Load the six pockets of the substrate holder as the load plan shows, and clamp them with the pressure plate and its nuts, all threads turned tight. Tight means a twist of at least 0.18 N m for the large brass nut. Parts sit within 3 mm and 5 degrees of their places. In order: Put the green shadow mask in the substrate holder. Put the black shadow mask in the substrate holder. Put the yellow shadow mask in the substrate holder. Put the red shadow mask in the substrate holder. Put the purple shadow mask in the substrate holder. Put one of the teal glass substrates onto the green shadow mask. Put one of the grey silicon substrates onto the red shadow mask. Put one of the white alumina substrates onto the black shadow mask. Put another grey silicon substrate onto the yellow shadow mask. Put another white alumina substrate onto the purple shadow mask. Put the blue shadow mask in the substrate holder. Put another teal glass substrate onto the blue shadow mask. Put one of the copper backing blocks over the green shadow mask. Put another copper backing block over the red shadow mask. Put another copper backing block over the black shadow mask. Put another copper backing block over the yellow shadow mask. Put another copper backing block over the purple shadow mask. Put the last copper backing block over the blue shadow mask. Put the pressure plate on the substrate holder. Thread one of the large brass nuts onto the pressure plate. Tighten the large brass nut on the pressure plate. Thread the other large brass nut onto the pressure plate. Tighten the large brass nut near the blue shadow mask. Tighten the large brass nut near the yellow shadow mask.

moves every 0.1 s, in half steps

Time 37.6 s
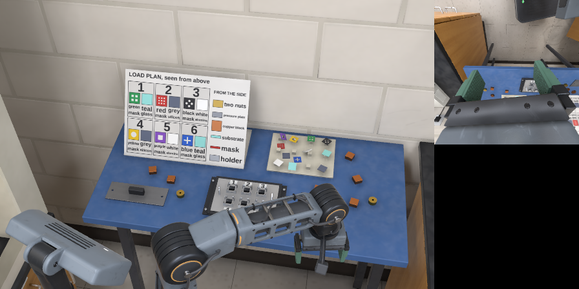C546 R553801443499600500400499498094e475747411

hold
B501500496
B503500485
B505500470
B507500455
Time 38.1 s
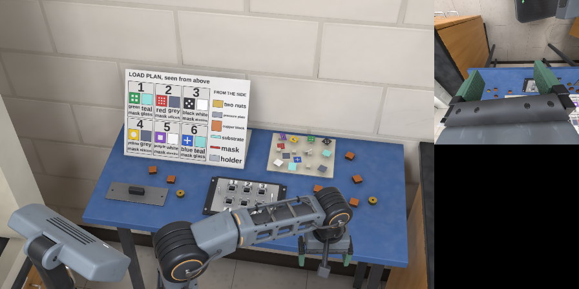C546 R556801439499600500400499504094e475747412

R500500498 B509499443
B511499434
B513499428
B513499426
B513499427
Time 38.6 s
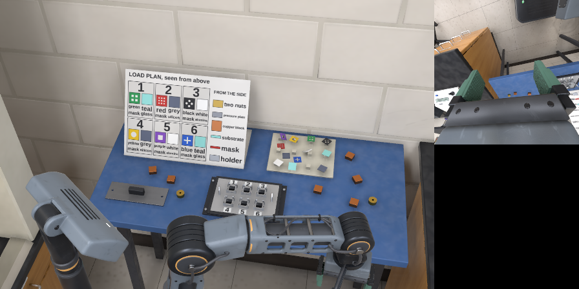C546 R565801421499600500404499529094e480747416

R500500498 B512499431
B511499437
B509499447
B507500460
R500500502 B504500474
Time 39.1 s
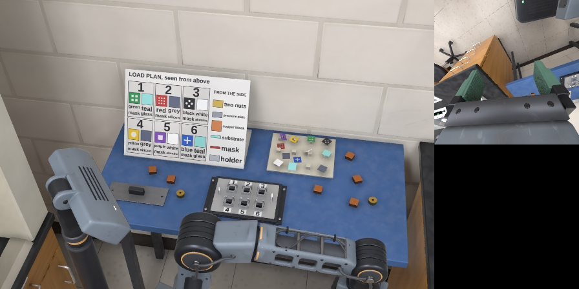C546 R569801406499600500412499547094e485747418

B502500489
B508500505
B520500522
R502500507 B535501538
R502500507 B547502551
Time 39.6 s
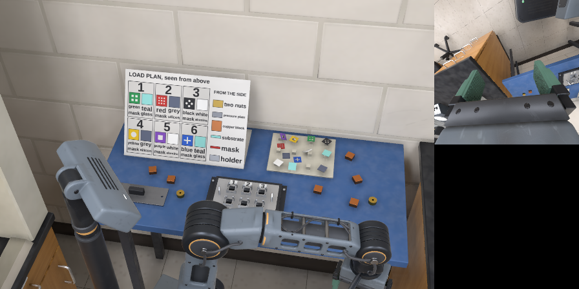C546 R574801422499600500409499542094e489747426

B555503558
B558503559
B555503555
B548502548
B537501536
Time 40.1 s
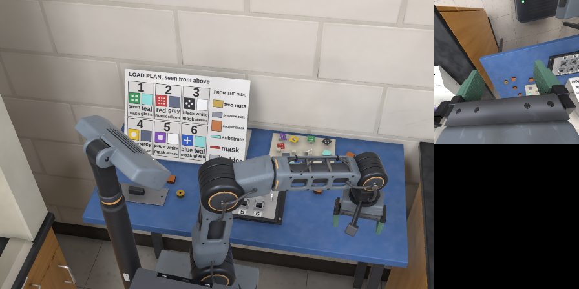C546 R580801469499600500403499523094e495747455

B523501522
hold
R499500494
hold
hold
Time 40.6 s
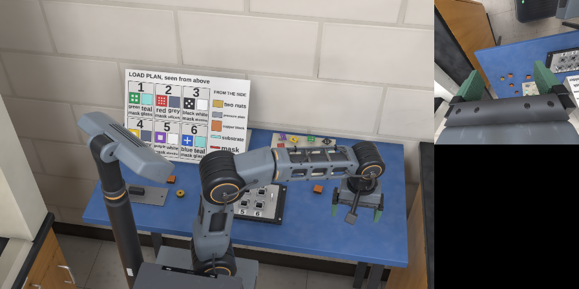C546 R580801474499600500402499520094e496747461

hold
hold
R499504514498506500460
R498510533496514501460
R495520561493530502460
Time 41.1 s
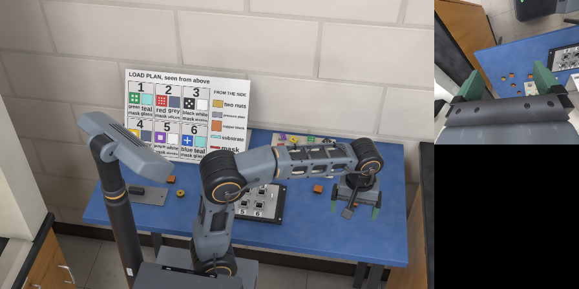C546 R579802479498600498404499528087e497747462

R494528583491544504460
R492532599488556507460
R491534605487564509463
R491534605486570513500
R489532602488572516500
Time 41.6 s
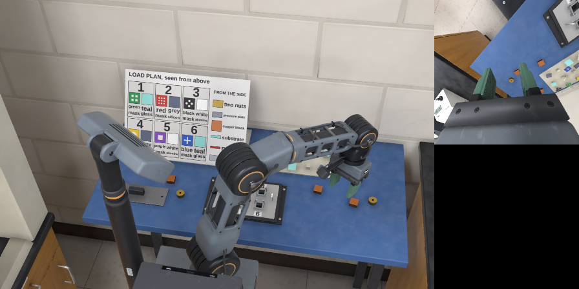C546 R577811505486598489434500575042e508750470

R490532600490574516500
R488532600494576517500
R488530600495576519500
R490530599499576522500
R490530599501576521500
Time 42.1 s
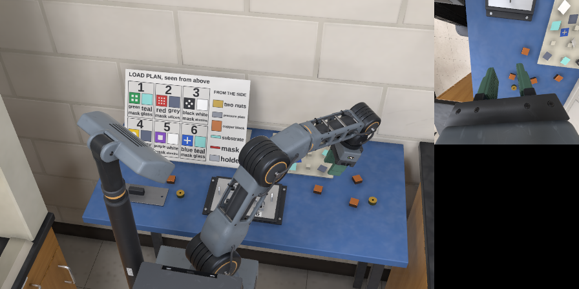C546 R574819532465594499498500600037e521758483

R492528601503578521500
R491526603507578520500
R494528601512578519500
R495528602514576518500
R497526604514576518500
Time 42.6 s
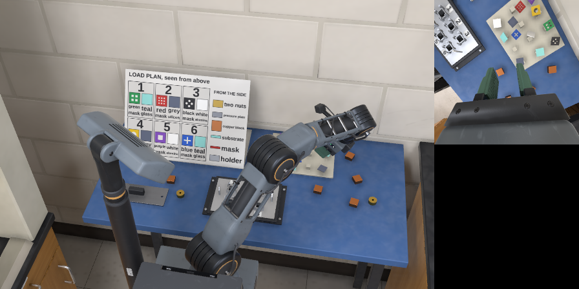C546 R571827559460586533563500577037e527764490

R499528605517576516500
R501528605519576513500
R502528608520576509500
R502530608521574507500
R503538606520570503500
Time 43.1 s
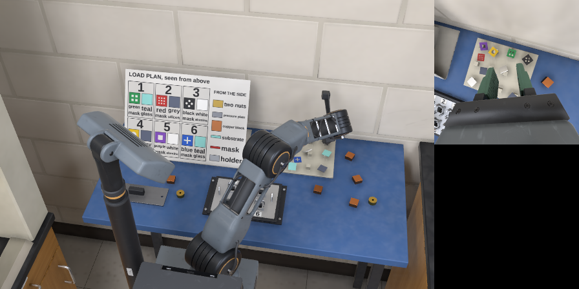C546 R571835588486575565598501520037e524766497

R505548598518564500500
R503554579516554500500
R503554554513542499500
R505544528509528498500
R506530510505516497500
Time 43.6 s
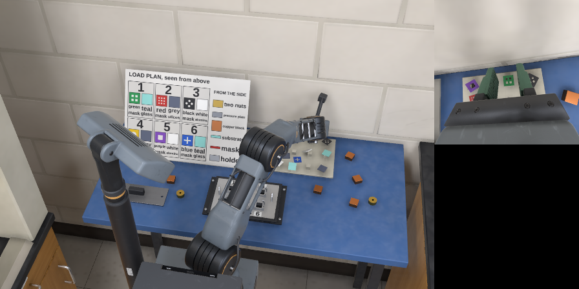C546 R572849603513567573598500481037e522772507

R504516501502508499500
hold
hold
hold
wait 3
R496514501500498500500
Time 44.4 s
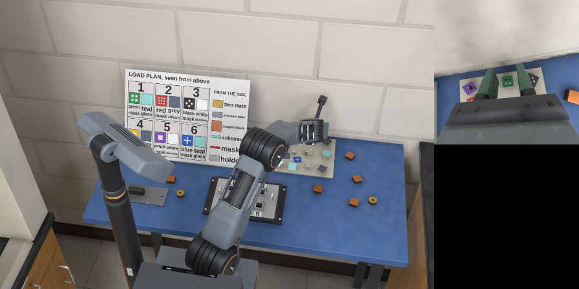C546 R572850603515567573598500479037e522772507

R494528501
R496532501500498500500
R498526501
R500516500
R500508500
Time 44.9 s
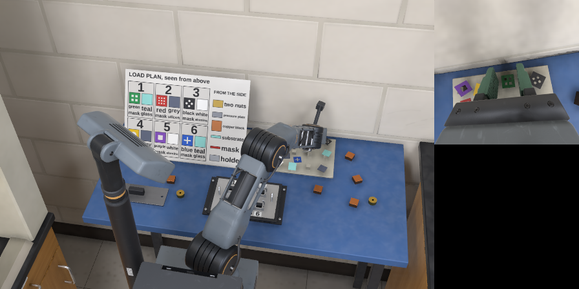C546 R571856603514567573598500481037e523775509

hold
hold
R500500500500500500486
hold
hold
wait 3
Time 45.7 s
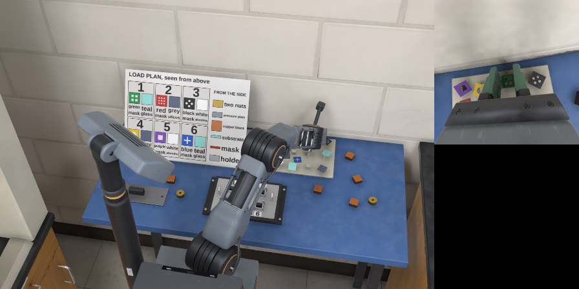C546 R571857603514567573598500481025e523775509

hold
hold
R498484500500498500500
R491466494500494500500
R470458478500484500500
R446460462500472500500
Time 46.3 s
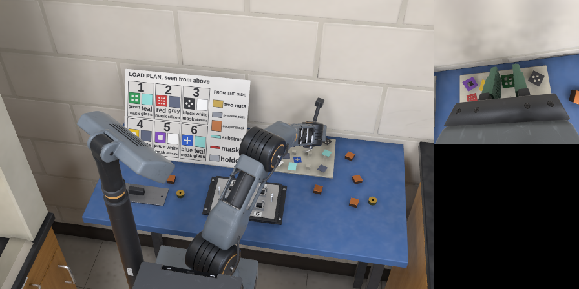C546 R568851601510567574599500486025e521771506

R419472443500456500500
R400486428500444500500
R392496422500434500500
R390500421498430500500
R392502420498426500500
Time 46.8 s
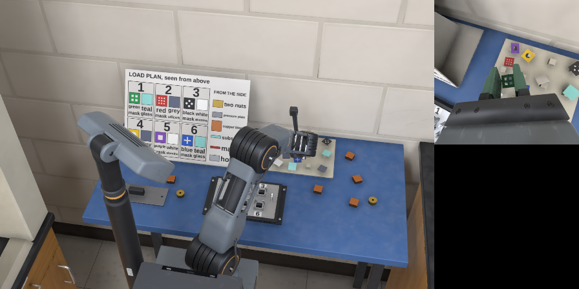C546 R543847583473567569593499536025e515761495

R394502418498426500500
R394502418500426500500
R393502418500426502500
R393504416498430501500
R397504415498434500500
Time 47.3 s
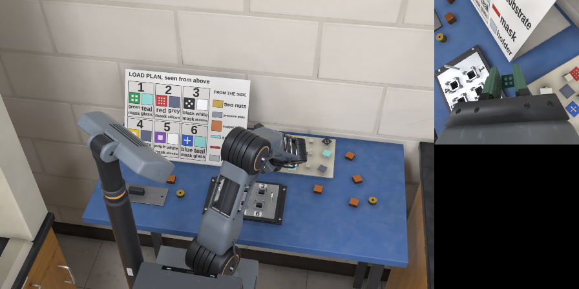C546 R515847561437567539551499586025e510756491

R410506424498446500500
R425510438498458501500
R448514458500472502500
R469514474500484502500
R488510489
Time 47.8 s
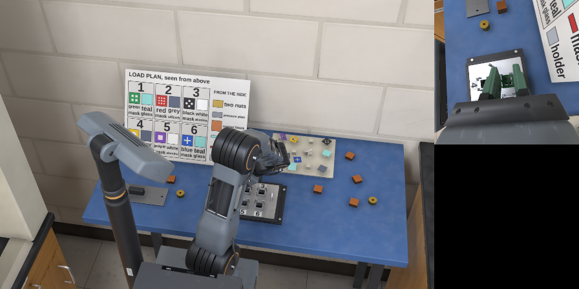C546 R498849547427567515521500598025e505754489

R497504497
R500500500500498500500
hold
hold
hold
hold
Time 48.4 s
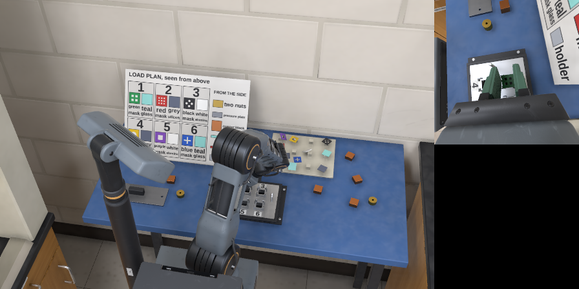C546 R497850547427567514519500598025e505754489

R500510498498500501500
R499520496
R499522498498500501500
R500518500
R500512500
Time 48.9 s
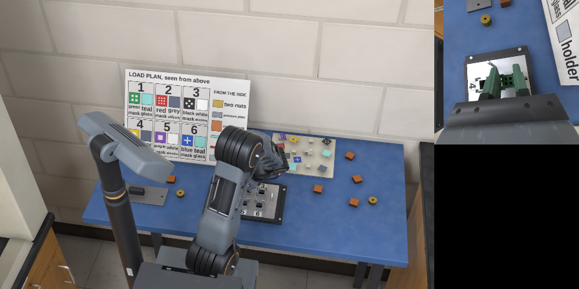C546 R497854546426566513519502598025e506756492

R500508500
R500504500
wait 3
R500500500500500500508
hold
hold
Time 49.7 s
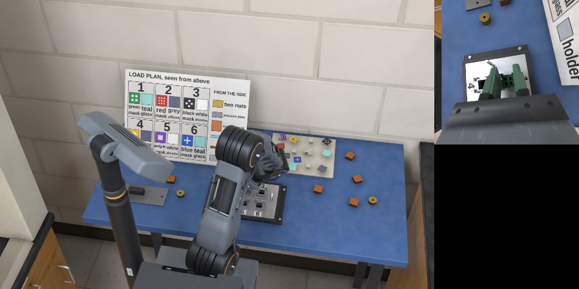C546 R497855546426566513519502598025e507756493

hold
hold
hold
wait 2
R500486500500498500500
R506470499500494500500
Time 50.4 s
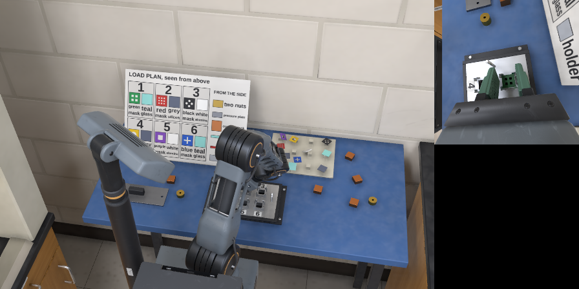C546 R497854546426566513519502598033e507756492

R529464501500474498500
R553470501500450498504
R574482502499430498500
R582490502499418498500
R584496502500414498500
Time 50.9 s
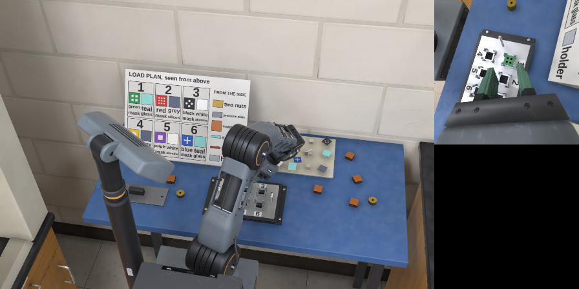C546 R512847547430567478471501596037e512762500

R582500504501412496500
R579502505501410496500
R576502508500410498500
R575502512500410498500
R574502516500410498500
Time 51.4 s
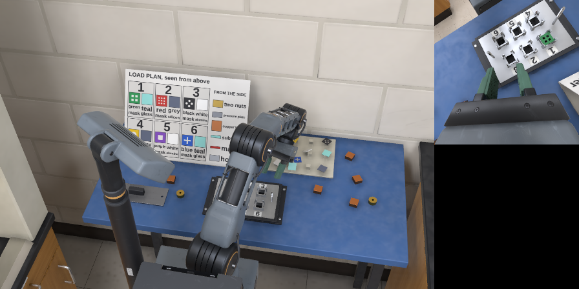C546 R533847549468569435411501545037e515774513

R572500524502408499500
R569500529502408499500
R568500535502408499500
R565502539500408498500
R563500544502408500500
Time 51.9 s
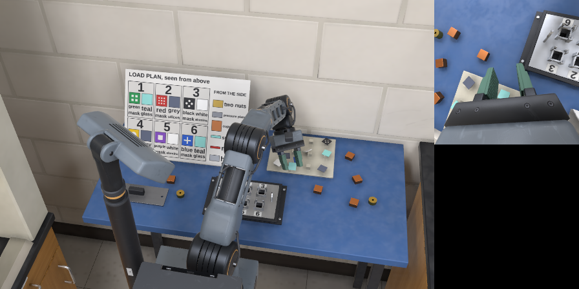C546 R551847557526571434407501464037e511777518

R560500548502408500500
R557500553502408500500
R554500559502408500500
R551498562502408500500
R550500564500410500500
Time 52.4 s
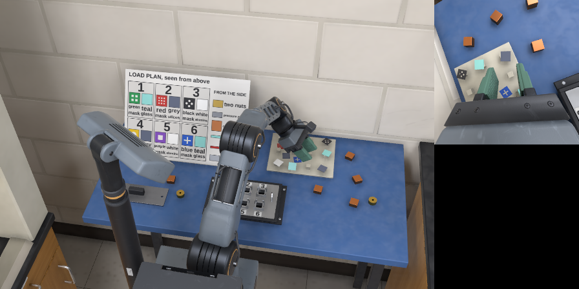C546 R566847571564572475463500407037e508771513

R550500566500410500500
R549500570500408502500
R549502570500410502500
R549504570500414502500
R544508564500426502500
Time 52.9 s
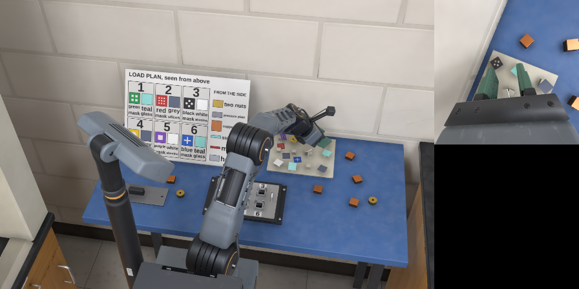C546 R579848589561574528542499409037e514770509

R538508555500440500500
R525510539500458500500
R515510522502474500500
R506508510502486500500
hold
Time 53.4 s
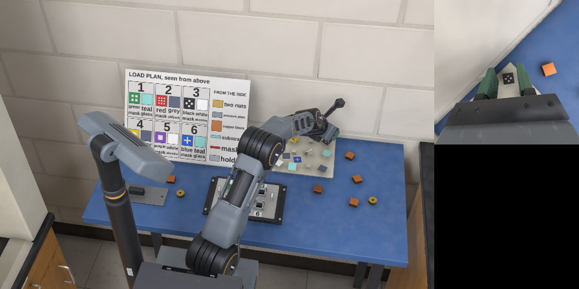C546 R585850598548574547570500428037e521775511

hold
hold
hold
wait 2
R500514502
R501526504
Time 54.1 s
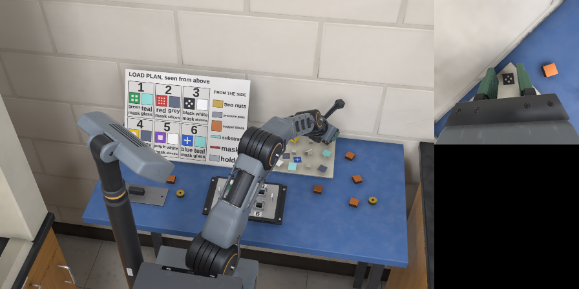C546 R585852599548574547570500429037e521775511

R501530504
R500524502
R498516500
R500510500
hold
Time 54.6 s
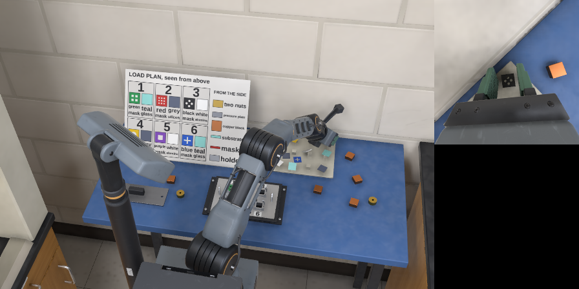C546 R585857599548574547570500429037e522778513

hold
R500498500500500498486
hold
hold
hold
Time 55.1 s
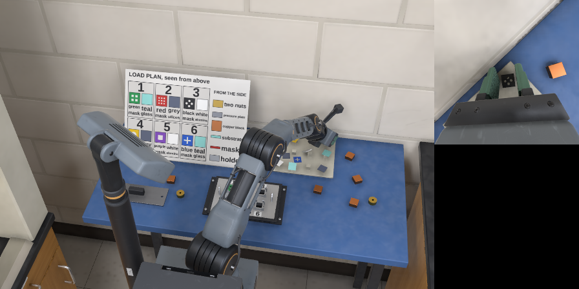C546 R585857599548574547570500429027e522778513

hold
hold
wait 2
R499488498
R495474495500502500500
R482464481500508500500
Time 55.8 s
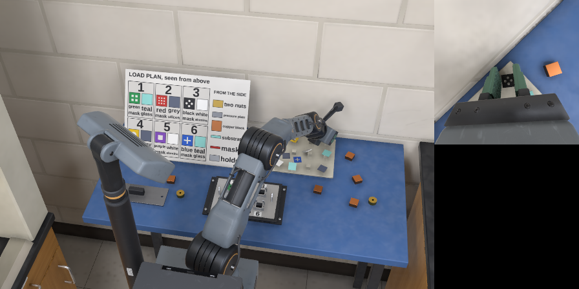C546 R585853598549574546569500428025e521776512

R464466464500516502500
R442472442500526500500
R426484426500534500500
R415494417500540500500
R414500413498544501500
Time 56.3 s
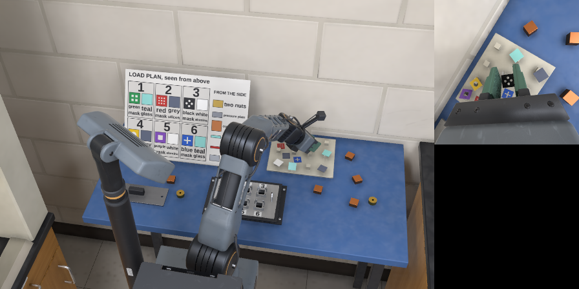C546 R567848580560574531546500411025e509763503

R414502413498546501500
R413502411498548501500
R411502410498548500500
R410504412498548501500
R410506412500546502500
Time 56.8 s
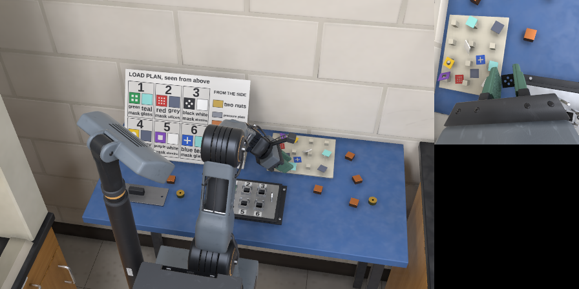C546 R544848557567574503506499400025e497755494

R414506415500542502500
R426508426498532501500
R440512442498524501500
R460516463498516501500
R477516478498510501500
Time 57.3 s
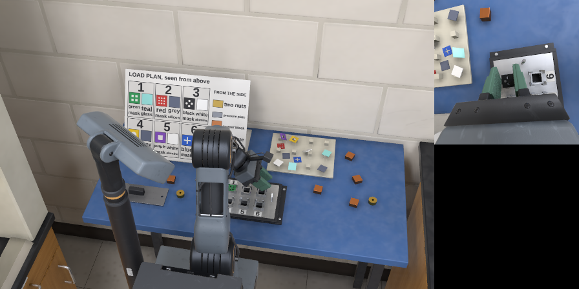C546 R528850541566574488483499402025e490752489

hold
hold
hold
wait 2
R498500500
hold
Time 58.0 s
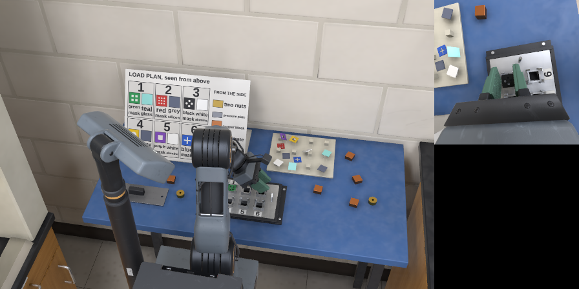C546 R527851541566574486481498402025e490752489

hold
hold
R502508499502500499500
R500518498
R500518498
R500514500
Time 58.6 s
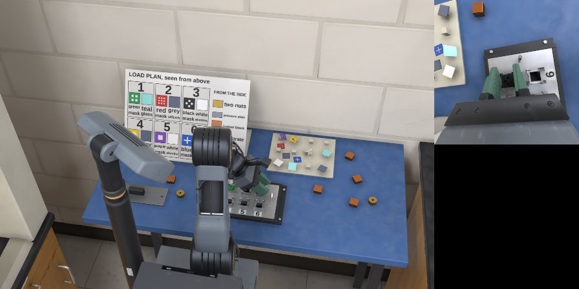C546 R527854540566574487481499402025e490753491

R500510500
R500510500
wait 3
R500502500500500500508
hold
hold
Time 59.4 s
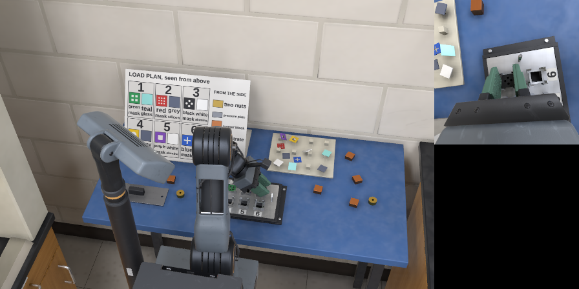C546 R528855540566574487481500402025e490753492

hold
hold
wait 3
R500488500
R503474503500498500500
R513466522500490500500
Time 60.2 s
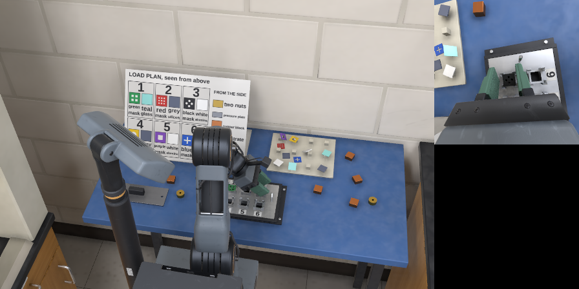C546 R528853541566574487482500402033e490753490

R525468547500478502504
R539478577501464504500
R550486599501450504500
R554492608499440504500
R553496610499434504500
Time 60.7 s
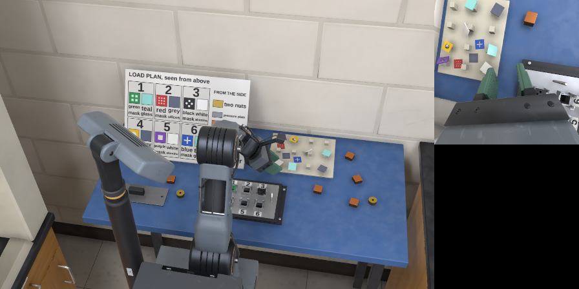C546 R538848562564576511518499402037e494754493

R551498609499430504500
R549500609499430506500
R545502600499438506500
R542502589499448504500
R538502581500454502500
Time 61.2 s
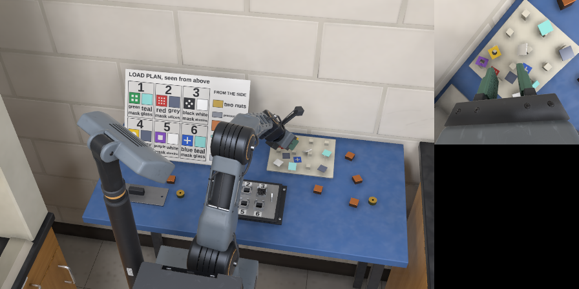C546 R551849589544580541568500427037e504761502

R535504577500460502500
R530508563500468502500
R519512542500480500500
R509512521500490500500
hold
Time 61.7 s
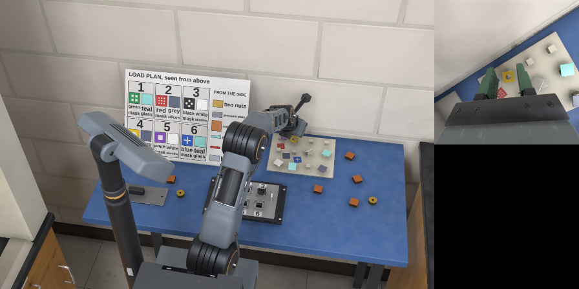C546 R557851602532581549584500446037e511769510

R501502502
hold
hold
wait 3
R498512500500498500500
R496524499500496500500
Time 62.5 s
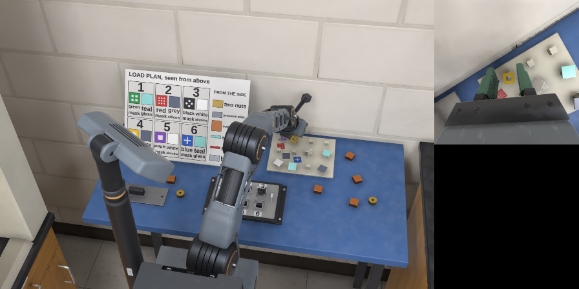C546 R557852603532581550584500446037e511769510

R498530500
R500526500
R500516500
R500506500
R500502500
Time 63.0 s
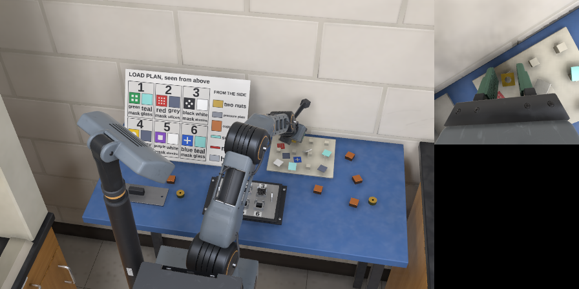C546 R557857603531581550585500447037e512771512

hold
R500500500500500500486
hold
hold
hold
hold
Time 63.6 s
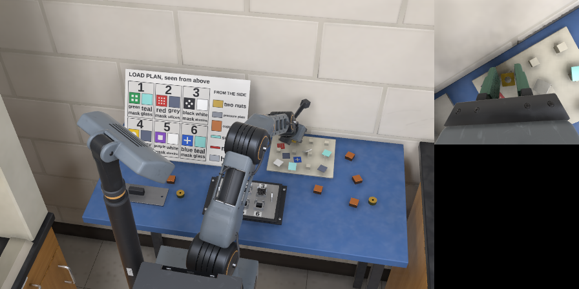C546 R557857603531581550585500447026e512771512

hold
hold
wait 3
R499484498500502500500
R496466493500504500500
R481452475500512500500
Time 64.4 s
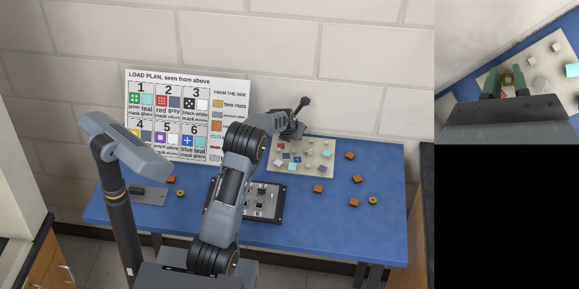C546 R556853601532581549584500445025e511769511

R462452454500522500500
R443462430500532500500
R431478411500540502500
R425492401500548502500
R421500396500554500500
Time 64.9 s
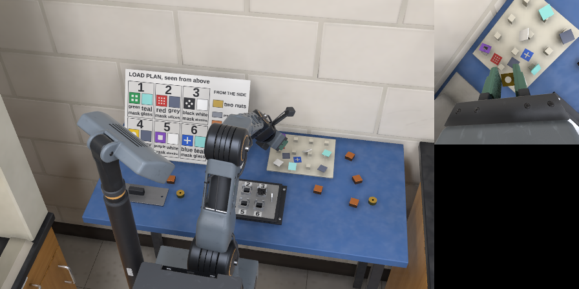C546 R541846583545581538564501423025e499757497

R417502395498556500500
R417502393498558501500
R417504393500558502500
R415504393500558502500
R415506393498554501500
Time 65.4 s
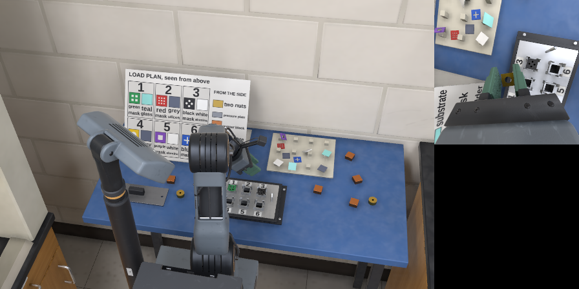C546 R517845552558581508513501401025e489750484

R415508393498550501500
R425516405498542501500
R439522423498532501500
R461526451498522501500
R480526474498514501500
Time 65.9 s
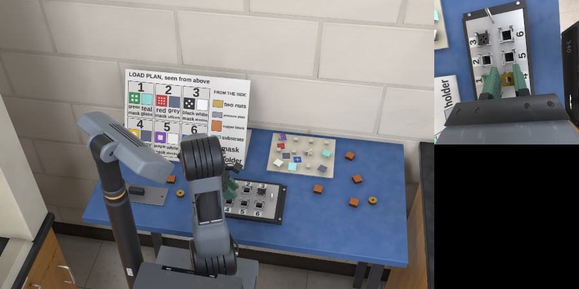C546 R502850532559581490483501401025e484749478

R492518490
R497508497
hold
hold
R500500500
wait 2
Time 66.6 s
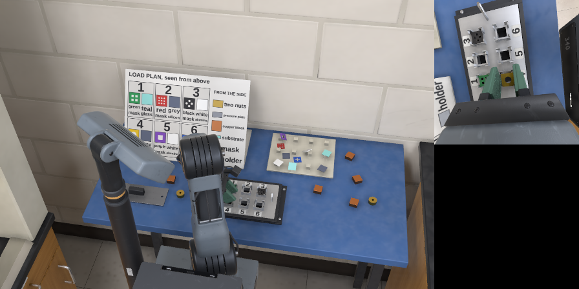C546 R501852531558581489482500402025e484749480

R502508500
R504514501498500500500
R502516500
R500512502
R500510500
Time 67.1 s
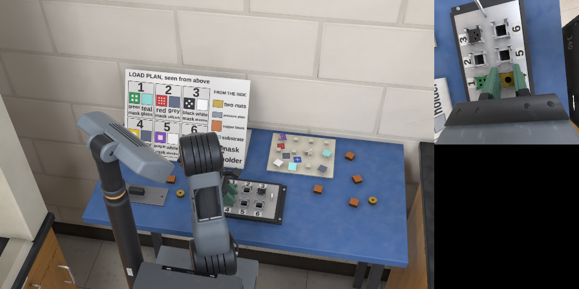C546 R501855531558580488481499402025e483750483

R500508500
hold
hold
hold
R500500500500500500508
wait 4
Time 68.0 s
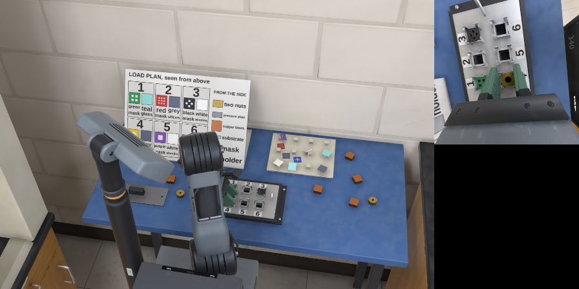C546 R501856531558581488481499402031e483750484

hold
hold
hold
R502486500
R503470503500506500500
R514466512500530500500
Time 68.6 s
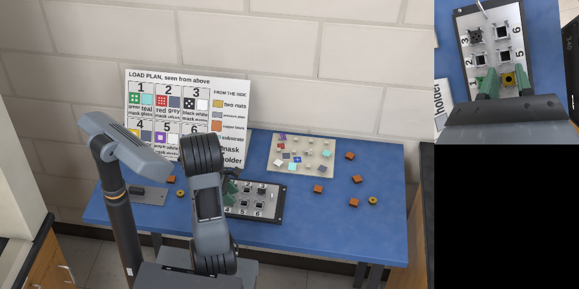C546 R502854532558580488481499402033e484750482

R525472523500556500504
R535482533500574502500
R536488536500584502500
R534496537500588500500
R530500536500588500500
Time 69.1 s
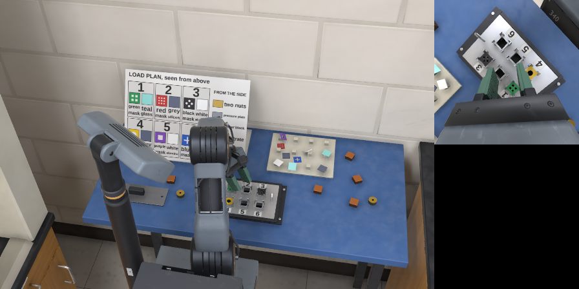C546 R510848540537581454423499436037e489755496

R527500533500588500500
R524500535500590500500
R522500536500590500500
R521500538500588500500
R520500538500588500500
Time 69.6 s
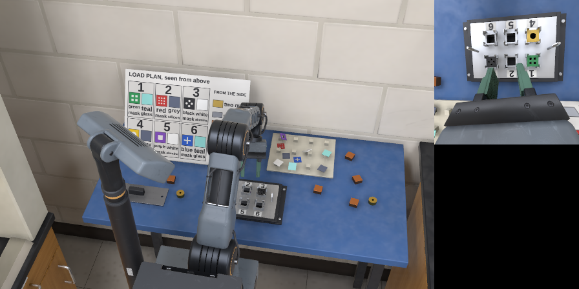C546 R516848550491581441401499514037e501765508

R519502540500588500500
R519500542502588500500
R518500544502590500500
R520500544502590500500
R521500546500590500500
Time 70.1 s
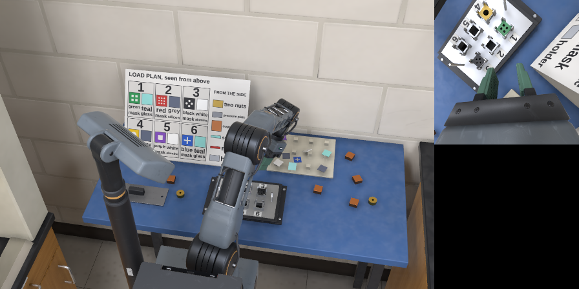C546 R521848561451581467444500583037e512769510

R523500547500590500500
R523500549502590500500
R525500549502590500500
R527498550502588500500
R529500550502588500500
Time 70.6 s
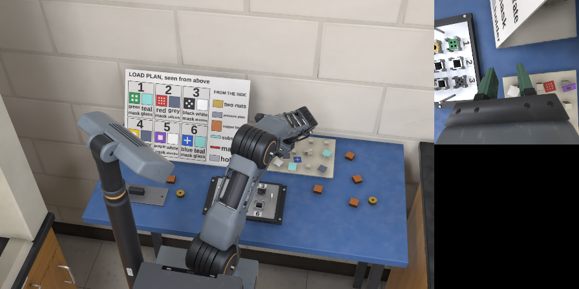C546 R528848575442580514524500597037e516767505

R530500553500590500500
R532500553500590498500
R534502554500590498500
R537504552500588498500
R538506553500586500500
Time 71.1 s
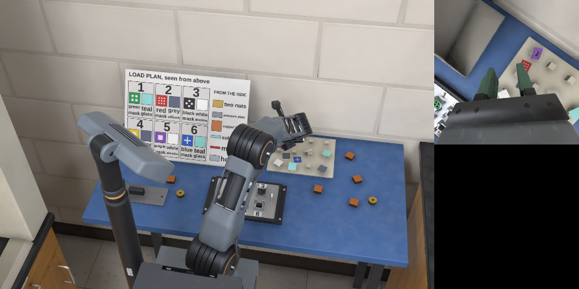C546 R537849589471581551588501548037e514764502

R536510548500576498500
R529516540500562498500
R518516527502542499500
R509514515502524499500
R503508505500510498500
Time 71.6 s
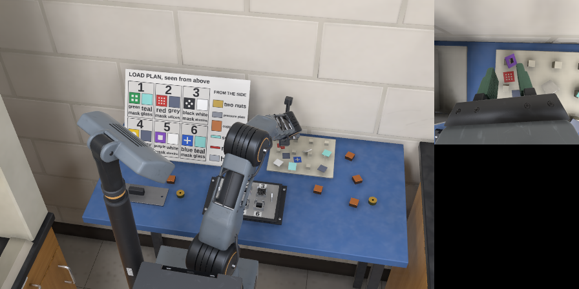C546 R544852598499581559600501500037e512765505

hold
hold
hold
hold
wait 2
R498518500
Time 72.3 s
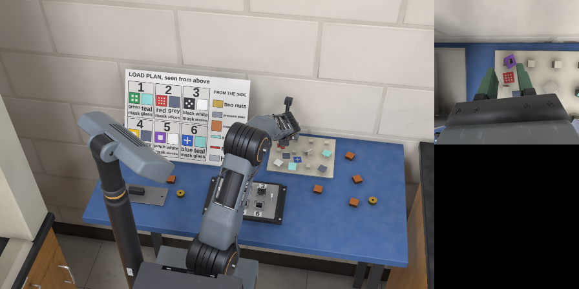C546 R544853598500581559600500499037e511765505

R497534497498500500500
R499536498
R500528500
R500518500
hold
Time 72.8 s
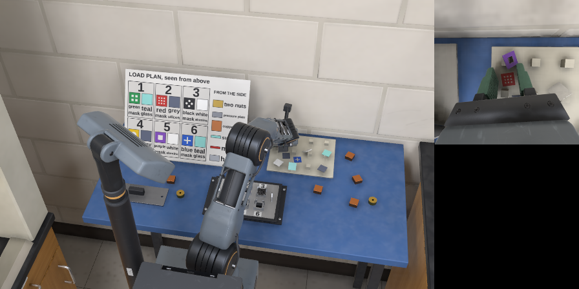C546 R544860598500581558600500499037e513768508

hold
R500504500500500500486
hold
hold
hold
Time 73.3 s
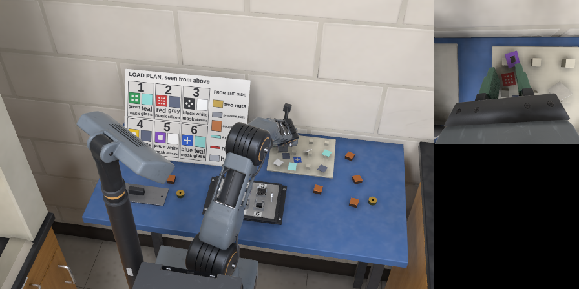C546 R543860598500581559600500499028e513768508

hold
hold
hold
hold
R500488500
R499470498500498498500
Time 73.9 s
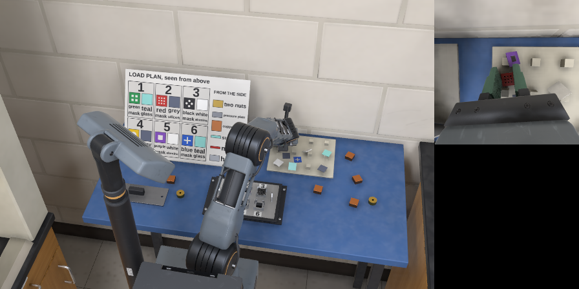C546 R543859598500581558600500499025e512768508

R491456487500488498500
R481454470500478500500
R465462448500462500500
R450474426500446500500
R442486411498434500500
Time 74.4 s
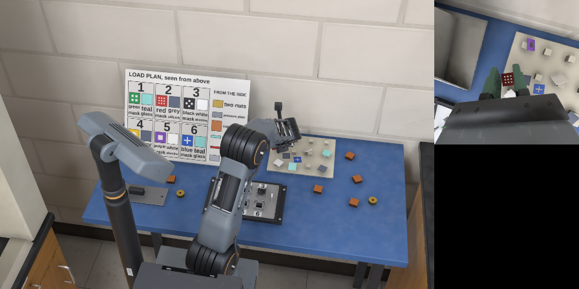C546 R535849585482581556595499532025e510760498

R439494407498426500500
R437500404498420501500
R438502400498418501500
R439502398498420501500
R440504401500424500500
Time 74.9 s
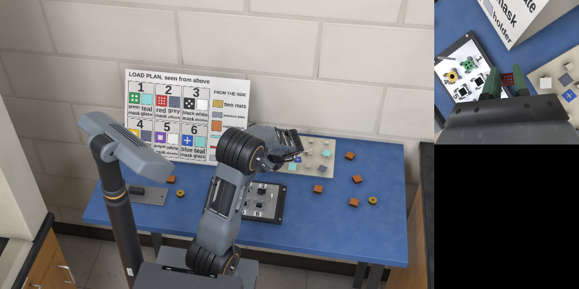C546 R518848559450581529551500586025e507755489

R446508408498436500500
R455510423498450501500
R470512447498468501500
R482514471498482501500
R491510487498490500500
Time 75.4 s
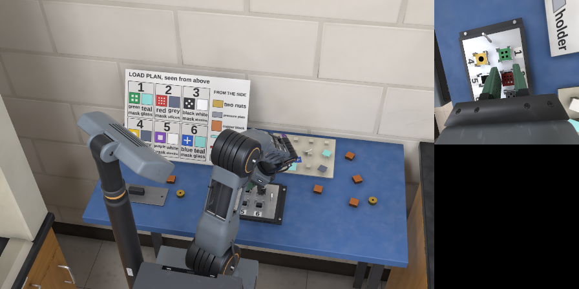C546 R510851544442581511520501598025e505753486

R497504495
R500500498500500500500
hold
hold
R500500502
hold
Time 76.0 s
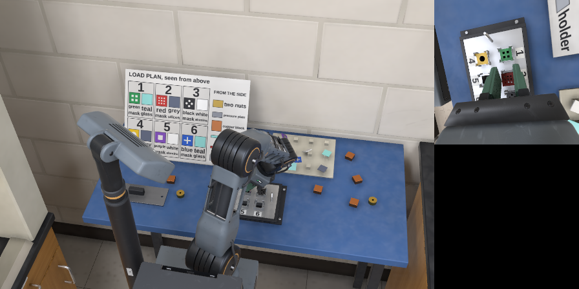C546 R510851543442581510519501598025e505753486

hold
hold
R498510501500500502500
R497518503
R497518503500498502500
R500514500
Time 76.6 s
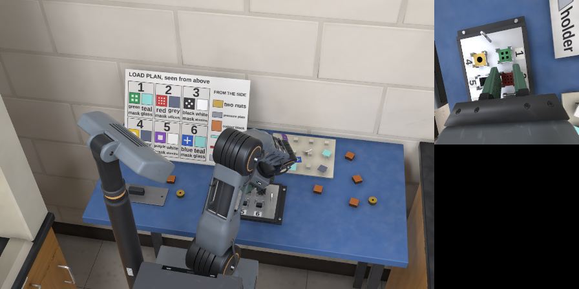C546 R509854544441580510518501598025e506754488

R500512500
R500510500
hold
hold
R500502500500500500508
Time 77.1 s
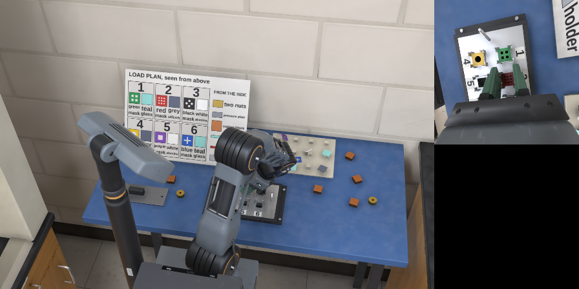C546 R509856544441580510518501598025e507754489

hold
hold
hold
hold
hold
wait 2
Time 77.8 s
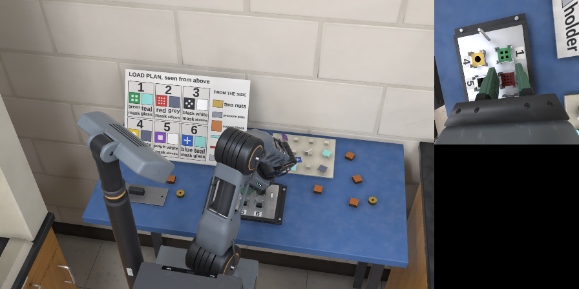C546 R509856544441580510518501598033e507755489

R500486500
R506472499500496500500
R524466502499474498500
R546470507497448495504
R563480511495428495500
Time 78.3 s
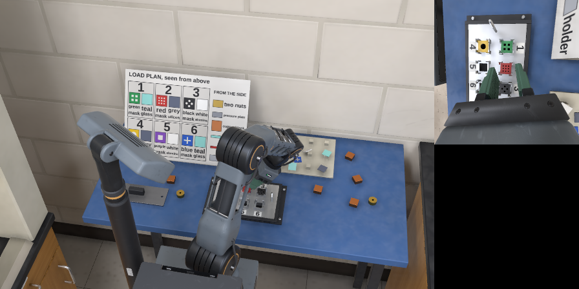C546 R516849545443582494492502600033e507755490

R573488512494416492500
R575496512494410490500
R571498513496408491500
R565500520498406491500
R561500529499406489500
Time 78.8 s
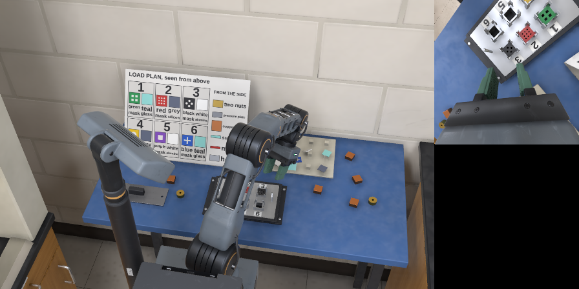C546 R535848549472584454422508561037e513765505

R554500538500408490500
R547500544502408490500
R541500551504406491500
R533498558506406491500
R526498562506406491500
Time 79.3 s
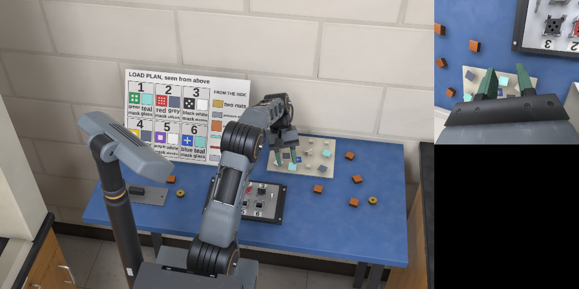C546 R546847562521586454403514483037e509770512

R521500565508406492500
R516500570510408494500
R511498573509408496500
R508500574509408498500
R506500578510406500500
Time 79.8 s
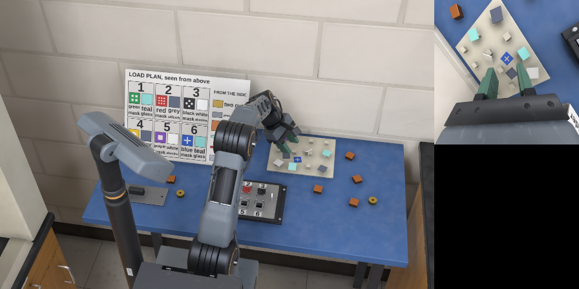C546 R550848581547588492448521417037e504768511

R503504581510408500500
R500504582510412500500
R498510576508424502500
R499514564505440503500
R500518541505458503500
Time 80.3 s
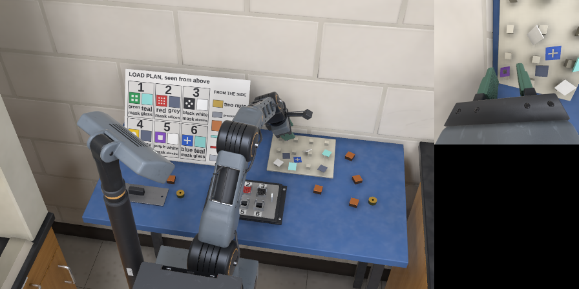C546 R550850600538588528510526404037e506770513

R499516522504474501500
R498510508502488500500
R499504504502496500500
R500502500
hold
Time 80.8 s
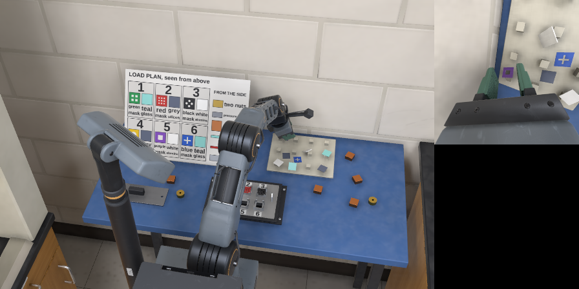C546 R550852602535588532518527406037e507771513

hold
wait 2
R501504502493510504500
R501508504485518509500
R503512505483522512500
R501512504485522511500
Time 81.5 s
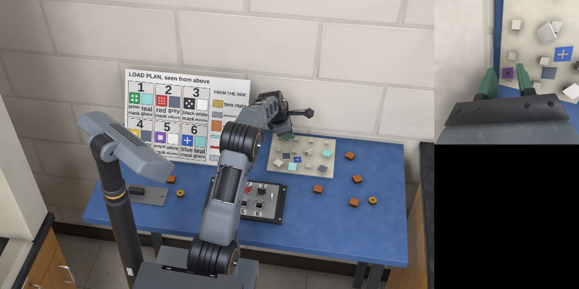C546 R550853602533592521506520402037e508775517

R501516504490514506500
R501522504
R501522502
R501520502
R499514504
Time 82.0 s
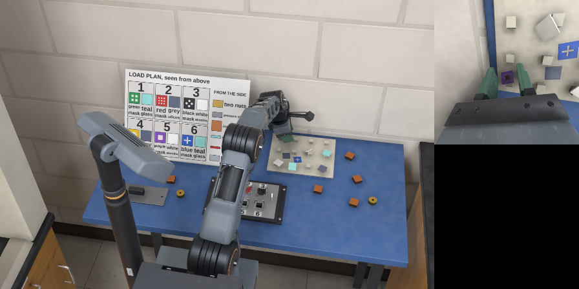C546 R551859603532594515500516401037e509780521

R500506502
R500502500
R500502500500500500485
hold
R500500500
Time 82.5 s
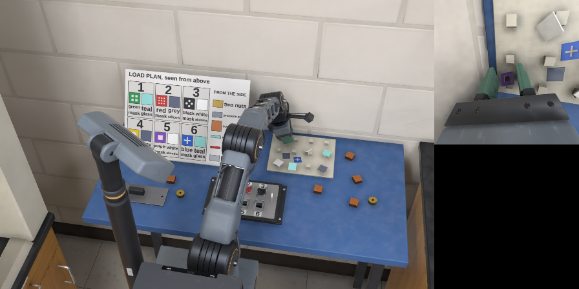C546 R551860604532594515500516401031e509781521

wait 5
R500500500500500500515
hold
hold
hold
hold
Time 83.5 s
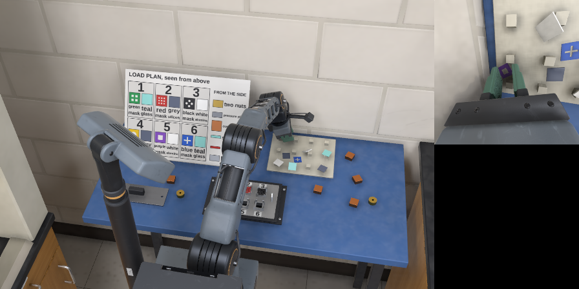C546 R551860604532594515500516401022e509781521

hold
hold
hold
hold
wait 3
R500488500
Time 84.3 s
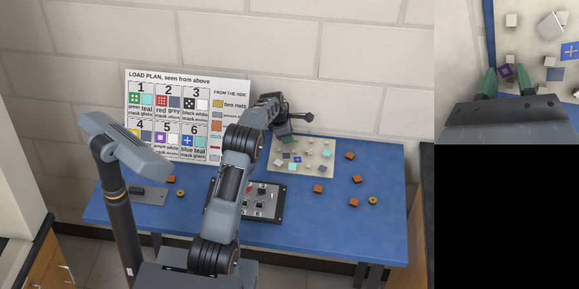C546 R551860603532594515500516401037e509781521

R500476500500502502500
R498478493499506504500
R495488486500516508470
R491496479501536521500
R487498476503554532500
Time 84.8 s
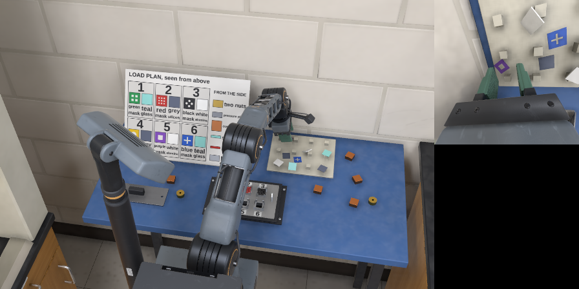C546 R549855600524597510479515403034e510779520

R489502479504562536500
R490502483507562537500
R494502492510556533500
R498502500514552528500
R501502513519558530500
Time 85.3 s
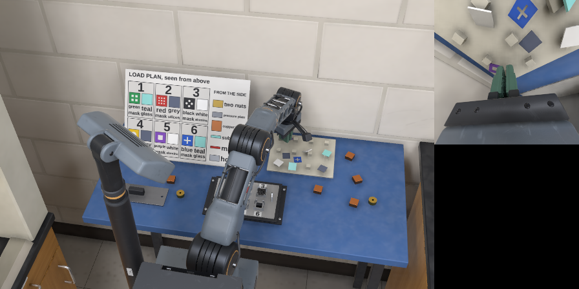C546 R547856598501599511433509427004e514779518

R505500522525566531500
R508498527532570529500
R510498527533568525500
R511496523531558518500
R511498521528548511500
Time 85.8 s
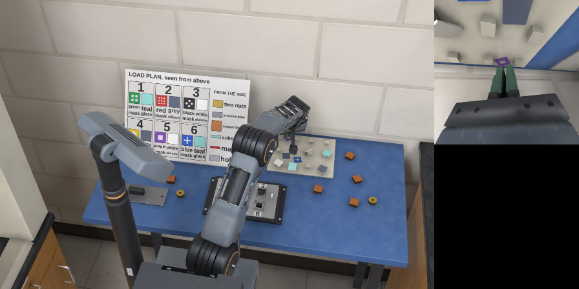C546 R550856605495590542401501485004e516777515

R508500516521532507500
R506500510512518503500
R503500505504508501500
hold
R500500500500500500500
hold
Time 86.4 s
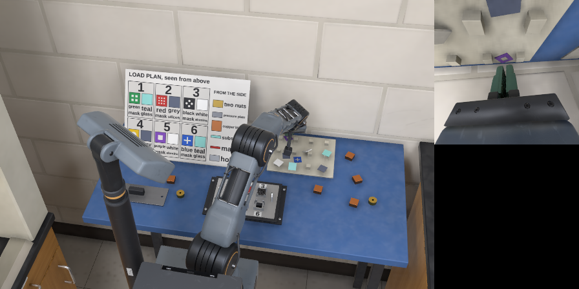C546 R550856607499587550400500498004e516775514

R500500500
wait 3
R499510504500500498500
R500518508
R501522506
R501518502502502500500
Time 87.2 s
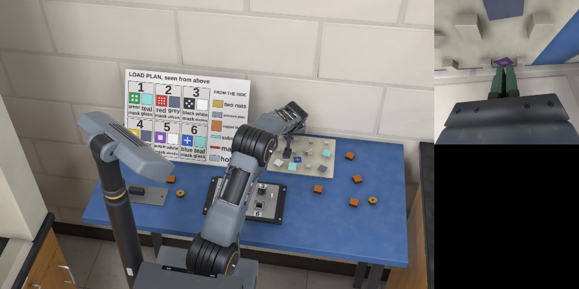C546 R550859608499587550400500498004e516777515

R500512500
R500506500500500500500
R500506500
R500506498500502500500
R500506492500512500500
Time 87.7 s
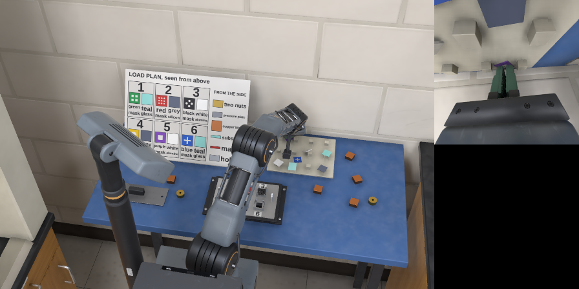C546 R551860608500586551400500500004e516777515

R499506485500522500500
R498506481498528501500
R497506479498530501500
R497506479500528500500
R497506479500528500500
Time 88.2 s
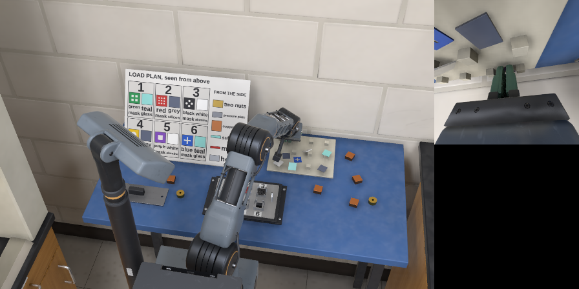C546 R550860603513586550403500525004e513773513

R499504479498530501500
R499504479498530501500
R499504479498530500500
R499504479500528500500
R499504485500516500500
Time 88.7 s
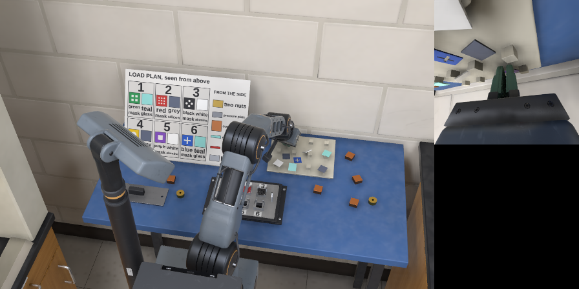C546 R550860598525586545413500549004e510770511

hold
hold
hold
hold
R500490498498500501500
R500478500498498501495
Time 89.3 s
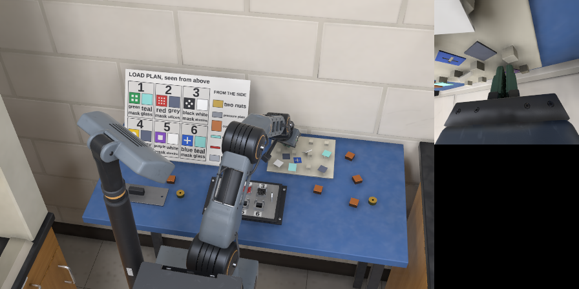C546 R550859598525587543413500550004e510769511

R500472508504484507500
R499478514508470516500
R501486521509460523500
R499492522510452527500
R496494524512448528500
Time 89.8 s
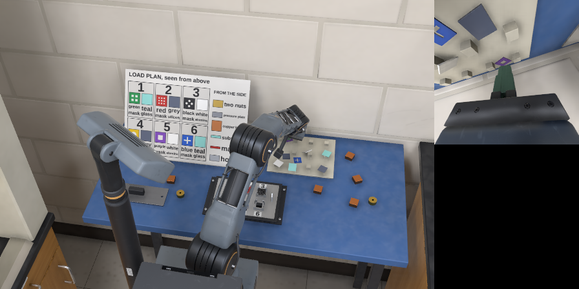C546 R550855601498586552404484524000e515771510

R497494522511446530500
R497500522506442532500
R498506518505448530500
R498512508503462521500
R498510501501478513500
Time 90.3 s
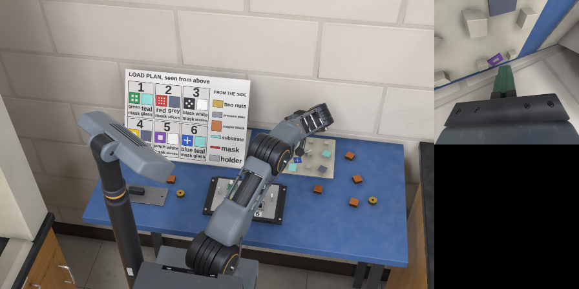C546 R549856606453576545412458478000e527788517

hold
R500502500500498502500
hold
hold
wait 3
R501506504
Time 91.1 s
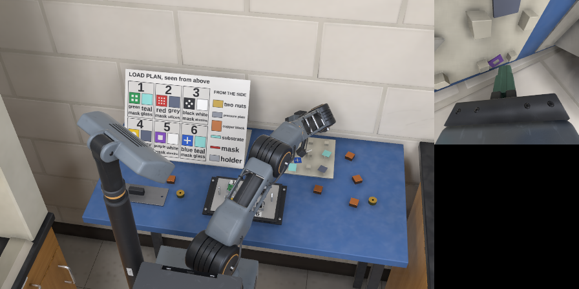C546 R549856606451575544413457476000e528791518

R500512508
R501514506
R500512502
R500508500
hold
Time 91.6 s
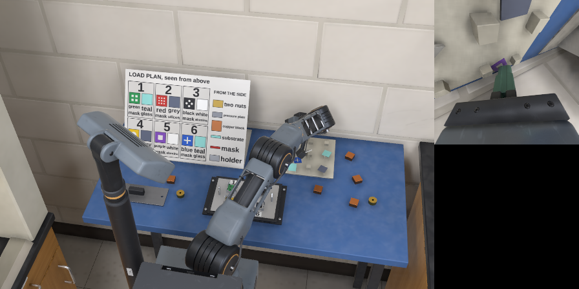C546 R549859607451575544413457476000e529793519

R500502500
hold
R499502494
R499502487
R496502483
R496502483500500500500
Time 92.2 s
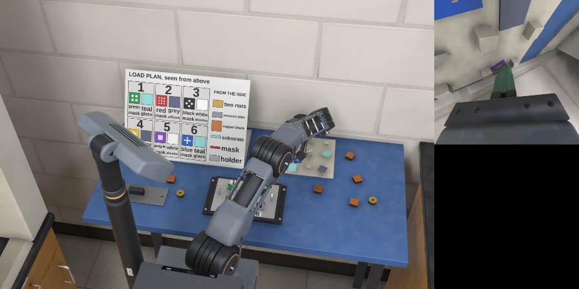C546 R549859605451575544413457476000e528791518

R495502480
R495502478
R495502478
R495502478
R495502480
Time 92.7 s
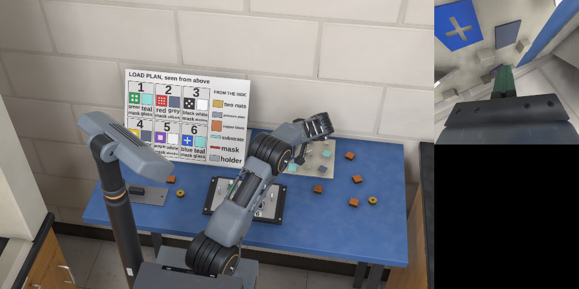C546 R547859599451575545413457476000e528785515

R494502482
R497502489
R499500494
hold
hold
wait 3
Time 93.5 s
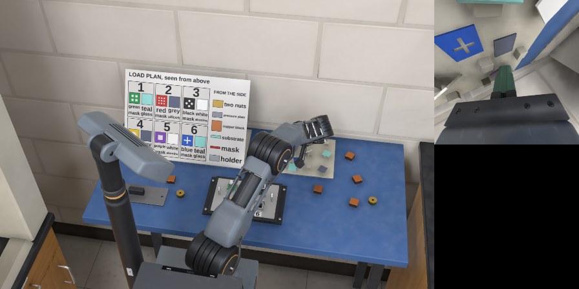C546 R547859597451575544413457476000e527783514

R500494500
R500490502
R501492511
R503496521
R504500526
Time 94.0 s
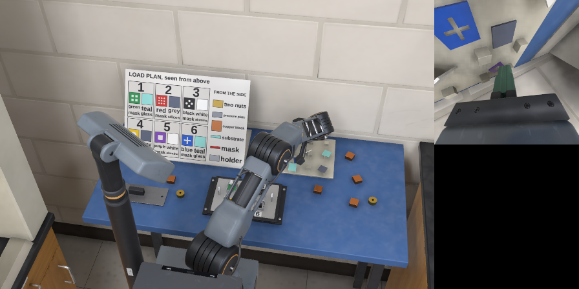C546 R547858600451575544413457476000e527784515

R504500524
R502504515
R501506506
R500508500
R500508500
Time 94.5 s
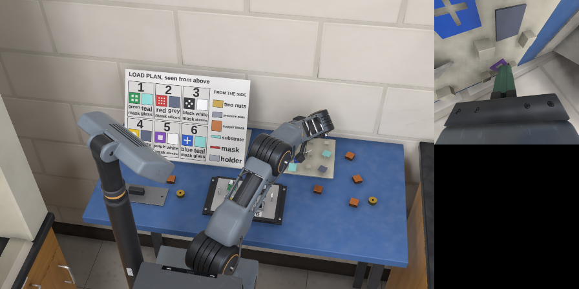C546 R548859603451575544413457476000e528788517

hold
hold
R499504496
R499504489
R498504485
R496504483
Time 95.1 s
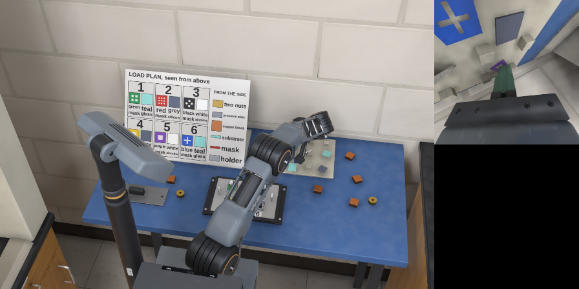C546 R548859601451575545413457476000e528787516

R496504483
R496504483
R495504486
R497504489
R498504491
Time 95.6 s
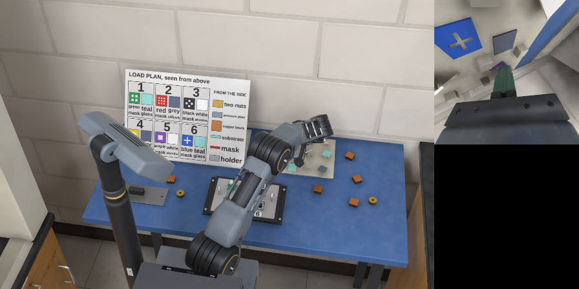C546 R547859598451575545413457476000e527783514

R499504494
R499504496
hold
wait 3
R499504496
R500500492
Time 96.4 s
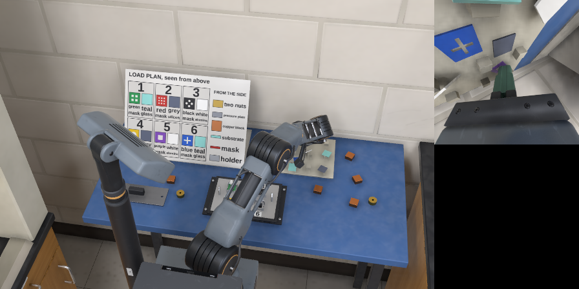C546 R547859597451575544413457476000e527783513

R500486492
R501472496496506499500
R504474501486534497500
R508488502474564496530
R508494502466580498500
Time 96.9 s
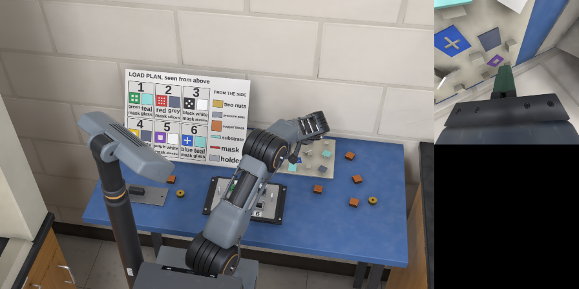C546 R547855596460579546410457494000e523776510

R506496499463586501500
R507496498461588507500
R505496497464588512500
R503496497465588518500
R501496496468586523500
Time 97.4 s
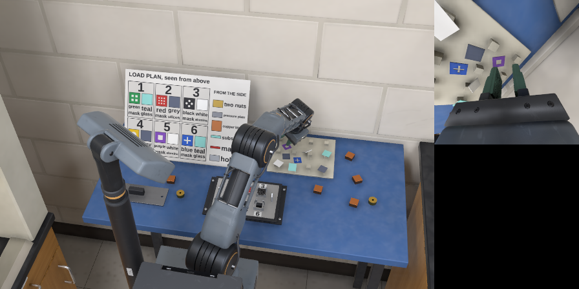C546 R549854596490594534446467577028e516772511

R501496496472586528500
R499496498476584531500
R496496499481582536500
R498496501488580538500
R498496501494580540500
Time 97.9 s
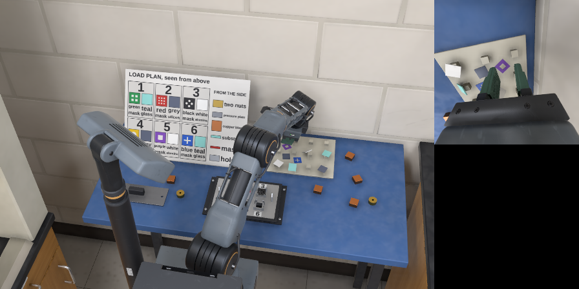C546 R548853595484596523517480596030e518776514

R499494504501578539500
R498496508507576539500
R500500508512574536500
R502502509513564530500
R502502507515552524500
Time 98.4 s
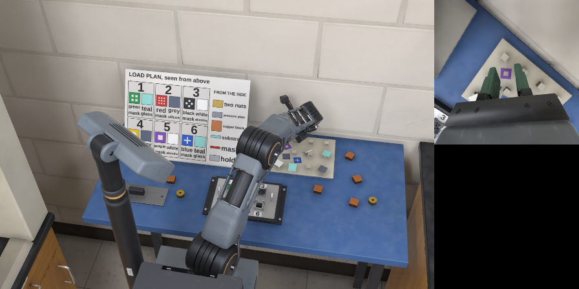C546 R548852597474586544583496556030e520773510

R503502505513536515500
R501500502508522508500
R500500502503510503500
hold
R500500500
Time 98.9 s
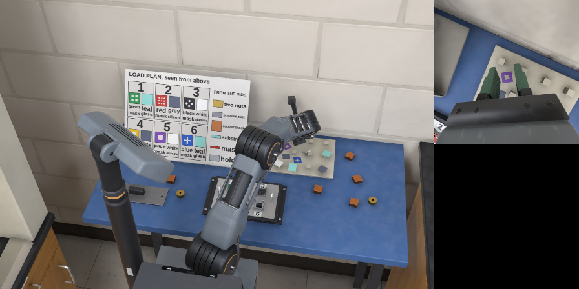C546 R549853598477581554592500538030e519771508

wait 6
R500500502
hold
hold
R498500500
hold
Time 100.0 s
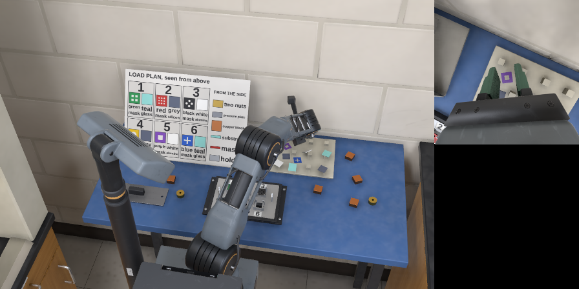C546 R548853598477581554592500539030e519771508

R498502500
R496516499
R493532496
R495536497
R498528500
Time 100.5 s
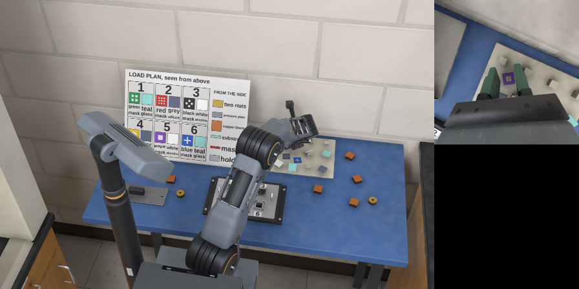C546 R547858597477581554592500539030e520773509

R500516500
hold
R500502500
R500504500500498500493
hold
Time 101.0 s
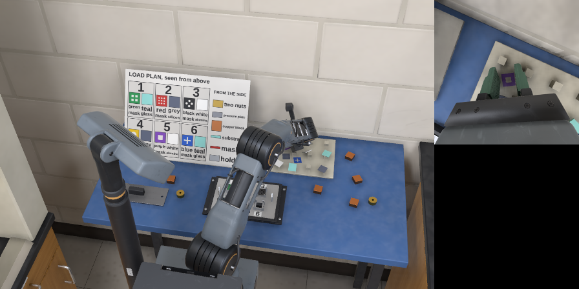C546 R547860597477581554592500539030e520774510

R500502500500500500500
hold
hold
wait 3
R500488500
R500472498
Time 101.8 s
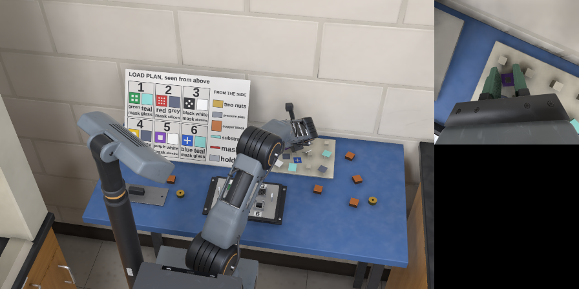C546 R547860597477581554592500539025e520773510

R493458488500494500500
R484454473500488500500
R469462451500480500500
R452472426500472500500
R440484409500462500500
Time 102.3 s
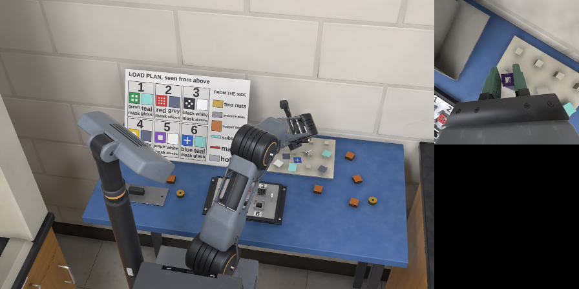C546 R541849587470581551586500551025e516764501

R435494397498454500500
R434500393498450501500
R434500393498450501500
R432502393498448501500
R432502393498448500500
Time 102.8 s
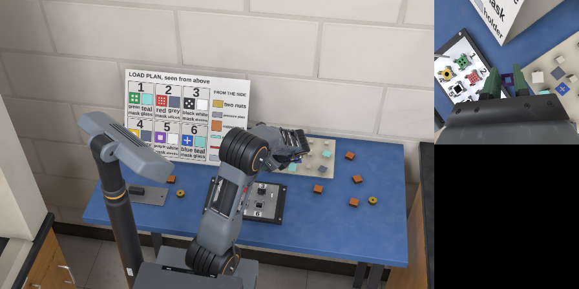C546 R523848559451581533556500583025e509755489

R436504393498452500500
R439504396498456501500
R446508410498464501500
R458510428498474500500
R473512452498484500500
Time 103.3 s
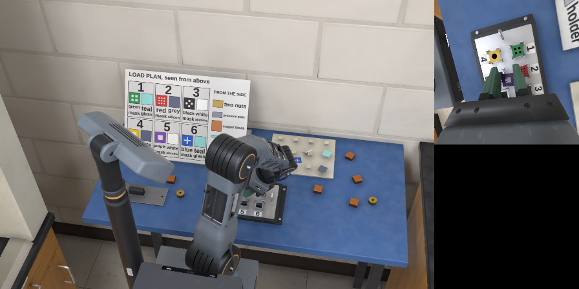C546 R508849534443581513524501597025e501750478

R484514473498490501500
hold
R499504498
hold
hold
R500500500
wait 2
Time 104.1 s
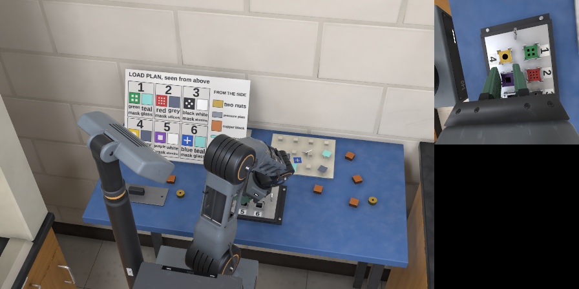C546 R506851531442581510519502598025e501750478

R500508498500496500500
R499516498500494500500
R500518500
R500514500
R500512498
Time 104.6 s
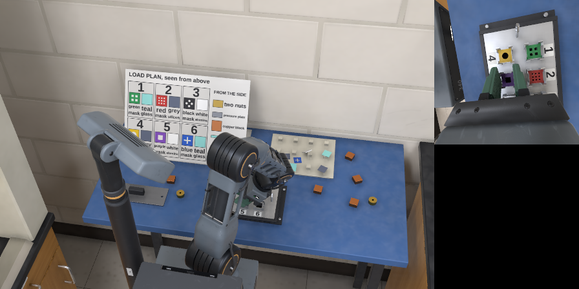C546 R506855530442581508517502599025e502751480

R500510500
hold
R500502500
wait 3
R498500500500500500508
hold
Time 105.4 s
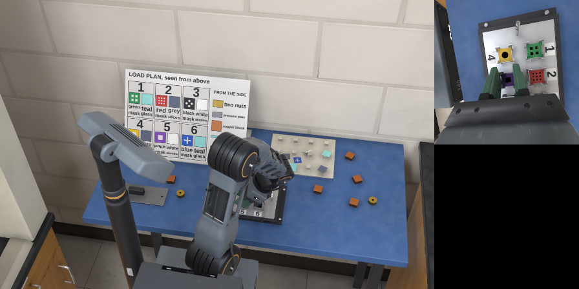C546 R506856530442581509517501599026e503751481

hold
R500502502
hold
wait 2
R500486500
R503472503500496498500
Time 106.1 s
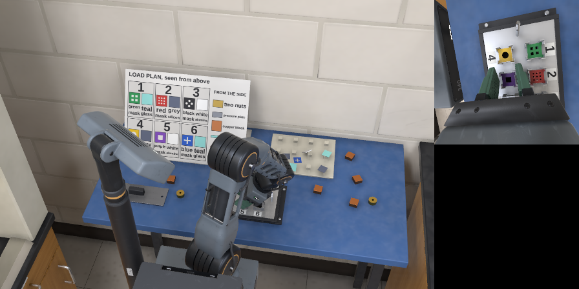C546 R506855530442581509517502599033e502751480

R521468515499482489500
R542476529498464481504
R561486544501444471500
R570494550504430466500
R573498553510424461500
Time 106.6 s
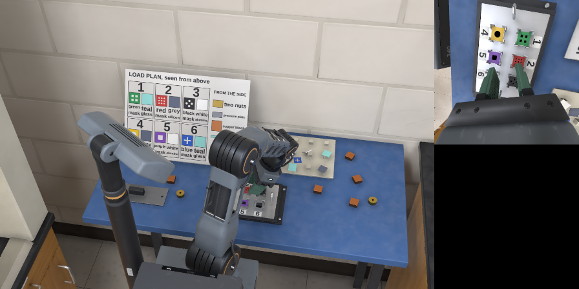C546 R518849539459591490478501598033e504753486

R573502553516422461500
R571502553521422464500
R569504556525422467500
R570506558529422472500
R570506560532424477500
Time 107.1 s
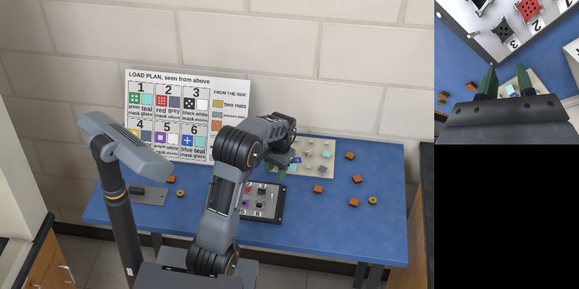C546 R537850554496600494419500559037e505756492

R564510557531434483500
R554514548526446488500
R537518534518464492500
R520518517511480497500
R509510506506490499500
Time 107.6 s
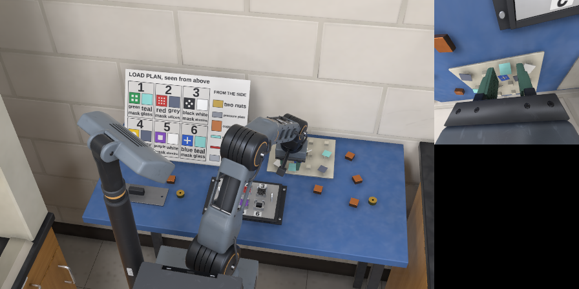C546 R549854565503599514402500520037e510759496

hold
hold
hold
hold
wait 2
R502514499
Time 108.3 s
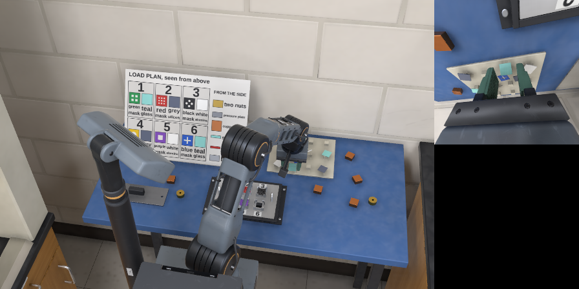C546 R549854565503599516402500518037e510759496

R505528497
R505532497500500498500
R502524499
R498516500
R500508500
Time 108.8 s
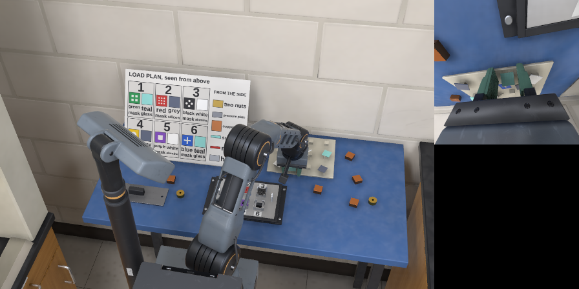C546 R550861564504599516402501518037e512761498

R500502500
hold
R500500500500500500486
hold
hold
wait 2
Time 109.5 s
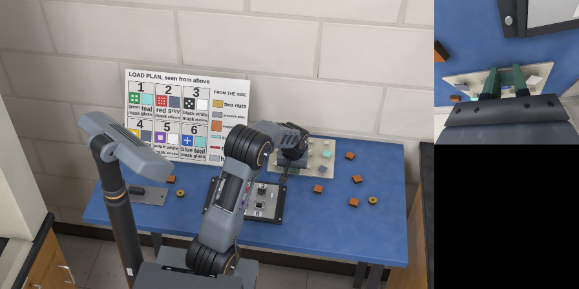C546 R550861564504599516402501518025e512761498

hold
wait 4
R500484500
R496468499
R485460492495500503500
R466464486487500503500
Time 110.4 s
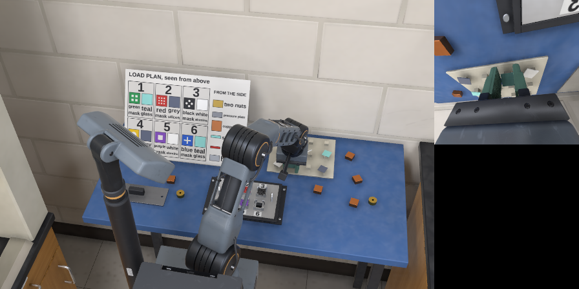C546 R549856564503599514402500518025e510759496

R440470475474500504500
R414478464463500507500
R396488456450500510500
R384492451443502513500
R381496450439502512500
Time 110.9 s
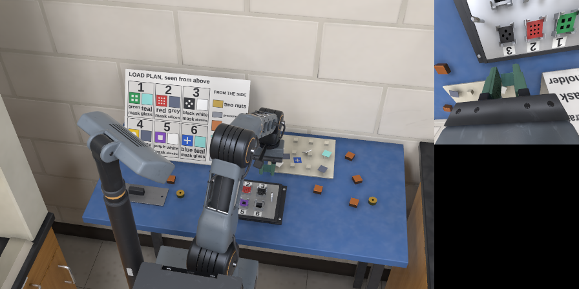C546 R526850554496598478402500519025e502757497

R383498448441500512500
R396502456452500511500
R414504464463502509500
R442510475476502506500
R468514486486500505500
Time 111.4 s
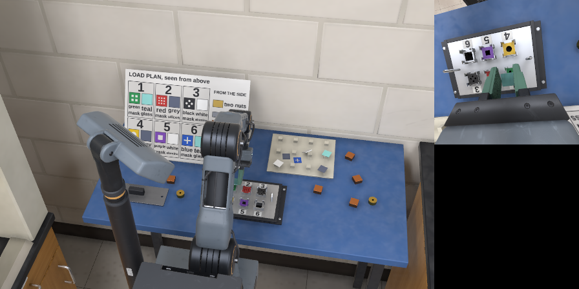C546 R502850543490582443402501519025e495760503

R485510494493500502500
hold
hold
hold
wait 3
R502506499
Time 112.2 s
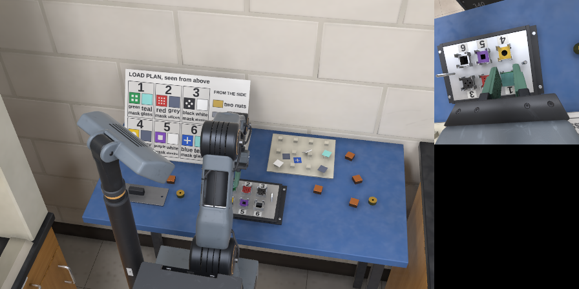C546 R500852543489580441402500519025e495761505

R502514499502500500500
R502516499
R502512500
R500508500
R500508500
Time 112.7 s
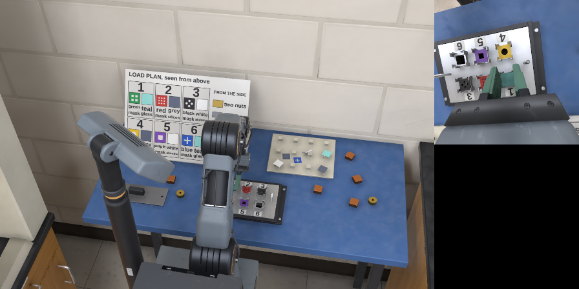C546 R500855542489580442402500519025e495762506

hold
hold
hold
R500500500500500500508
hold
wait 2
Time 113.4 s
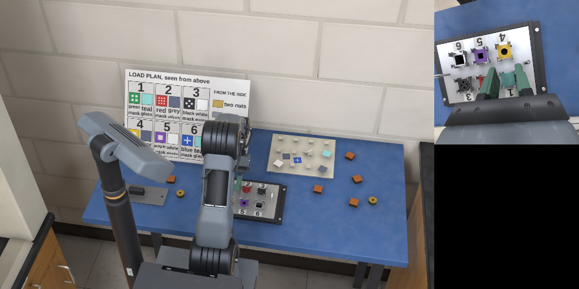C546 R500855542489580442402500519033e495762506

hold
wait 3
R500484500
R503468503500502500500
R518458513500514500500
R532458529498528500504
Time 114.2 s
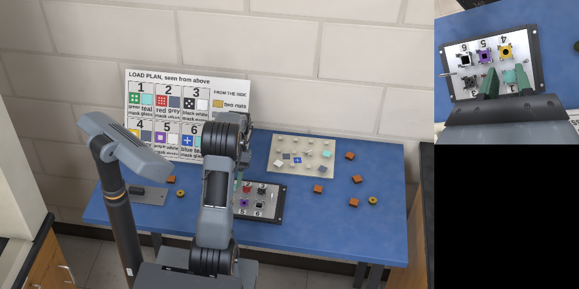C546 R502850544486580442403500523033e496761504

R553468546498546501500
R569478562495562503500
R580488569495572505500
R579496571497576503500
R579500573497580503500
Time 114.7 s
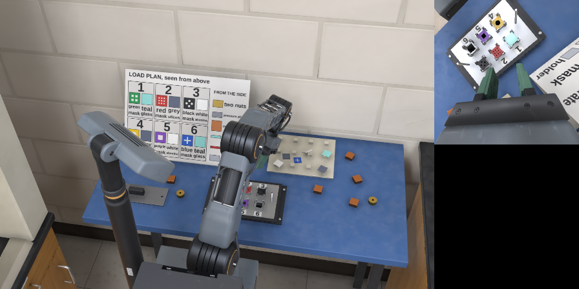C546 R517844558458578453425500567037e511770511

R579502573497580505500
R581506573499576506500
R577512573501570504500
R567522562501558504500
R552530550501544504500
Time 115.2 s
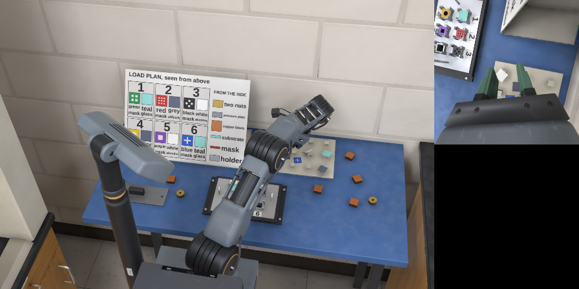C546 R540847578434575492488500599037e526785515

R532530530501530502500
R515528516500518500500
hold
R500506502
hold
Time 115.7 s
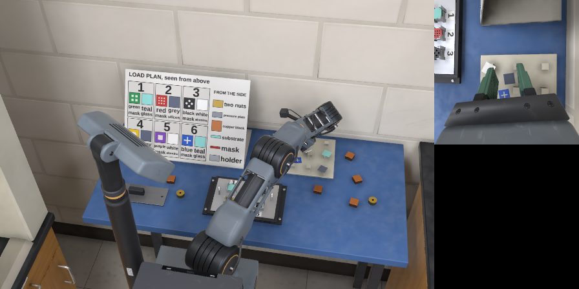C546 R544852583433574502503500600037e530789516

R500502500
hold
R500500500
hold
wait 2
R498518500
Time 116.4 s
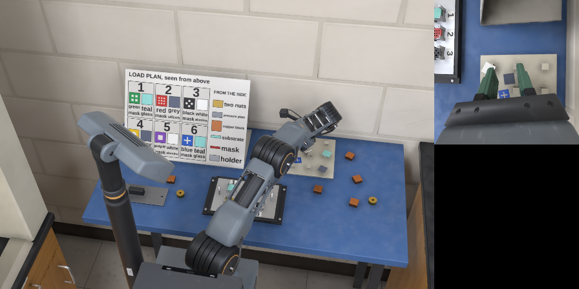C546 R544852583433574502503500600037e530789516

R498532500502502500500
R500536500
R500526500
R500516500
R500508500
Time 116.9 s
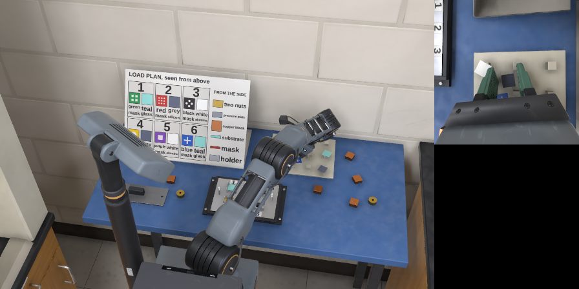C546 R544859583433574503504499600037e530792517

hold
R500502500500500500486
hold
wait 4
R500502502
hold
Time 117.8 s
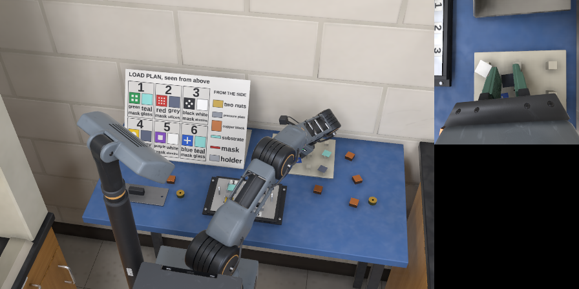C546 R544859583433574503504500600025e530792517

hold
R500486500
R498470500
R490456489
R481456479500502500500
R464462460500504500500
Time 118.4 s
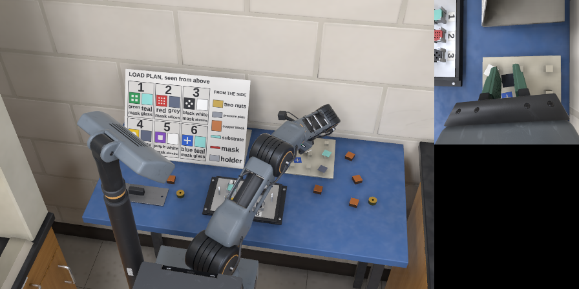C546 R542852580433574504505499600025e528785514

R446474441498506500500
R430484423498508500500
R421492411500510500500
R417498403500512500500
R416502405498512500500
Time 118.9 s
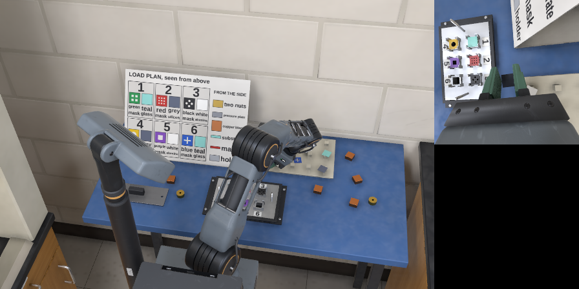C546 R523848560434574509514500599025e516762498

R426506418498510500500
R441510432498506501500
R460512455
R478514474498502500500
R490508489
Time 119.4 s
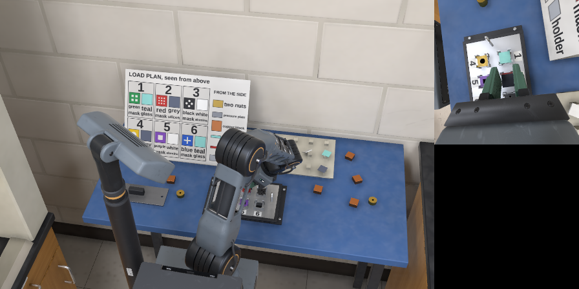C546 R510850545434574512519501598025e507754487

R499502498500500500500
R500500500
hold
R500500500
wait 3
R500508502
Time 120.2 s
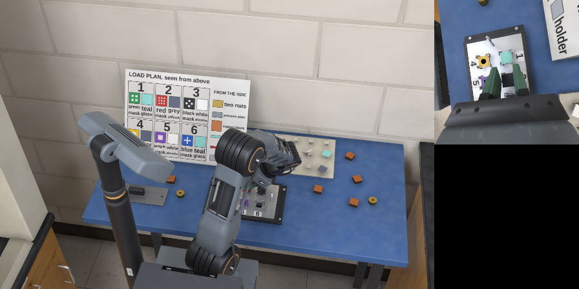C546 R509851544435575512519501598025e507754487

R500518502500500502500
R500518502
R500514500
R500512500
R500510500
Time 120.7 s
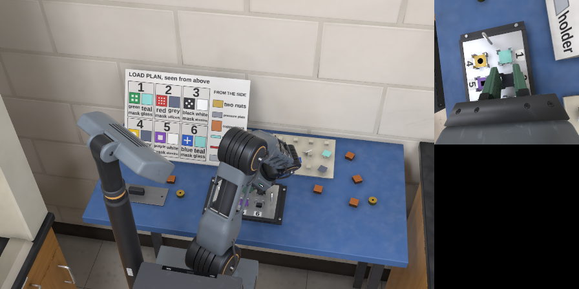C546 R509855544434574512519501598025e509755490

hold
hold
R500500500500500500508
hold
hold
hold
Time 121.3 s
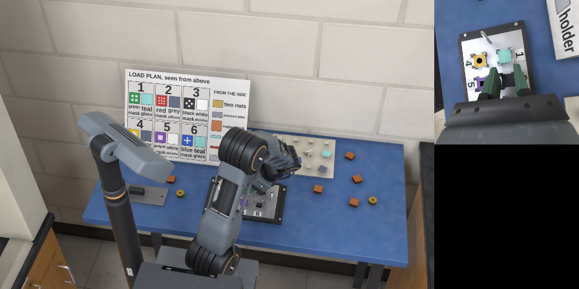C546 R509855544434574512519501598032e509756490

hold
hold
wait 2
R500486500
R501472502500502500500
R513468514500506498500
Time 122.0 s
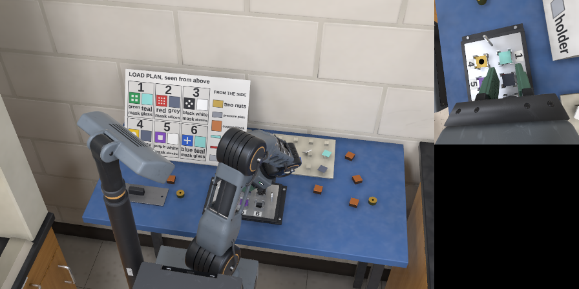C546 R509851544434574513521501598033e508755489

R528472529499512498504
R547478553499522496500
R563486571499532494500
R576494583498540491500
R583500588496546491500
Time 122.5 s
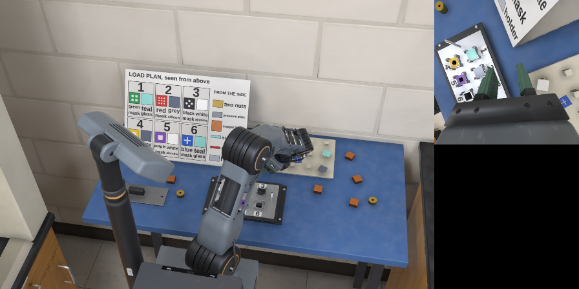C546 R525847561444578528545501589037e511757492

R577504581498540493500
R562510567499530494500
R540514545499520496500
R522514526500512498500
R510510511500506498500
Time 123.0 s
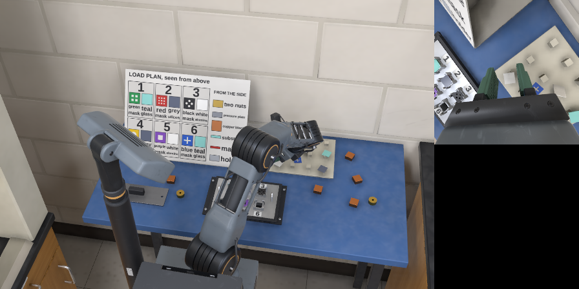C546 R537850575454581537563500578037e517763499

hold
R500500500
hold
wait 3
R500514498
R501526496
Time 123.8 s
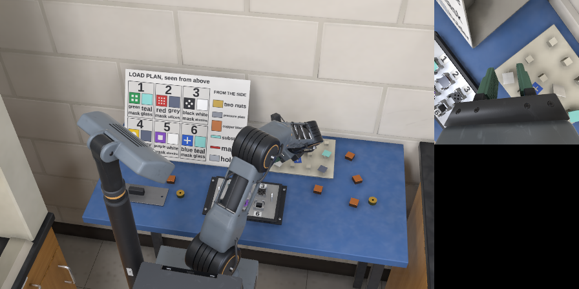C546 R537851574455581537563500577037e517764499

R500530498
R500524500
R500516500
R500508500
hold
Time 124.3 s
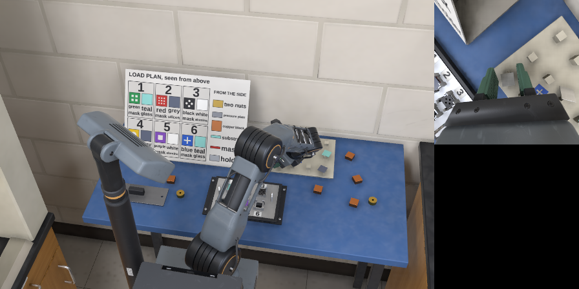C546 R537857574454581537563500577037e519766501

hold
R500500500500500500486
hold
hold
hold
hold
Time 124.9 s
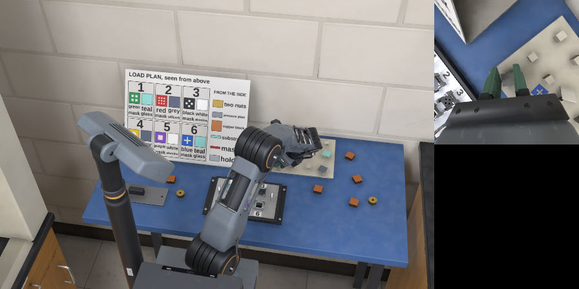C546 R537857574455581537563500577025e519766501

hold
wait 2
R500486498
R497472495500498500500
R492466484500492500500
R485470469500486500500
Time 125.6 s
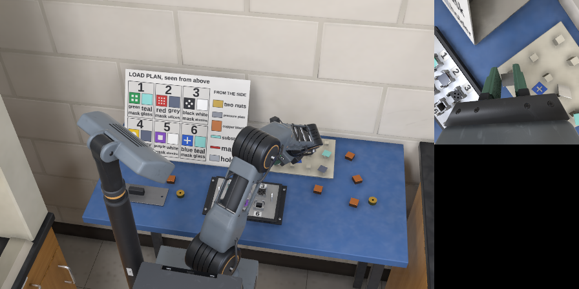C546 R536852573454581536561500579025e517763499

R475476451500478500500
R465482434498470500500
R457492415498462501500
R452500404498456501500
R455506408498458500500
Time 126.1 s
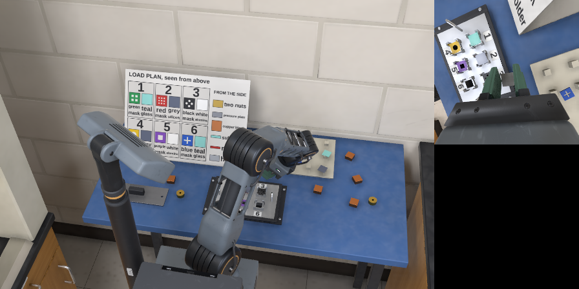C546 R525848551444581519532500595025e512757490

R463510425498468500500
R477514451498480501500
R488514472498488501500
R495508488
hold
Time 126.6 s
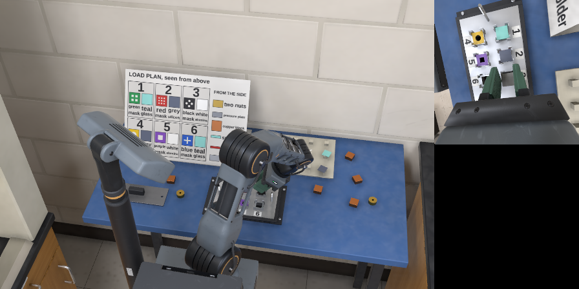C546 R521851542442581510519501598025e510755487

hold
hold
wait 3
R500510500502500500500
R498518500
R500518500
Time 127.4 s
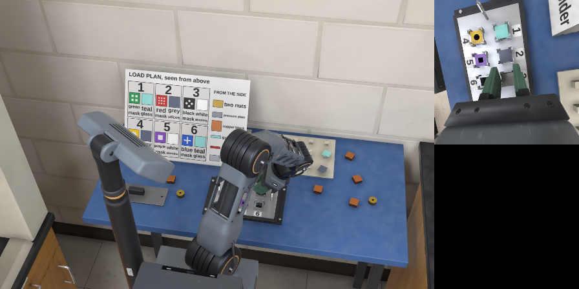C546 R521853542442581511519501598025e510755488

R500514500
R500512500
R500508500
R500504500
hold
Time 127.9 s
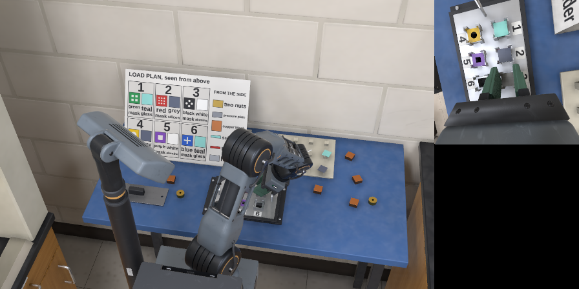C546 R521855542442581511519501598025e511756489

hold
hold
R500500500500500500508
hold
hold
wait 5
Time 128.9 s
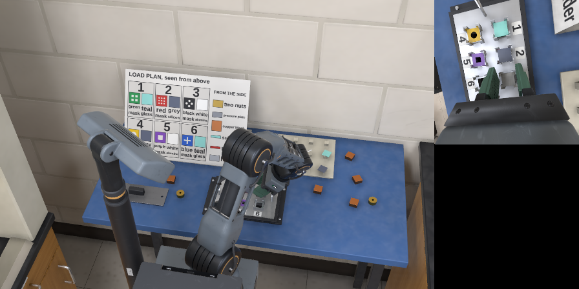C546 R521856542442581511519501598033e511756489

R502486500
R504470501500496500500
R516460504500476500500
R529460507499454498504
R546470513499434496500
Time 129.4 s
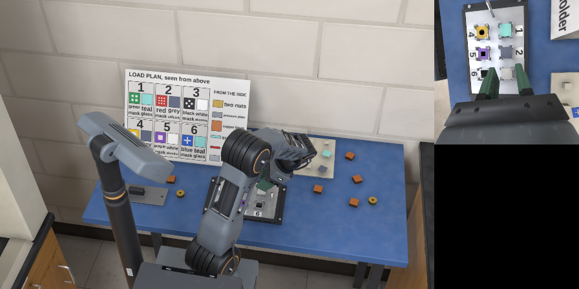C546 R524848543441581501502501600033e511756489

R556478516501422496500
R562488517501416496500
R562494517501412494500
R560498517501412494500
R560500517503412495500
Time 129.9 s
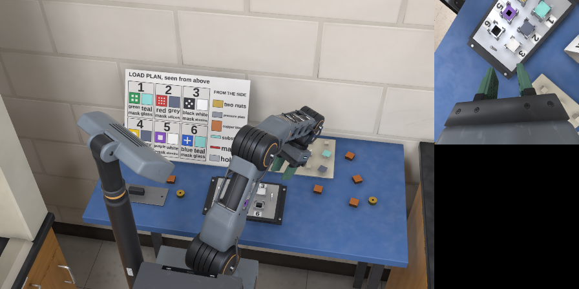C546 R540844547460583462432501573037e517766502

R561502519503412497500
R561502521503410497500
R561502521505410497500
R560502523504412499500
R564502524504412499500
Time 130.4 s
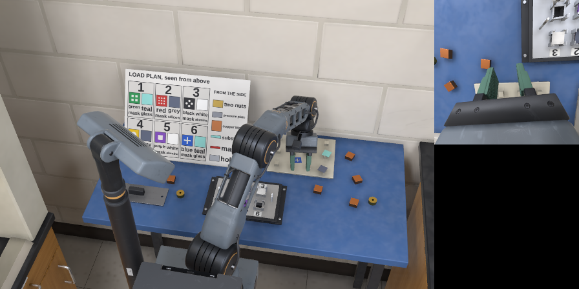C546 R555845552496586448400500508037e517771510

R565506528504412499500
R565508530506412499500
R565512530504414501500
R559516527504426501500
R550522525504440501500
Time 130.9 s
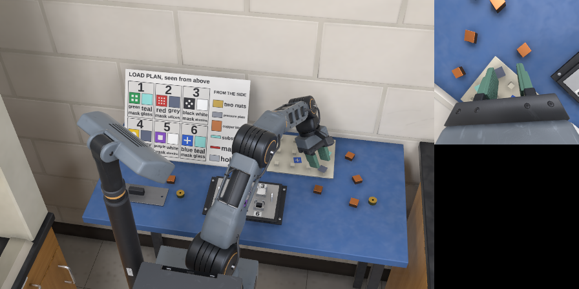C546 R573847560533588465427500431037e517772509

R531522516502460500500
R515520508500476500500
R505512503502488500500
hold
hold
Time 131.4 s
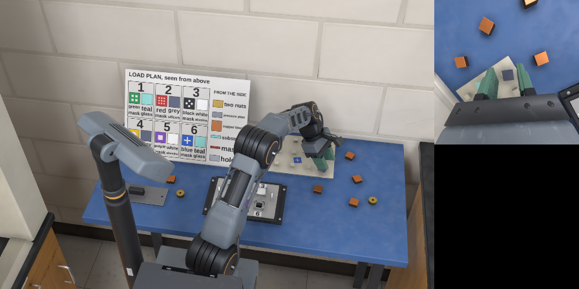C546 R578851563539588474444500417037e518772509

R498502500500500500500
hold
R500500500
hold
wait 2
R501514502
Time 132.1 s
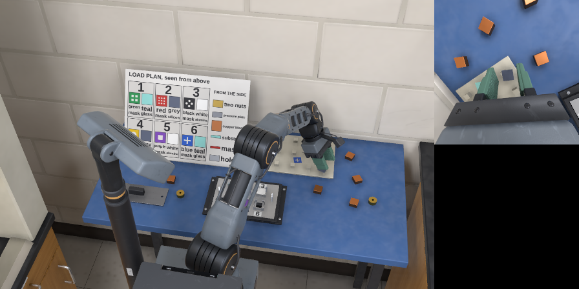C546 R578851563539588474444500417037e518772509

R503526503
R503528503
R502522500
R500516500
R500510500
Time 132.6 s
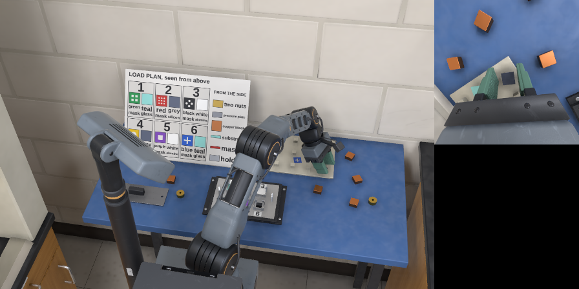C546 R578857563539588474444500417037e519774511

hold
hold
R500498500500502500486
hold
R500500500
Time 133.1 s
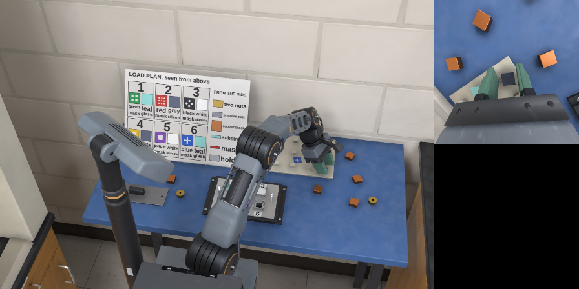C546 R578857563538588473443500418031e520775511

hold
hold
hold
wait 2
R498486500
R493472496498498500500
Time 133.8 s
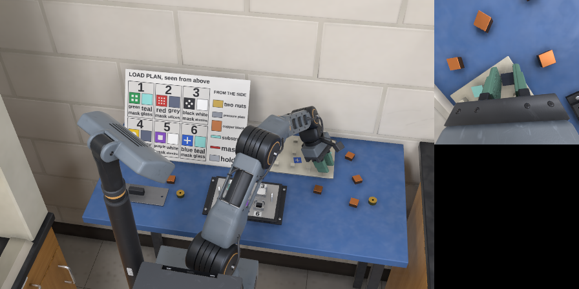C546 R578856563539588473443500418025e519774511

R470464488500496500500
R446464478500492500500
R417472467500488500500
R397484460500486502500
R387494456498484501500
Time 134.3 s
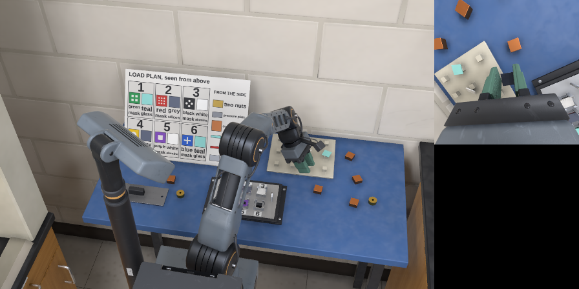C546 R558849555541588477451500413025e509762502

R386498453498482500500
R384500453500480502500
R383502455500480502500
R385502455500480502500
R385502455498482501500
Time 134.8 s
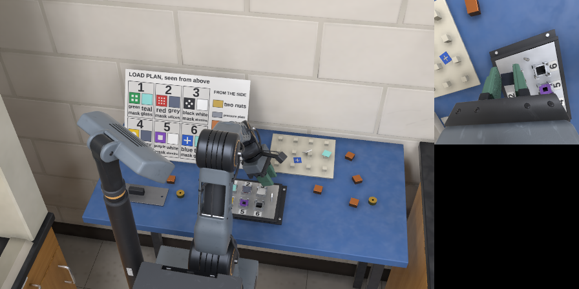C546 R531849544545588484467500406025e494751487

R385502455498482501500
R389504458500484502500
R406508462500488502500
R425510469500492502500
R449514481498494501500
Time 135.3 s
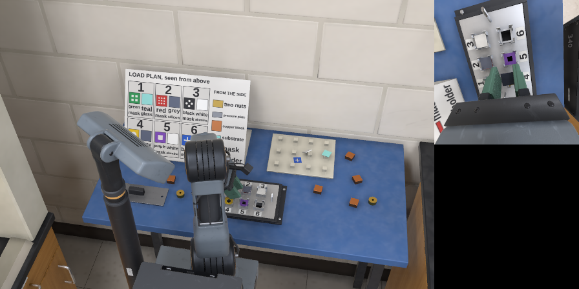C546 R503850533546588490480499402025e487748476

R471514491
R488510497
R496502499
hold
R500500500
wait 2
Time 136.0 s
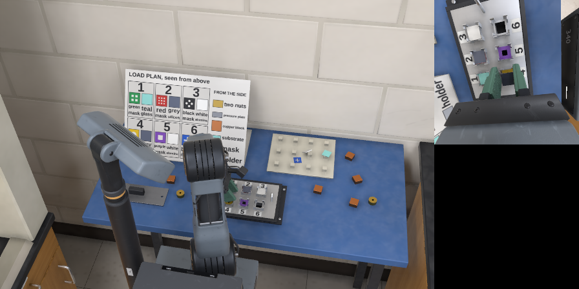C546 R501852532546588489481498402025e486748476

hold
R502508500502502500500
R504518499504502501500
R504518499
R502514500
R500512500
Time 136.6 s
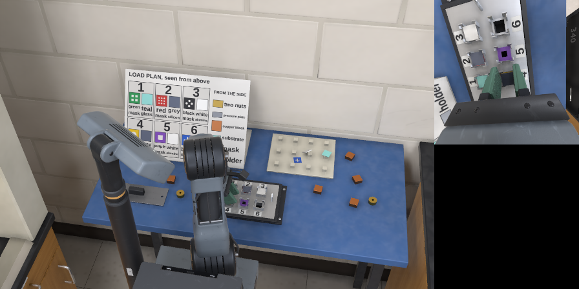C546 R502855532546589491480500402025e486749479

R500510500
hold
hold
R500502500500500500508
hold
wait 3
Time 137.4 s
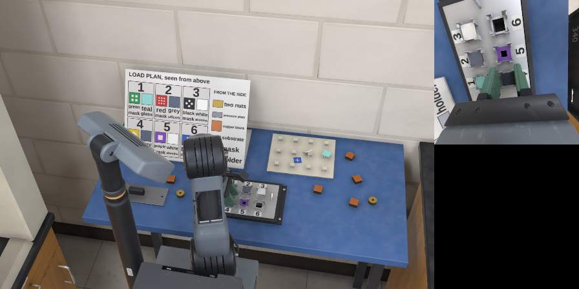C546 R501856532546588491480500402033e486749479

hold
hold
hold
R502486500500502500500
R507470504500508502500
R524466518501532502500
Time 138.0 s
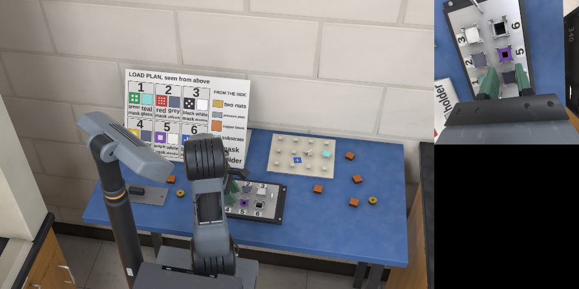C546 R503852532544589488475500403033e486749478

R541472533501558502500
R552482542500576502500
R553490544500586502500
R551496543501590502500
R547498543501592502500
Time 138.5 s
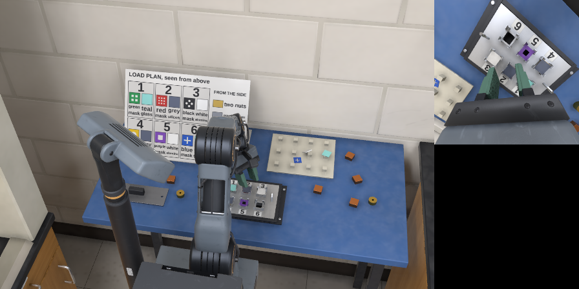C546 R516849544523590462415499447033e492754492

R542498539502592500500
R540500539502592500500
R539502541504592501500
R539502541504592501500
R539500541502592500500
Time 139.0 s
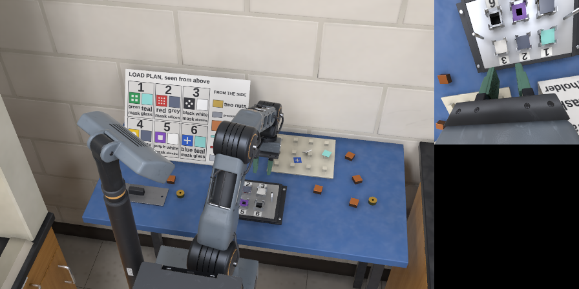C546 R526849555486591460405499530033e504762504

R539500543502592500500
R539500543502592499500
R539500543502592499500
R540500545502592499500
R544500548502592499500
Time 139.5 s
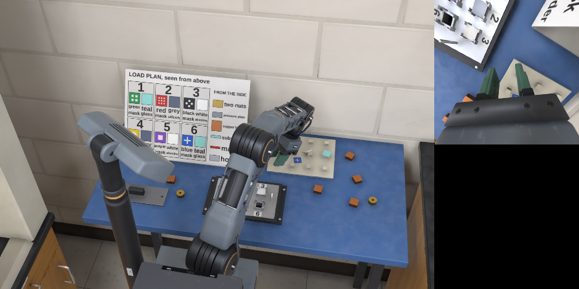C546 R536848565463591481453500588033e515769507

R546500548502592499500
R548500549503592497500
R550502549500592498500
R553500552500592498500
R557502553500592498500
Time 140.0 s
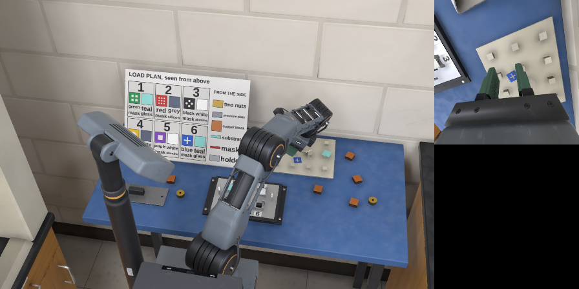C546 R549849579463592514536500593033e521772507

R559506554501590496500
R556510549500578498500
R547512543500564498500
R534516529500544498500
R518516517500526498500
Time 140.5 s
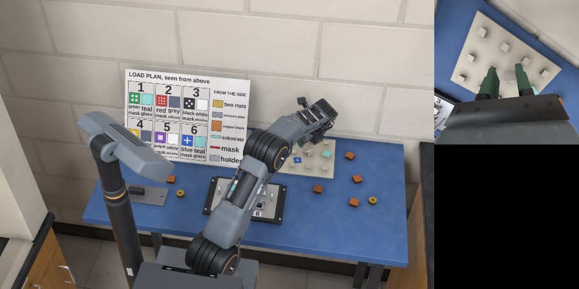C546 R563852591481593533587500550033e525776510

R507510506
hold
R500500500500500498500
R500500500
hold
hold
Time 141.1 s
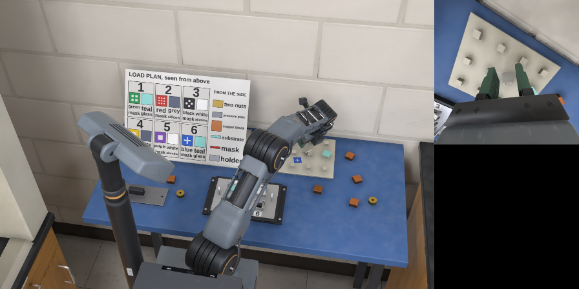C546 R563853591483593534588499548033e525777510

hold
R498516500496498501500
R496530499
R496532501
R498524500
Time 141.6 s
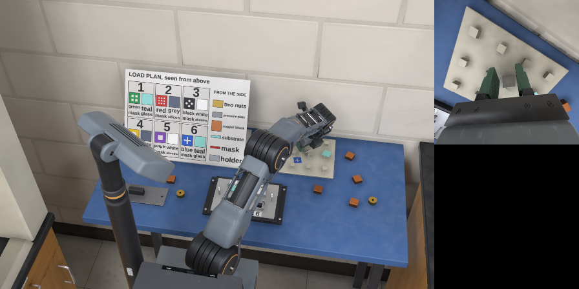C546 R562858591483593532588500548033e525779511

R500516500
R500510500498500500500
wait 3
R500500500500500500490
hold
hold
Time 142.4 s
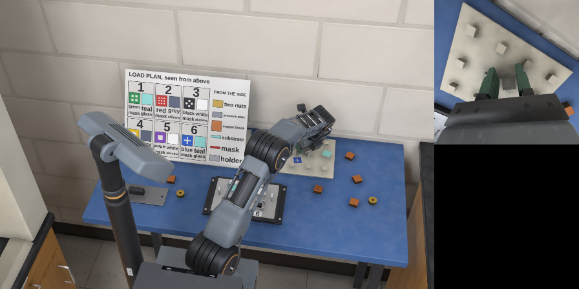C546 R562860591483594531587500548033e525780512

hold
hold
hold
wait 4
R500484500
R499468498502498500500
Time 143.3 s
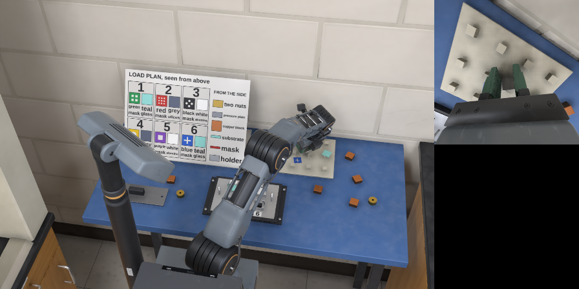C546 R562859591483594531587500548025e525779512

R485456486505484503500
R470458470507468506500
R452466451510448509500
R437478437513432514500
R431488429514424518500
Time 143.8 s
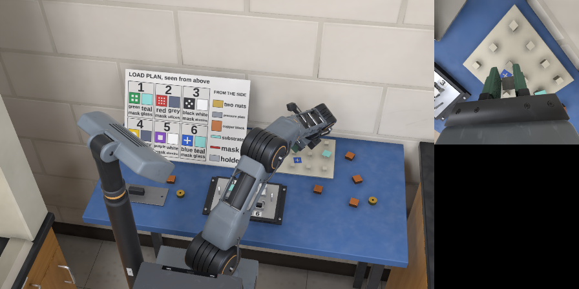C546 R553849581466589529565500576025e523771505

R433494430511420521500
R435498430509418523500
R437498431504416524500
R441498430500416525500
R443500430496416526500
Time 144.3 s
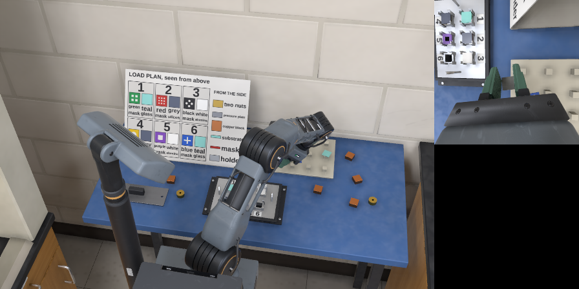C546 R536848563437577498496500600025e522770504

R445500429492416525500
R445498429490416524500
R446498427486416521500
R448498425483418518500
R448498425480418516500
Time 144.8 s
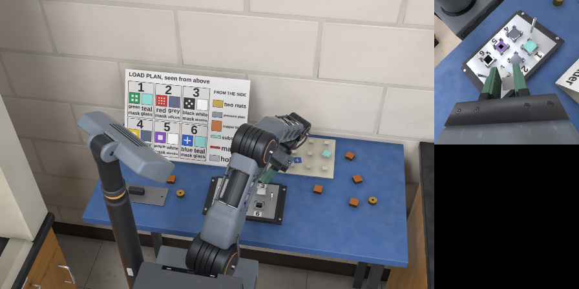C546 R523848545442563449434500575025e515770509

R448500425481422512500
R452504435482434508500
R460506445484448504500
R474510463489464503500
R485512478493480502500
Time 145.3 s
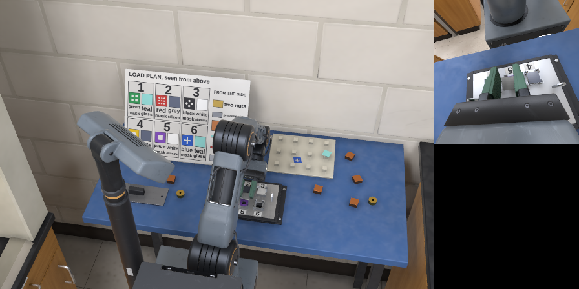C546 R510848527480548414403500523025e503767510

R494508490496492501500
hold
hold
hold
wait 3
R498502500511500497500
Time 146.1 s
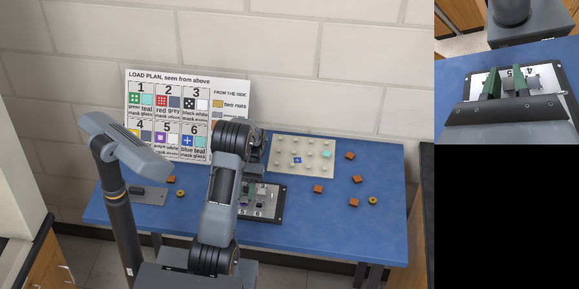C546 R510850526483547413402500519025e502767511

R497504497522500495500
R497504497528500495500
R499506498526500494500
R498512500516500496500
R498518500
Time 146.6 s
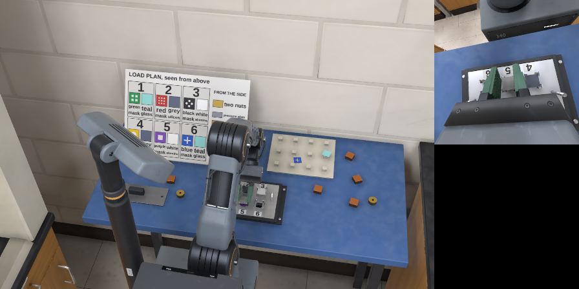C546 R509852526485563424402501519025e500761504

R500518500
R502512500
hold
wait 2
R500500500502500500508
hold
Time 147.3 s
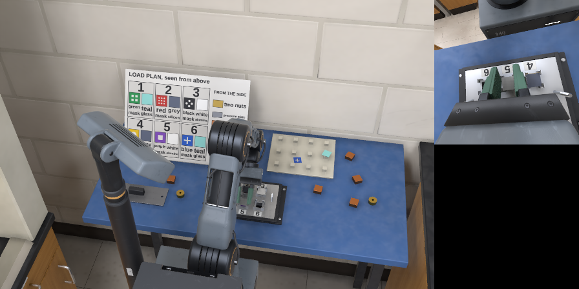C546 R509854526485563424402501519025e500762505

R500500500500500500500
hold
hold
hold
hold
hold
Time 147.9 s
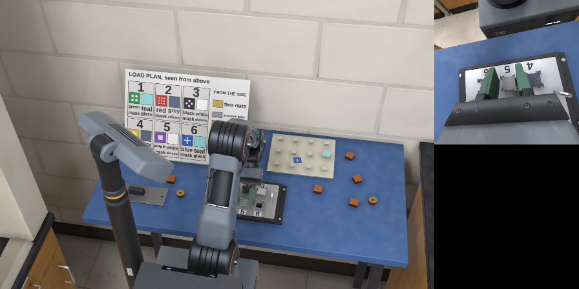C546 R509854526485563424402501519033e500762505

R500486500
R503472503500506500500
R516468520502526500500
R530472538504550499504
R538480553507570498500
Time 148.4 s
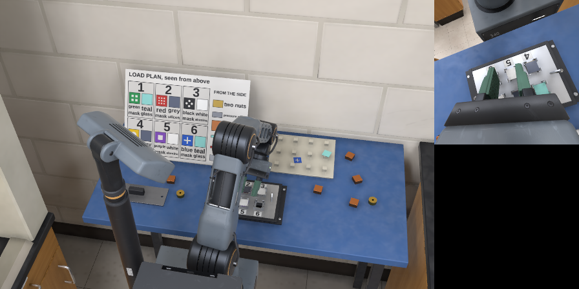C546 R513847532467565432410501544033e504762504

R543488560507584498500
R544496562505590495500
R544500562505592495500
R540500561506594493500
R543500560504594493500
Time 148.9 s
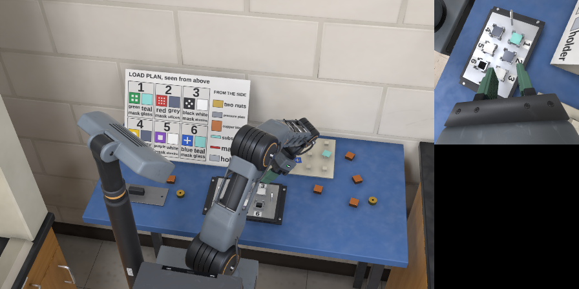C546 R524846548432570480472501596037e516765501

R545500559502594492500
R547502559502594492500
R547500559500594492500
R549500560498594493500
R554500559498594493500
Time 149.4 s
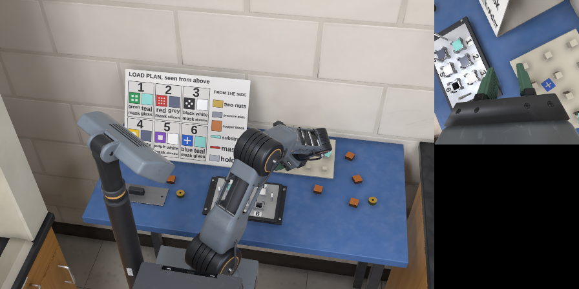C546 R537847564444575535555501584037e519761494

R556504557496594493500
R560506558496594493500
R560508558495590495500
R555514553495580497500
R547520544494566499500
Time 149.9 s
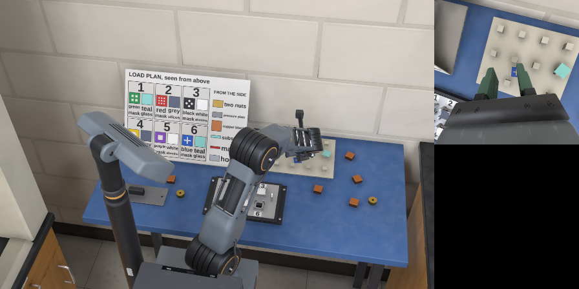C546 R553849579487580559598501520037e516760494

R532524529496544499500
R515522514499526498500
R505512505499512498500
hold
hold
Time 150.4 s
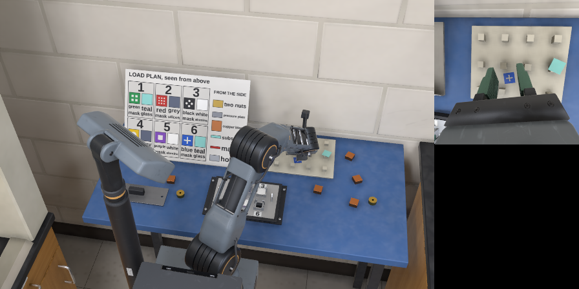C546 R556853582498581559600500503037e516762497

hold
hold
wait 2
R500518498
R501532496
R500534498
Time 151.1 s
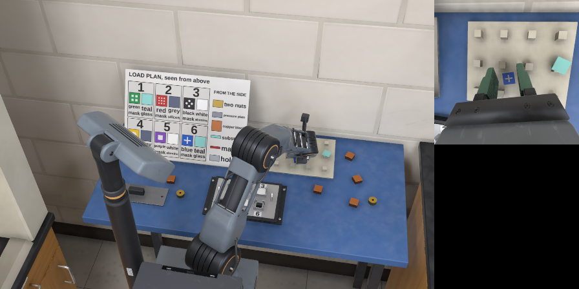C546 R556857581498581559600500503037e517763498

R500526498
R498518500
R500508500502502499500
hold
R500504500500500500500
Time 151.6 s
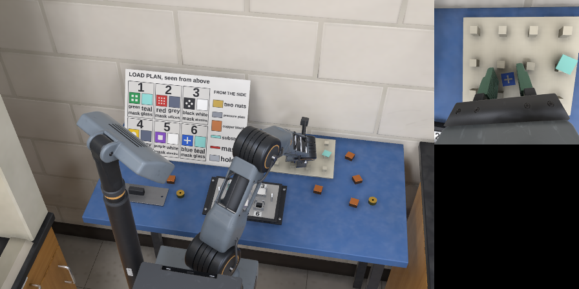C546 R556860581499580560600500502037e518764500

hold
R500504500498500500486
hold
hold
hold
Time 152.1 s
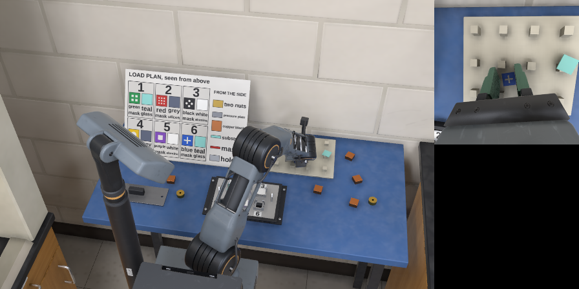C546 R556860581499581559600500502026e518764500

hold
hold
hold
hold
R500488500
R500470500500498500500
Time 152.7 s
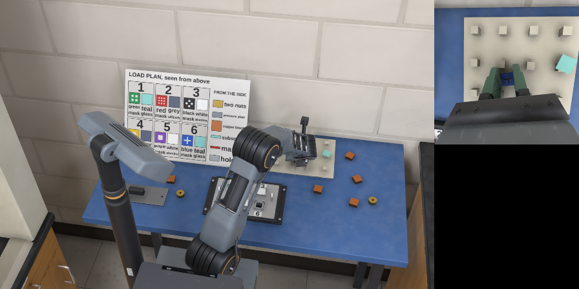C546 R556858581499581559600500502025e518764499

R493446494500488500500
R486436482500478500500
R475440467500470500500
R464452452500462500500
R452466435500452500500
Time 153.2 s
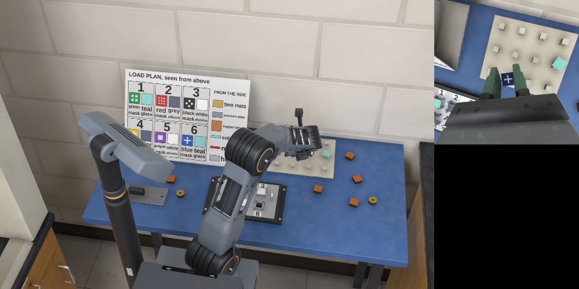C546 R550844573484581557596500528025e513757491

R443480422498444500500
R435492412498436500500
R430498407498428500500
R430502400498426501500
R430504400498428501500
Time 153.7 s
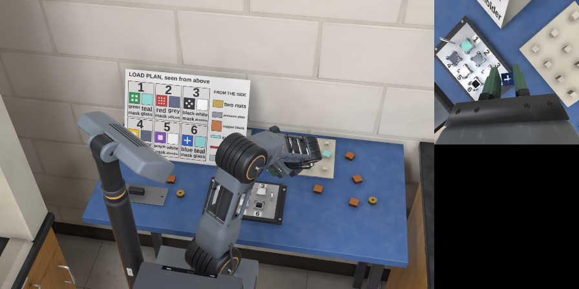C546 R532842548454581537562500578025e508752481

R433510403498434500500
R440518411498440500500
R452530428498452501500
R466538446498464501500
R479536468498476501500
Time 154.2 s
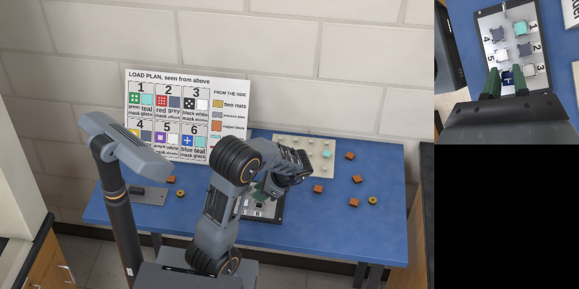C546 R519848529443581513523500597025e504750477

R491528485500486500500
R497516495
hold
R500500500
hold
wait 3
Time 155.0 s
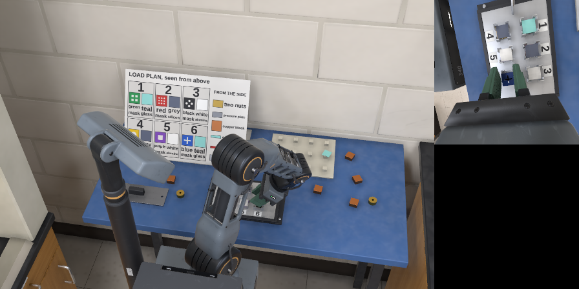C546 R519851528443581511519500598025e506751479

R500508502498500501500
R499516504497500503500
R499518504
R500516502
R500512500
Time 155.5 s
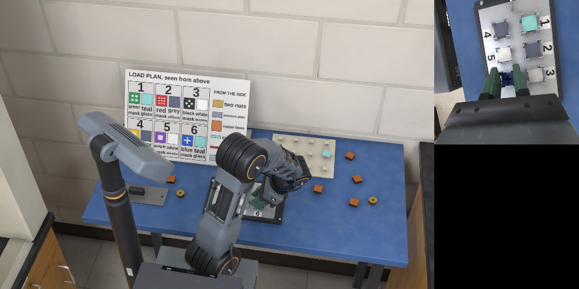C546 R518855528441580510519502598025e508752481

R500510500
hold
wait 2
R502500500500500500508
hold
hold
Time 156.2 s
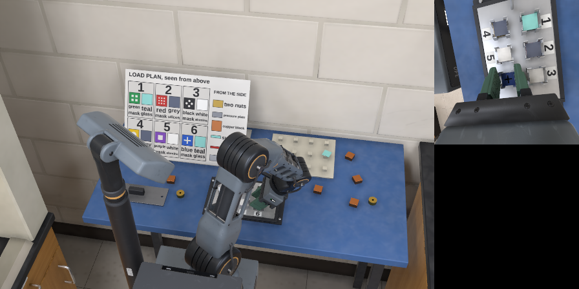C546 R518856528441580510519502598033e509752482

hold
hold
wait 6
R500484500
R501468502500502500500
R515458514500514500500
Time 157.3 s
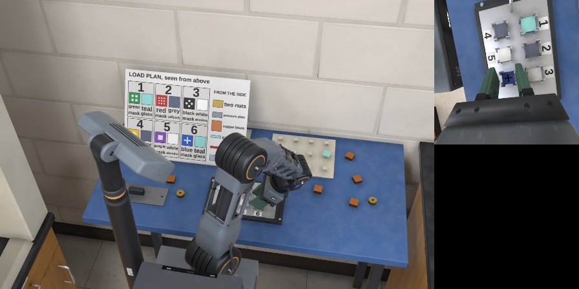C546 R519853529441580510519502598033e507752480

R532458530500526500504
R554466550502544500500
R570476567502558500500
R580486575502568500500
R582494578500574500500
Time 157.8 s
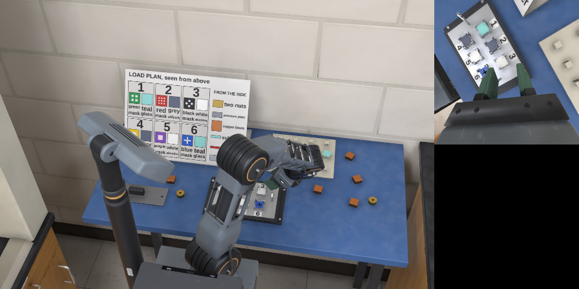C546 R534845543451580534559501581037e509752480

R582498576500576500500
R583500574502578500500
R583500572502580499500
R584500570500580498500
R584500570500580498500
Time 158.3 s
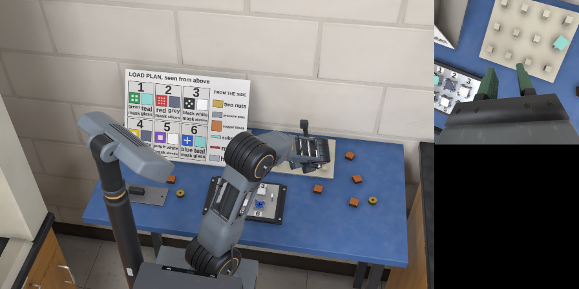C546 R556844563486581557597501523037e513755485

R586500571500578498500
R582502568500570498500
R577506562500564498500
R569512556500556498500
R560520550502546499500
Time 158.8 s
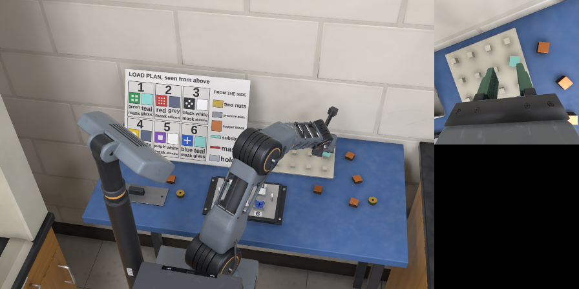C546 R577846579522581554592500462037e518762496

R543524535502532499500
R524524518500520498500
R508516508500510498500
hold
hold
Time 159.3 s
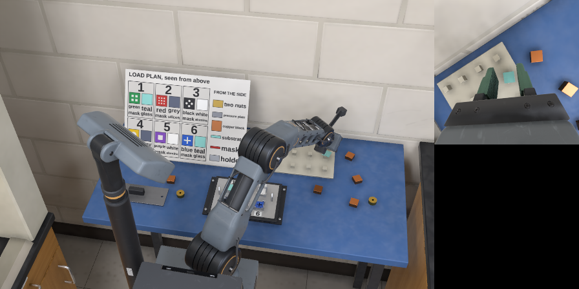C546 R583850585531581550585500447037e521768502

hold
hold
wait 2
R500514500498500501500
R502528500498498501500
R502532500
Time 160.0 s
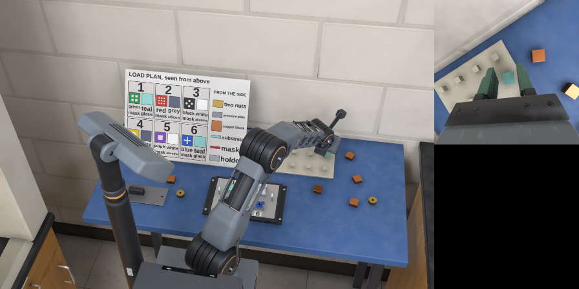C546 R583854585531581550585500447037e522769503

R500524498
R499516498
R500510500
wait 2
R500498500500500500486
hold
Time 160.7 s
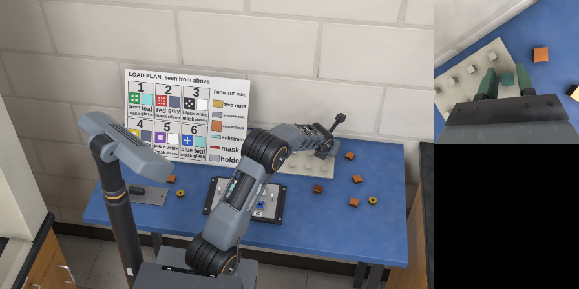C546 R583857585531581550585500447037e523770504

hold
hold
hold
hold
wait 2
R498484500500498500500
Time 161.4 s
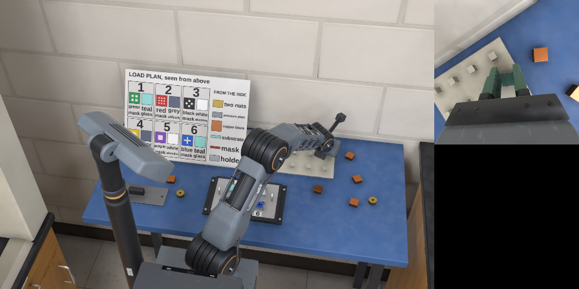C546 R583857585531581550585500447025e523770504

R496466499500494500500
R486448490500484500500
R470442478500470500500
R452450461500458500500
R437464447500448500500
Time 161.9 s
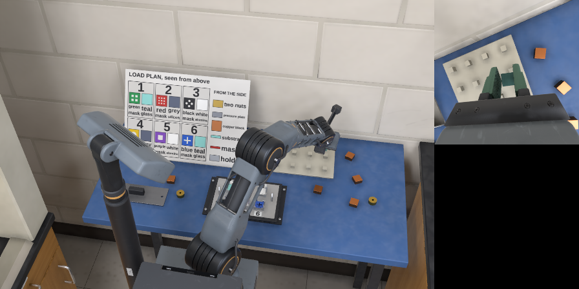C546 R577845580520581555594500466025e519763496

R421480435500438500500
R412490429500428500500
R409496426500422502500
R410500424500420502500
R410502424498420501500
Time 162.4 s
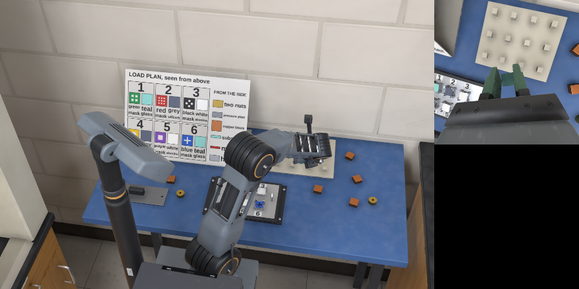C546 R554842561483581556596500529025e512754484

R410504422498420501500
R410504420498420501500
R411504418498420501500
R411508416498424501500
R415516419498432501500
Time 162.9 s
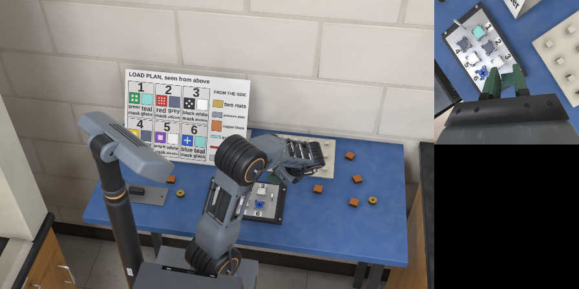C546 R533842543452581534558500581025e507751478

R428528431498444501500
R447538448498456501500
R469538468498470501500
R487530485498484501500
R497518495498492500500
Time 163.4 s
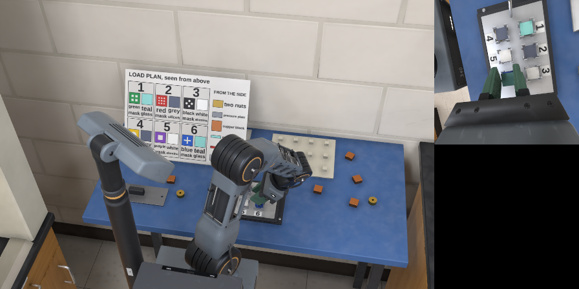C546 R519850528442581511520501598025e506751479

hold
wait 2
R500500500
hold
hold
R500508500
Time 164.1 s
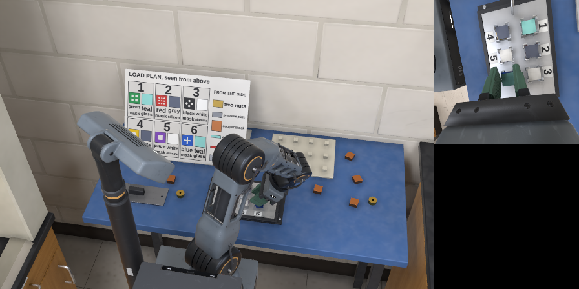C546 R518851528442581510519502598025e506751479

R500516500501502502500
R500518502
R500514500500500500500
R500510500
R500508500
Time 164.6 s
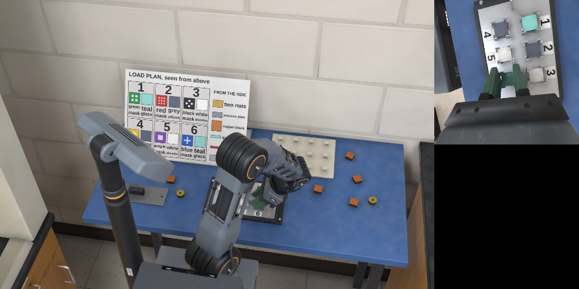C546 R518855528441580510519501598025e508752481

hold
hold
hold
R500500500500500500508
hold
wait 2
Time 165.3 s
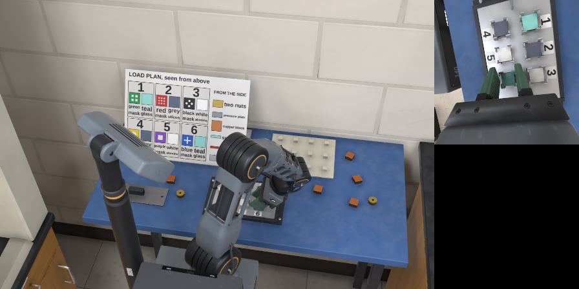C546 R518855528442580510519501598033e508752481

hold
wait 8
R500484500
R504468501
R519460507500502500500
R540460514500504500505
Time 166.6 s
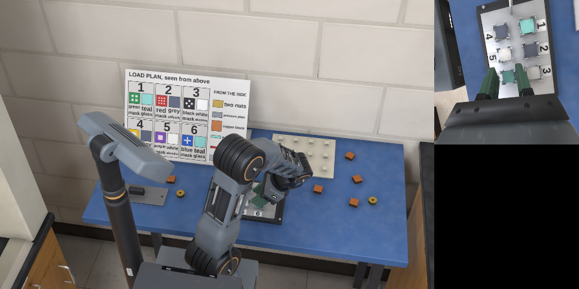C546 R520850529442581511520501598033e506751479

R568468525500506500500
R591478533500506498500
R610490539500508498500
R619498544500512498500
R621506544500512498500
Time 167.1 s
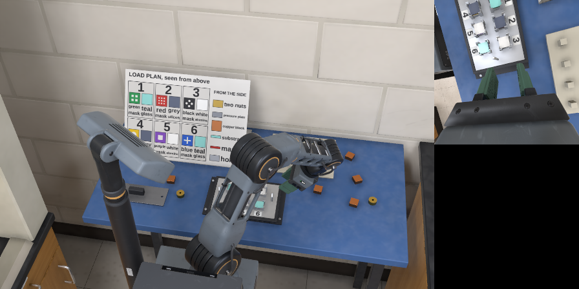C546 R545845538443581515527501596038e519757485

R611514542500510498500
R588526534500508498500
R566534525500506498500
R537534515500504498500
R517528508
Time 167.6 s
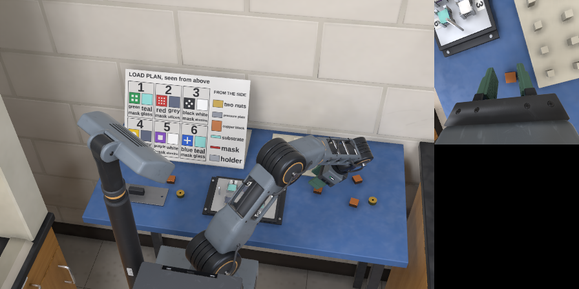C546 R566851546445582518533501594038e533770493

R503516503
hold
R500502500
hold
hold
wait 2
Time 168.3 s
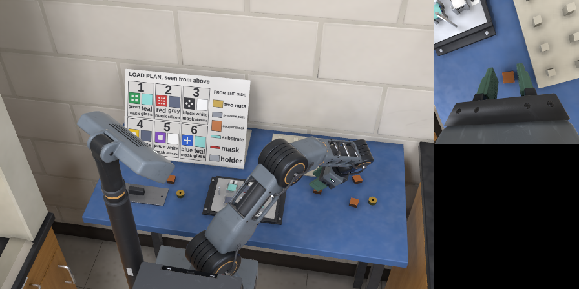C546 R567854546446582519533500594038e534771493

R500516500502502500500
R498532500
R498534500500502500500
R500526500
R500516500
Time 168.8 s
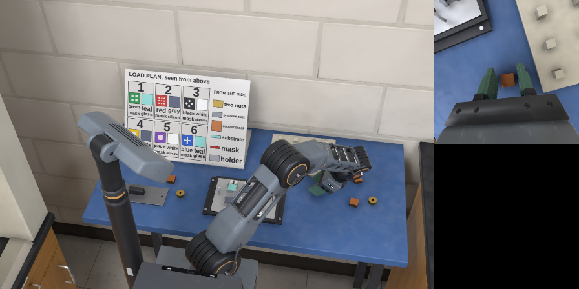C546 R566860546446582520535500594038e536773494

R500508500
hold
hold
R500500500500500498484
hold
R500500500500500500500
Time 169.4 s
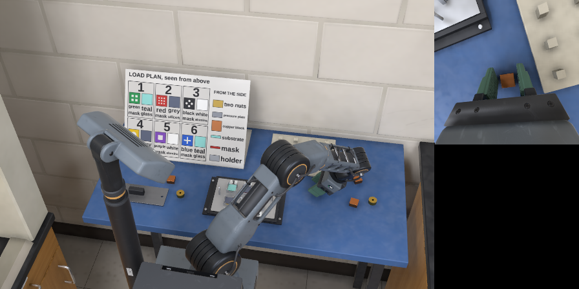C546 R566861546447582520535499594033e536773494

hold
hold
hold
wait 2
R500484500
R498466500
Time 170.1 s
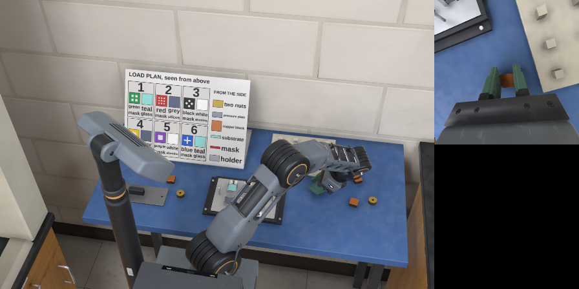C546 R567859546446582520535500594025e535773494

R485450501500498500500
R467446500
R438452499500496500500
R409464500500494500500
R386480501498492501500
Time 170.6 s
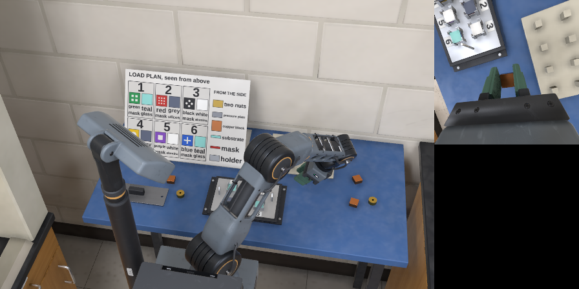C546 R551847546446582518532500595025e525763490

R372492501498490501500
R368496500500490502500
R366498500500490502500
R366500502500490502500
R370502503500490502500
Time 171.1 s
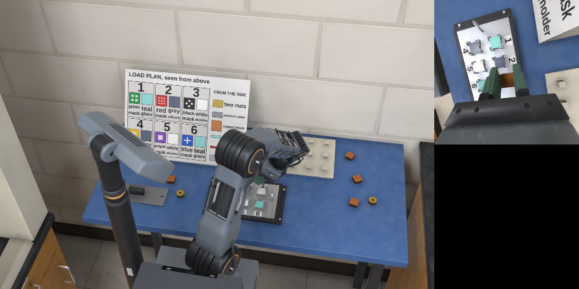C546 R516847546444582512523501597025e507753486

R385504500500492502500
R407508500500494502500
R438512501
R465512502
R485508501
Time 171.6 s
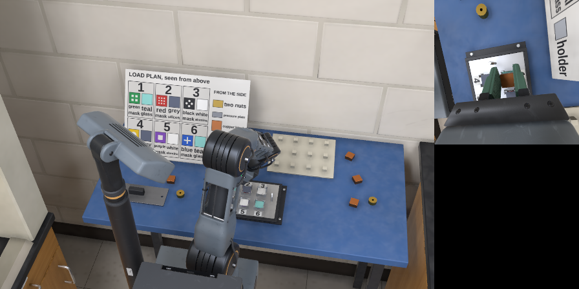C546 R497849546443582510519501598025e499751484

hold
hold
hold
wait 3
R500510500
R500520498
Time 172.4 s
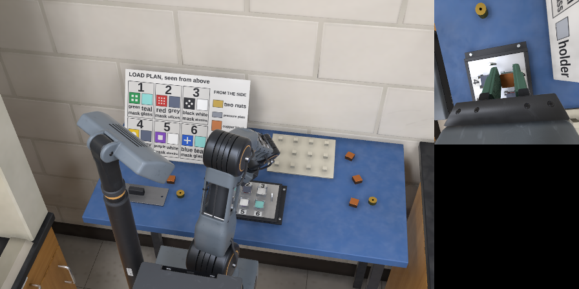C546 R497850546443582510519501598025e499751485

R502520499
R502516500
R500512500
R500508500
R500504500
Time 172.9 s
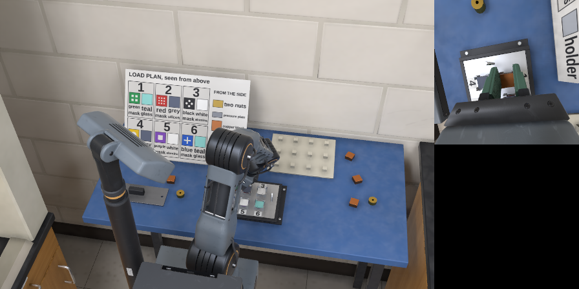C546 R497855546443582510519502598025e501753487

hold
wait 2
R500500500500500500510
R500500500500500500508
hold
hold
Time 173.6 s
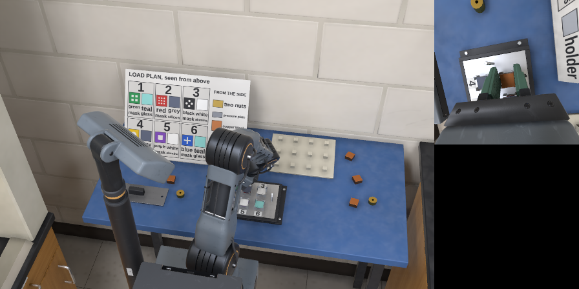C546 R497855546443582510519501598032e501753488

hold
hold
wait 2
R500482500
R496464501
R482450506
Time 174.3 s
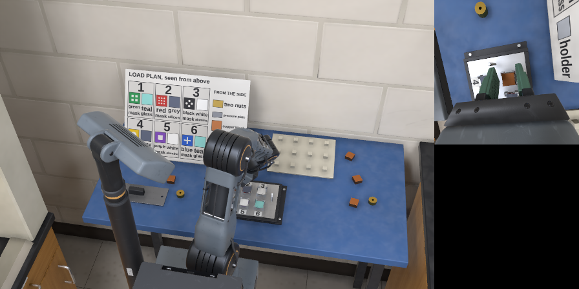C546 R497851546443582510519501598033e500752485

R465448510500498500505
R443456515
R423468520
R403482527500498500500
R389492532502498500500
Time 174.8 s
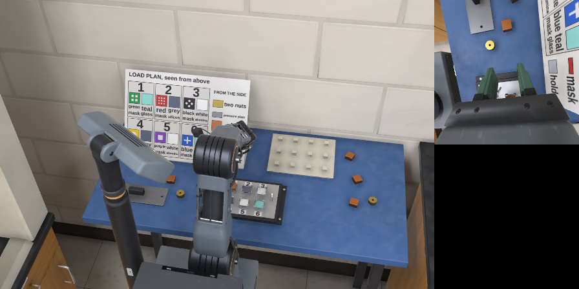C546 R477841552444582509518501598038e493749480

R385500533502498500500
R389504532501498502500
R405514528501498502500
R420526524
R440540518
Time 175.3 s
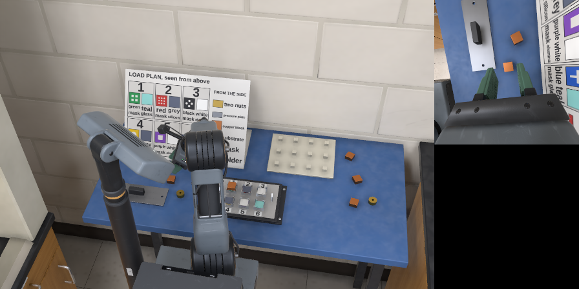C546 R451845559444582509516500599038e486751487

R457548514
R477544509
R491532504502498500500
R498518501
R500506500500500500500
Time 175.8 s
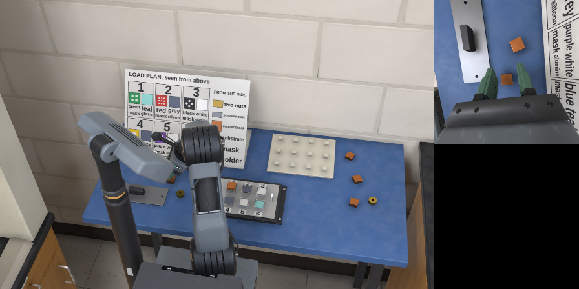C546 R447853561443582509515500599038e483754494

hold
hold
hold
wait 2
R503510495
R504518491
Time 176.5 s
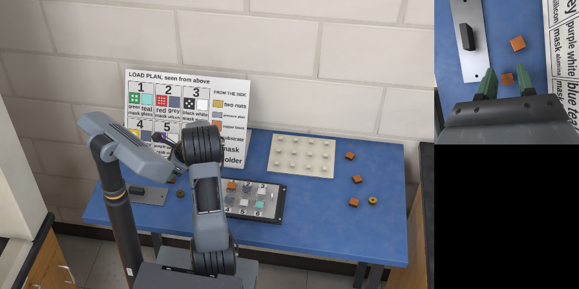C546 R447855560443582509515500599038e484755494

R504524493
R500524498
R500524500
R500520500
R500512500
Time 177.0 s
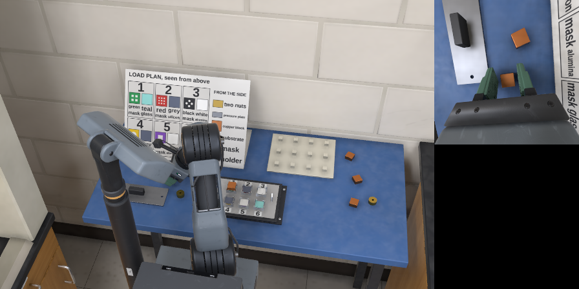C546 R448860559443582509515500599038e483756498

R500508500
hold
hold
R500500500500500500484
hold
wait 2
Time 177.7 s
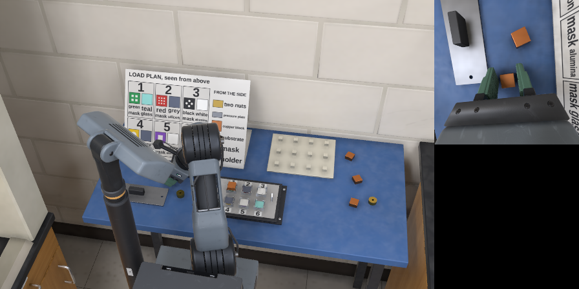C546 R448861559443582509515500599031e483757498

hold
hold
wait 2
R500484500
R502468499
R514454495
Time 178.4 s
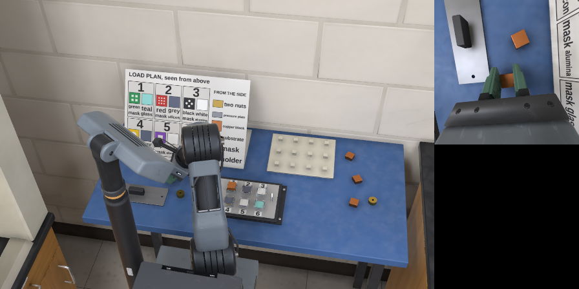C546 R448858559443582509515500599025e483755496

R526448494500502500500
R546454489
R568466482
R595480476
R614490472498502500500
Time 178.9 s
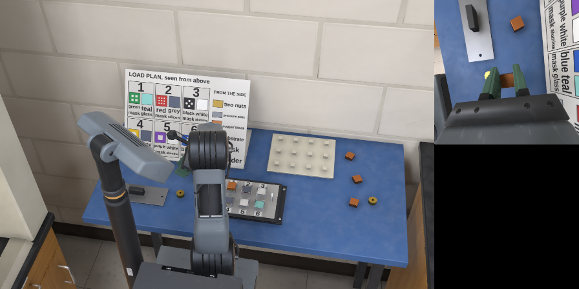C546 R463847555443582509516500599025e489751486

R623496470
R625500469
R626504467498502500500
R623504469
R607508475
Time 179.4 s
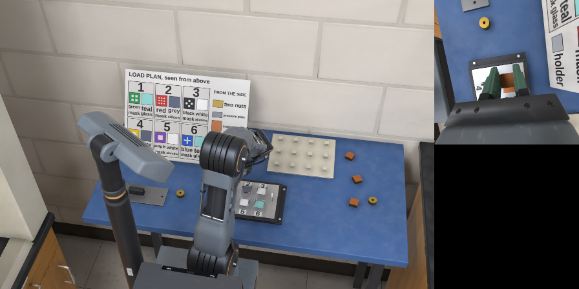C546 R495847547443581510519501598025e498751483

R585512480499500498500
R557514487
R533514492
R515510498
R504504499
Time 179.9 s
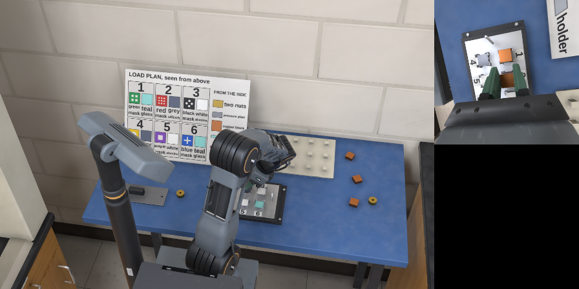C546 R509850544443582509519501598025e504752485

hold
hold
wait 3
R500508500
R500518502
R500520502
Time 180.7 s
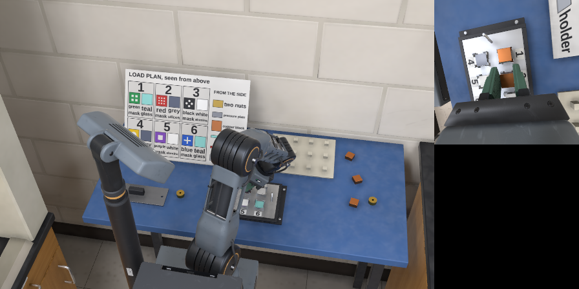C546 R509852544443582509518501598025e504753486

R500516500
R500512500500502500500
R500508500
R500504500
hold
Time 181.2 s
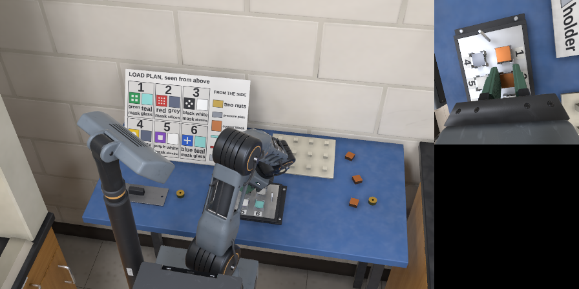C546 R509855544443582510519502598025e505754488

hold
R500500500500500500510
R500500500500500500508
hold
hold
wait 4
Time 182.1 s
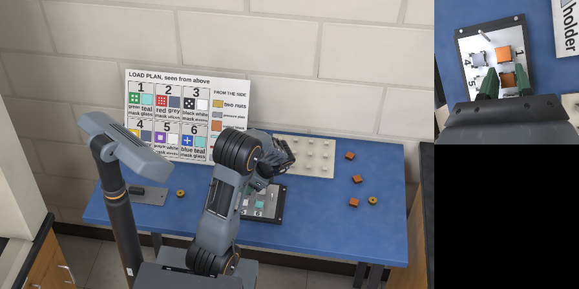C546 R509855544443582510519502598033e505754488

R502484500
R506468499
R526458496
R551458492500504500505
R585466488500506500500
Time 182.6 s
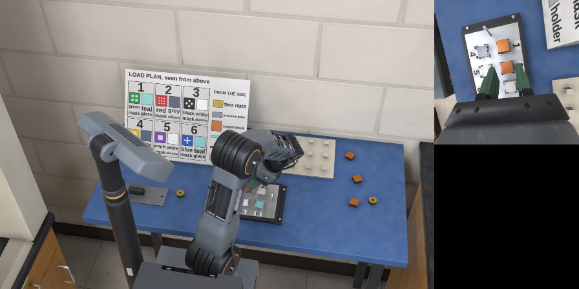C546 R517846543444582511521501598033e505752484

R611480484500508500500
R626492484500508500500
R630498483500510500500
R632500481500510498500
R632502481500510498500
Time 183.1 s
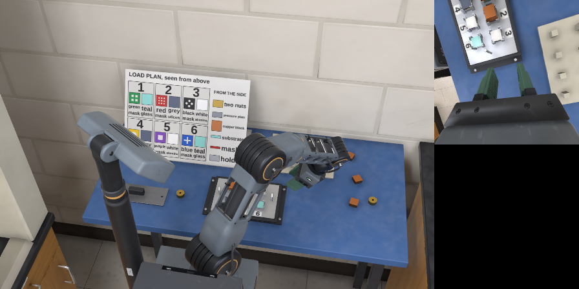C546 R551844539445582516529500596038e519758485

R632502481500510500500
R630504483500510500500
R628508482500510498500
R621514485500510498500
R602528488500508500500
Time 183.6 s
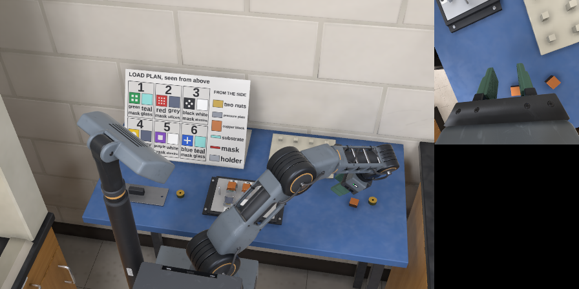C546 R584846534447582522538500593038e539772487

R577540490500506500500
R545540495
R519532498
R504518501
hold
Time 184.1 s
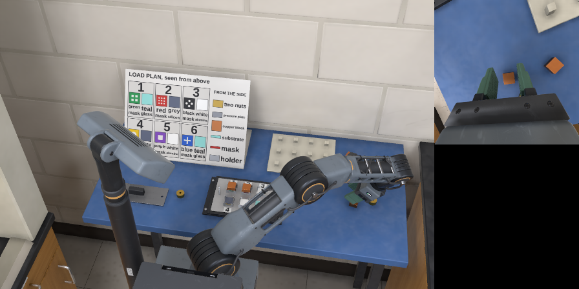C546 R593853533447582523540500592038e547782488

hold
R500500502
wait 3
R502518499
R502534499
R502536499
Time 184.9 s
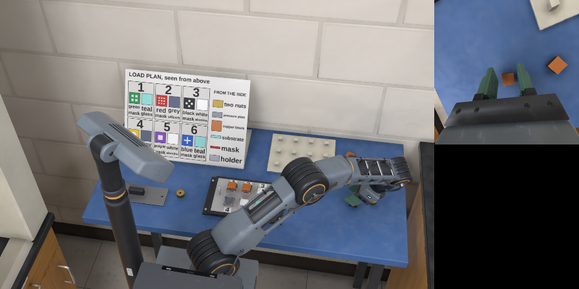C546 R593857533447582523539500592038e548783488

R502526500
R500516500
R500508500
hold
hold
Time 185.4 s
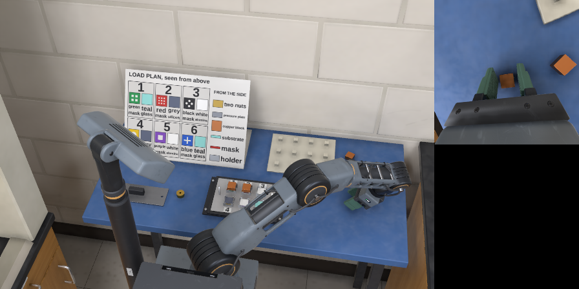C546 R593861533447582523540500592038e549785488

R500500500500502498484
hold
R500498500500500500500
hold
R500500500
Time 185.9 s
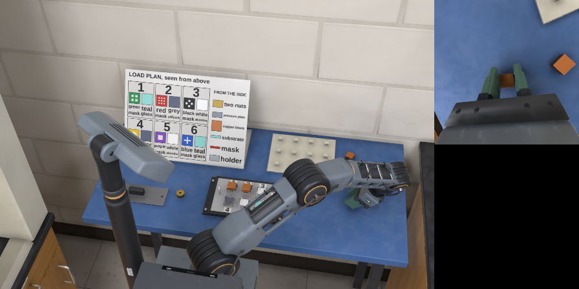C546 R593861533448582523540500592025e549785488

hold
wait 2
R500486500
R498468500
R489448501500498500500
R477438503
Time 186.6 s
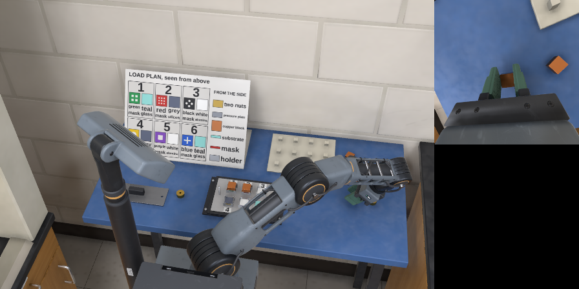C546 R592855533447582523540500592025e547782488

R455440505500496500500
R430452509500494500500
R408468512500492500500
R396482513500490502500
R385492515500488502500
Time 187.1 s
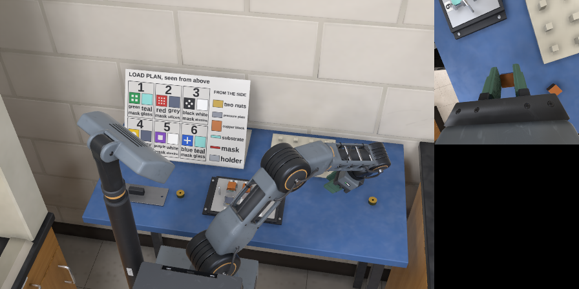C546 R573844535446582520534500594025e533767486

R378498517498488501500
R372498516498488500500
R372500516500488500500
R374502516500488502500
R381506516500490502500
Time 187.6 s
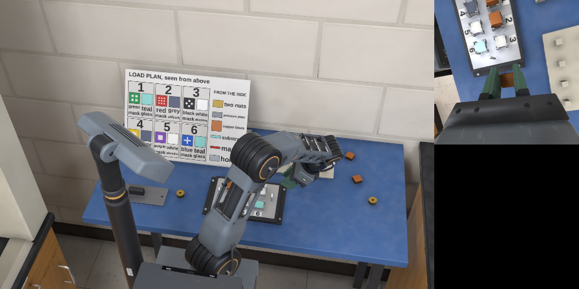C546 R539844539444582513524501597025e515756485

R398514514500492502500
R419522511500494500500
R451524508500496500500
R476522504
R491514502
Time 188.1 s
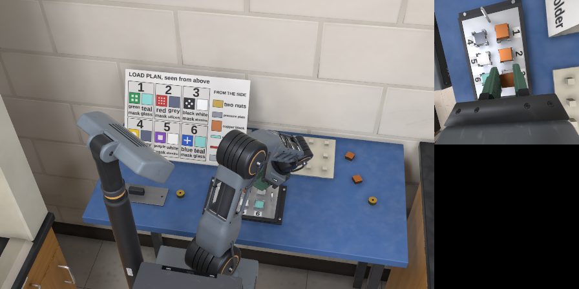C546 R521849542444582510519501598025e508754485

hold
hold
hold
hold
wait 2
R502510500
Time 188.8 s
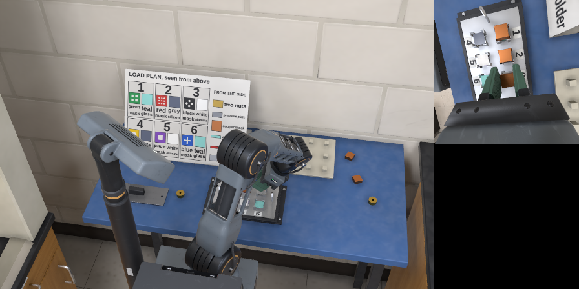C546 R521850542444582510519501598025e508754486

R502518500500498502500
R502520500
R502516500
R500512500
R500508500
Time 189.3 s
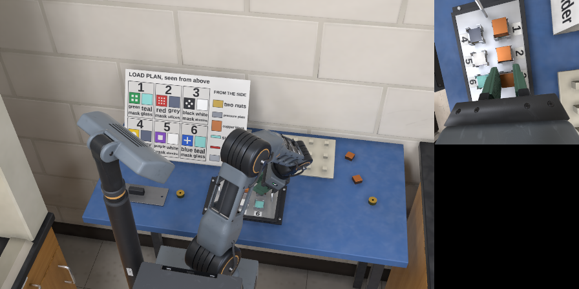C546 R521854542443582509518502598025e511755488

R500504500
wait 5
R502500499
hold
hold
hold
R502500500500500500508
hold
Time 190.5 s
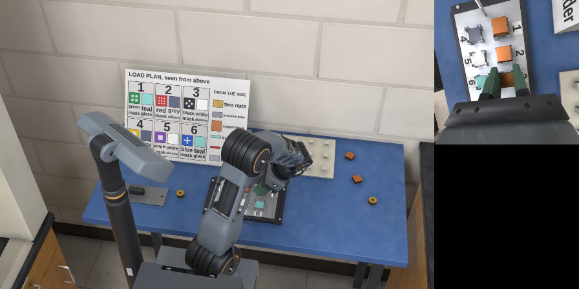C546 R521855542443581509518502598025e511756489

hold
hold
hold
hold
R500484500
R504466499500502500500
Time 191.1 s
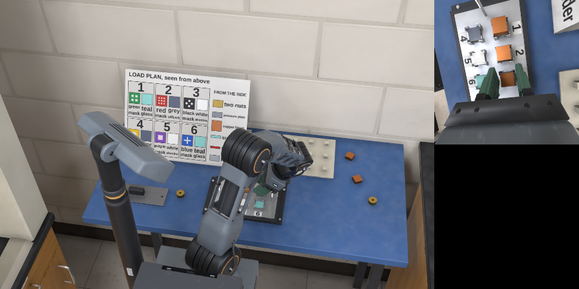C546 R521854542443581509518502598033e511755488

R526456504500510498500
R553456511500520500505
R588468520500530500500
R612480523500540500500
R623492526500546500500
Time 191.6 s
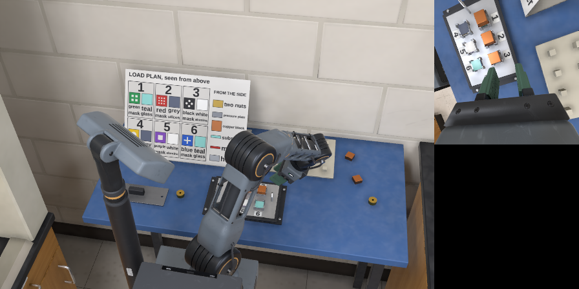C546 R539844546447582521539502592035e515756486

R627498527502550500500
R629500528502554499500
R629500528500556498500
R629500528500556498500
R629504528502554499500
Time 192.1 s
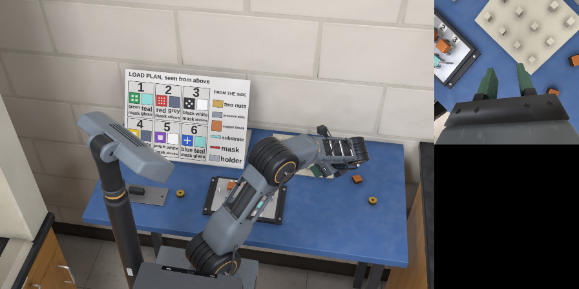C546 R573844553463582544578501563038e529764488

R626510525502550499500
R618516523500544498500
R594528519500534498500
R568538515500526498500
R539538510500518498500
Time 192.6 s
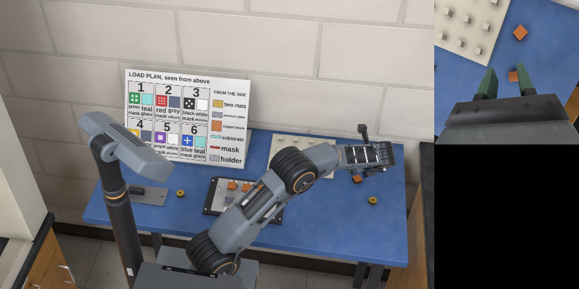C546 R600850558481582554595501532038e541777491

R517530504500510498500
R504518501
R500506500500502500500
hold
hold
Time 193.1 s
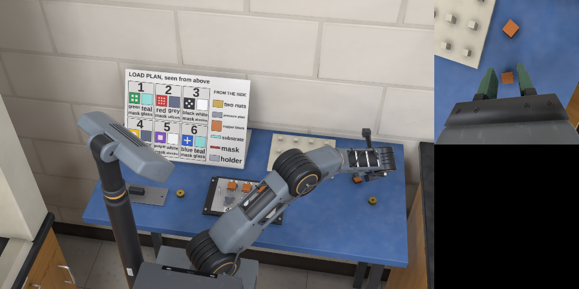C546 R602854559484582555596500528038e543779492

hold
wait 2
R498516500
R494532499502500500500
R496536499
R498528500
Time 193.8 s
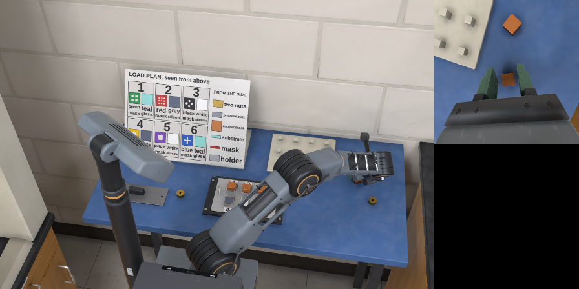C546 R601859559484582556596500528038e544780492

R500516500
R500508500
hold
hold
R500500500500500500484
hold
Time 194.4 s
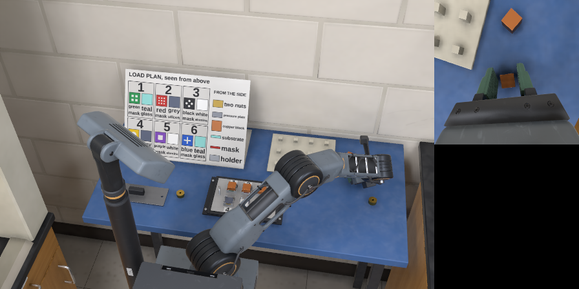C546 R601861558484582556596500528038e544781493

hold
hold
hold
hold
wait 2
R500482500
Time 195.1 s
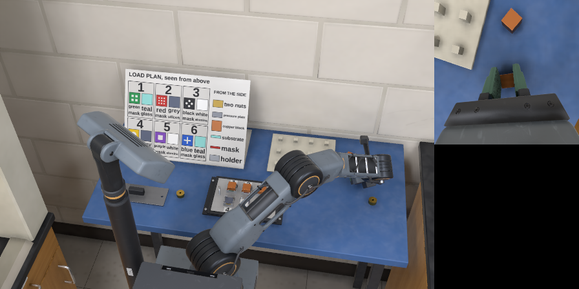C546 R601861558484582556596500528025e544781493

R498464500
R486444497500494498500
R469434492500488500500
R441438488500482500500
R416454481500476500500
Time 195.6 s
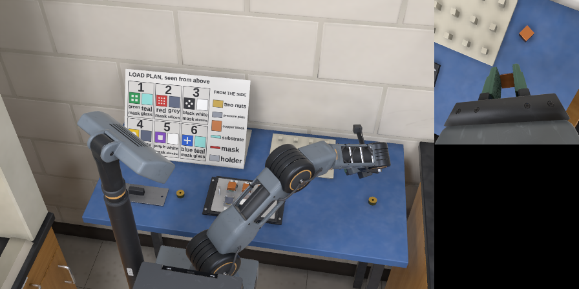C546 R592846556479581554593499537025e538772490

R390474477498470501500
R375488473498464501500
R369496472500460502500
R367498469500458502500
R367500469498458501500
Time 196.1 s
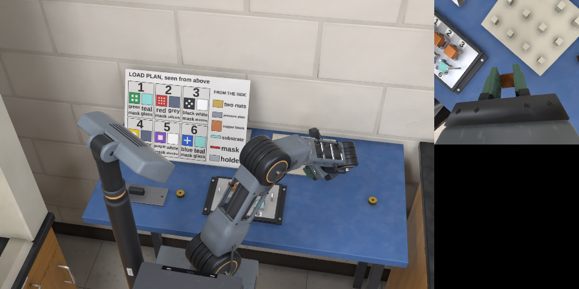C546 R559844549462582543575500566025e522759484

R367502469498456501500
R368502467500456502500
R368500467500456502500
R368500467498458500500
R369502470498460500500
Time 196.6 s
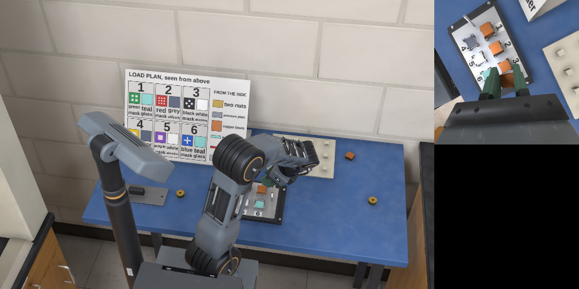C546 R524844540449582525545501589025e506751479

R371504470500462502500
R376506469500466502500
R391514473500472502500
R413520478500480502500
R447524489500486502500
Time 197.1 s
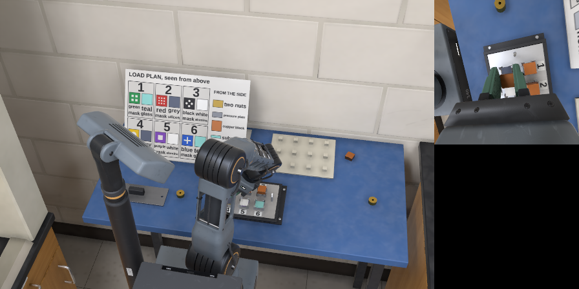C546 R496847533444582511521501598025e495748473

R475522494500492500500
R492514498
R498506500
hold
R500500500
hold
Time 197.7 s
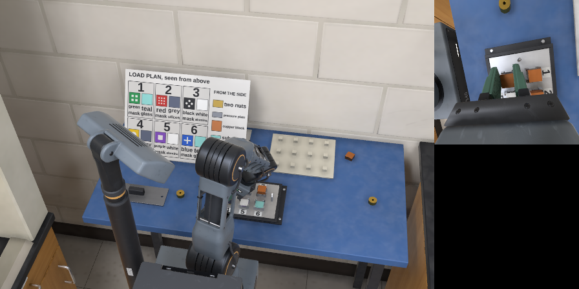C546 R495850533444582510519501598025e496748475

hold
hold
R502508500
R502518500
R500520500
R500516500
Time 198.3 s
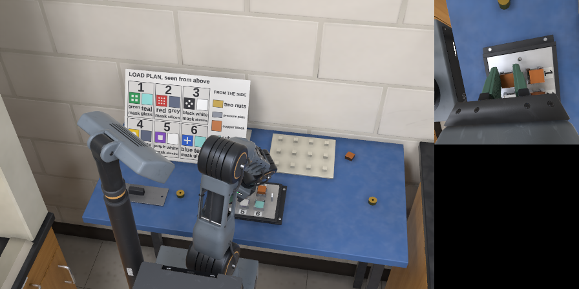C546 R495853533444582510519501598025e497749477

R500510500
R500508500
hold
hold
hold
R500500500500500502510
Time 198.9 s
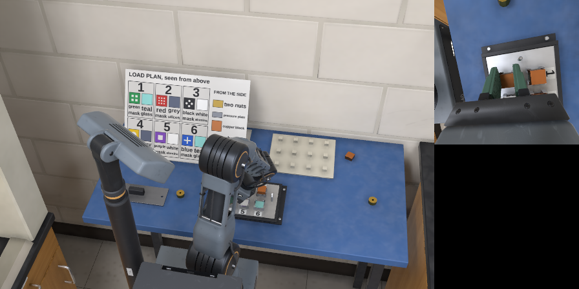C546 R495855533444582510519501598025e497749478

R500500500500500502508
hold
hold
hold
hold
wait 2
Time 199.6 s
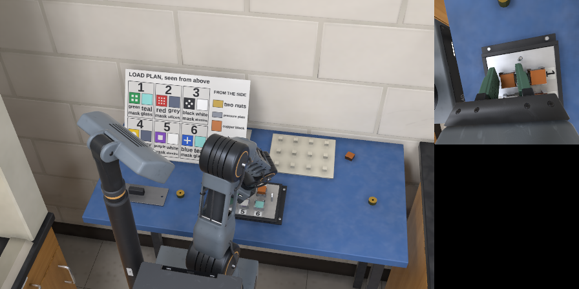C546 R495855533443582510519502598033e498749479

R500486500
R498470501
R481460510500498500500
R462458521500496500505
R438466536500492500500
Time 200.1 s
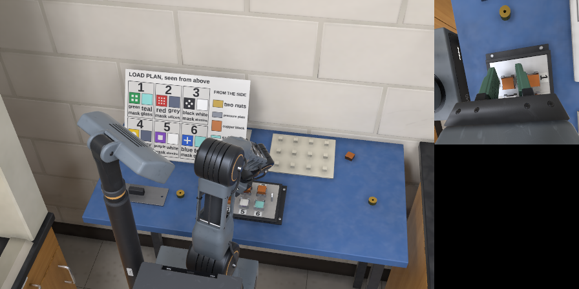C546 R491847535443582509518502598033e494748474

R418476548500490500500
R402488556500486500500
R394496560502486500500
R392498562501484502500
R394498562501484502500
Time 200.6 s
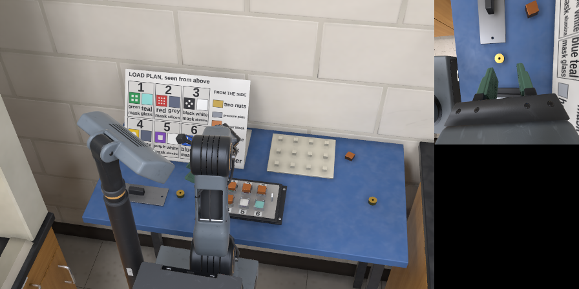C546 R465844550443582502505501600038e489750482

R394500562502484500500
R394502560502484500500
R399510558501486502500
R411518552501488502500
R430530542502492500500
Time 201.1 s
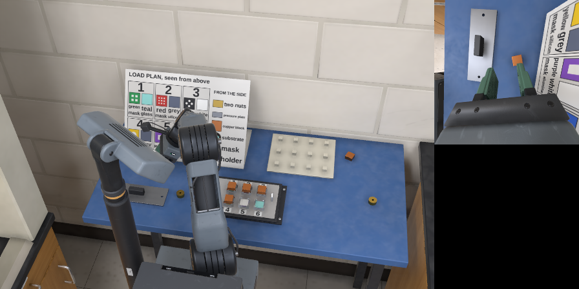C546 R439846565443582494491501600038e481757499

R449538531502494500500
R471536518
R490528508501498502500
R500516502
R502506500500500500500
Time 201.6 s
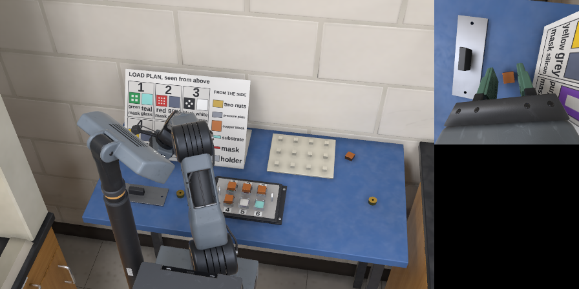C546 R431853569443582493488500599038e477762506

hold
hold
R500500500
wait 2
R500518500
R500534500
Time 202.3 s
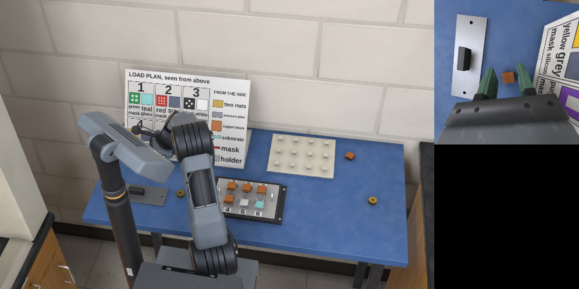C546 R431855569443582493488500599038e476763507

R500536500
R500526498
R500516500
R500508500
hold
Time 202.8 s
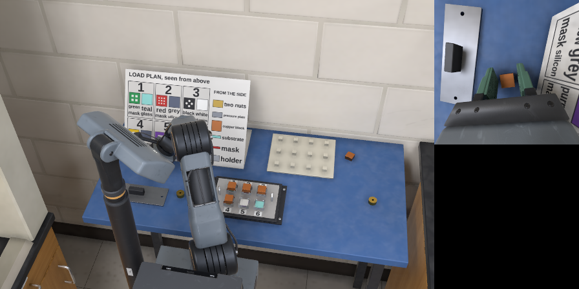C546 R431861569443582493488500599038e476765509

hold
R500500500500500500484
hold
hold
hold
hold
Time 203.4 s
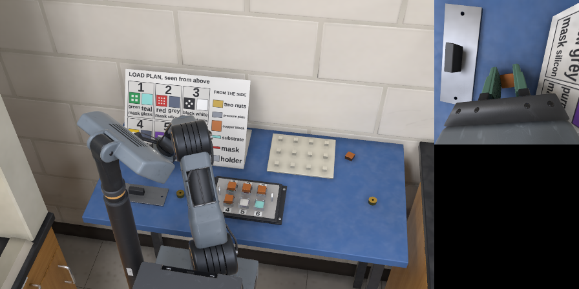C546 R431861569443582493488500599025e476765509

hold
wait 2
R500484500
R502468499
R510448494500502500500
R521438491500504500500
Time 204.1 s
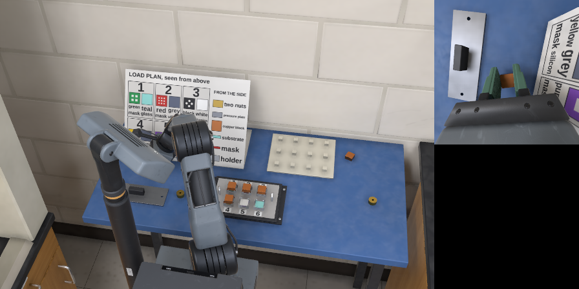C546 R432855569443582493489500599025e477762506

R540440479500506500500
R560454467500508500500
R582470459498510500500
R598484452498510500500
R606494446498512500500
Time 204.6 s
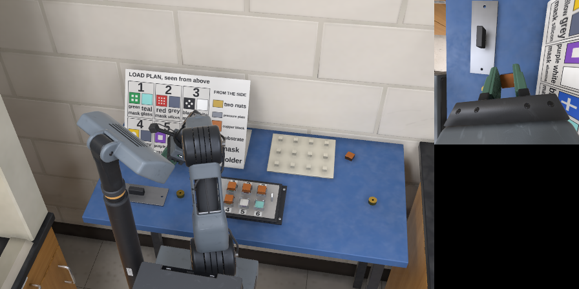C546 R450844560443582498497500600025e485753492

R609498442498512500500
R611500443498512500500
R613502443498514500500
R611502443498514500500
R611504443499512498500
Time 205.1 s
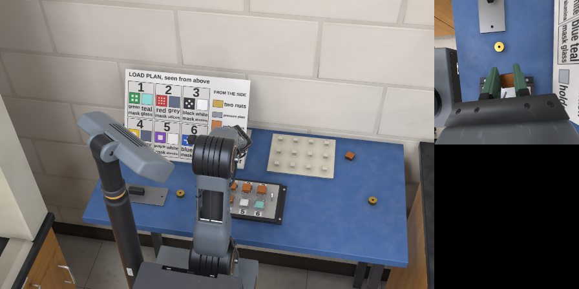C546 R479843545442581505509501600025e492749479

R611506443499512498500
R606510446498510500500
R590516454498508500500
R570524466499506498500
R543526478
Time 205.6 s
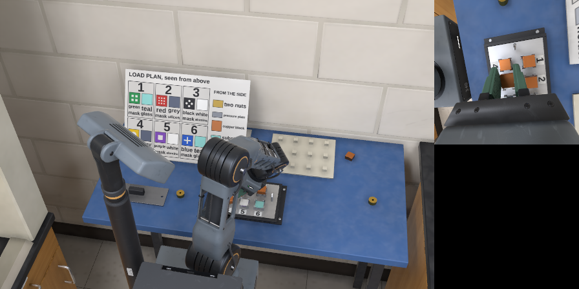C546 R502846533443581509518502598025e498749475

R521524489500502500500
R507514498
hold
hold
hold
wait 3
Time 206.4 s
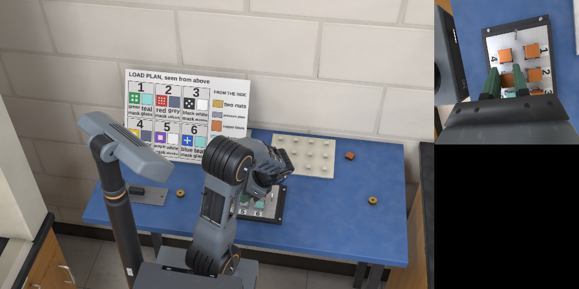C546 R506850531443582510519501598025e500749476

R502510500499500498500
R502520500
R500520500
R500516500
R500512500
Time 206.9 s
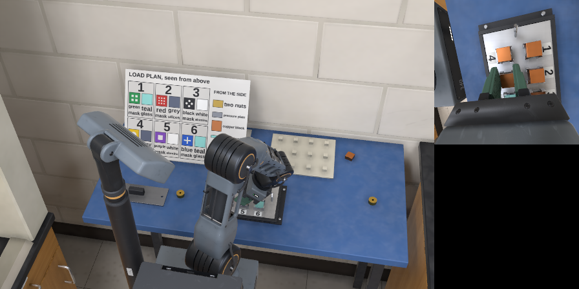C546 R507854531444582509519502598025e501750479

R500510500
hold
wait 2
R500500500500500500510
R500500500500500500508
hold
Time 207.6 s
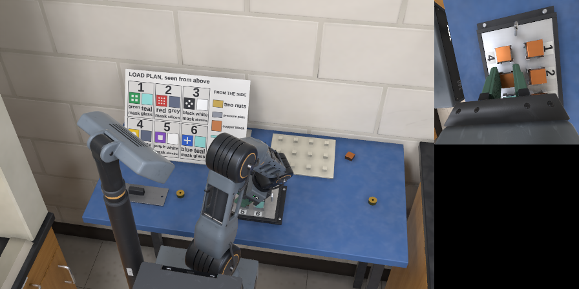C546 R507855531444582509519502598025e502750480

hold
hold
hold
hold
hold
R502484500
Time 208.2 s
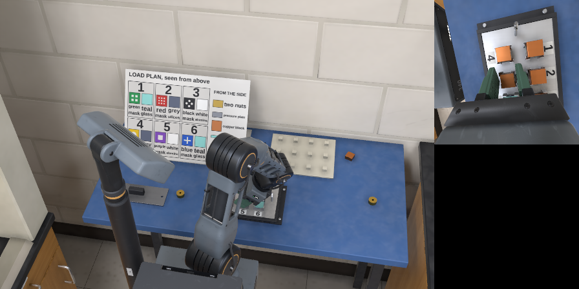C546 R507855531444582509519502598033e502750480

R505468503500502500500
R525456514500514500500
R551456529500528500505
R581466549500542500500
R601480560502552500500
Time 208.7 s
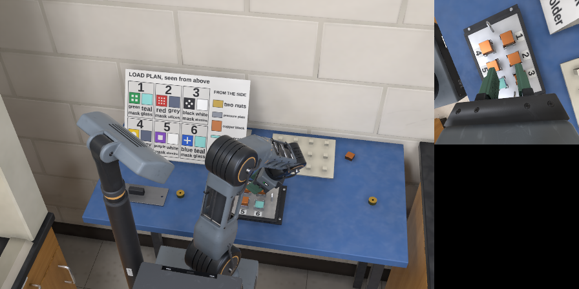C546 R520845539448582522542502591033e502750477

R609492566502560500500
R609498566502564500500
R610500564500568500500
R610500564500570498500
R610500562502572499500
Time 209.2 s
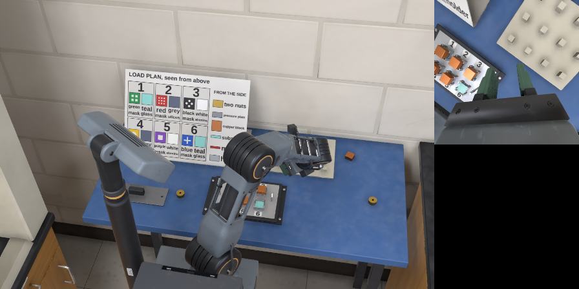C546 R549844556470582548586501551038e512754483

R610500562502574499500
R611500560502574499500
R611498558502572499500
R613500559500570498500
R613502559500568498500
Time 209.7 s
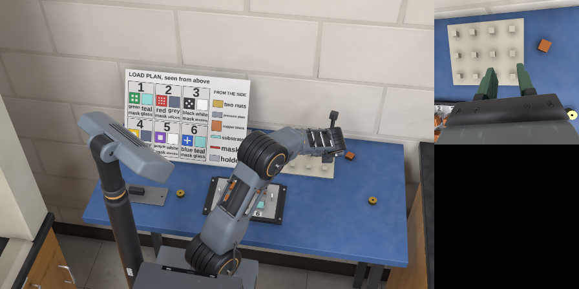C546 R579844572506582556599501488038e521761491

R611508558500566498500
R606514555500560498500
R587528546502548499500
R564540534502536499500
R536540519500524498500
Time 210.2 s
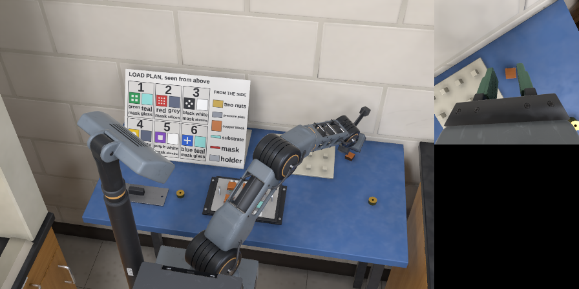C546 R602851583530582549585501447038e531775503

R516532510500514498500
R503518503
hold
R500500500
hold
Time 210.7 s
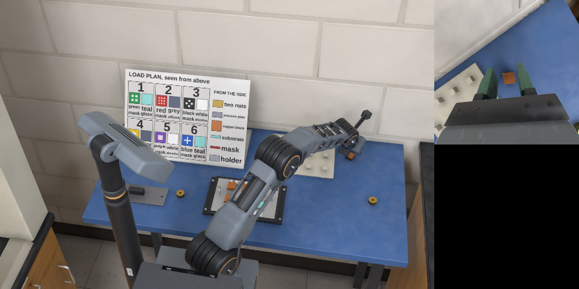C546 R603854584532582548582500443038e532778505

hold
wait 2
R500516500498502500500
R500530500
R500534500
R498526500
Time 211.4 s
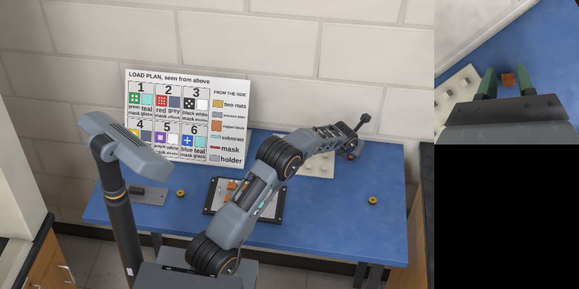C546 R603859584533582546582500443038e533780506

R500516500
R500508500
hold
hold
R500500500500500500484
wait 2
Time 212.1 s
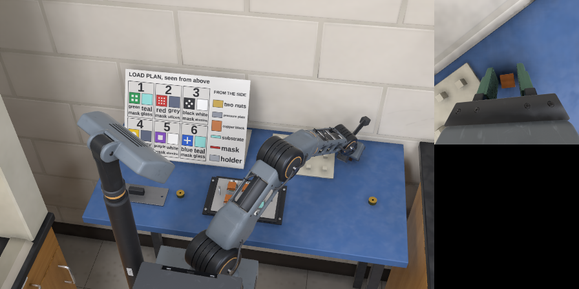C546 R603861584533582547582500443038e533781506

hold
hold
hold
hold
hold
R500484500
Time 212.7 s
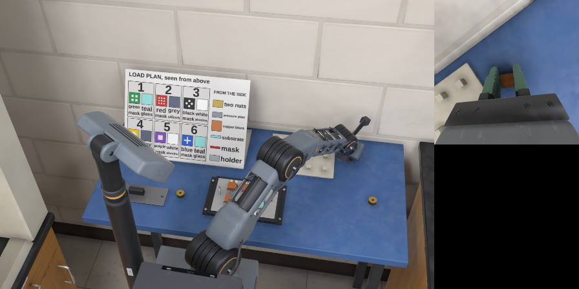C546 R603861584533582546582500443025e533781506

R498464500500498500500
R489436495500488500500
R476422488500474500500
R457426475500464500500
R439442462500458500500
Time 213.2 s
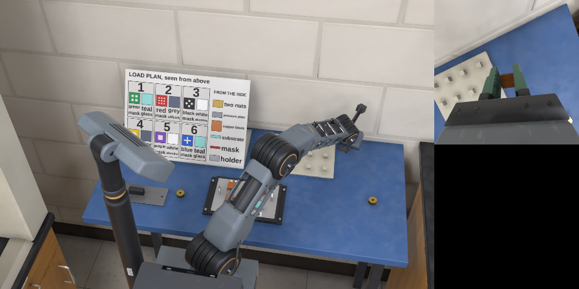C546 R598846581525582551590499457025e529772500

R419462451500448500500
R403480441500438502500
R395492435500432502500
R393498432500428502500
R393502432500424502500
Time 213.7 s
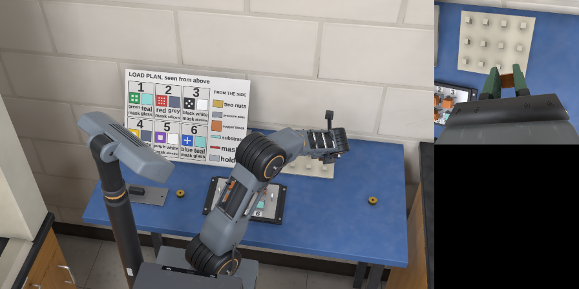C546 R570840564489582556598500518025e520759488

R393504432498424501500
R394502430498426501500
R394502429498426501500
R395502427498426501500
R393504426498428501500
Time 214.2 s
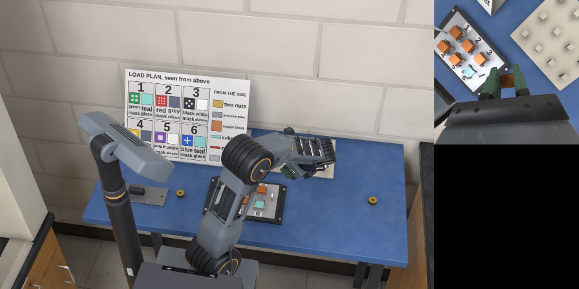C546 R542840545457582537565501576025e511753480

R393508424498432501500
R398514428498436501500
R414528438498448501500
R434540451498460501500
R462538470498474501500
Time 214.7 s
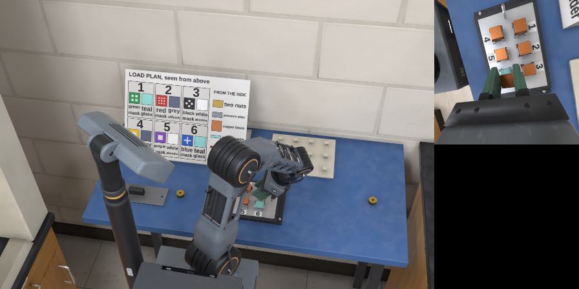C546 R519847529444582512524501597025e503750476

R484530488498484500500
R495518497
R498506500500498500500
hold
hold
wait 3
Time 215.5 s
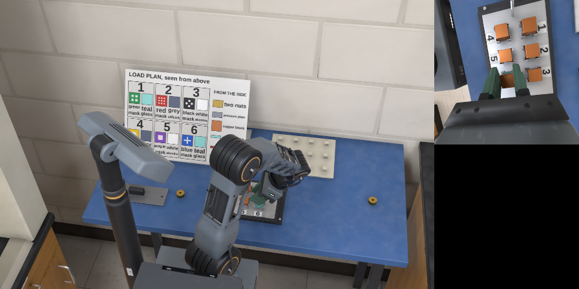C546 R518850528444582510519502598025e504750478

R500510500
R500518500
R500520500
R500516500
R500512500
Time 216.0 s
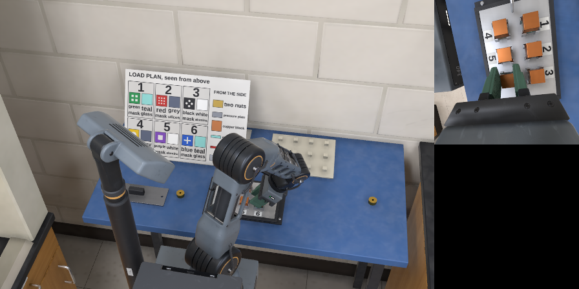C546 R518853528444582509519502598025e506751480

R500508500
hold
hold
hold
R500500500500500500508
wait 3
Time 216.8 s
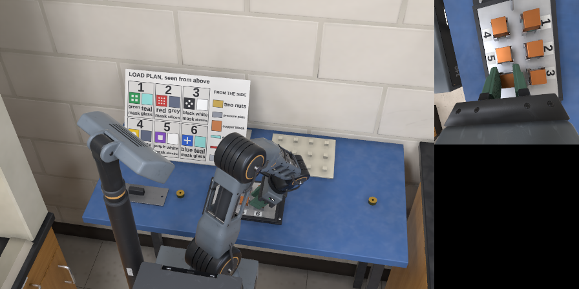C546 R518855529444582510519502598025e507752481

hold
hold
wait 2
R500482500
R494464501500496500500
R469452507500486500500
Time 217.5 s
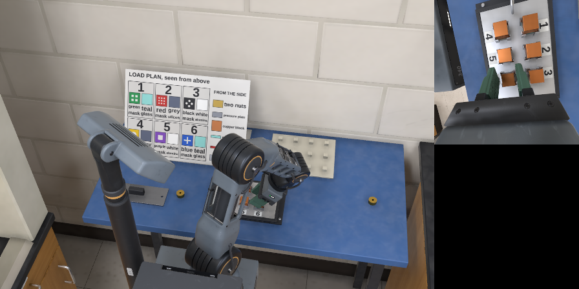C546 R518851528444582509518502598033e505751479

R441452514500476500531
R408468521500464500500
R385486525501452502500
R374498527501444502500
R374500527500442502500
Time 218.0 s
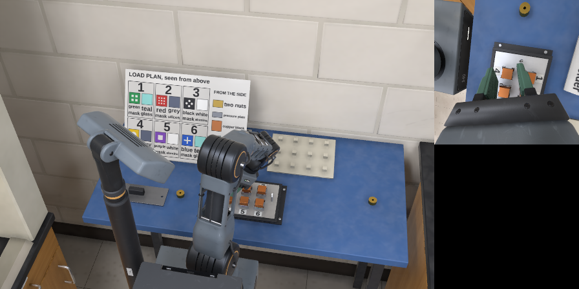C546 R493844534444582489482501598043e496749479

R376500525500440502500
R379500524501438502500
R377500521501436502500
R376500517500436502500
R377502513500436500500
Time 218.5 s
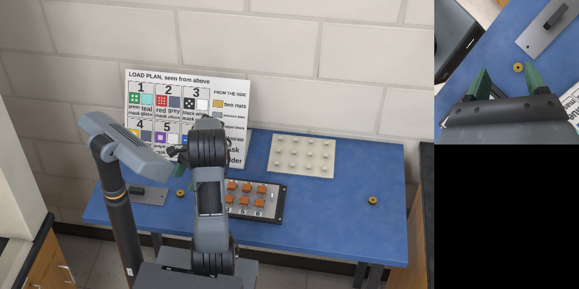C546 R461844540459582459431501572064e486753491

R376502511501438502500
R374504508501442502500
R377510507500448502500
R395522507500458502500
R418534507500468502500
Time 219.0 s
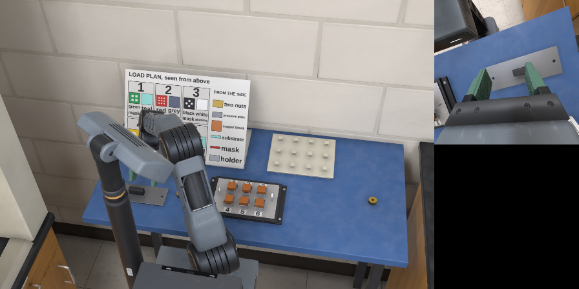C546 R429846542484582445404501530064e468762503

R452538505500480502500
R479532501500488502500
R496518501
hold
hold
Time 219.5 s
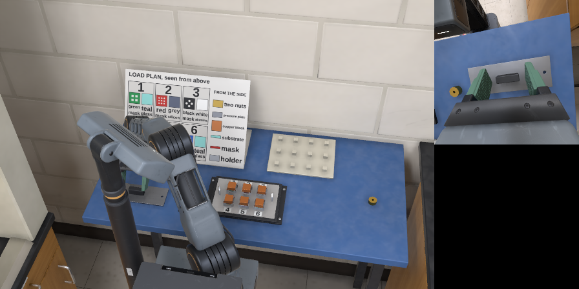C546 R423852542489582443402500519064e463767507

hold
R500500500
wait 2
R502514500502500500500
R504528501
R504532501
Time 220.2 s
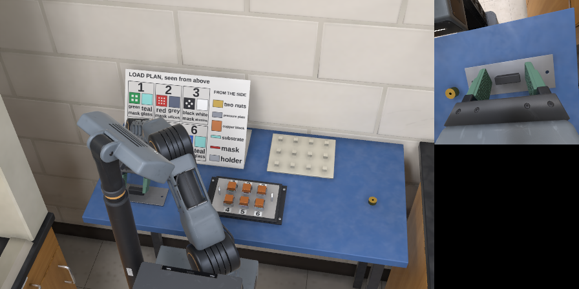C546 R423856542489582444402500519064e463768507

R502526500500500498500
R500518500
R500508500
hold
R500500500500500500477
R500500500
hold
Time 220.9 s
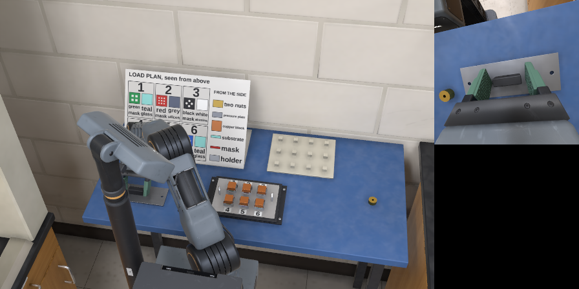C546 R423859542489582444402500519064e462769509

hold
hold
hold
hold
hold
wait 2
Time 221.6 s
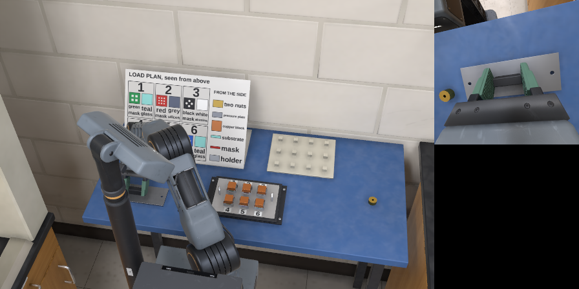C546 R423859542489582444402500519050e462769509

R500484498
R502466499
R511444499
R523432497
R547434495
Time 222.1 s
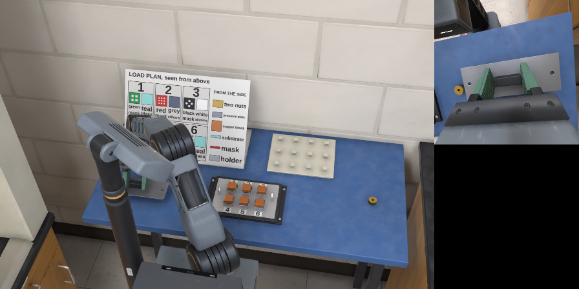C546 R425849542489582444402500519050e465765505

R569448494
R592466494
R610480490
R620492488
R625498487498498500500
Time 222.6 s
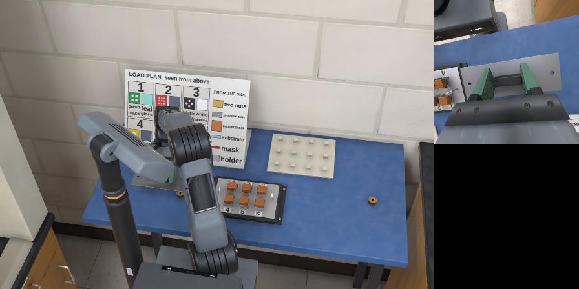C546 R447841540489582444402500520050e477757497

R627500488
R629500488
R629500488
R629500488498500500500
R627500488
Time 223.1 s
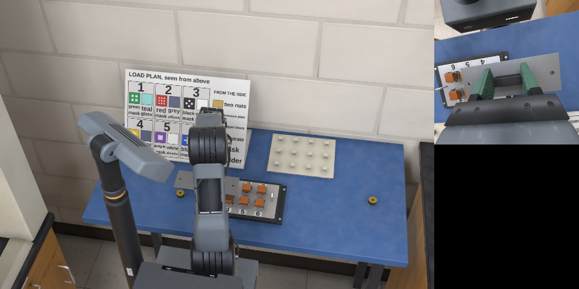C546 R484841537488581443402499519050e489754493

R622502489
R605506491
R586510492
R557512495
R532512497
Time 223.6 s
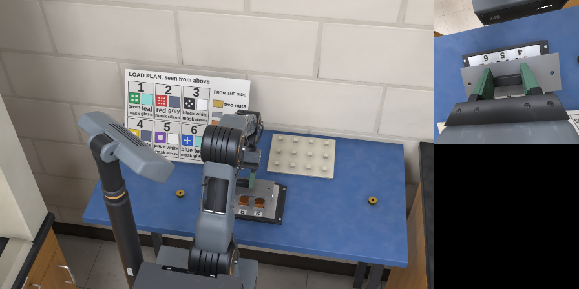C546 R509842534488581443402499519050e497755494

R514508501
R504504501
hold
hold
hold
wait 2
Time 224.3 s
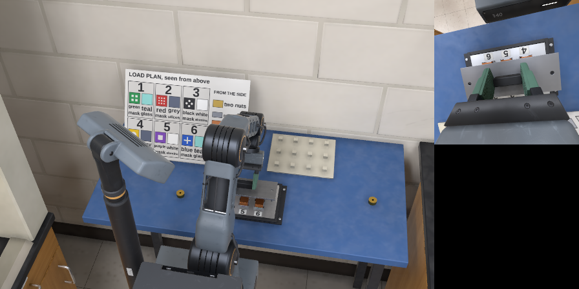C546 R510844534488581443402499519050e498755495

R502502499500500498500
R502504499502500499500
R502506499
R502508500
R500512500
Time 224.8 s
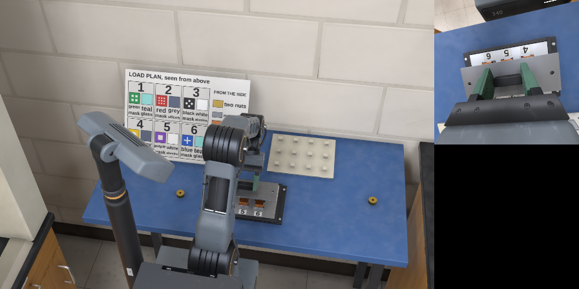C546 R511845534489582444402500519050e498755495

R500514500
R500516500
R500516500
R500512500
R500508500
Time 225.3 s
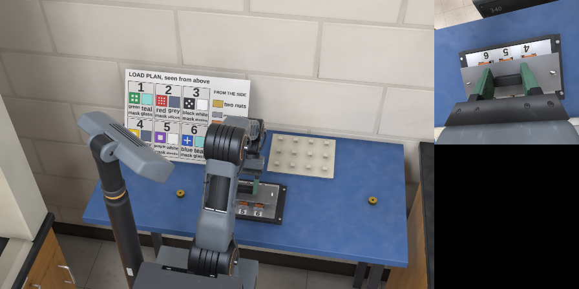C546 R511849534489582444402500519050e498756497

hold
hold
R500502500500500500513
hold
hold
hold
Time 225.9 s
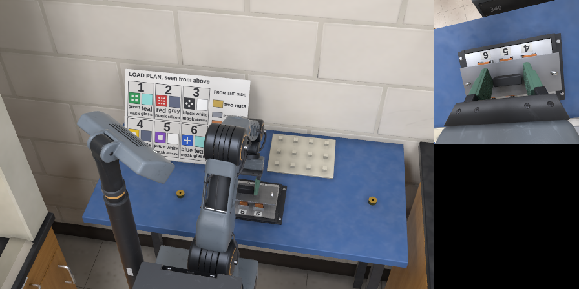C546 R511850534489582444402500519062e498757497

hold
hold
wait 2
R500484500
R498466500500498500500
R489454501502490499500
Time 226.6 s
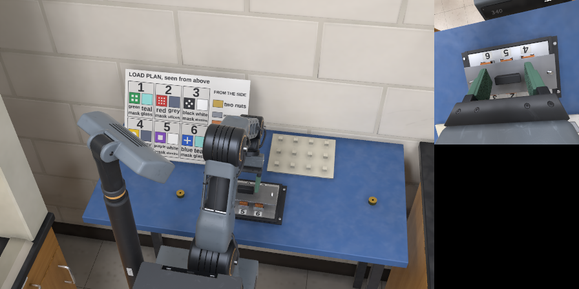C546 R511845534490582444402500518063e498756495

R477454503506478499475
R455464507513458499500
R434478510518438500500
R424490514522426503500
R424498514523422508500
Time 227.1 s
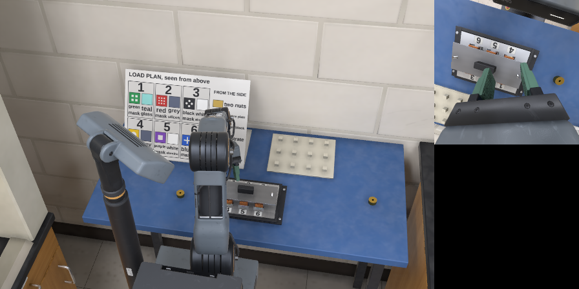C546 R496839536514590458405500467045e489751485

R428502515522420512500
R428502515521418514500
R428504515518418517500
R426508515516420518500
R424514514513420522500
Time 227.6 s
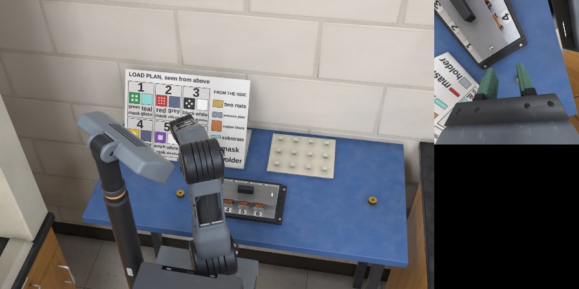C546 R476840540521597489454500411038e484748476

R425520512509422523500
R434530510505428522500
R444540509503434521500
R459550506502444519500
R472552505500454516500
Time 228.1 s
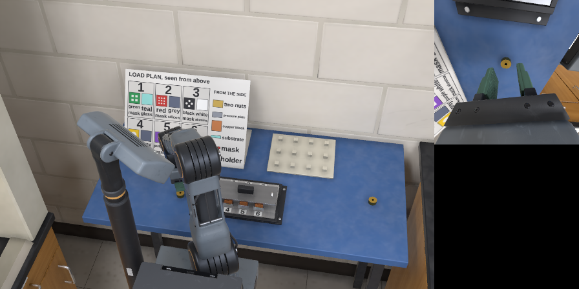C546 R461850542505600501514500401038e482749477

R485544502498468510500
R496528501499482506500
R498514500499492504500
hold
hold
hold
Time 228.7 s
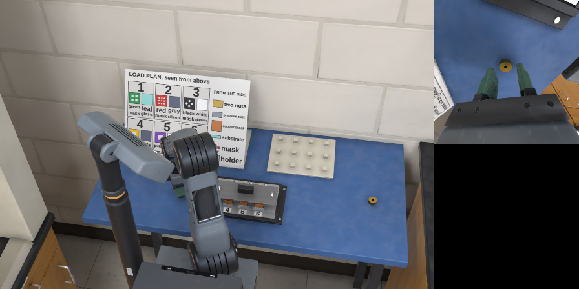C546 R459856543500600500526500404038e480750482

hold
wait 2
R500516502
R499532504
R500534502
R502526500
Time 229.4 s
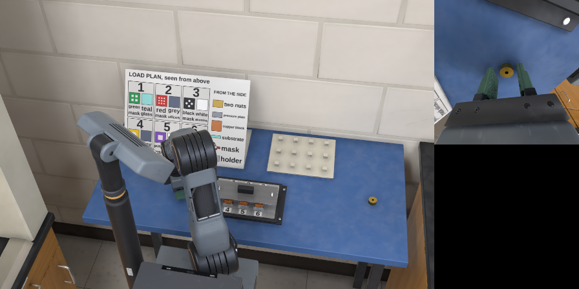C546 R459861543500600500526500404038e479751485

R502516500502502500500
R500508500
hold
hold
R500500500500498500479
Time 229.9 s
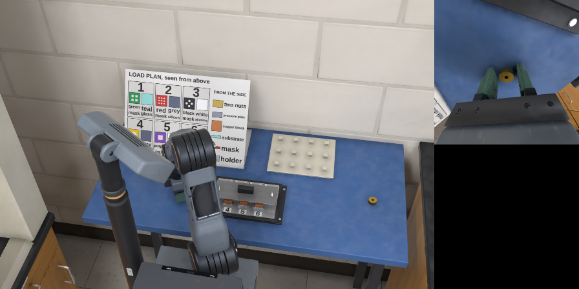C546 R459863543500600500526500403038e479752487

hold
R500500500500500500500
hold
hold
hold
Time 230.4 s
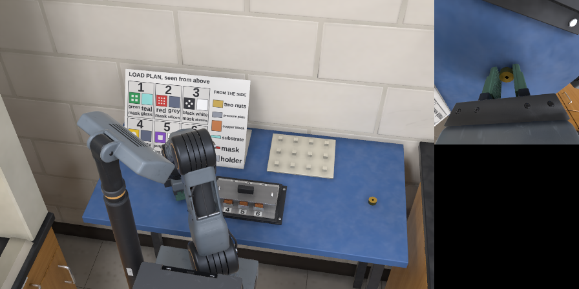C546 R459863543500600500526500403025e479752487

hold
hold
R500484500500500500490
R502464500500498500500
R506440499500482500500
R511428497500466500500
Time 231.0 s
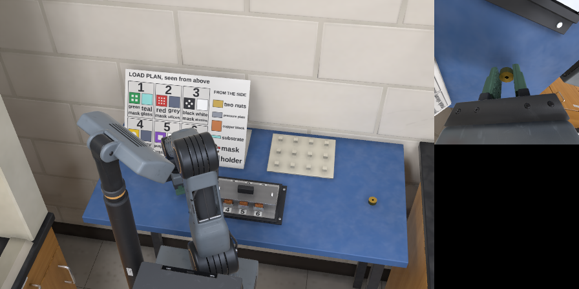C546 R460854543500600500534501406025e481750482

R521432497500460500500
R532446497500458500500
R544460498499452498500
R557468495499446498500
R574482493500438498500
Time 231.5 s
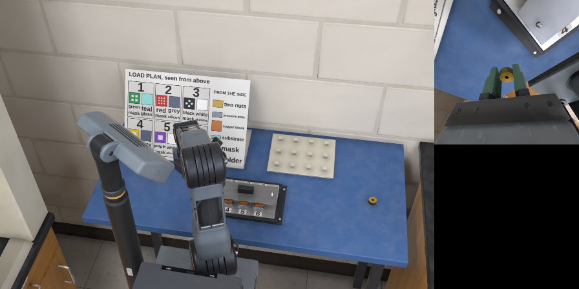C546 R471841542500600500572500431024e485747472

R584494492500434498500
R584502494500438498500
R576508494500450498500
R552514496500466498500
R530516497500480498500
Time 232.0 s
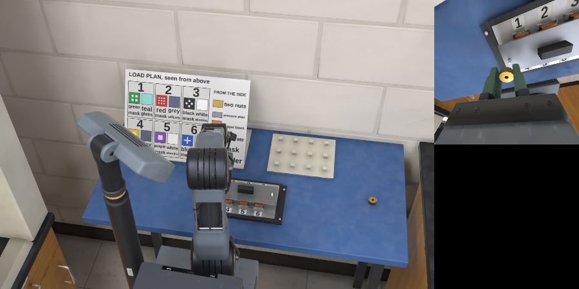C546 R489843541500600500594500467024e488747469

R513512499
R504504501500498500500
hold
hold
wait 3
R502506500
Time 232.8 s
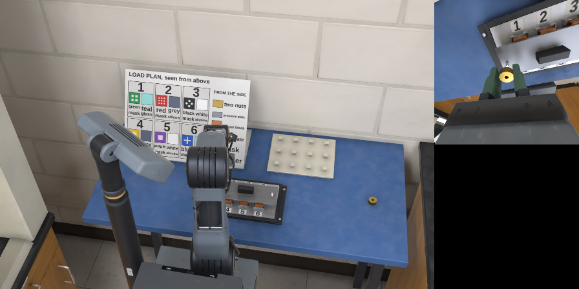C546 R491844541500600500596500471024e488747470

R504512501
R502516500
R500516500
R500514500
R500514500
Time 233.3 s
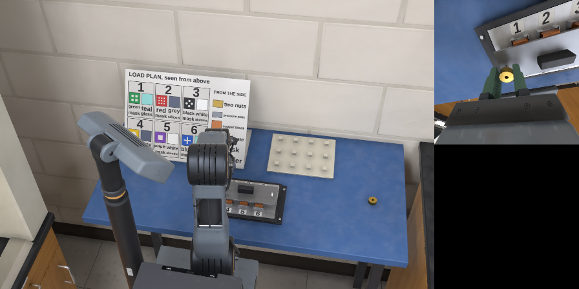C546 R491848541500600500596500471024e488747472

R500514500
R500512500
R500510500
R500508500
hold
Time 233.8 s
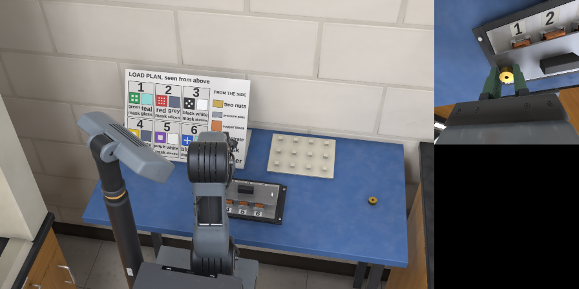C546 R491851541500600500596500471025e488748474

hold
hold
R501498502500548500500
R501498502500598500500
R502498500500618500500
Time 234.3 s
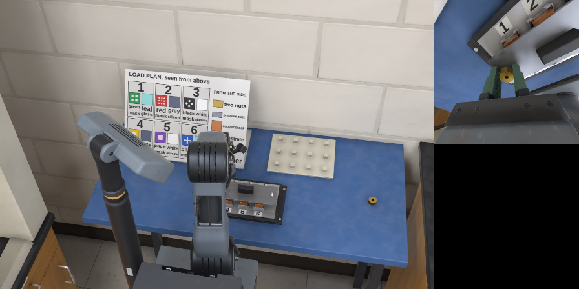C546 R491851541500600500573500432024e488748475

R500498500500620502500
R500498500500620502500
R500498500500620502500
R500498500500620500500
R500498500500620500500
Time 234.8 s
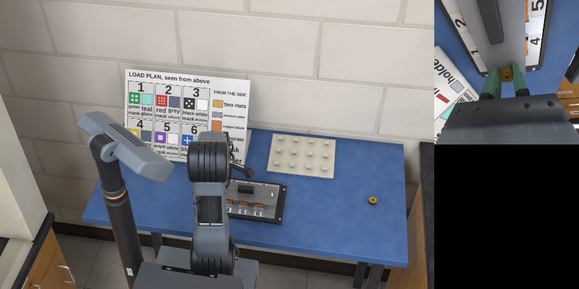C546 R491851541500600500471500404024e488748475

R500498500501620502500
R500498502501620502500
R500498502500620500500
R500498502500620500500
R501498502501620502500
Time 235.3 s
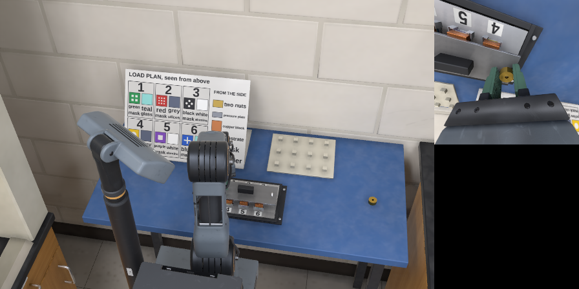C546 R491851541500600499401500483024e488748475

R501498502501618502500
R501498502502618500500
R501498502500620500500
R501498502501620502500
R501498502502620500500
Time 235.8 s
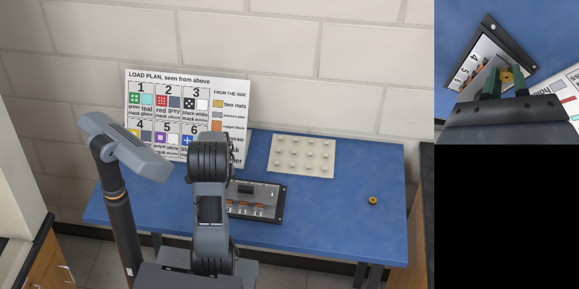C546 R491851541500600500441500580025e488748475

R502498500502620500500
R502498500502620500500
R502498500501620502500
R502498500501620502500
R502498500500620500500
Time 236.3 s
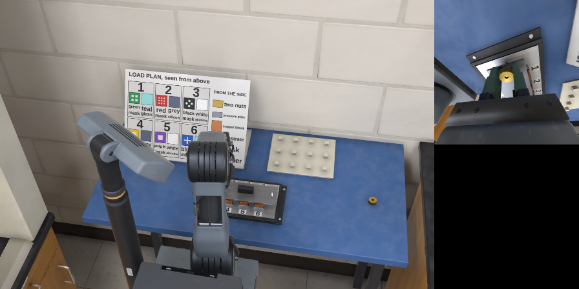C546 R491851541500600500546500589025e488748475

R502498500500620500500
R502498500500618500500
R502498500500610500500
R500498500502570500500
R500498500502528500500
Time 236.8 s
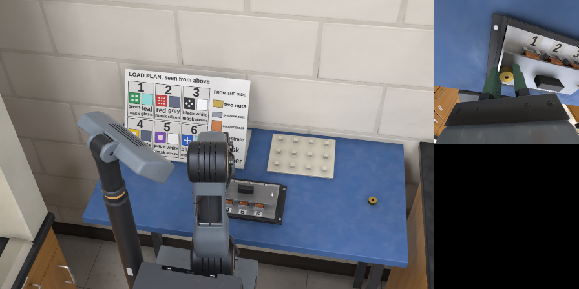C546 R491851541500600500597500523025e488748475

hold
R502498500500500500500
R502498500500498500510
R502498500500500500508
hold
hold
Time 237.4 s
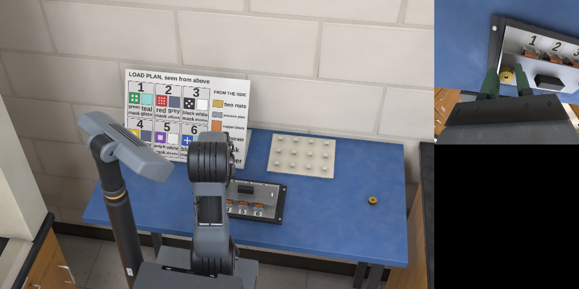C546 R491851541500600500598500522034e488748474

hold
hold
R500500500500490500500
R500500500500450500500
R500500500498406500500
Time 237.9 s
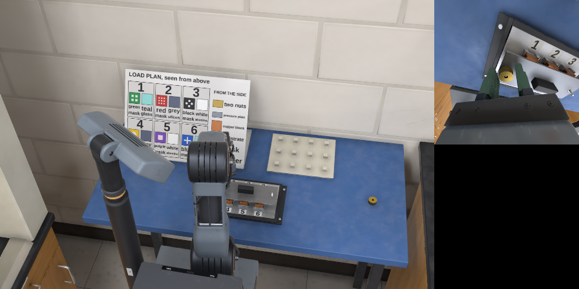C546 R491851541500600500589500546032e488748474

R500500500498386500500
R500500500500382500500
R500500500500380500500
R500500500500380498500
R500500500500380498500
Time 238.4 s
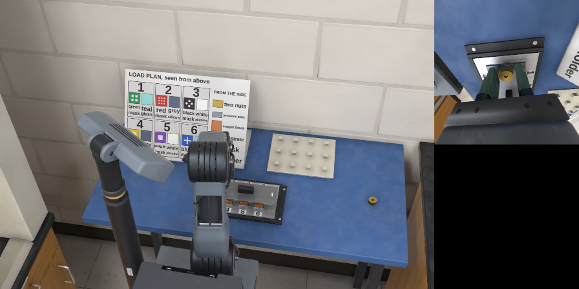C546 R491851541500600500500500600032e488748475

R500500500500380500500
R500500500500380500500
R500500500500380500500
R500500500500380498500
R500500500500382498500
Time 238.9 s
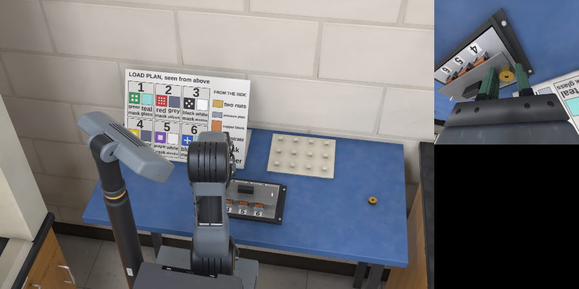C546 R491851541500600500410500544032e489748475

R500500500499382498500
R500500500498380500500
R500500500500380500500
R500500500500380500500
R500500500500380498500
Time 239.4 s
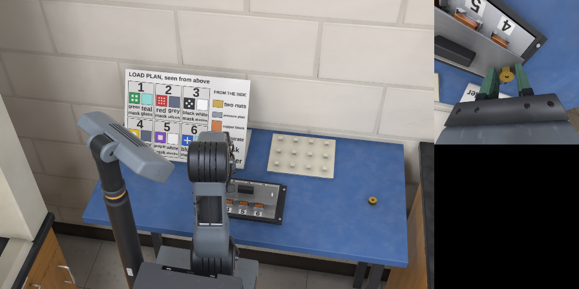C546 R491851541500600500420500439032e489748475

R500502500500380498500
R500500500500382498500
R500500500500382500500
R500500500500380500500
R500500500500380498500
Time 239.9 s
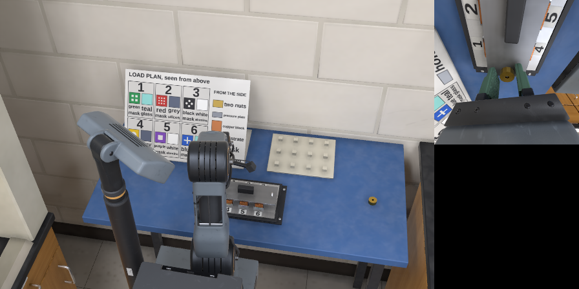C546 R491851541500600500518500402032e489748475

R500500500500380498500
R500500500500380498500
R500500500500380500500
R500500500498390500484
R502500500500430498500
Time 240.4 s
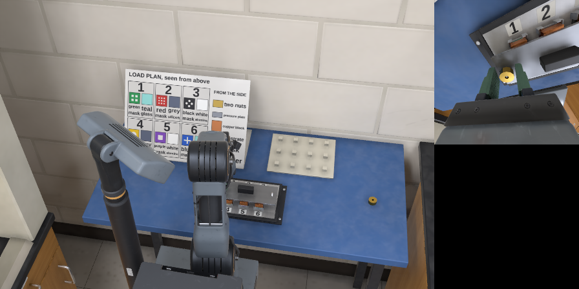C546 R491851541500600499594500466032e488748475

R500500500500474500500
R500500498500496500500
hold
hold
R500500500500508500500
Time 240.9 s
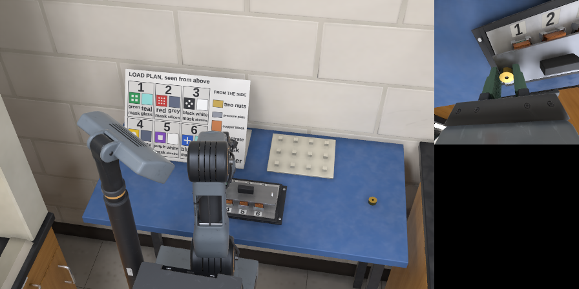C546 R491851541500600500596500471025e488748475

R500500500500550500500
R500500500500594502500
R500500500500616502500
R500500500500620500500
R500500500500620500500
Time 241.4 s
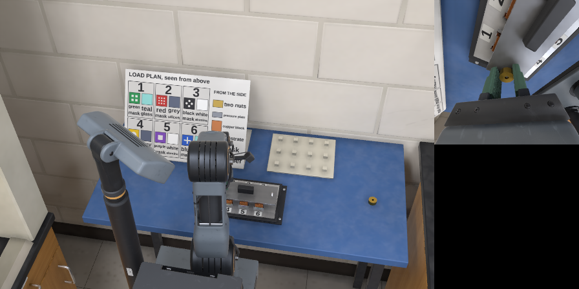C546 R491851541500600499536499407025e488748475

R500500500501618502500
R500500502501618502500
R500500502500620500500
R500500502500620500500
R500500502501620502500
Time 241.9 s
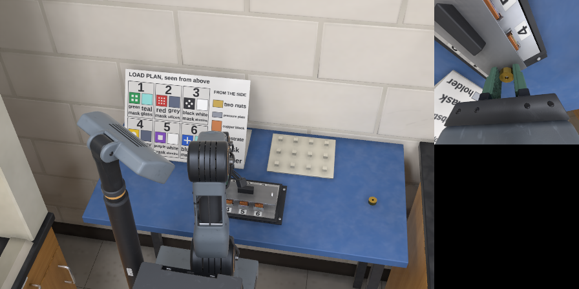C546 R491852540500600499433500426025e488748475

R500500502501620502500
R500500502500620500500
R500500502500620500500
R500500502502620500500
R501500502501620502500
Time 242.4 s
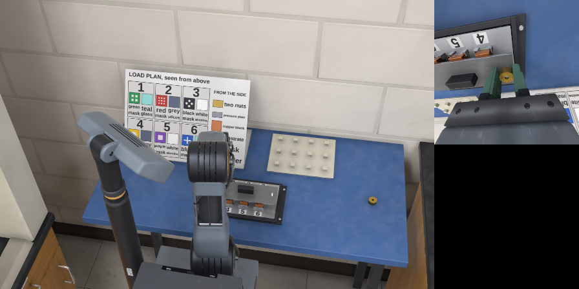C546 R491852540501600500404501527025e488748475

R501500502501620502500
R501500502500620502500
R501500502500618500500
R501500502502620500500
R501500502502620500500
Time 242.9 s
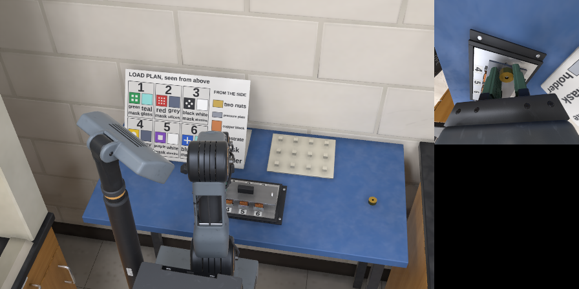C546 R491852541500600499481501598025e488748475

R501500502502620500500
R502500500502620500500
R502500500502620500500
R502500500500620500500
R502500500500618500500
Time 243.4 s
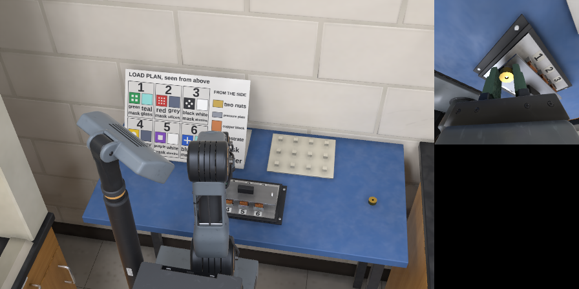C546 R491852541500600500579500561025e488748475

R502500500500610502500
R502500500500570500500
R502500500500528500500
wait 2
R502500500500498500510
R502500500500498500508
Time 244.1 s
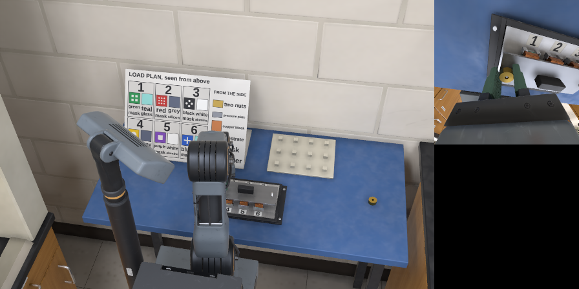C546 R491852541500600499597500522025e488748475

hold
hold
hold
hold
R499500498500492500500
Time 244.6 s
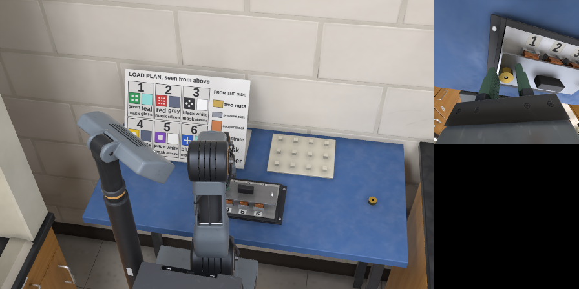C546 R491852541500600499597500523033e489748475

R500500498500450500500
R500500500500406500500
R500500502500386500500
R500500500500382498500
R500500500500380498500
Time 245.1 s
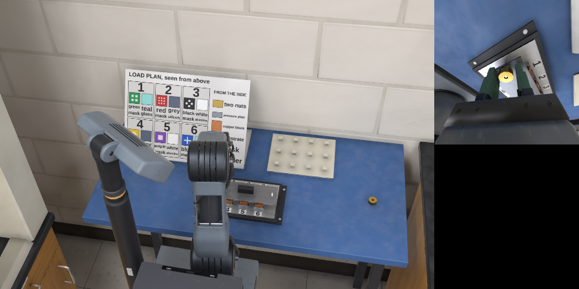C546 R491852541500600500543500590033e488748475

R500500500500380500500
R500500500500380500500
R500500500500380500500
R500500500500380498500
R500500500500380498500
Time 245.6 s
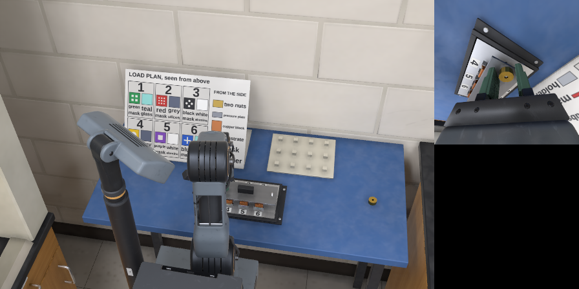C546 R491852541500600500438500578033e489748475

R500500500498380500500
R500500500498382500500
R500500500500382498500
R500500498500380498500
R500500500500380500500
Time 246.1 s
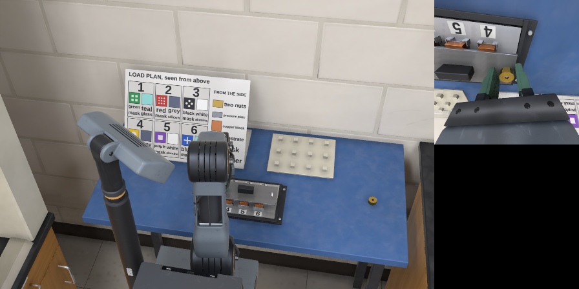C546 R491852541500600500402500479033e488748475

R500500502500380500500
R500500500500380498500
R500500498500380498500
R500500500500382500500
R502500500500382500500
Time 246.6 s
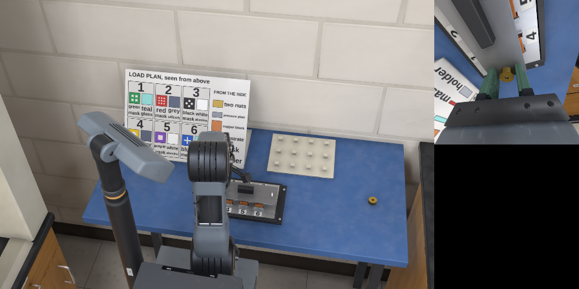C546 R491852541499600500474500403033e489748475

R502500500500380498500
R500500500500380498500
R498500500500380498500
R500500500500380498500
R500500500500380498500
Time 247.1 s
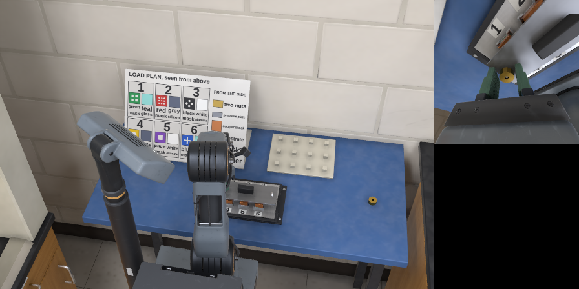C546 R491852541500600500575500434033e488748475

R500500500500390500483
R500500500500430500500
R502500500500474500500
hold
hold
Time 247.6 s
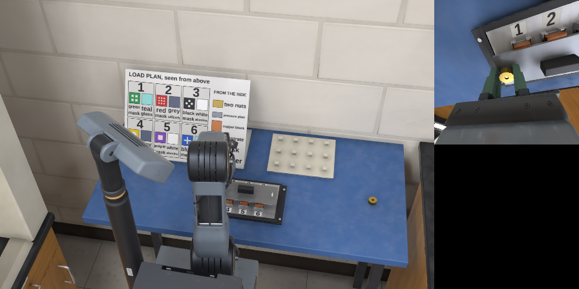C546 R491852541500600500596500471025e489748475

hold
R500498500500508500500
R500500500500550500500
R500500500500594500500
R500500500500614500500
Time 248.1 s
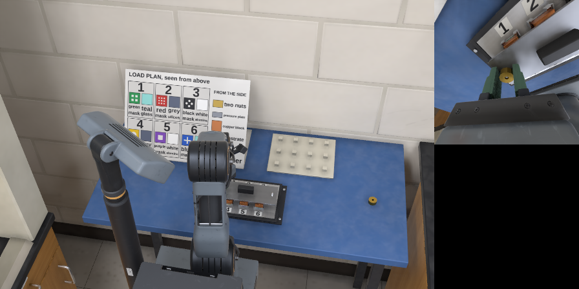C546 R491852541500600500573500431025e488748475

R500500500500618502500
R500500500500620502500
R500500500500620502500
R500500502500620502500
R500500502500620502500
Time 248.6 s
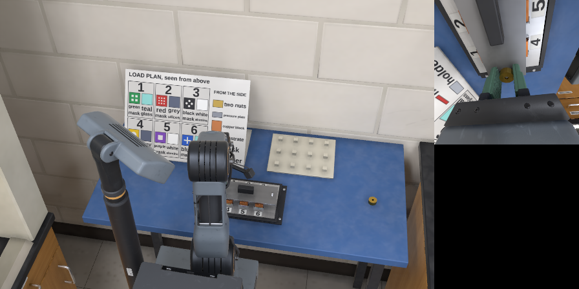C546 R491852541500600499471499404025e489748475

R500500502502620500500
R500500502502620500500
R500500502502620500500
R500500502500620502500
R500500502501620502500
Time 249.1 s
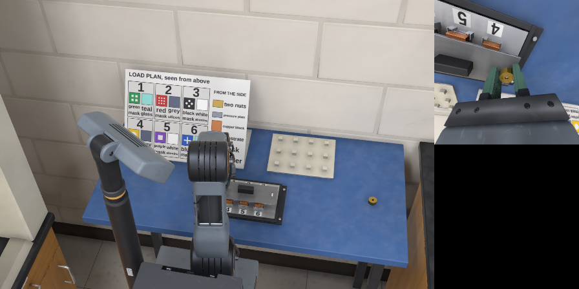C546 R491852540500600499401500483025e488748475

R500500502502620500500
R500500502500620500500
R501500502500618502500
R501500502501618502500
R501500502502620500500
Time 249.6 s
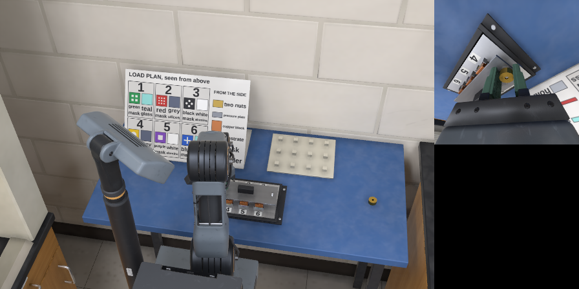C546 R491852541500600499440501580025e488748475

R501500502502620500500
R501500502502620500500
R501500502502620500500
R502500500502620500500
R502500500502620500500
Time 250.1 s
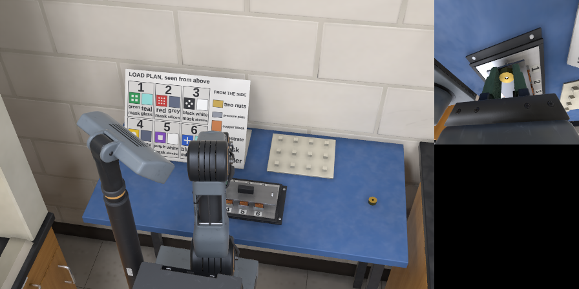C546 R491852541500600499546500589025e488748475

R502500500502620500500
R502500500502620500500
R502500500500612500500
R502500500500570500500
R500500500500526500500
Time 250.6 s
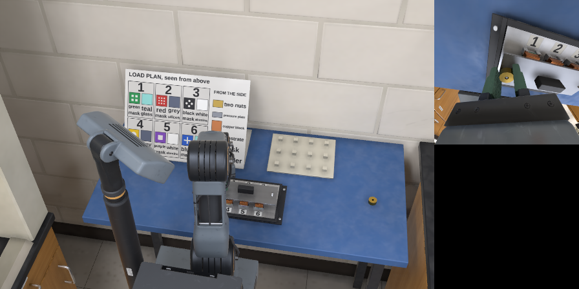C546 R491852541500600500597500523025e488748475

hold
hold
R500500500500498500510
R500500500500500500508
hold
hold
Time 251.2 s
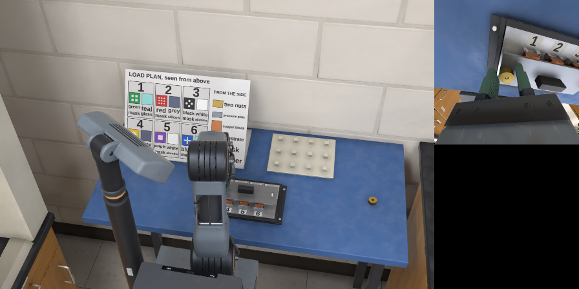C546 R491852541500600500597500522035e488748475

R500500500500490500500
R502500500500450500500
R502500500500406500500
R500500500500386500500
R500500500500382500500
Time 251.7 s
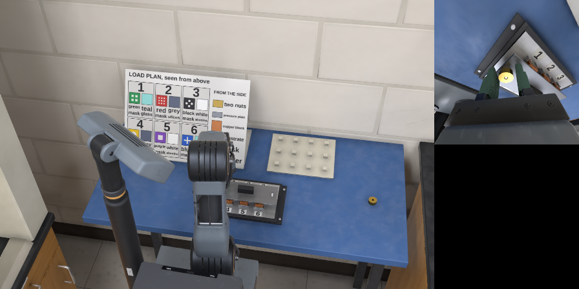C546 R491852541500600500570500572033e489748475

R500500500500380500500
R500500500500380498500
R500500500500380498500
R500500500500380500500
R500500500500380500500
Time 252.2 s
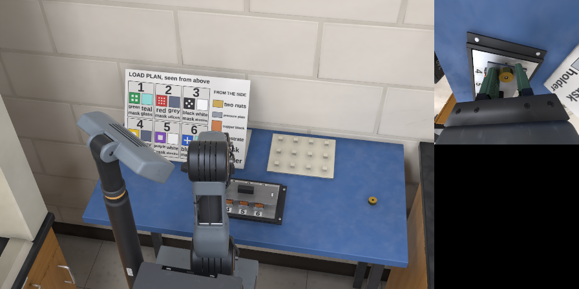C546 R491852541500600500467500594033e489748475

R500500500500380498500
R500498500500380498500
R500500500498382500500
R500500500498382500500
R500500500500380498500
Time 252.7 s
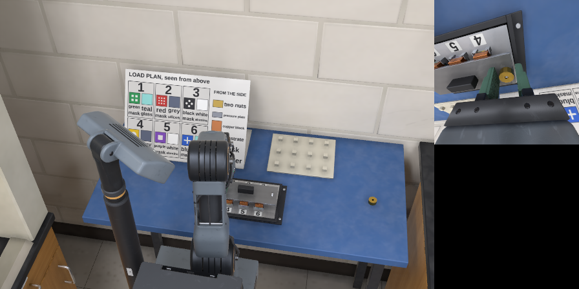C546 R491852541500600499401500513033e489748475

R500500500500380498500
R500500500500380498500
R500500500500380500500
R500500500500380500500
R500500500500382498500
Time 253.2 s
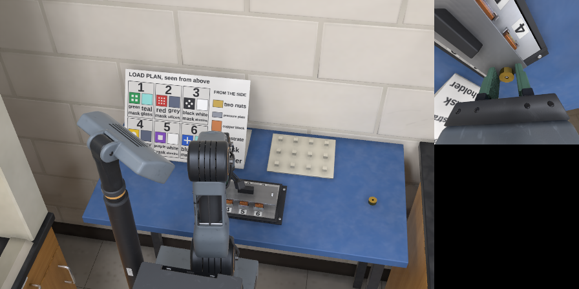C546 R491852541500600500445500417033e489748475

R500500500500382498500
R500500500499380498500
R502500500498380500500
R500500500500380500500
R500500498500380500500
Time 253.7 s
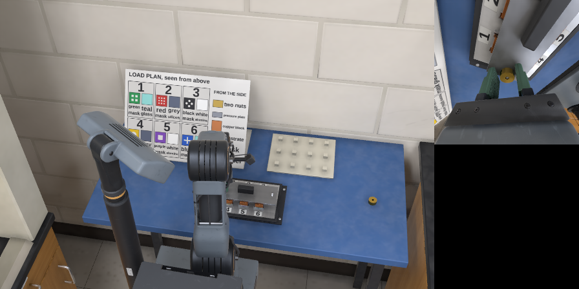C546 R491852541500600500550500413033e489748475

R500500500500380498500
R500500500500390498483
R500498500500430500500
hold
R500500500500496500500
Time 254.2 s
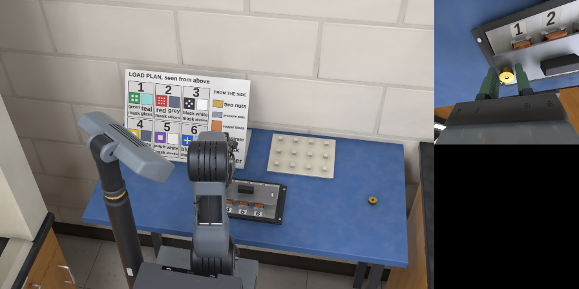C546 R491852541500600500596500471029e488748475

hold
hold
R500500500500508500500
R500502500500550500500
R500502500500594500500
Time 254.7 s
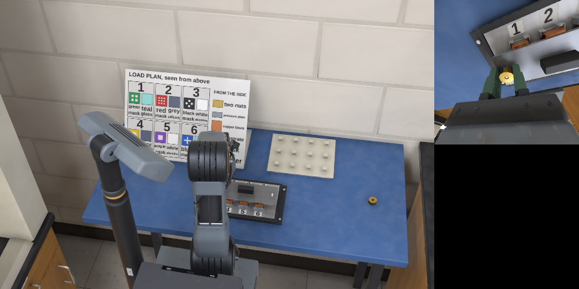C546 R491852541500600500590500457025e488748475

R500502500500616502500
R500502500500620502500
R500502500501620502500
R500502500502620500500
R500502502500620500500
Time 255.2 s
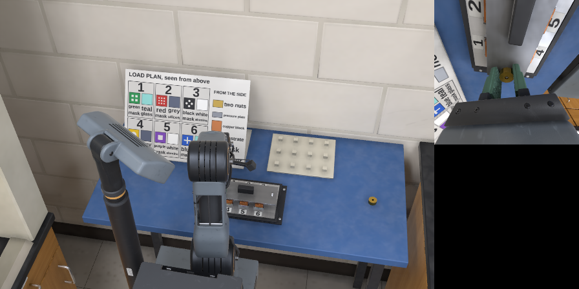C546 R491852541500600500504500400025e489748475

R500502502500620502500
R500502502501620502500
R500502502502620500500
R500502502500620500500
R500502502500622502500
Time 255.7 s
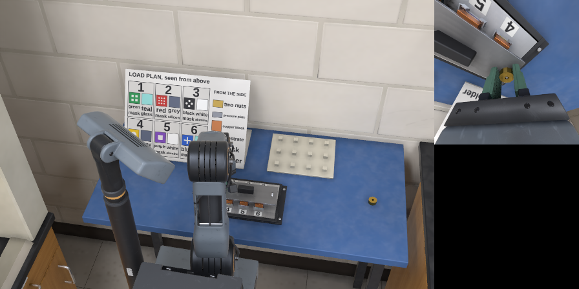C546 R491852540500600500413500451025e488748475

R500502502501622502500
R500502502502620500500
R500502502500620500500
R501502502500620502500
R501502502501620502500
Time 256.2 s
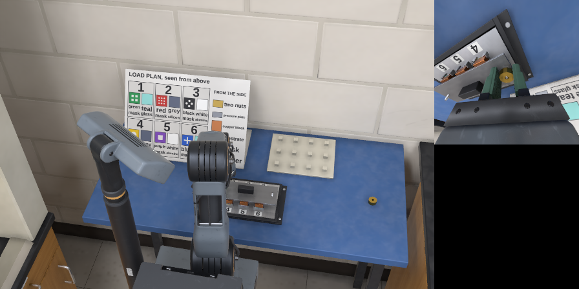C546 R491852540500600499418501557025e488748475

R501502502502620500500
R501502502502620500500
R501502502502620500500
R501502502502620500500
R502502500501620502500
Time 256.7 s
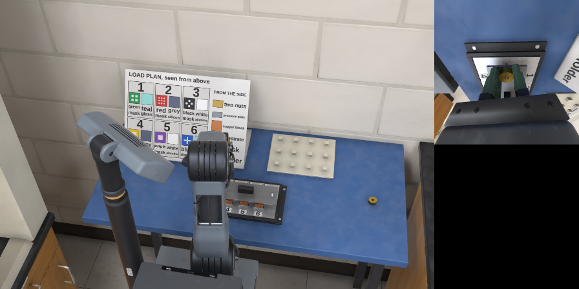C546 R491852541500600499513500599025e488748475

R502502500501620502500
R502502500500622500500
R502502500500622500500
R502502500500612500500
R502502500500570500500
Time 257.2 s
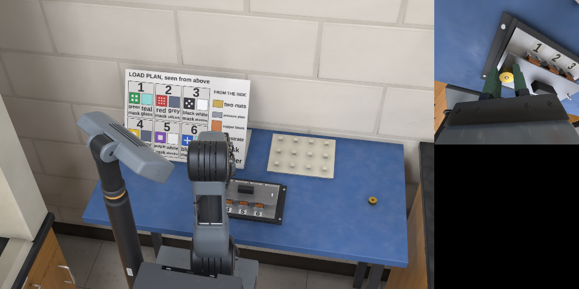C546 R491852541500600500594500534025e488748475

R500502500500526500500
hold
hold
R500502500500500500510
R502502500500500500508
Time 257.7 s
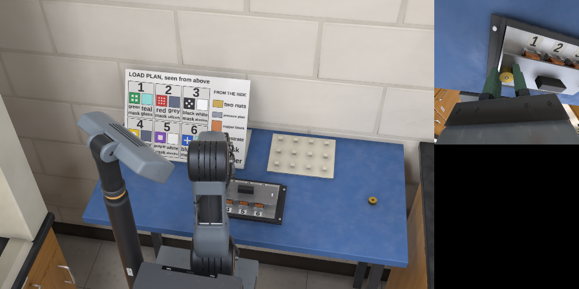C546 R491852541500600500597500523026e488748475

hold
R500500500
R500498500500492500500
R500498500500454500500
R500500500500414500500
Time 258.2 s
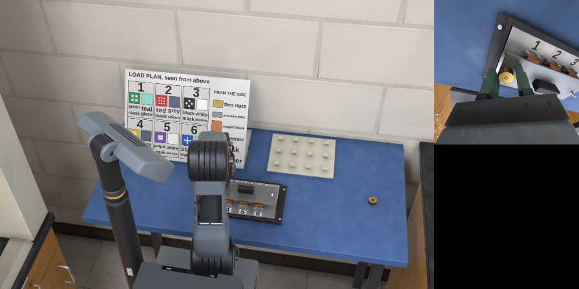C546 R491852541500600500590500544033e489748475

R500500500500394500500
R500500500500392500500
R500500500500390500500
R500500500500390498500
R500500500500390498500
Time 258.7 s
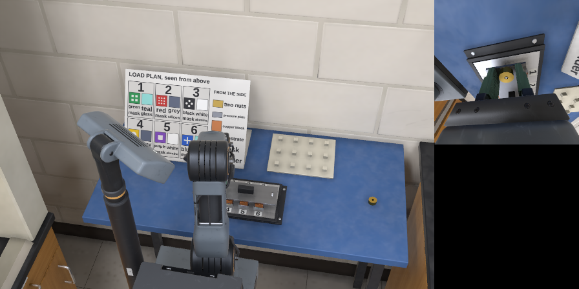C546 R491852541500600500510500599033e488748475

R500500500500390500500
R500500500500390500500
R500500500500390500500
R500500500500390498500
R502500500500392498500
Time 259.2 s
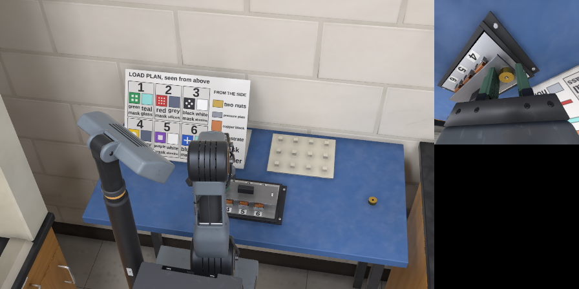C546 R491852541500600500421500561033e489748475

R500500500499390498500
R500500500498390500500
R500500500500390500500
R500500500500390500500
R500500500500390498500
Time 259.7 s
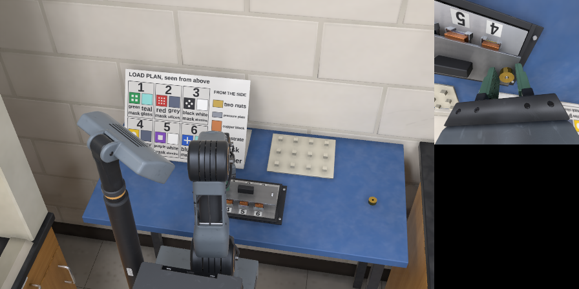C546 R491852541500600500407500464033e489748475

R500500500500398498483
R500500500500436500500
R500500500500476500500
hold
hold
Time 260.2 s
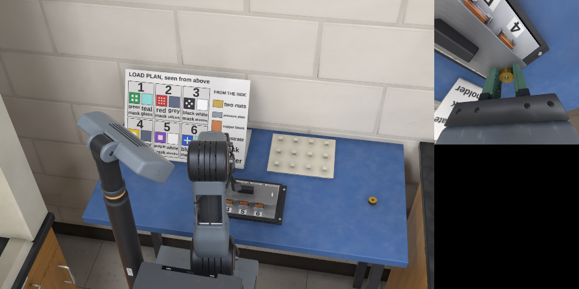C546 R491852541500600500427500431025e488748475

hold
R502500500500510500500
R502500500500550500500
R502500500500592500500
R500500500500614502500
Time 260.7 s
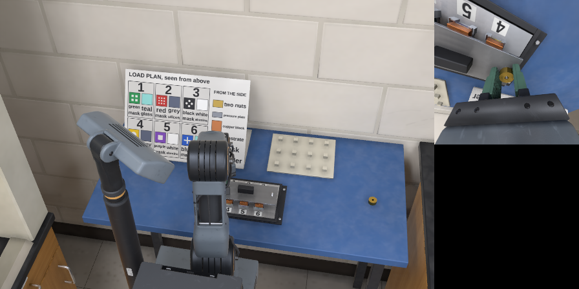C546 R491852541500600500408500460025e488748475

R500500500500620502500
R500500500500620502500
R500500500500618502500
R500500500501618502500
R500500500502620500500
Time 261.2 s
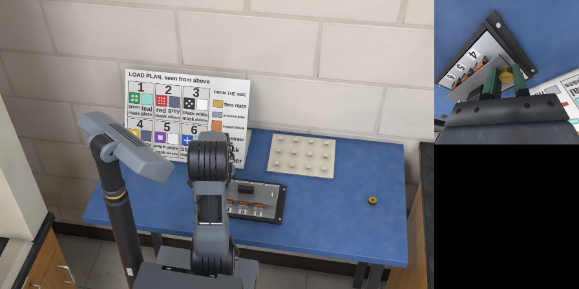C546 R491853541500600500431500572025e489748476

R500500500501620502500
R500500500500618502500
R500500500500618502500
R500500502500618500500
R500500502500618500500
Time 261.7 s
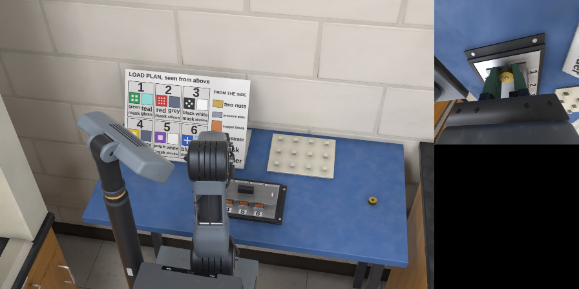C546 R491853541500600499532501595025e489748476

R500500502502620500500
R500500502502620500500
R500500502502610500500
R500500502502570500500
hold
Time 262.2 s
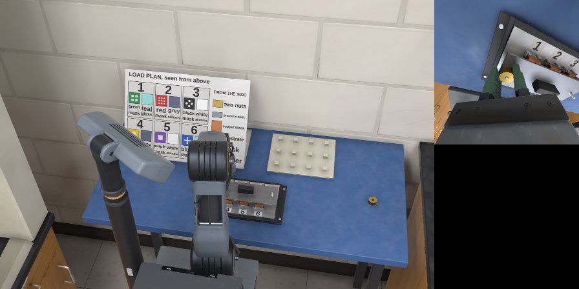C546 R491853541500600500593500537025e488748476

R500500502500504500500
hold
hold
R500500502500498500510
hold
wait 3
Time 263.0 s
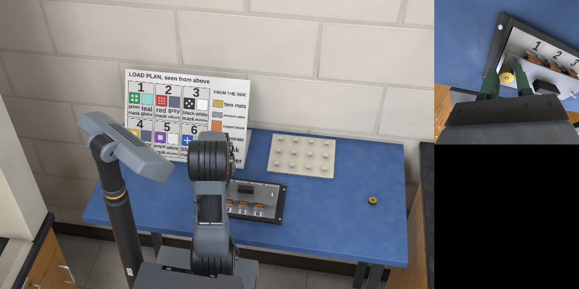C546 R491853541500600500593500537035e488748476

hold
hold
hold
R502484499
R506466499500498500500
R530460503500482500500
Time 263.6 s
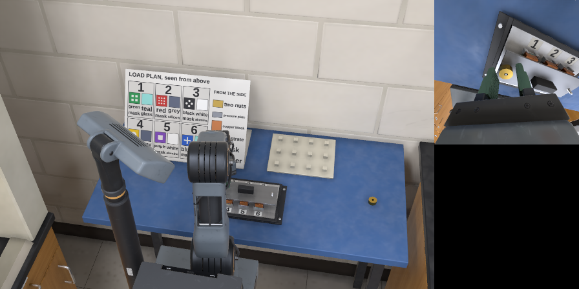C546 R491849541500600500593500537035e488748473

R560466507500464500503
R588478509500444500500
R604490511500430498500
R611498511500422498500
R609500508499418498500
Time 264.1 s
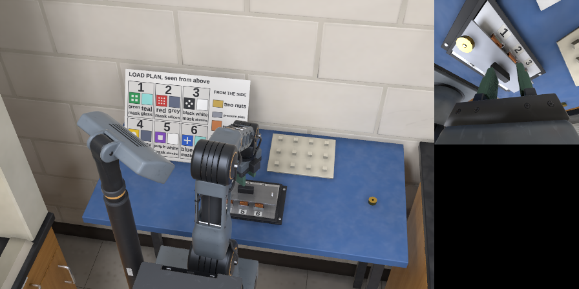C546 R514844543500600500561500579038e493748475

R606500505499416498500
R602500505500416498500
R598500502500414498500
R597500499499412498500
R595502499499412498500
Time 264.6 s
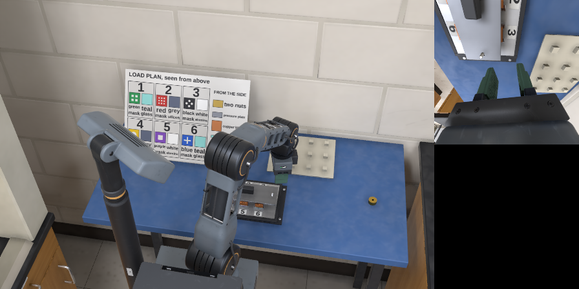C546 R541844544500600500487500599038e502751482

R594502496500414498500
R593500492500414498500
R593500490499412498500
R594502488499412498500
R594500486500412498500
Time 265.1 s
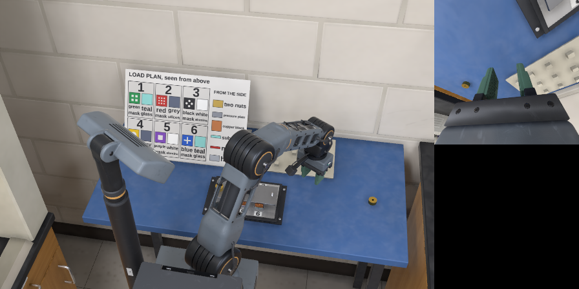C546 R566844542500600500419500559038e514756487

R594500480500414498500
R594500478499414498500
R598502477499414498500
R601504475499416498500
R601512473499420498500
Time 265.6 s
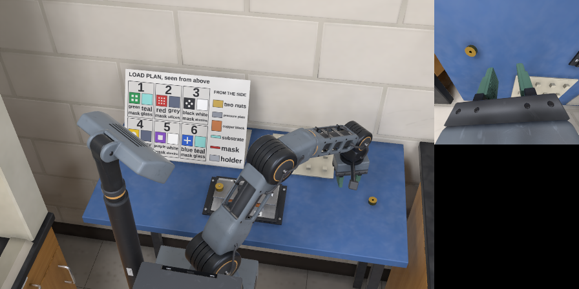C546 R592844536500600500401500484038e528764489

R596522476500426498500
R579538480500438500500
R557550485498450500500
R531546493499466498500
R513534499500480498500
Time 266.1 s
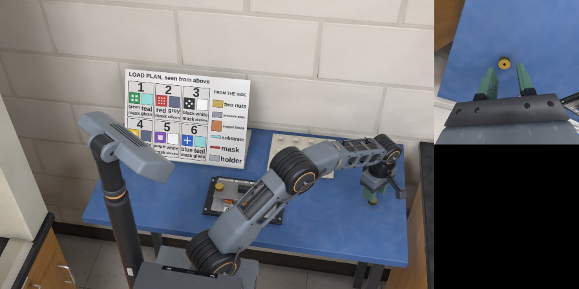C546 R610854532500600500422499437038e541776491

R502516500
hold
R500500502500500500500
R500500500
hold
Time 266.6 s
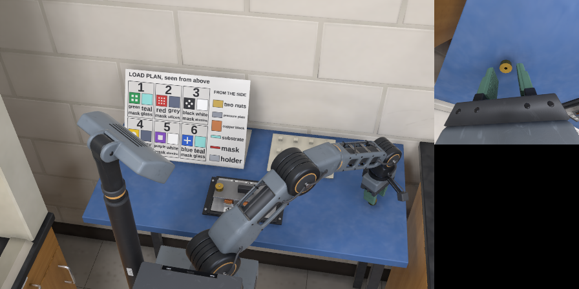C546 R611856532500600500425500434038e542777491

hold
hold
R499516504
R501530506
R501534506
R501524502500500498500
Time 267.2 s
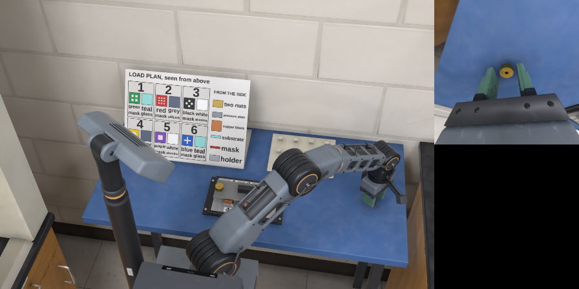C546 R611861533500600500425500434038e543779492

R498516500
R500508500
hold
hold
R500500500500500500479
hold
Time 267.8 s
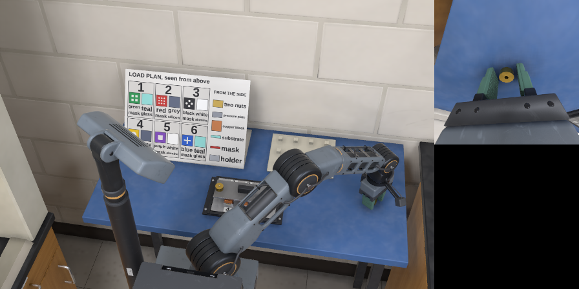C546 R611863533500600500425500434038e543780493

hold
hold
hold
hold
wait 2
R500484500
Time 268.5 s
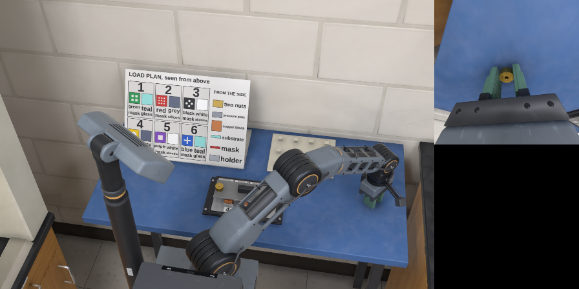C546 R611863533500600500425500434025e543780493

R498464500500498500500
R492440500500488500500
R482428500500478500500
R465426500500468500500
R447436499500460500500
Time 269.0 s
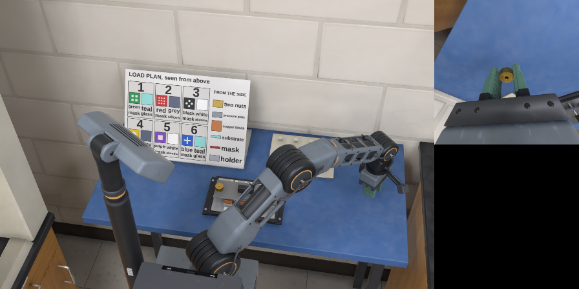C546 R607848533501600500435501424025e538772490

R426454500500454500500
R411470501498448501500
R399484502498440501500
R389494499500434502500
R385498498500432500500
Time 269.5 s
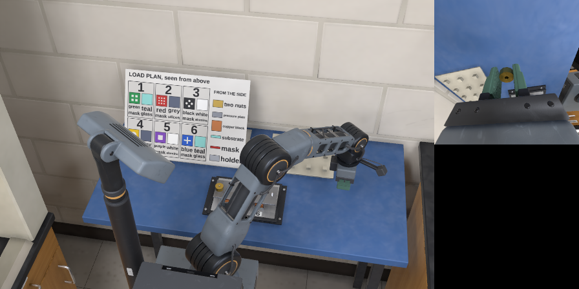C546 R583841533500600500482500402025e520758485

R385500500500430500500
R384502502500430502500
R385502500498432501500
R383502500498434500500
R385502500500440500500
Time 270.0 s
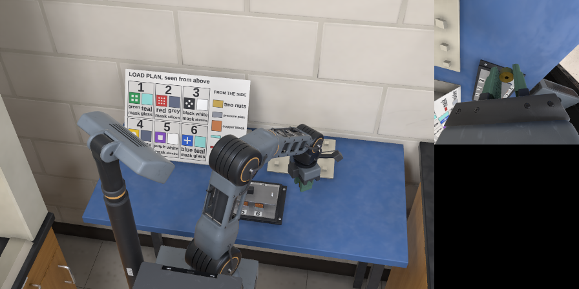C546 R552841532501600500543499410025e502750476

R397506499500452502500
R416510500500464502500
R444514501500476502500
R469514501500486502500
R487508501
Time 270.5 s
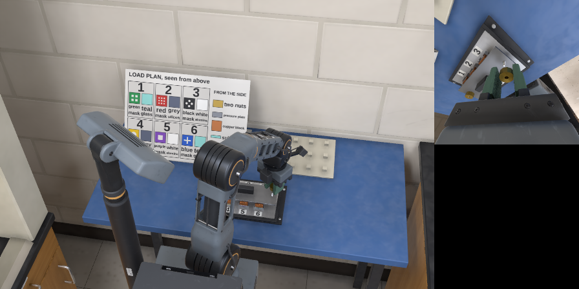C546 R532844532500600500569500427025e495748471

hold
hold
hold
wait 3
R499510504
R501518506
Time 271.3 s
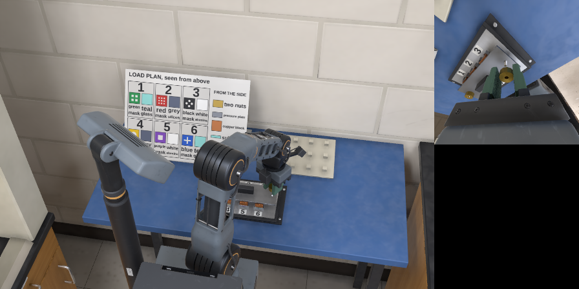C546 R532845532500600500569500427025e495748472

R501522504502498499500
R500518502
R500514500500500500500
R500514500
R500514500
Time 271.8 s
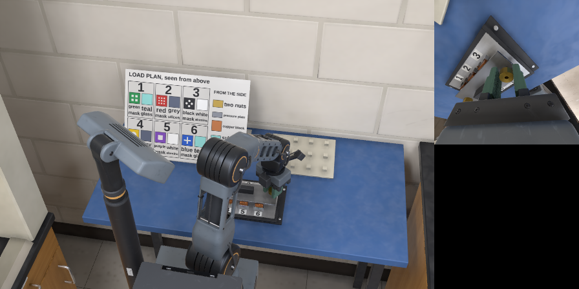C546 R532849533500600500569500428025e497748475

R500512500
R500510500
R500508500
hold
hold
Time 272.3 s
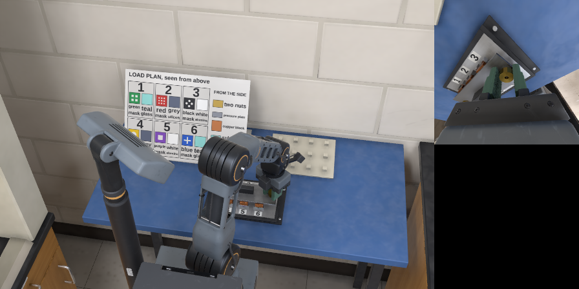C546 R532852533500600500569500428025e497749476

R500502500500550500500
R500502500502598500500
R500502500501618502500
R500502500501620502500
R500502500501622502500
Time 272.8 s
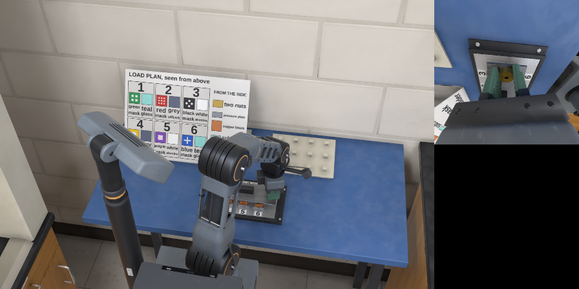C546 R532852533500600500498500400025e497749476

R500502500501622502500
R500502502501620502500
R500502502501620502500
R500502500501622502500
R500502500501622502500
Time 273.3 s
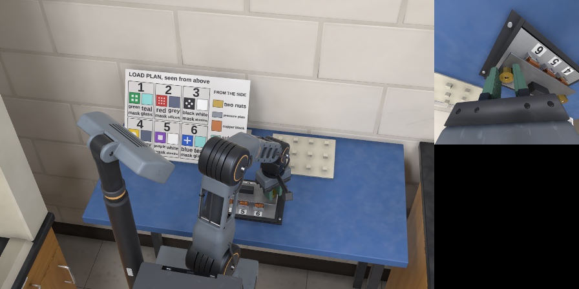C546 R532852533500600500410500457025e497749476

R500502500501620502500
R500502500500620502500
R500500500500622502500
R500500500501622502500
R500500500501620502500
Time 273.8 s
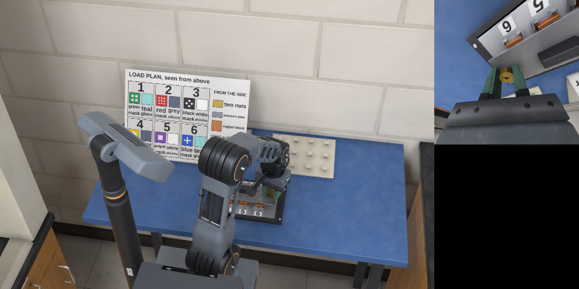C546 R532852533501600500415500553025e497749476

R500500502501620502500
R500500502501620502500
R500500502502620500500
R500500500502620500500
R500500500504618501500
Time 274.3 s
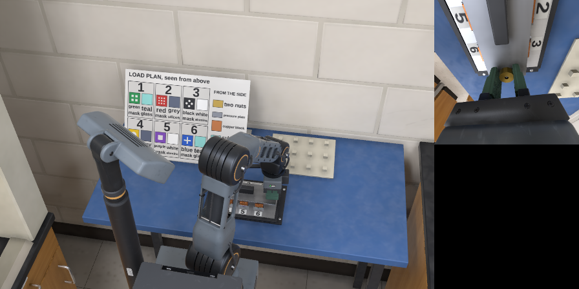C546 R532852533501600500521500598025e498749476

R500500500504618501500
R500500500501620502500
R500500500501620502500
R500500500502620500500
R500500500502620500500
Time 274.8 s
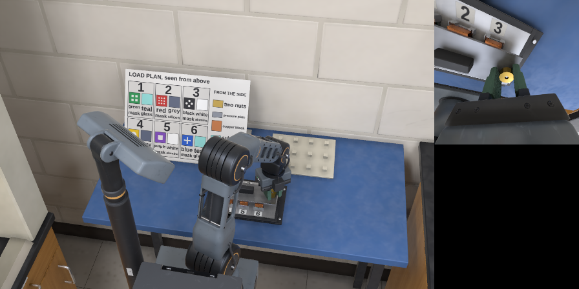C546 R532852533500600500597500525025e497749476

R500500500501610502500
R500500500502570500500
R500500500500526500500
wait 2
R500500500500500500510
R500500500500500500508
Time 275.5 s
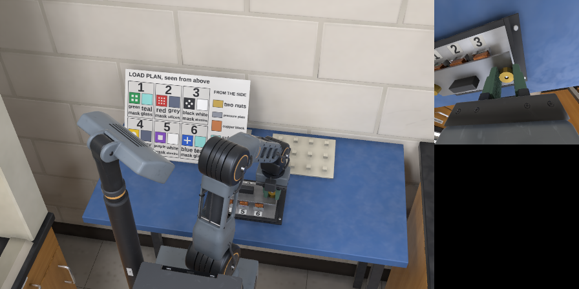C546 R532852533500600500596500473025e497749476

hold
hold
hold
hold
R500500500500492500500
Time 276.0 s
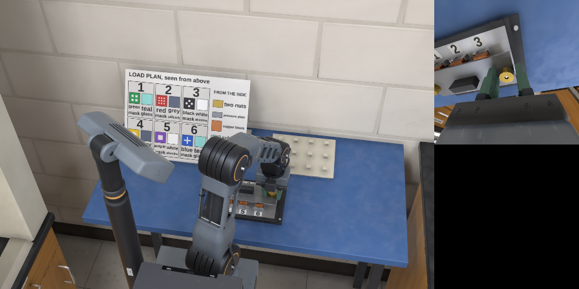C546 R532852533500600500596500473033e497749476

R500500500500452500500
R500500500500408500500
R502500500499386498500
R502500500499380498500
R500500502498380500500
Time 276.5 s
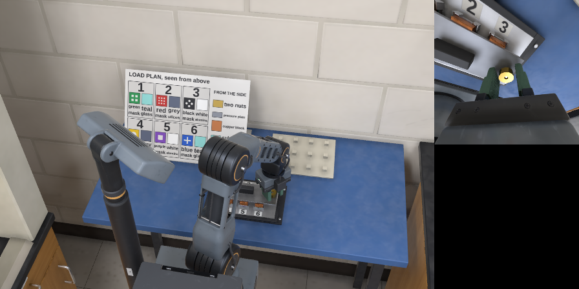C546 R532852533500600500581500558033e498749476

R500500500498380500500
R500500500500380498500
R500498500500380498500
R500498500498382500500
R500500500498382500500
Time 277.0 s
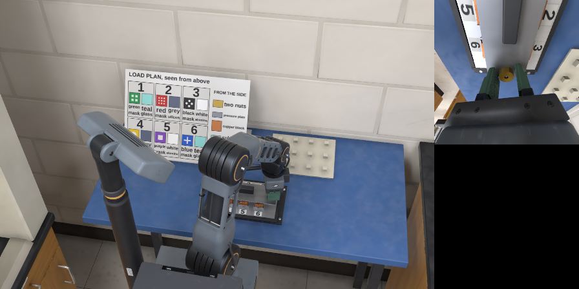C546 R532852533500600500485500599033e498749476

R500500500500380498500
R500500500500380498500
R500500500499380498500
R500500500498380500500
R500500500498380500500
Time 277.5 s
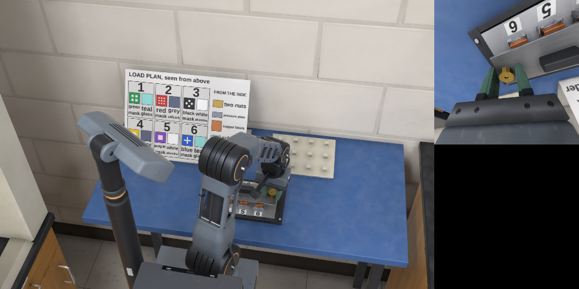C546 R532852533500600500405500530033e498749476

R500500500499382498500
R500500500500380498500
R500498500500380498500
R500498500499380498500
R500500500499380498500
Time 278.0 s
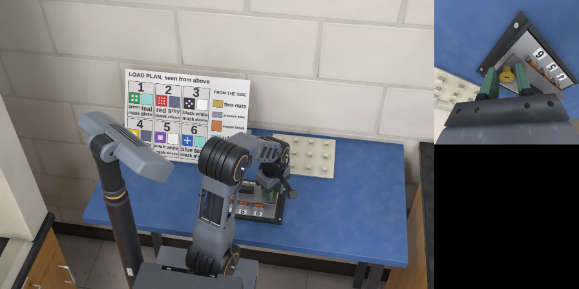C546 R532852533500600500431501428033e497749476

R500500500498382500500
R500500500498382500500
R500500500500380498500
R500500500500380498500
R500500500499380498500
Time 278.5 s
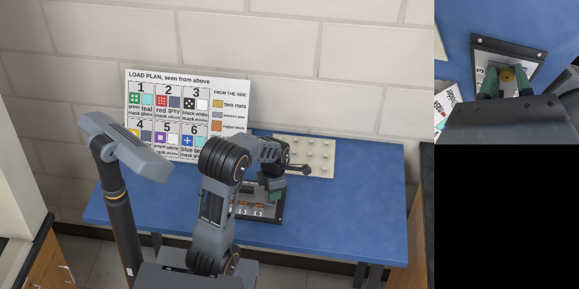C546 R532852533500600500533500406033e497749476

R500500500499388498483
R500500500500430500500
hold
R500500500500496500500
hold
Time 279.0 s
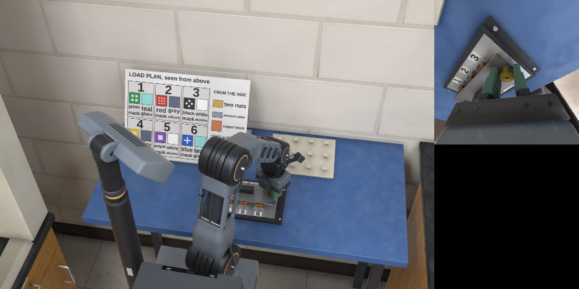C546 R532852533500600500569500428025e497749476

hold
R500500500500508500500
R500500500500550500500
R500500500501594502500
R500500500501616502500
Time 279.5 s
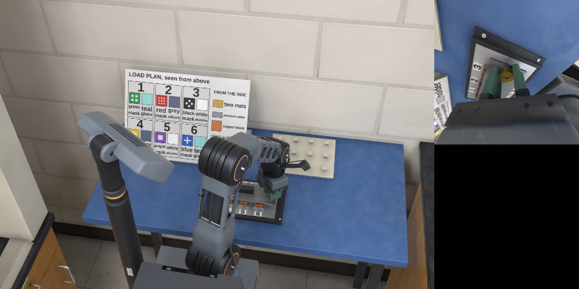C546 R532852533500600500530500405025e497749476

R500500500501620502500
R500500500501620502500
R500500500501618502500
R500500502502618500500
R500500502502620500500
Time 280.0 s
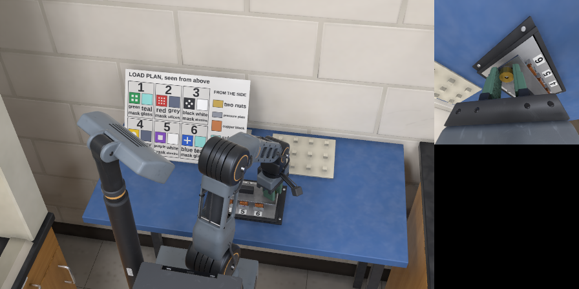C546 R532852533501600500428500430025e497749476

R500500502501620502500
R500500502501620502500
R500500502501620502500
R500500502501620502500
R501500502501620502500
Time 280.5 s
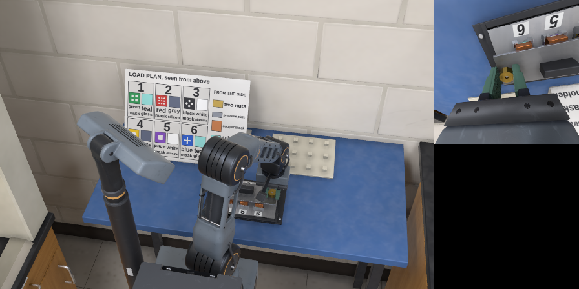C546 R532852533500600500406500533025e497749476

R501500502501620502500
R501500502502620500500
R501500502502620500500
R501500502502620500500
R502500500502618500500
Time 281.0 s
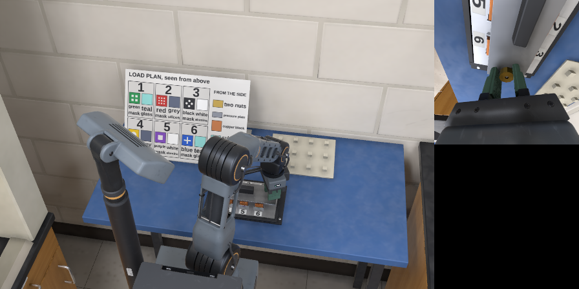C546 R532852533501600499488501599025e498749476

R502500500504618501500
R502500500504620501500
R502500500502620500500
R502500500501620502500
R502500500502620500500
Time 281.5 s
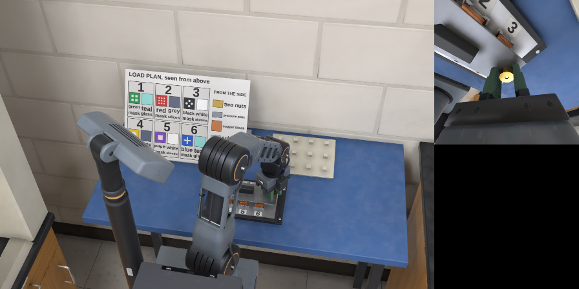C546 R532852533500600500583500555025e498749476

R500500500502620500500
R500500500502620500500
R500500500502612500500
R500500500500570500500
R500500500500526500500
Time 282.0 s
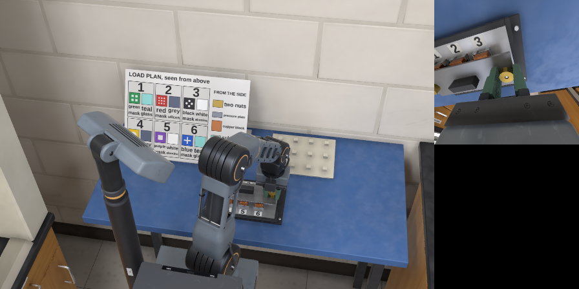C546 R532852533501600500596499473025e497749476

hold
hold
R500500500500500500510
R500500500500500500508
hold
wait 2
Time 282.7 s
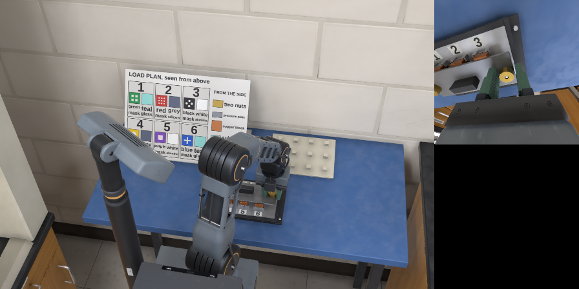C546 R532852533501600500596499472033e497749476

hold
R500500500500492500500
R500500500500450500500
R500500500500406500500
R500500500498384500500
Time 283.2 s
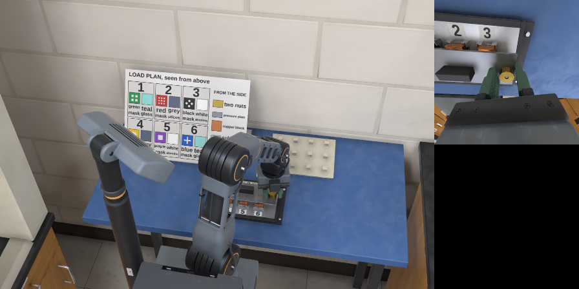C546 R532852533500600500598500518033e497749476

R500500500499380498500
R500500500500380498500
R500500500500382500500
R502500500498382500500
R502500500499380498500
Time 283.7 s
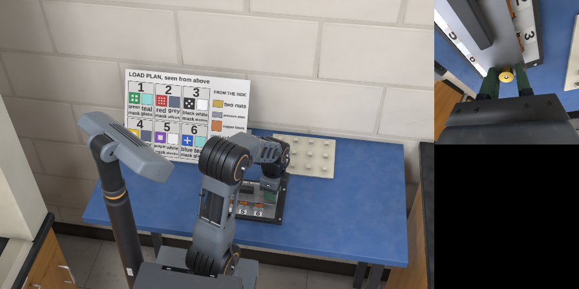C546 R532852533500600500528500596033e498749476

R500500500499380498500
R498500500498380500500
R500500500498380500500
R502500500500380498500
R500500500500382498500
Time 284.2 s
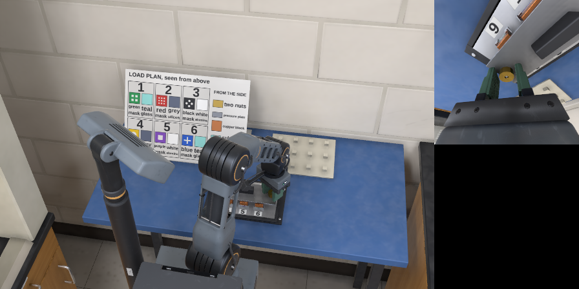C546 R532852533501600501427500568033e498749476

R500500500498382500500
R500500500498380500500
R500500500499380498500
R500500500500380498500
R500498500500380498500
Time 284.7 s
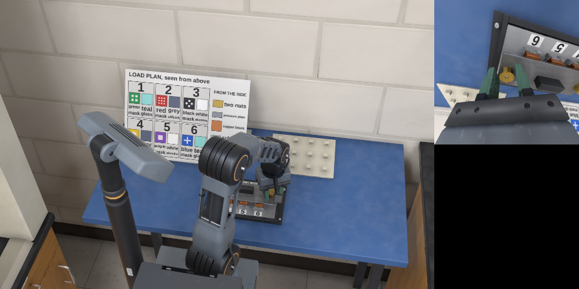C546 R532852533500600501406500465033e498749476

R500500500499380498500
R500500500499380498500
R500500500498382500500
R500500500498382500500
R500500500499380498500
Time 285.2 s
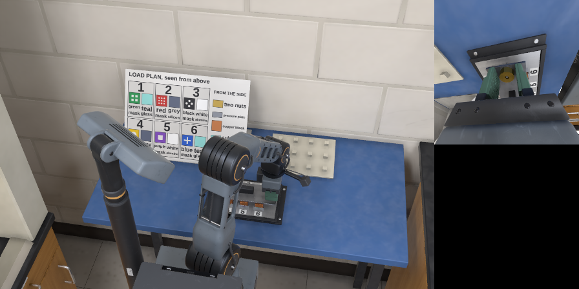C546 R532852533500600500489500401033e498749476

R500500500500380498500
R500500500500380500500
R500500500498388500483
R500500500500430498500
R500500500500474500500
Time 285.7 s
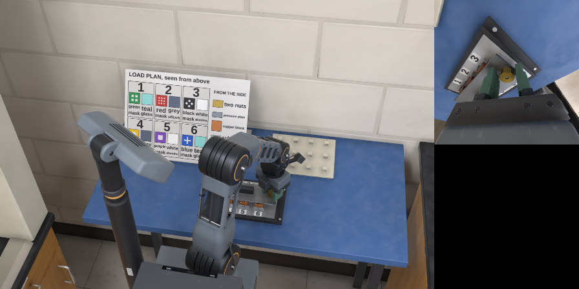C546 R532852533500600501569500428033e498749476

R500498500500496500500
hold
R500500500
R500500500500508500500
R500500500500550500500
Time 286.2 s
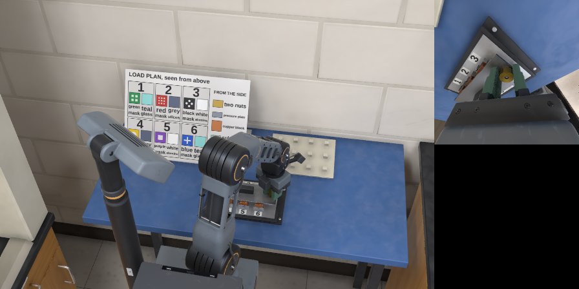C546 R532852533500600500565500424025e498749476

R500500500502594500500
R500500500501616502500
R500500500501620502500
R500500500501620502500
R500500502501618502500
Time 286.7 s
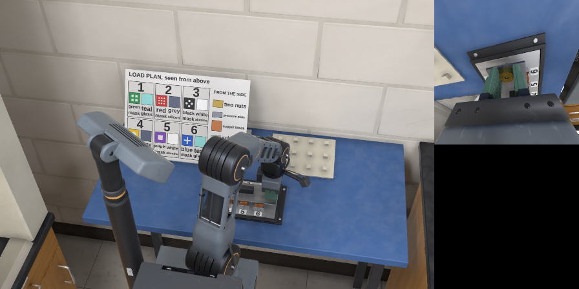C546 R532852533500600500465500406025e498749476

R500500502501620502500
R500500502502620500500
R500500502502620500500
R500500502502620500500
R500500502502620500500
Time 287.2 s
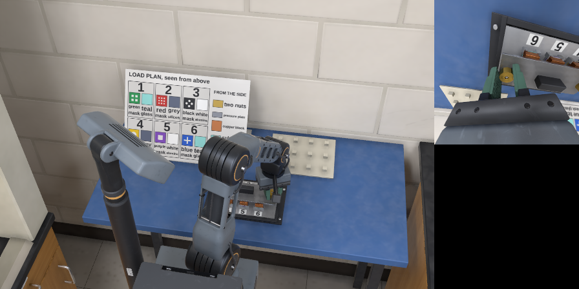C546 R532852533501600500401500490025e498749476

R501500502501618502500
R501500502501618502500
R501500502502620500500
R501500502502620500500
R501500502502620500500
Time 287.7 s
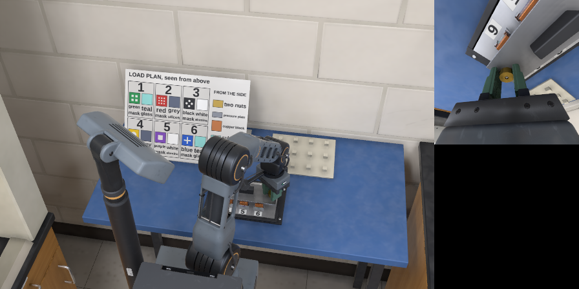C546 R532852533500600499437501578025e498749476

R501500502504620501500
R501500502504620501500
R502500500502620500500
R502500500502620500500
R502500500502620500500
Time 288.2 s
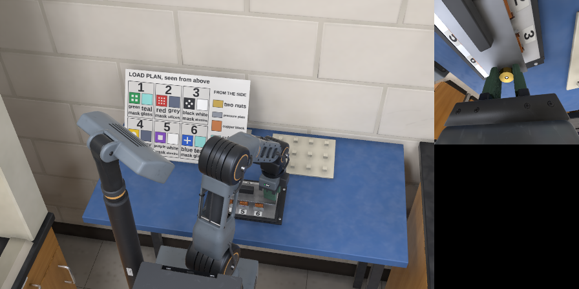C546 R532852533500600500552500586025e498749476

R502500500504620501500
R502500500502618500500
R502500500502618500500
R502500500501620502500
R500500500501612502500
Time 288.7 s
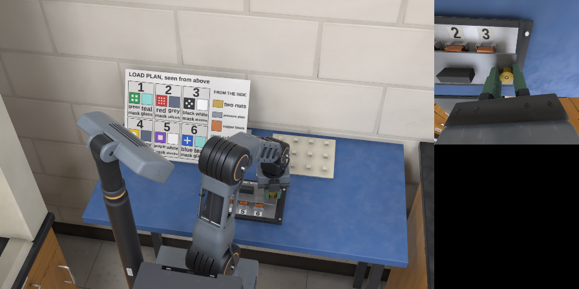C546 R532852533500600500600500493025e498749476

R500500500500570500500
R500500500500526500500
hold
hold
R500500500500500500510
R500500500500500500508
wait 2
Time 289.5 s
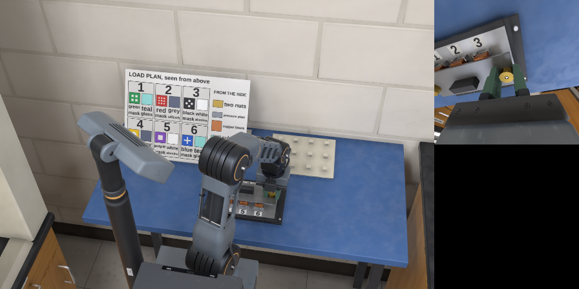C546 R532852533500600500596500472025e498749476

hold
hold
R500500500500474500500
R500500500500426500500
R500500500500392498500
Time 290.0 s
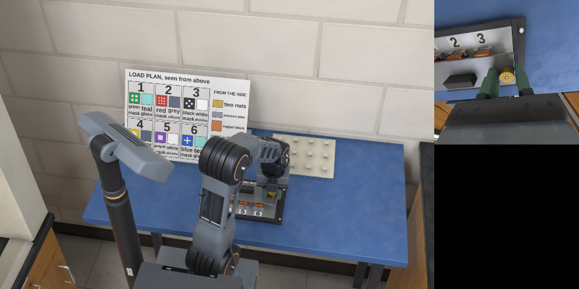C546 R532852533500600500600500496033e498749476

R500500500499382498500
R500500500499380498500
R502500500498380500500
R500500498498382500500
R500500500500382498500
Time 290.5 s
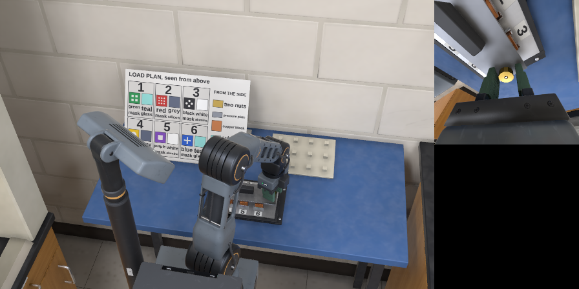C546 R532852533500600500549500587033e498749476

R500500500500380498500
R500500500498380500500
R500500500498380500500
R500500500499380498500
R500500500500380498500
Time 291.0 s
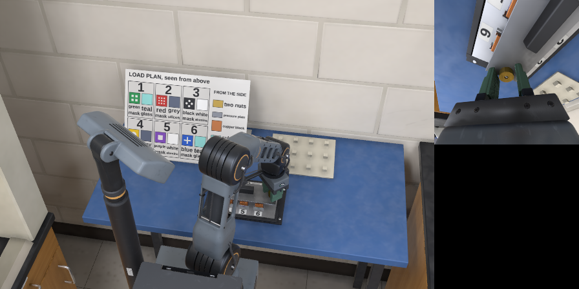C546 R532852533500600500443500582033e498749476

R500500500500380500500
R500500500498382500500
R500500500499382498500
R500500500499380498500
R500500500500380498500
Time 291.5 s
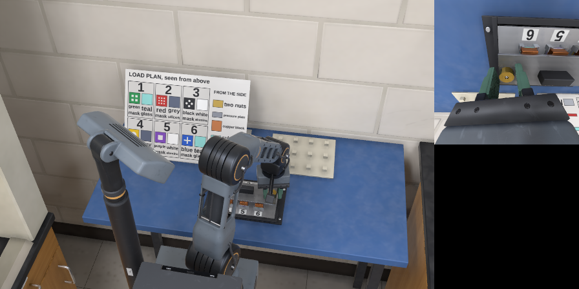C546 R532852533500600500401500486033e498749476

R500500500500380498500
R500500500499380498500
R500500500499380498500
R500500500498382500500
R500500500498382500500
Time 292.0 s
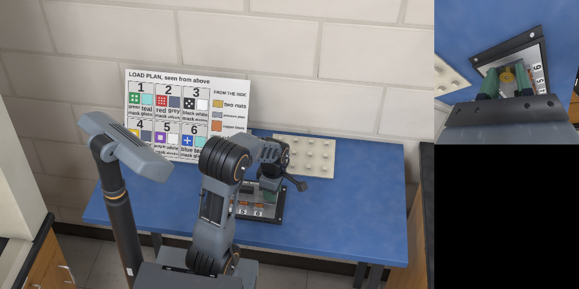C546 R532852533500600500468500405033e498749476

R500500500500380498500
R500500500500380498500
R500498500499380498500
R502500500498408500483
R500500500500454500500
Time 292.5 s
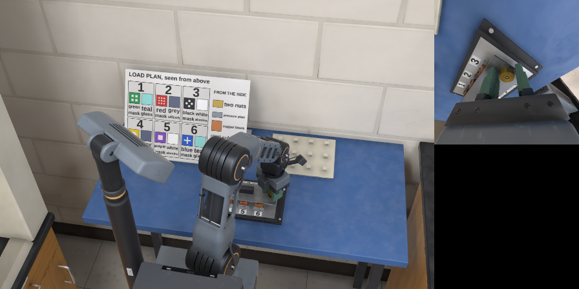C546 R532852533500600500565500424033e498749476

hold
hold
hold
hold
hold
hold
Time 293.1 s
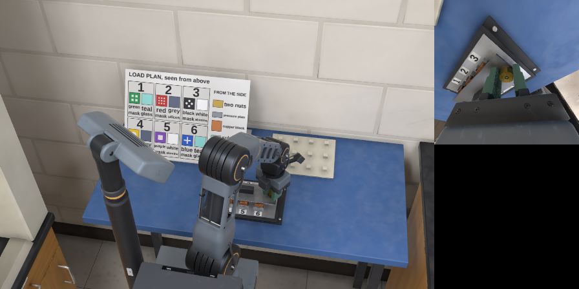C546 R532852533500600500569500428025e498749476

R500500500500526500500
R500500500500574500500
R500500500501608502500
R500500500501618502500
R500500500501618502500
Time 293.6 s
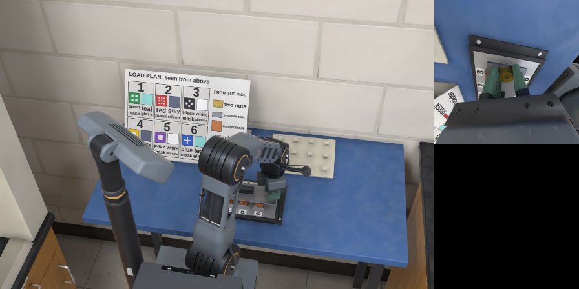C546 R532852533500600500519500402025e498749476

R500500500501620502500
R500500500501620502500
R500500500502620500500
R500500500502620500500
R500500500501620502500
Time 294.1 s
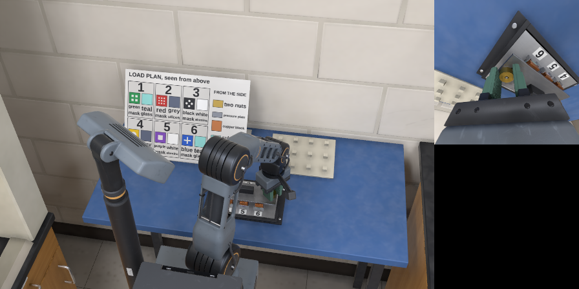C546 R532852533500600500414500448025e498749476

R500500500501620502500
R502500500501620502500
R502500500501618502500
R502500500501618502500
R502500500501620502500
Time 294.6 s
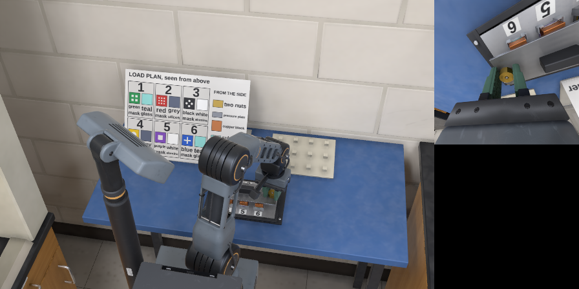C546 R532852533500600500415500553025e498749476

R502500500501620502500
R502500500501620502500
R502500500501620502500
R502500500501620502500
R502500500502620500500
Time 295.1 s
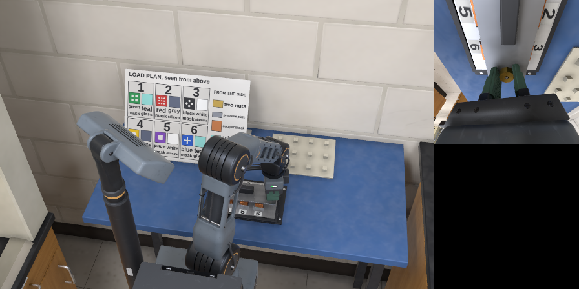C546 R532852533500600500510500600025e498749476

R502500500502620500500
R502500500502620500500
R502500500502620500500
R502500500502620500500
R502500500502620500500
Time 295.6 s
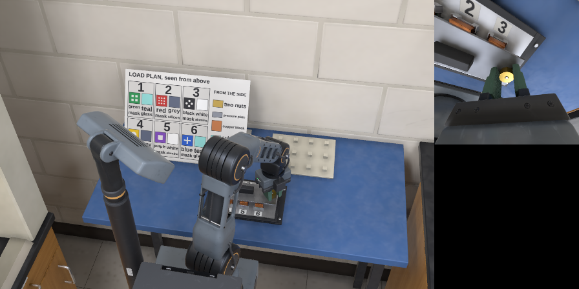C546 R532852533500600500593500535025e498749476

R502500500501618502500
R502500500501592502500
R502500500500546500500
hold
R502500500500502500500
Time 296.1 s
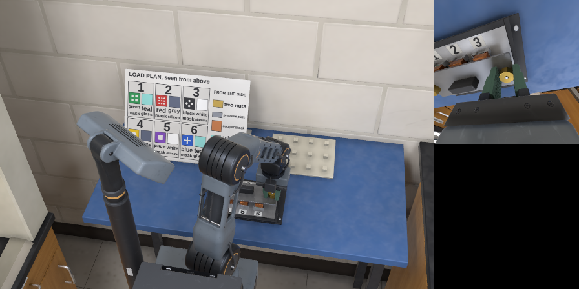C546 R532852533500600500596500472025e498749476

hold
hold
R502500500500498500510
R502500500500498500508
hold
R500500500
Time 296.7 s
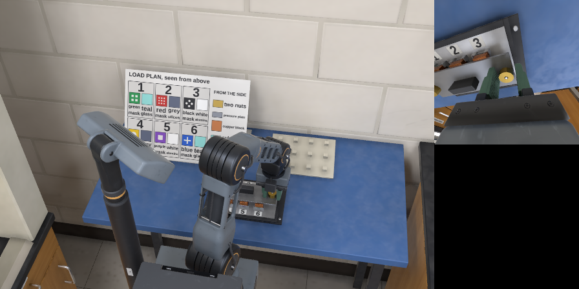C546 R532852533500600500596500472035e498749476

R498500500500474500500
R500500500500428498500
R500500500500396498500
R500500500499386498500
R500500500498384500500
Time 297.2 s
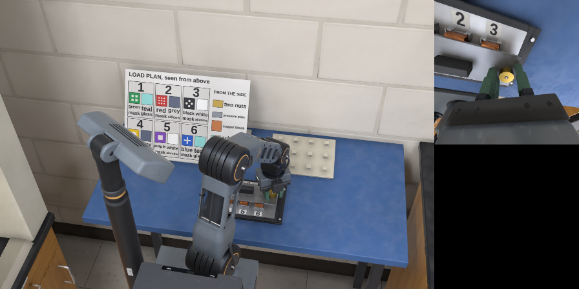C546 R532853533501600501593499537033e498749476

R500500500498384500500
R500500500500386500500
R500500500500384498500
R500500500499384498500
R500500500499384498500
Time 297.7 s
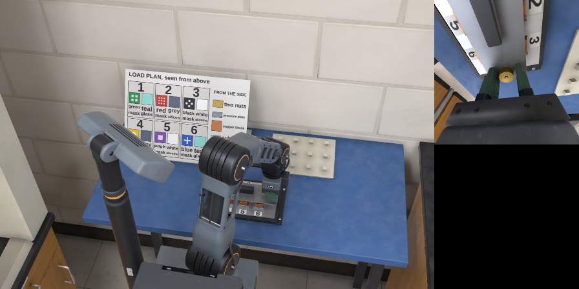C546 R532853533500600501522499597033e498749476

R500500500498384500500
R500500500498384500500
R500500500500386500500
R500500500500386498500
R500500500500384498500
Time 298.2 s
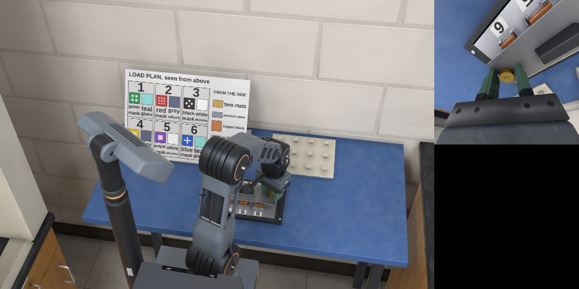C546 R532853533500600501419500559033e498749476

R500500500499384498500
R500500500499384498500
R500500500498384500500
R500500500498384500500
R502500500500386498500
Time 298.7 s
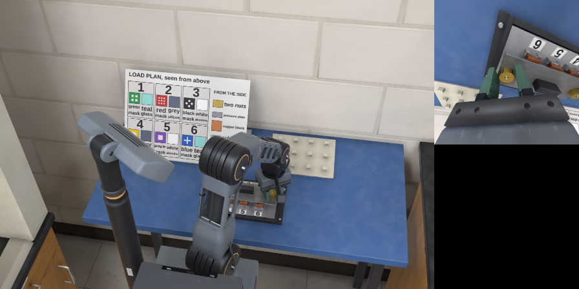C546 R532853533500600500410500456033e498749476

R500500500500386498500
R500500500499384498500
R500500500499408498483
R500500500500456500500
hold
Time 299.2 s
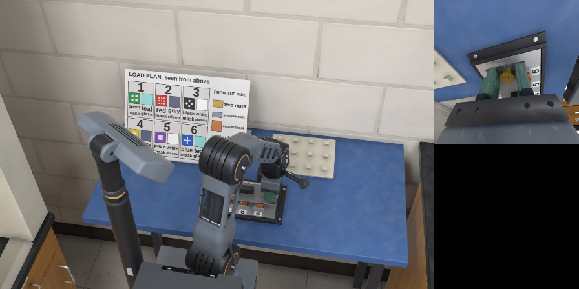C546 R532853533500600500471500404032e498749476

R500500500500500500500
hold
hold
R500500500500526500500
R500500500500570500500
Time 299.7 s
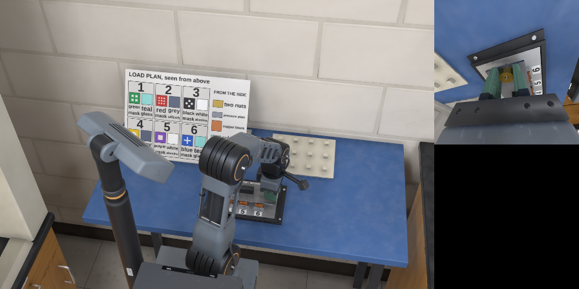C546 R532853533500600500459500409025e498749476

R500500500501602502500
R500500500501612502500
R500500502501614502500
R500500502500614502500
R500500502501616502500
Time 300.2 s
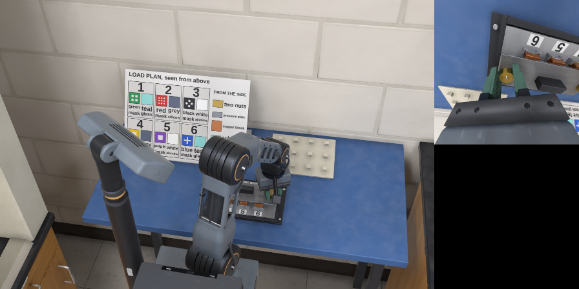C546 R532853533500600500401500489025e498749476

R501500502502616500500
R502500500501614502500
R502500500501614502500
R502500500501616502500
R502500500502616500500
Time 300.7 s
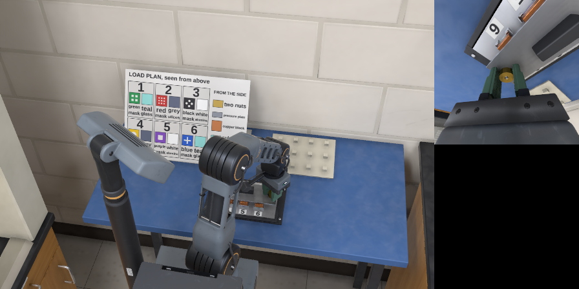C546 R532853533500600500442500581025e498749476

R500500500502616500500
R500500500501616502500
R500500500501616502500
R500500500501614502500
R500500502501614502500
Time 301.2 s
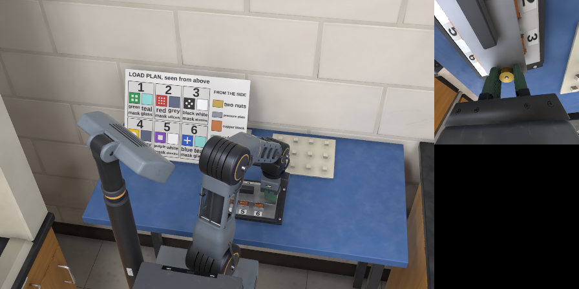C546 R532853533500600500542500591025e498749476

R500500502502616500500
R502500500502616500500
R502500500502616500500
R502500500502614500500
R500500502502616499500
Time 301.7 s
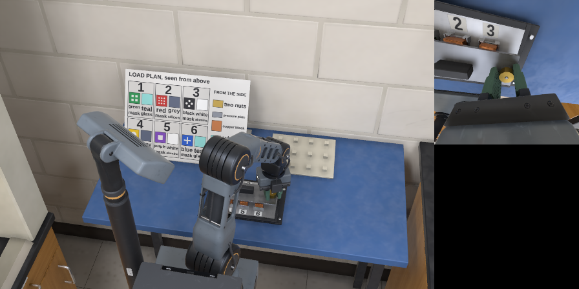C546 R532853533500600500600500508025e498749477

R501500502502590499500
R500500500500544500500
hold
R500500500500502500500
hold
R500500500500500500510
R500500500500500500509
hold
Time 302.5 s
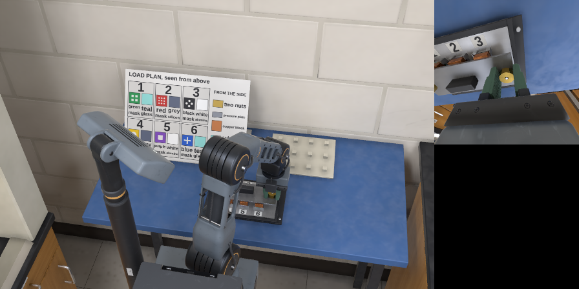C546 R532853533500600500597500478025e498749476

hold
hold
hold
hold
hold
R500486500
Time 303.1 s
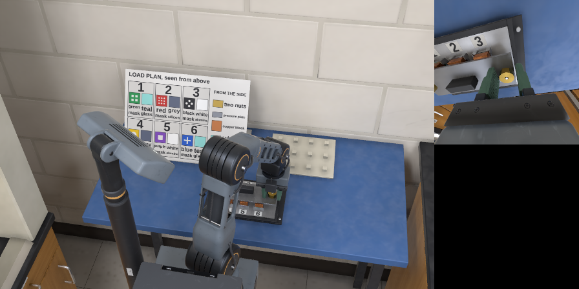C546 R532853533500600500597500478034e498749476

R500472500500498500500
R494470501500484500500
R489478501500464500503
R483484504500440500500
R476488504498422500500
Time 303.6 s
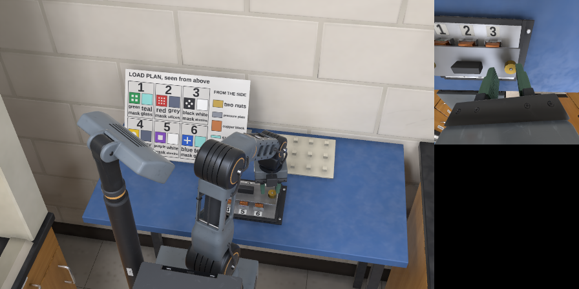C546 R530847534500600501600500503034e495748473

R474492504499412498500
R474494504500410498500
R476496504500410500500
R476496504498410500500
R478498505498408500500
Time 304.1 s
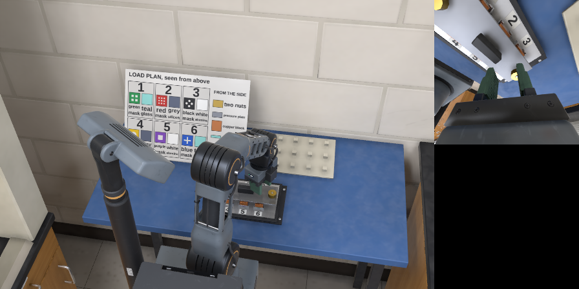C546 R522845535501600500558500581037e493747471

R479498503500408500500
R479498503500410500500
R478498505500410500500
R480500505498410500500
R481500503498410500500
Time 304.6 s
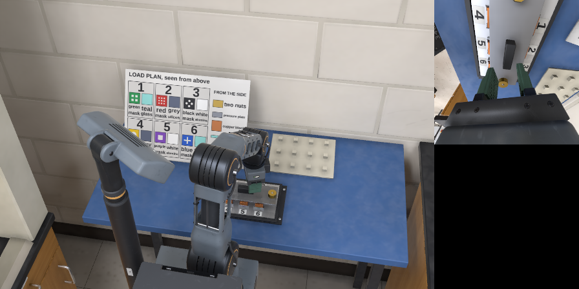C546 R517845536500600500478500598037e492747470

R481500503500410500500
R481498503500408500500
R481500503500408500500
R481500503500410500500
R481500503500410498500
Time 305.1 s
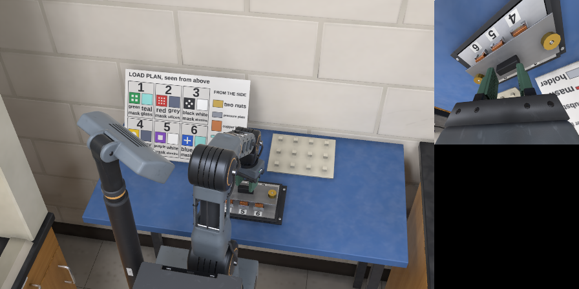C546 R512844537500600500413500548037e491747469

R481500503500410498500
R481500503500408500500
R483500504498408500500
R481500503500410498500
R481500503500410498500
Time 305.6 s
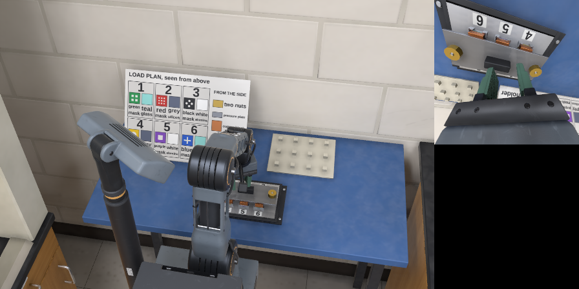C546 R506845538500600500406501467037e490747469

R481500503500410500500
R480500505498410500500
R478502505500408500500
R479502503500408500500
R481502503500410498500
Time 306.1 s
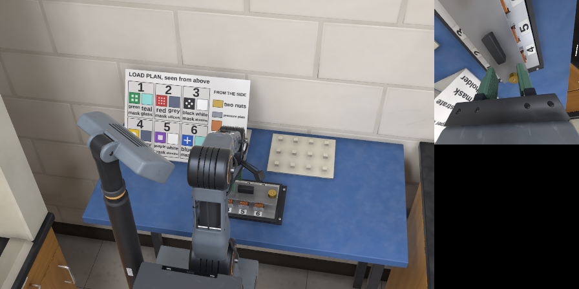C546 R501845539500600500463500407037e490747469

R478502505500410498500
R476502504500410500500
R476502504500410500500
R476504504500410500500
R474508504500412500500
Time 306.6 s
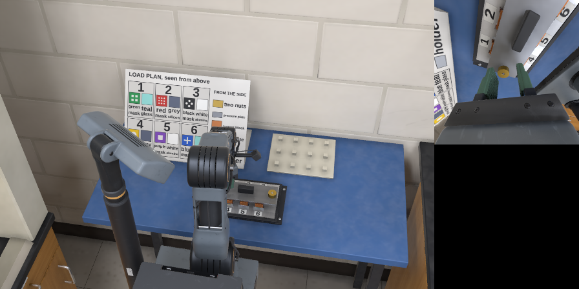C546 R495846540500600500544500410037e489747470

R476510504500424498500
R483510504500438498500
R489510501500456500500
R496508501500472500500
R498504500500488500500
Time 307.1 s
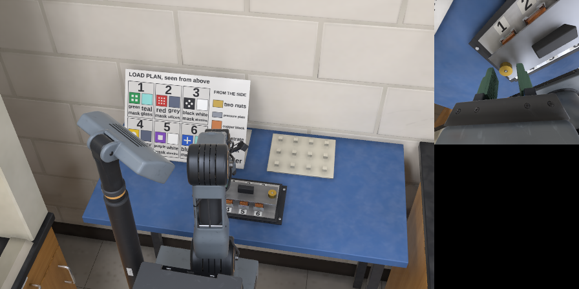C546 R491848541500600500578500438037e488747472

hold
R500500500
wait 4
R500508502
R500516502
R500518500498500501500
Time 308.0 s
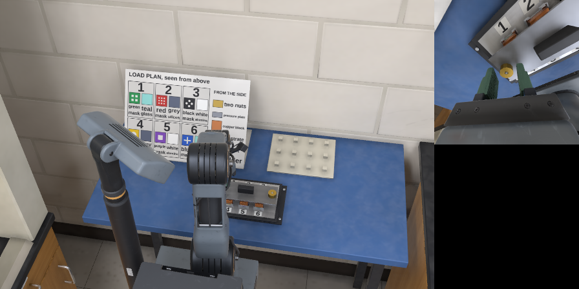C546 R491849541500600500578500438037e488748473

R500514500
R500510500
R500506500
hold
hold
R500500500500500500479
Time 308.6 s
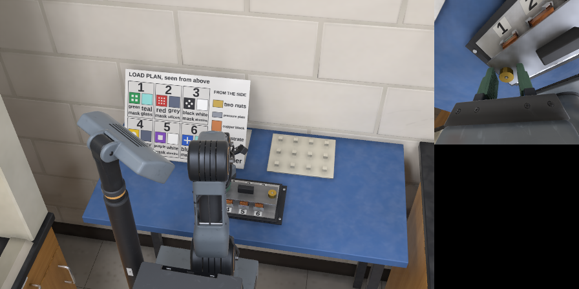C546 R491852541500600499578500438037e489748475

hold
hold
hold
hold
hold
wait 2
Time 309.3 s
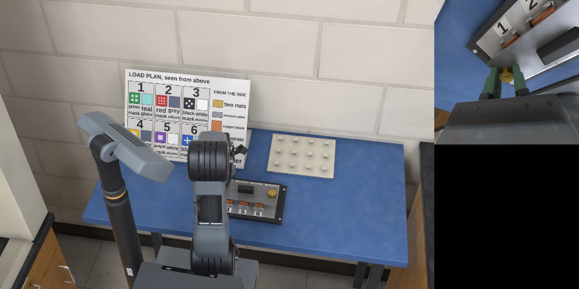C546 R491852541500600500578500438025e489748475

R500500500500546500500
R500500500500592500500
R500500500500612500500
R500500500500612500500
R500500500501612502500
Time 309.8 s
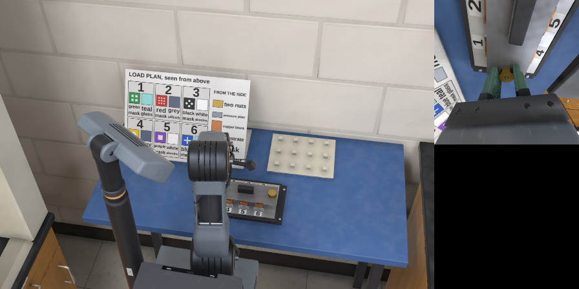C546 R491852541500600499506499400026e488748475

R500500500501612502500
R502500500500612500500
R500500500500614500500
R500500502502614500500
R500500502502612500500
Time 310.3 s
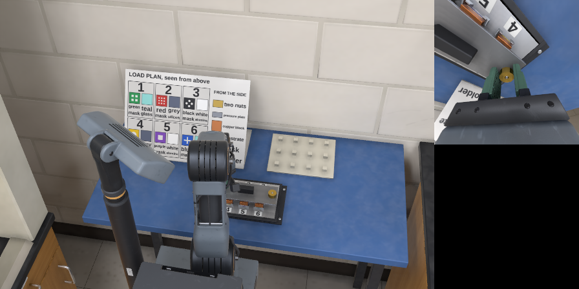C546 R491852541500600500417500444026e489748475

R502500500500612500500
R502500500500612500500
R502500500500614500500
R502502500500606500500
R502502500500566500500
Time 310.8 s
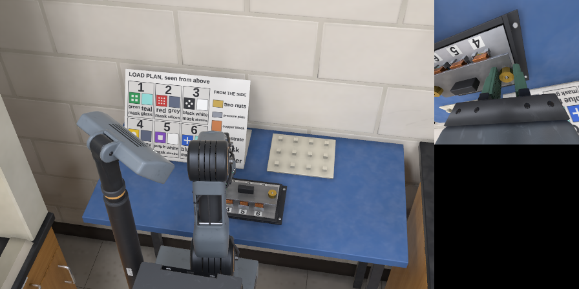C546 R491852541500600500407500537026e489748476

R500500500
R500500500500504500500
hold
R500500500500504500500
R500500500500524500500
R500500500500544500500
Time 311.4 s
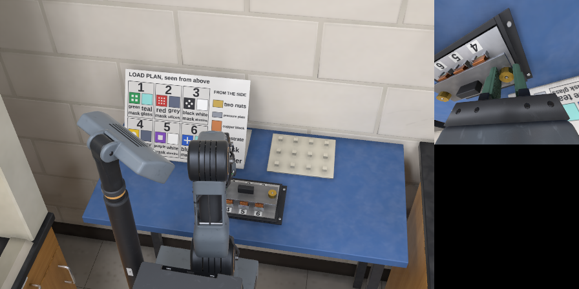C546 R491852541500600500412500547025e489748476

R500500500500552500500
R500500500500550500500
R500500500500548502500
R500500500501548502500
R500500500500548500500
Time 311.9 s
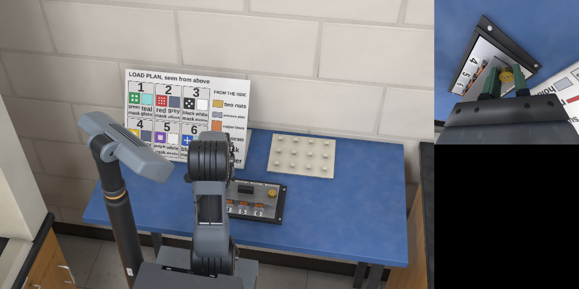C546 R491852541500600500442500581026e489748476

R500500500500546500500
R500500500500546500500
R500500500500544500500
R500500500500528500500
hold
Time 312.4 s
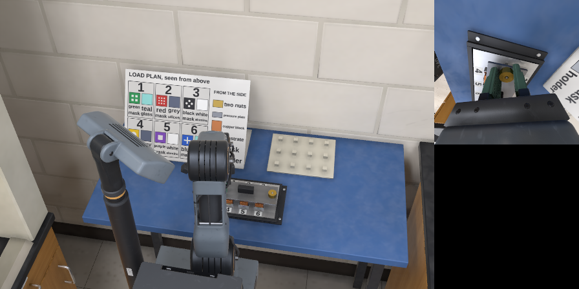C546 R491852541500600499475501597025e489748476

hold
R500500500502482500500
R500500500502462500500
R500500500500454500500
R500500500500452500500
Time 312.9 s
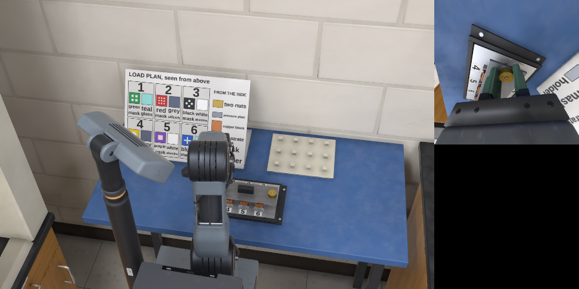C546 R491852541500600500456500590025e489748475

R500500500500452500500
R500500500500452500500
R500500500500452498500
R500500500500456498500
R500500500500472500500
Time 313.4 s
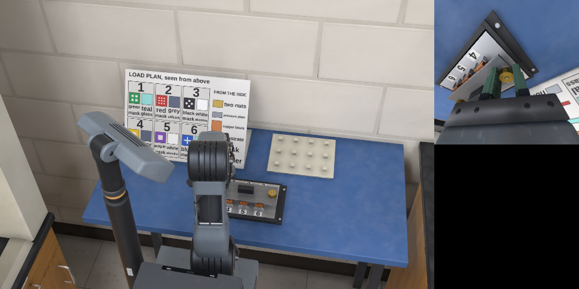C546 R491853541500600500422500563025e489748475

hold
hold
hold
hold
R502500500500546500500
R500500500500594500500
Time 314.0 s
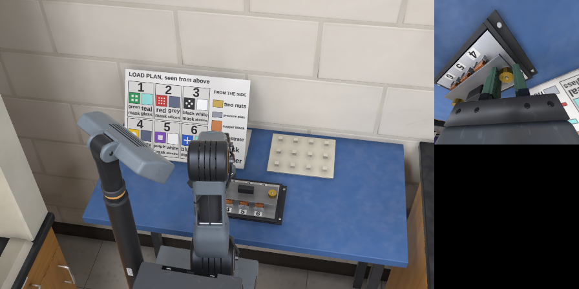C546 R491853541500600500428500569025e489748476

R500500500500616502500
R500500500501616502500
R500500500501616502500
R500500500502616500500
R500500500500616500500
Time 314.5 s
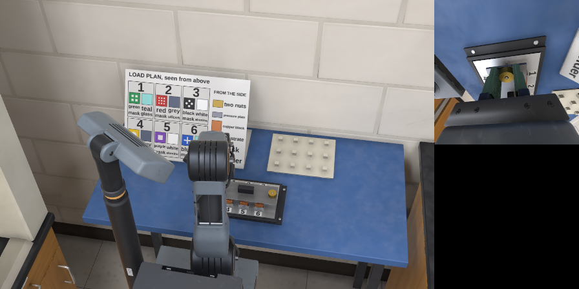C546 R491853541500600499525501597025e489748476

R500500502502608500500
R500500502502570500500
hold
R500500500500506500500
hold
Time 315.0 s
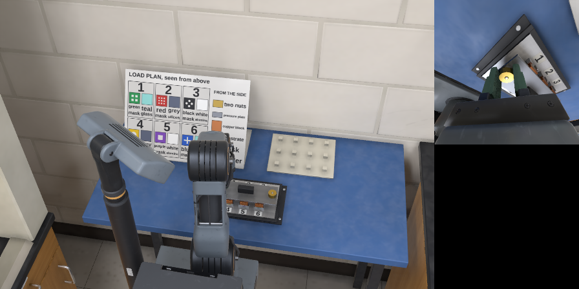C546 R491853541500600500570500572025e489748475

hold
R502500500500500500510
R502500500500500500509
hold
hold
hold
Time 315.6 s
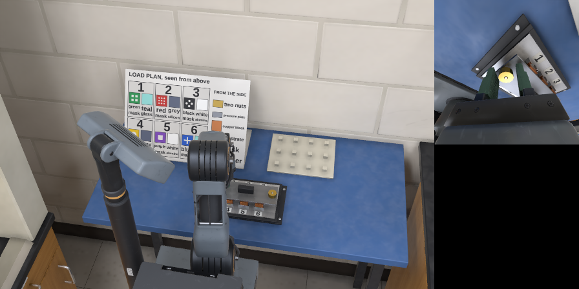C546 R491853541500600500570500571034e489748476

hold
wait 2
R498486500
R498468500
R498440500500498500500
R498418500500494500536
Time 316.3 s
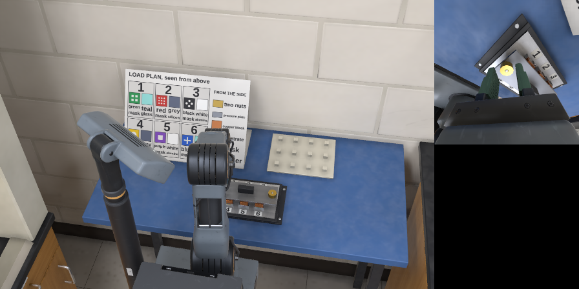C546 R491846541500600500570500572034e488747471

R496410499500492500500
R492416500500492500500
R487432503500492500500
R481448503498492500500
R472470505
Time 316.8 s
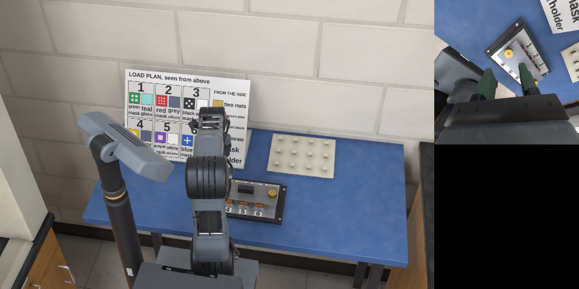C546 R488826541500600500564500577050e488746461

R466488506500496500500
R468502504
R476506504
R489504503
hold
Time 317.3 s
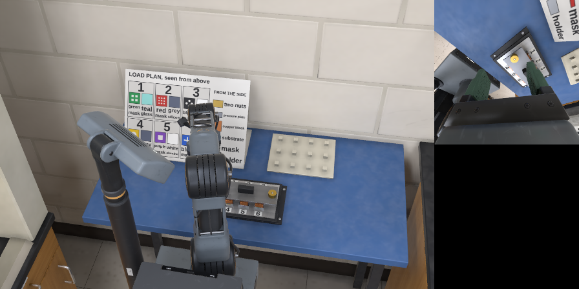C546 R481825542500600500563500578070e488747462

R500500500
hold
hold
hold
hold
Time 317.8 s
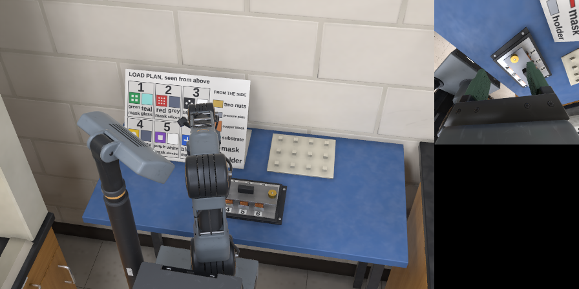C546 R481825542500600500563500578070e488747463

hold
hold
hold
hold
hold
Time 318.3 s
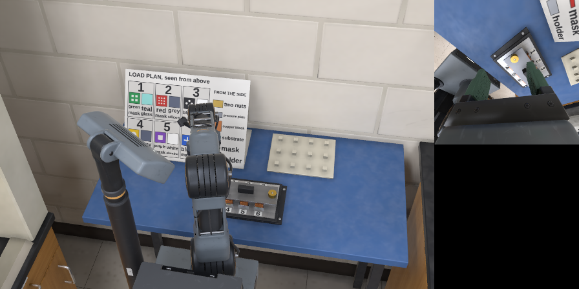C546 R481825542500600500563500578070e488747463

done
